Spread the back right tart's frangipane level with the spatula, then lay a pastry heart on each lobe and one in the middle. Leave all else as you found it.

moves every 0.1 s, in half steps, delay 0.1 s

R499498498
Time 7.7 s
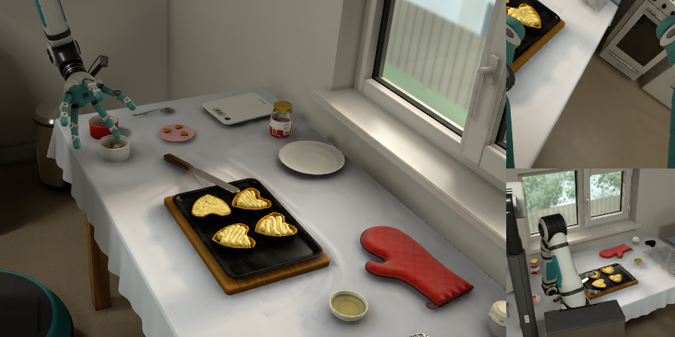C532 R417704626549539422414533462158t500410647i585472647m553573647r447573647l415472647e360583659

Rt500498499i502499499m501502499r499502499l498499499
Rt500490495i510497495m506508495r494508495l490497495
Rt500481488i519494489m512516489r488516489l481494489
R497500497t500476483i523493484m514520484r486520484l477493484
Rt500481485i519494486m512516486r488516486l481494486
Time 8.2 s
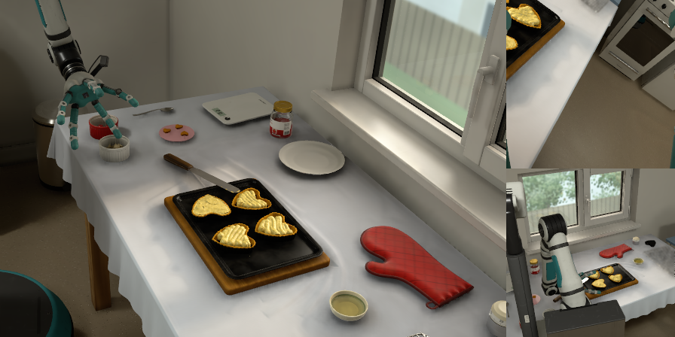C532 R417704626549539422414533462158t500397639i598468640m560583640r440583640l402468640e360583659

Rt500491491
hold
Rt500500499
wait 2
R496498495502502501500
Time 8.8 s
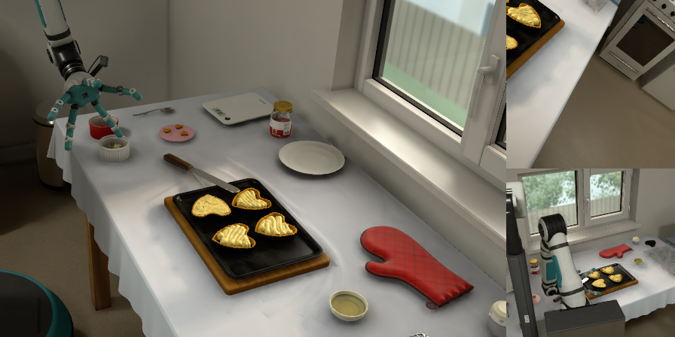C532 R417704626549539422414533462158t500383627i613463629m570596629r430596629l387463629e360583659

R493498491505508503500
R489500491507512504500
R487500489512514505500
R482500488517518508500
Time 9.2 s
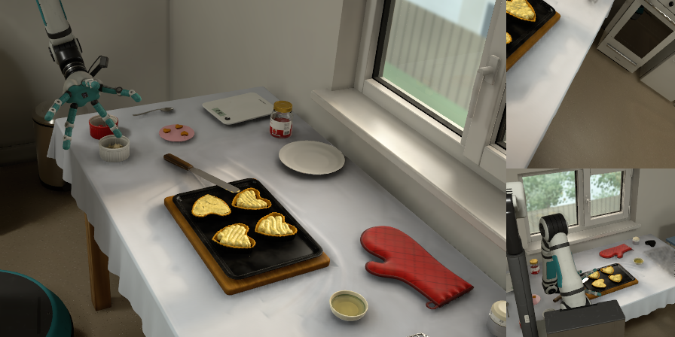C532 R416705625544542421411532467158t500383627i613463629m570596629r430596629l387463629e359582658

R479502491521522509500
R479502498525524507500
R480502504529524508500
R484500511533522507500
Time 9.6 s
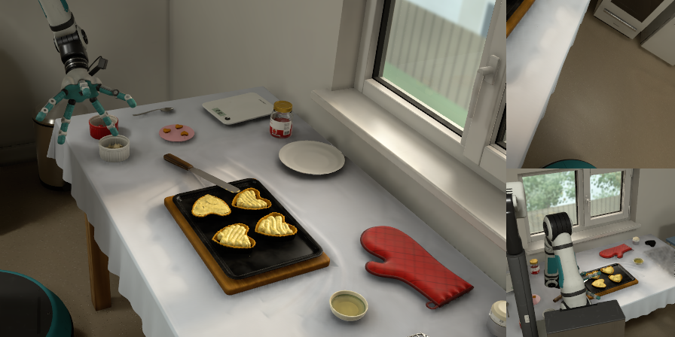C532 R411706624527559424405530490158t500383627i613463629m570596629r430596629l387463629e352577651

R489498520538522504500
R496494530542522501500
R504486536545520498500
R516478541546516493500
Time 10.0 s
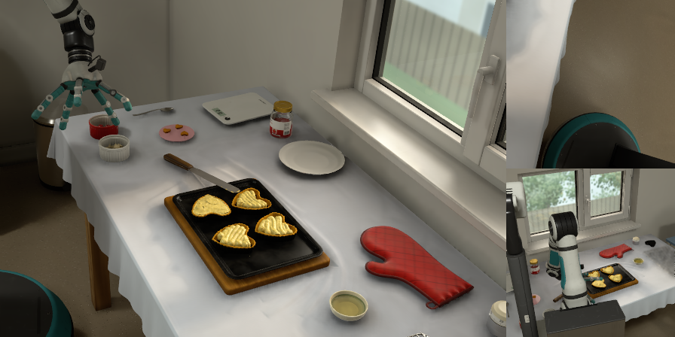C532 R409706631514580441405527514158t500383627i613463629m570596629r430596629l387463629e342574644

R525470545547514489500
R534462546546512485500
R542452544544510481500
R545444539541510478500
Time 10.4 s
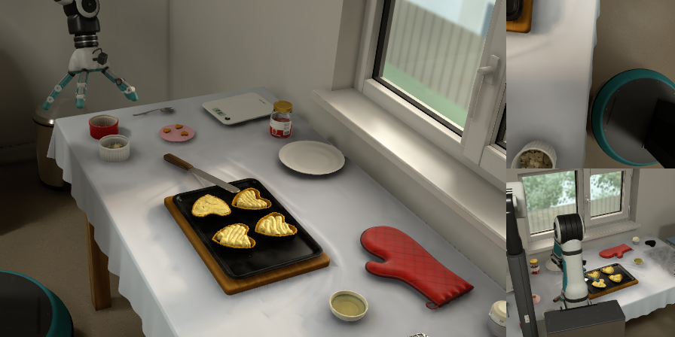C532 R414700641517593467409528532158t500383627i613463629m570596629r430596629l387463629e333572640

R547438534537508475500
R548432528532506474500
R545432520528506475500
R541436513524506476500
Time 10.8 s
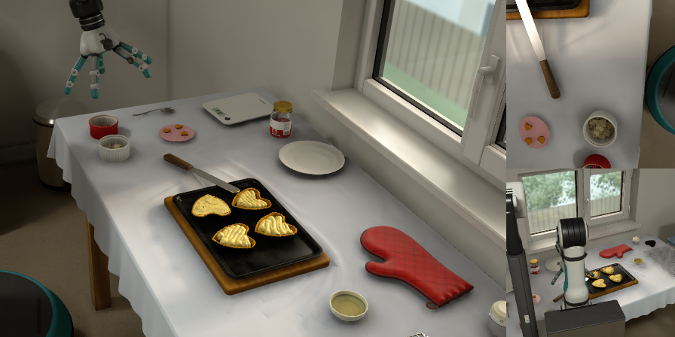C532 R425687650533594493417533546158t500383627i613463629m570596629r430596629l387463629e322571636

R536440509521506477500
R528448504515504481500
R520460503510504485500
R513472501507502490500
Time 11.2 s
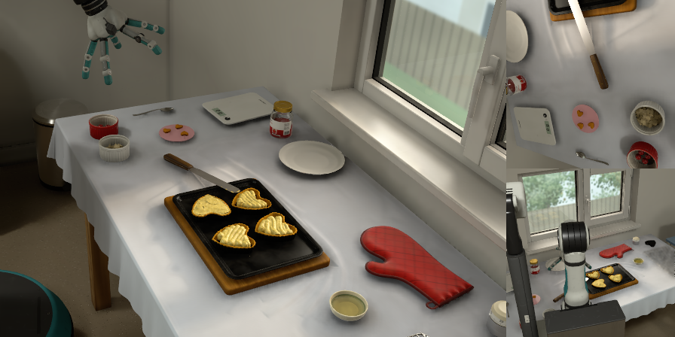C532 R434673653548588505425538555158t500383627i613463629m570596629r430596629l387463629e315571635

R506484498
R501496498
hold
hold
hold
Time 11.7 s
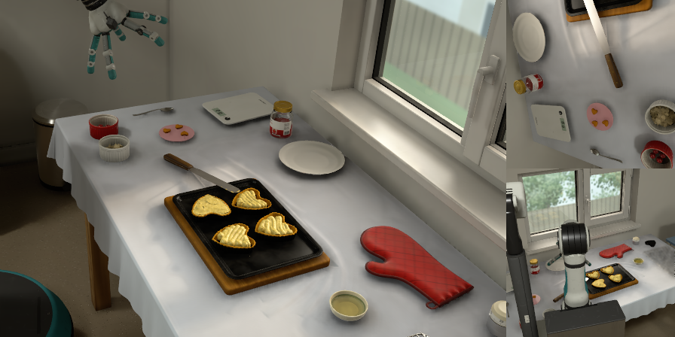C532 R436669653552585508427539556158t500383627i613463629m570596629r430596629l387463629e313571635

hold
hold
R499498496
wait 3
B501497500
B502491500
B504484500
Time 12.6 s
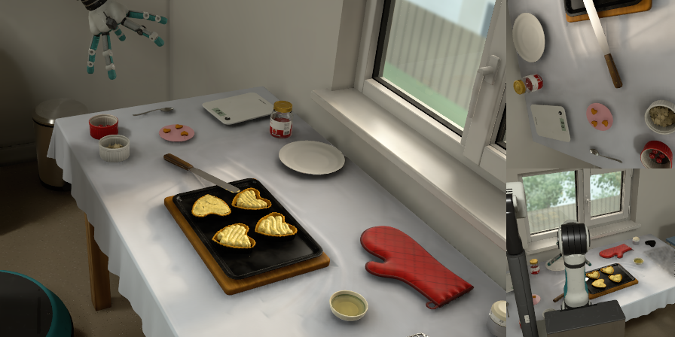C532 R436669653552585507427540556158t500383627i613463629m570596629r430596629l387463629e313571634

B507476500
B509468500
B511461500
B512455500
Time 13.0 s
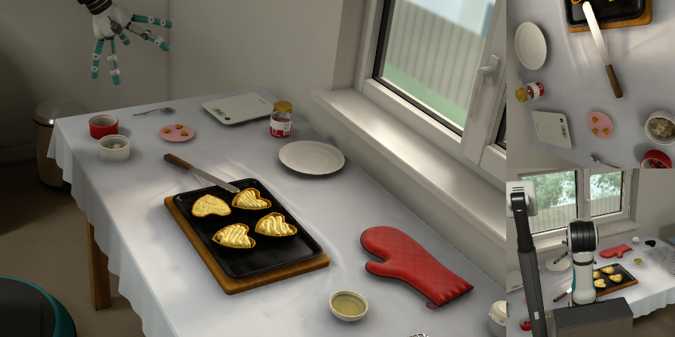C532 R441669644552585507428540556158t500383627i613463629m570596629r430596629l387463629e318571625

B513450500
B515445500
B516441500
B517438501
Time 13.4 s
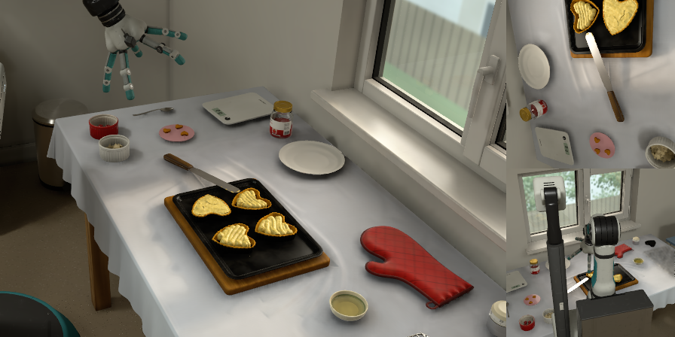C532 R454669621552585507428540556158t500383627i613463629m570596629r430596629l387463629e333571599

B517436501
B518434500
B518433500
B518434500
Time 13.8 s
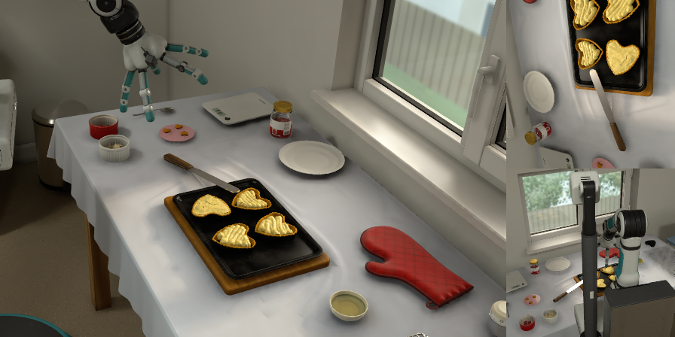C532 R467669598552585508427539556158t500383627i613463629m570596629r430596629l387463629e344571580

B517435500
B517437500
B516441500
B515445500
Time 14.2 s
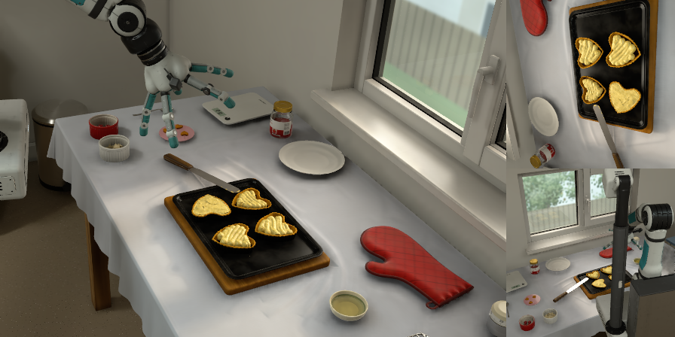C532 R484669569552585508427539556158t500383627i613463629m570596629r430596629l387463629e362571548

B514450500
B512455500
B511461500
B509467500
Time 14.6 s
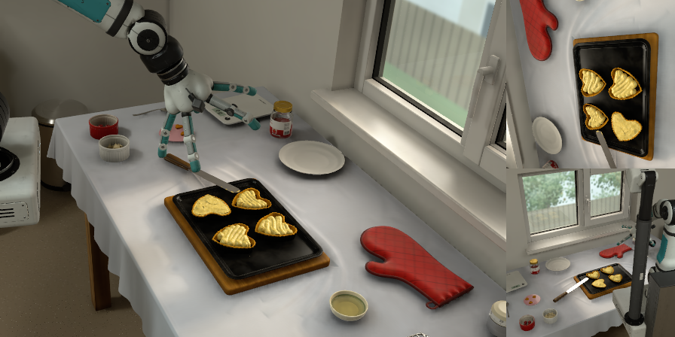C532 R494669551552585508427539556158t500383627i613463629m570596629r430596629l387463629e371571533

B507475500
B504483500
B502490500
hold
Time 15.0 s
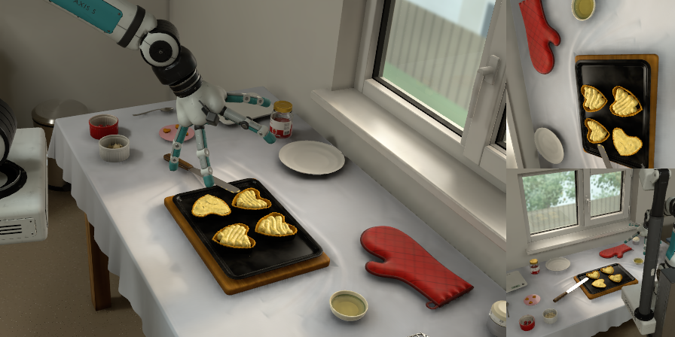C532 R501669540552585508427539556158t500383627i613463629m570596629r430596629l387463629e377571522

hold
hold
hold
hold
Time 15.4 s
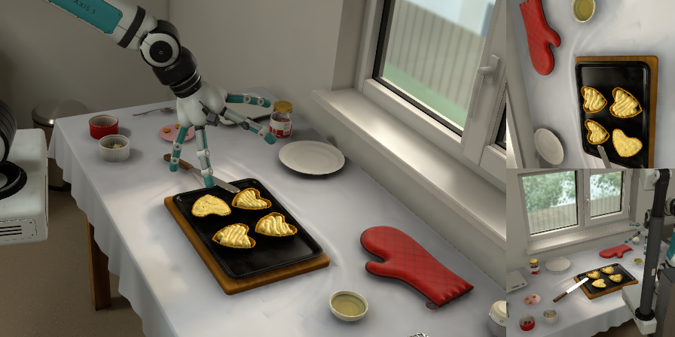C532 R500669540552585508427539556158t500383627i613463629m570596629r430596629l387463629e377571522

Ri499500501m499499501r501499501l501500501
Ri491503507m494492507r506492507l509503507
Ri485505511m491487511r509487511l515505511
Ri485505511m490487511r510487511l515505511
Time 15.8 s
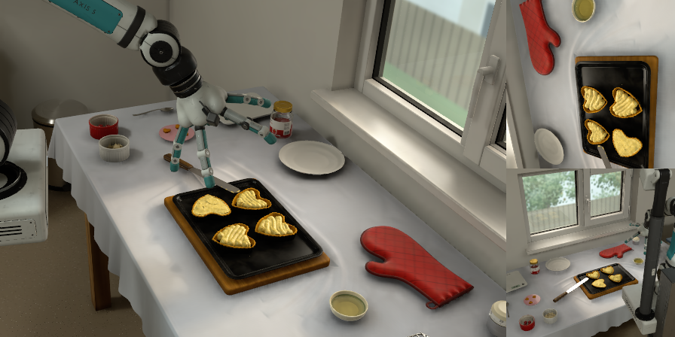C532 R500669540552585508427539556158t500383627i608465632m567592633r433592633l392465632e377571522

Ri484505510m490487510r510487510l516505510
Ri484505508m490486508r510486508l516505508
Ri483505508m490486508r510486508l517505508
Ri483506507m489485507r511485507l517506507
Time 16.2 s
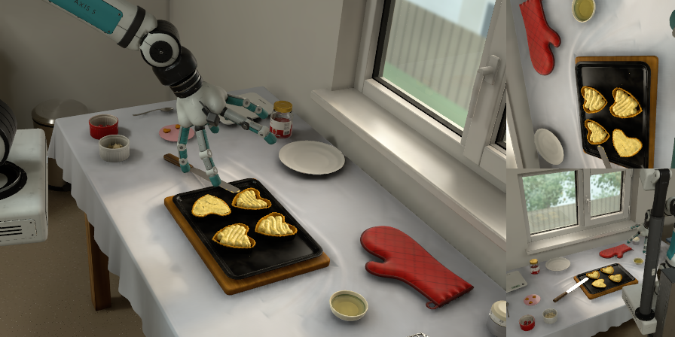C532 R500669540552585508427539556158t500383627i589471645m555575645r445575645l411471644e377571522

Ri483506505m489485505r511485505l517506505
Ri482506504m489485504r511485504l518506504
Ri482506503m489485503r511485503l518506503
Ri482506502m490486502r510486502l518506502
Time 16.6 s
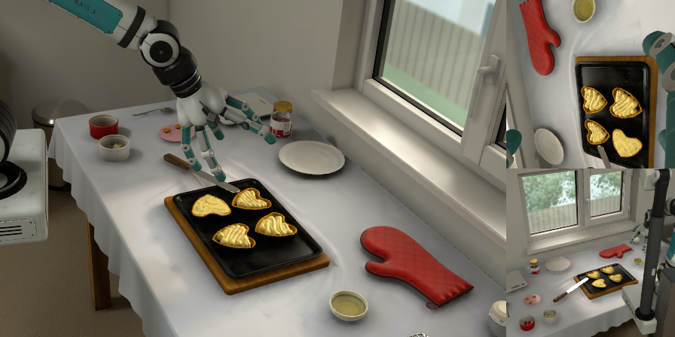C532 R500669540552585508427539556157t500383627i569478651m542558651r458558651l431478651e377571522

R498498501i482506501m492490500r508489500l518506501
R496500514502498501500i482506500m495493499r505493499l518506500
R490500532503496503500i482506499m496495499r504495499l518506499
R487502549504496505500i484505498m496495499r504495499l516505498
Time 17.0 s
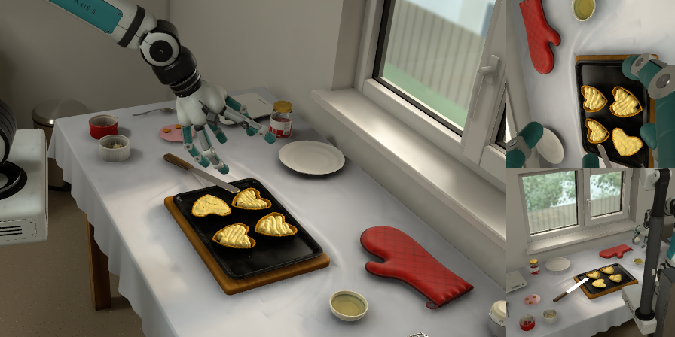C532 R500669542551585509427538556136t500383627i547485652m533545652r467545651l453485652e377571521

R484504561505496505500i489503497m497495498r504495498l511503497
R482510574507494509500i492502497m497496498r503496498l508502497
R478514583505494511500i494502497m497496498r503496498l506502497
R476520590505496511500i495502497m497496498r503496498l505502497
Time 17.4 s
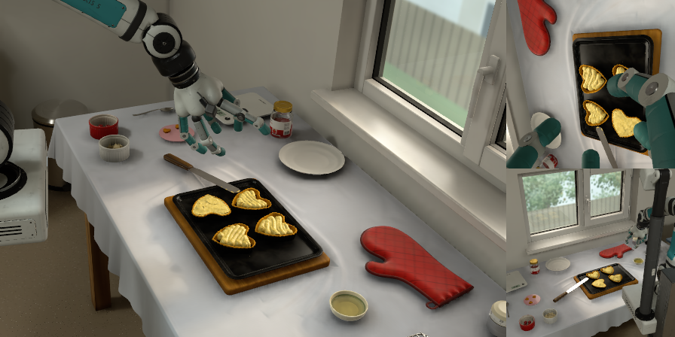C532 R496671555547587513423533555128t500383627i534489650m529540650r471540650l466489650e379571521

R474524591506496513500m497496498r503496498
R476528590506498515500m498497498r502497498
R478530590504500515500
R478534590502500514500
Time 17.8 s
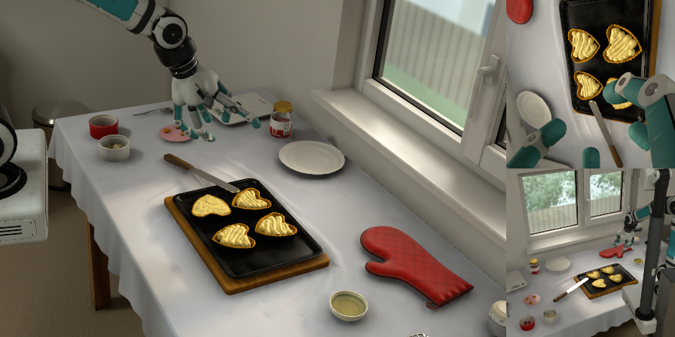C532 R490677578537591517419523554120t500383627i529491647m526535647r475535647l471491647e390571525

R477538588502502514500
R477540586502504514500
R476542584500504515500
R478546583498504515500
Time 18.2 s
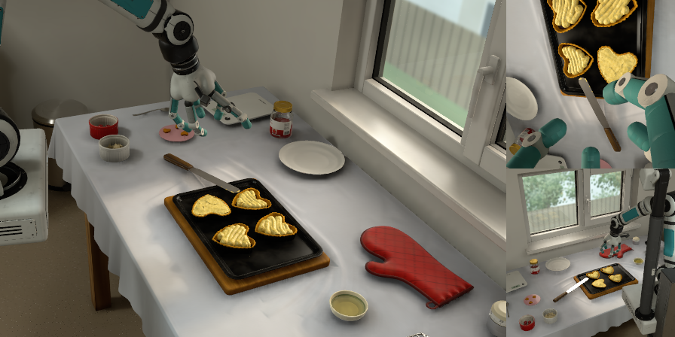C532 R486685596528595516418515556119t500383627i529491647m525535647r475535647l471491647e399572533

R478548583498506513500
R478550581497508511500
R477550579497508511500
R479552579495510512500
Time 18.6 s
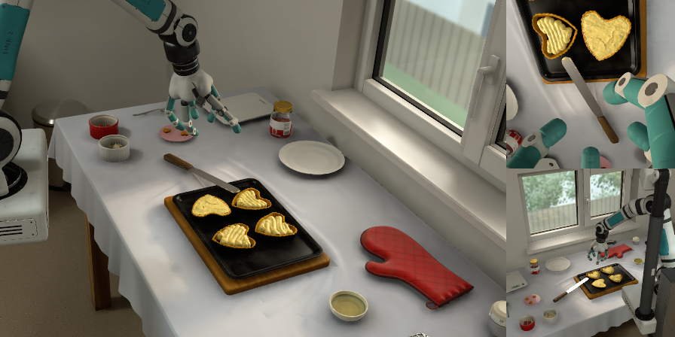C532 R480698618518598512420508560119t500383627i529491647m525535647r475535647l471491647e412580551

R478554577495510510500
R478558577494510508500
R480560574494510508500
R479562573494510508500
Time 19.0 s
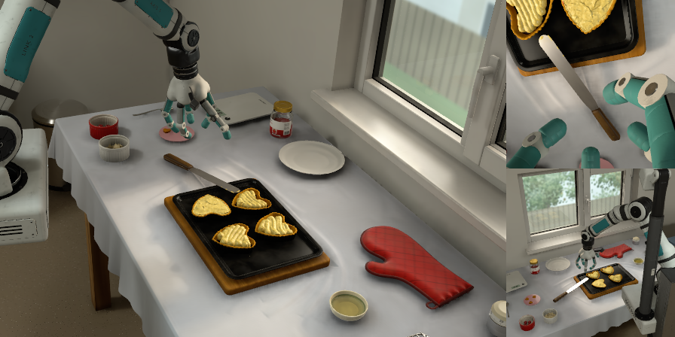C532 R475711635511599505425505566119t500383627i529491647m525535647r475535647l471491647e419591568

R479562571493512506500
R480566568495512504500
R482568568495510504500
R482570561495506504500
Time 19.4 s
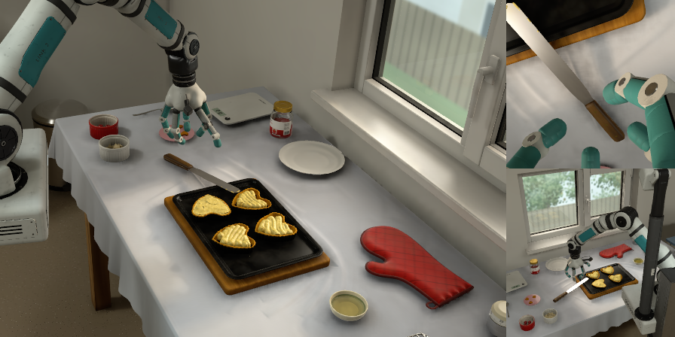C532 R471724650507600499430506572119t500383627i529491647m525535647r475535647l471491647e422602580

R484568554497504503500
R485562544498500501500
R490556532498498501500
R493546521500498500500
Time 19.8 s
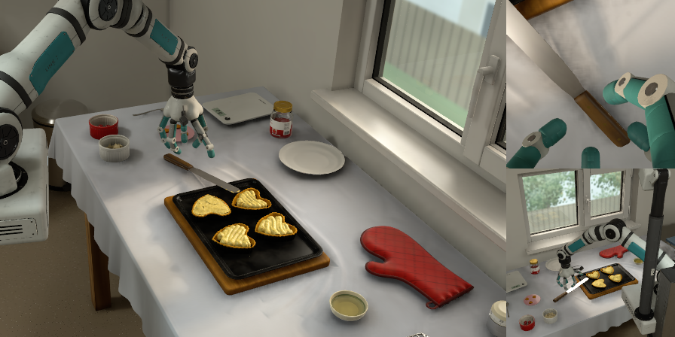C532 R468741663505600494432508573119t500383627i529491647m525535647r475535647l471491647e424622593

R495536510502498499500
R496518501
R499502498
hold
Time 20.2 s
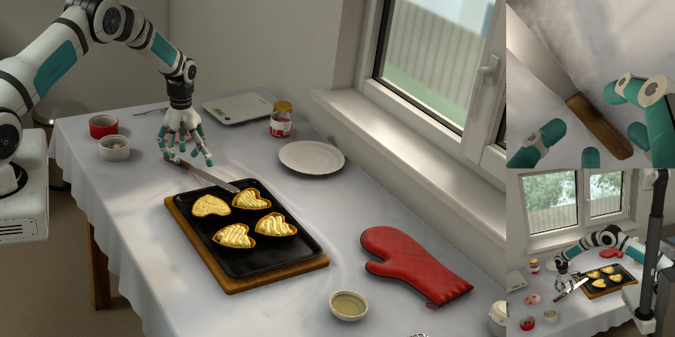C532 R467748665505600494432507572119t500383627i529491647m525535647r475535647l471491647e425626595

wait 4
R498496499
hold
R499496498
hold
hold
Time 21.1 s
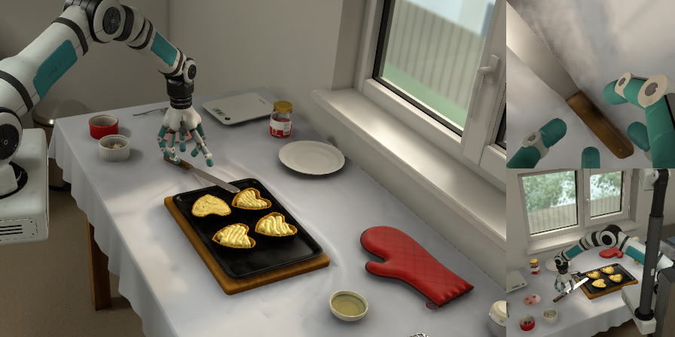C532 R467748666505600495432507573119t500383627i529491647m525535647r475535647l471491647e425626595

R505510505
R512526511
R511536509500498500500
R506536507
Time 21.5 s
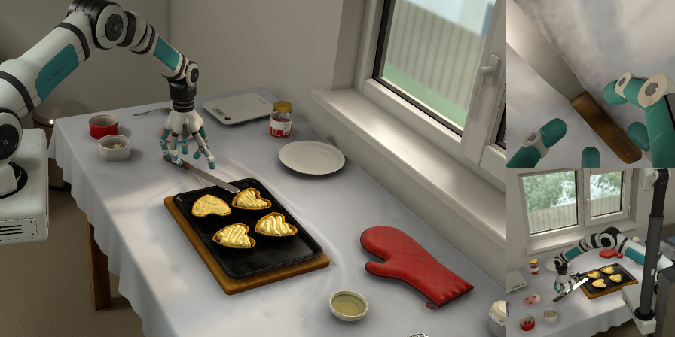C532 R469753668505600494431507572119t500383627i529491647m525535647r475535647l471491647e426632597

R502530501
R499522498
R499516498
R499510498
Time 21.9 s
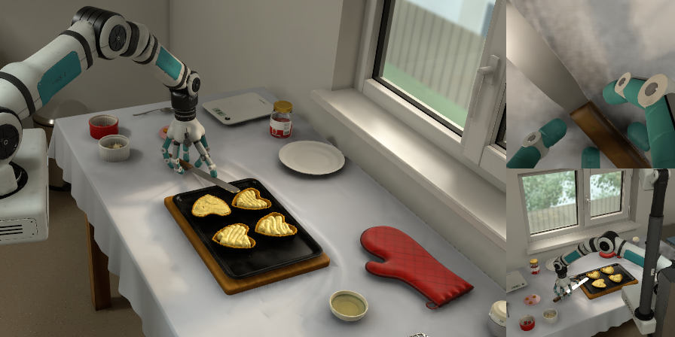C532 R470759668505600495431507572119t500383627i529491647m525535647r475535647l471491647e427637598

R499506498
R497506497
Rm499500500
Rr499502501
Rm499502501
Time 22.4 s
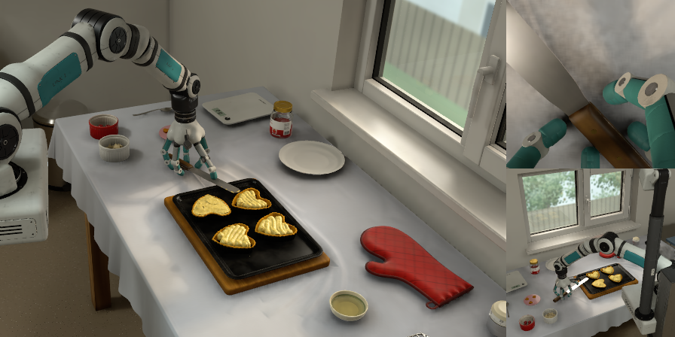C532 R470760668505600495431507572118t500383627i529491647m526534646r475534646l471491647e427638598

Rm498502501r498504501
Ri492502501m498503502l508502501
R499504496i493502501m498504502r498505502l507502501
Ri493502501m498504502r498505502l507502501
Ri493502500l507502500
Ri493502500m498504501r498503501l507502500
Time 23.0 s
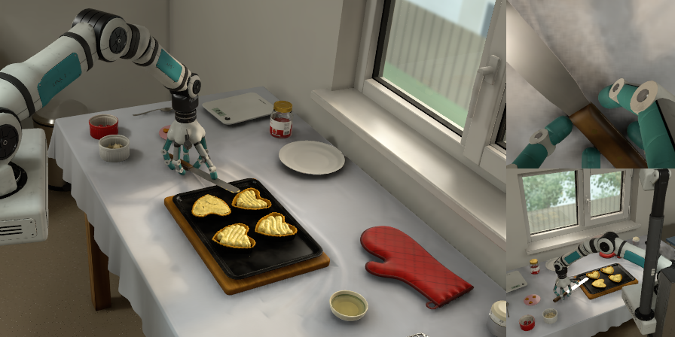C532 R470759668504600495431506572120t500383627i522493648m525535647r475536647l478493648e427638598

Ri493502500m498504500r498502500l507502500
Ri493503500r498501500l507503500
hold
hold
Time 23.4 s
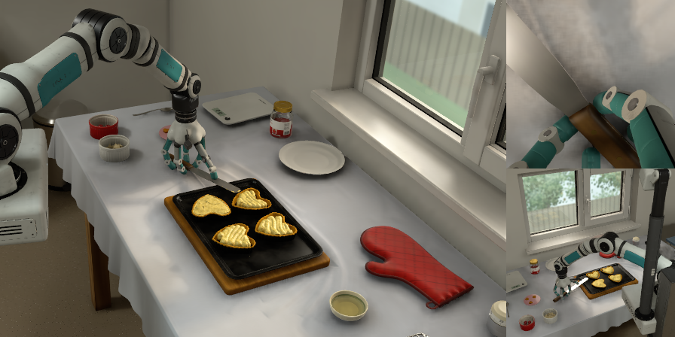C532 R470760668504600495431506572120t500383627i516495649m525535647r475536647l485495649e427638598

hold
Ri492502497m501499500r500499500l508502497
Ri489502496m502498500r500498500l511502496
Rm503498500
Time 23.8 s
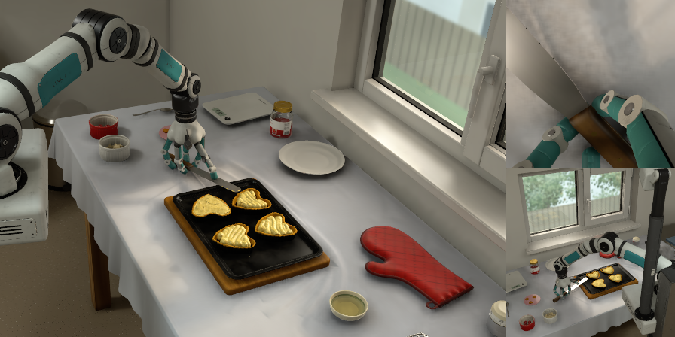C532 R470760668505600495431506572119t500383627i512496648m524535646r475535646l488497648e427638598

Rm503498500r499498500
Rt500501501i496501499l503500500
Rm503499501r498499501l502500499
hold
hold
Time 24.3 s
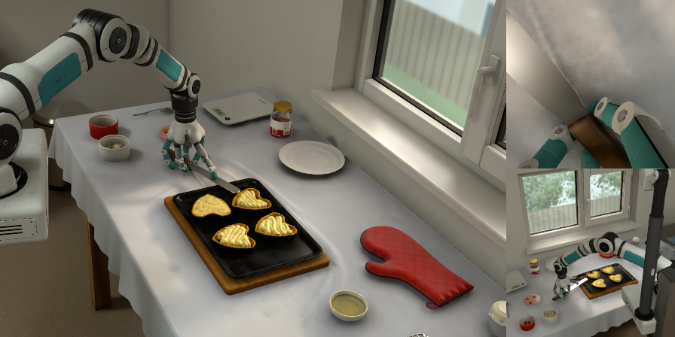C532 R470760669505600495431507572118t500383627i507497647m526534646r475534646l492497647e427638598

hold
R498500492503500503500i498500499m500502500r499501500l502500499
R498496492504500505500
R499496496503500503500m499501500r500501500
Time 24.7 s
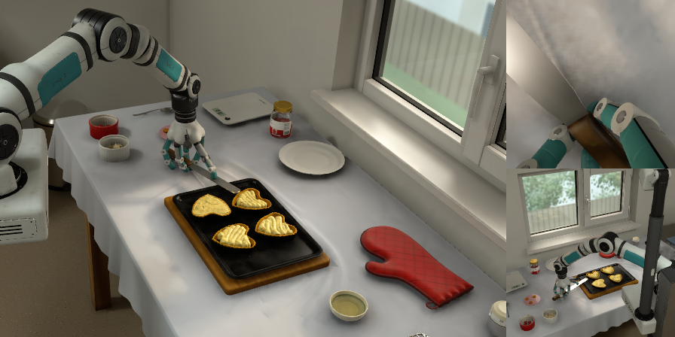C532 R470759668504600496431505572119t500383627i507497647m526534647r475534647l492497647e427637598

hold
R499498496
Ri499500500l501500500
hold
R499490498
R498482499
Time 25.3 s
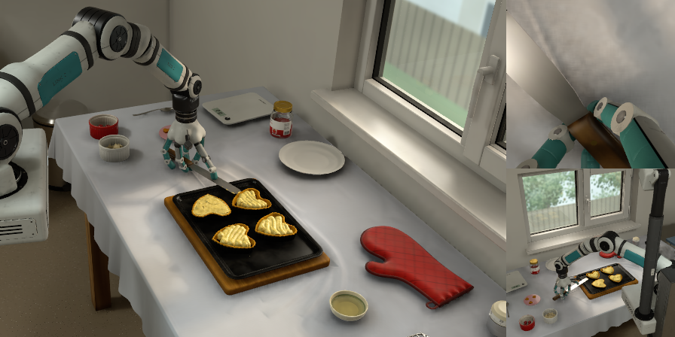C532 R470759668503600496431505572119t500383627i508497648m526535647r475535647l491497648e428636598

R498472499
R499460496i499500500
R501444496
R502434493500504500500l501500500
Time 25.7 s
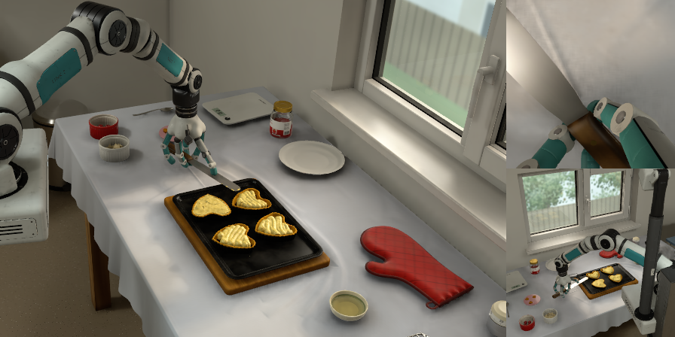C532 R470752668503600497431504572119t500384628i508497648m526534647r475535647l491497648e427630596

R509430481498514499500
R518434468498526499500
R524452460500532500500
R525474457500534500500
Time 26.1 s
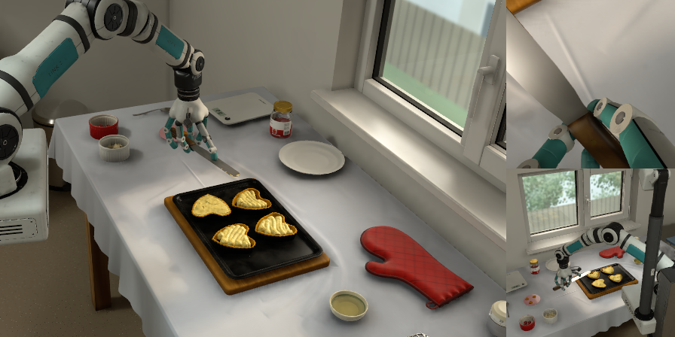C532 R473738663503600496442505581119t500384628i508497649m526534647r475535647l491497648e427620590

R527490455498536501500
R527496455498536501500
R525496455500536500500
R525498455500536500500
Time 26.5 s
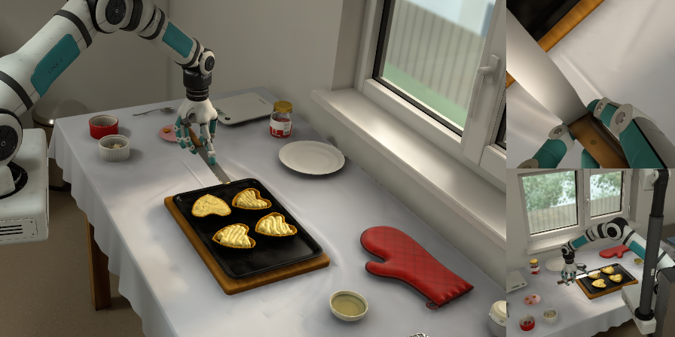C532 R478737655502600495463505593119t500384628i508497649m526534647r475535647l491497648e430617587

R527498455500536500500
R527496457500536500500
R525496457500536500500
R523498456500536500500
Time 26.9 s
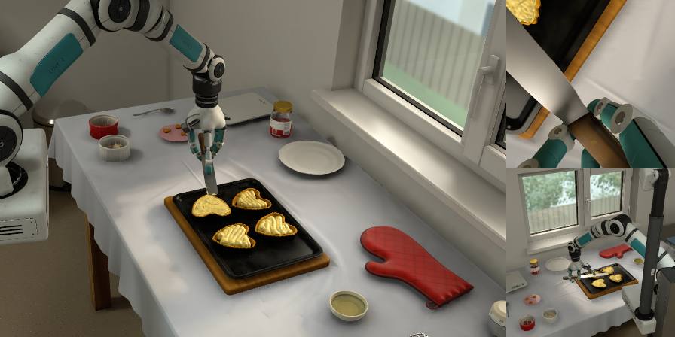C532 R484736645500600495490505599119t500384628i508497649m526534647r475535647l491497648e433614583

R525498455499536498500
R525496455499536498500
R525496457500536500500
R525498457500536500500
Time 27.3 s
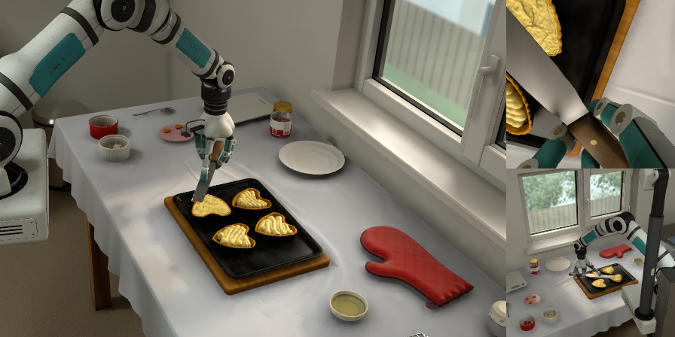C532 R490736636499600495519505598119t500384628i508497649m526534647r475535647l491497648e436612578

R525498455500536500500
R525496455500536500500
R525496457500536500500
R525498457500534500500
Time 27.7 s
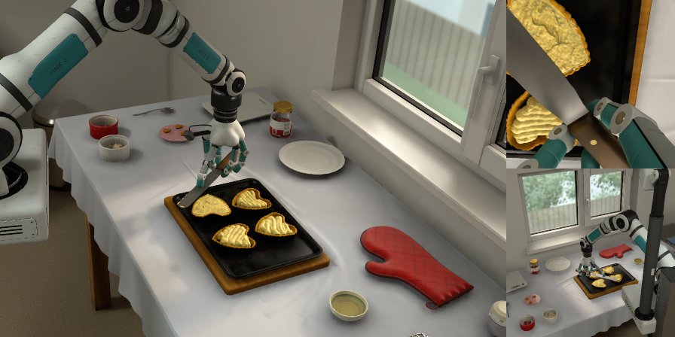C532 R497736626497600496548505587119t500384628i508497649m526534647r475535647l491497648e440610573

R525498457500534500500
R525498455500536500500
R525498455500536500500
R525498457500536500500
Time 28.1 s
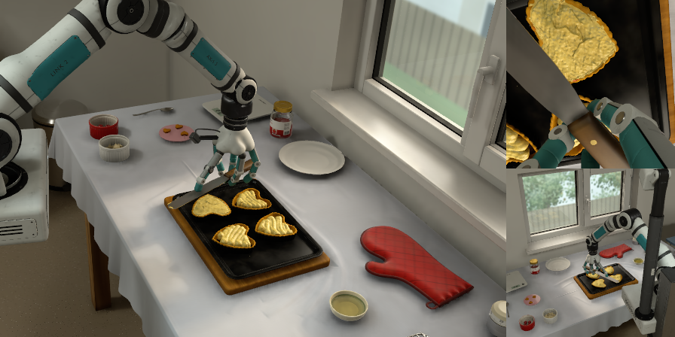C532 R502737618496600496568505573119t500384628i508497649m526534647r475535647l491497648e443610569

R525496457500536500500
R523496456500536500500
R523498456499536498500
R525498457499536498500
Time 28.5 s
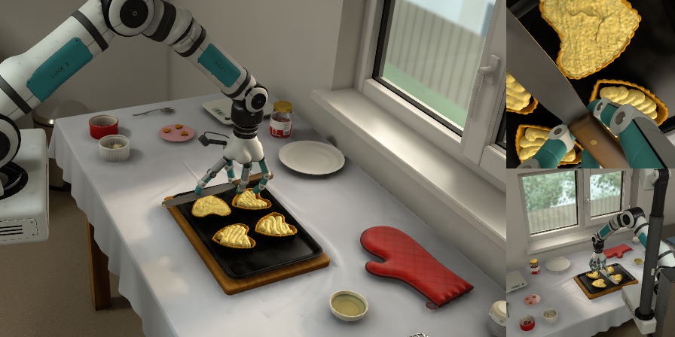C532 R508737607495600498587505548119t500384628i508497649m526534647r475535647l491497648e446609563

R525496457500536500500
R525496457500536500500
R525498457500536500500
R525498457500536500500
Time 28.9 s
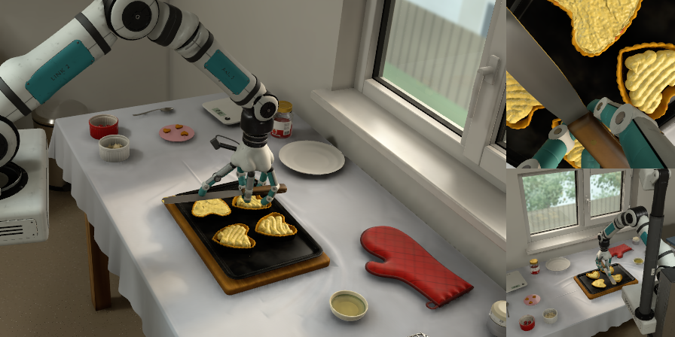C532 R513737599495600499597505525119t500384628i508497649m526534647r475535647l491497648e449609560

R525496455500536500500
R523496458500534500500
R523498458500534500500
R522498460499534498500
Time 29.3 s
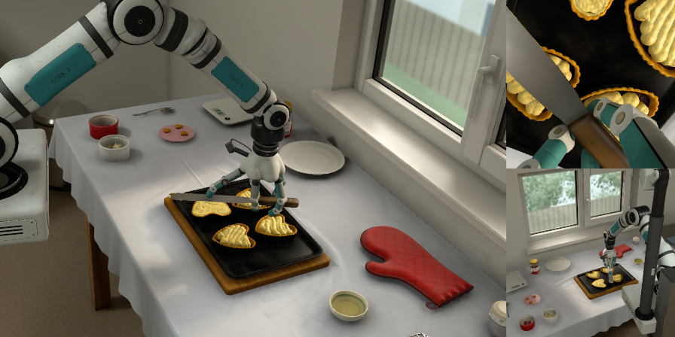C532 R519736590494600500600506498119t500384628i508497649m526534647r475535647l491497648e452609555

R519498465499530498500
R516498468500524500500
R512498476500518500500
R509498481500514500500
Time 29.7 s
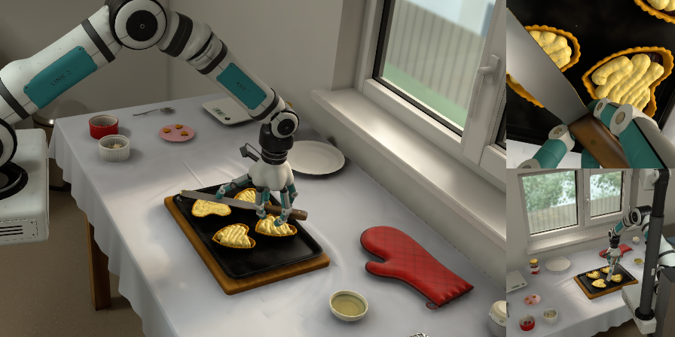C532 R524737582495600501596505473119t500384628i508497649m526534647r475535647l491497648e454610550

hold
hold
hold
hold
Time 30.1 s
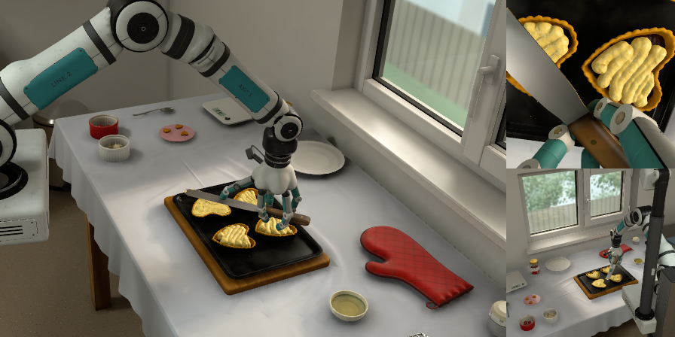C532 R525737580495600502595505469119t500384628i508497649m526534647r475535647l491497648e454610550

R504496491500506500500
R508496485500512500500
R511496480500516500500
R514496475499518498500
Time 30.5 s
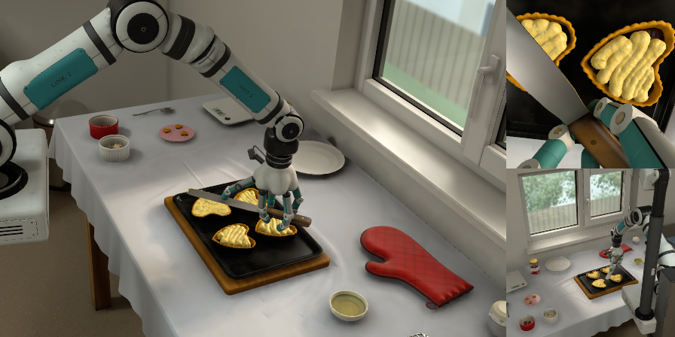C532 R527736579495600502593506463119t500384628i508497649m526534647r475535647l491497648e455610549

R518494468498524499500
R523490462497528497500
R528488459497530497500
R530486458495532495500
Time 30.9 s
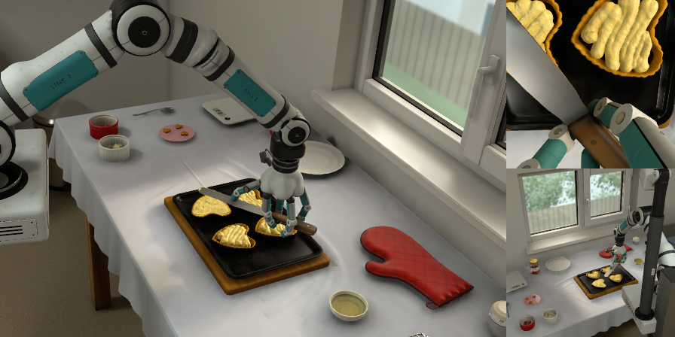C532 R532735571497600501584503446119t500384628i508497649m526534647r475535647l491497648e457611545

R532484458492532494500
R533480455492532494500
R535478455491530492500
R535478457491530490500
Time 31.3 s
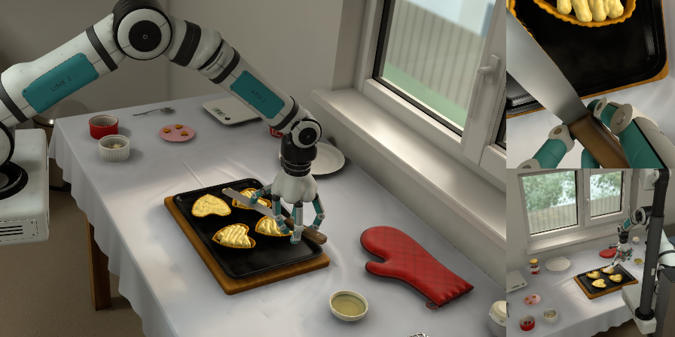C532 R539732562500600496568497427119t500384628i508497649m526534647r475535647l491497648e458611542

R537482456491530490500
R537492456491528490500
R531514464491524490500
R521536473491516492500
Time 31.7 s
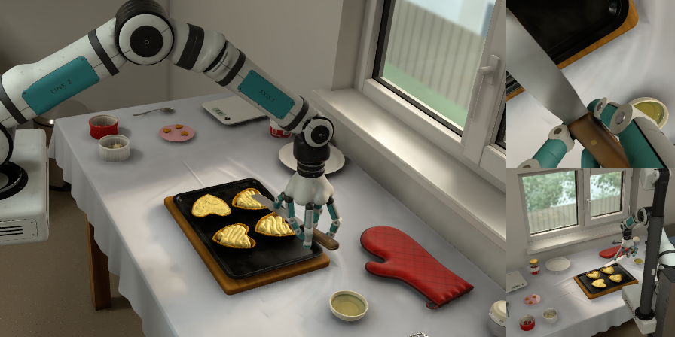C532 R548730552506599488550487414119t500384628i508497649m526534647r475535647l491497648e460614540

R511546487495508495500
R503548495
R499534498
R498520499
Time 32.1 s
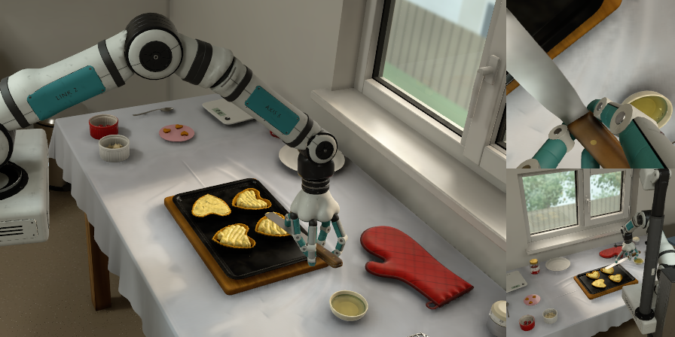C532 R550740550507599484544483412119t500384628i508497649m526534647r475535647l491497648e464621541

R498508499
hold
hold
hold
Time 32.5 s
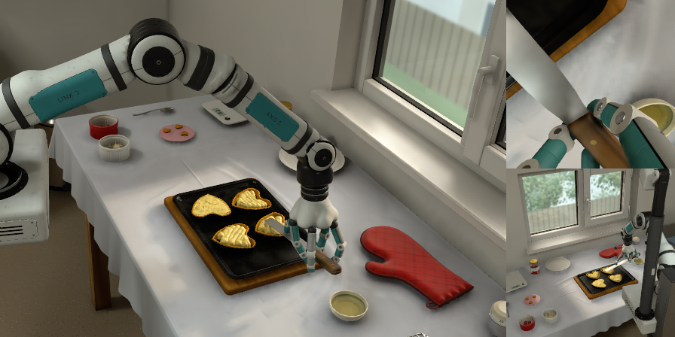C532 R550742550508599485544483412119t500384628i508497649m526534647r475535647l491497648e464622541

hold
R498498499
R498510501
R496520501
R497522503
R498516501
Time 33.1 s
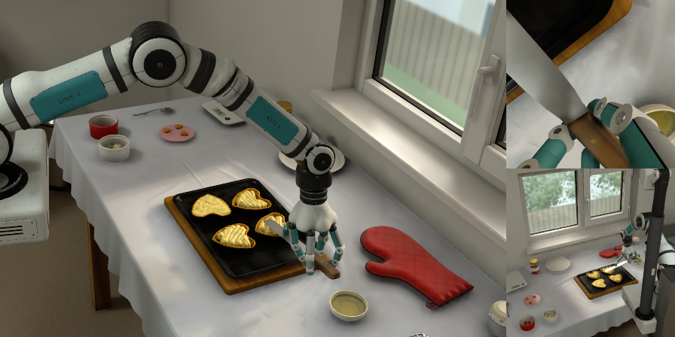C532 R550746551507599485544484412119t500383627i509497649m526534647r475535647l490497649e465624541

R502508491
R507502479
R509502474
R511502474
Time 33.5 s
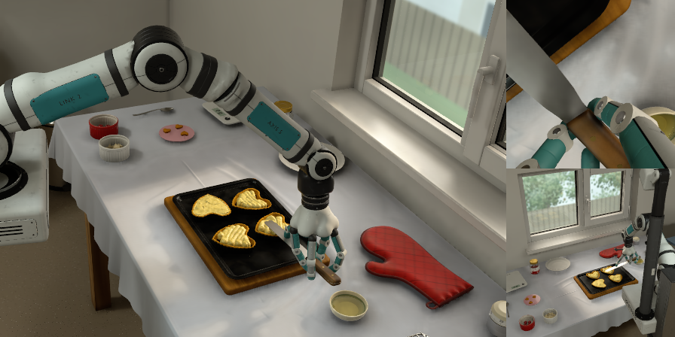C532 R551747548507599487544485412120t500383627i509496649m526534647r475535647l489496649e466625539

R511500474
R509498474
R506500484
hold
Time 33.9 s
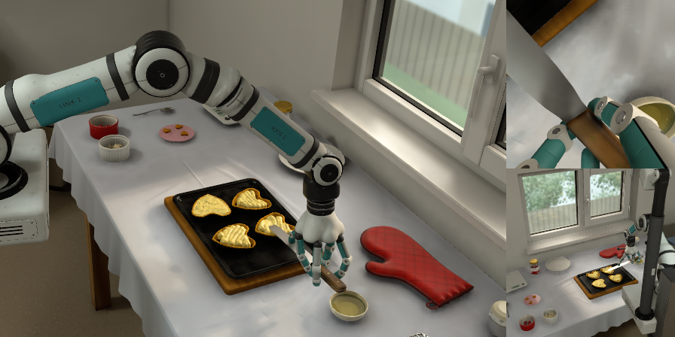C532 R553747544507599487544485412120t500383627i510496649m526534647r475535647l489496649e467626537

hold
R502500487
R508498477
R509496474
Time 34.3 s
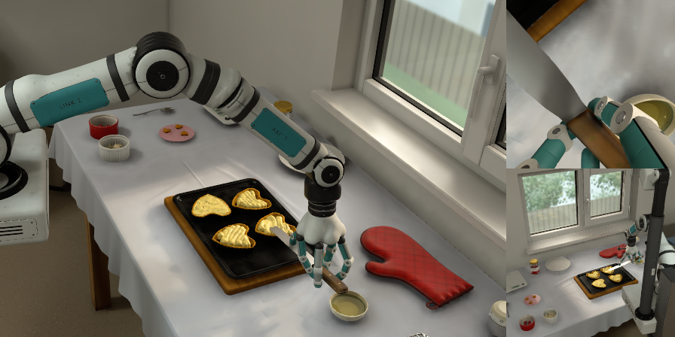C532 R555747542507599487544485412120t500383627i510496649m526534647r475535647l489496649e467627536

R510494476
R506496484
hold
hold
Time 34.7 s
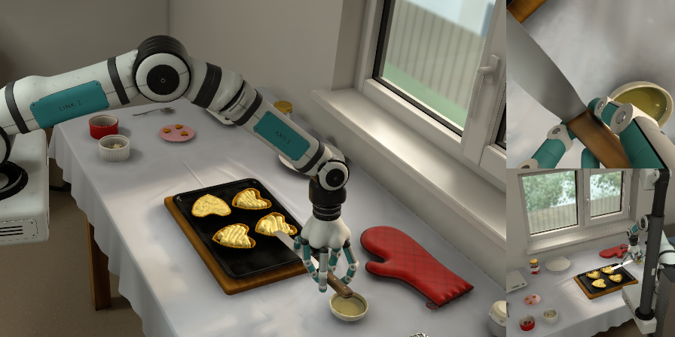C532 R556746539507599486544485412119t500383627i510496649m526534647r475535647l489496649e468627535

hold
R499492498
R499484498
R499478498
R499474502
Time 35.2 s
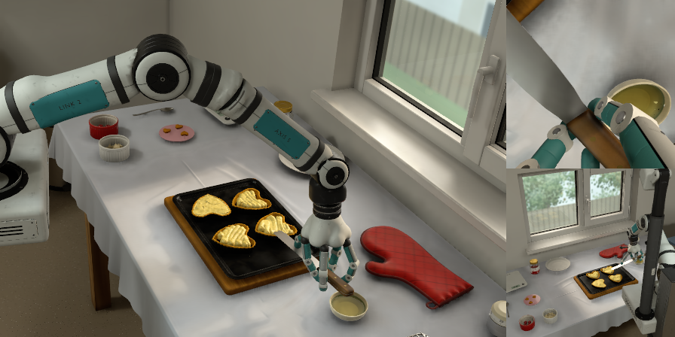C532 R556745538507599485544484412119t500383627i509497649m526534647r475535647l490496649e467626535

R493476527
R489484555499502498500
R486494568
R487500564
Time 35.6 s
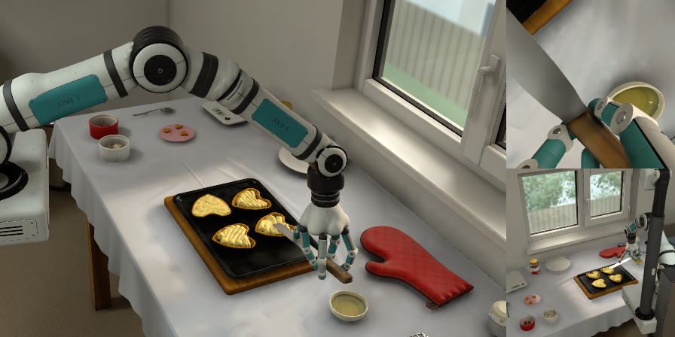C532 R555741547508598484543483412119t500384628i509497649m526534647r475535647l490496649e465624540

R492504538
R497508511
R498516499
R496524499
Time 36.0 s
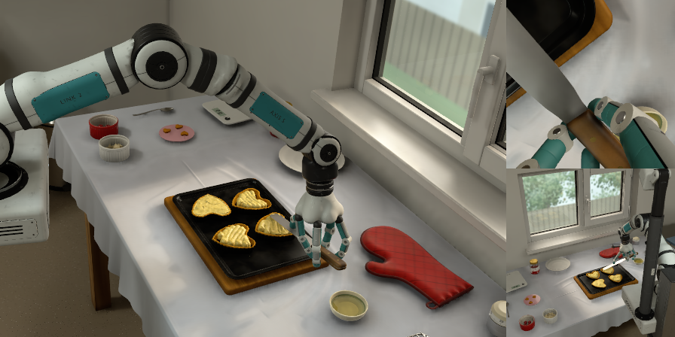C532 R554742554508598484543482412119t500384628i509497649m526534647r475535647l490496649e465625543

R496522501
R498516501
R502510491
R507504481
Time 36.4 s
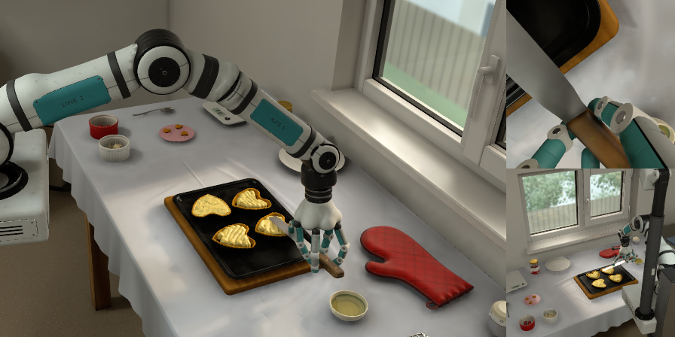C532 R553747554507599486543484411119t500383627i510496649m526534647r475535647l489496649e466628542

R510500476
R509500474
R509500474t500502502
R509500474
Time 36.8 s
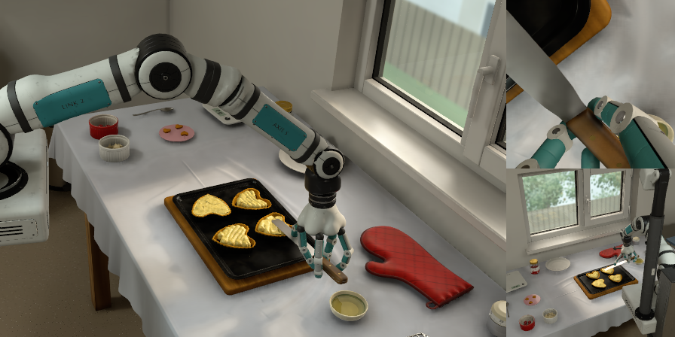C532 R555747551507599487543485411119t500383627i510496649m526534647r475535647l489496649e467629541

R509502474
R509502474
R510500476
R510500476
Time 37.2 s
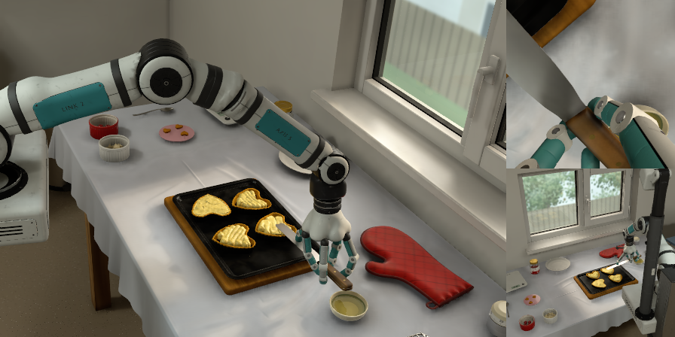C532 R558747545507599487543485411120t500383627i510496650m526534647r475535647l489496649e469631538

R509500474
R509498474
R509498474
R510496476
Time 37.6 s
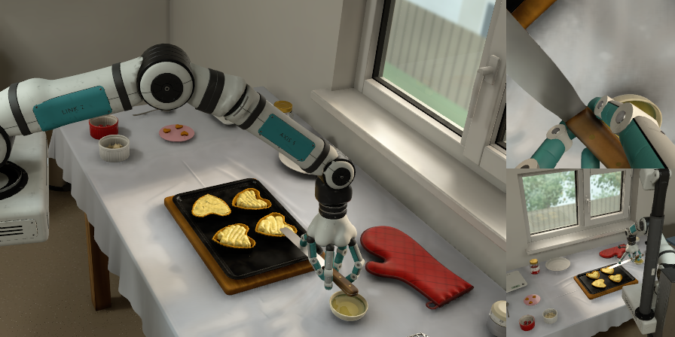C532 R560747541507599487543485411120t500383627i510496650m526534647r475535647l489496649e469632535

R506496484
hold
hold
hold
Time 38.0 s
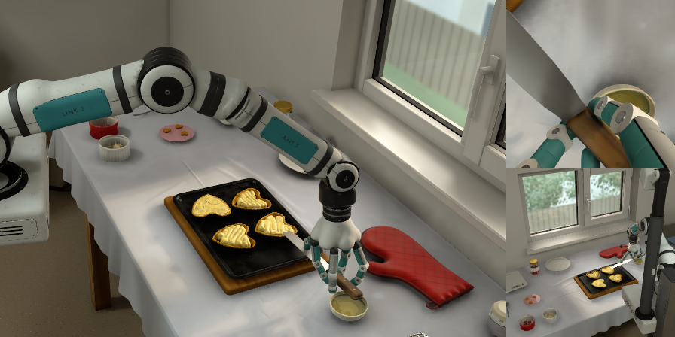C532 R562746538507599486543485411119t500383627i510496650m526534647r475535647l489496649e470633535

R499492496
R499484496
R499476498
R494472502
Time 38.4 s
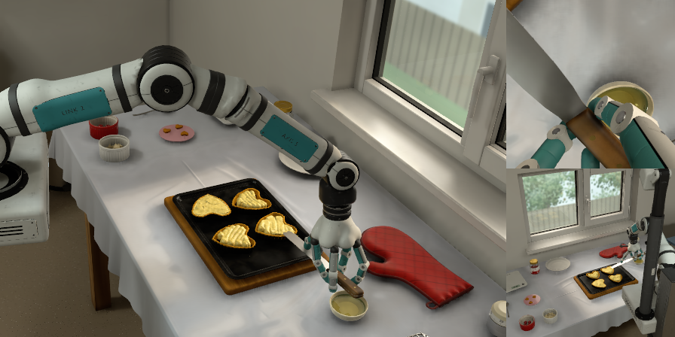C532 R562745538507599486543484411119t500383628i510497649m526534647r475535647l489496649e469632535

R474476510
R450484521
R439492528500502500500l503500499
R441498527500502500500
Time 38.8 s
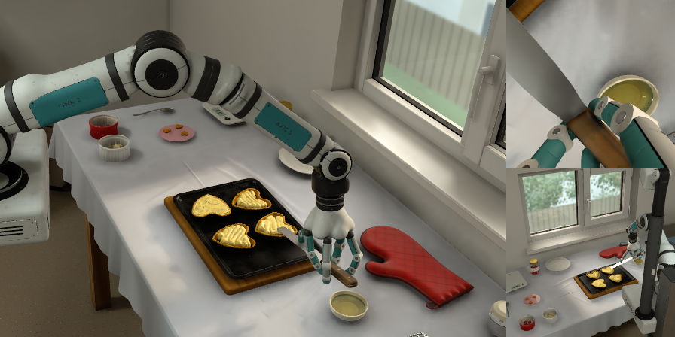C532 R554741541508598485543483412118t500384629i510497649m526534647r475535647l489496649e465621537

R465504514
R488510503
R498518501
R498524501
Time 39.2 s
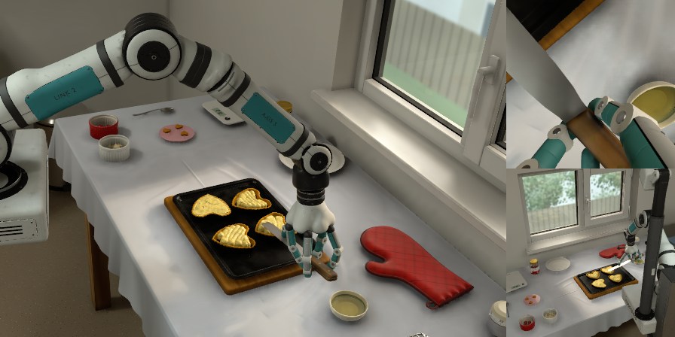C532 R548743544508598484543482411118t500384629i510497649m526534647r475535647l489496649e463619538

R496522501
R496518501
R500510494
R506506484t500502502
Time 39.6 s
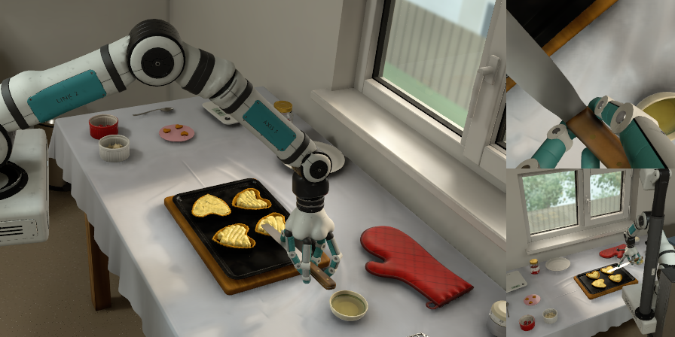C532 R548747545507599486543484411119t500383627i510496650m526534647r475535647l489495650e465622538

R509502479
R508500477t500503502l504502498
R508496477
R506496477
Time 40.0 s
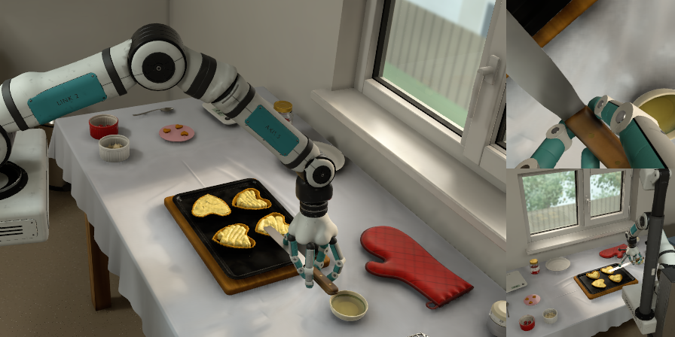C532 R550747541507599487543485411119t500383628i510496650m526534647r475535647l488495650e466623536

R504496484
hold
hold
hold
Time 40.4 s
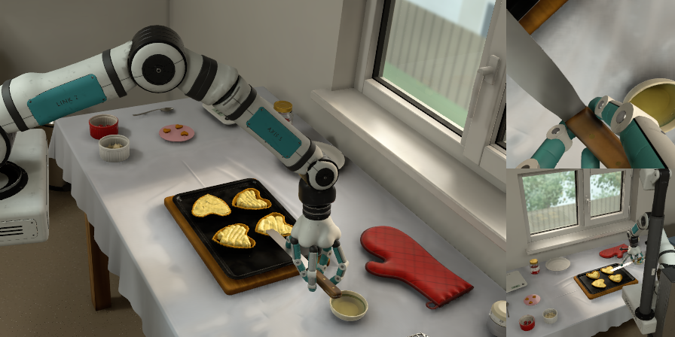C532 R551746539507599486543485411119t500384628i510496650m526534647r475535647l488496650e466623535

R499492498
R499484498
R499478498
R501474502
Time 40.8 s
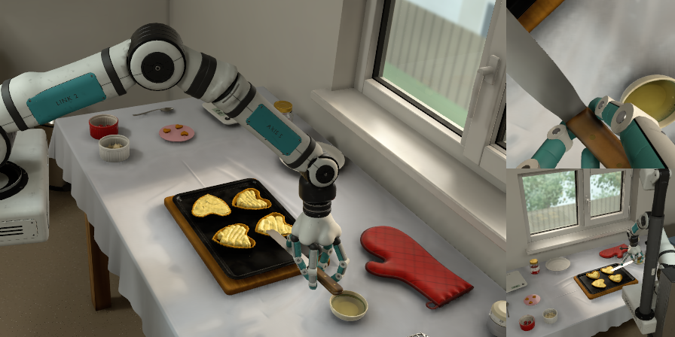C532 R551744539507599485543484411118t500385629i510497650m526534647r475535647l489496650e465622535

R504476528
R509484554
R513494567l503500499
R512500563500502500500
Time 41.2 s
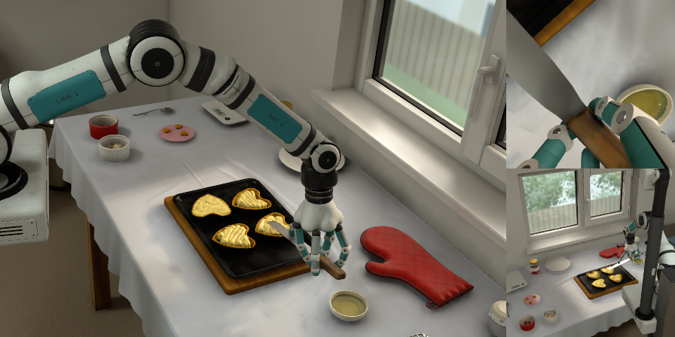C532 R553741549508598484543483411118t500385629i510497650m526534647r475535647l489496649e465623540

R506504536
R501508510
R498518501
R498526501
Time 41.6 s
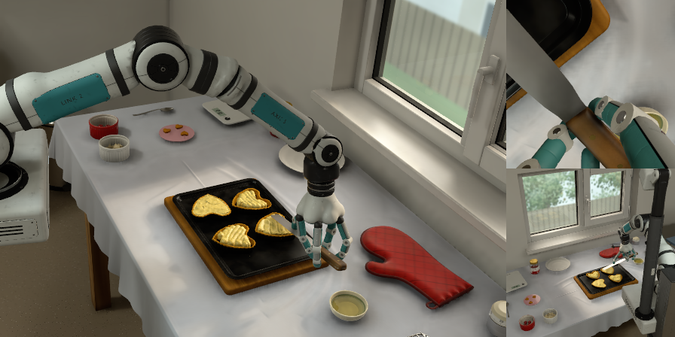C532 R554743554508598484542483411118t500385629i510497650m526534647r475535647l489496650e466626543

R496526501
R496522501
R502514491
R509506479t500502502
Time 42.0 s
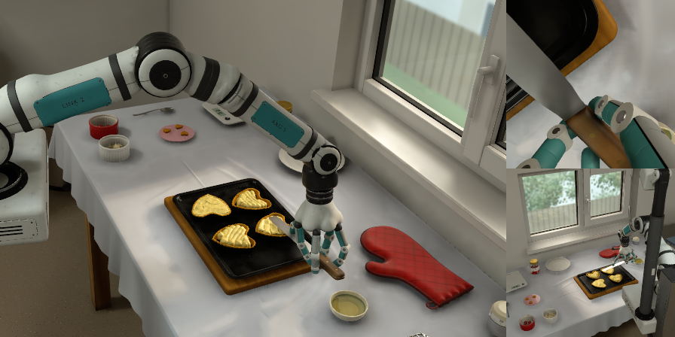C532 R554748554507599487542485411119t500384628i511495650m526534647r475535647l489495650e467629543

R511502474i496502498
R511500472
R509498473
R509496474
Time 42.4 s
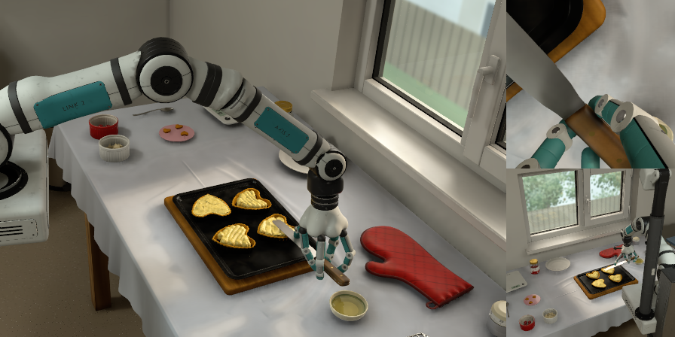C532 R556748550507599487542485411119t500384628i511495650m526534647r475535647l489495650e468631541

R511500474
R511504474
R511504474
R509504473
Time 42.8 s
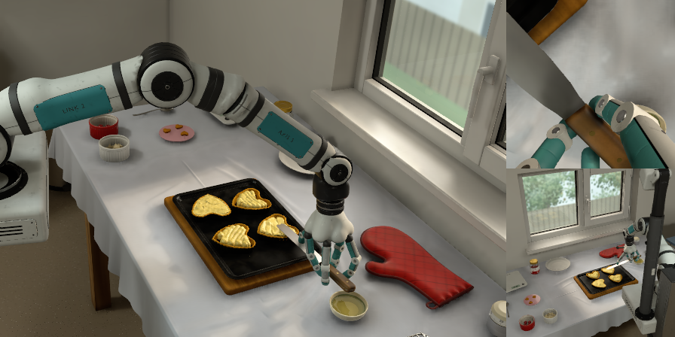C532 R559748545507599487542486410119t500384628i511496650m526534647r475535647l488495650e469633538

R509502473
R509500473
R509498473
R509496474
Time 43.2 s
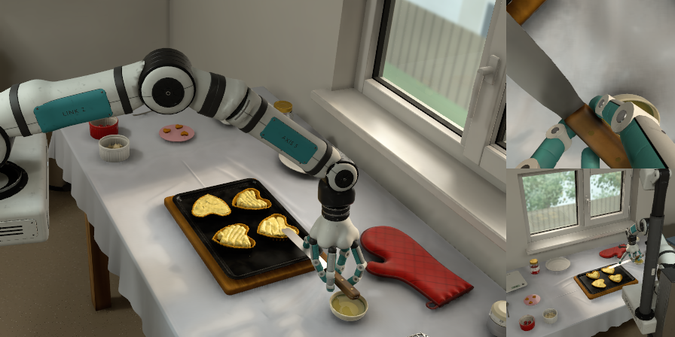C532 R562747540506599487542486410119t500384628i511496650m526534647r475535647l488495650e470634535

R505498482
hold
hold
R499492496
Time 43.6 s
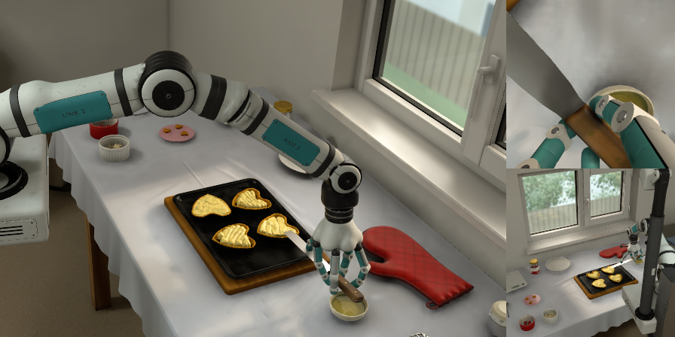C532 R563747538507599487542485410119t500384628i511496650m526534647r475535647l488495650e470634534

R498482494
R499474496
R498470501
R484474511
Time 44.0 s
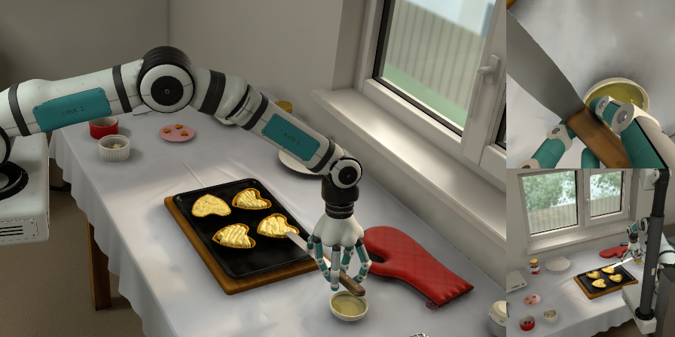C532 R563742538507599485542483411118t500386630i511497650m526534647r475535647l488496650e469631535

R471484523
R462490534499502498500
R457494537
R460496534500502500500
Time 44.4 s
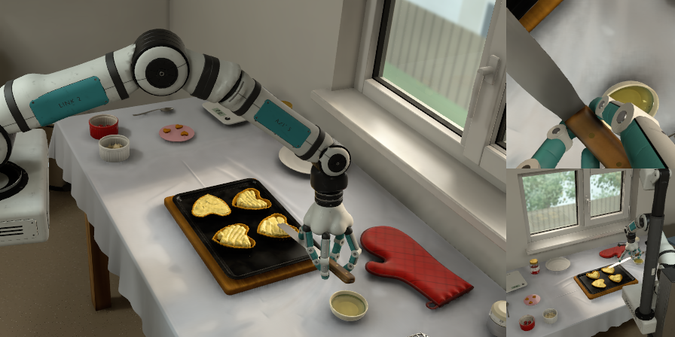C532 R555740545508598484541482411117t500386630i511497650m526534647r475535647l488496650e465623538

R466500528
R482506516
R493510504
R498518501
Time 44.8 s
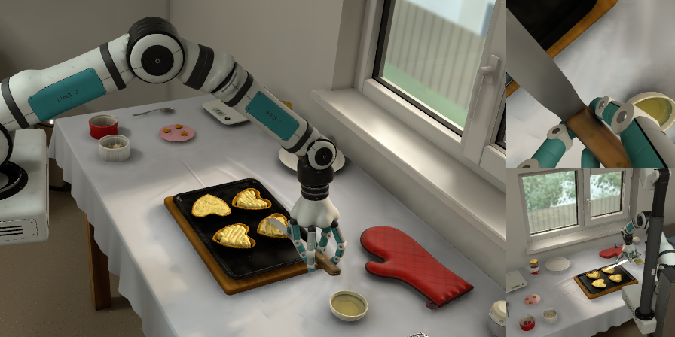C532 R551742549508598484540482410117t500386630i510497650m526534647r475535647l488496650e464621540

R496526501
R496528501
R498522501
R500514492
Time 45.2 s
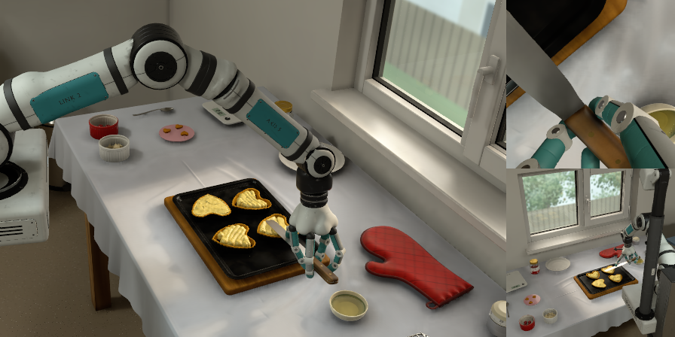C532 R550747550507599486541484410118t500384629i511496650m526534647r475535647l488495650e466625541

R505506482
R508504477
R508502477t500503502l505502498
R508502477
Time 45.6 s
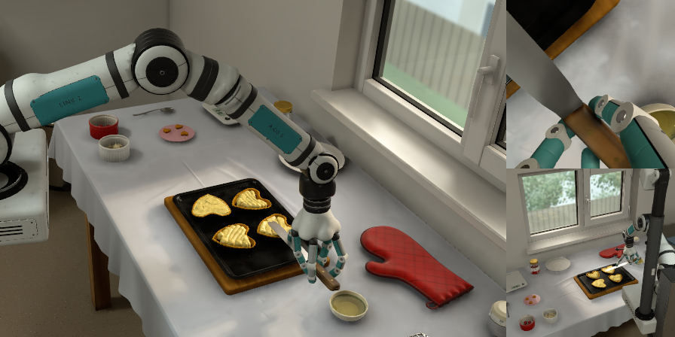C532 R552748547507599487541486410119t500384628i511496650m526534647r475535647l487494651e466626538

R508502477
R507502475
R507502475493500498500
R509502474
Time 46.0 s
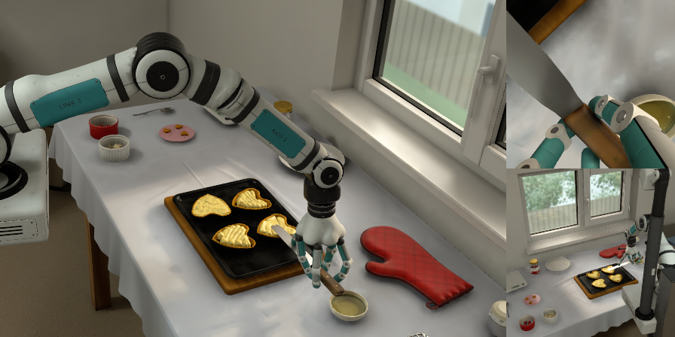C532 R554748542507599488540486410119t500384628i511496650m526534647r475535647l487494651e467627536

R510500476
R508498477
R506498477
R504498484
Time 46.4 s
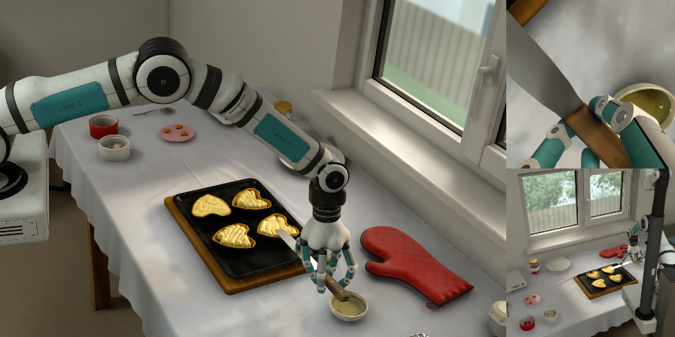C532 R556747538507599488540486410119t500384629i511496650m526534647r475535647l487495651e468628534

hold
hold
hold
R498490494
R500480494
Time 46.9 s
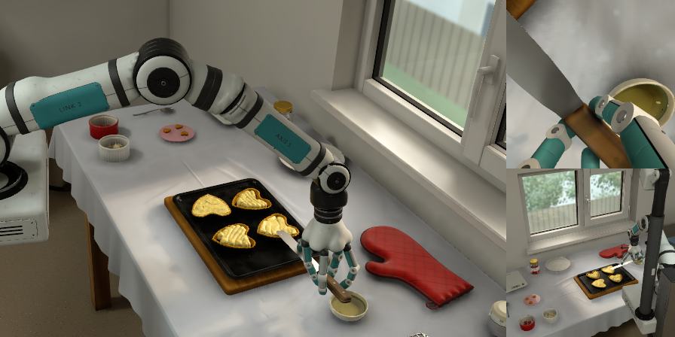C532 R557747538507599487540486410119t500384629i511496650m526534647r475535647l487495651e468628534

R501474496
R496472501
R482474509l504500498
R468482518
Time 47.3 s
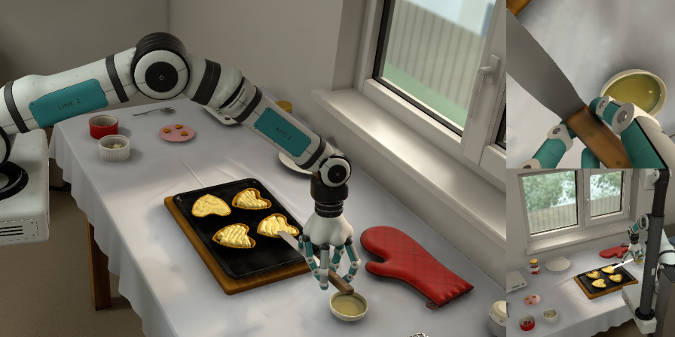C532 R557742537507599485540483410117t500386630i511497650m526534647r475535647l488496650e467625534

R459492522
R460500522l503500499
R477504513
R492510502
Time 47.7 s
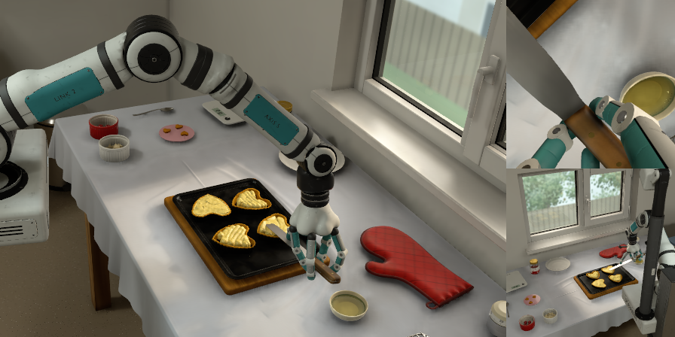C532 R548741542508598484540483410117t500386630i511497650m526534647r475535647l489496650e463618537

R498518501
R499526502
R497526503
R496522499
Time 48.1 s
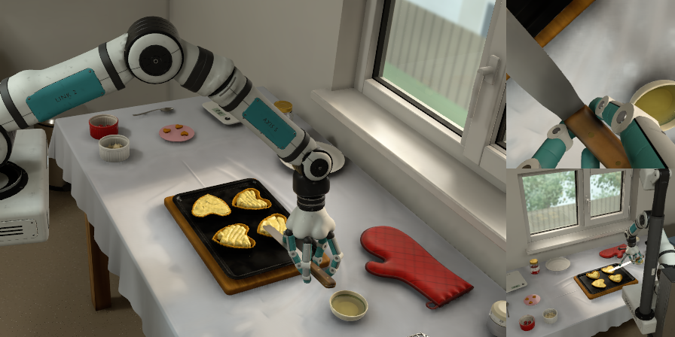C532 R548745543507599485540483410118t500385630i511497650m526534647r475535647l488495651e464621537

R500514492
R505508482
R507502475l505502498
R509498474t500503502
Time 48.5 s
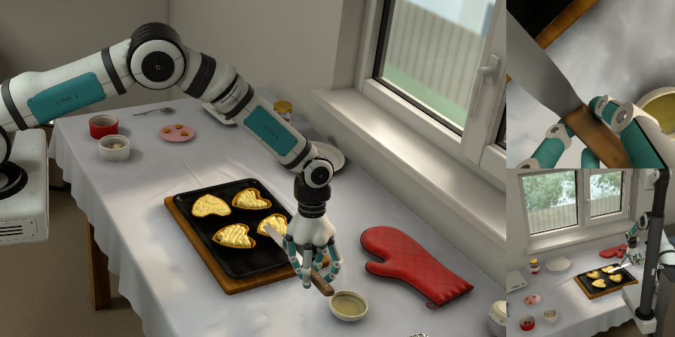C532 R549747541507599488540486410118t500384629i511496650m526534647r475535647l487494651e465623536

R506498484
hold
hold
R498490494
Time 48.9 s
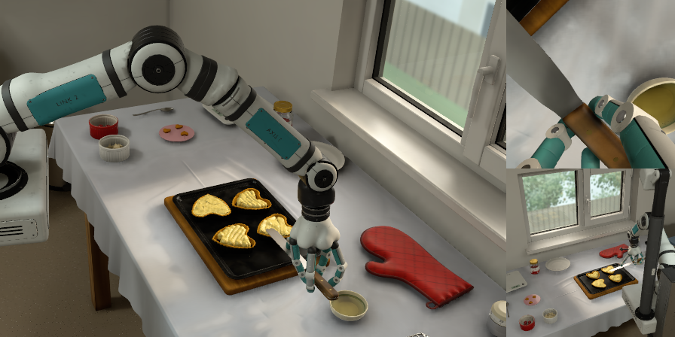C532 R550747539507599487540486410118t500385629i511496650m526534647r475535647l487494651e466623535

R498480494t500502501i498501499l503501499
R499474496t500501501
R498470499498500499500i497500499
R499464498505500503500
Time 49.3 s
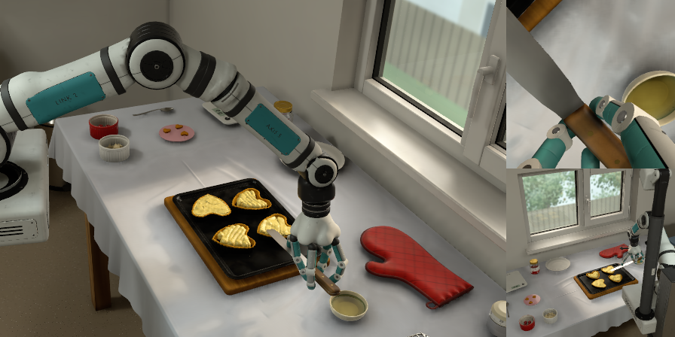C532 R550743538507599485540484410117t500386630i511497650m526534647r475535647l487495651e464620535

R499460498514498506500
R495458504520494511500
R489456513520488511500
R481466528517478510500
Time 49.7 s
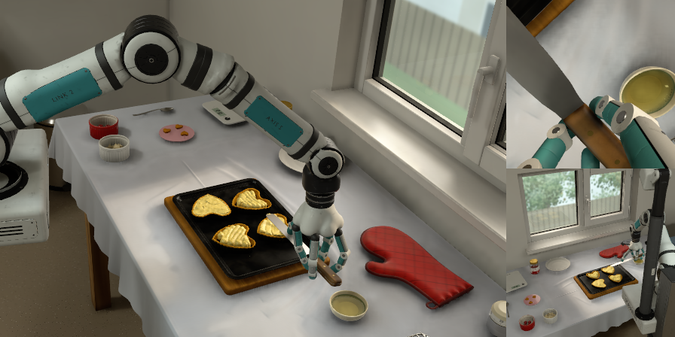C532 R550736539503600495543494410117t500386630i511496650m526534647r475535647l487495651e463617532

R474476539510470507500
R469486544505466505500
R468494547503464503500
R470496546501464502500
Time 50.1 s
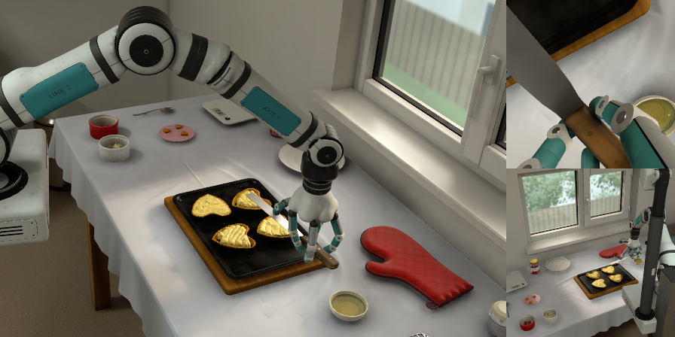C532 R544730549497600503564505423117t500386630i511496650m526534647r475535647l487495651e460612535

R470498546500466500500
R469498544502466499500
R470498546502464499500
R469498544500466500500
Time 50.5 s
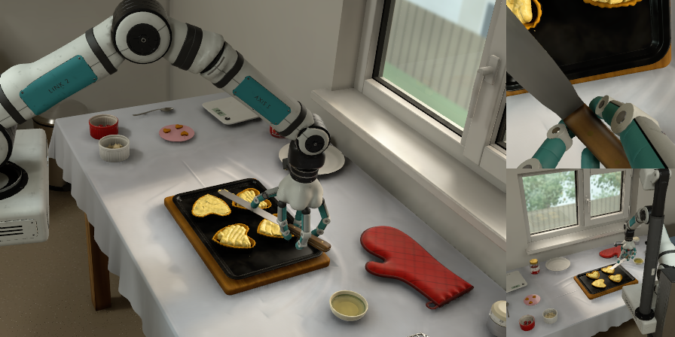C532 R538730558496600503580505440117t500386630i511496650m526534647r475535647l487495651e458610538

R469498544500466500500
R471496544501464502500
R471496544501466502500
R471498544502468499500
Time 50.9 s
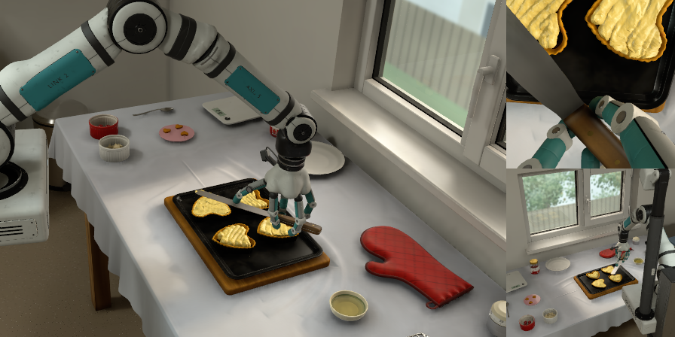C532 R531730570495600501594505468117t500386630i511496650m526534647r475535647l487495651e454608545

R474498539502468499500
R476498534500472500500
R479498529500478500500
R485496521500484500500
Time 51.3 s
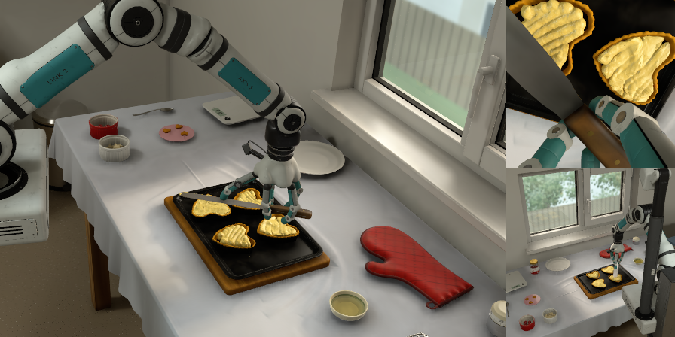C532 R526730578495600500599505488117t500386630i511496650m526534647r475535647l487495651e452607548

R489496513500488500500
R493498506502492499500
hold
hold
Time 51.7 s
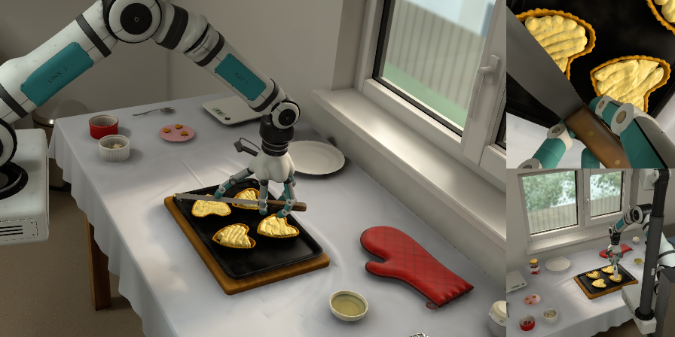C532 R523730582495600500600505498117t500386630i511496650m526534647r475535647l487495651e451606550

R510496507
R524496518
R529498523
R527500521
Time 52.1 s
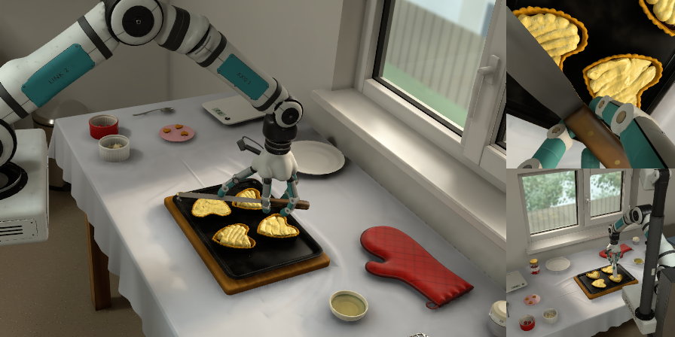C532 R527730585495600500600505498117t500386630i511496650m526534647r475535647l487495651e454610552

R514498513500500500500
hold
hold
hold
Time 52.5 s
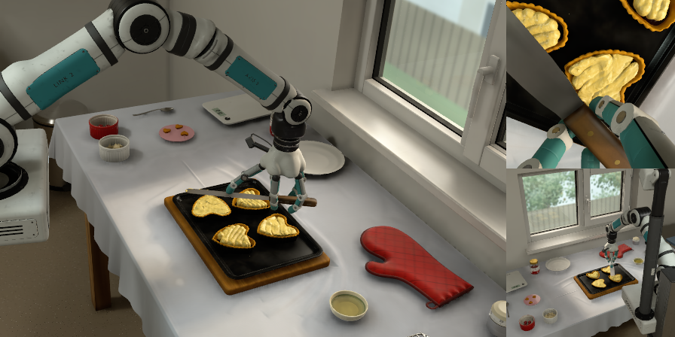C532 R530730587495600500600505498117t500386630i511496650m526534647r475535647l487495651e455612553

R509498487500506500500
R521496477500514500500
R529496469499518498500
R533496463499522496500
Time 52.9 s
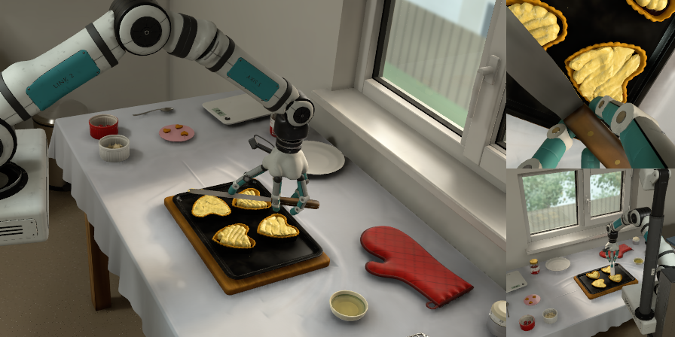C532 R532730585495600500600505493117t500386630i511496650m526534647r475535647l487495651e456613552

R538496460496526495500
R542496457495530491500
R541498455494532487500
R541498455494530485500
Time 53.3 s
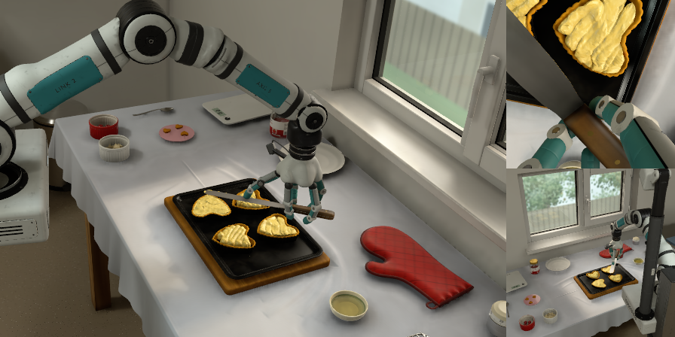C532 R542730575500600498595500470117t500386630i511496650m526534647r475535647l487495651e459616547

R542500457494530485500
R542502457494530485500
R543506454494530485500
R543508454494528485500
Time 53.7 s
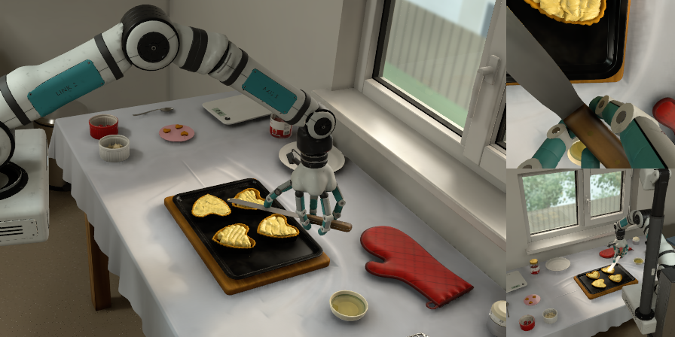C532 R551731567508599493587489452117t500386630i511496650m526534647r475535647l487495651e461618545

R542510457494524487500
R538516460497520488500
R530524466498512492500
R519526478
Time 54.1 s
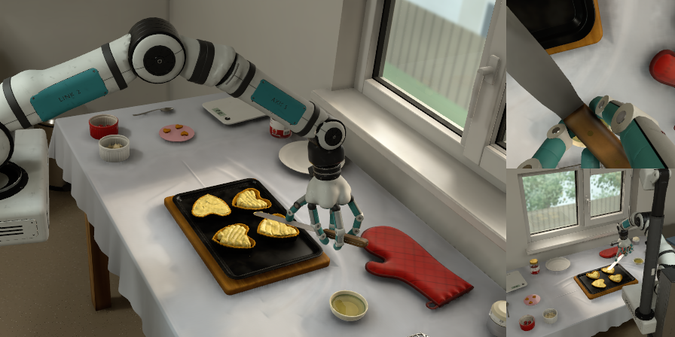C532 R561734557516598487574479436117t500386630i511496650m526534647r475535647l487495651e464623543

R509516489500502500500
hold
hold
hold
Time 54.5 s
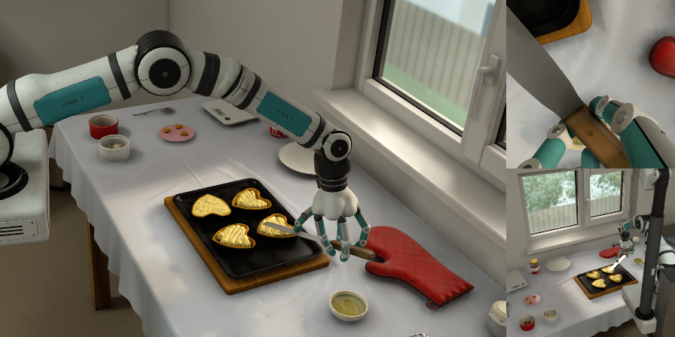C532 R564738555516598486573479435117t500386630i511496650m526534647r475535647l487495651e466627542

R498508499
R496518499
R498520499
R499518498
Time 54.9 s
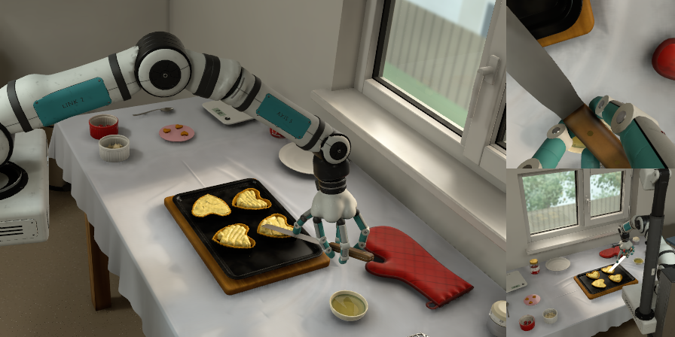C532 R564740555516598486573479435117t500386630i511496650m526534647r475535647l487495651e467629542

R499514496
R499510496
R499506498
hold
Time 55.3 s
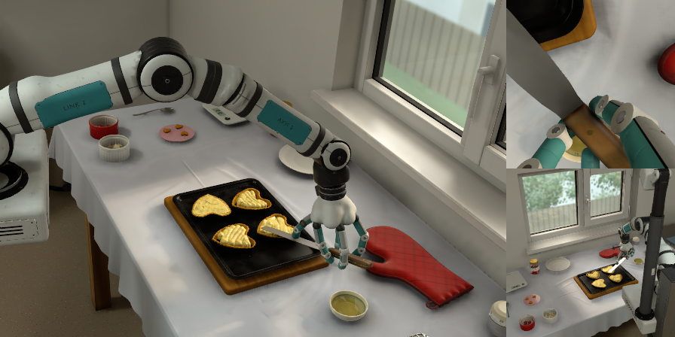C532 R564744555515598487573480434118t500385630i511496650m526534647r475535647l487495652e468632542

R499500498
hold
hold
R503496495
R504490493497502497500
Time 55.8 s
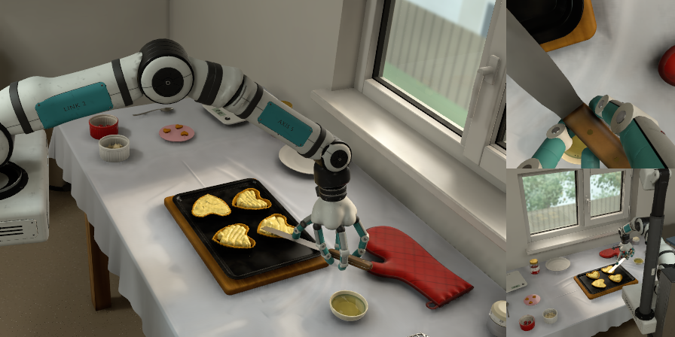C532 R564744554515598487573480434118t500385630i511496650m526534647r475535647l487494652e468632542

R504482493
R503476497499502496500
R501476512
R498480528
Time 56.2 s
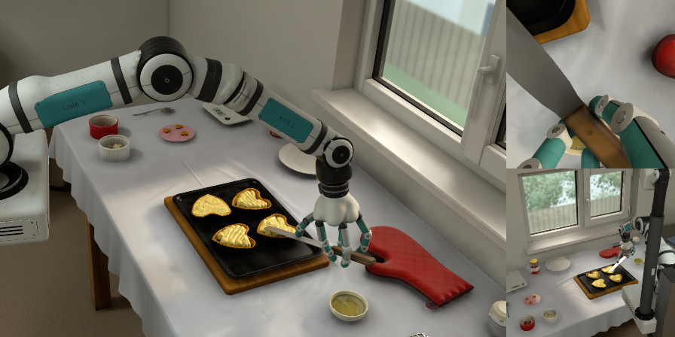C532 R565740554516598486571479433117t500386630i511496650m526534647r475535647l487495651e468630542

R496496522
R494510508
R496518499
R499516498
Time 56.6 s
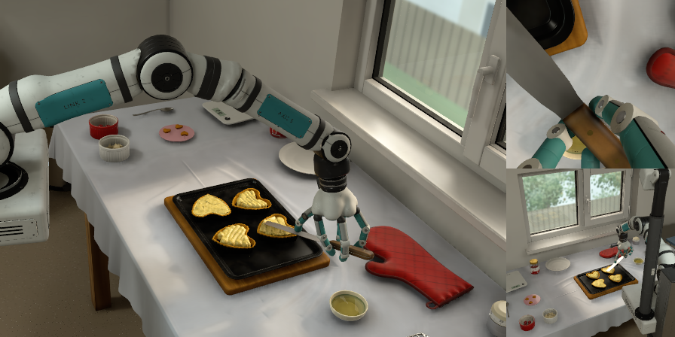C532 R564741558516598486571478433118t500386630i511496650m526534647r475535647l487495651e467631544

R501514498
R499510498
R497506497
hold
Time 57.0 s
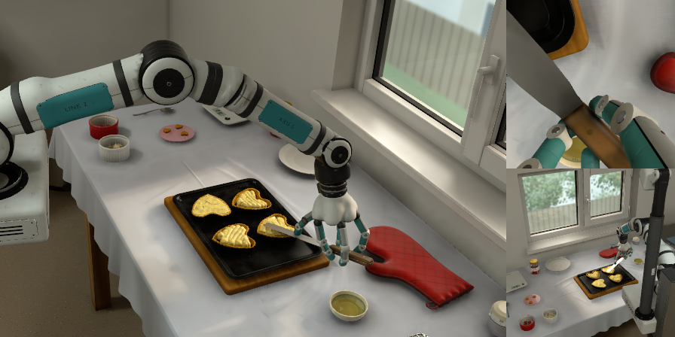C532 R565744558515598487572480433118t500385630i511496650m526534647r475535647l487495652e468633544

R499500498
Rt500502501
hold
hold
R503494495
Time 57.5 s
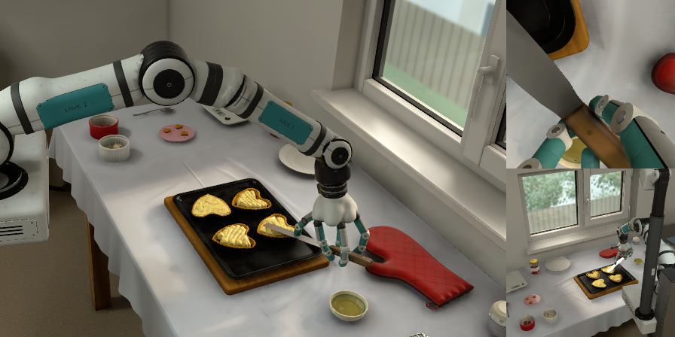C532 R565744558515598487572480433118t500385630i511496650m526534647r475535647l487495652e468633544

R506490492497502497500
R506482492
R503476497
R501476512
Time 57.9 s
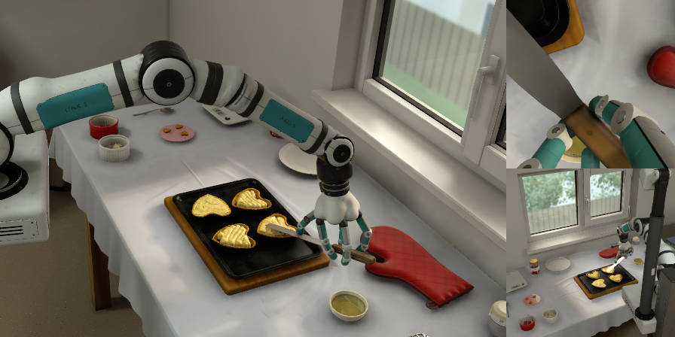C532 R566741557516598486571479433117t500387630i511496650m526534647r475535647l487495651e468632543

R501482525
R497496520
R495510505
R498518499
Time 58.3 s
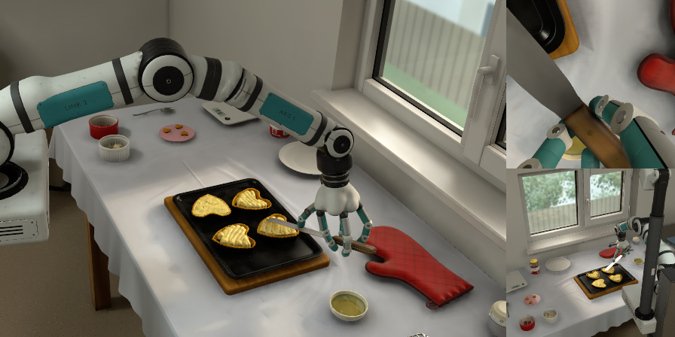C532 R566740561516598485571478433117t500387630i511496650m526534647r475535647l487495651e467633545

R499518498
R499514498
R499510496
hold
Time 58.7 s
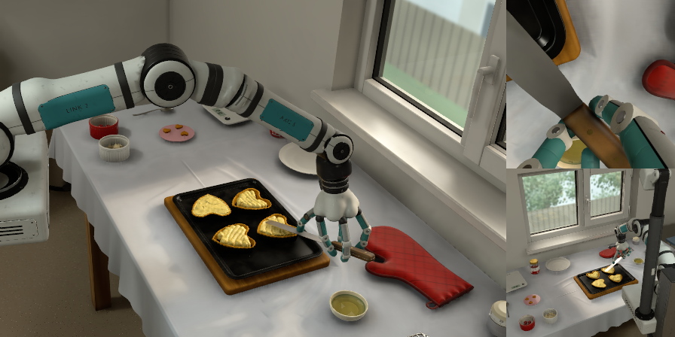C532 R566744561516598486571479433117t500386630i511496650m526534647r475535647l487495652e468636545

hold
hold
R503496495i498500499l502500499
R506490492
R506482492
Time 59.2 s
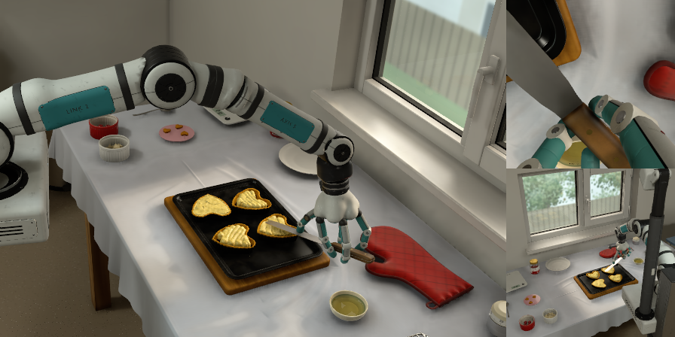C532 R566744561515598487571480433117t500386630i511496650m526534647r475535647l487494652e469636545

R505474495
R501472498i498501499l502501499
R498470499i499501500l501501500
R490460501
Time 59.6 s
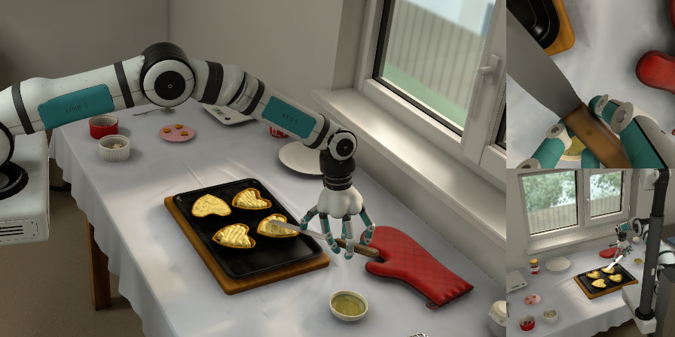C532 R568739560516598486571479433117t500387630i511496650m526534647r475535647l487494651e468634545

R480452502500498500500
R460450507501494502500
R441452513504490505500
R431460513505482509500
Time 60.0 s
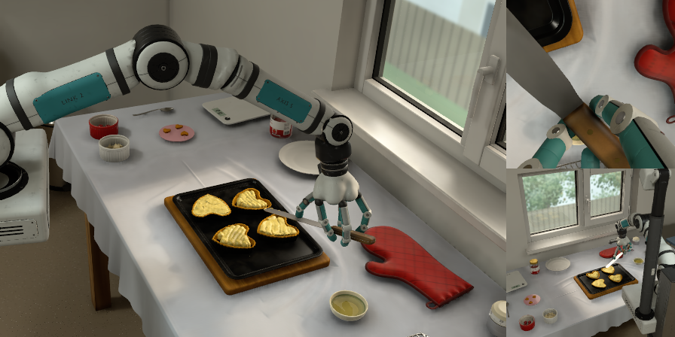C532 R563730561516598486572479434117t500387630i512496651m526534647r475535647l486495652e464624545

R427470515504474513500
R428478517504470513500
R432482515504468513500
R433486513504468513500
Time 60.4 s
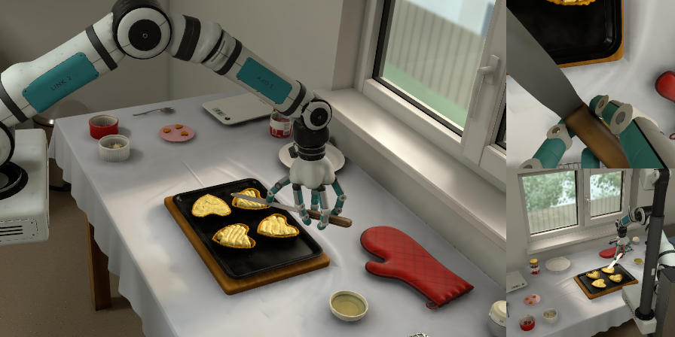C532 R547724565511599492584487448117t500387630i512496651m526534647r475535647l486495652e456610544

R435488512505470511500
R435490512505470511500
R435492514505470511500
R435492514505470509500
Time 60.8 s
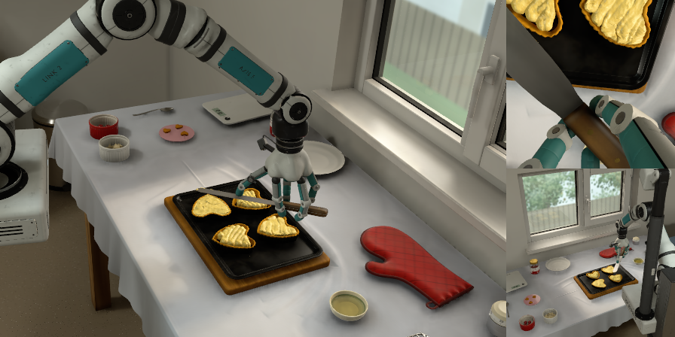C532 R532721568504600496595496470117t500387630i512496651m526534647r475535647l486495652e450601544

R435494514504470507500
R441496511502474506500
R449496510501478504500
R459496508501482502500
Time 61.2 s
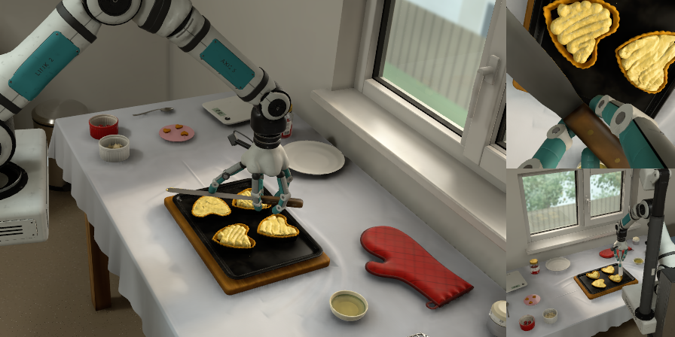C532 R517720572498600499600502494117t500387630i512496651m526534647r475535647l486495652e442594544

R466498506501486502500
R480496504
R494498500501498502500
R499498496
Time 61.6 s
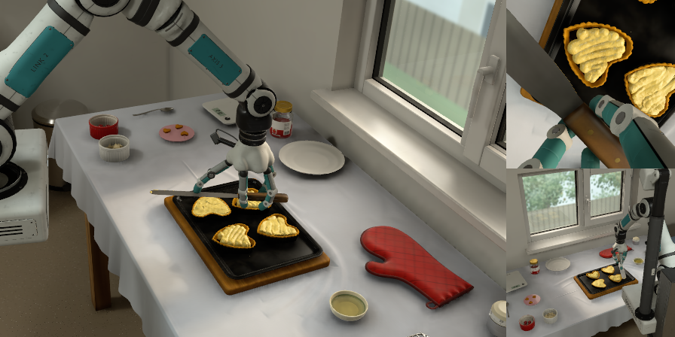C532 R511720574498600499600502503117t500387630i512496651m526534647r475535647l486495652e440593544

hold
R499496498
R512496505
R526498509
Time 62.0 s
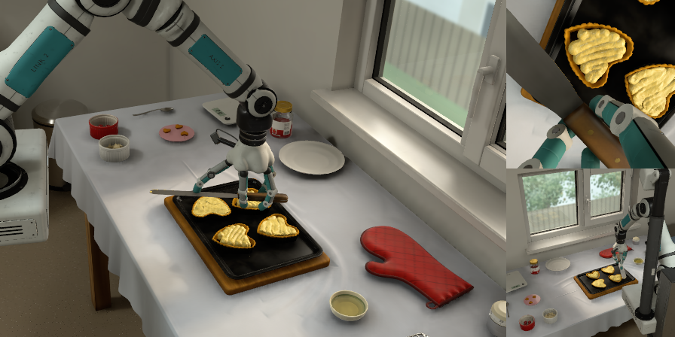C532 R512720574497600499600503503117t500387630i512496651m526534647r475535647l486495652e441593545

R530500512
R528498511
R514498506
R504496499501500498500
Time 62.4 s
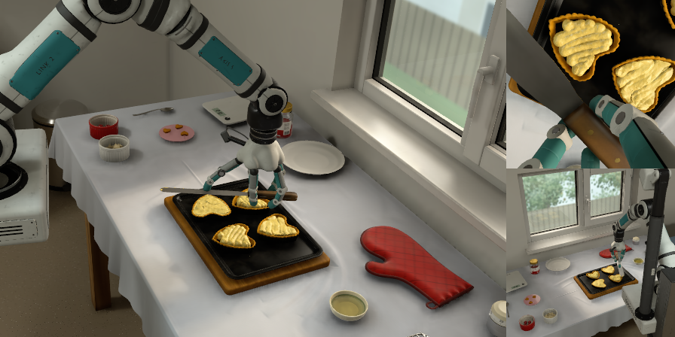C532 R518720576497600499600503503117t500387630i512496651m526534647r475535647l486495652e444596546

hold
hold
R500498506500494500500
R501498516500488500500
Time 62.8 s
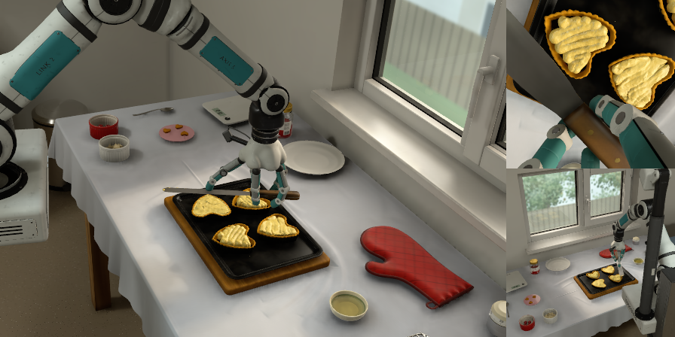C532 R518720577498600500600502503117t500387630i512496651m526534647r475535647l486495652e444597546

R500500523500482500500
R501500527502476499500
R501498533502472499500
R502498537500470500500
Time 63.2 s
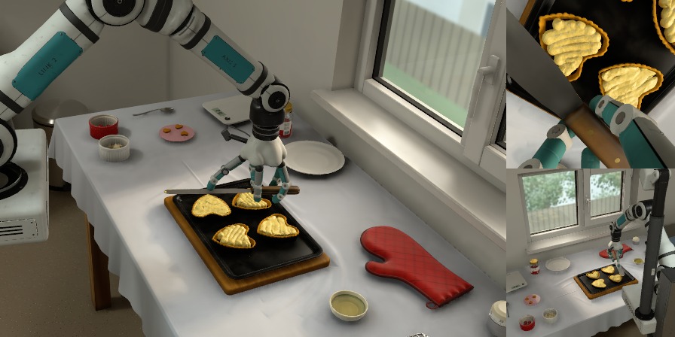C532 R519721582498600500599502516117t500387630i512496651m526534647r475535647l486495652e444598548

R502500537500466500500
R501500539502464499500
R502498537504466499500
R502500537506466498500
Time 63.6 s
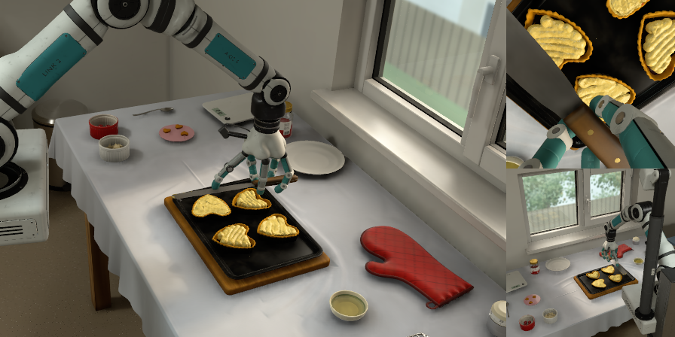C532 R519721591498600499591502541117t500387630i512496651m526534647r475535647l486495652e445601553

R502502535508466498500
R502500535508466498500
R502500535510466497500
R502500535510466497500
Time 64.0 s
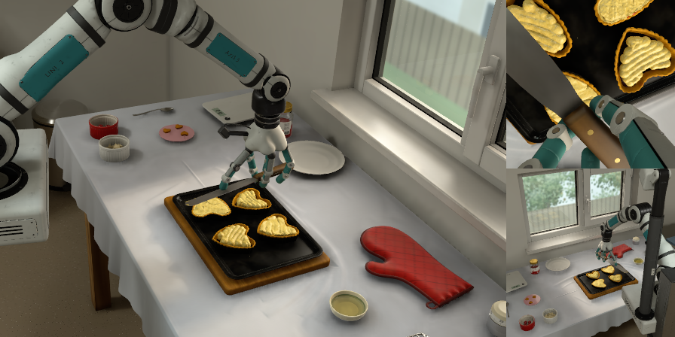C532 R520722600499600504575498566117t500387630i512496651m526534647r475535647l486495652e446604556

R502500535510468497500
R502502535511468495500
R502502535511468495500
R502502535511466495500
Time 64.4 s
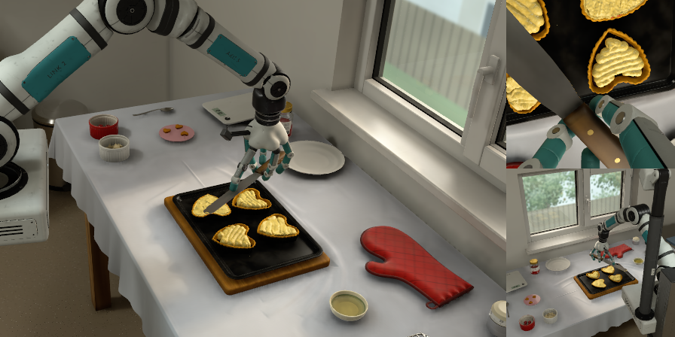C532 R521722608499599511558492581117t500387630i512496651m526534647r475535647l486495652e447605558

R502502535511466495500
R502502537512468492500
R502504537512468492500
R502506537510468493500
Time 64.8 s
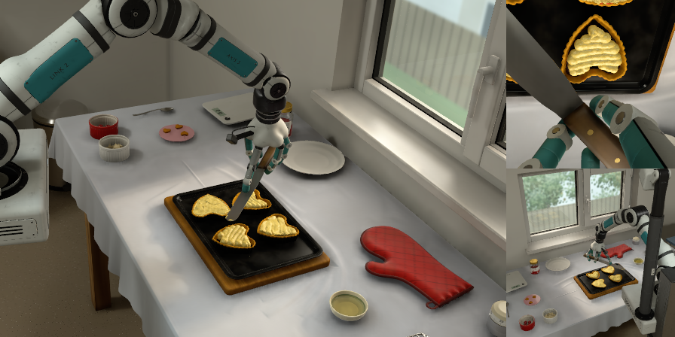C532 R522724617500598519535483592117t500387630i512496651m526534647r475535647l486495652e448608560

R503506539510468493500
R501508541510470493500
R502512543511476495500
R502518545509482495500
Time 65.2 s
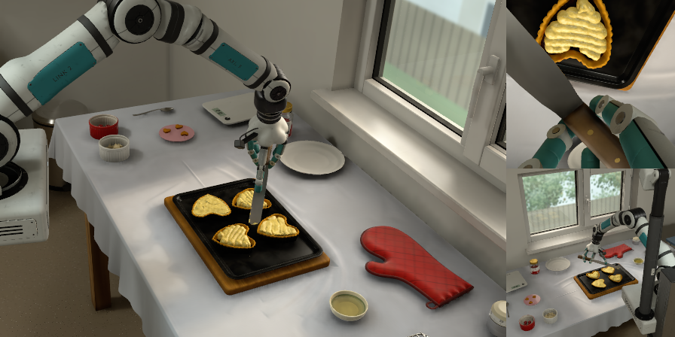C532 R523726628500596527508473596117t500387630i512496651m526534647r475535647l486495652e450614564

R502524537508490498500
R501526527504496499500
R501516512
R499502502
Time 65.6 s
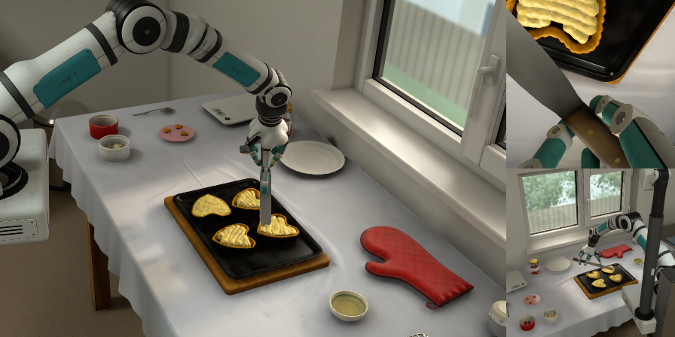C532 R523732636499595530501470595117t500387630i512496651m526534647r475535647l486495652e452620567

hold
hold
R499502498500498500500
R499506498
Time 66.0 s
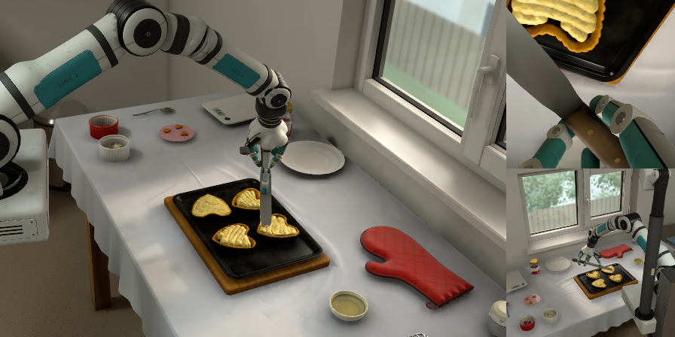C532 R523732636499595531501469595117t500387630i512496651m526534647r475535647l486495652e451620567

R499512496
R498516494
R496522495
R498522499
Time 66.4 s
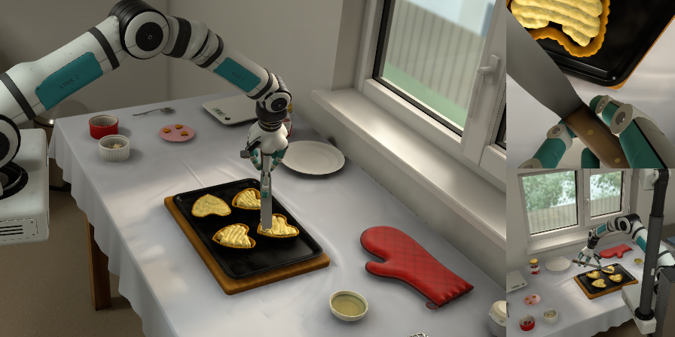C532 R524736636499595530500470595117t500387630i512496651m526534647r475535647l486495652e453622568

R498516501
R498508501
R501502502
R502500506
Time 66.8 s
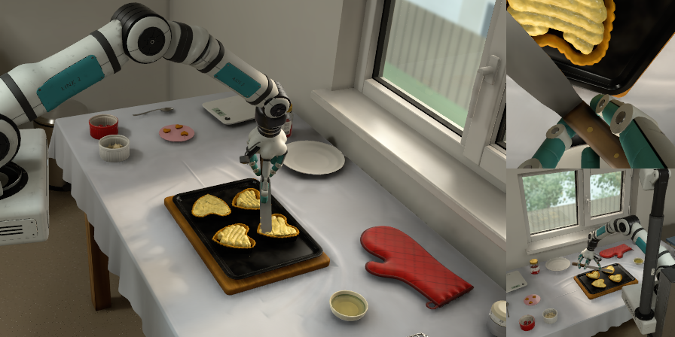C532 R523739636499596529500471596117t500386630i513496651m526534647r475535647l485495652e453624569

R503498512
R506498515l503501499
R507498519
R507498517
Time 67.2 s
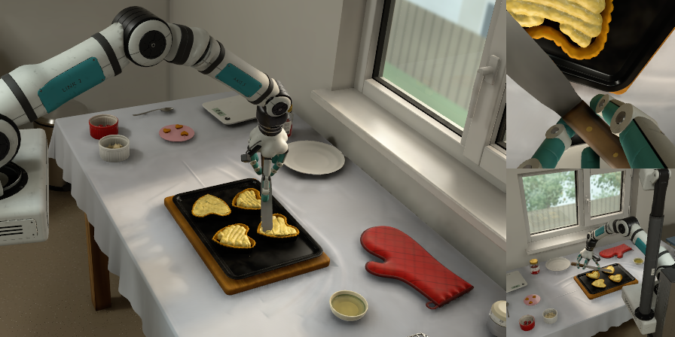C532 R524739638499596529500471596118t500386630i513496651m526534647r475535647l485494653e453626570

R507498517
R507498517
R507498517
R507498517
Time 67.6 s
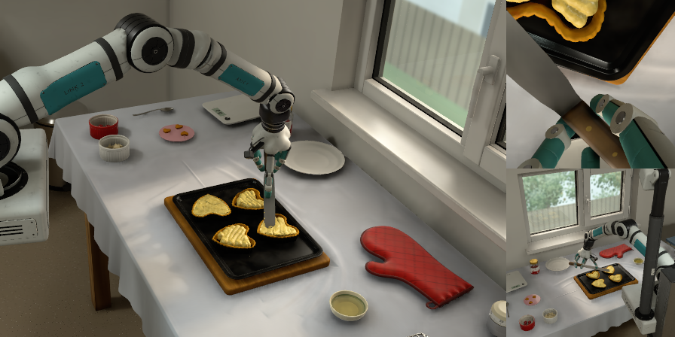C532 R526739643499596529501471596118t500386630i513496651m526534647r475535647l484494653e454630572

R507498519
R504498515
R503496510
R501498502
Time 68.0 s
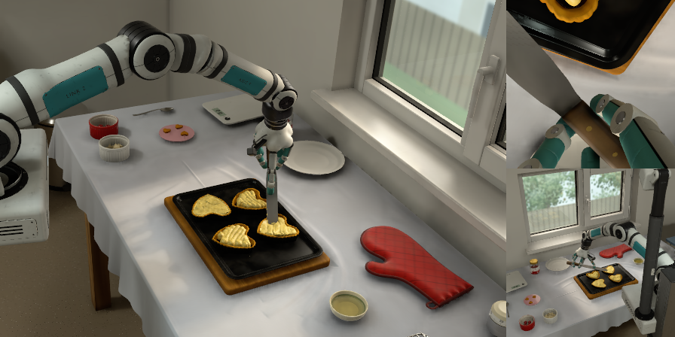C532 R528739647498596529500471596118t500386630i513496651m526534647r475535647l484494653e454635573

hold
hold
R501492502
R504484505
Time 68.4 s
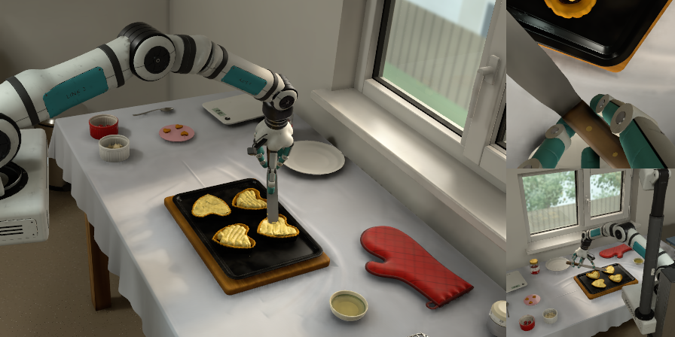C532 R528739647499596529500471596117t500386630i513496651m526534647r475535647l484494653e455635574

R504480505
R501476502
R499474498
R497474490
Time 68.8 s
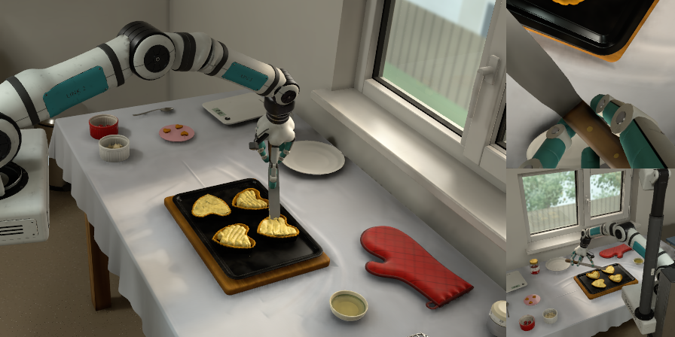C532 R529735649499595530500470595117t500387630i513496651m526534647r475535647l485495653e454635574

R497478468
R495482447500502500500
R495492439501502502500
R496500441501502502500
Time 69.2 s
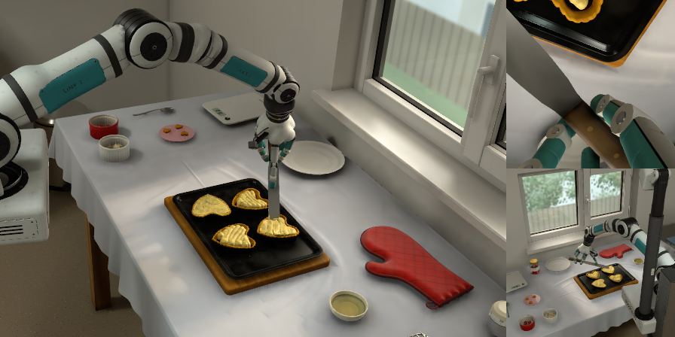C532 R528731639499595531501469595117t500387630i513496651m526534647r475535647l485495653e454625569

R496504464
R498506486
R499514496
R499520496
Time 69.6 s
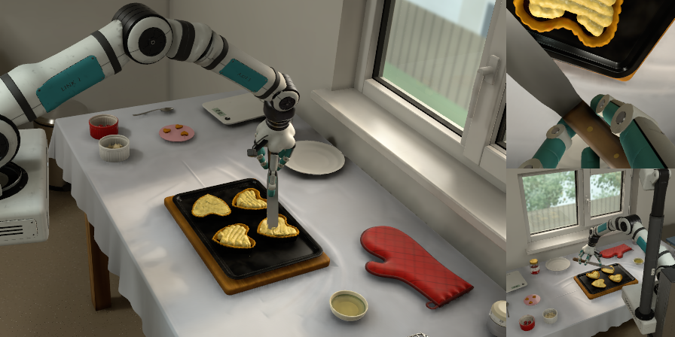C532 R528734635498595531502469595117t500387630i513496651m526534647r475535647l485495653e454624567

R497522497
R498522499
R498514501
R498506501
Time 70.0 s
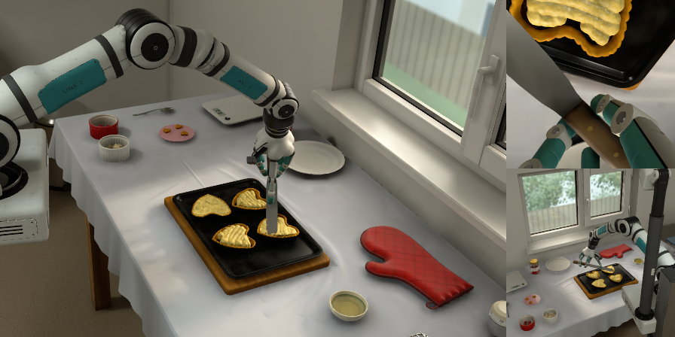C532 R528739635498595530502470595117t500386630i513496651m526534647r475535647l485495653e455627568

R499502502
R502500506
R502500514
R502498520t500502501
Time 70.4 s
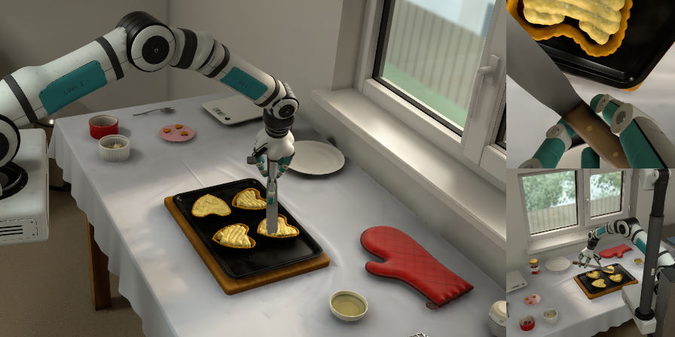C532 R528739636498596529502471596118t500386630i513495651m526534647r475535647l485494653e455629569

R502498522
R502498522504500499500
R502496520
R502496520
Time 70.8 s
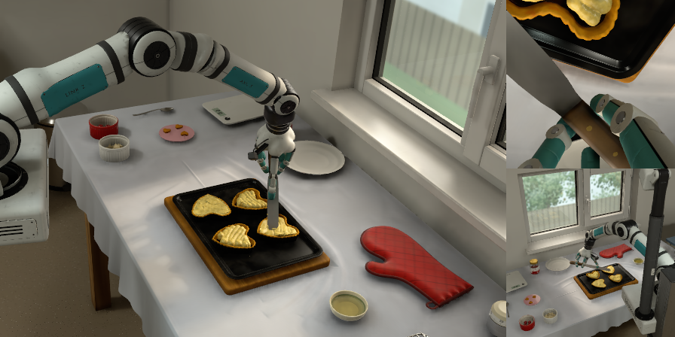C532 R529739642499596529502471596117t500386630i513496651m526534647r475535647l485495653e455632571

R504496520
R504496520
R502494520
R501496518
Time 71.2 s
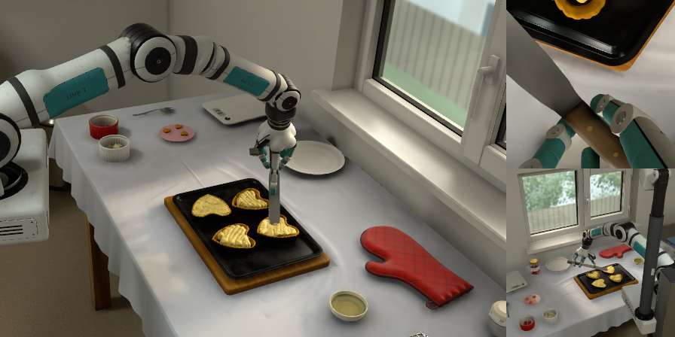C532 R530739646499596529502471596117t500386630i513496651m526534647r475535647l485495653e455635573

R501494510
R499496502
hold
hold
R501494502
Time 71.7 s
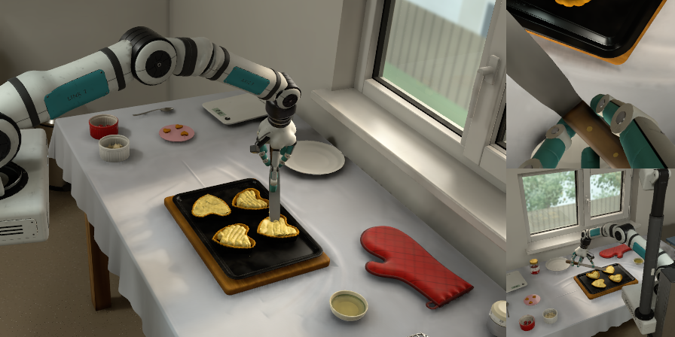C532 R530738648499595530502470595117t500387630i513496651m526534647r475535647l485495653e455638574

R502488506
R500484506
R499480504
R499474498
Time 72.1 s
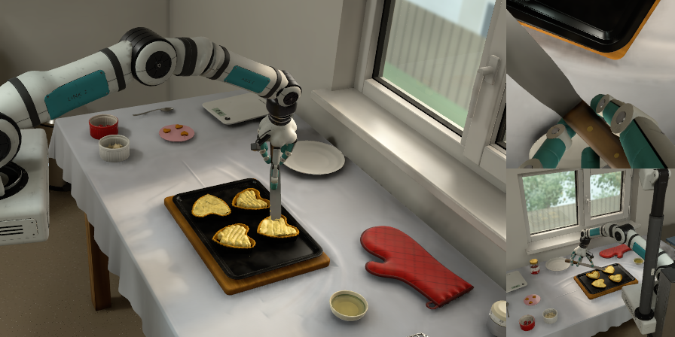C532 R530737650499595530502470595116t500388631i513496651m526534647r475535647l485495653e455638574

R497474488
R490478465500492500500
R485484442500484500500
R482492428500484500500
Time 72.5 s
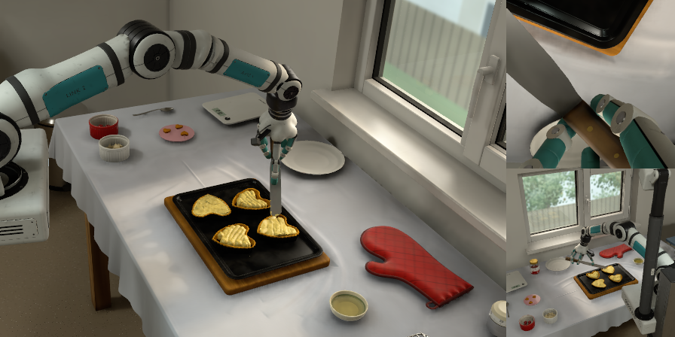C532 R530732647498595530500470595116t500388631i513496651m526534647r475535647l485495653e454633572

R483500432500484500500
R487504460
R496508487
R499512496
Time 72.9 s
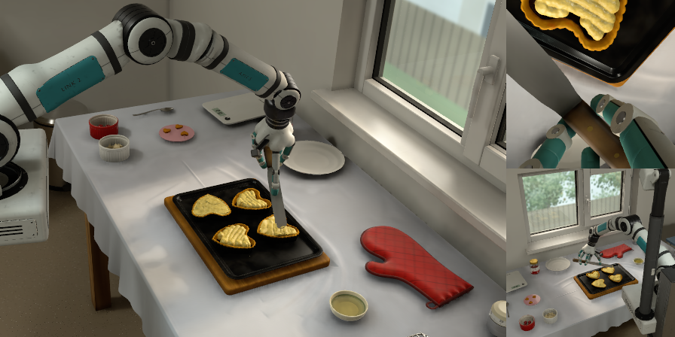C532 R526732634495595530490469595116t500388631i513496651m526534647r475535647l485495653e454624567

R499518496
R499522496
R498522499
R498514501
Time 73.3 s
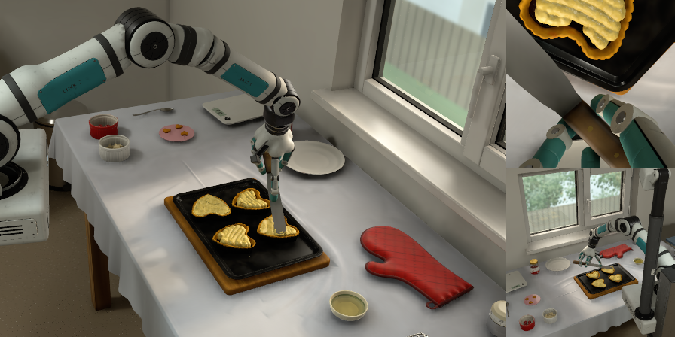C532 R526737634495595530490470595116t500388631i513496651m526534647r475535647l485495653e455626567

R498508501
R499504502
R498500507
R496498514t500502501
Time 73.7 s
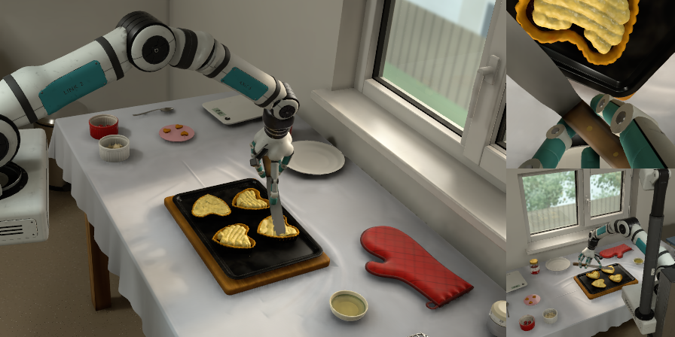C532 R526739635495596528490471595117t500387630i513496651m526534647r475535647l485495653e455628568

R495498518
R495498520
R495498520
R496498522
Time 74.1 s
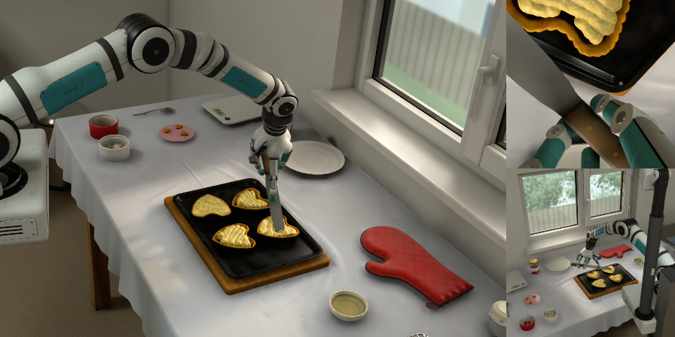C532 R526739639495596528490471595117t500387630i513496651m526534647r475535647l485495653e455630570

R495496520
R495494520
R495496520
R495496520
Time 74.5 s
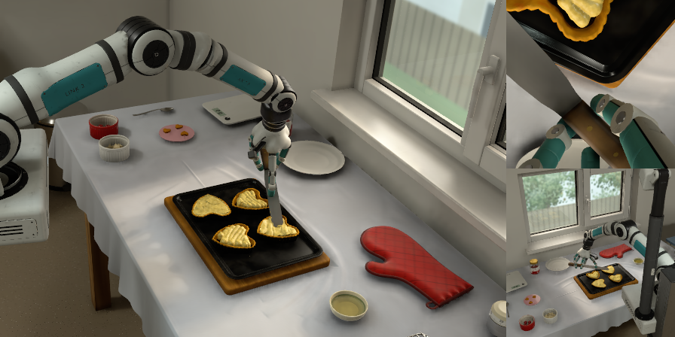C532 R525739644495596528490471595117t500387630i513496651m526534647r475535647l485495653e454633573

R495496518
R496496509
hold
R499496498
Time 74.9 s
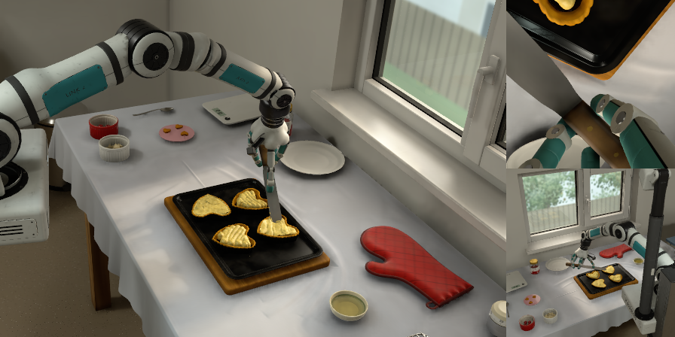C532 R524739647495596529490471595116t500387630i513496651m526534647r475535647l485495653e454634574

R499496498
R499496498
R498492501
R497488505504500499500
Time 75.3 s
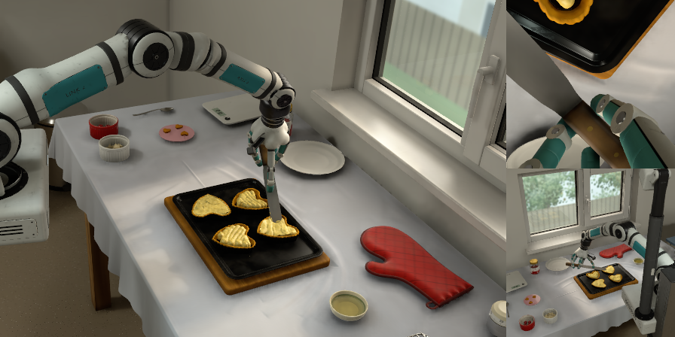C532 R524738648495595529490470595116t500388630i513496651m526534647r475535647l485495653e454634574

R498482507
R497480505
R498476501
R497476490500498500500
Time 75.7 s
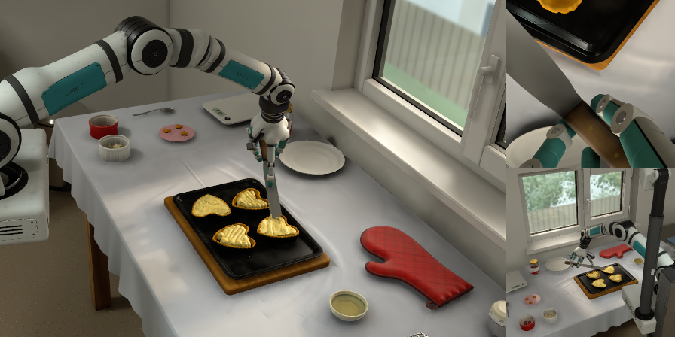C532 R524734649495595531490469595116t500388631i513496651m526534647r475535647l485495653e453632574

R490480472500490500500
R479484454500480500500
R473490441498472501500
R469494436499468502500
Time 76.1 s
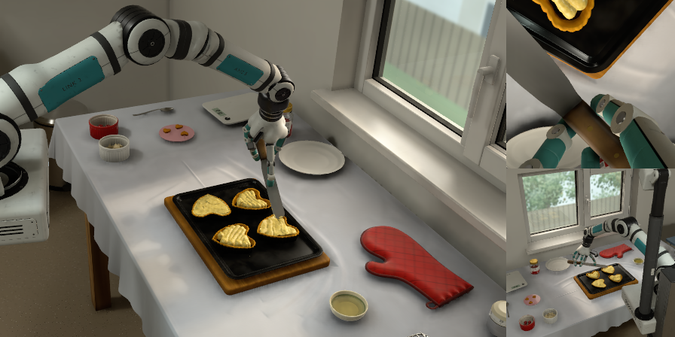C532 R521731642492595530479469593116t500388631i513496651m526534647r475535647l485495653e452626571

R470498440501470502500
R474502447500476500500
R485504469
R495508489500496500500
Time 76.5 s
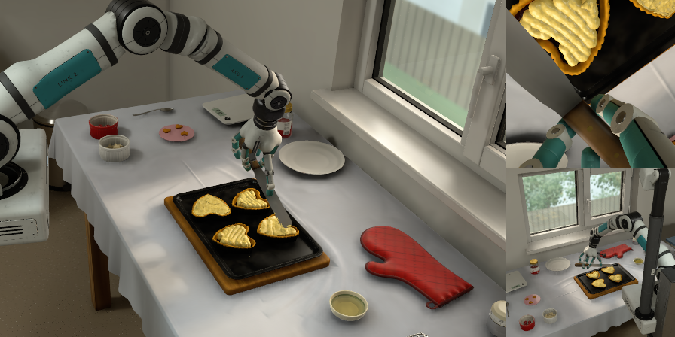C532 R515732630486595527461469587116t500388631i513496651m526534647r475535647l485495653e451618566

R499512496
R501518496
R499522496
R498524499
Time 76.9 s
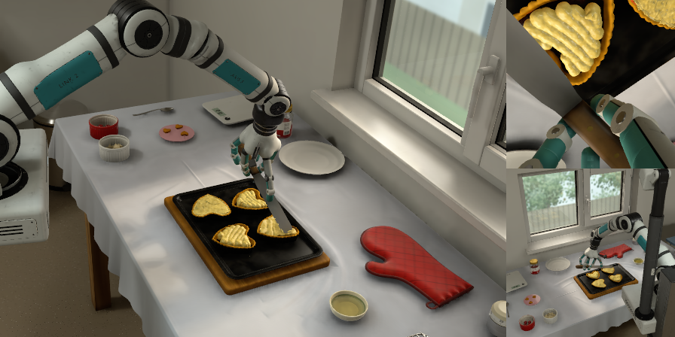C532 R515737630486595527461469587116t500388631i513496651m526534647r475535647l485495653e453620566

R498514501
R498506501
R494504502
R493502506502500501500
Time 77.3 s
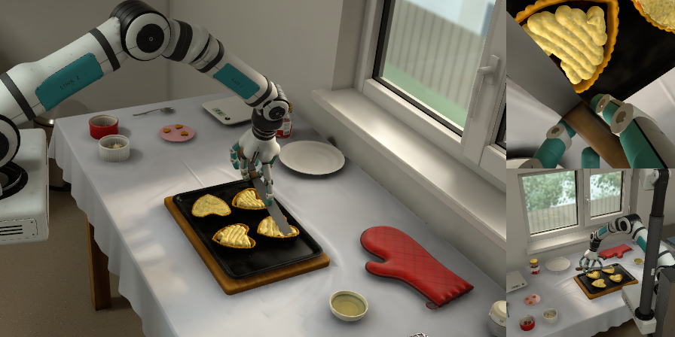C532 R515739630486596526461471587116t500387630i513496652m526534647r475535647l485495653e453622567

R491498511t500502501
R488498516
R485498519
R485498519
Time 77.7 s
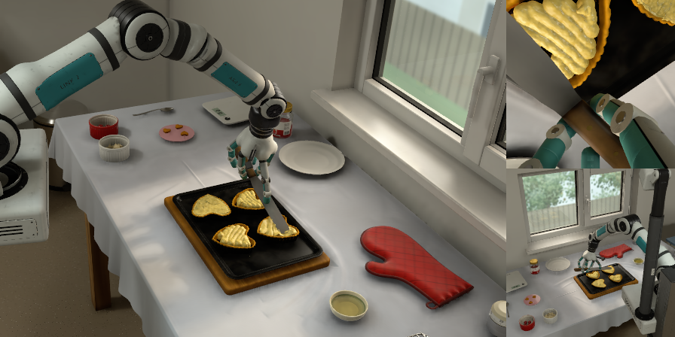C532 R513739634486596525461471587116t500387630i513495652m526534647r475535647l485495653e452622569

R486498516
R488496516
R486496516
R487496518
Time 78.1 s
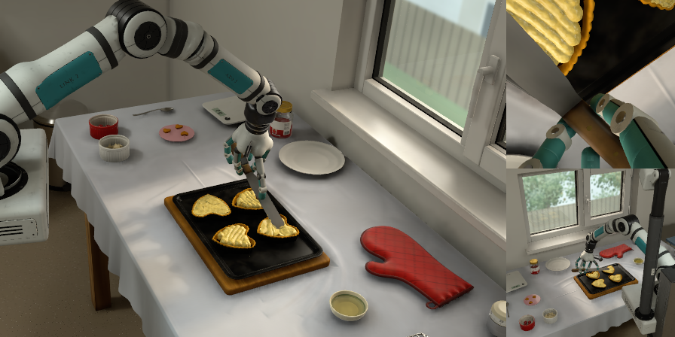C532 R510739638486596526461471587116t500387630i513495652m526534647r475535647l485495653e450622571

R488496518
R487496514
R492496509
hold
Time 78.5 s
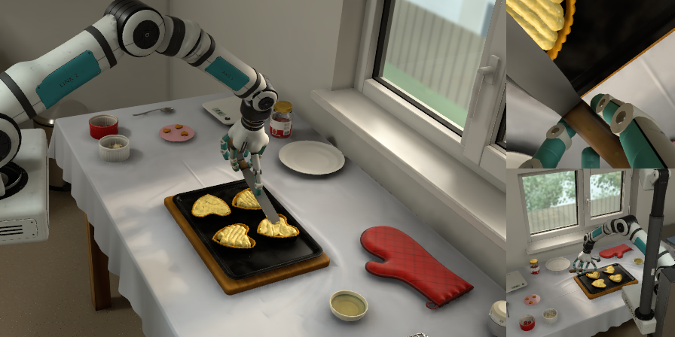C532 R508738641486596526461471587116t500388630i513496652m526534647r475535647l485495653e449622572

R499498498502500501500
hold
R498496499
R496492501t500501501i498500499l502500499
R495488504
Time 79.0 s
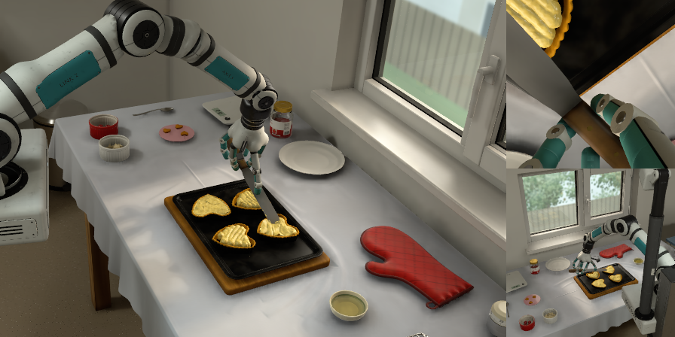C532 R508738642486596526461471587116t500388630i513496652m526534647r475535647l485495653e449622572

R493484506
R495480504
R498476499
R502474491
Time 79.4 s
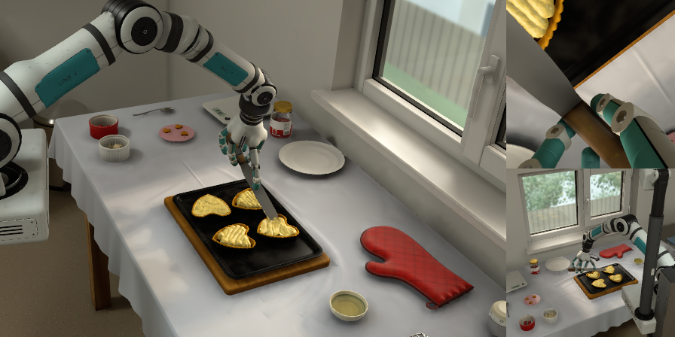C532 R507735643485595527461470587116t500388631i513495651m526534647r475535647l485495652e448621572

R511466480498502499500
R520458467495506497500
R531460449493508496500
R543470432490506493500
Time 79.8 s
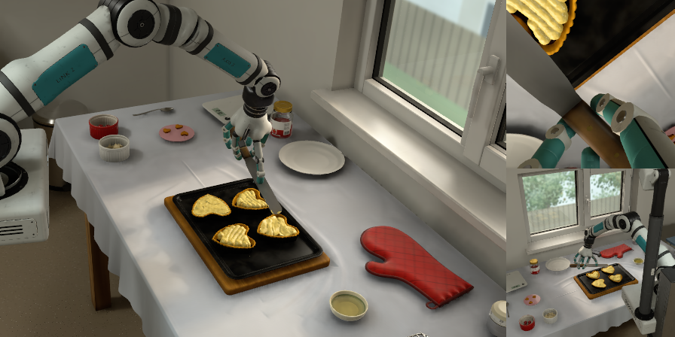C532 R511727636488596524464474589116t500389631i513495651m526534647r475535647l485495652e448615568

R550476421487506491500
R552482414485506490500
R554486414483506490500
R556488413481506493500
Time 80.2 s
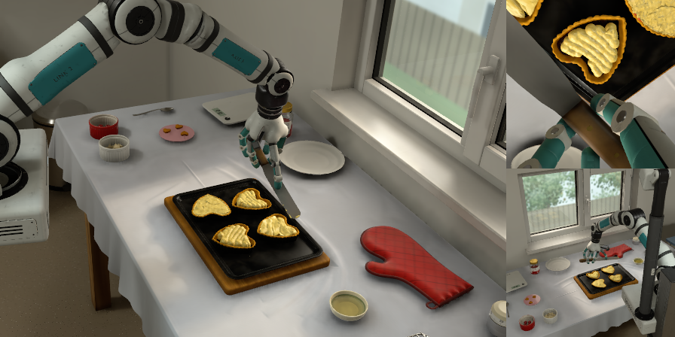C532 R524723618496599513467486593116t500389631i513495651m526534647r475535647l485495652e450612562

R556490413481504493500
R554492414484504494500
R556494413486504496500
R556496413489504497500
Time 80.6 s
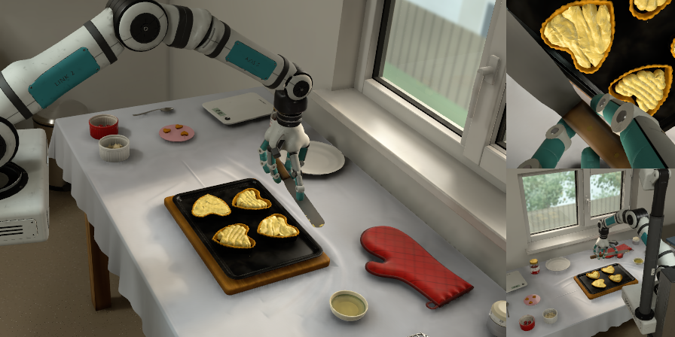C532 R537722598500600501470499595116t500389631i513495651m526534647r475535647l485495652e454614557

R554496414493504498500
R553496416498504499500
R547496424500504500500
R540498435500504500500
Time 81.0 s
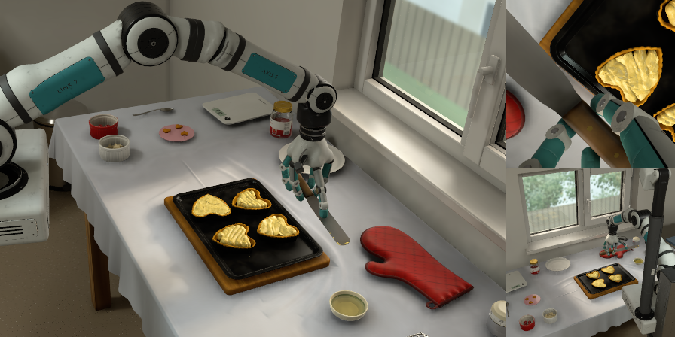C532 R549722580500600498473502596116t500389631i513495651m526534647r475535647l485495652e460619549

R531496449
R523498462500502500500
R512496478
hold
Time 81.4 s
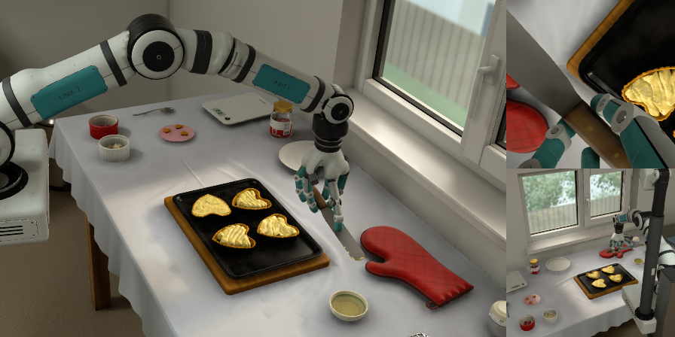C532 R554722572500600498474502597116t500389631i513495651m526534647r475535647l485495652e463622546

R498498499499500498500
hold
hold
R491496511
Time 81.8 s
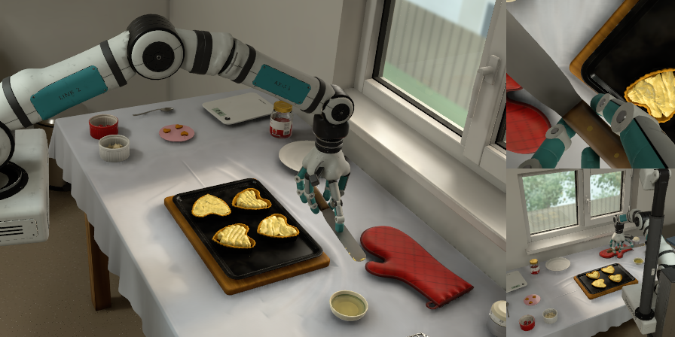C532 R554722572501600498474502597116t500389631i513495651m526534647r475535647l485495652e463621546

R482496524
R479496529
R480498524
R487498514
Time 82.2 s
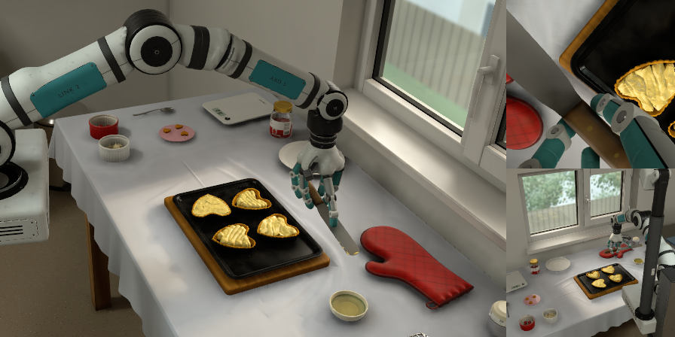C532 R551722578501600498474502597116t500389631i513495651m526534647r475535647l485495652e461619548

R495498504
hold
hold
R486498510
R474498524500496500500
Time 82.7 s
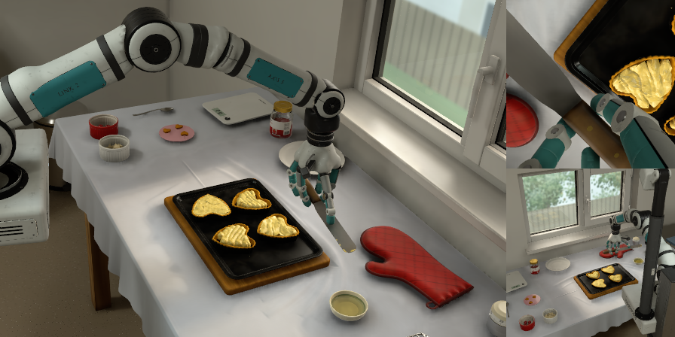C532 R550722579501600498474502597116t500389631i513495651m526534647r475535647l485495652e460619549

R463496538500494500500
R455496546500494500500
R446498557500492500500
R436498566500492500500
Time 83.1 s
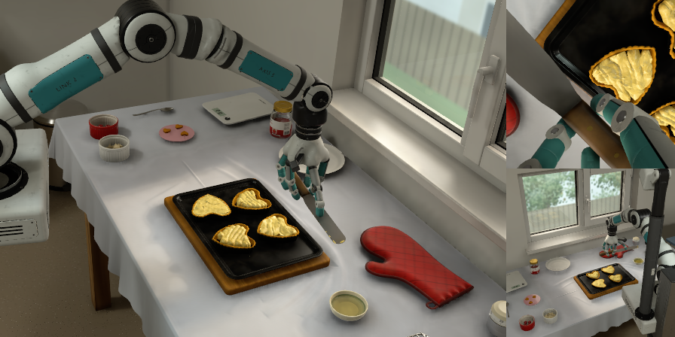C532 R541722588501600498470502595116t500389631i513495651m526534647r475535647l485495652e455614554

R431500572500490500500
R430500574502490499500
R430502574502490501500
R430502574501490502500
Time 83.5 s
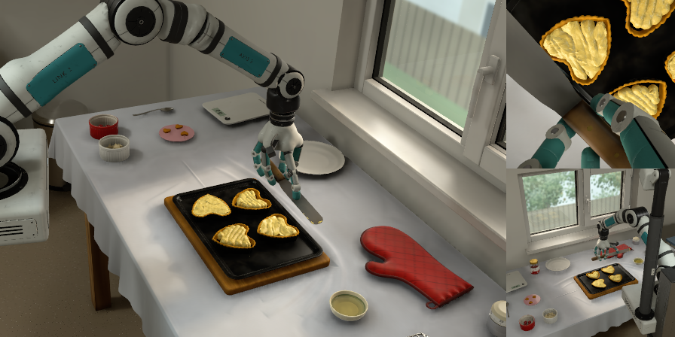C532 R526722605501600498463502593116t500389631i513495651m526534647r475535647l485495652e448609561

R432504574500490500500
R432504574500490500500
R430506574500490500500
R430508574500490500500
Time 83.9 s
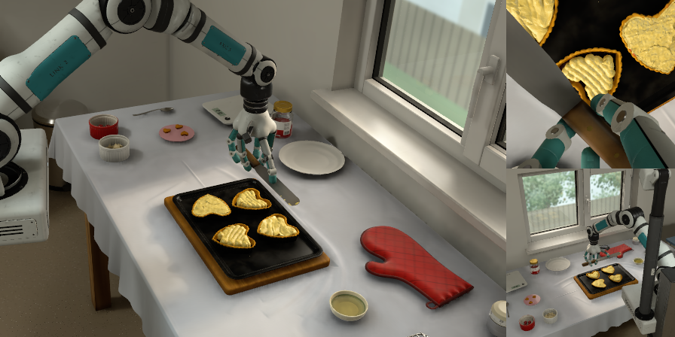C532 R513724620501600498457503590116t500389631i513495651m526534647r475535647l485495652e443608567

R431510572500488500500
R432512574500488500500
R432516574500490500500
R431520572500490500500
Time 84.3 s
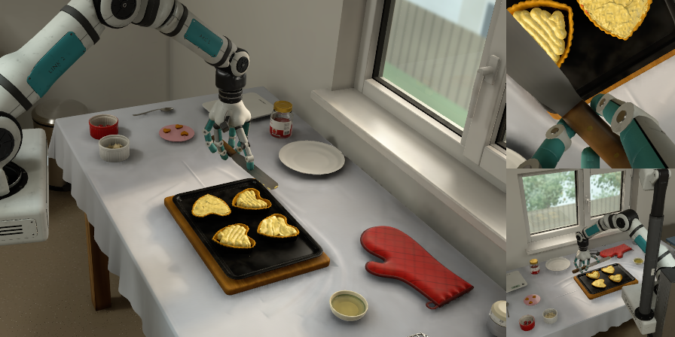C532 R496727639502600497448504586116t500389631i513495651m526534647r475535647l485495652e435611578

R433524571500490500500
R435528571502490499500
R436536566502488499500
R439544563500488500500
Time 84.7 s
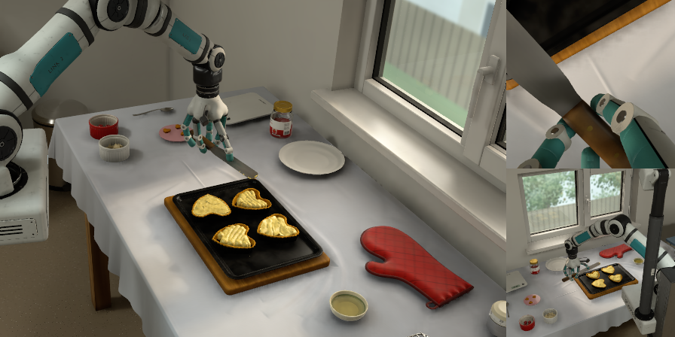C532 R483733654502600497443504582116t500389631i513495651m526534647r475535647l485495652e431615585

R447554555500490500500
R458562543500490500500
R472560527
R485554513502496499500
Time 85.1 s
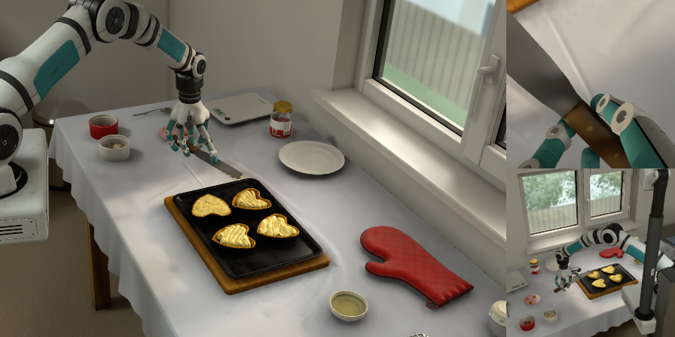C532 R470747667503600496435505576116t500389631i513495651m526534647r475535647l485495652e427629596

R493542504
R496532501
R498522499
R497516497
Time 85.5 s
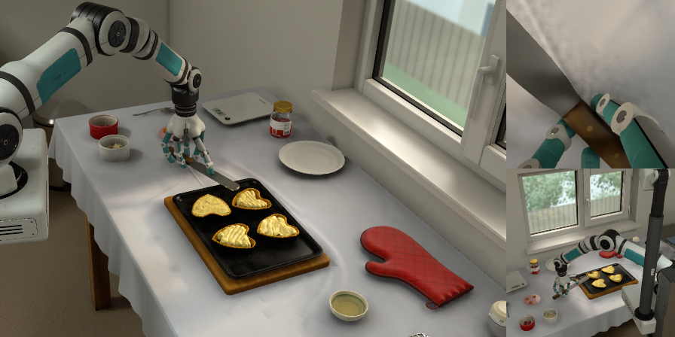C532 R469756669503600497435505576116t500389631i513495651m526534647r475535647l485495652e427635597

R497510497
R499506498
hold
hold
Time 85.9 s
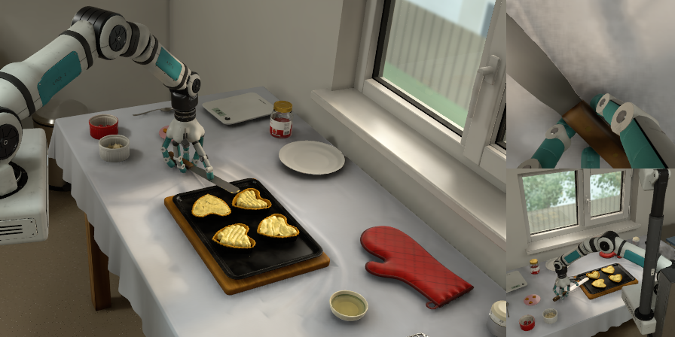C532 R469759669504600496435505575116t500388630i513495651m526534647r475535647l485495652e427637598

Ri499500500l501500500
hold
hold
Ri497500499
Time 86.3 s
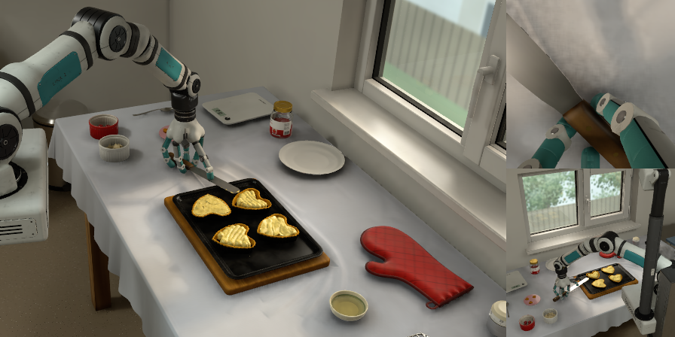C532 R469759669504600496435505576116t500388630i514495652m526534647r475535647l485495653e427637598

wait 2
Ri507498501l493498501
hold
Ri507498501l493498501
Ri507498501l493498501
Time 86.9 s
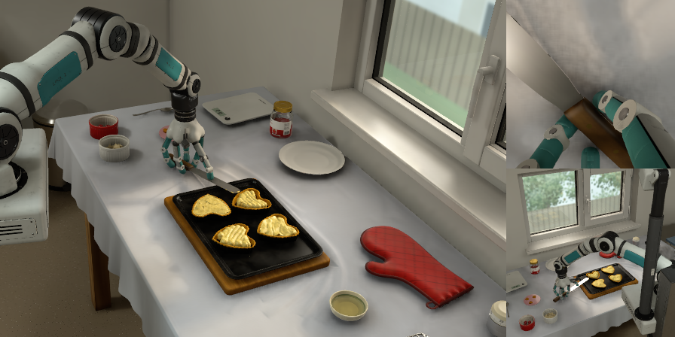C532 R469759669503600496435505576116t500388630i519494652m526534647r475535647l482494653e427636598

Ri507498500l493498500
Ri507498500l493498500
Ri507498500l493498500
Ri507498500l493498500
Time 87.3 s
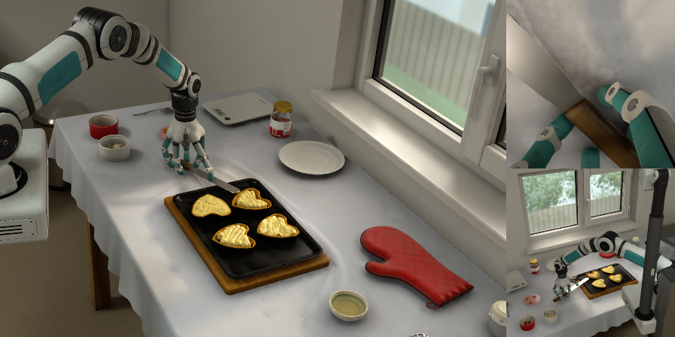C532 R469759669503600496435505576116t500388630i524492652m526534647r475535647l476492653e427636598

Ri507498499l493497499
Ri503499499l496498499
Ri498501498l502501498
Ri495501499l505502499
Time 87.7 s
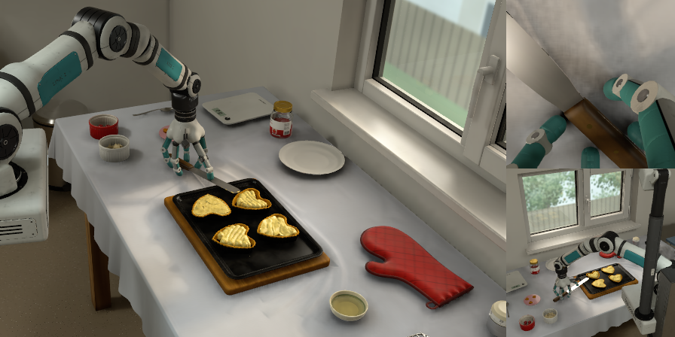C532 R469759669503600496435505576116t500388630i531490652m526534647r475535647l469490652e427636598

hold
R498490499
R497478497
R496466495500498500500i500500499
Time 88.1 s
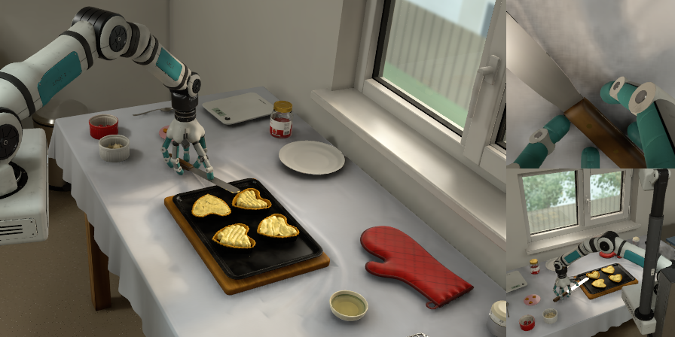C532 R469758669503600496435505576116t500388631i526491651m526534647r475535647l474491651e427636598

R498460492500496500500i502500498l498499498
R494460487498494499500i504499499l495498499
R491464482497492497500i504499498l494498499
R492476488i502500498l497499498
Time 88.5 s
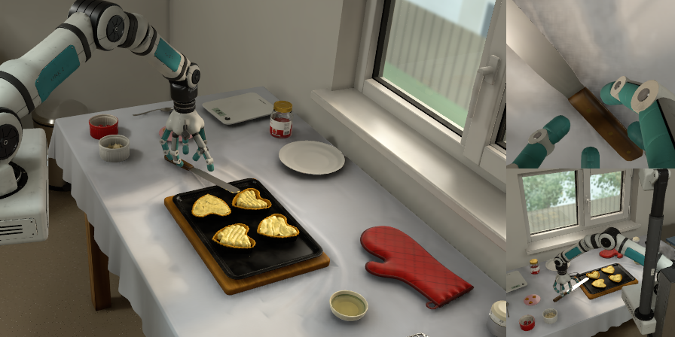C532 R468750667504600496432506573116t500389631i528491649m526534647r475535647l472491649e425627595

Ri500500498l500500498
R499498496498500501500i500500499l501501498
hold
Rl500500499
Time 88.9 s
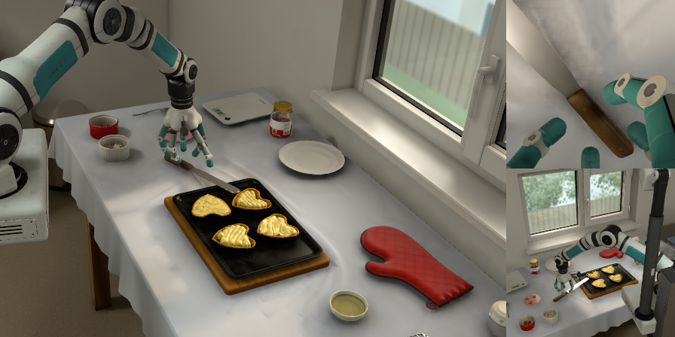C532 R468748666505600495431507572116t500389631i529491647m526534647r475535647l471491647e425626595

Rt500512508i523492502m517524500r483524500l477492502
Rt500530515i545485500m521529500r480527500l455485500
Rt500525512i545486499r482525499l456485499
Rt500513507i534489497m513518498r488516498l466489497
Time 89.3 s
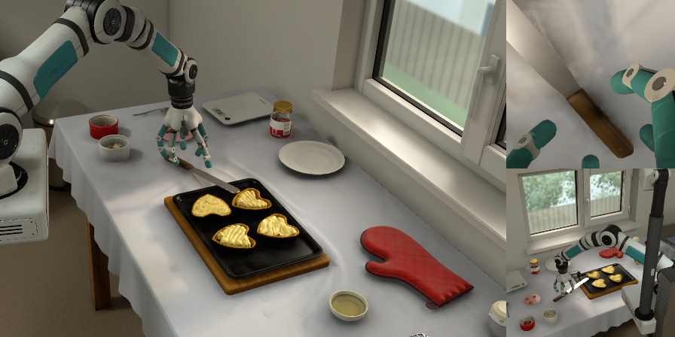C532 R468748666505600495431507572138t500407642i557481650m541556648r460555648l443482650e425626595

Rt500499503i517495498m507510500r491513499l480494498
Rt500493500i514495497m508512498r493510499l486496498
Rt500494498i513496496m508511496r492512496l488496496
Rt500492496i513496494m508511494r492511494l489496494
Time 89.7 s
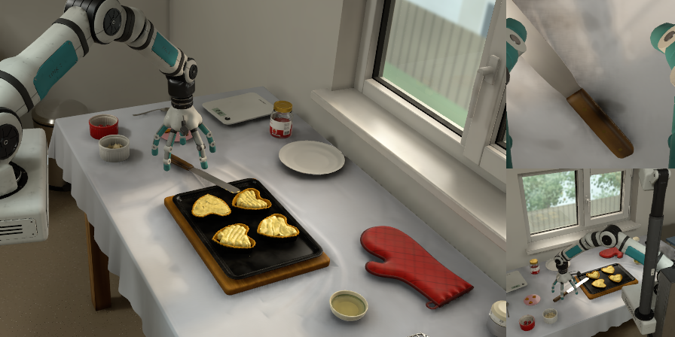C532 R468748666505600495431507572158t500411646i582474647m551570647r449570647l416473647e425626595

Rt500490494i512496492m507510492r492511492l488496492
Rt500487492i512496492m507510492r492510492l488496492
Rt500487490i512496491m507510491r492510491l488496491
Rt500490492i490503506m496494505r506491506l511504506
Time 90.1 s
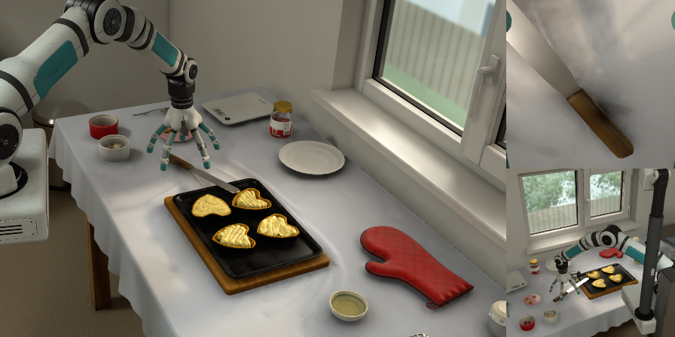C532 R468748666505600495431507572158t500397639i599468638m561584638r439584638l401468638e425626595

Ri484505508m490486508r510486508l516505508
Rm490486508r510486508
Ri483505506m490486506r511486506l517506506
Ri483506505m489485505r511486505l517506505
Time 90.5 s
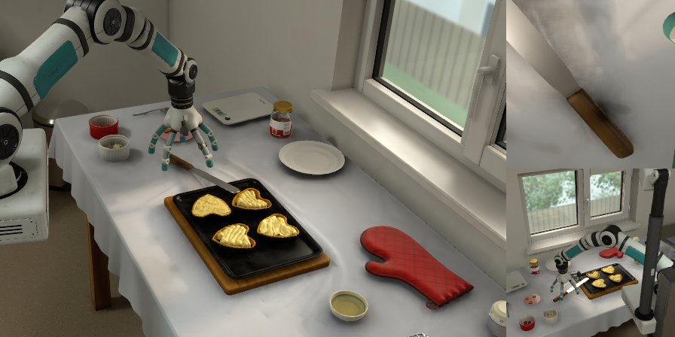C532 R468748666505600495431507572158t500389632i586472644m553573644r447572644l414472644e425626595

Ri483506504m489485504r511486504l517506504
Ri483506503m489485503r511485503l517506503
Ri483505502m489485502r511485502l517505502
Ri483505501m489485501r511485501l517505501
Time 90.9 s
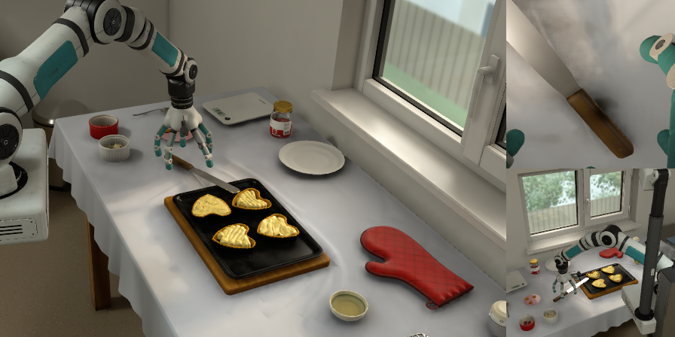C532 R468748666505600495431507572153t500389632i568478649m542558648r458558649l432478649e425626595

Ri483505500m489485500r510486500l517505500
Ri483506499m491488499r508489499l517506499
Ri483506498m494491498r506492498l517506498
Ri485505498m496494498r504494498l516505498
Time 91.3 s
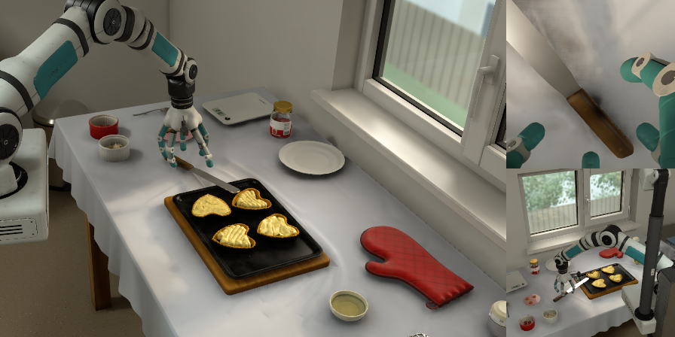C532 R468748666505600495431507572123t500389632i545485649m529539649r471540649l455485650e425626595

Ri489503498r503496498l512504498
Ri491503498l509503498
Rm499499499
hold
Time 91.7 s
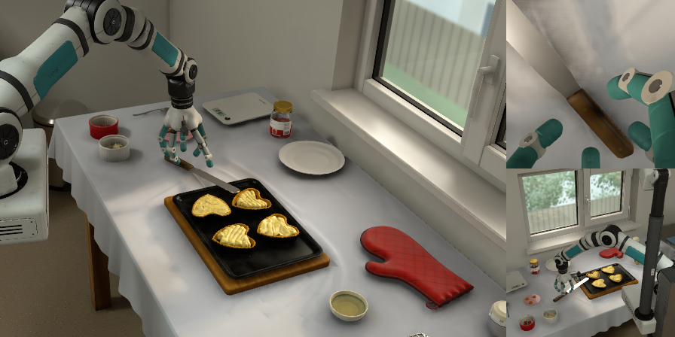C532 R468748666505600495431507572116t500389632i533489647m526535647r475535647l468490647e425626595

hold
hold
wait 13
R505512503499500498500
R511526509497502497500
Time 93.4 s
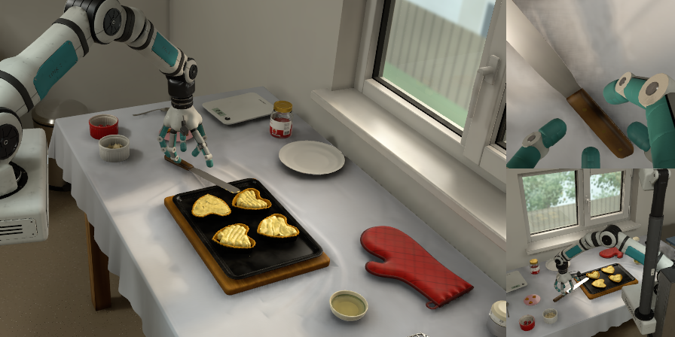C532 R468748666505600495431507572115t500389632i530491646m525534646r475535647l471491647e425626595

R509536510497502497500
R505536505497500497500
R502528499
R499520498
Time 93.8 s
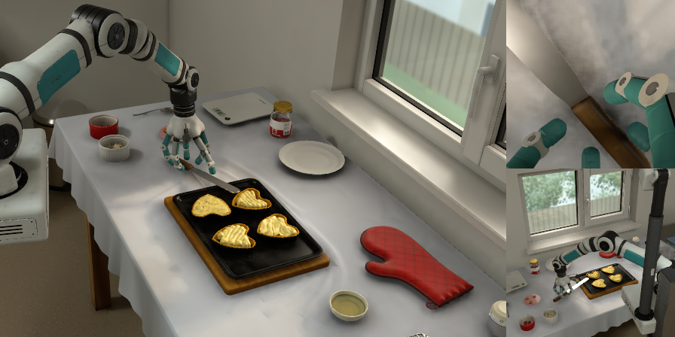C532 R470757668507599492432511572115t500389632i530491646m525534646r475535647l471491647e426636598

R499514498
R499510498
R499506498
R499508496r499500500
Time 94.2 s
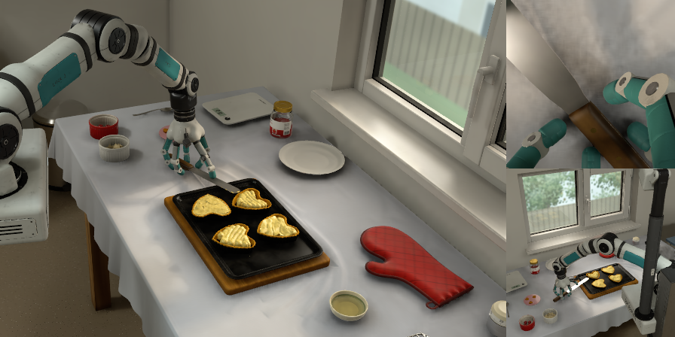C532 R470759668507599492432510572114t500389632i530491646m525534646r476534646l471491647e426638599

Rm500501501r498501500
Rm500502501r497502501
Rm500503502r496503501
Rm500504502r496504502
Ri493502501m499504503r495504503l508502501
Rm500505503l507502501
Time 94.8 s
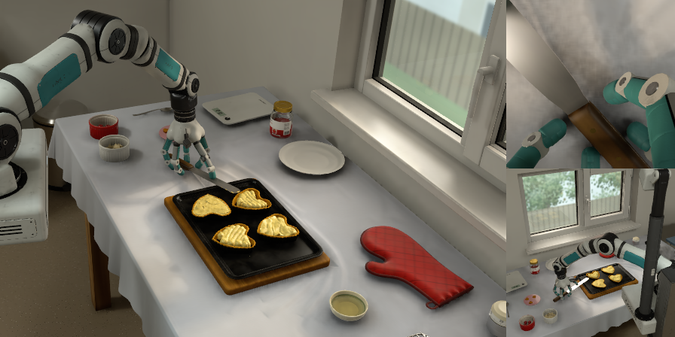C532 R470759668506600493432510572114t500389632i529491646m525534646r475534646l471491647e427639599

Ri493502501r495504503l507502501
Ri493502501m501506502r495505502l507502501
Ri493502500m501506500r495505501l507502500
Ri493502500m501507499r495505500l507502500
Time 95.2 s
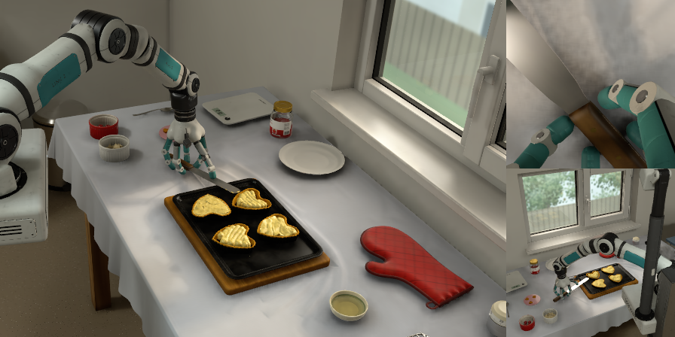C532 R470759668506600493431509572115t500389632i521493648m525534648r475535648l479493649e427638599

Ri493502500m502507498r495505499l507503500
hold
hold
Ri491503497m500497501r500499501l508502497
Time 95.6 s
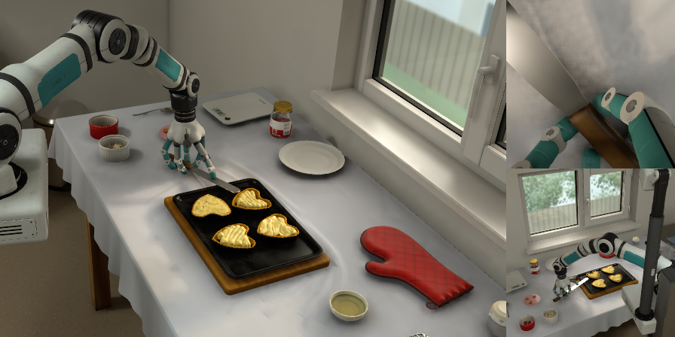C532 R470760668507600493432510572118t500389632i515495649m525538645r474536645l485496649e427639599

Ri491503497m499493502r501497502l512503495
Ri491503497m500491502r503495502
Ri491503497m500491502r504495502l508502497
Ri490503496m500491502r504497502l510503495
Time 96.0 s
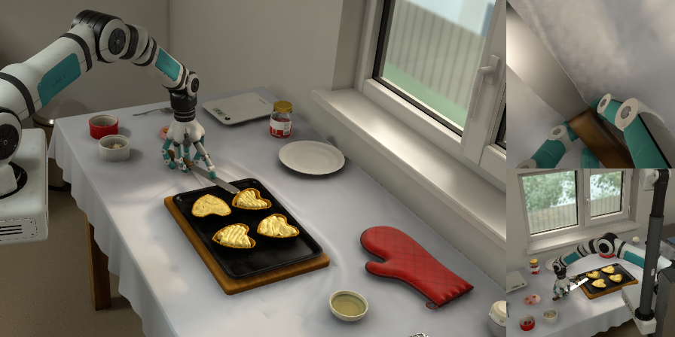C532 R470759669507600493432510572114t500388632i510497648m525533647r475533647l493498646e426638599

Ri489503495m500496502r503499502l508502496
Ri490502495m500501501r501502501l507501496
Ri497500498m500507499r499505499l501499499
Ri500499499m498510498r497507498l499499500
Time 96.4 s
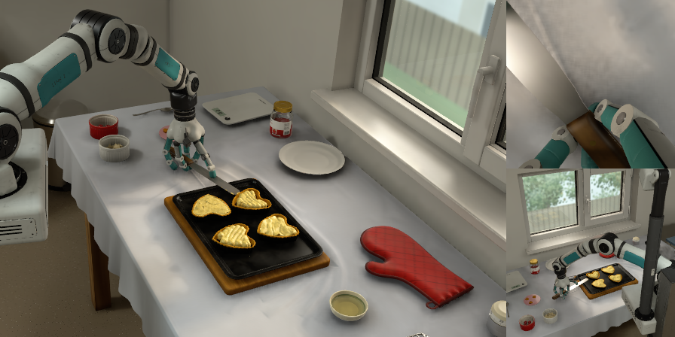C532 R470759669507600493432510572111t500388632i506499647m525529648r477532648l494499646e426638599

Ri501499499m496512497r497507497l499499500
hold
Rm503501502r499500502l500499500
Ri499499500m507495503r501496503
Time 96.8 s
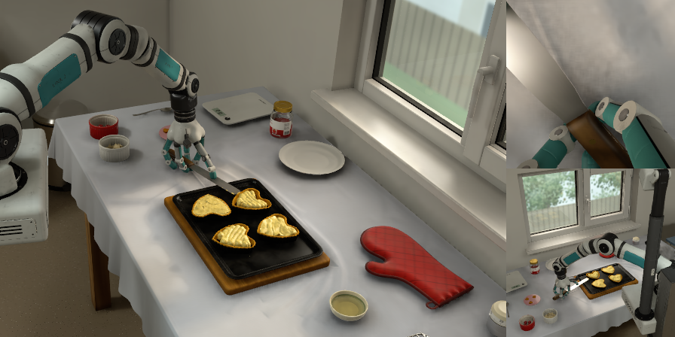C532 R470760668508599492432511572116t500388631i508498647m521537644r475536644l492498647e426639599

Ri498499499m508490502r503493502l501499499
Ri497499499m509491502r502494502l502499499
Rm509495502r500496503
Ri496500499m505502503r497501503l503500499
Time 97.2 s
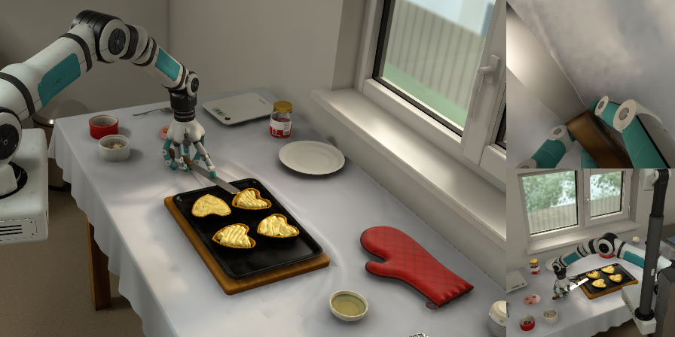C532 R470759669507599493432510572111t500388631i508497647m527529646r477531646l492497647e426639599

Ri499501500m499501500r500501500l501501500
R498504492501500502500m499501500r500501500
R498500492503502503500m499501500r500501500
R498498494i500500499m499501500l501500499
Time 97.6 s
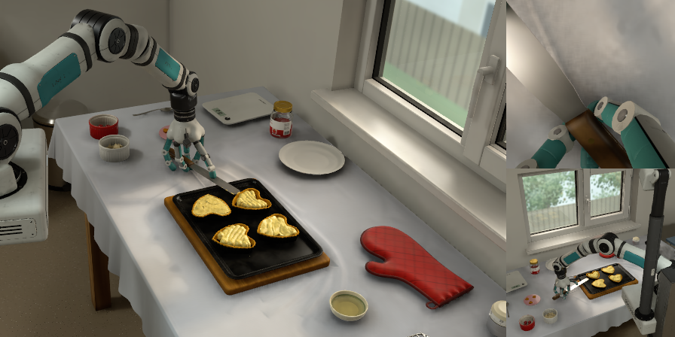C532 R470759668506600494432509573111t500388631i508497647m529527647r477531647l491497647e427637598

R499498496501500502500m499501500r500501500
Rm499501500l501499499
hold
R499498496
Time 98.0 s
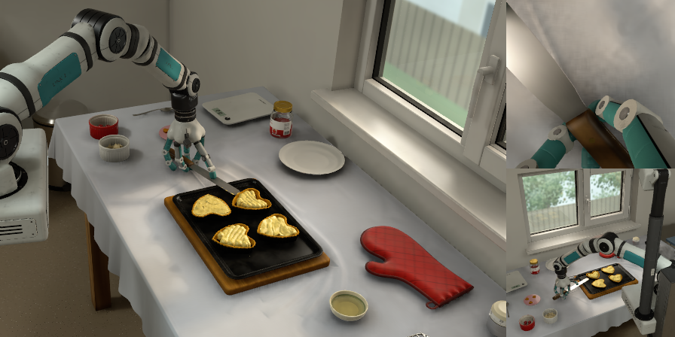C532 R470759668506600493432509573112t500388631i509497647m528528647r477532648l491497647e427638598

R499492496
R499482496
R499470498m499501500r499500500
R501458498
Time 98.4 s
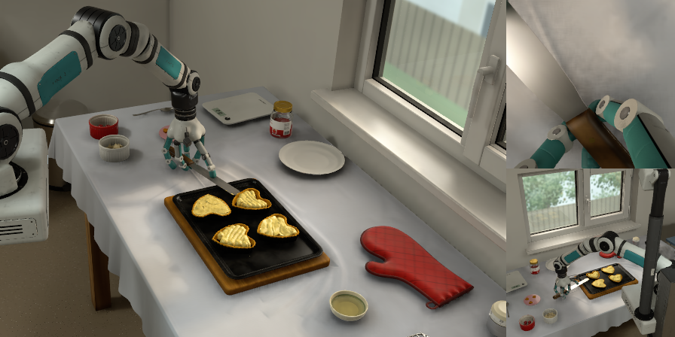C532 R470757668506600494432508573111t500389632i509497647m528529647r477532648l492497647e427636598

R506446492502502501500
R516438483501504502500m499501500r500501500
R534434467501506502500
R553438454502510501500m499501500
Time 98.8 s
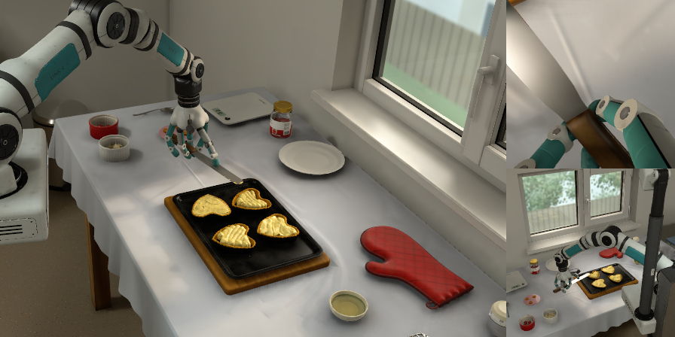C532 R473745666505600495433507574112t500389632i509497647m527530647r476532648l491497647e427628595

R568448441505512505500
R575458435509512510500
R578468432513512511500
R580476429515512510500
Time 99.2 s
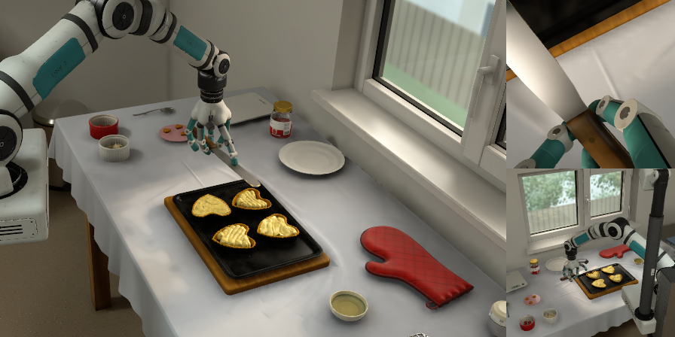C532 R491734651498600502441498581112t500389632i509497647m526530647r476533648l491497647e436618583

R580484429515512510500
R578490432515512510500
R572498438512512507500
R561506445509510504500
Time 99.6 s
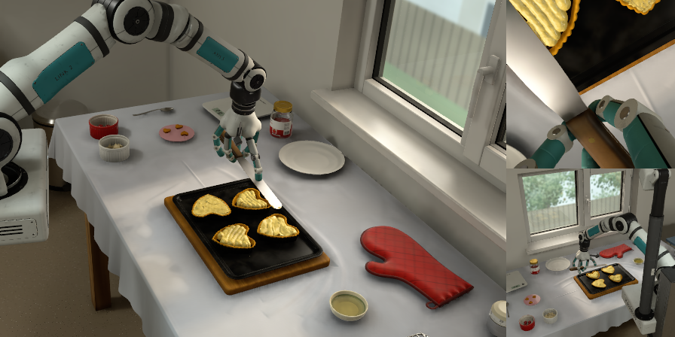C532 R508733637492599513449484585112t500389632i509497647m526530647r476533648l491496647e446617572

R544514458505508503500
R528518473502506501500
R513514486
R503502495499502498500
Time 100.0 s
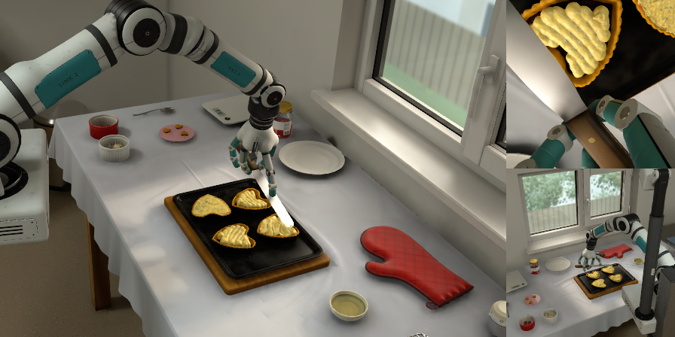C532 R515736631491598516453481586112t500389632i509497647m526530647r476533648l491496647e450620569

hold
hold
R499506498m499504499r498502499
R499514498500498500500
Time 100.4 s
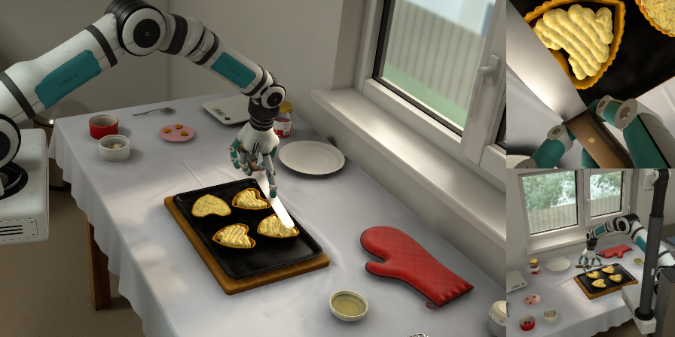C532 R516737631492598516454482587112t500389632i509497647m525531647r476533647l491496647e451621570

R499518498
R499520496
R499522496
R498522499
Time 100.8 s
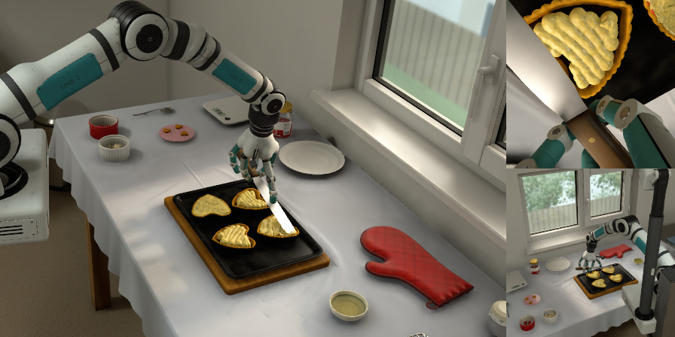C532 R516742631491598516453482587115t500388632i509497647m525534646r475535647l491496647e452624570

R498516499
R498510499
R496504501
R493500506l503501498
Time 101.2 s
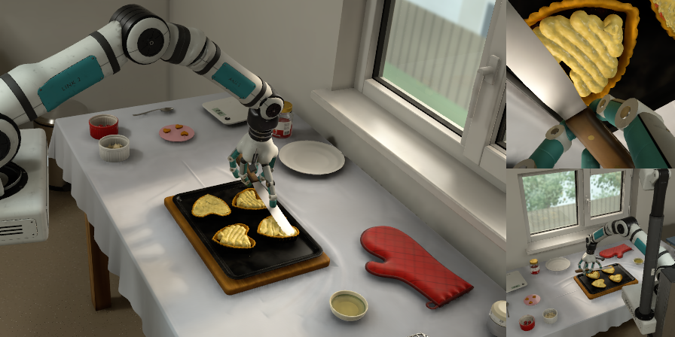C532 R516745631492599514453484587116t500388631i510497647m525534646r475535647l490496648e452626571

R489498512
R487498514
R490498509i497501498
hold
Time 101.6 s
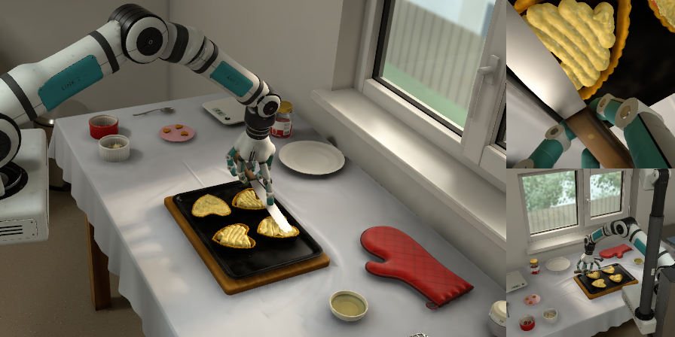C532 R514744633492599514453484587116t500387631i510496648m525534646r475535647l490496648e451626572

hold
R499498498
R498498501
R493496506
R489496513
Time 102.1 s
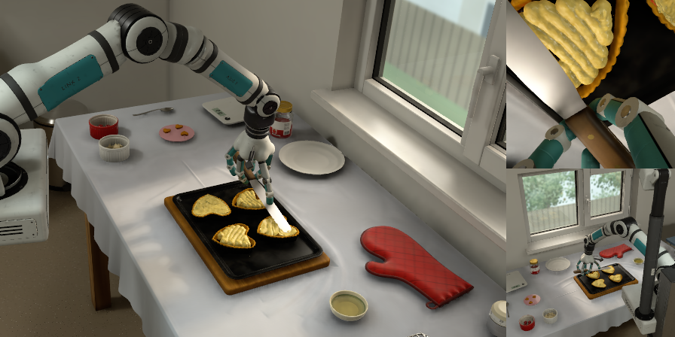C532 R513744634492599514453484587116t500387631i510496647m525534646r475535647l490496647e451626573

R486496516
R486496516
R488496516
R488498516
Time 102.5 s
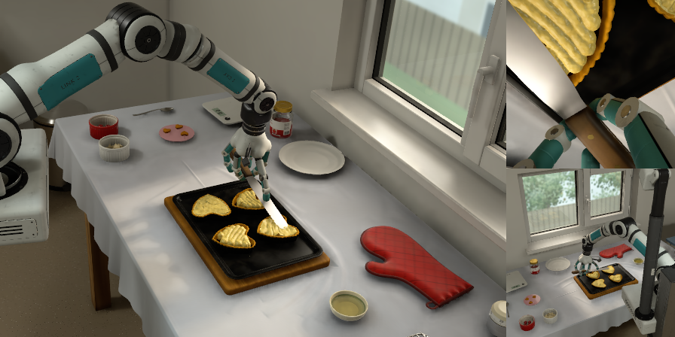C532 R511744637492599514453484587116t500387631i510496647m525534646r475535647l490496647e450626574

R486498516
R485498515
R492498509
hold
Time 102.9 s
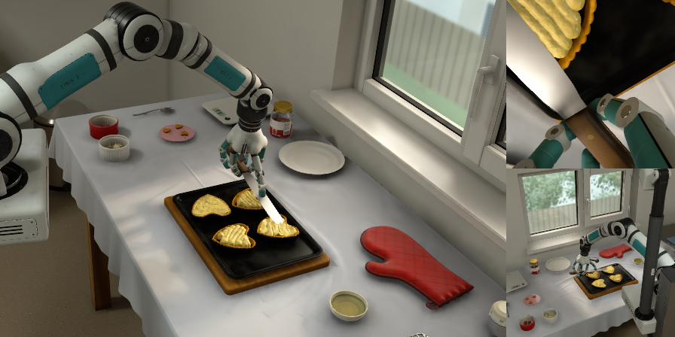C532 R508744642492599514453484587116t500387631i510496647m525534646r475535647l490496647e448626576

hold
hold
R496494501
R493490504
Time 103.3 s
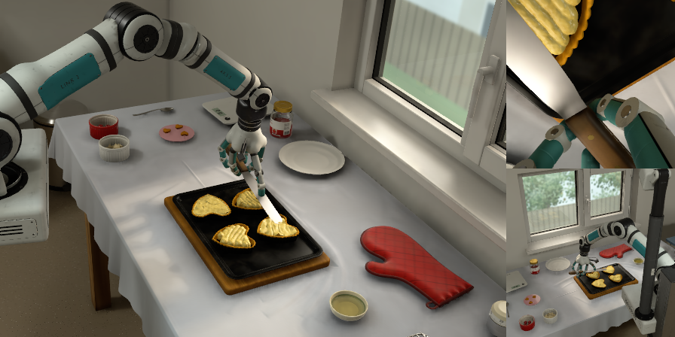C532 R508743642492599515453483587116t500388631i510497647m525534646r475535647l490496647e448626576

R493484506
R495480504
R498478501
R501476496502502499500
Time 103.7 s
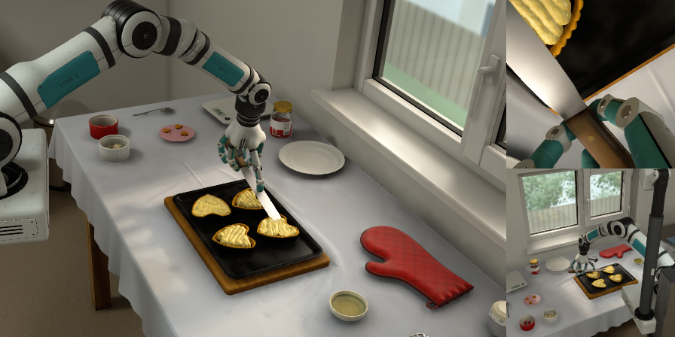C532 R507740643492598516453482587115t500389632i510497647m525534646r475535647l490496647e447624576

R514480490502510499500
R527484486500520500500
R537488483501530502500
R539488483502534499500
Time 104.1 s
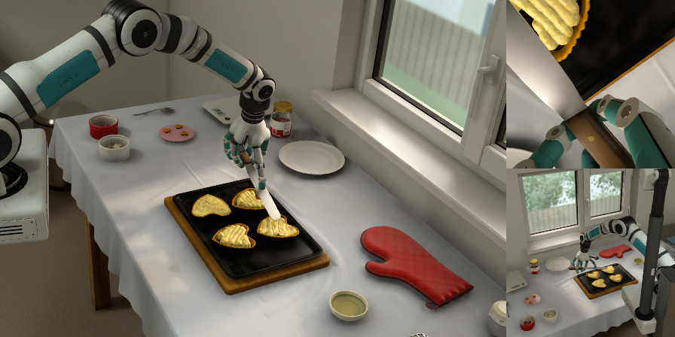C532 R512737641493598517463482591115t500389632i510497647m525534646r475535647l490496647e448623575

R540492480502536499500
R540494480502536499500
R537498483502530499500
R531502485500524500500
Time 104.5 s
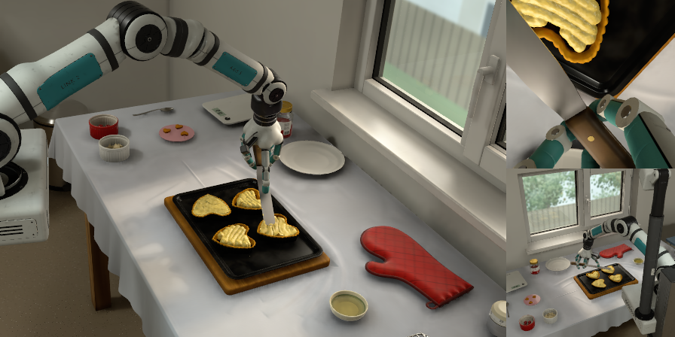C532 R522736637499598519491480598115t500389632i510497647m525534646r475535647l490496647e451625572

R518504491500514500500
R503506495
R499510496
R498518494
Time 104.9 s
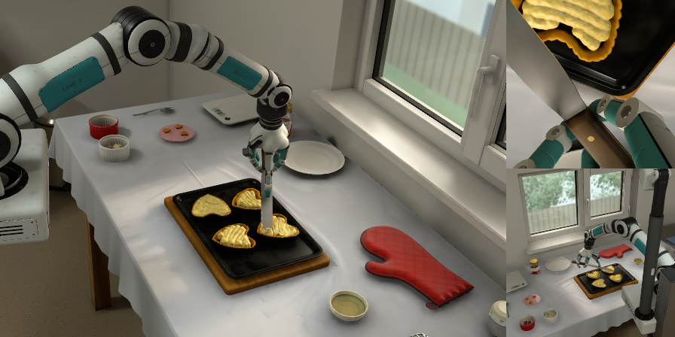C532 R525738636500598519497481598115t500389632i510497647m525534646r475535647l490496647e453627571

R499522496
R498522501
R498514501
R498508501
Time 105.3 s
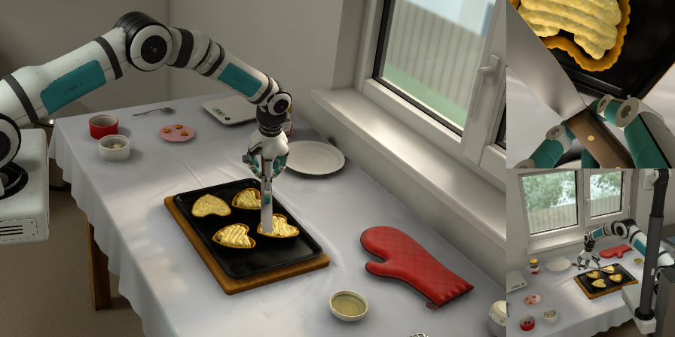C532 R525743636500598519497481598116t500388631i510497647m525534646r475535647l490496647e453629572

R499504502
R502502506
R506500513
R507498519t500502501
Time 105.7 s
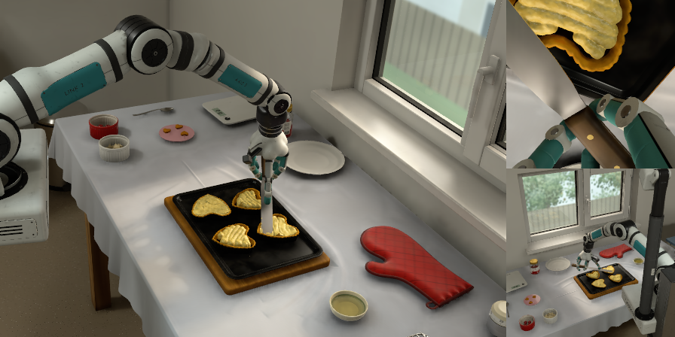C532 R525744637500598517497483598116t500388631i510496647m525534646r475535647l490496647e454631573

R508498521
R508498521
R508498521
R508496521
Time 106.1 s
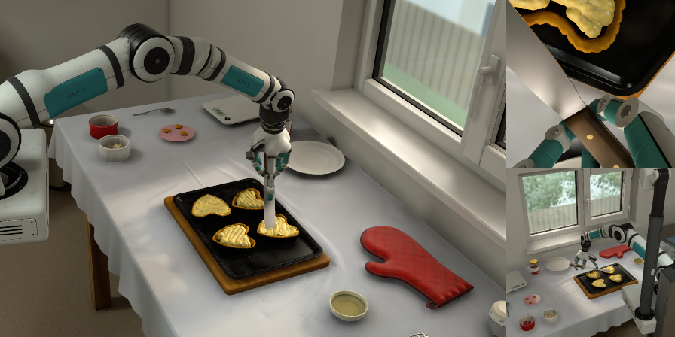C532 R527744642500599517498483599116t500388631i510497647m525534646r475535647l490496647e454637575

R508496521
R510494520
R505498511
hold
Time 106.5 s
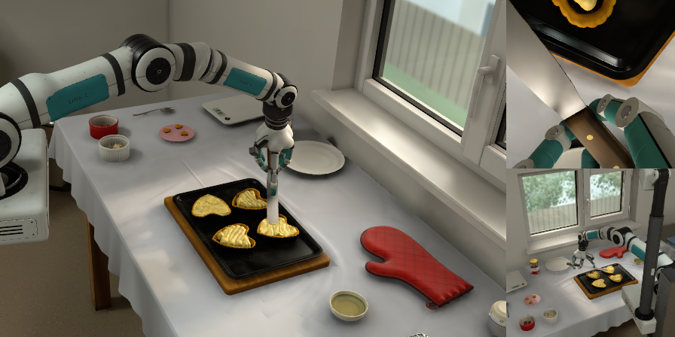C532 R529743647500598517497483598116t500388631i510497647m525534646r475535647l490496647e455643577

hold
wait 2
R501494502
R502488506
R502484508
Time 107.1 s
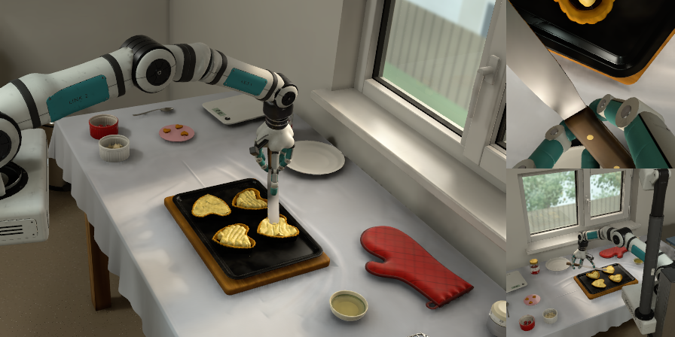C532 R529742647500598518497482598116t500388631i510497647m525534646r475535647l490496647e455644577

R504478505
R502474499
R497474490
R489478470502494499500
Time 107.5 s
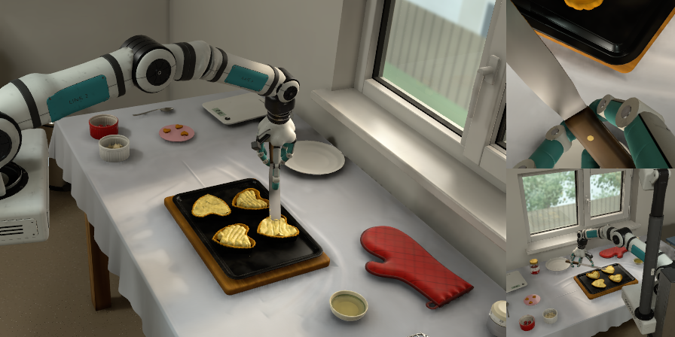C532 R530739648500598519497481598115t500389632i510497647m525534646r475535647l490496647e454643577

R485482448502486499500
R484492438500484500500
R485500442500486500500
R488504464500492500500
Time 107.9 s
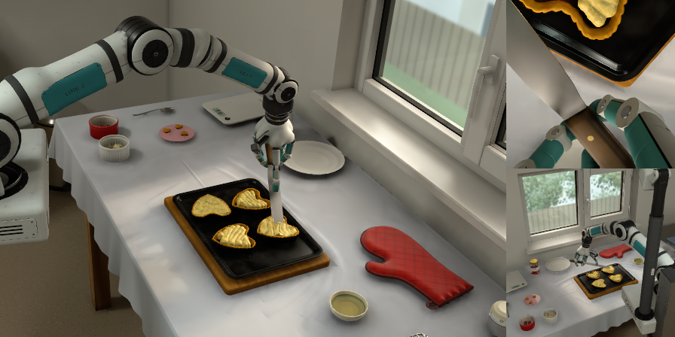C532 R528736639499598520489480597115t500389632i510497647m525534646r475535647l490496647e454631572

R494506487
R499512496
R501520496
R499522496
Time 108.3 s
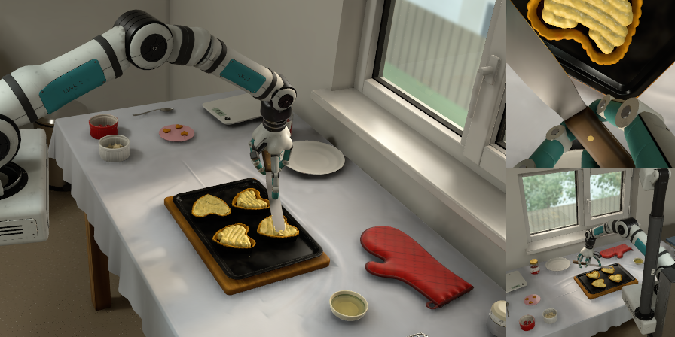C532 R526739635498598520486480597115t500389632i510497647m525534646r475535647l491496647e454629571

R498522499
R498516499
R498508499
R499504502
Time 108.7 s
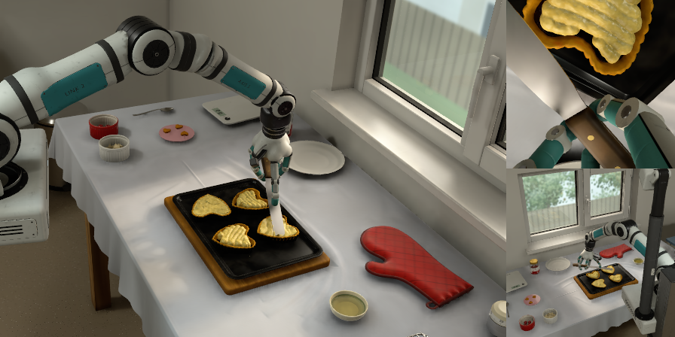C532 R526743635498598518486482597115t500389631i510497647m525534646r475535647l490496647e455632571

R500502506
R499500513
R497498520t500502501
R498498521
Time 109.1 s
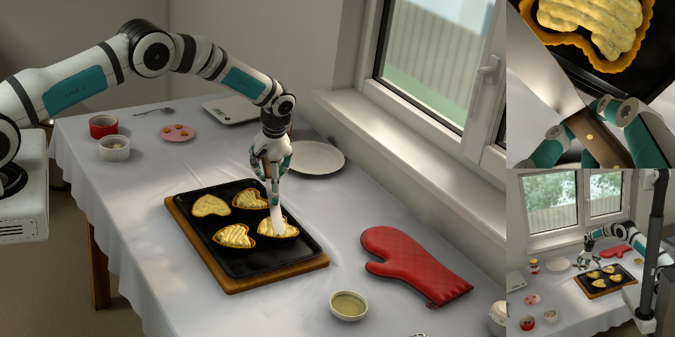C532 R527744637498598517486482597116t500388631i510496647m525534646r475535647l490496647e455634573

R498498521
R498498521
R498498521
R499498519
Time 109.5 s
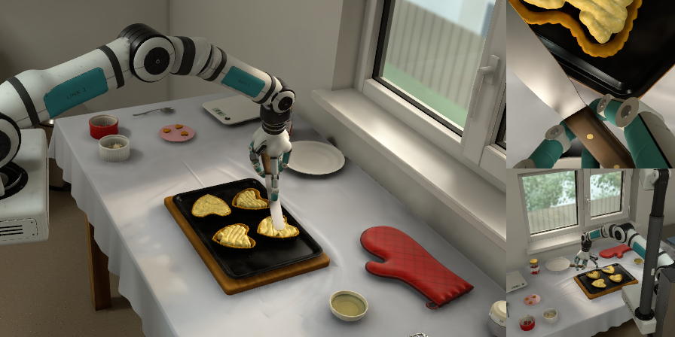C532 R526743641498598517486483597116t500388631i510497647m525534646r475535647l490496647e454637575

R499498519
R500496521
R497496520
R497498511
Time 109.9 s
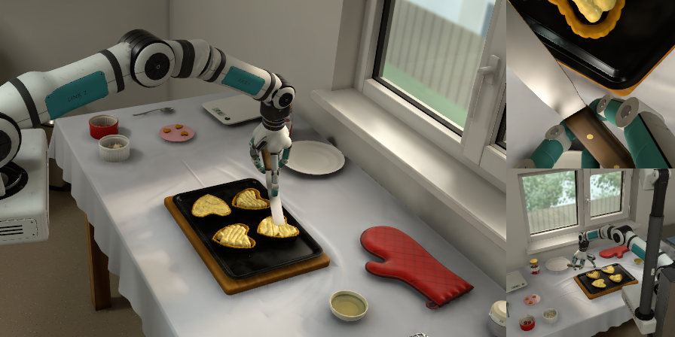C532 R527743646498598517486483597116t500388631i510497647m525534646r475535647l490496647e454641576

hold
hold
hold
R501494504
R500488508
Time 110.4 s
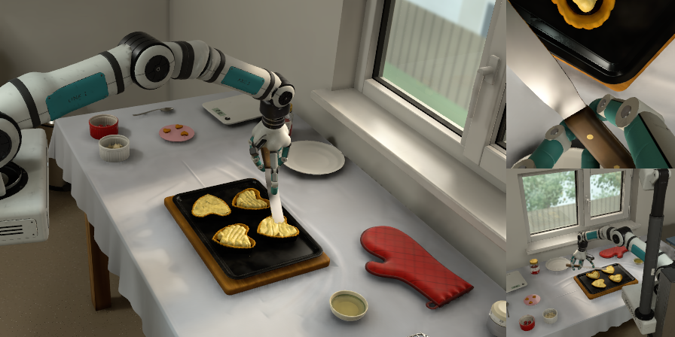C532 R526743647498598518486482597116t500388631i510497647m525534646r475535647l490496647e454642577

R498484507
R499480504
R499476498
R500472492
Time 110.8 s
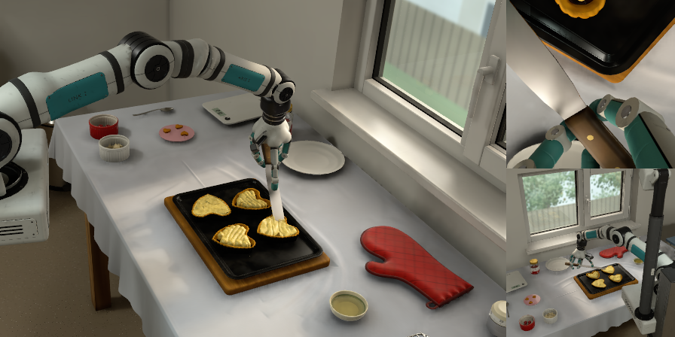C532 R526740649498598519486481597115t500390632i510497647m525534646r475535647l490496647e453641577

R502470477504498501500
R502472464507496502500
R504480455507498502500
R504490455506498500500
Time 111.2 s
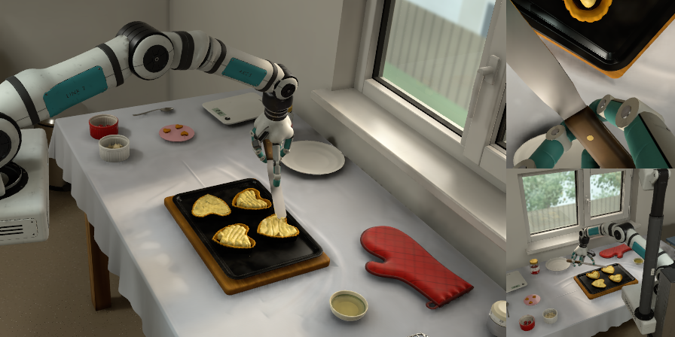C532 R527734644497597523484477596114t500390632i510497647m525534646r475535647l490496647e454632573

R502498470
R499504490
R497514497
R499520496
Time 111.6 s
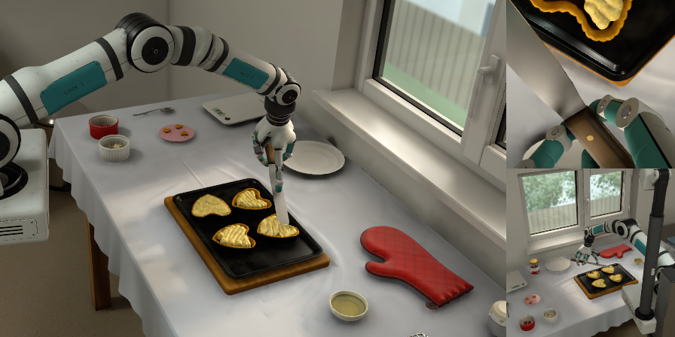C532 R528734639496597525484475596114t500390632i509497647m525534646r475535647l491496647e454630571

R499522496
R499522498
R498518499
R498510501
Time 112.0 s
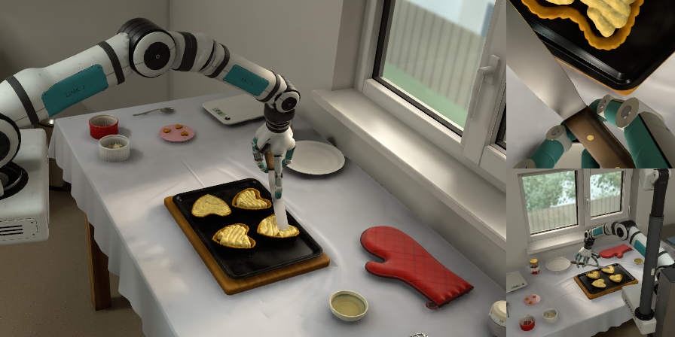C532 R528740639497597524484476596115t500389631i510497647m525534646r475535647l490496647e455633572

R497504505
R496500507t500502501
R496498514
R495496520
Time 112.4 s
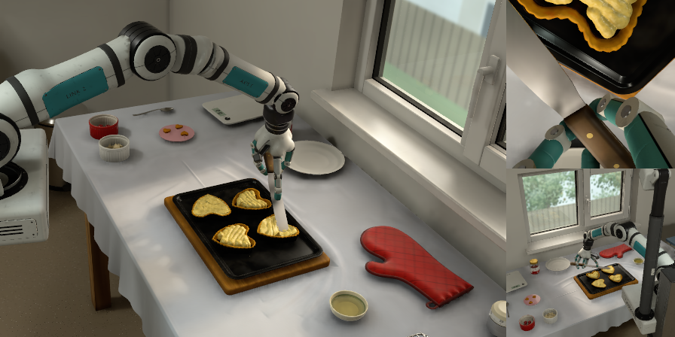C532 R528741640497597522484478596115t500389631i510496647m525534646r475535647l490496647e455635572

R495498524
R495500524
R494498523
R495498520
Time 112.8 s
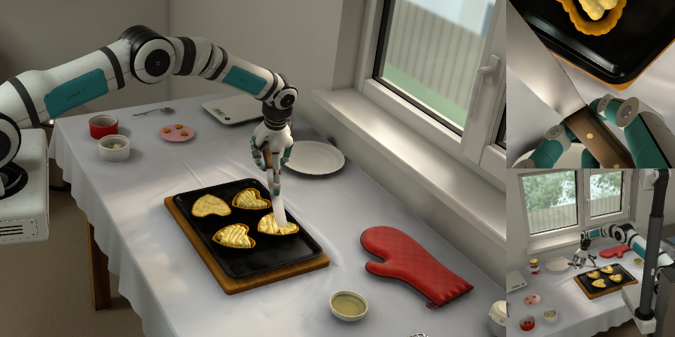C532 R527741645497597522484478596115t500389631i510497647m525534646r475535647l490496647e454638575

R497498511
hold
hold
R497492503
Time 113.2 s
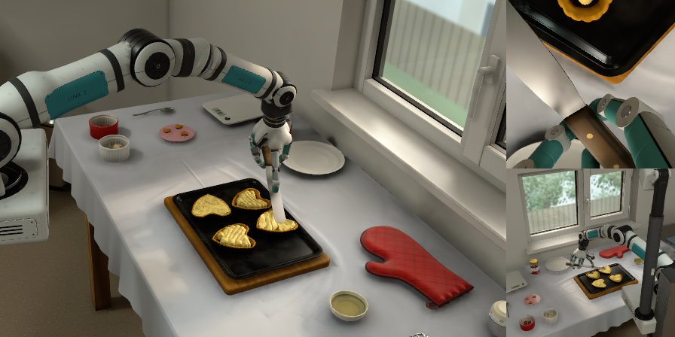C532 R526741648497597522484477596115t500389631i510497647m525534646r475535647l490496647e454640576

R498486507t500501501i498500499l502501499
R498480507
R499476504l502500499
R498474499
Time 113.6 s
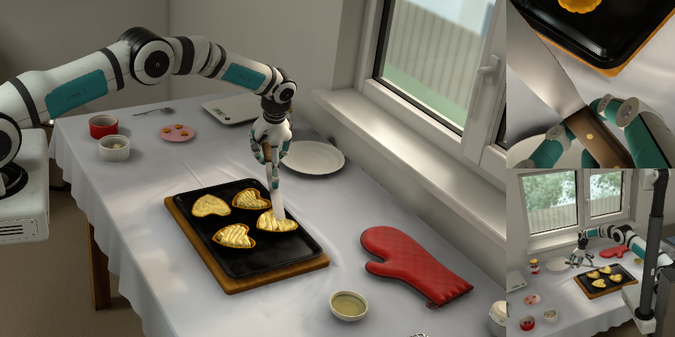C532 R526738650497597523484476596115t500389632i510497647m525534646r475535647l490496647e454639576

R500472492
R505464480500502500500
R511458466496504499500
R518460445493502496500
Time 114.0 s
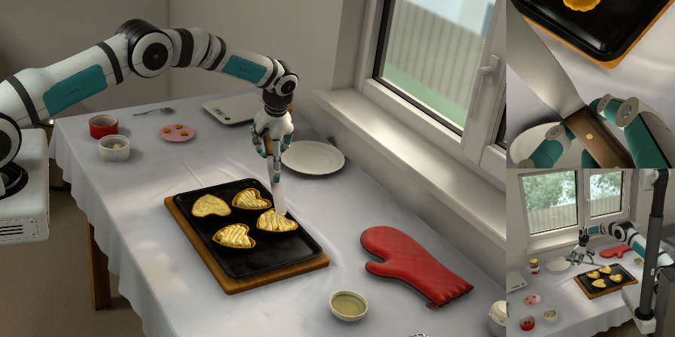C532 R528730646497597523485477596115t500390632i510496647m525534646r475535647l490496647e453632574

R524466424488500495500
R529472413486496494500
R532478408484492494500
R533482405482490495500
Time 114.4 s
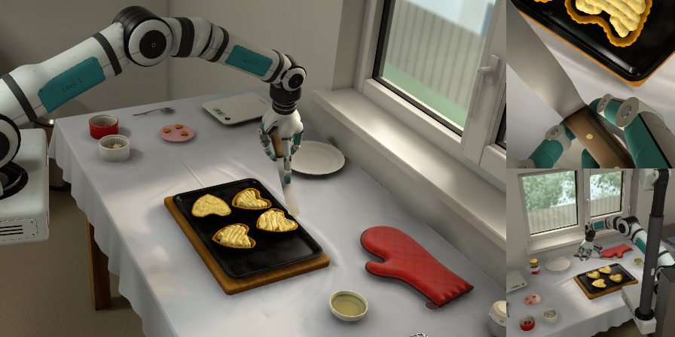C532 R534725628501599513481487597115t500390632i510496647m525534646r475535647l490496647e454624567

R533486405480490495500
R531488404480490497500
R533490403483490499500
R533492403487490499500
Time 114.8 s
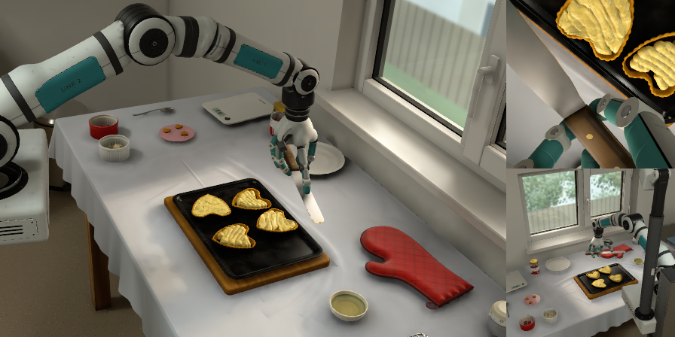C532 R542722606503600499474501596115t500390632i510496647m525534646r475535647l490496647e457622561

R533494403490490501500
R533494405494490500500
R532494408496492501500
R526494418498494501500
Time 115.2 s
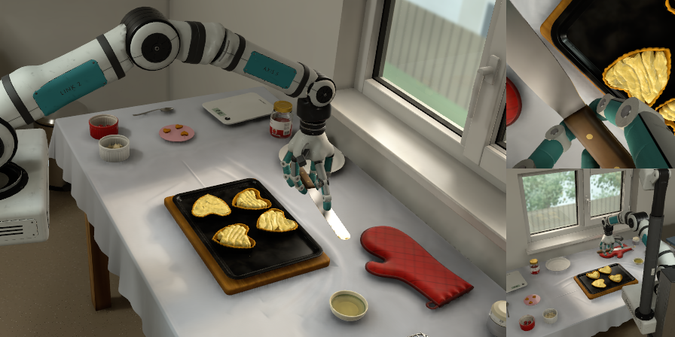C532 R550722585502600494467506594115t500390632i510496647m525534646r475535647l490496647e460621553

R523496429500496500500
R518496445500496500500
R513498459
R505498476
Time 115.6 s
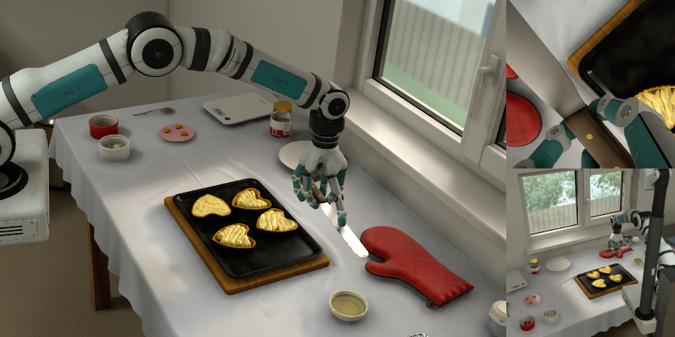C532 R554722574502600495464506593115t500390632i510496647m525534646r475535647l490496647e462621548

hold
hold
hold
R491498511
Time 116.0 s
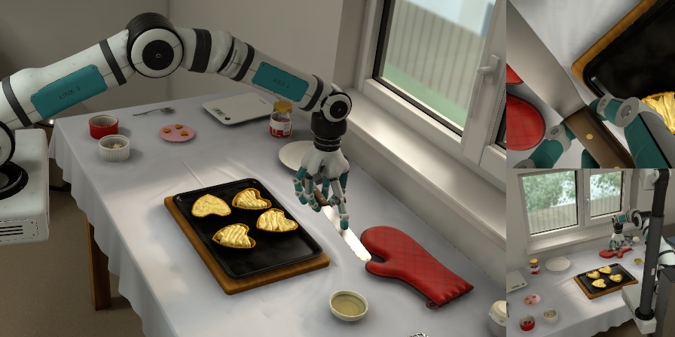C532 R554722572502600494464506593115t500390632i510496647m525534646r475535647l490496647e462621547

R482498524
R479496529
R481496526
R487498514
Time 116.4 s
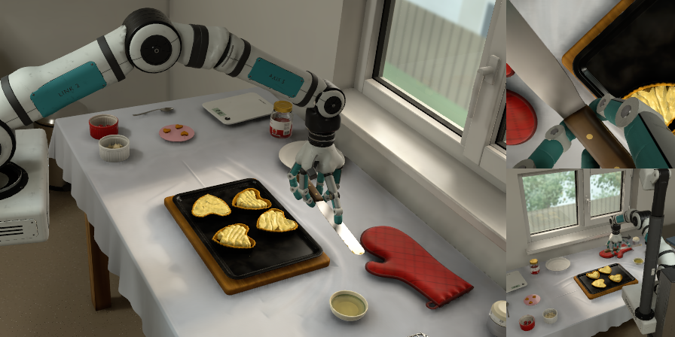C532 R551721578502600494464506593115t500390632i510496647m525534646r475535647l490496647e460619549

hold
hold
hold
R510496505
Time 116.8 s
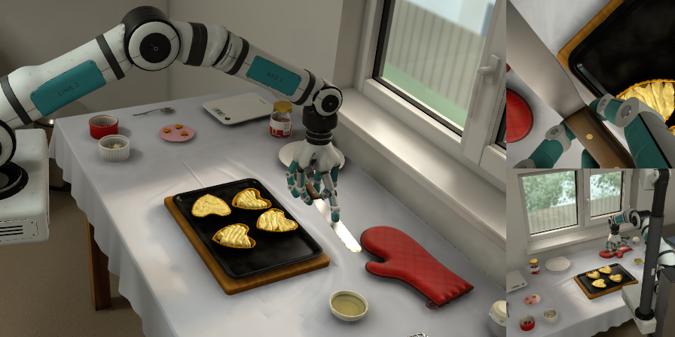C532 R550722578502600494464506593115t500390632i510496647m525534646r475535647l490496647e460619550

R523496514
R530498518
R528498517
R515498508500500500500
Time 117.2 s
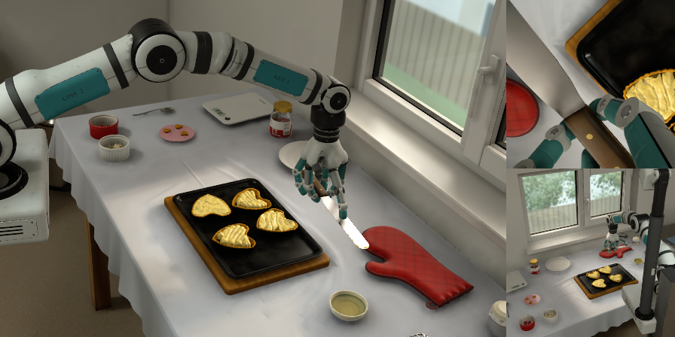C532 R555722582502600494464506593115t500390632i510496647m525534646r475535647l490496647e463625551

hold
hold
hold
R488498508
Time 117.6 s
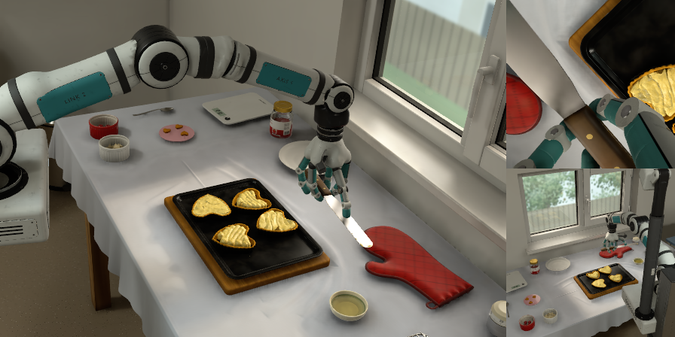C532 R557722583502600494464506593115t500390632i510496647m525534646r475535647l490496647e464629552

R478498519
R475496522
R476496517
R486496510
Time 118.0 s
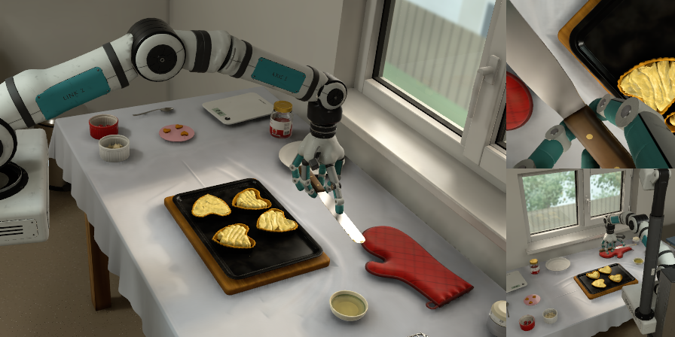C532 R552722587502600494464506593115t500390632i510496647m525534646r475535647l490496647e461625554

R496496501
hold
hold
R493498496500506500500
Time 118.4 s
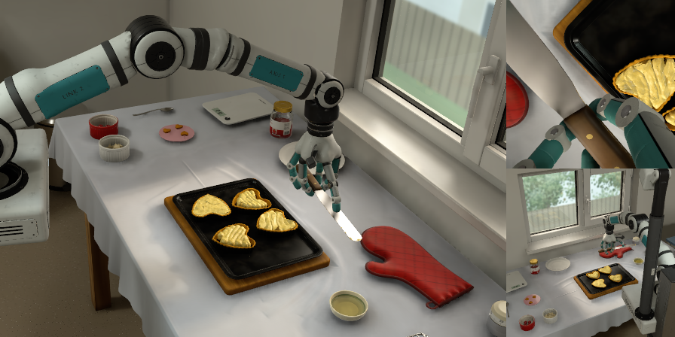C532 R552722588502600494464506593115t500390632i510496647m525534646r475535647l490496647e461625554

R486498494500514500500
R483496492502520499500
R481496491502524499500
R478496490502528499500
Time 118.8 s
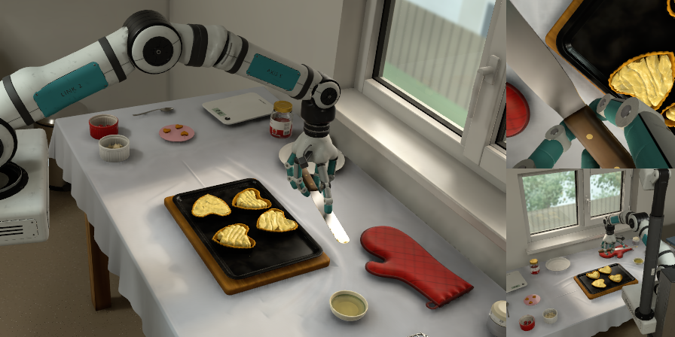C532 R548722587501600494478506597115t500390632i510496647m525534646r475535647l490496647e460621553

R476498488502532499500
R476496488500536500500
R476496488500536500500
R476496490502534499500
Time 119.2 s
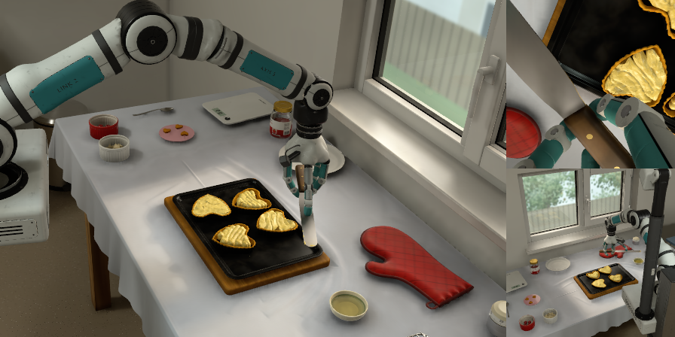C532 R543721585500600495504505600115t500390632i510496647m525534646r475535647l490496647e457616552

R476498488502534501500
R478498488501536502500
R478498490501536502500
R477496492500536500500
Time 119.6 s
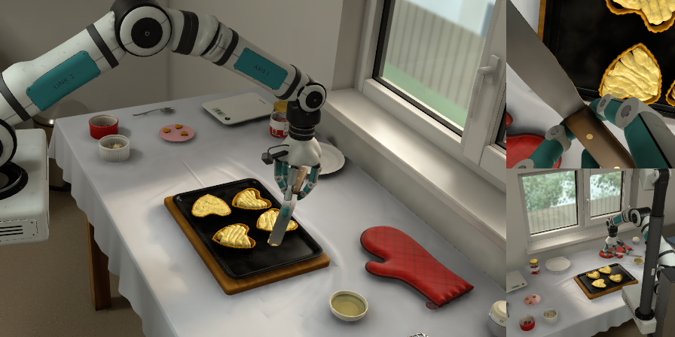C532 R539722583498600496531504595115t500390632i510496647m525534646r475535647l490496647e455612551

R476498490500536500500
R476498490501534502500
R478496488501534502500
R478496490500536500500
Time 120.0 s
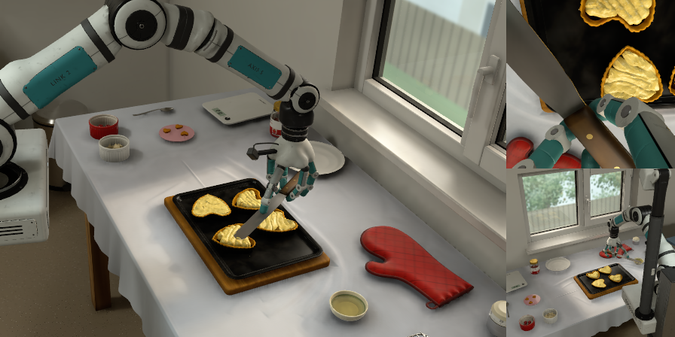C532 R534722581497600496553505585115t500390632i510496647m525534646r475535647l490496647e454609550

R478496490500536500500
R476498490501534502500
R476498490501534502500
R476498488500536500500
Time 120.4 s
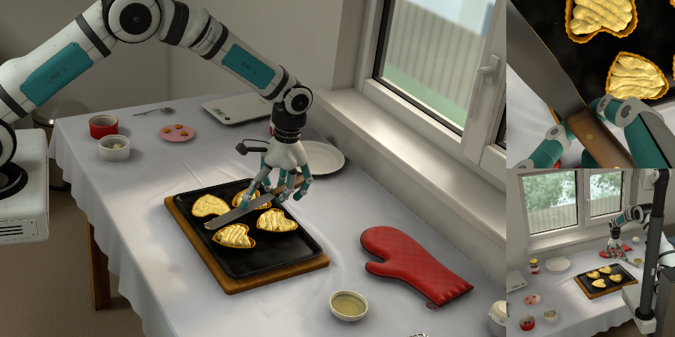C532 R529722580495600497574505567115t500390632i510496647m525534646r475535647l490496647e451606549

R476498488500536500500
R476496488499534502500
R476496490499532502500
R478498490500530500500
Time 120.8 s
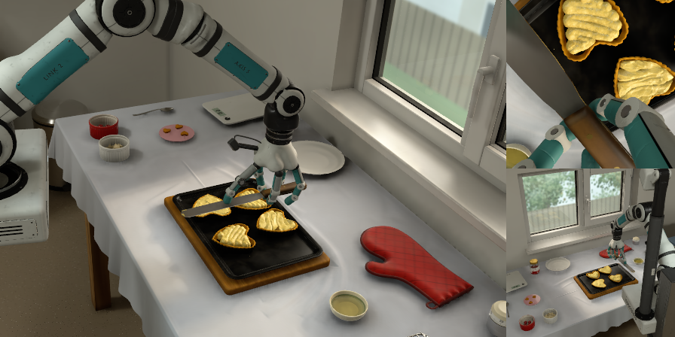C532 R524722577494600498591506542115t500390632i510496647m525534646r475535647l490496647e449602547

R481498491500526500500
R483498490498520501500
R486498494498516501500
R493496496
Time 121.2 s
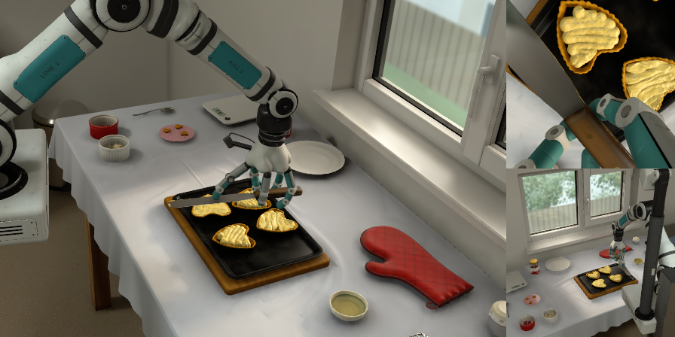C532 R520722576494600498596507526115t500390632i510496647m525534646r475535647l490496647e447599547

hold
hold
hold
R502498493500506500500
R507500488500514500500
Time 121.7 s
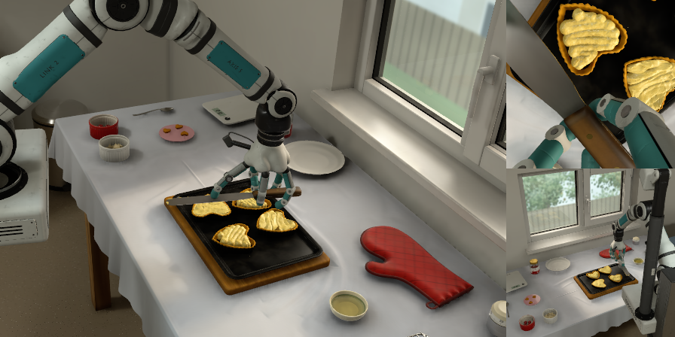C532 R520722576493600498597507525115t500390632i510496647m525534646r475535647l490496647e447599547

R510500483500518500500
R513500480499522498500
R515502479499528498500
R516502477498532501500
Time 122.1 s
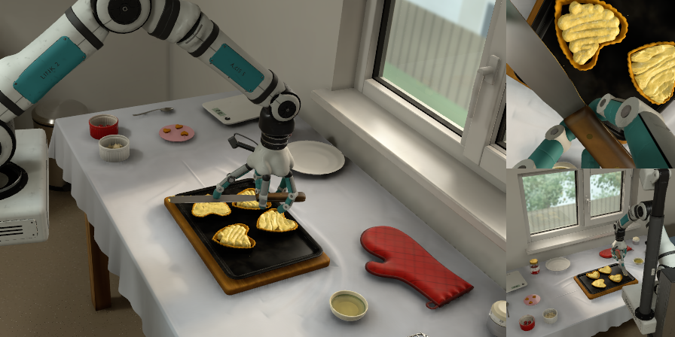C532 R522722573494600499599507512115t500390632i510496647m525534646r475535647l490496647e448600545

R518504474498534501500
R518506474498536499500
R516504477497536497500
R516504477497534497500
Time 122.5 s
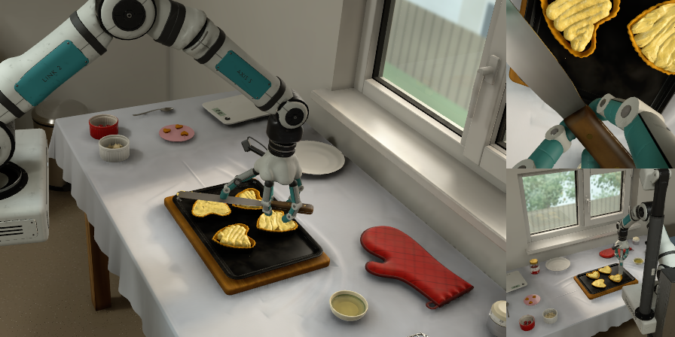C532 R527724567494600499598506482115t500390632i510496647m525534646r475535647l490496647e451603543

R516506477497534497500
R514508477497534497500
R514506477496534495500
R514506477496534495500
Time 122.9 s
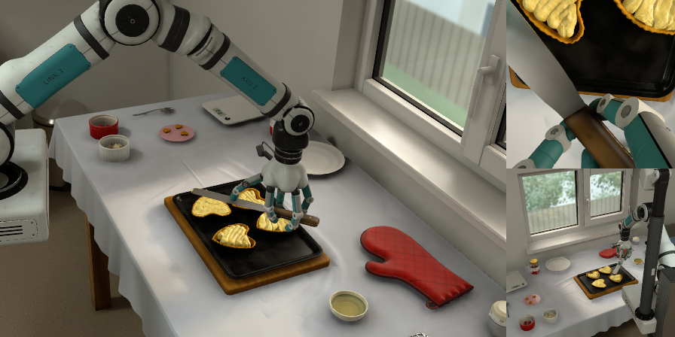C532 R531726563495600498590503456115t500390632i510496647m525534646r475535647l490496647e453604541

R514508477496534495500
R514510477496534495500
R515512479496534495500
R515512479496534495500
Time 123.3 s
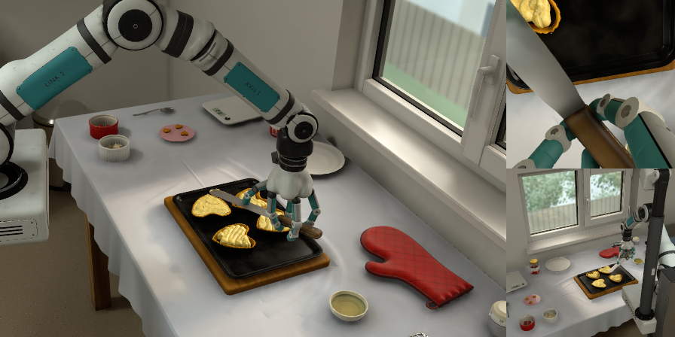C532 R534728558498600495575498434115t500390632i510496647m525534646r475535647l490496647e455607540

R515512479496534495500
R514514477498536494500
R514518477498534492500
R515518479496532493500
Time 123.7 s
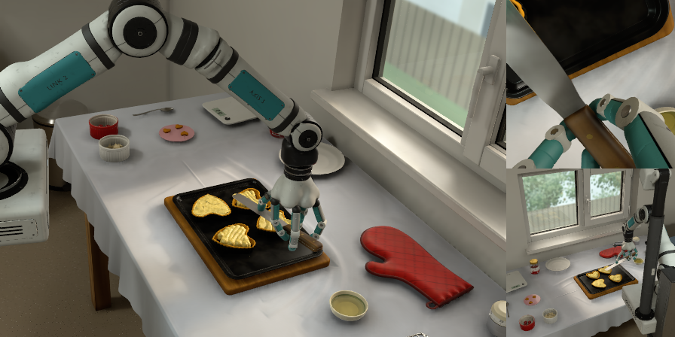C532 R538731554500600494557495418115t500390632i510496647m525534646r475535647l490496647e457609539

R513520482496528495500
R512524482498522494500
R510532483499514496500
R506534486
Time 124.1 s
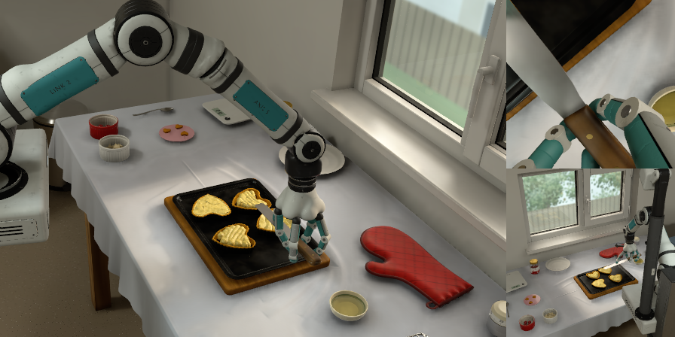C532 R541737549503600491536490407115t500390632i510496647m525534646r475535647l490496647e460614538

R504522493
hold
hold
hold
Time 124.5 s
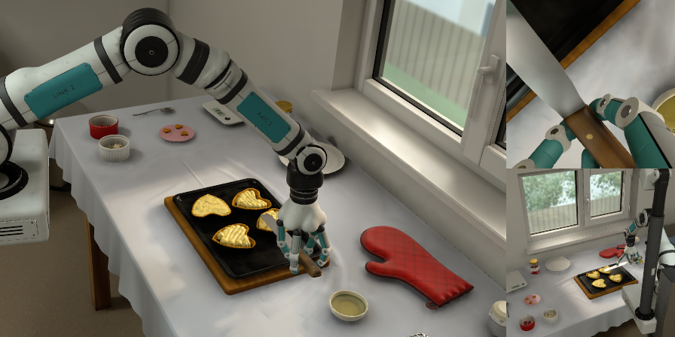C532 R542742548503600491535490407115t500390632i510496647m525534646r475535647l490496647e462616538

R499500498
R499506498
R498514501
R496518501500502500500
R496522501
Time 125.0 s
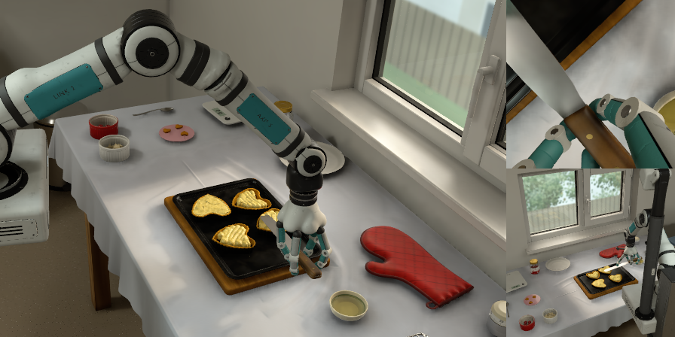C532 R542744548503600491535490407115t500390632i510496647m525534646r475535647l490496647e463618538

R498520499
R499514498
R499508496
R500504494
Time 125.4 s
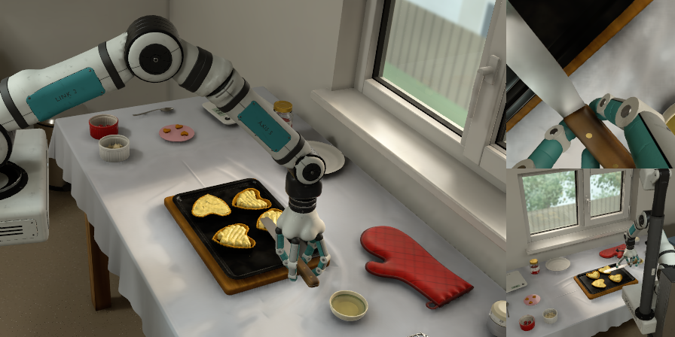C532 R542748549503600492535491407115t500389632i510496647m525534646r475535647l489495648e464620538

R501502489
R502498485
R502496479
R504494476
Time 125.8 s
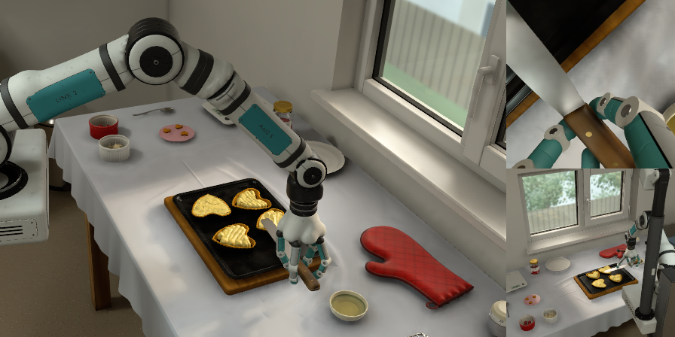C532 R543748547502600492535492407115t500388631i511496648m525534646r475535647l489495648e464620537

R504492478
R502494487
hold
hold
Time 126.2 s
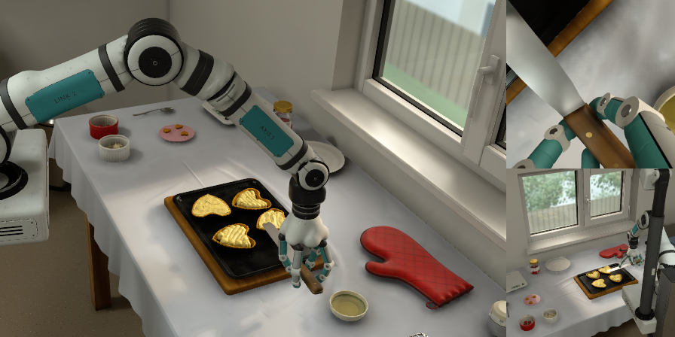C532 R544747543503600492535491407115t500389632i511496647m525534646r475535647l489495648e464620535

hold
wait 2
R498500501
hold
hold
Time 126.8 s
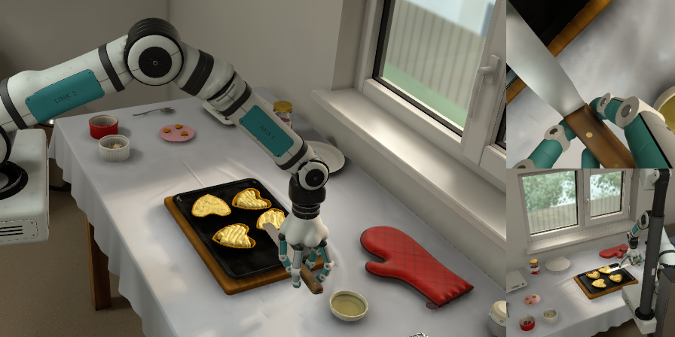C532 R544747543503600491535491407115t500389632i511496647m525534646r475535647l489495648e464620536

hold
R500498494
R501494489
R501488487
R500482492
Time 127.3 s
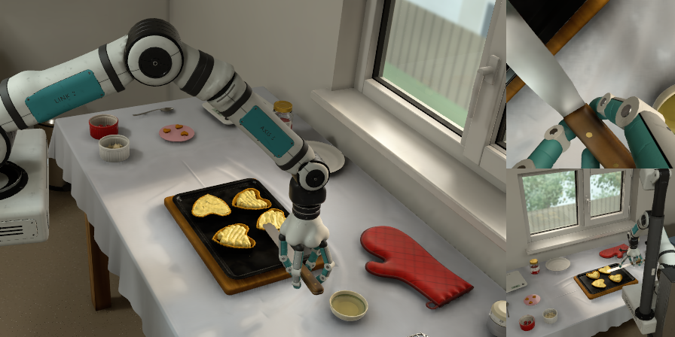C532 R544747542503600491535491407115t500389632i511496647m525534646r475535647l489495648e464619535

R499478496
R499476504498498499500
R510480520499492498500
R522486533500486500500
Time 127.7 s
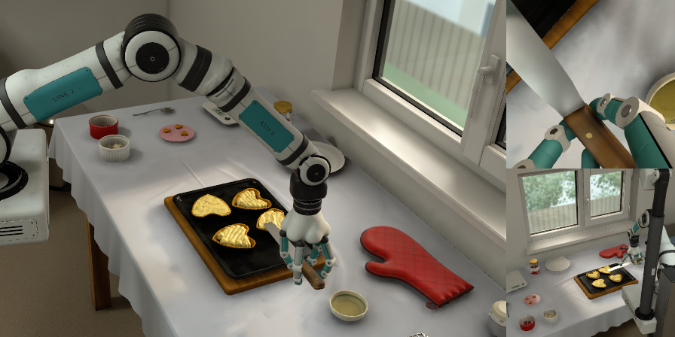C532 R544743542503599490535490407115t500390632i510496647m525534646r475535647l489496648e463617535

R533492543500480500500
R537494550500478500500
R533498549500478500500
R527502538502482499500
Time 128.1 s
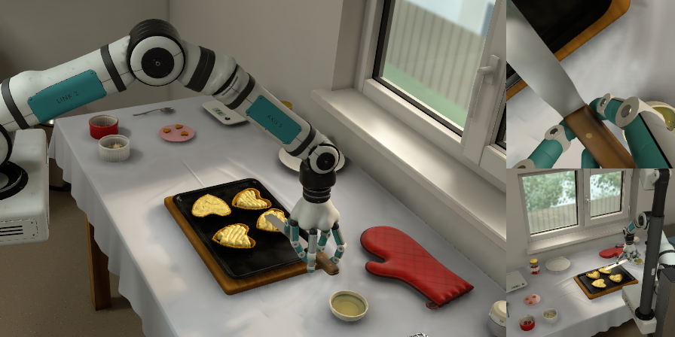C532 R551741551505599491548490413115t500390632i510496647m525534646r475535647l489496647e465622539

R514504521502490499500
R504506505
R498512501
R496518501
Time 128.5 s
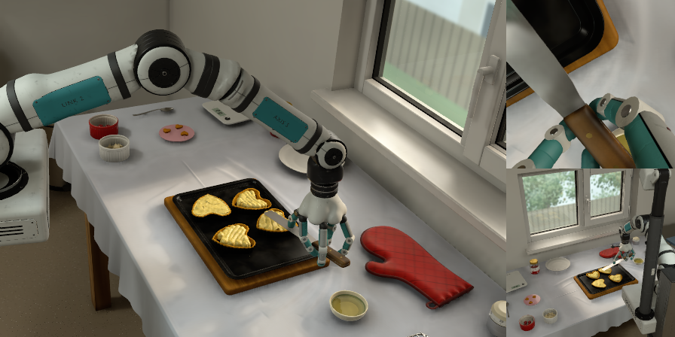C532 R555743557505600492555490417115t500390632i510496647m525534646r475535647l489496647e466627542

R498522499
R499520496
R499514496
R499508496
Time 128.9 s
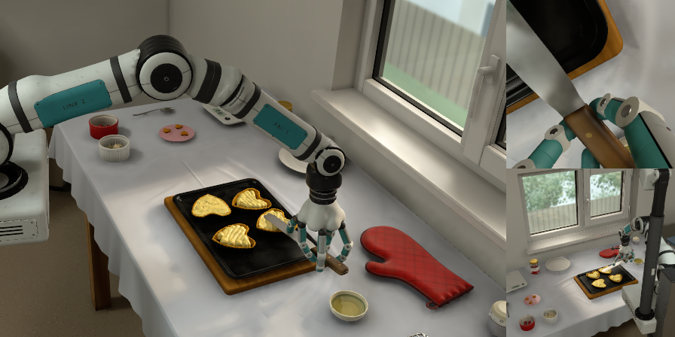C532 R555747557505600492555491417115t500389632i511496647m525534646r475535647l489495648e467630542

R501504496
R504502491t500502501
R506500486
R509500481
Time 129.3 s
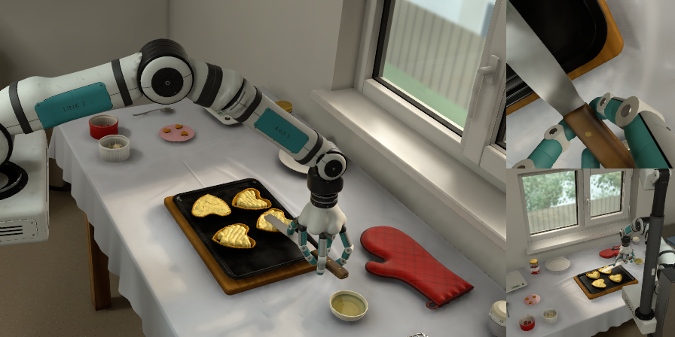C532 R555749556504600494555492417115t500389631i511496648m525534646r475535647l489495648e468632541

R511500480
R511498480
R510494478
R510492478
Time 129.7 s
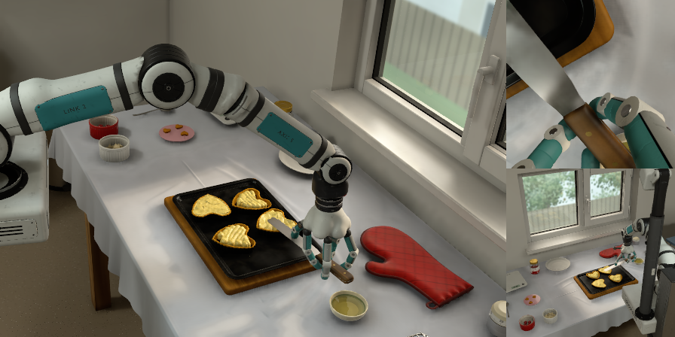C532 R558748552504600494555492417115t500389631i511496648m525534646r475535647l489495648e469634539

R511492480
R510492483
R505494490
R501498496
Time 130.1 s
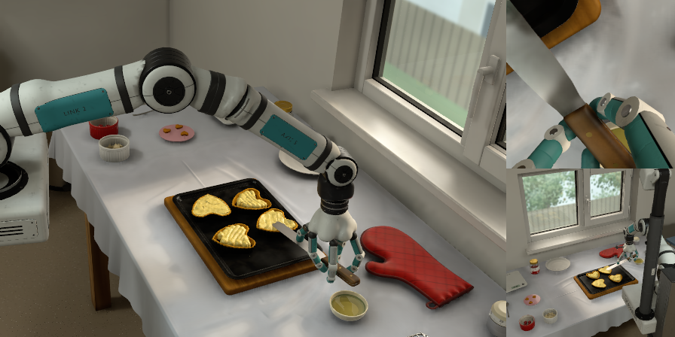C532 R560747548505600493555491417115t500389632i511496648m525534646r475535647l489495648e470634537

hold
hold
R501496496
R504494491
R503490489
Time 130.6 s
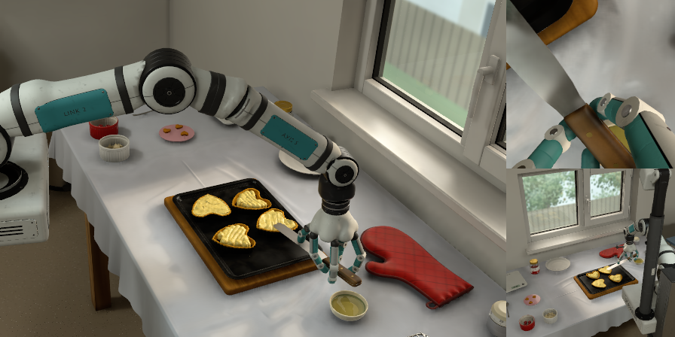C532 R561747548505600492555491417115t500389632i511496647m525534646r475535647l489496648e470634537

R502486491
R501480498
R497476505
R492478523
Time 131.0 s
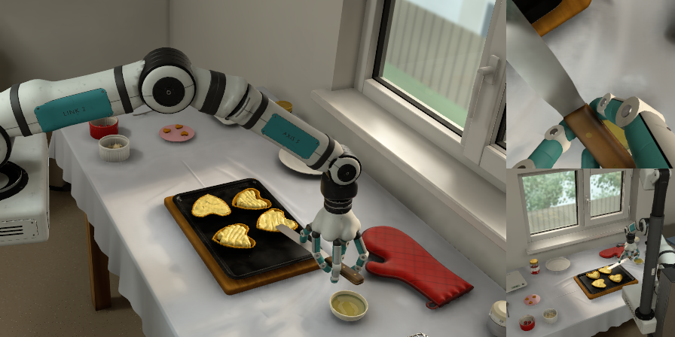C532 R562745546505600492555490417114t500390632i511496647m525534646r475535647l489496648e470633537

R489484543
R488494551
R489500549
R491504527
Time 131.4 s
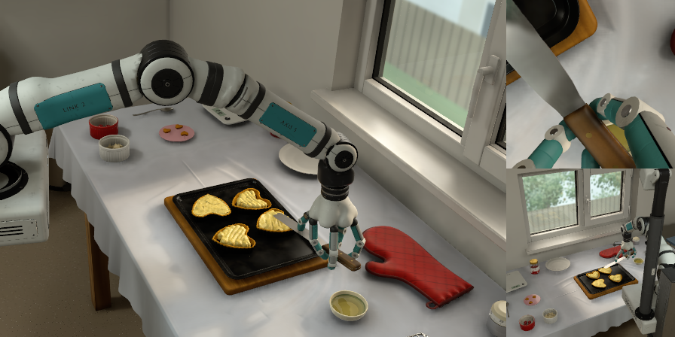C532 R560742556505600492555490417114t500390632i511496647m525534646r475535647l489496648e468632542

R496506507
R498514499
R498520501
R498520501
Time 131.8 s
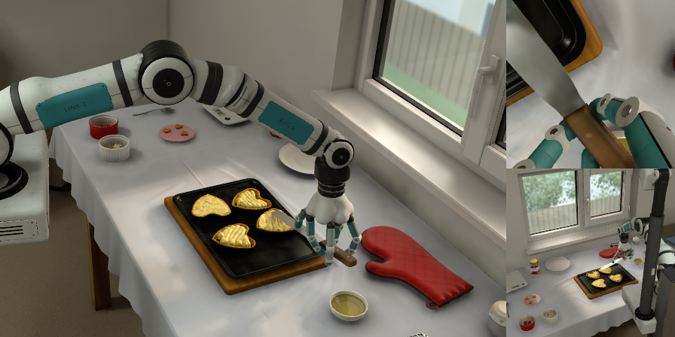C532 R559744559505600492555490417114t500390632i511496647m525534646r475535647l489496647e468633543

R498516499
R497512497
R499508496
R500504494
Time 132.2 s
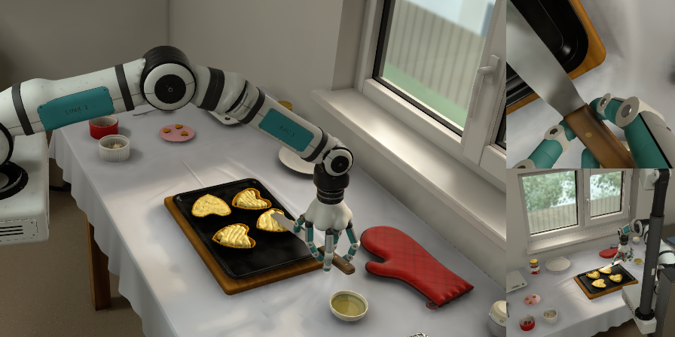C532 R559748559505600493555492417115t500390632i511496647m525534646r475535647l489495648e469636542

R504500491t500502501
R506498486
R509498481
R509498481
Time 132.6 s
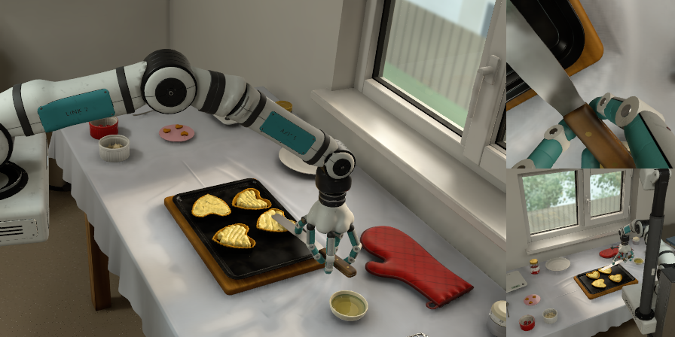C532 R560748557504600493555492417115t500390632i511496648m525534646r475535647l489495648e470637542

R509498481
R509498481
R509496481
R509494481
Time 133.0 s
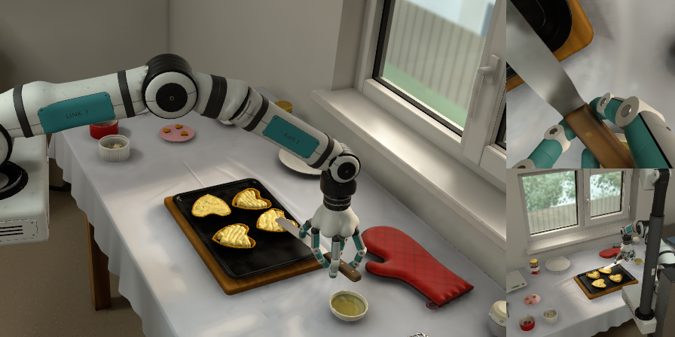C532 R562748553504600493555492417115t500390632i511496648m525534646r475535647l489495648e470638540

R510492483
R505494490
hold
hold
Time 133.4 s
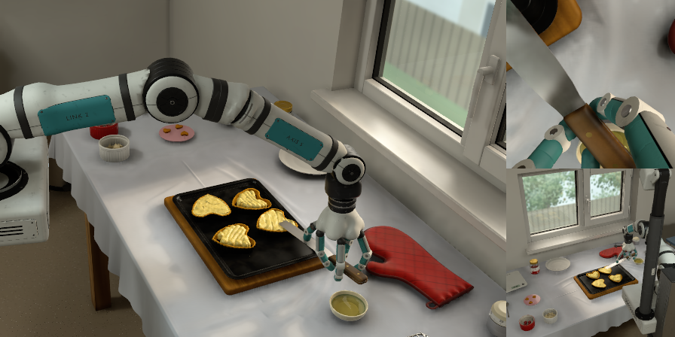C532 R564747550505600493555491417114t500390632i511496647m525534646r475535647l489496648e471639538

hold
R501496496t500501500i498500499l502500499
R504494491
R505490488
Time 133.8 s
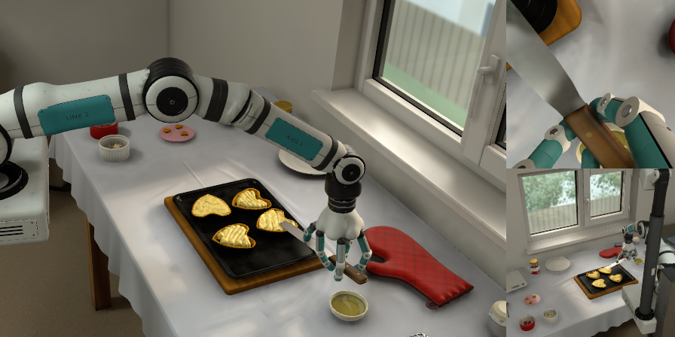C532 R565747550505600492555491417114t500390632i511496647m525534646r475535647l489496648e471640538

R502486491
R499480496
R496472501i499500500l501500500
R489458505
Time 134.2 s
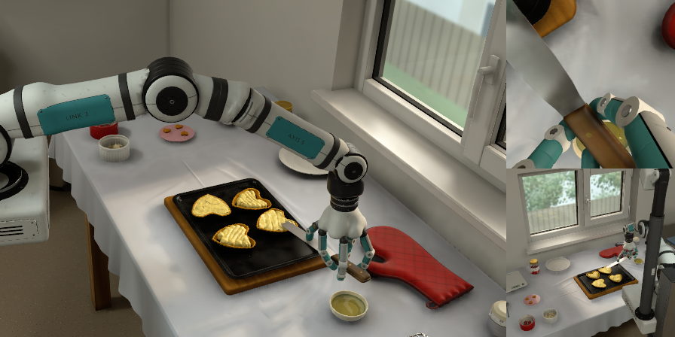C532 R565744549505600492555490417114t500391632i511496647m525534646r475535647l489495648e471638538

R480446510500498500500
R467442516501490502500
R454448521502482506500
R451456524502474506500
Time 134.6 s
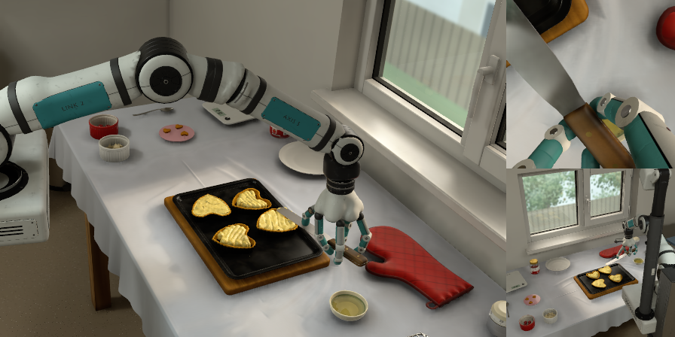C532 R560733552505600492560491420114t500391632i511496648m525534646r475535647l489495648e466624539

R455466523502468506500
R457474523502464508500
R459478522502464508500
R458478520502464506500
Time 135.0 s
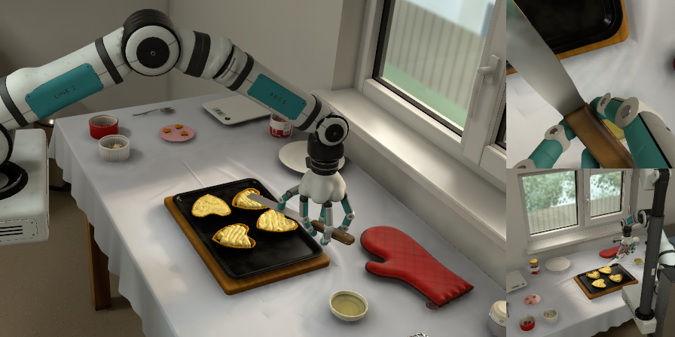C532 R550726557502600495578495438114t500391632i511496648m525534646r475535647l489495648e460614540

R458480520504464505500
R458482520504464507500
R458486520502464508500
R458488520502466506500
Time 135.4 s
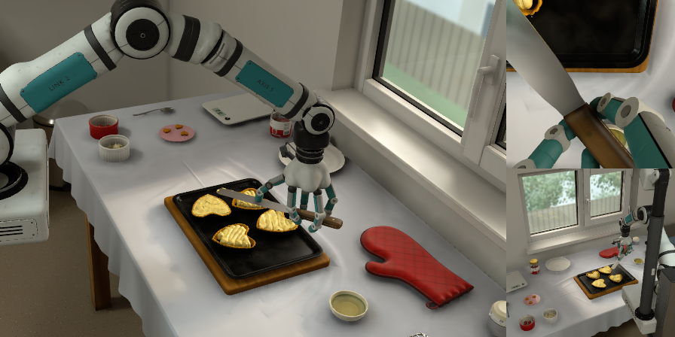C532 R541722562499600497592500462114t500391632i511496648m525534646r475535647l489495648e455608542

R458488520503466503500
R458488520504464505500
R458490520504464505500
R458492520503466503500
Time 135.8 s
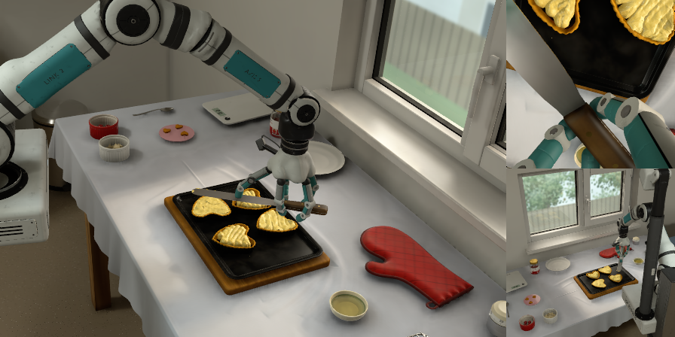C532 R533721567496600498599503485114t500391632i511496648m525534646r475535647l489495648e452604543

R456492521503466503500
R460492520503468503500
R465496516502474501500
R470496513502480501500
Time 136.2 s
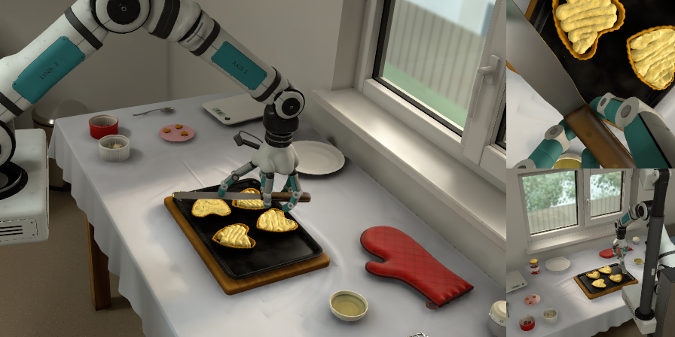C532 R523719572495600499599506514114t500391632i511496648m525534646r475535647l489495648e446598545

R476498511501484502500
hold
R496498499
R499496496502500499500
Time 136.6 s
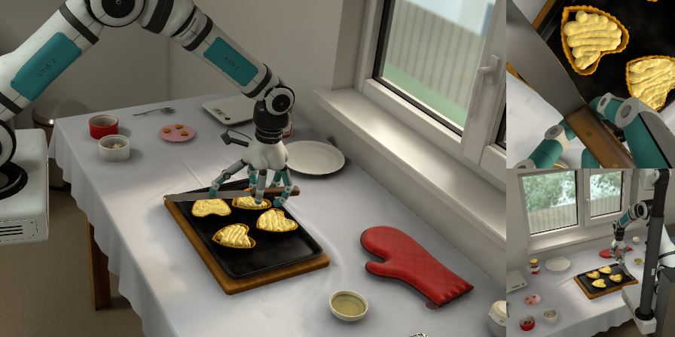C532 R519719575494600498597506523114t500391632i511496648m525534646r475535647l489495648e445597546

hold
hold
R503498495500494500500
R509498493500488500500
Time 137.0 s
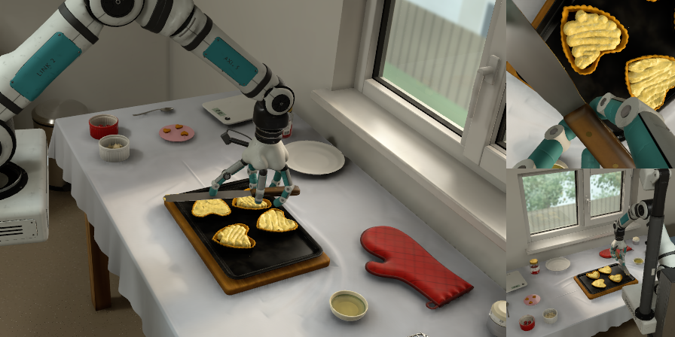C532 R519719575494600499597506524114t500391632i511496648m525534646r475535647l489495648e445597545

R512498492500482500500
R516498491500478500500
R518498489499474498500
R518498489499472498500
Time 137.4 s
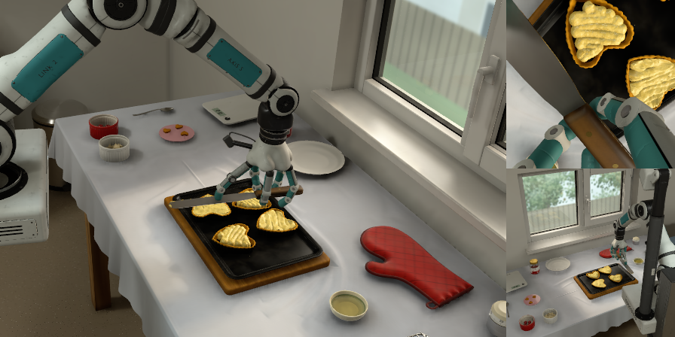C532 R522719573494600498592506538114t500391632i511496648m525534646r475535647l489495648e447599545

R518496489500470500500
R518498489500468500500
R520498490500468500500
R520498488500470500500
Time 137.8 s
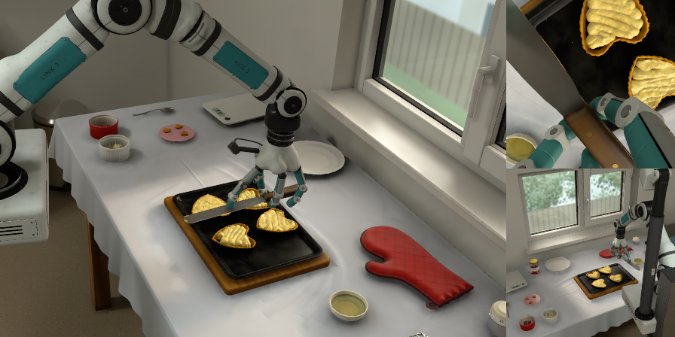C532 R527719571495600497580506559114t500391632i511496648m525534646r475535647l489495648e449601545

R518498489500474500500
R514496490500478500500
R512496492502482499500
R510498493502486499500
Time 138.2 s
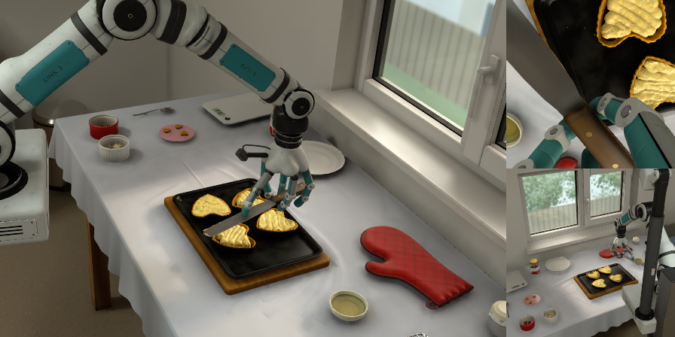C532 R531719569496600496567506574114t500391632i511496648m525534646r475535647l489495648e451603544

R505498495500492500500
hold
hold
hold
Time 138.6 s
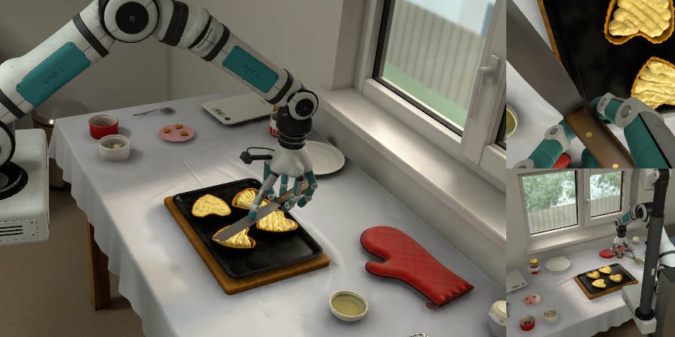C532 R532719569496600496564506577114t500391632i511496648m525534646r475535647l489495648e451604544

hold
R491498511500494500500
R481498526500488500500
R472498541500482500500
R466498549500478500500
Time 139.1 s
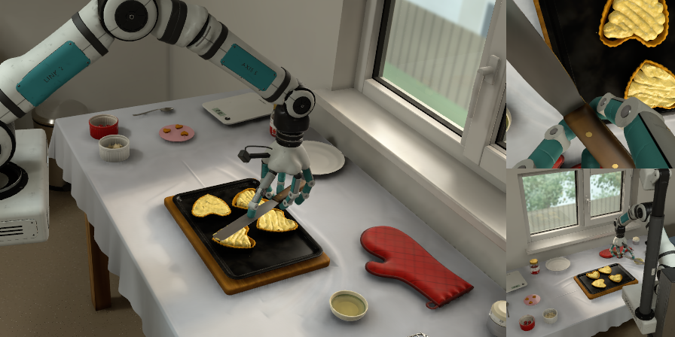C532 R530719572496600495560506580114t500391632i511496648m525534646r475535647l489495648e450603546

R459498560502474499500
R455498567502470501500
R452498572501466502500
R451500574501464502500
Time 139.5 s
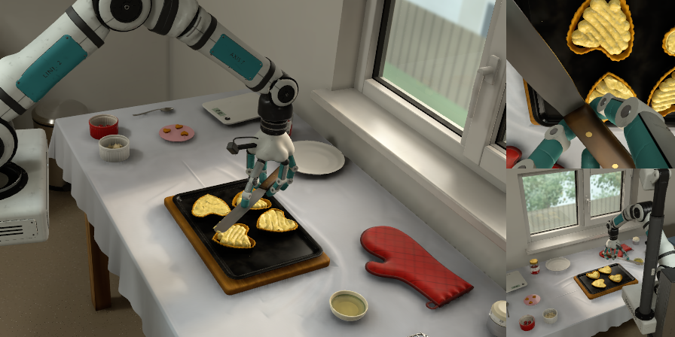C532 R522719585497600495543506590114t500391632i511496648m525534646r475535647l489495648e446601551

R450500573502464501500
R451502570502464501500
R452502572500464500500
R452502572500466500500
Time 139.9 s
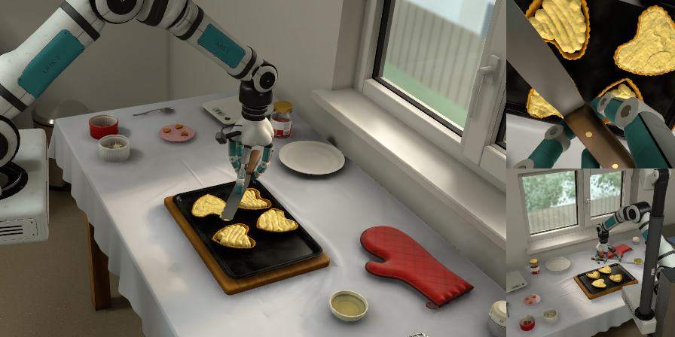C532 R510720604497600495513506599114t500391632i511496648m525534646r475535647l489495648e440601561

R454502571502466499500
R453504570502464499500
R451506570500464500500
R452506572500464500500
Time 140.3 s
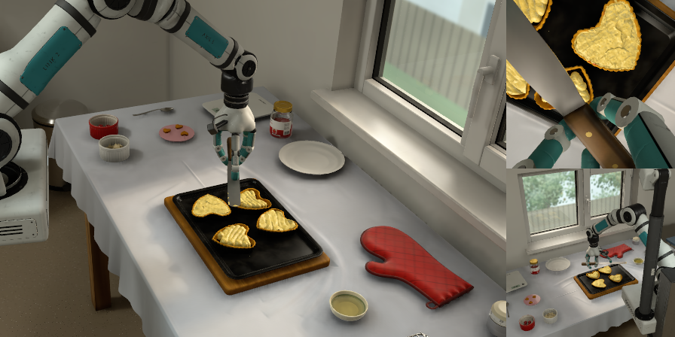C532 R501721619499600494489506599114t500391632i511496648m525534646r475535647l489495648e437602567

R453508574502464499500
R451512574502466499500
R449514577500466500500
R447518577500464500500
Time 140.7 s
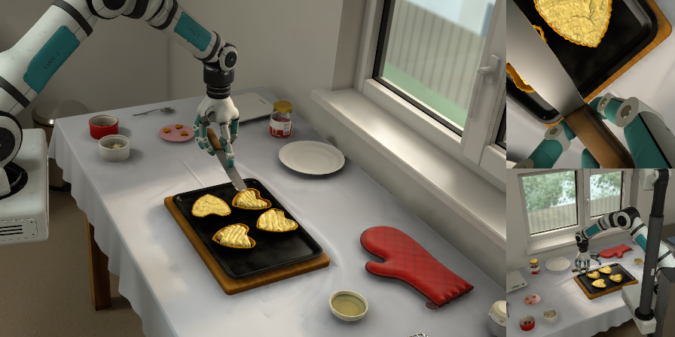C532 R489724638501600494459506591114t500391632i511496648m525534646r475535647l489495648e431607578

R447524577500466500500
R447530577501468498500
R449540577501474498500
R451550570501480498500
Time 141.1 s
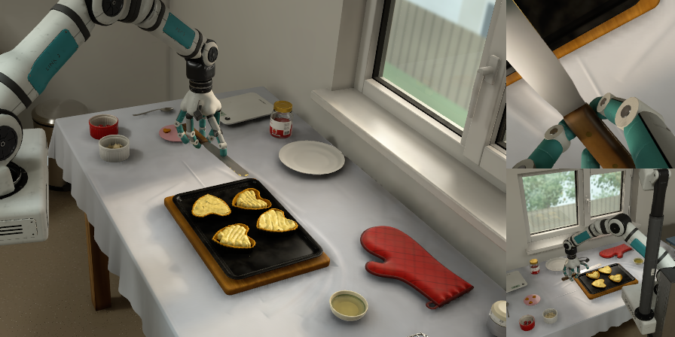C532 R479730654503600494439507579114t500391632i511496648m525534646r475535647l489495648e428613585

R460564557502486499500
R470572542502492499500
R484570523
R493560510502498499500
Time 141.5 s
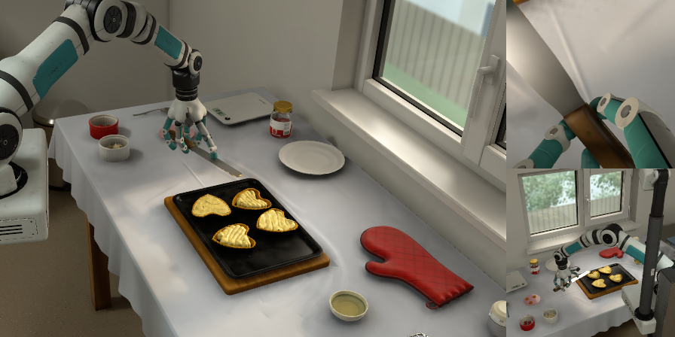C532 R470746668505600494430508571114t500391632i511496648m525534646r475535647l489495648e426630596

R496548501
R498536499
R498524499
R499516498
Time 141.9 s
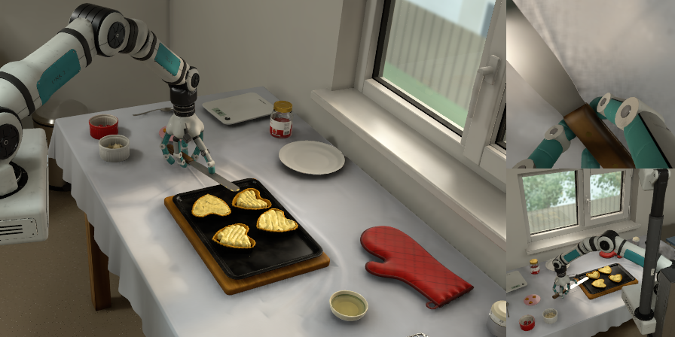C532 R469756669505600495430507571114t500391632i511496648m525534646r475535647l489495648e426635598

R499510498
R499506496
R499504496500500500500
Ri499500500l501500500
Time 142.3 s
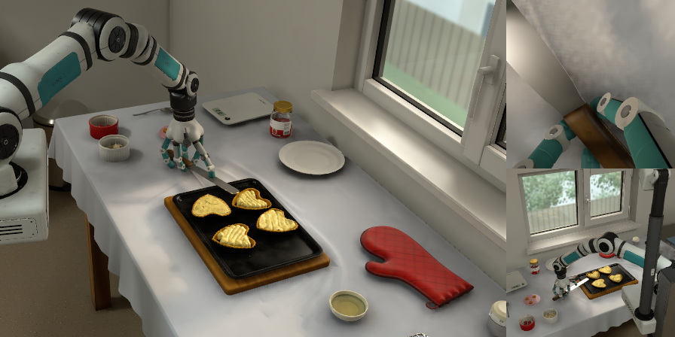C532 R469759669506600495430508571114t500390631i511496648m525534646r475535647l489495648e426637599

hold
hold
hold
Rl502501499
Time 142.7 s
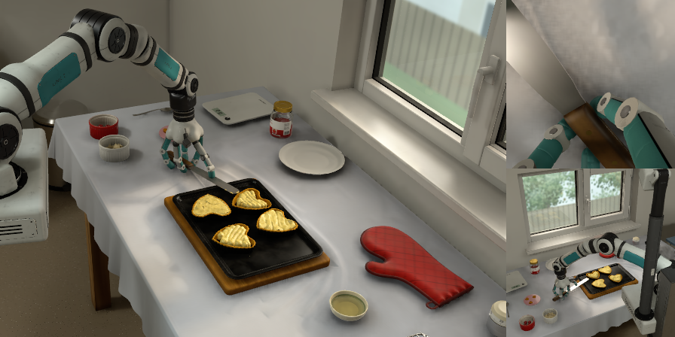C532 R469759669506600494430508571114t500390631i512496649m525534646r475535647l488495649e426638599

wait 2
Ri507498500m502502500l493497500
hold
Ri507498500l493497500
Ri507497500m502503500l493497500
Ri509497501m502504501l491497501
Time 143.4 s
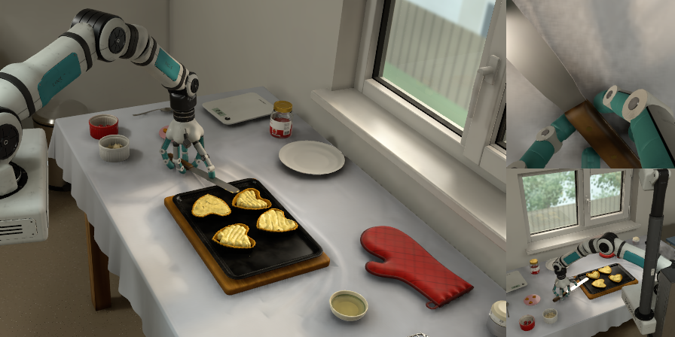C532 R469759669506600494430508571115t500391631i518494649m526536646r475535646l481492649e426638599

hold
hold
Ri501500501m499499500l499500501
Rm499498500
Rm498497500
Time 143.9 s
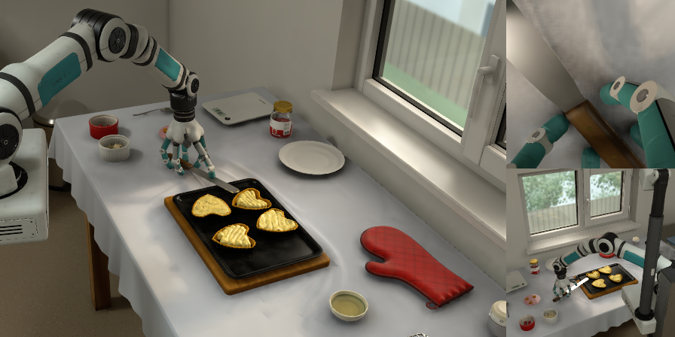C532 R469759669505600494430508571115t500391632i526491650m526536647r475535647l474490650e426638599

Rm499498500l501501500
Ri499500500m501500500l501502500
R497500497i498500499m501501500
R497494497l501502499
R497484497l501502499
R499470498i501500500l500500499
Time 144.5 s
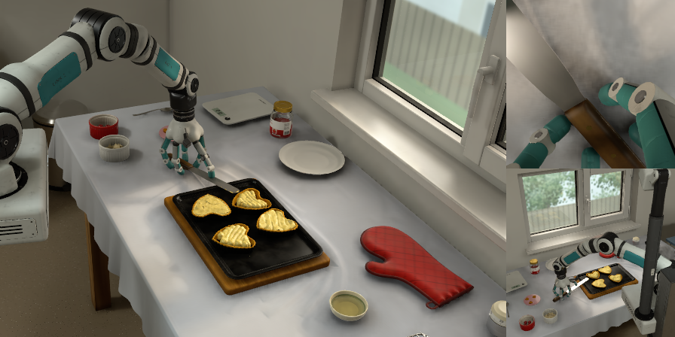C532 R469759669505600494430508571115t500391632i525491650m526536647r475535647l475492650e426637599

R499460498i503500499l498499499
R499470498i504499498r499501500l496498498
Ri504499498
hold
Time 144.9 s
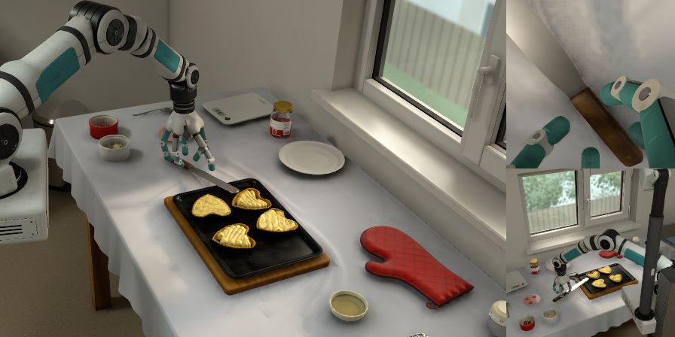C532 R469753669505600495430507571116t500391632i527491648m526536647r474535647l473491648e426633597

hold
R499480496l499500499
R497460497i500500499
R498456499
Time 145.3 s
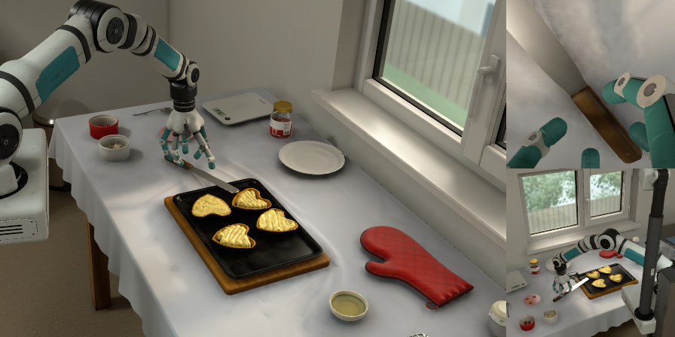C532 R469749669505600495430507571116t500391632i529490647m526536647r474536647l471491647e425630597

R498466499
R499482498
R499492498
hold
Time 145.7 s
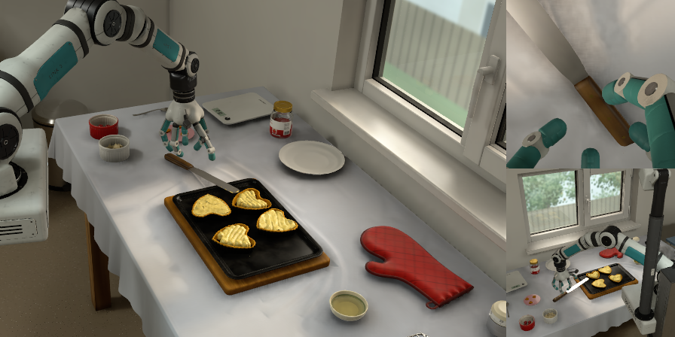C532 R469745669505600495430507571116t500391632i529490646m526536647r474536647l471491646e425628596

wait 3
R499496496
hold
hold
R499498496
hold
hold
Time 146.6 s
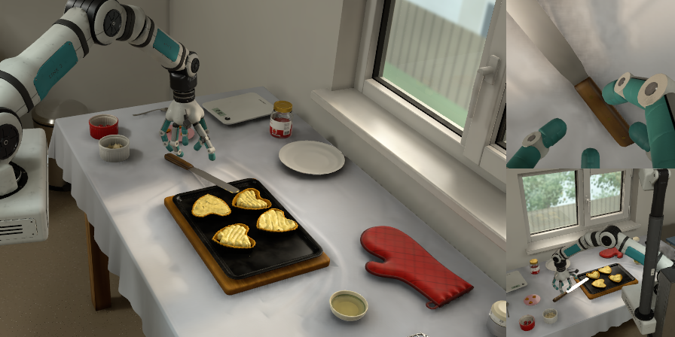C532 R469745669505600495430507571116t500391632i529490646m526536647r474536647l471491646e425627596

Rt500502502i507498503m502504501r498504501l493498503
Rt500507506i530490505m509514503r490514503l470490505
Rt500511510i556482499m516522503r484522503l444482499
Rt500515511i572477482m522530499r478530499l428477482
Rt500513509i556482479r484522498l445482479
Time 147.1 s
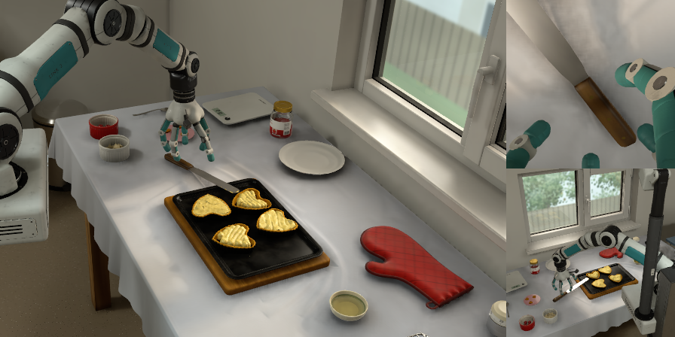C532 R469745669505600495430507571131t500397638i555482652m534548650r466548650l445482652e425627596

hold
Ri513496490m506508498r494508498l487496490
Ri505498495l494498495
Rt500502500m500500499r499501499
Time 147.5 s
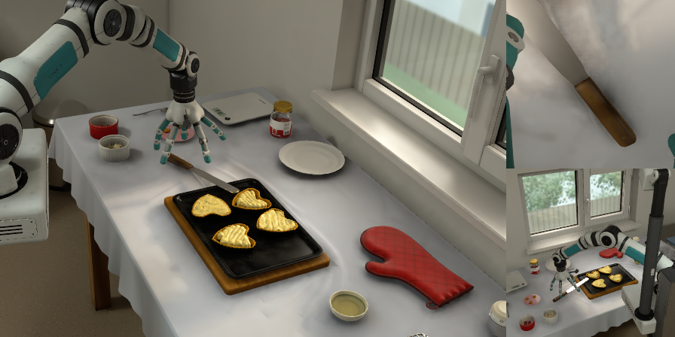C532 R469745669505600495430507571158t500410647i611464631m552572647r448571647l390464631e425627596

R511496495500502500500t500506500m497495500r503496500
R528494490501506502500t500509500m495493500r505493500
R544492485503510503500t500510500m494492500r506492500
R556490484505514503500t500510500m494492500r506492500
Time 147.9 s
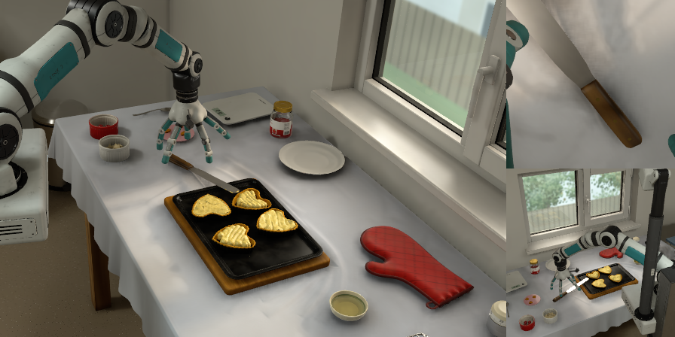C532 R472744668504600494431507572152t500416647i613463629m549568647r451568647l387463629e427628595

R562490482505514503500t500507499m494491499r506492499
R563490482507514504500t500506499m494491499r506492499
R555492482505512503500t500505500m493491500r506492500
R544492485502510501500t500506500m493491500r506492500
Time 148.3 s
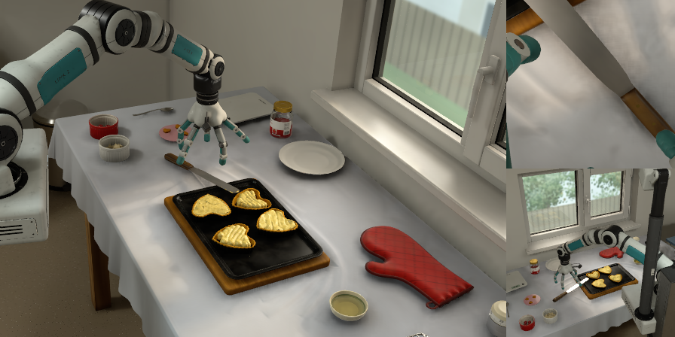C532 R487743664501600499440501580125t500427646i613463629m541556646r459557646l387463629e435632591

R527494492502506501500t500507500m493491500r506491500
Rt500508500m493491500r507491500
Rt500509500m493491500r507490500
Rt500509500m493490500r507490500
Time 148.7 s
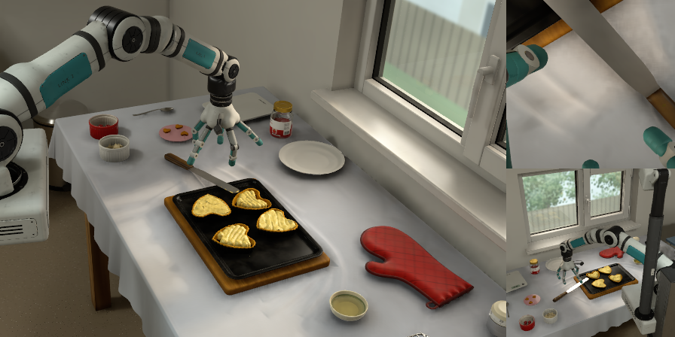C532 R492742663500600500443500582103t500436647i613463629m533545646r466547647l387463629e437633590

Rt500508500m493490498r507490500
Rt500508500m493490494r507490495
Rt500509500m494491491r507490491
Rt500510500m494492489r507491489 B499505500
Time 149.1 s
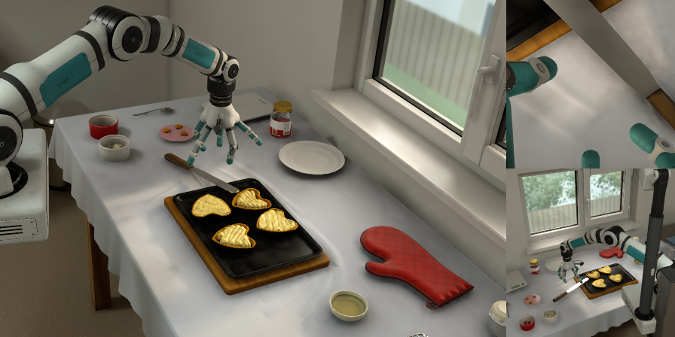C532 R492742663500600500443500582079t500445647i613463629m525535644r474536646l387463629e437633590

Rt500511497m494492492r506492490 B498513500
Rt500511493m494492495r506492494 B496522500
Rt500511490m497497498r502497497 B494530501
Rt500511489m498498499r502497499 B493536501
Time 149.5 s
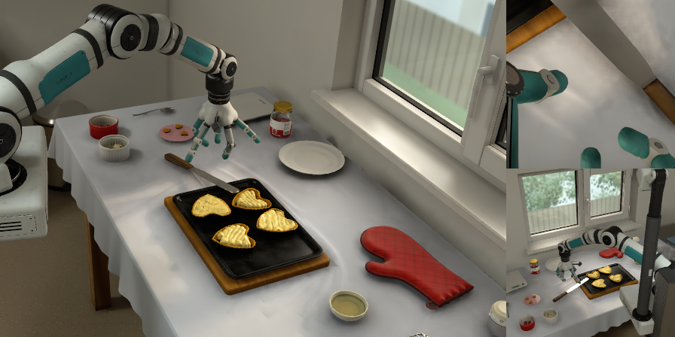C532 R489742669500600500443500582050t500460642i613463629m517523633r483524633l387463629e433633599

Rt500510493m499498500r502498500 B492542500
Rt500508497i500500501m499498499r501498499 B491547500
Rt500504500i498501503m495493496r505494496l504501503 B491550500
Rt500496500i500501500m500499500r501499500l499500500 B491550501
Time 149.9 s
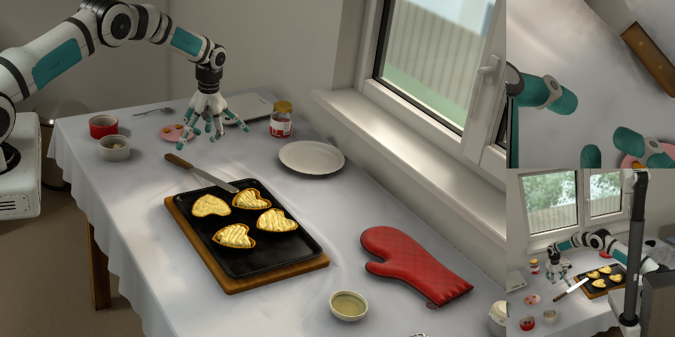C532 R482742685500600500443500582039t500471634i613463629m516522633r484522633l387463629e427633612

Rt500499499r500500501 B491550501
Rt500503499i501500499m501502502l498499498 B491548501
Rt500504499i504498496m501502501 B491545500
Ri504498496 B492540500
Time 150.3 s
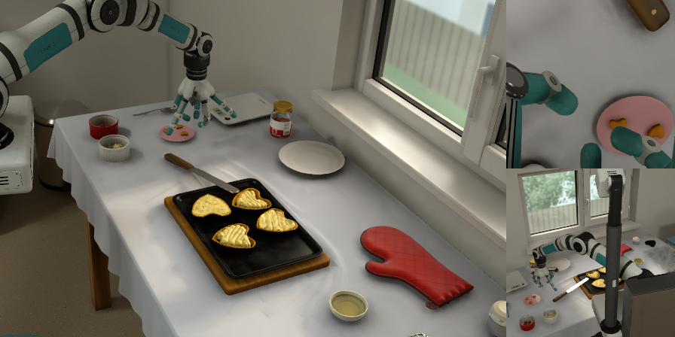C532 R470742708500600500443500582036t500472633i610465632m515520632r485521632l387463629e415633637

B494534500
B495526501
B496518501
B498509500
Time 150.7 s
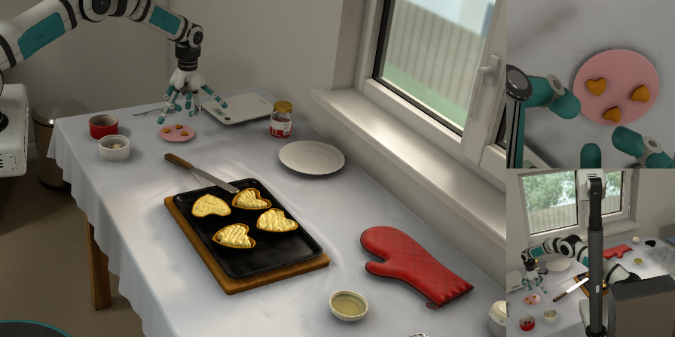C532 R464742721500600500443500582036t500474633i612463630m515521633r485521633l387463629e409633648

hold
hold
hold
hold
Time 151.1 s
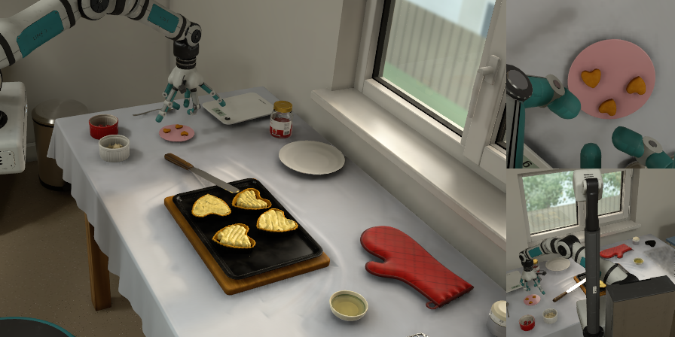C532 R464742722500600500443500582036t500474633i612463630m515521633r485521633l387463629e409633649

hold
hold
hold
hold
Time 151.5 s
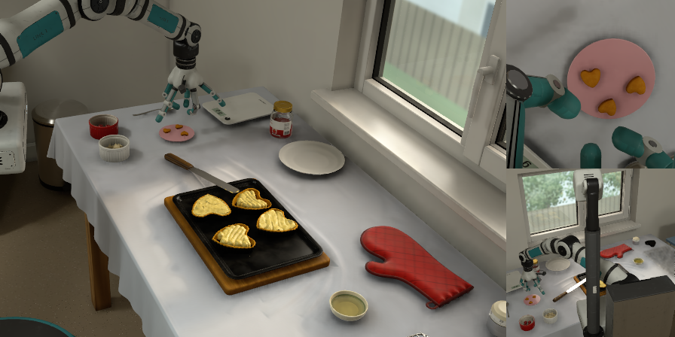C532 R463742722500600500443500582036t500474633i612463630m515521633r485521633l387463629e409633649

R501510496
R505522495
R507526494
R505524495
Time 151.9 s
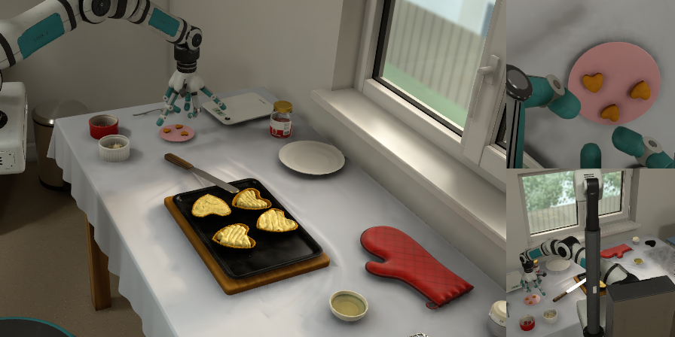C532 R465746722500600500443500582036t500474633i612463630m515521633r485521633l387463629e410636649

R501514496
hold
hold
R494508493500508500500
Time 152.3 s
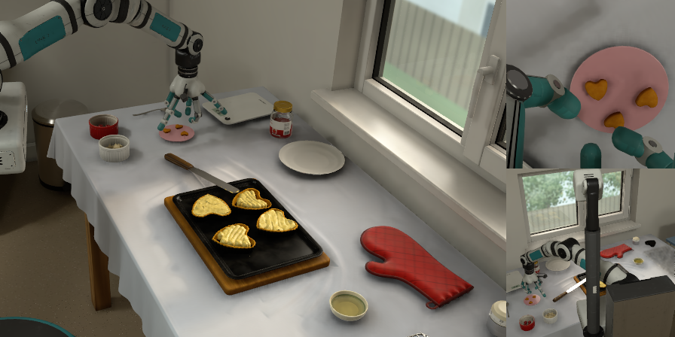C532 R465748721500600500443500582036t500474633i612463630m515521633r485521633l387463629e410637650

R491520490500516500500
R491528492502518499500
R492530494501520498500
R494532493500516500500
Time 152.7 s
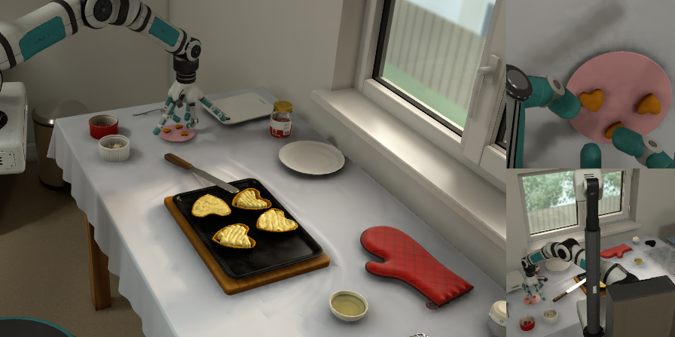C532 R464754720500600500453500588036t500474633i612463630m515521633r485521633l387463629e410638650

R496530495500510500500
R499526496
R498520499
R498512499
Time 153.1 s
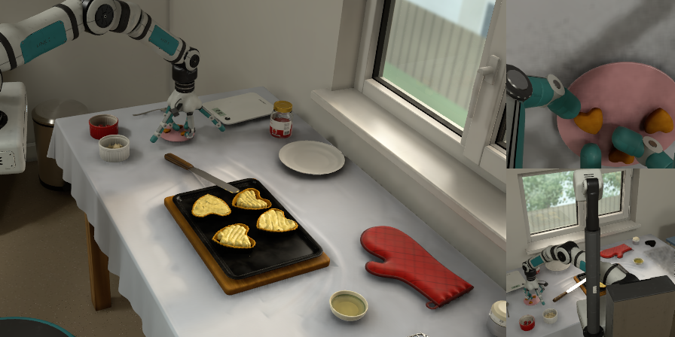C532 R463761720500600500459500591036t500474633i612463630m515521633r485521633l387463629e411642651

R499508498
hold
R499502496
hold
Rt500500501r499501501
Rt500501501i501500499m499499501r500499501
R499500496t500504500m497497500r502496500
Rt500505500
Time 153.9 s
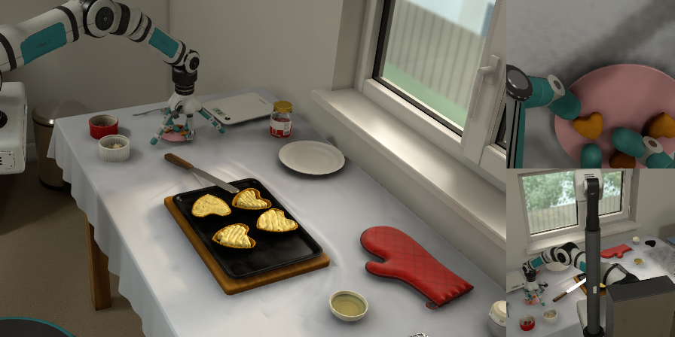C532 R463762720500600500458500591035t500475632i611464630m515521632r486520632l387463629e411644651

R499498496m497496500r503496500
Rt500504501m498496501r503497501
R497496497t500504501m498496501r503497501
Rt500504500m497496500r503496500
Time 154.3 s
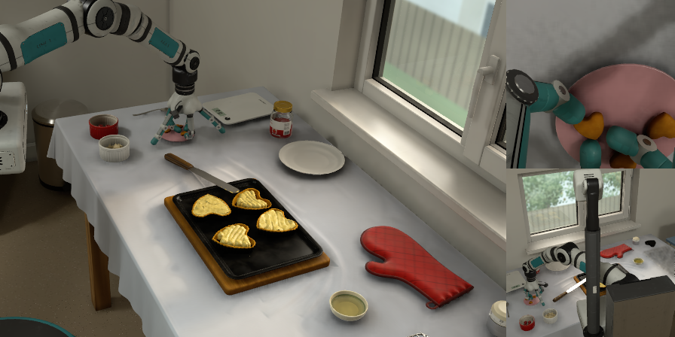C532 R463762720500600500458500591024t500480633i611464631m512516633r489516633l387463629e411644651

Rt500505500m497496500r503496500
Rt500505500m497496500r503495500
R499498498t500501500m497496500r501498500
Rt500501498m499499498r501498498l501501501
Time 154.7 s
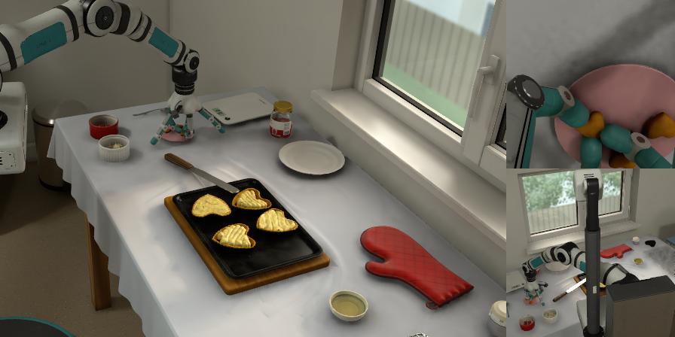C532 R463762720500600500458500591016t500484633i611464631m510513633r491513633l387463629e411644651

Rt500503496i498500501m498498496r502497496l503501503
Ri496501504m499499497r502498497l505502505
Rt500504497i495502505m498498498r502497498l506502505
Rt500504498i496502503l506502505
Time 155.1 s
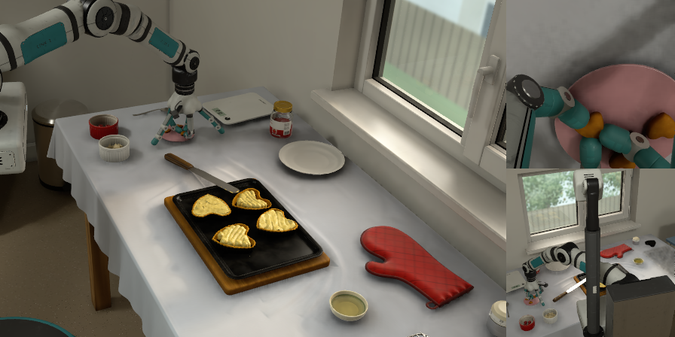C532 R463762720500600500458500591014t500484632i607465635m509512632r492512632l390464632e411644651

Ri496501503l506502505
Rt500503499l506502505
Rl506502504
Ri501500499l506502504
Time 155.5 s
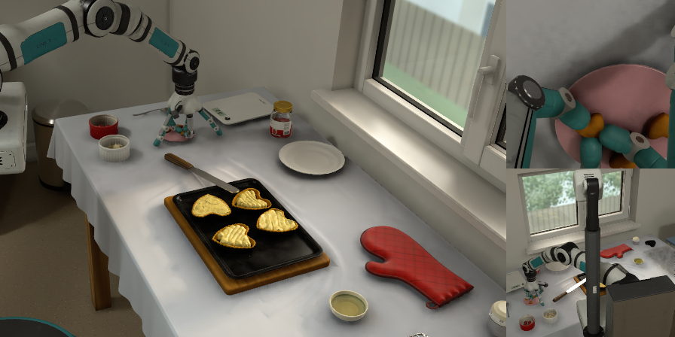C532 R463762720500600500458500591013t500485632i601467639m509512632r492511632l397467638e411644651

hold
Rl505502503
hold
R499486496
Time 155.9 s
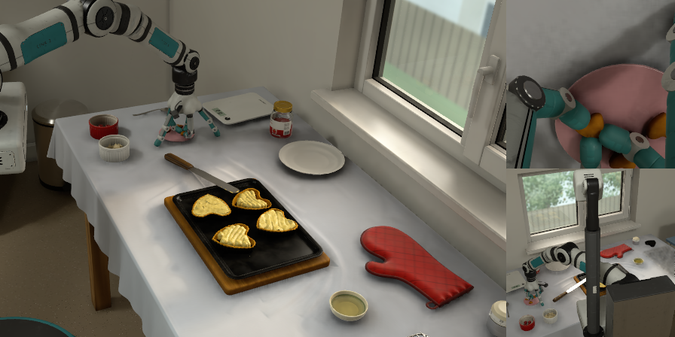C532 R463762720500600500458500591013t500485632i598468641m509512632r492511632l403469641e411644651

R499470496t500503498m498498499l503501501
R502456491
R506446486500502500500
R513436473502506499500
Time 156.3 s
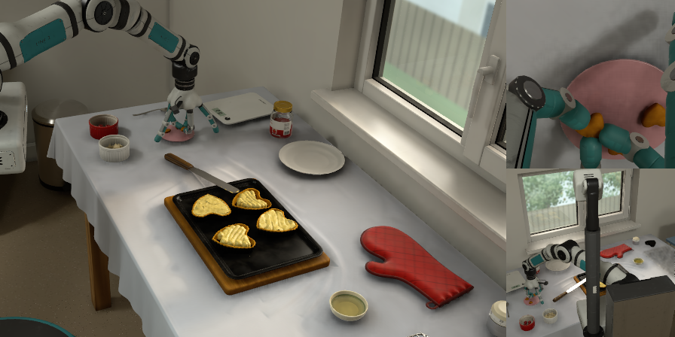C532 R464755719500600500459500591013t500485632i597468642m509512632r492511632l407470643e411637649

R520430461503508497500
R530430444509510493500
R536436429515512487500
R542444421518516482500
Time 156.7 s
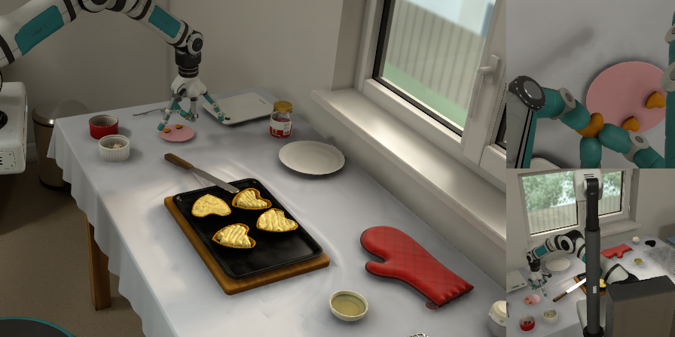C532 R468742711503600504464498593013t500485632i597468642m509512632r492511632l407470643e411624643

R543454417520516482500
R544462415519516480500
R546468412519518478500
R547474412517518479500
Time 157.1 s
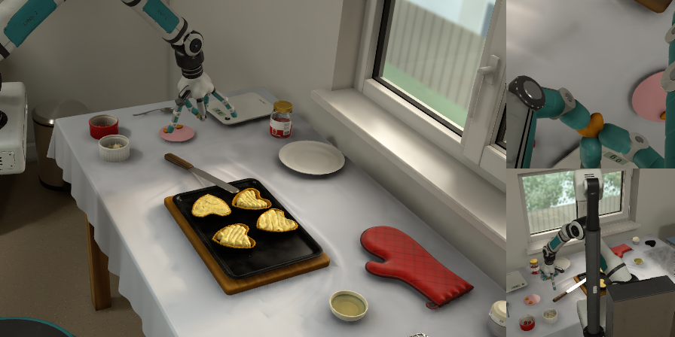C532 R480731691521596519476486596013t500485632i597468642m509512632r492511632l407470643e409602626

R547480412515518481500
R547484412512520484500
R549486411511520487500
R549488411505520490500
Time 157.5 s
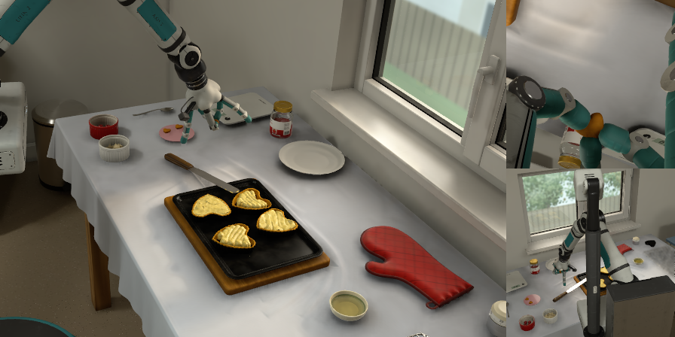C532 R492727672537590525488478597013t500485632i597468642m509512632r492511632l407470643e410596615

R549490409503520495500
R551492410501520502500
R553494410496520507500
R553498410493518512500
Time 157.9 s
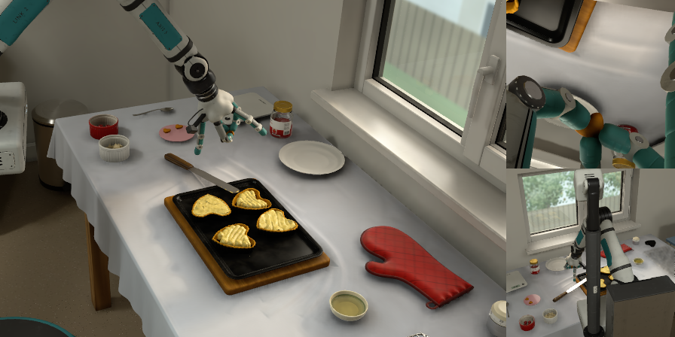C532 R502725655542588522500476597013t500485632i597468642m509512632r492511632l407470643e413596609

R553500410492518517500
R551502410491520521500
R552504412491520526500
R552508412491518527500
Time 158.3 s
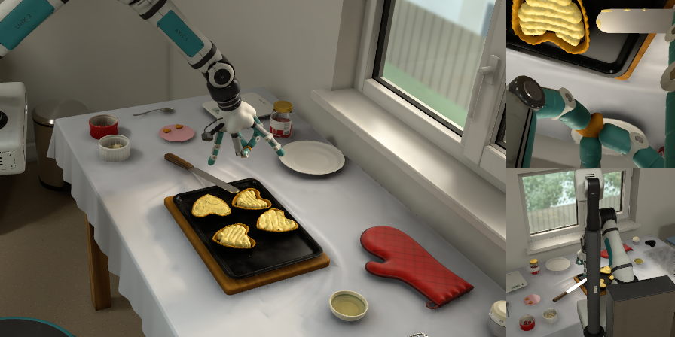C532 R513726635533594511517483597013t500485632i597468642m509512632r492511632l407470643e420600603

R554512412493518527500
R552514412495518526500
R551520415495516524500
R549526417496516522500r502499499
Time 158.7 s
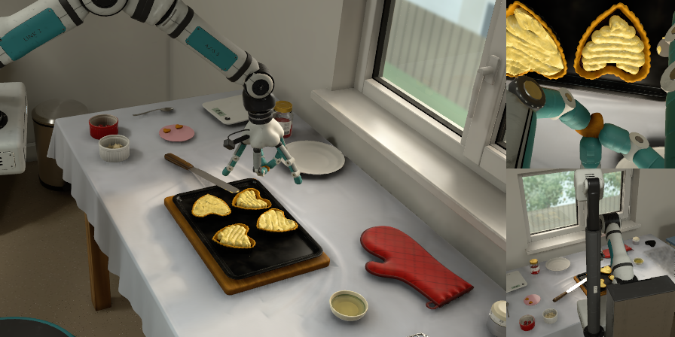C532 R525729615513599503533493594013t500485632i597468642m509512632r492511632l407470643e432613596

R544532423497514518500
R536536436498510509500
R527536451500508500500
R518532468499506498500
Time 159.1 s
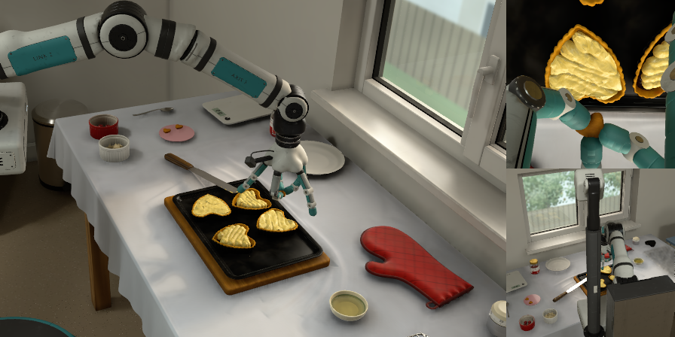C532 R535737597499600500544500590013t500485632i597468642m509512632r492512632l407470643e443635588

R510528478499504498500
R505516490
R501504498
hold
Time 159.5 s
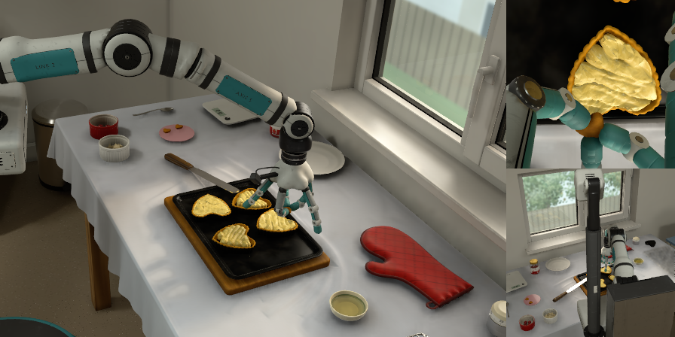C532 R538743593500600500546500589013t500485632i597468642m509512632r492512632l407470643e444639587

hold
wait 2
R496498501
hold
hold
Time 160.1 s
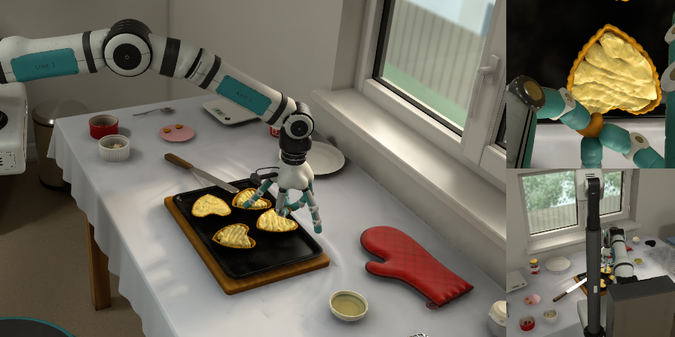C532 R538743594500600500546500589013t500485632i597468642m509512632r492512632l407470643e444639587

hold
R496514499
R496530499
R496534499
R498528501
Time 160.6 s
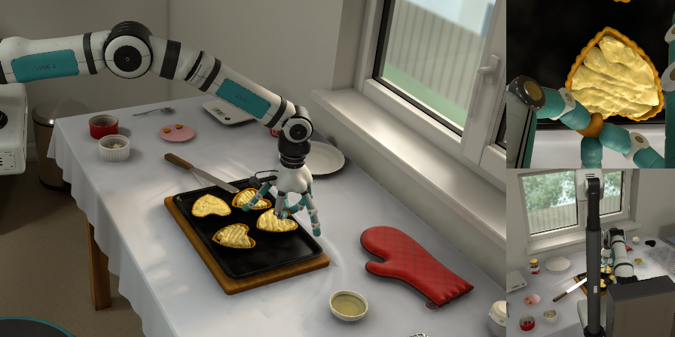C532 R537747594500600500546500589013t500485632i597468642m509512632r492512632l407470643e445642587

R498520501
R496516499m498497498r501497498
R498510499
R498506499
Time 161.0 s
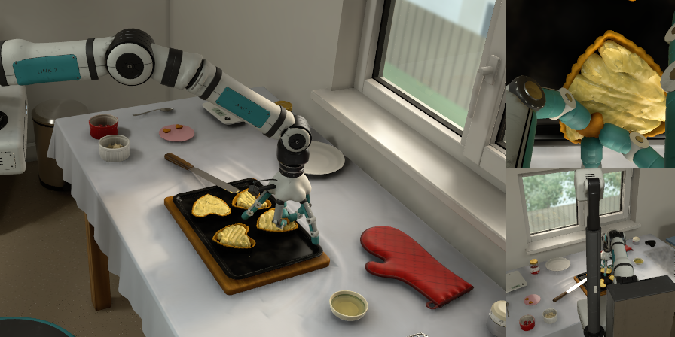C532 R537752594500600500546500589013t500485632i597468642m509512632r492512632l407470643e445645587

R498502499
R498500499
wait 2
Rt500502499i503499498m498499499r501498499l498499499
Rt500498499i510497492m501502499r499502499l490497495
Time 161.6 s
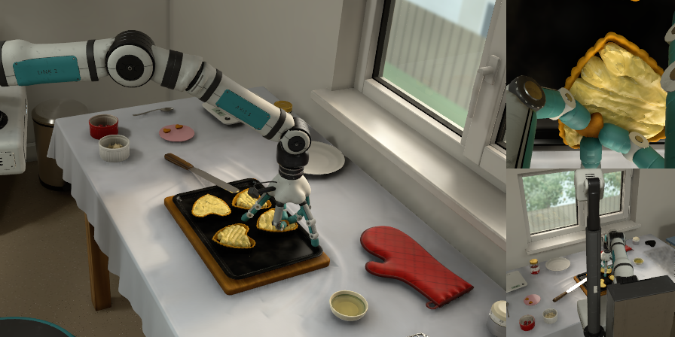C532 R537753594500600500546500589013t500485632i597468642m509511632r492511632l407470643e445645587

Rt500494500i515495488m503505500r496505500l486495491
Rt500493500m504506500r495506500l484495489
Rr496506501l489496491
Ri504499496m502503501r497504501l493498494
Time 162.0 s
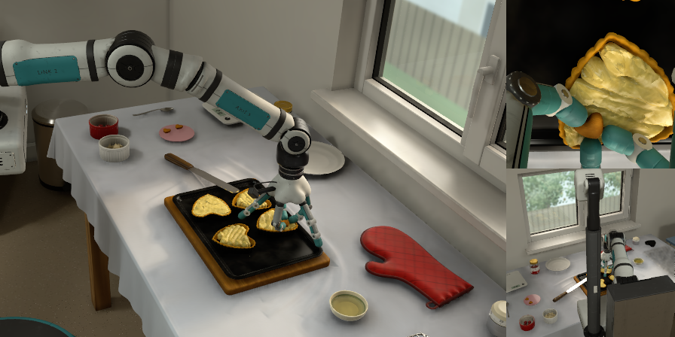C532 R537753594500600500546500589024t500479632i610464632m511516632r489515632l392465634e445645587

Ri502499498m502502501r498503501l497499497
Rm501502501r499501500
hold
Rr500499500
hold
R498490501t500496500m503504501r498503500
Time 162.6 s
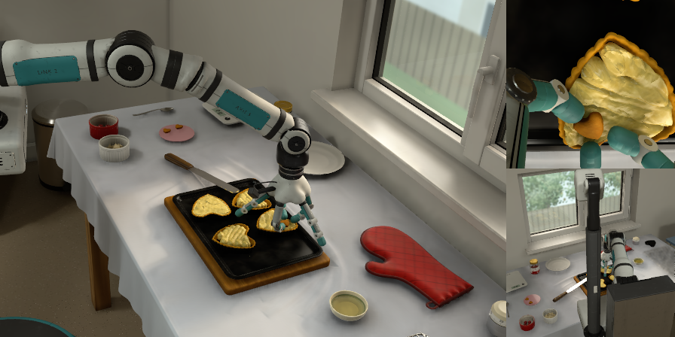C532 R537753594500600500546500589029t500478632i613463629m513518632r487518632l387464629e445645587

R496476501m504505501
R492460509m502503500
R486448516500498500500
R476442532m499499499
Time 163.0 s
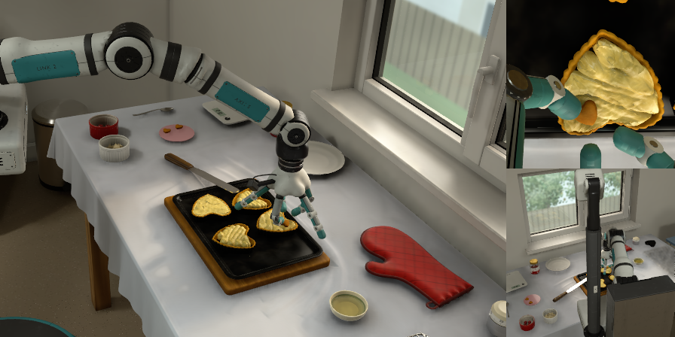C532 R536747595500600500546500589037t500474632i613463629m516522633r485521632l387464629e445641588

R466440547501500496500
R455446561501502489500
R446452572504504484500
R442460579507506481500
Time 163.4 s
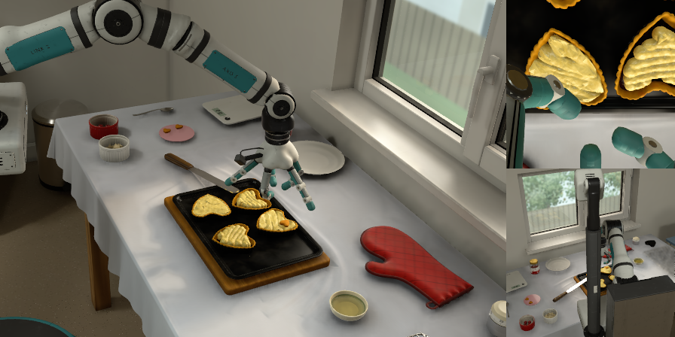C532 R527734609508600501546495588037t500474632i613463629m515521632r485521632l387464629e436618594

R440468580509506479500
R440476580509504479500
R440480582510504478500
R440484582513504480500
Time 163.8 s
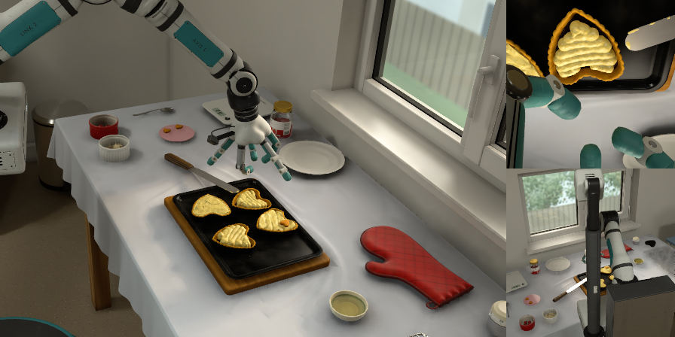C532 R514728628525597507548481586037t500474632i613463629m515521632r485521632l387464629e423602601

R438486582515504481500
R440490582515504485500
R440492582514504490500
R440494582513502496500
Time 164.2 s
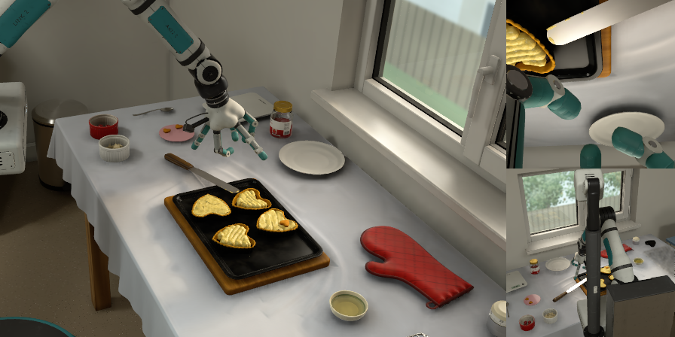C532 R503726645536592515548468582037t500474632i613463629m515521632r485521632l387464629e416596605

R440494582513502501500
R440498582510502505500
R441500584507502509500
R443502583504502513500
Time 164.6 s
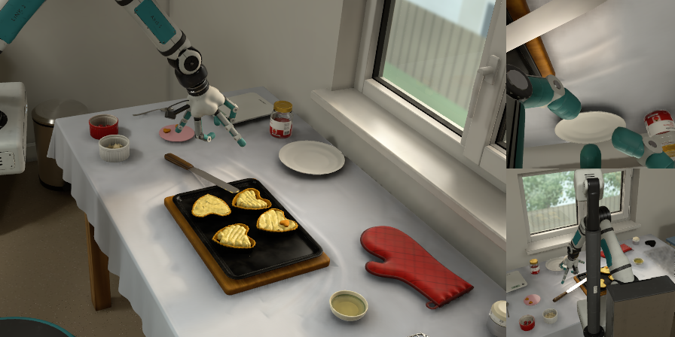C532 R490726664535591521550462578037t500474632i613463629m515521632r485521632l387464629e409594612

R443504583499502517500
R443504585495502520500
R443508585492502523500
R443512583490502522500
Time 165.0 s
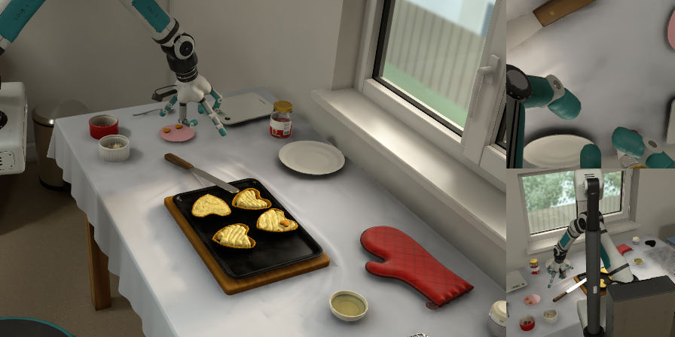C532 R477727683523596519556471578037t500474632i613463629m515521632r485521632l387464629e406597621

R443516583488502522500
R445518582487502520500
R444524581487502518500
R445530578485500515500
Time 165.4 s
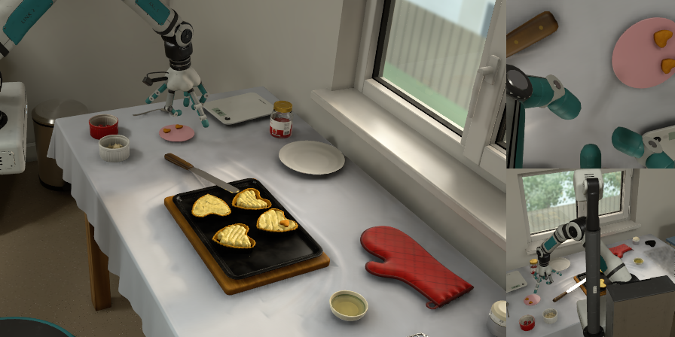C532 R462733704506600507561491579037t500474632i613463629m515521632r485521632l387464629e405609637

R450538573489500512500
R457542562493498506500
R466544547497494503500
R474542532501494502500
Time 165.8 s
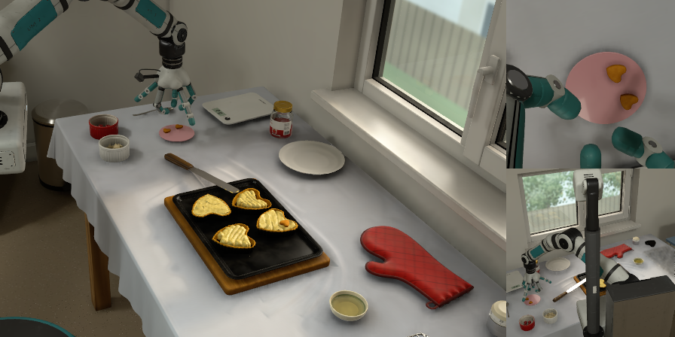C532 R453741717500600499560500580037t500474632i613463629m515521632r485521632l387464629e404620646

R485536519502496499500
R490524509
hold
hold
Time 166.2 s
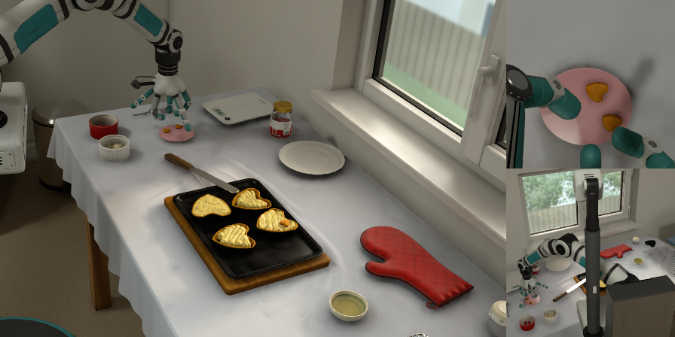C532 R450748722500600500558500581037t500474632i613463629m515521632r485521632l387464629e404628651

hold
R499498498
R499500498
R494516502
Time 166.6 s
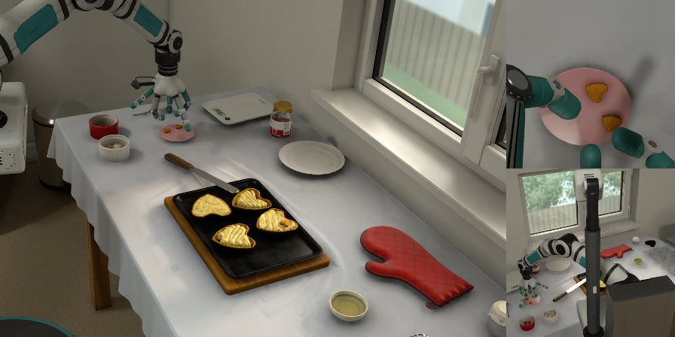C532 R450748722500600500558500581037t500474632i613463629m515521632r485521632l387464629e404628651

R489534505500498500500
R489544505
R494542502
R498534499
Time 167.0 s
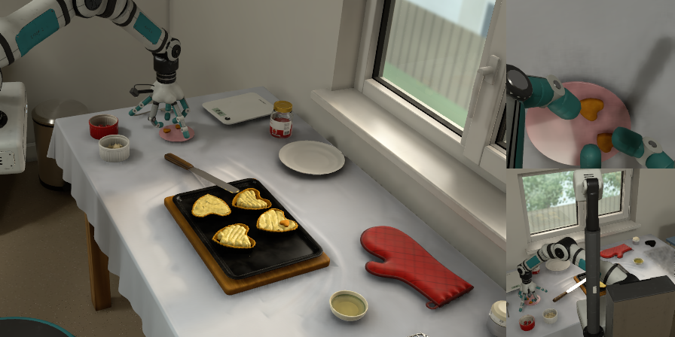C532 R449757723500600499558501582037t500474632i613463629m515521632r485521632l387464629e404635653

R498522499
R497516497
R499510498
R499504498
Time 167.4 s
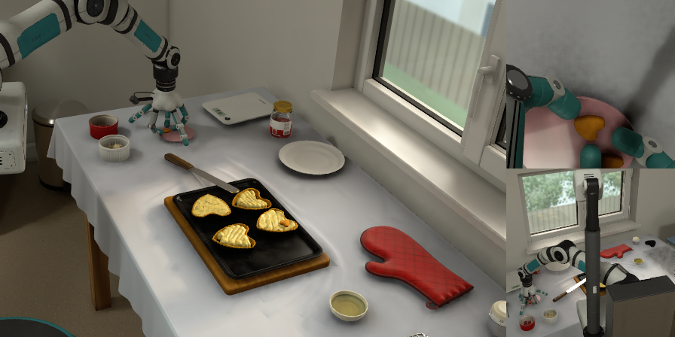C532 R449762723500600500558500582036t500474632i613463629m515521632r485521632l387464629e404638654

hold
Rm500500501r500500501
Rt500500501
Rt500501501m500499501r500499501
R499498496t500505500m498497500r502497500
Rm497496500r503496500
Rt500505500m497496500r503496500
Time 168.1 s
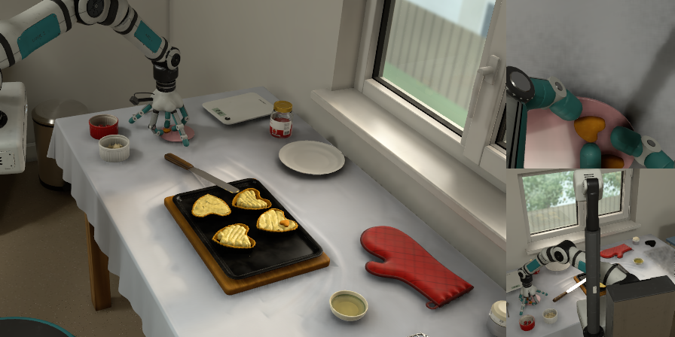C532 R449762723500600500558500582030t500478632i613463629m514519632r486519632l387464629e405638654

R498496499t500504500m497496500r503496500
Rt500504500m497496500r503496500
Rt500504500m497496500r503496500
R499498498t500504500m497496500r503496500
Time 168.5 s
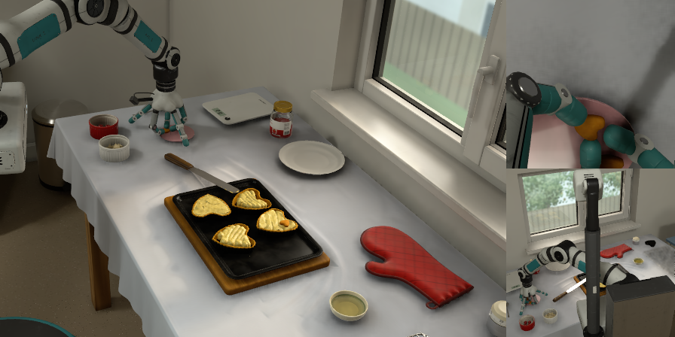C532 R449762723500600500558500582019t500482632i613463629m510514633r490514633l387464629e404638654

Rt500499500m497496500r501498500
Rt500499500m497496500r499500500
Rt500502498m499499498r501498498l501500501
Rt500505497i497501503r502498498l505502504
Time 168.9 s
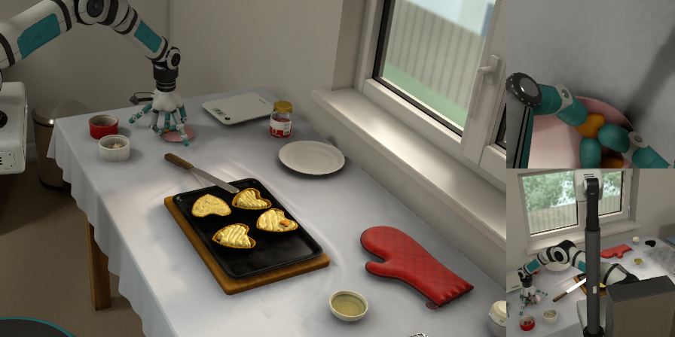C532 R449762723500600500558500582017t500482633i613463629m508511633r490513633l387464629e404638654

Rt500504498i495502504m501501499l506502505
Ri495502505r501498499l506502505
Ri496502503m499499499l505501504
Ri494502504l505501504
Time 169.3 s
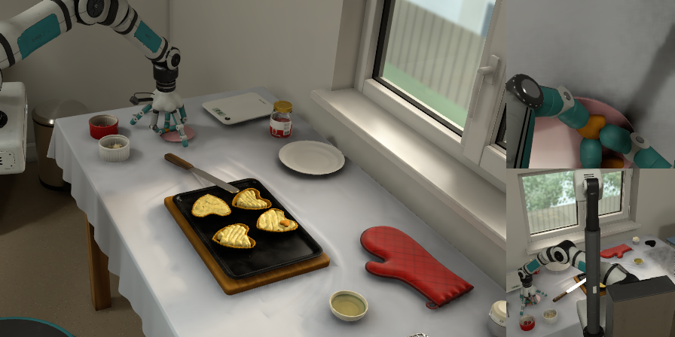C532 R449762723500600500558500582016t500484632i608465633m509512632r491513632l393465634e404638654

Rl505502504
Ri494502504l505502504
Ri496501503m499498499l504502503
Rr501497499l503501502
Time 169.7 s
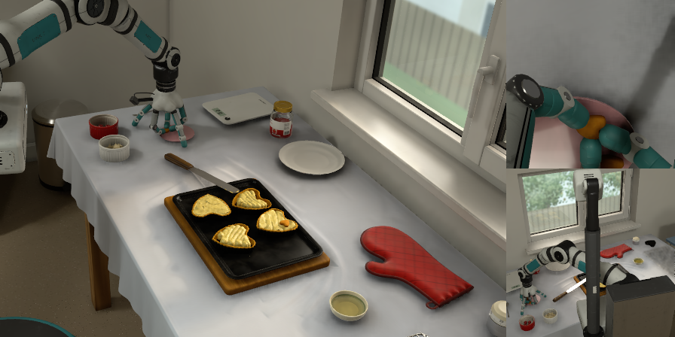C532 R449762723500600500558500582016t500484632i601467638m509512632r491513632l400468639e404638654

Ri497501502
R499496496i497501502l502500501
R499484496l502501501
R501470496500502500500i498501501l502501501
R502456491i498501501l502501501
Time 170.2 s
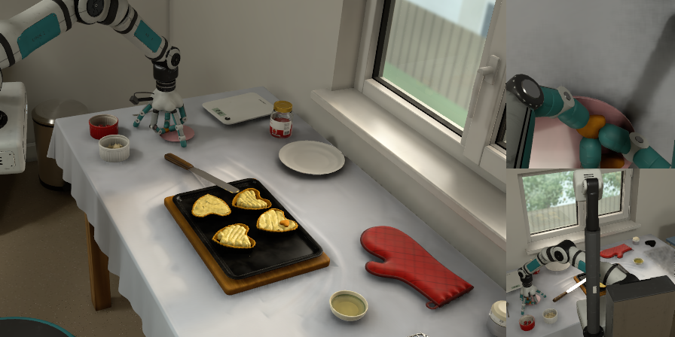C532 R449760723500600500558500582015t500484632i598468641m509512632r491512633l402468641e404635653

R506446486502504499500
R516436475502510499500t500503498i499500501r501497498l502500501
R523430462504518499500i499500501
R529432450509524495500i498500501
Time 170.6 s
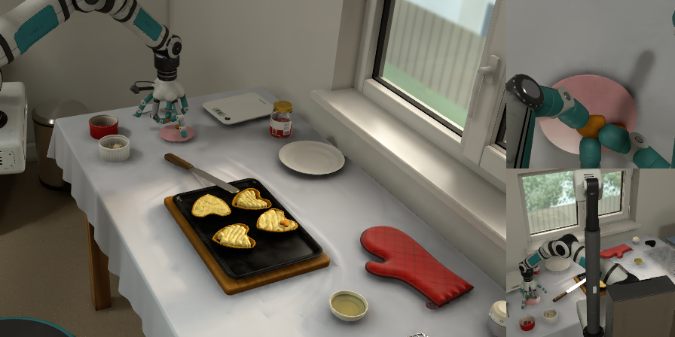C532 R452748719501600501563499578015t500484632i596469642m509512632r491512632l404469642e404623648

R535440440512528490500m499498499l502501501
R538450437514528490500
R538460437516530489500
R538468437516530489500
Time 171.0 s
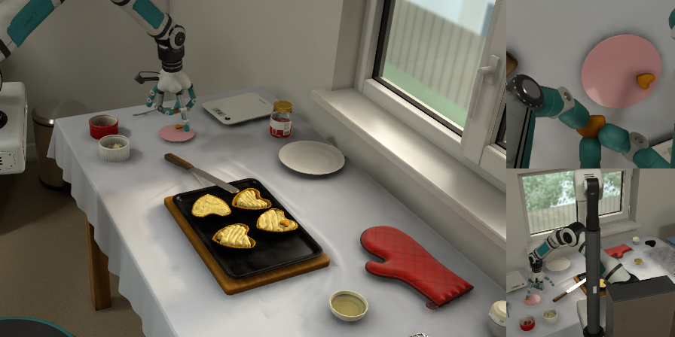C532 R459737708507599509575489565014t500484632i594469643m509511632r491512632l406469642e404611639

R538472437516528489500
R538476437516528489500
R538480437516530489500
R538482437516530491500
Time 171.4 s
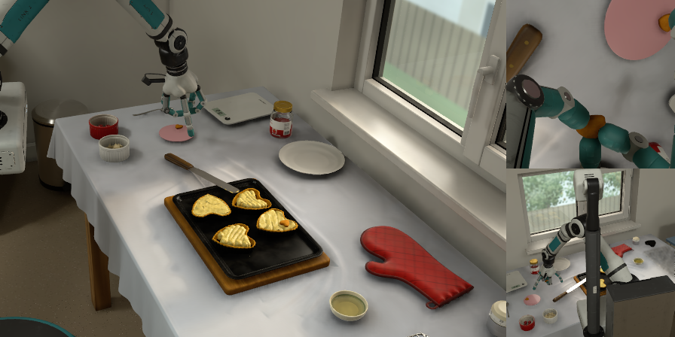C532 R469730693520596519587474541014t500484632i594469642m509511632r491512632l406470643e404599627

R540484435516530491500
R541486434514532492500
R541488434513532494500
R543488432512532497500
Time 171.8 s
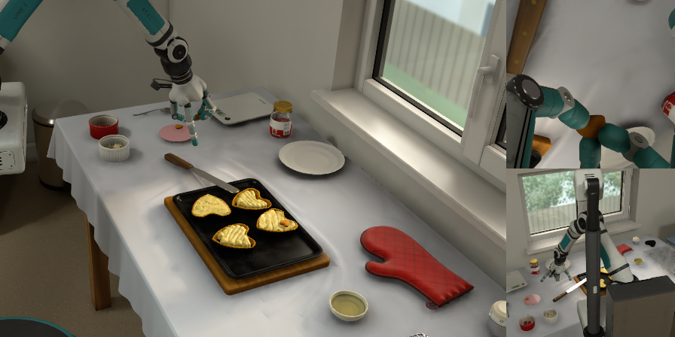C532 R479727679531592525592465515014t500484632i594469642m509511632r491512632l406470643e405594619

R544490429510534499500
R544492429509534502500
R546494429505534505500
R546496429505534509500
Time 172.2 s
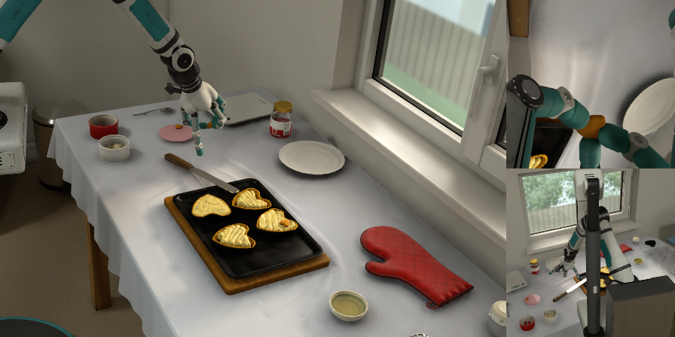C532 R489725664536590523593465488014t500484632i594469642m509511632r491512632l406470643e408593612

R545498431503532512500t500503499i499501501r500496498
R545498433499532513500
R543498433498532515500
R541500434499532517500
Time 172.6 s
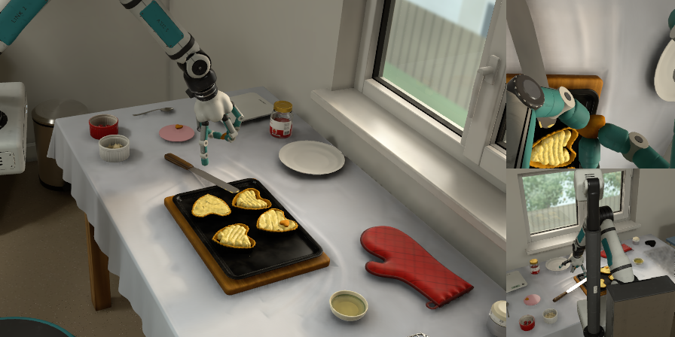C532 R499725649533593515590474464014t500484632i593470643m509511632r490511632l406470643e414596607

R542502436499530517500
R544504437499530517500
R544506437497530520500
R542508436497528520500
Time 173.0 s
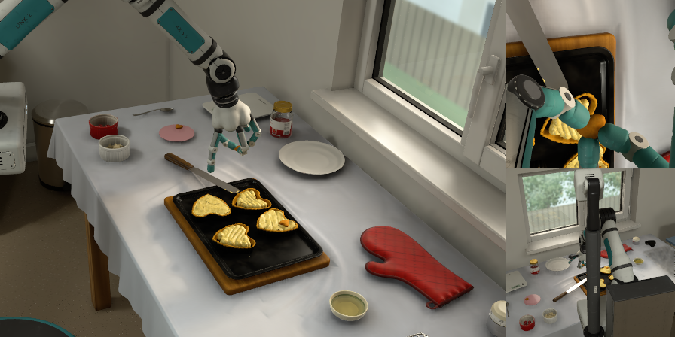C532 R509727634522597508582486444014t500484633i593470643m509511632r490511632l406470643e422602603

R541510434497528518500
R543514433497530518500
R545518433497530518500t500503498m500498499r502498498
R547524432496528516500
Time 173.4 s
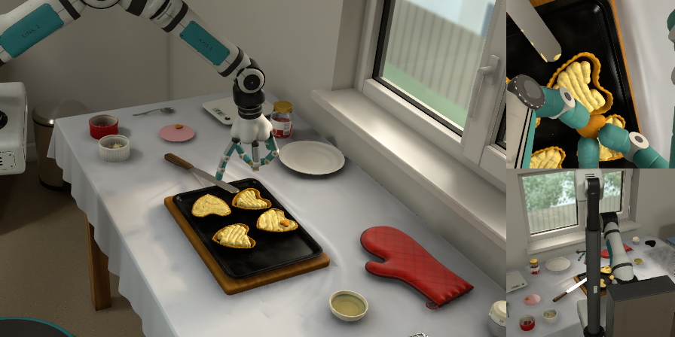C532 R518730620508600502568496427014t500484633i593470643m509511632r490511632l406470643e432613598

R545530433498526513500
R537536441500518506500
R530538452500510500500
R520534467500506500500
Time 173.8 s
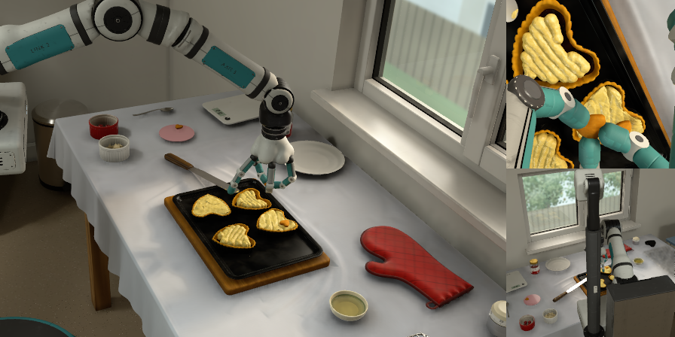C532 R528737606500600500556500417014t500484633i593470643m509511632r490512632l406470643e440627593

R510528478500504500500
R504516491
hold
hold
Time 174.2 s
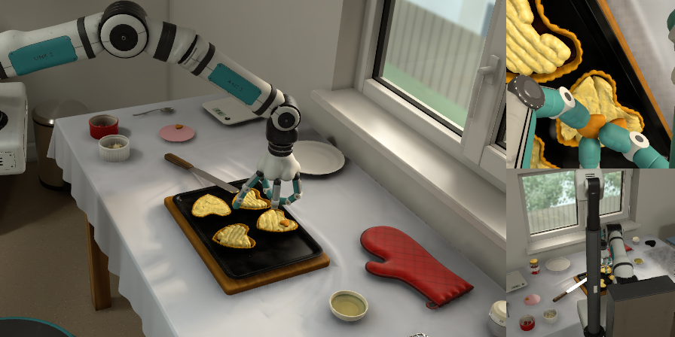C532 R530743603500600500553500415014t500485633i593470643m509511632r490512632l406470643e441631591

hold
R499514498
R499532496
R499536496m498499500r501498499
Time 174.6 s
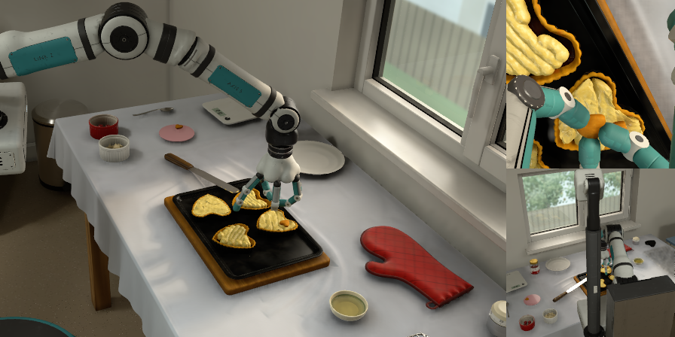C532 R530745602500600500554500416014t500484633i593470643m509511632r490512632l406470643e442632592

R499528498
R498520499
R498516499
R498510499
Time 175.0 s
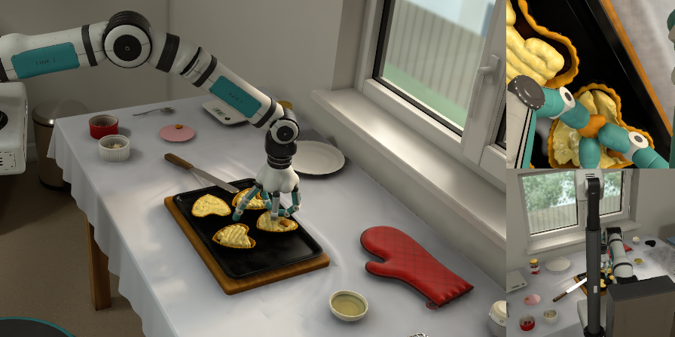C532 R530752602500600500554500416014t500485632i593470643m509511633r490512632l406470643e443636592

R498506499
Rt500504498m498498498r503498498
hold
hold
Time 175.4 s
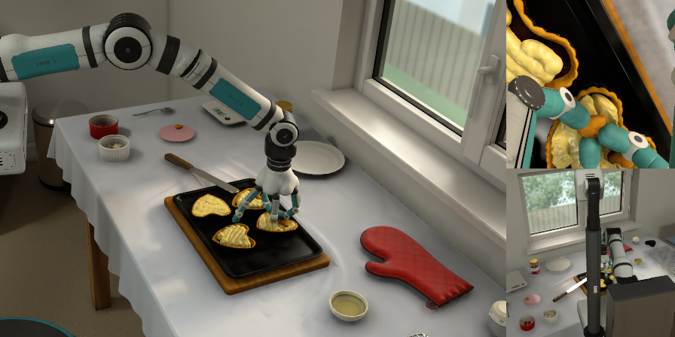C532 R530753602500600500554500416014t500485632i593470643m508511633r491512633l406470643e443637592

hold
Rt500502499i502499499r502498499l499499500
R498500499i504499498l497499499
Ri504498497l496499498
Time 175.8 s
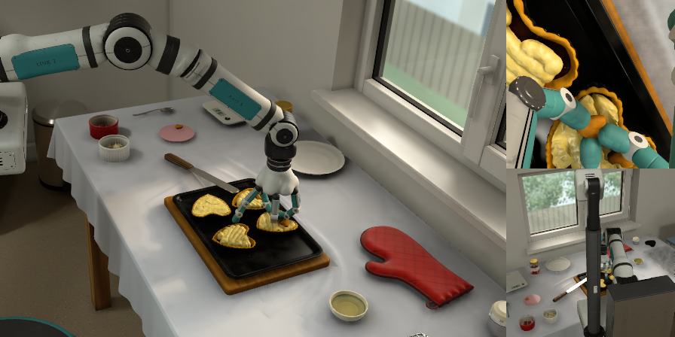C532 R530753602500600500554500416014t500485632i594470643m508511633r491512633l405469642e443637592

Ri504499497l497499498
R499500498r502497498
Rt500503498i501500500l500500499
Ri499500501l501500500
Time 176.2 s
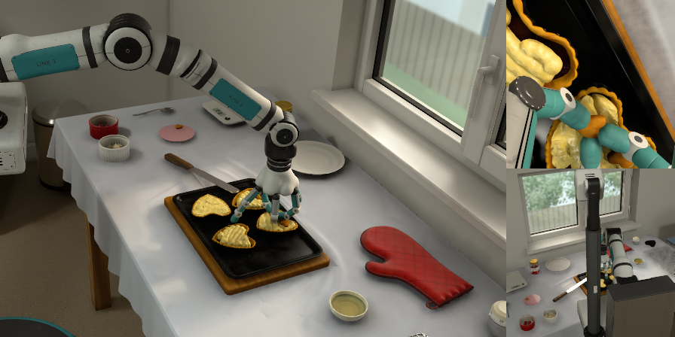C532 R530753602500600500554500416013t500485632i598468640m508511632r491512633l403468641e443638592

Rt500501499i503499498m500500499r501499499l497499498
Rt500496500i510497493m502504500r498503500l489496493
Rt500493500i512496491m504506500r496505500l488496492
Rt500493500i511496491m504506500r496506500l489496491
Rt500494501i507497494m504505501l493498494
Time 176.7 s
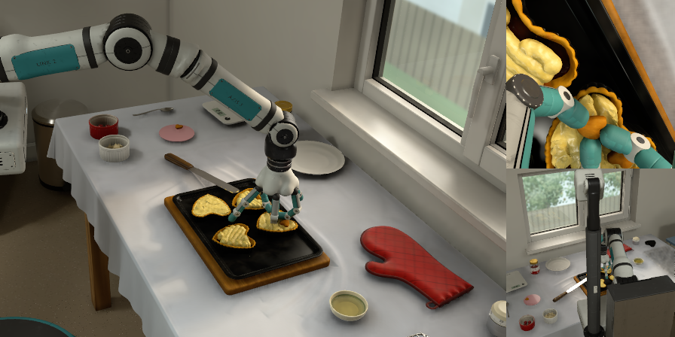C532 R530753602500600500554500416021t500481632i607465634m510515632r489515632l392465634e443638592

Rt500495501m503504501r497504501l496499496
Rr498503501
Rm502502501
hold
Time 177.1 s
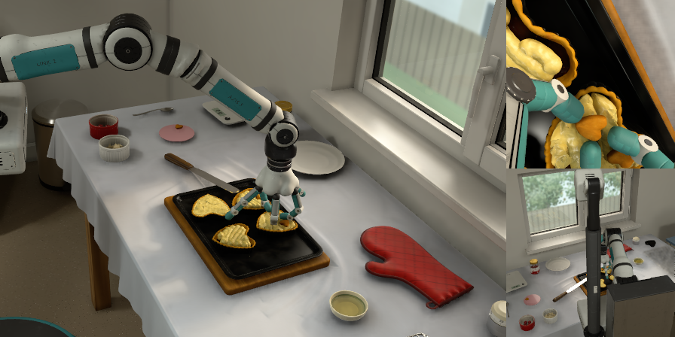C532 R530753602500600500554500416030t500477632i613463629m513519632r487518632l388464630e443638591

Rt500502499i498501501m499498499r501498499l502501502
Rt500504499i495502505m498497499r502497499l505502504
Ri494502505l506502505
Ri494502505m499498499r502498499l506502505
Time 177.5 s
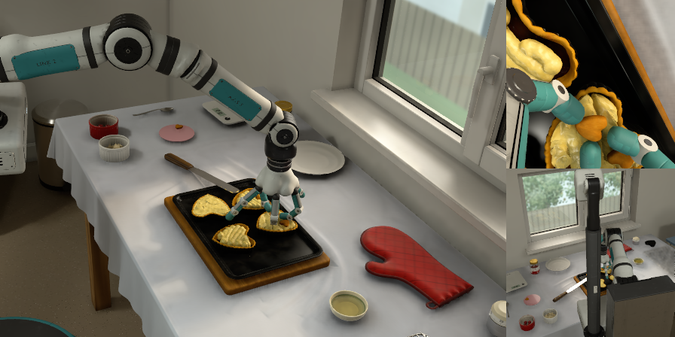C532 R530753602500600500554500416027t500479631i610464631m513517632r487517632l391465632e443638592

R498496501m499499499l505501504
R496482501t500499500i504499497m500501500r500501500l501500501
R495466504t500496501i505499496m502503501r498503501l496498497
R491452513500498500500t500494502i511497491m503505502r496505502l493498494
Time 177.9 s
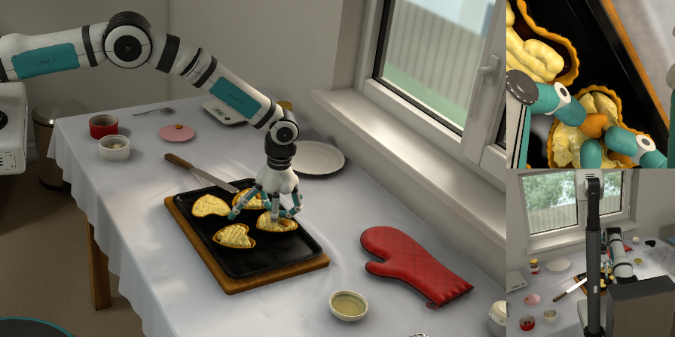C532 R530751602500600500554500416024t500480631i604466637m512516631r488516631l395466635e443636592

R484444523500496500500i507498493m503504501r497504501l493498494
R472440541501494496500t500497501
R461440559503492489500
R453446574503490482500i502499498
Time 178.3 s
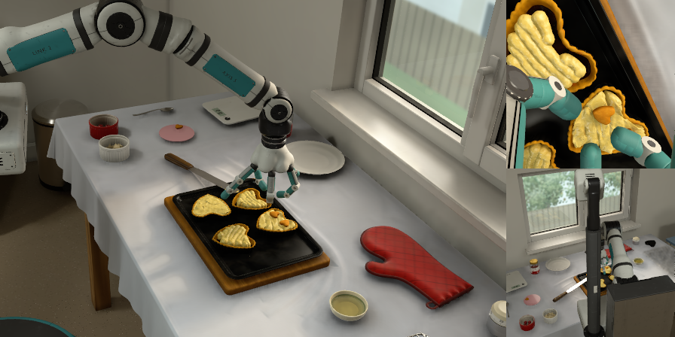C532 R525737612504600501557498418035t500474633i608465633m515521632r485521633l387463629e436620596

R448456581506488477500i502499498
R445466584507488475500
R445472584509488473500
R443478585511486472500
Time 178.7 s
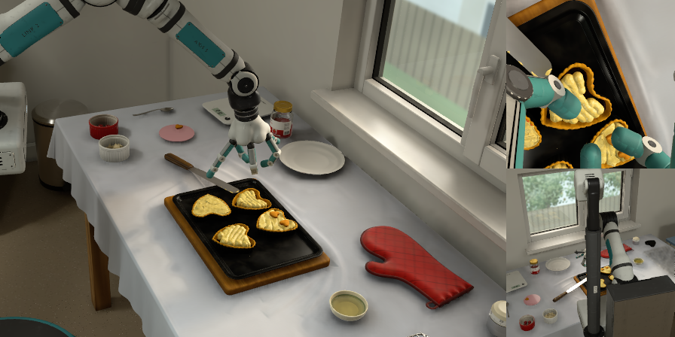C532 R513729631523597507563490423036t500474633i608465634m515521632r485521633l387463629e424604602

R443482585513486473500
R446486586512486478500
R446490586511486480500
R444492587511486487500
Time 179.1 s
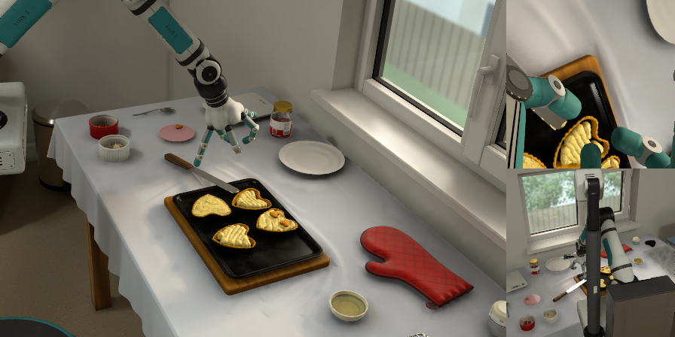C532 R502726651539590519569484429036t500474633i608465634m515521632r485521633l387463629e414596608

R444494587508484491500
R446496588504484499500
R446500588501486504500
R447500590496486509500
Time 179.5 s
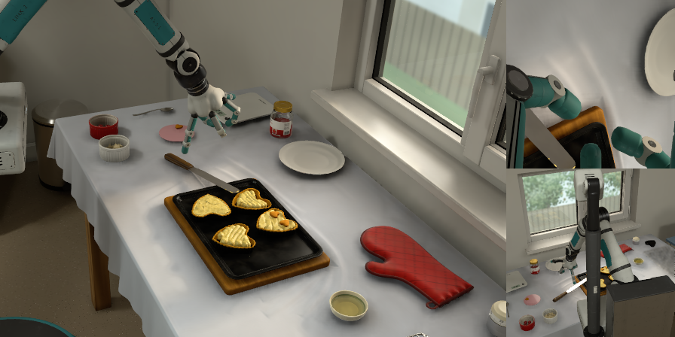C532 R490726671539588526576485437036t500474633i608465634m515521632r485521633l387463629e408595616

R447502590492486515500
R447506590489486520500
R446508588486486523500
R448510588483486521500
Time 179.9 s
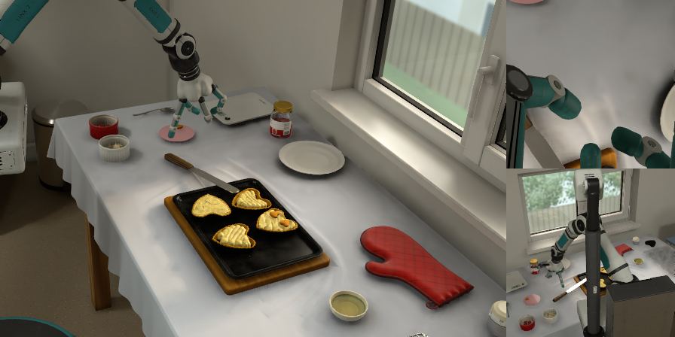C532 R479727689526594522583490446036t500474633i607465634m515521632r485521633l387463629e407599624

R449516590481486522500
R450522587481486522500
R451526585481488520500
R452534580482490516500
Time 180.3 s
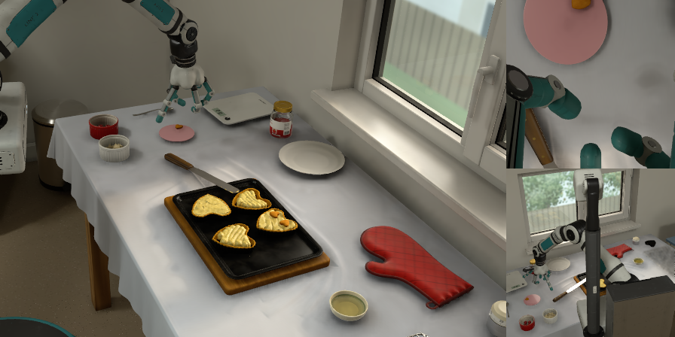C532 R468732709508599509590497456036t500474633i607465634m515521632r485521633l387463629e407611637

R454542573485490513500
R465546558493490506500
R473544543501492502500
R481538528502494499500
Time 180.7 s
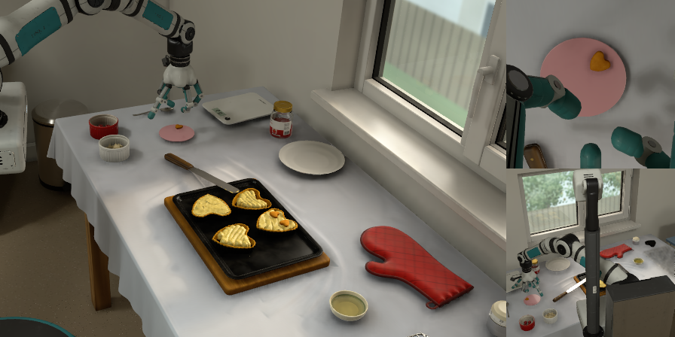C532 R458742724500600500593500463036t500474633i607465634m515521632r485521633l387463629e407630649

R490532515
R495518505
hold
hold
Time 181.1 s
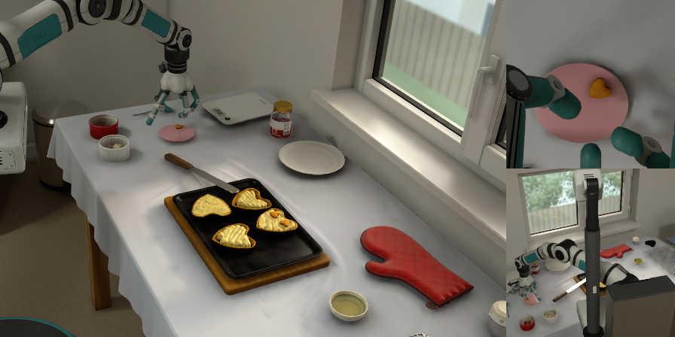C532 R457748728500600500593500465036t500474633i607465634m515521632r485521633l387463629e406637653

hold
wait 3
R499494496
hold
hold
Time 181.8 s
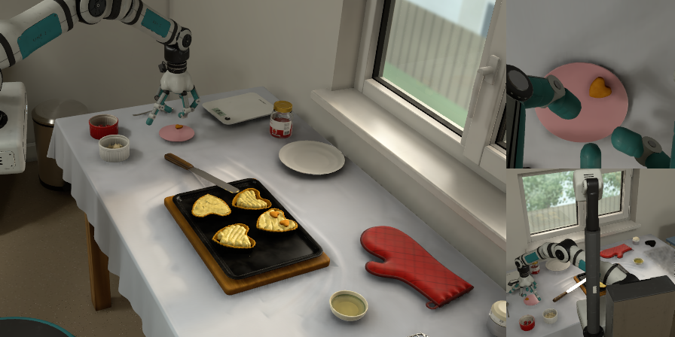C532 R457748728500600500593500464036t500474633i607465634m515521632r485521633l387463629e406637652

hold
R502516506
R505536511
R505546509
R502542506
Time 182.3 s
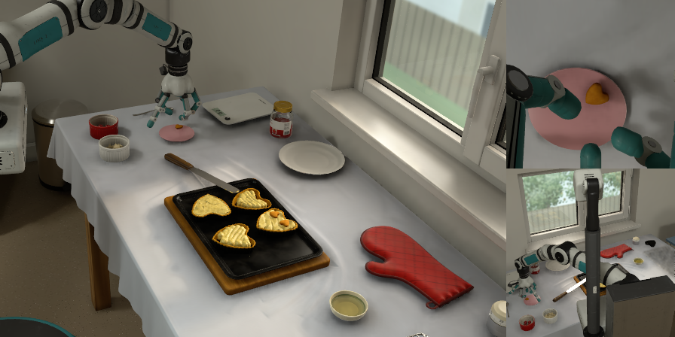C532 R458753729500600500593500464036t500474633i607465634m515521632r485521633l387463629e407645654

R498534501
R498524499
R499514496
R499508498
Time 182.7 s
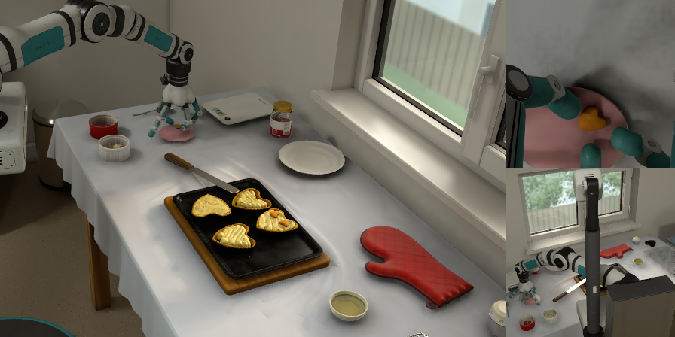C532 R458760730500600500593500464036t500474633i607465634m515521632r485521633l387463629e407650655

R499504498
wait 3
R499500496
hold
Rr499501500
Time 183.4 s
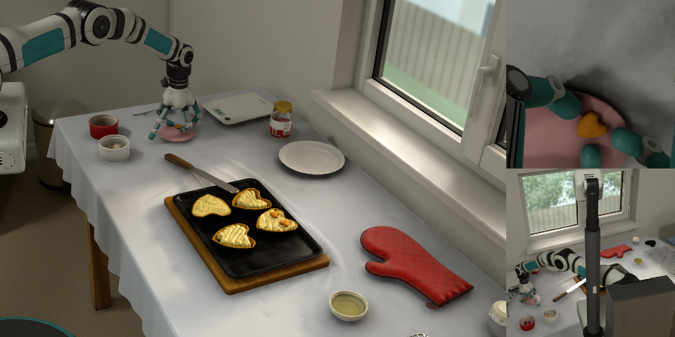C532 R458762730500600500593500464036t500474632i607465634m515521632r485521632l387463629e407651655

hold
R497500497r499501501
Rt500501501i505498495m499499501r500499501
Rt500505500m498496500r502496500
R499498496m497496500r503496500
Rt500504500m497496500r503496500
R498496499t500504500m497496500r503496500
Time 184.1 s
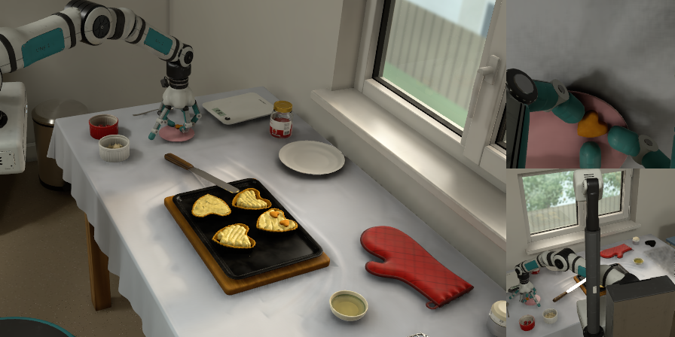C532 R458762730500600500593500464028t500479632i609464633m513518632r487518632l387463629e407651655

R498496499t500504500m497496500r503496500
Rt500504500m497496500r503496500
Rt500504500m497496500r503496500
Rt500499500m501500500r503496500
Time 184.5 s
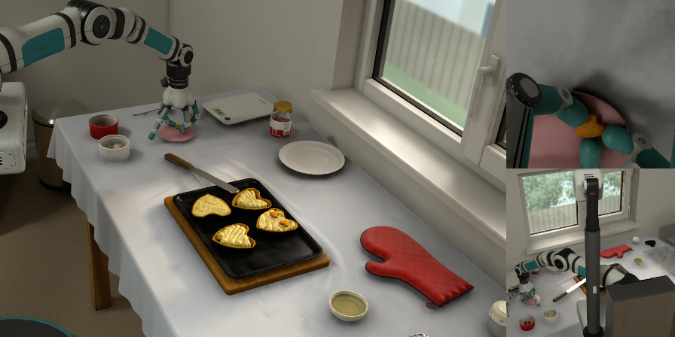C532 R458762730500600500593500465018t500483633i609464633m510514633r490513632l387463629e407651655

Rr503496500
Rm501501499r503496500
R499496496t500503499m498498499r500500499l501500501
Rt500506497i501500499m497496498r500500498l505502505
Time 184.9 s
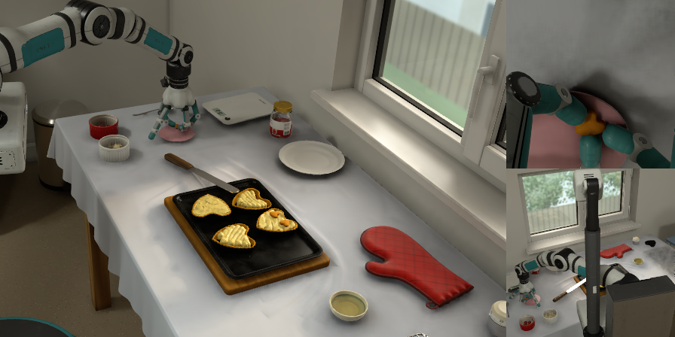C532 R458762730500600500593500465017t500481633i609464633m511514633r493510633l387463629e407651655

Rt500505498i499501501l506502505
Rt500502499i498501502m498497498l506502505
Rl504501504
Rl506502504
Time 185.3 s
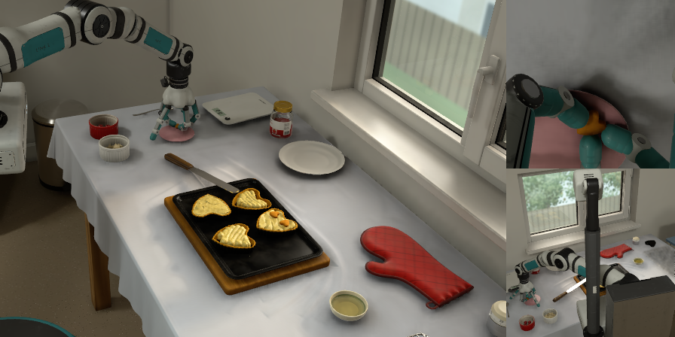C532 R458762730500600500593500465015t500484632i606466636m510514633r492511631l393465634e407650655

hold
Ri499500500l504501503
Rl503501502
hold
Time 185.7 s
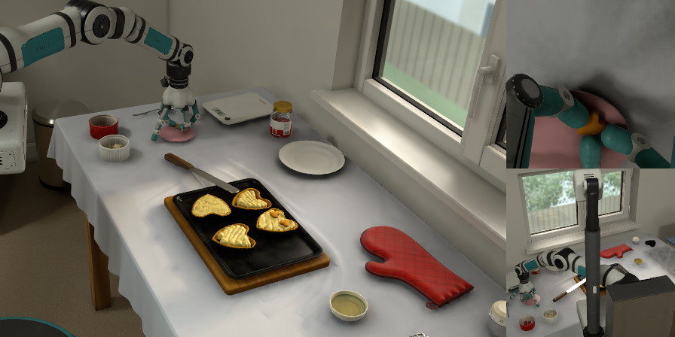C532 R458762730500600500593500464015t500484632i605466636m510514633r492511631l398467638e407650655

R498496499i496501503m498496497
R499484498i495502504
R499468496
R501454489t500501500i498501501m500498499
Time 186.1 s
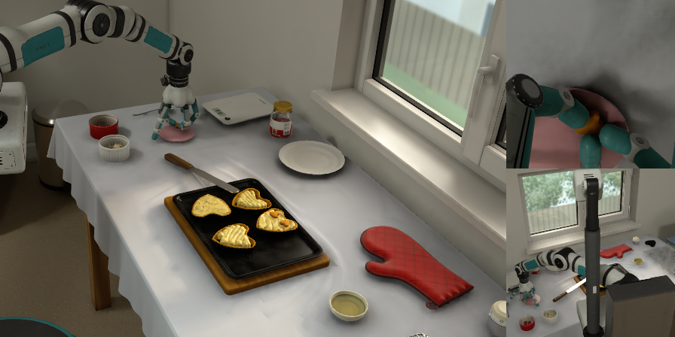C532 R458760730500600500593500464013t500484632i601467639m509512631r492511631l401468639e407650655

R505444482500502500500t500501500m500500501l499500499
R514434469502506499500i501500499
R517442466502506499500t500502501i513496490m499500502r501499502l487496490
R509470479t500504501m498497501r502497502
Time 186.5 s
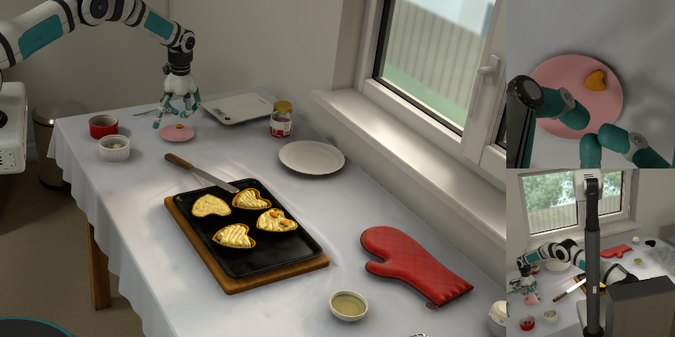C532 R461746725501600502592500462012t500485632i603467637m508511632r492510631l398467637e408634650

R500494494t500504501m497497501r502497501
Rt500505500m497496500r503496500
Rt500505500m496496500r504495501
Rt500501500m499499500r502499500
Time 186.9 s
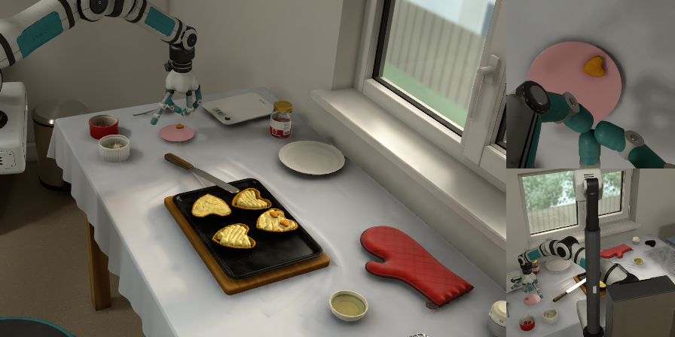C532 R461746724501600501592500462004t500490633i612464630m507508633r494507633l388464630e408634650

R498498499t500495500m502504499r498505499
R495500504500498500500t500490500m504507498r495509499
R491502507500496500500t500488500m505509499r493511500
R488504510500496500500t500488500m506510500r493510500
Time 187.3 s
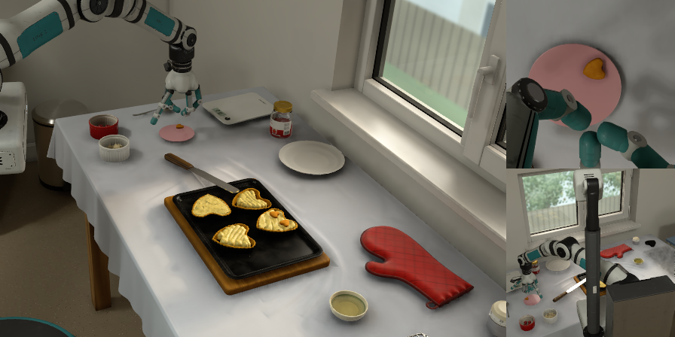C532 R460746725501600501593500462014t500485633i612464630m509511632r491512633l388464630e408634650

R488504510498496501500t500491500m505508500r495508499
R488504510498496501500r497505499
R490504509500496500500m502503500
R491502507500496500500
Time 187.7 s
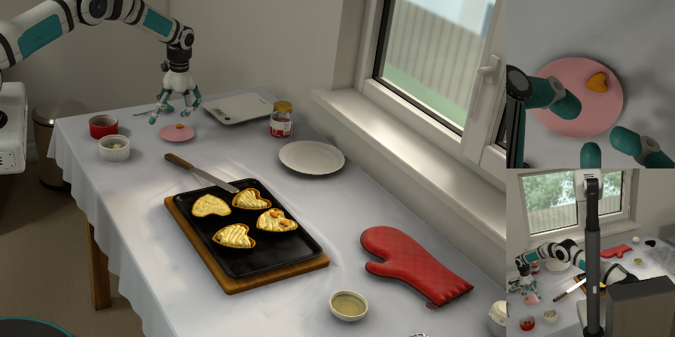C532 R458748728500600500594500466035t500474633i612464630m515520632r485521632l388464630e407638652

R495500504
hold
hold
R501516504500498500500
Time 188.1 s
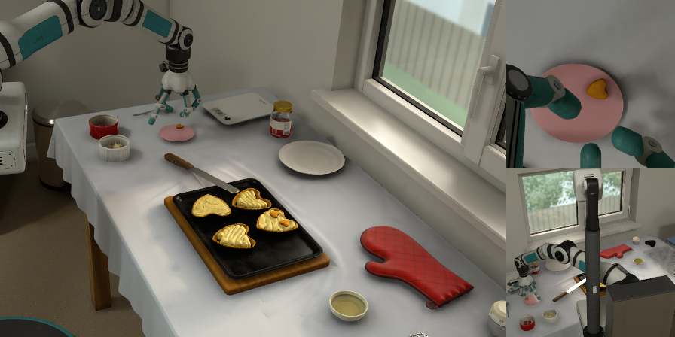C532 R457748729500600500594500467036t500474633i612464630m515521633r485521632l388464630e406639653

R503536510
R501546510500498500500
R499542504502498499500
R500534500
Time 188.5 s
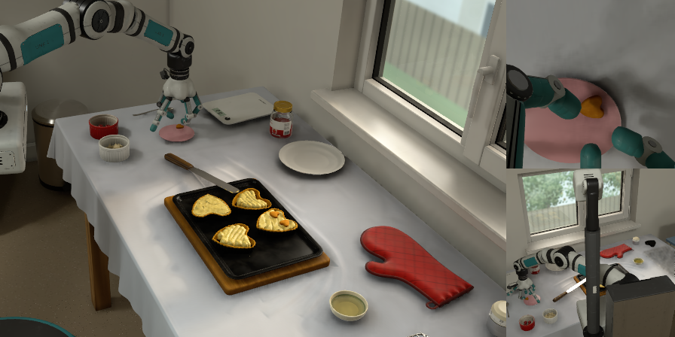C532 R458757731500600500595500468036t500474633i612464630m515521633r485521632l388464630e407649655

R499524498
R499516498
R497510497
hold
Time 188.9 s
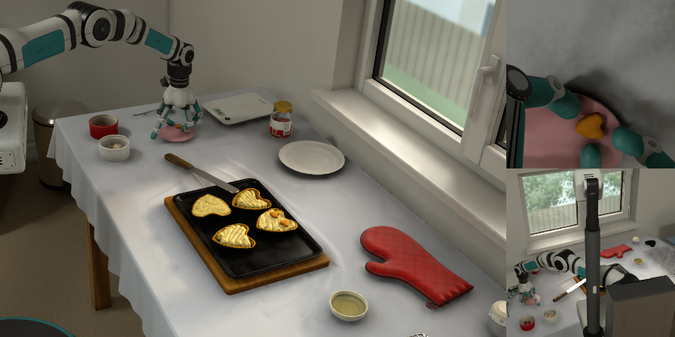C532 R458762731500600500595500468036t500474632i612464630m515521632r485521632l388464630e407653655

R499500496
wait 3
R499502498r499500501
hold
hold
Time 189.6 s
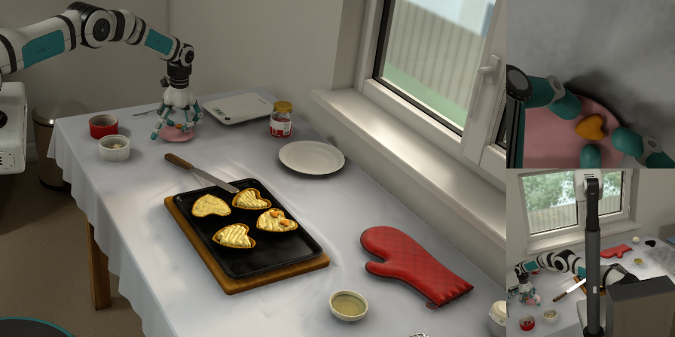C532 R458762731500600500595500468036t500474632i612464630m515521632r485521632l388464630e407653655

R497502497r500501501
Rm501500501
hold
hold
R497504497t500499501
hold
Rr500502501
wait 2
R497502497t500503501m498498501r502498501
R499500496t500504501m497496501r503497501
R499498496t500504500m497496500r503496500
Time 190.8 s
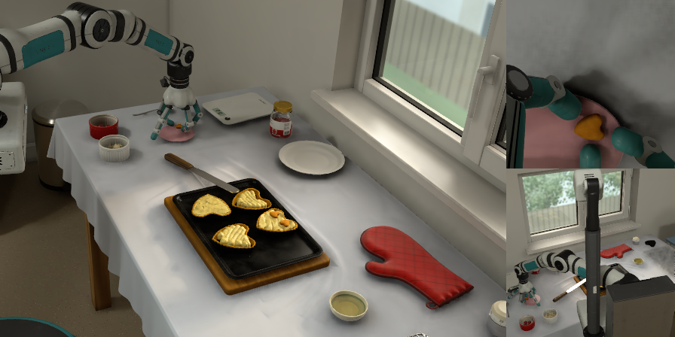C532 R458762731500600500595500468034t500476633i612464630m515520633r485520633l388464630e407653655

Rt500505500m497496500r503496500
R497498497t500504500m497496500r503496500
R497496497t500504500m497496500r503496500
Rt500504500m497496500r503496500
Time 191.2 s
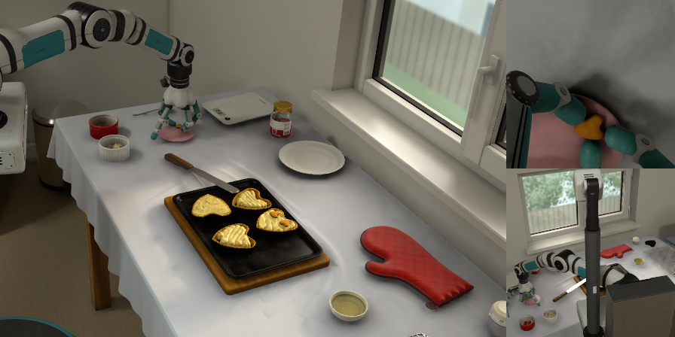C532 R458762731500600500595500468022t500481633i612464630m511515633r489515633l388464630e407653655

Rt500505500m497496500r503496500
Rt500505500m497496500r503496500
Rt500501499m499499499r501499499
Rt500502497i497501502m498497497r502497497l504501504
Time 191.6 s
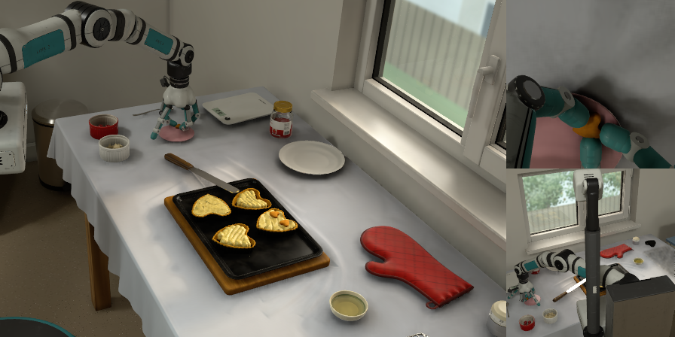C532 R458762731500600500595500468016t500484634i612464630m509513634r491513634l388464630e407652655

Ri494502505m498497496l506502505
Rt500505497i494502505m497496497r502496497
Ri494502505r502497498l506502505
Ri494502505l506502505
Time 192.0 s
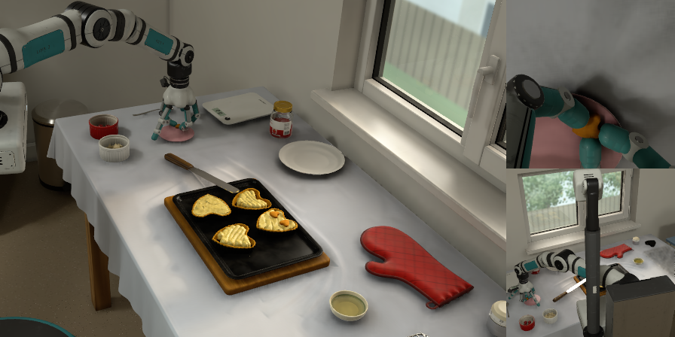C532 R458762731500600500595500468014t500484632i608465633m509512632r491512632l393465634e407653655

R499498498t500504498i494502504m498497498l506502504
Ri494502504l506502504
Ri494502504l504501503
Ri494502504l505502503
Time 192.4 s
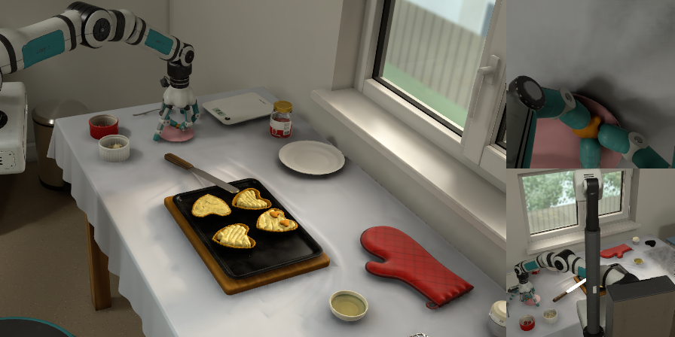C532 R458762731500600500595500468013t500485633i601468639m508512632r491512632l400468639e407653655

hold
Rl501500501
R499492496l502500501
R499478496
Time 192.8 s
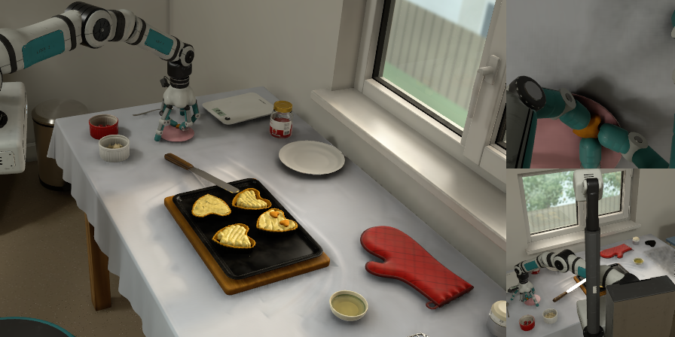C532 R458762731500600500595500468013t500485633i596469642m508512632r491512632l403469642e407653655

R500460494l499499499
R502448487i499500500l500500499
R509438474500504500500
R518430462502508499500
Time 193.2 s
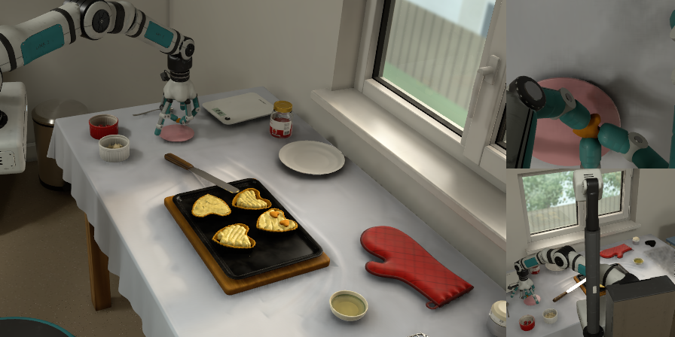C532 R459753729500600500595500468013t500485633i594470643m508511632r491512632l404469642e408642653

R526428445507510496500i499500500l502501501
R533432428514512490500
R537442419517514487500
R539452412518516484500
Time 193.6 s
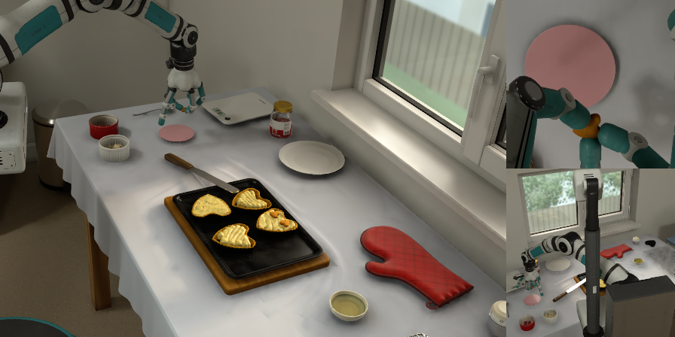C532 R466738717506600508592498460013t500485633i593470643m508511632r491512632l406470643e408618642

R543460409520516482500
R544466406519516480500
R544474406517518480500
R544478406518520482500
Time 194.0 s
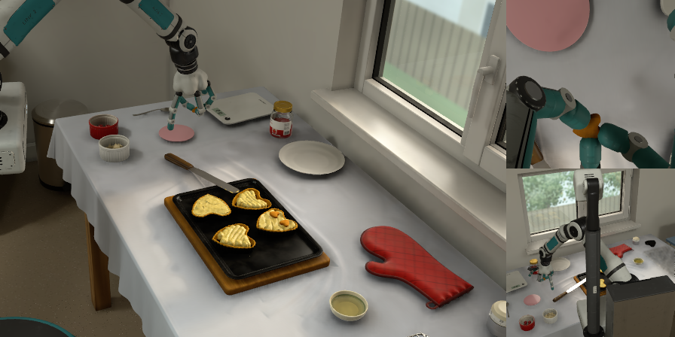C532 R475731699519596520586493450013t500485633i593470643m508511632r491512632l407470643e407605631

R545482404514520484500
R545486404511520487500t500504497r503498499
R546488406507520490500
R545490404504520493500
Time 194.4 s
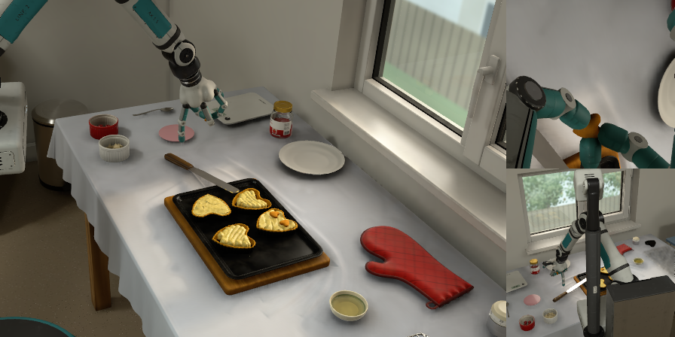C532 R486727679534590527576490436013t500485633i593470643m508511632r492512632l407470643e408597619

R547492403502520499500
R550494405497520505500
R550498405495520510500
R548500405492520515500
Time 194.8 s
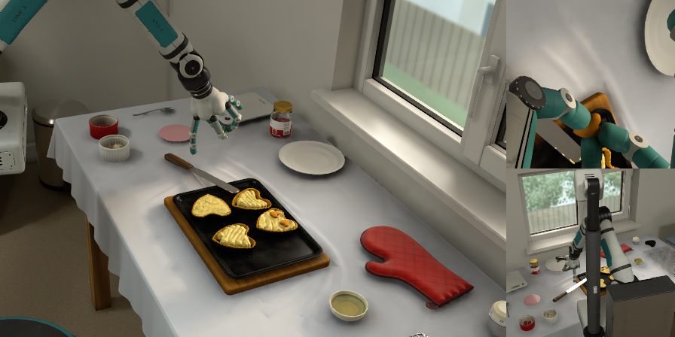C532 R498725655539590521564490424013t500486632i593470643m509511633r492512633l407470643e413595608

R548500405491520519500
R550502405491520521500
R550506405490520524500
R550510407491520526500
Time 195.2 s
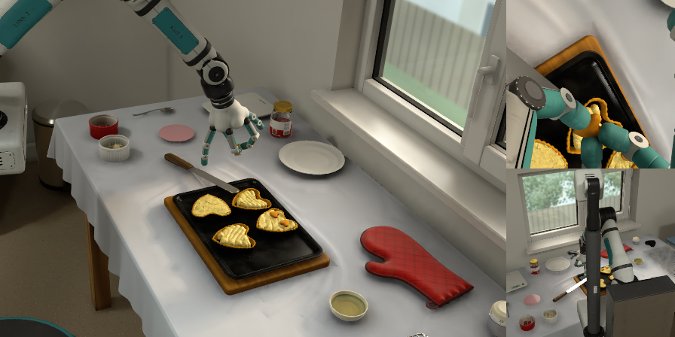C532 R507726637529595512554494416013t500486632i593470643m509511633r492512633l407470643e418598603

R550514407493520525500
R548518407493520525500
R547522410495518524500
R546528414495516520500
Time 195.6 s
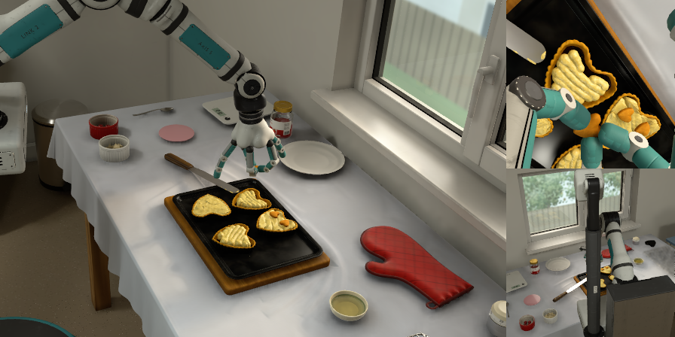C532 R518730616510599502542498409013t500486632i593470643m509511633r492512633l407470643e430609597

R539534424497514511500
R530538437499512504500
R522538454500508500500
R514534469499506498500
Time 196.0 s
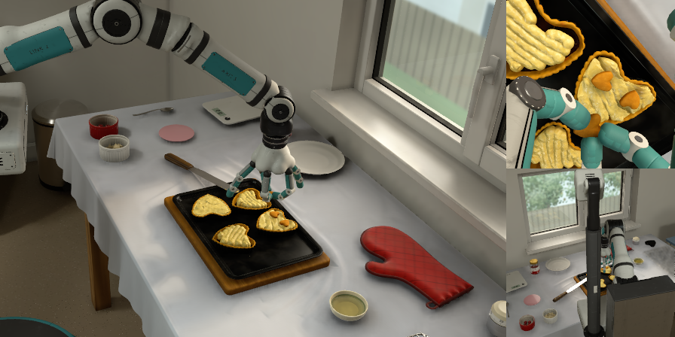C532 R528739598499600500531501405013t500486632i593470643m509512633r492512633l407470643e440627589

R506522484
R502508493
R499500498m497498497r501497498
hold
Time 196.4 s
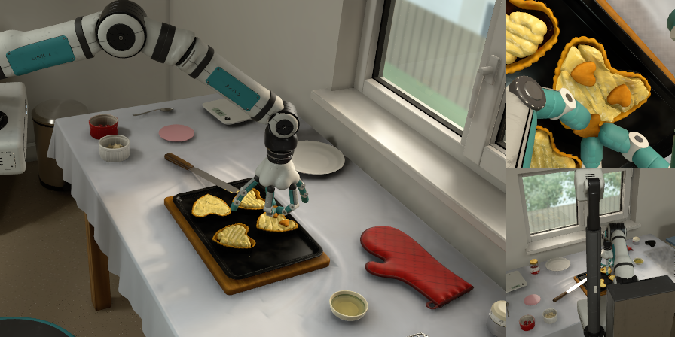C532 R529743594500600500529500404013t500486632i593470643m509512633r492512633l407470643e441629588

hold
R498498501
hold
R499498502
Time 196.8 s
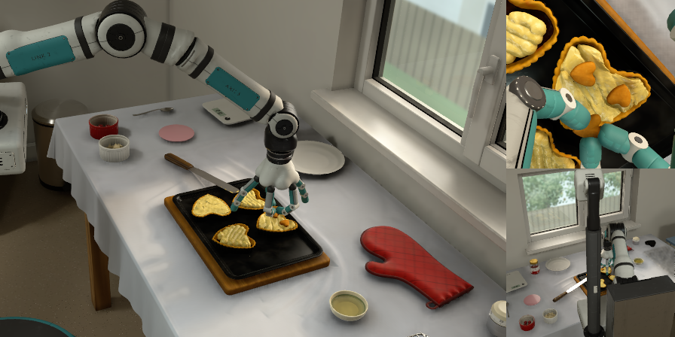C532 R529743595500600500529500404013t500486632i593470643m508512632r492511633l407470643e441629588

hold
hold
hold
R496514499500498500500
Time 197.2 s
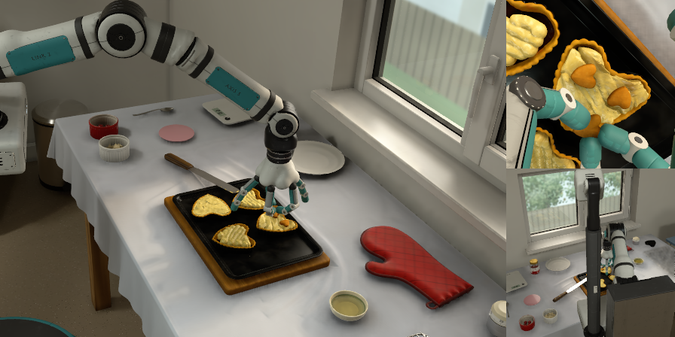C532 R529743595500600500529500404013t500486632i593470643m508512632r492511633l407470643e441629588

R493530498500496500500
R495534497500496500500
R498528499
R498520499500498500500
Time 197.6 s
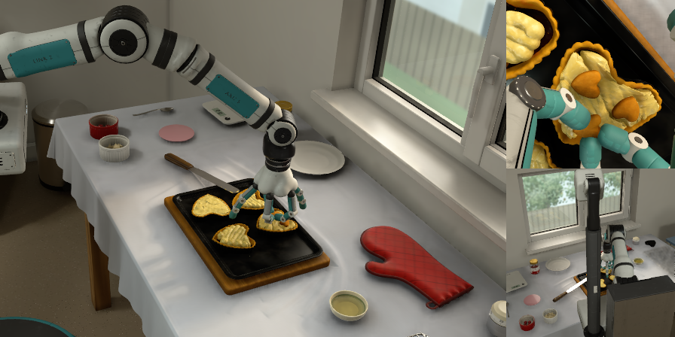C532 R529750595500600500531500405013t500486632i593470643m508512632r492511633l407470643e443633588

R498514499
R499508498
R500506500
hold
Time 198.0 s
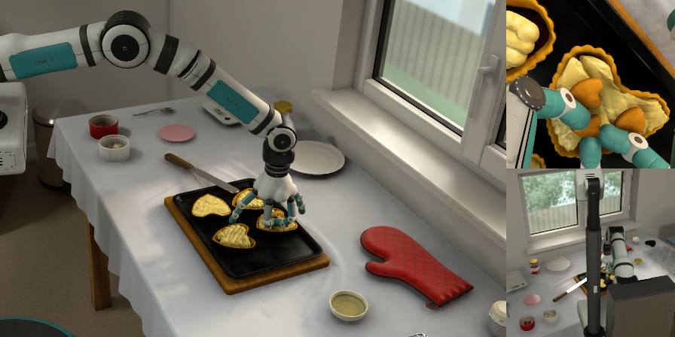C532 R529753595500600500532500405013t500486632i593470643m508512632r492511632l407470643e443635588

R498502499
hold
R498500499
hold
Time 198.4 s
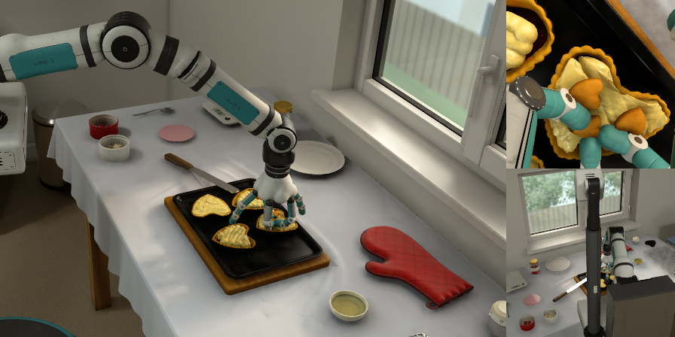C532 R529753595500600500532500405013t500486632i593470643m508512632r491511632l407470643e443635588

hold
Rt500503498i501500500m499497498l499500500
Rt500500499i507498496m500499499r500500499l493498496
Rt500496500i515495491m503503500r498503500l485495490
Rt500494501i515495489m504504501r497505501l483494487
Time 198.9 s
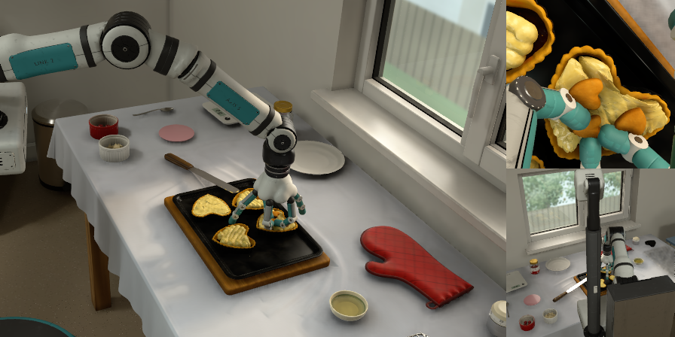C532 R529753595500600500532500405013t500485632i595469642m508512632r491511632l405469642e443635588

Ri513496490m504505501r497505501l487496490
Rt500496501i505499496m503504501r497505501
Rt500497501i506498494r497504501l497499497
Rt500497501i503499497
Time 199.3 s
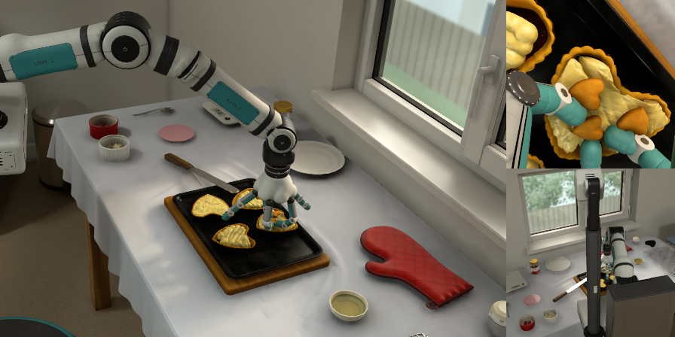C532 R529753595500600500532500405024t500480632i610464632m512516632r489516632l388464630e443635588

hold
hold
hold
Rt500502499i499500501m499498499r501499499l500500501
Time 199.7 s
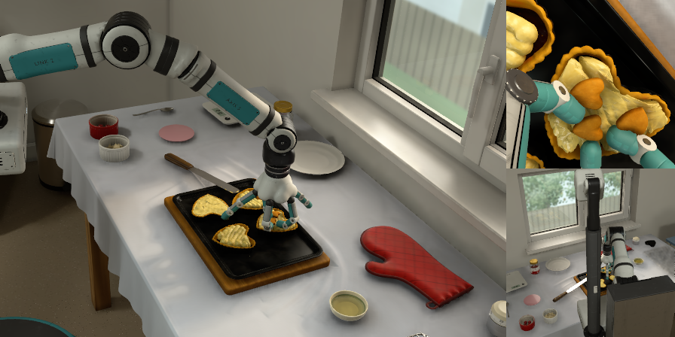C532 R529753595500600500532500405027t500479632i613464629m513517633r487518633l388463629e443635588

R498496499t500504498i494502505m498497498r502497498l503501503
R498486499l506502505
R498472501500502500500i494502505l506502505
R498460501t500498502i504498496m501501502r499501502l497499498
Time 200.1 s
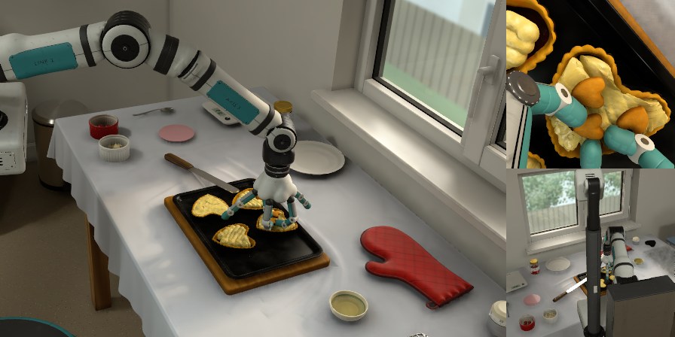C532 R529752595500600500532500405022t500482631i608465633m511515631r489516631l390464631e443634588

R498450501501502498500i506498495m501502502r499501502
R496466499
R498486499
hold
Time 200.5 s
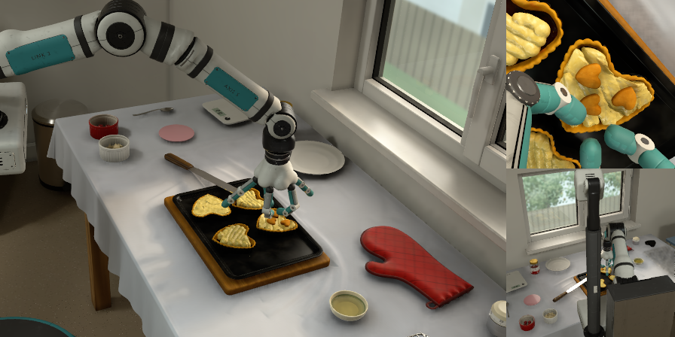C532 R528744595501600500530500405024t500480633i613463629m512516633r488516633l388463629e441628588

R498498499
R492478500500502494500
R487446499500502485500
R478432504502502477500
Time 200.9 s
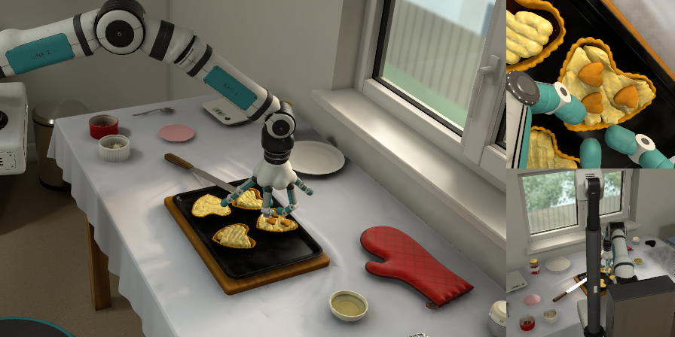C532 R528741595504600500530499404024t500480633i613463629m512516633r488516633l387463629e438621588

R470440511504502472500
R461450515504500470500
R455460517504498470500
R454470520503498474500
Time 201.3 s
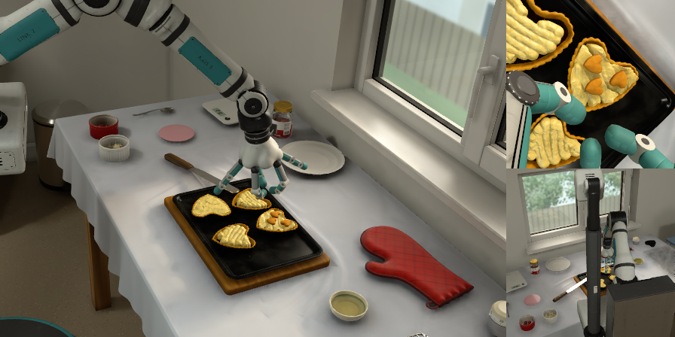C532 R523729597523597502528496404024t500480633i613463629m512516633r488516633l387463629e428605588

R456478519504498478500
R459484516503498480500
R462486513502498485500
R474490510502498493500
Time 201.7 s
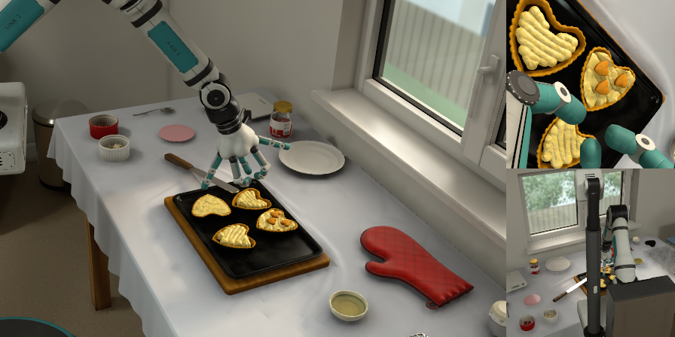C532 R514724602540591505529493405024t500480633i613463629m512516633r488516633l387463629e417594589

R488496503
hold
R499500498500500500500
hold
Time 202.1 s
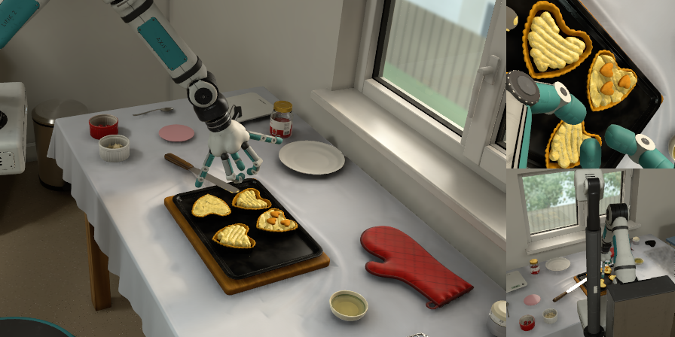C532 R510723603543590506529492405024t500480633i613463629m512516633r488516633l387463629e414592589

Rt500499500r500501500
Rt500495500m503503500r497504500
Rt500492500m505506500r495506500
Rt500490501m505507500r495507500
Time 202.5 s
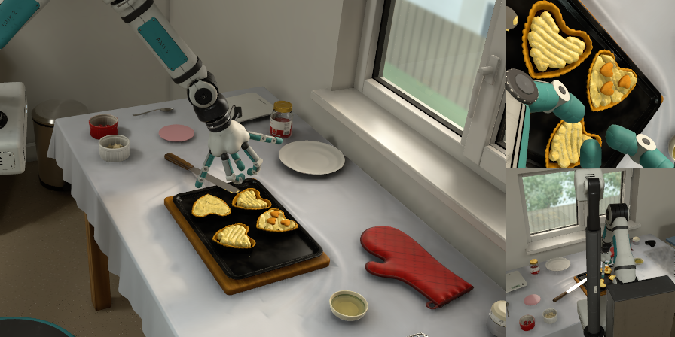C532 R510723603543590506529492405032t500476633i613463629m514519633r486519633l387463629e414592589

Rt500491503m507510503r493509503
Rt500488508m506509506r494508506
Rt500490509m508511511r493510511
Rt500490509m507510511r493510511
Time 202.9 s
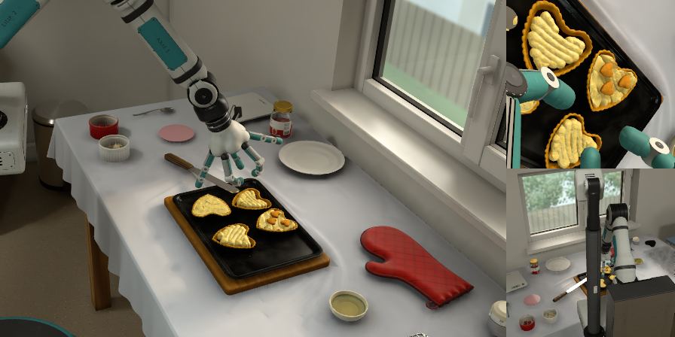C532 R510723603543590506529492405054t500464638i613463629m520528637r480528637l387463629e415592589

Rt500491506m507510508r493510508
Rt500489503m506509503r493509503
Rt500487502m506509501r493509501
Rt500489500m507509500r493510500
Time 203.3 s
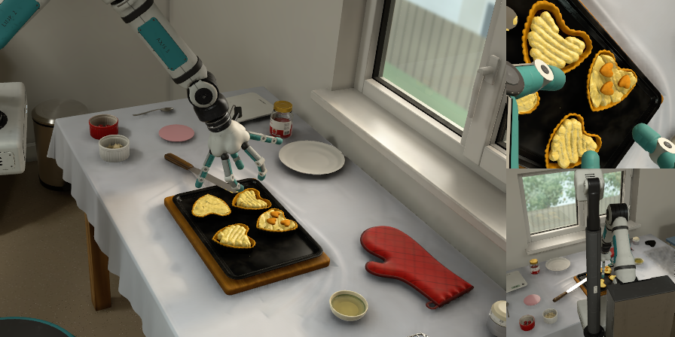C532 R510723603543590506529492405082t500451646i613463629m529540646r471540646l387463629e415592589

Rt500490500m507510500r493510500
Rt500488500m507510500r493510500
Rt500488500m507510500r493510500
Rt500488500m507510500r493510500
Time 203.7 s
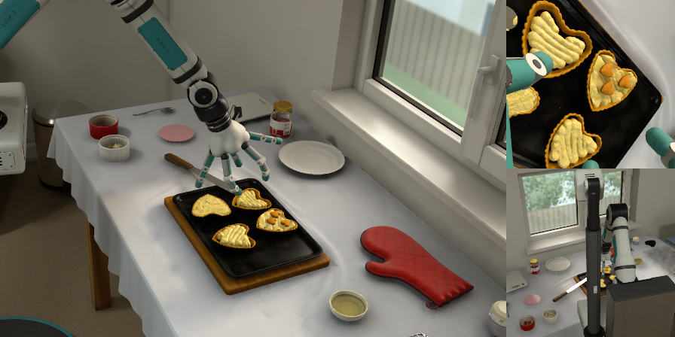C532 R510723603543590506529492405115t500435647i613463629m538553647r462553647l387463629e415592589

Rt500490500m507509500r493510500
Rt500489500m506508500r493510500
Rt500488500m505507500r493509500
Rt500488500m505507500r493509500
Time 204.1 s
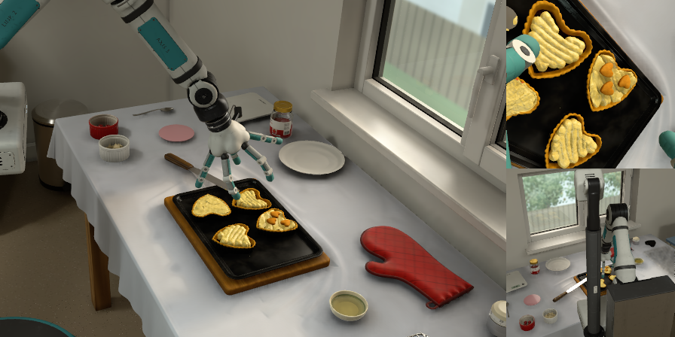C532 R510723603543590506529492405139t500423647i613463629m545562647r454563647l387463629e415592589

Rt500490500m504506501r495507500
Rr497505500
Rm503503500
Rm503504499
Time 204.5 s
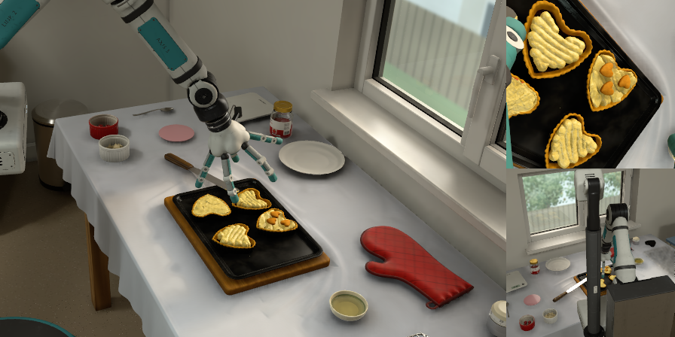C532 R510723603543590506529492405158t500411647i613463629m550569648r448572647l387463629e415592589

Rt500499500
hold
hold
hold
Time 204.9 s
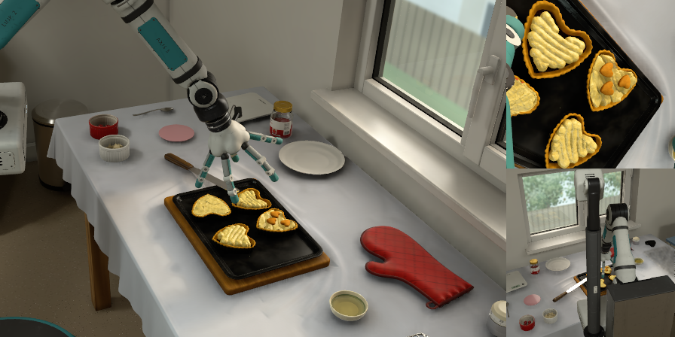C532 R510723603543590506529492405158t500410647i613463629m553573647r447573647l387463629e415592589

hold
hold
hold
hold
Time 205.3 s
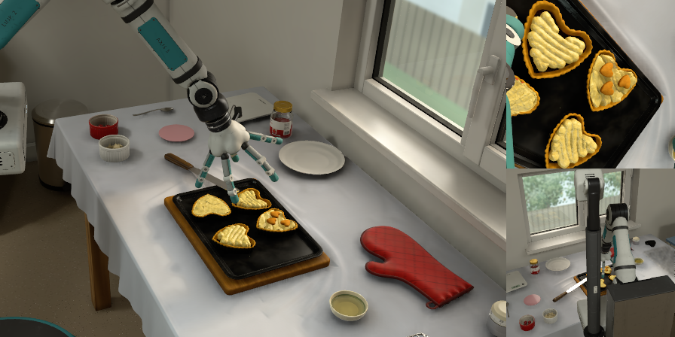C532 R510723603543590506529492405158t500410647i613463629m553573647r447573647l387463629e415592589

done
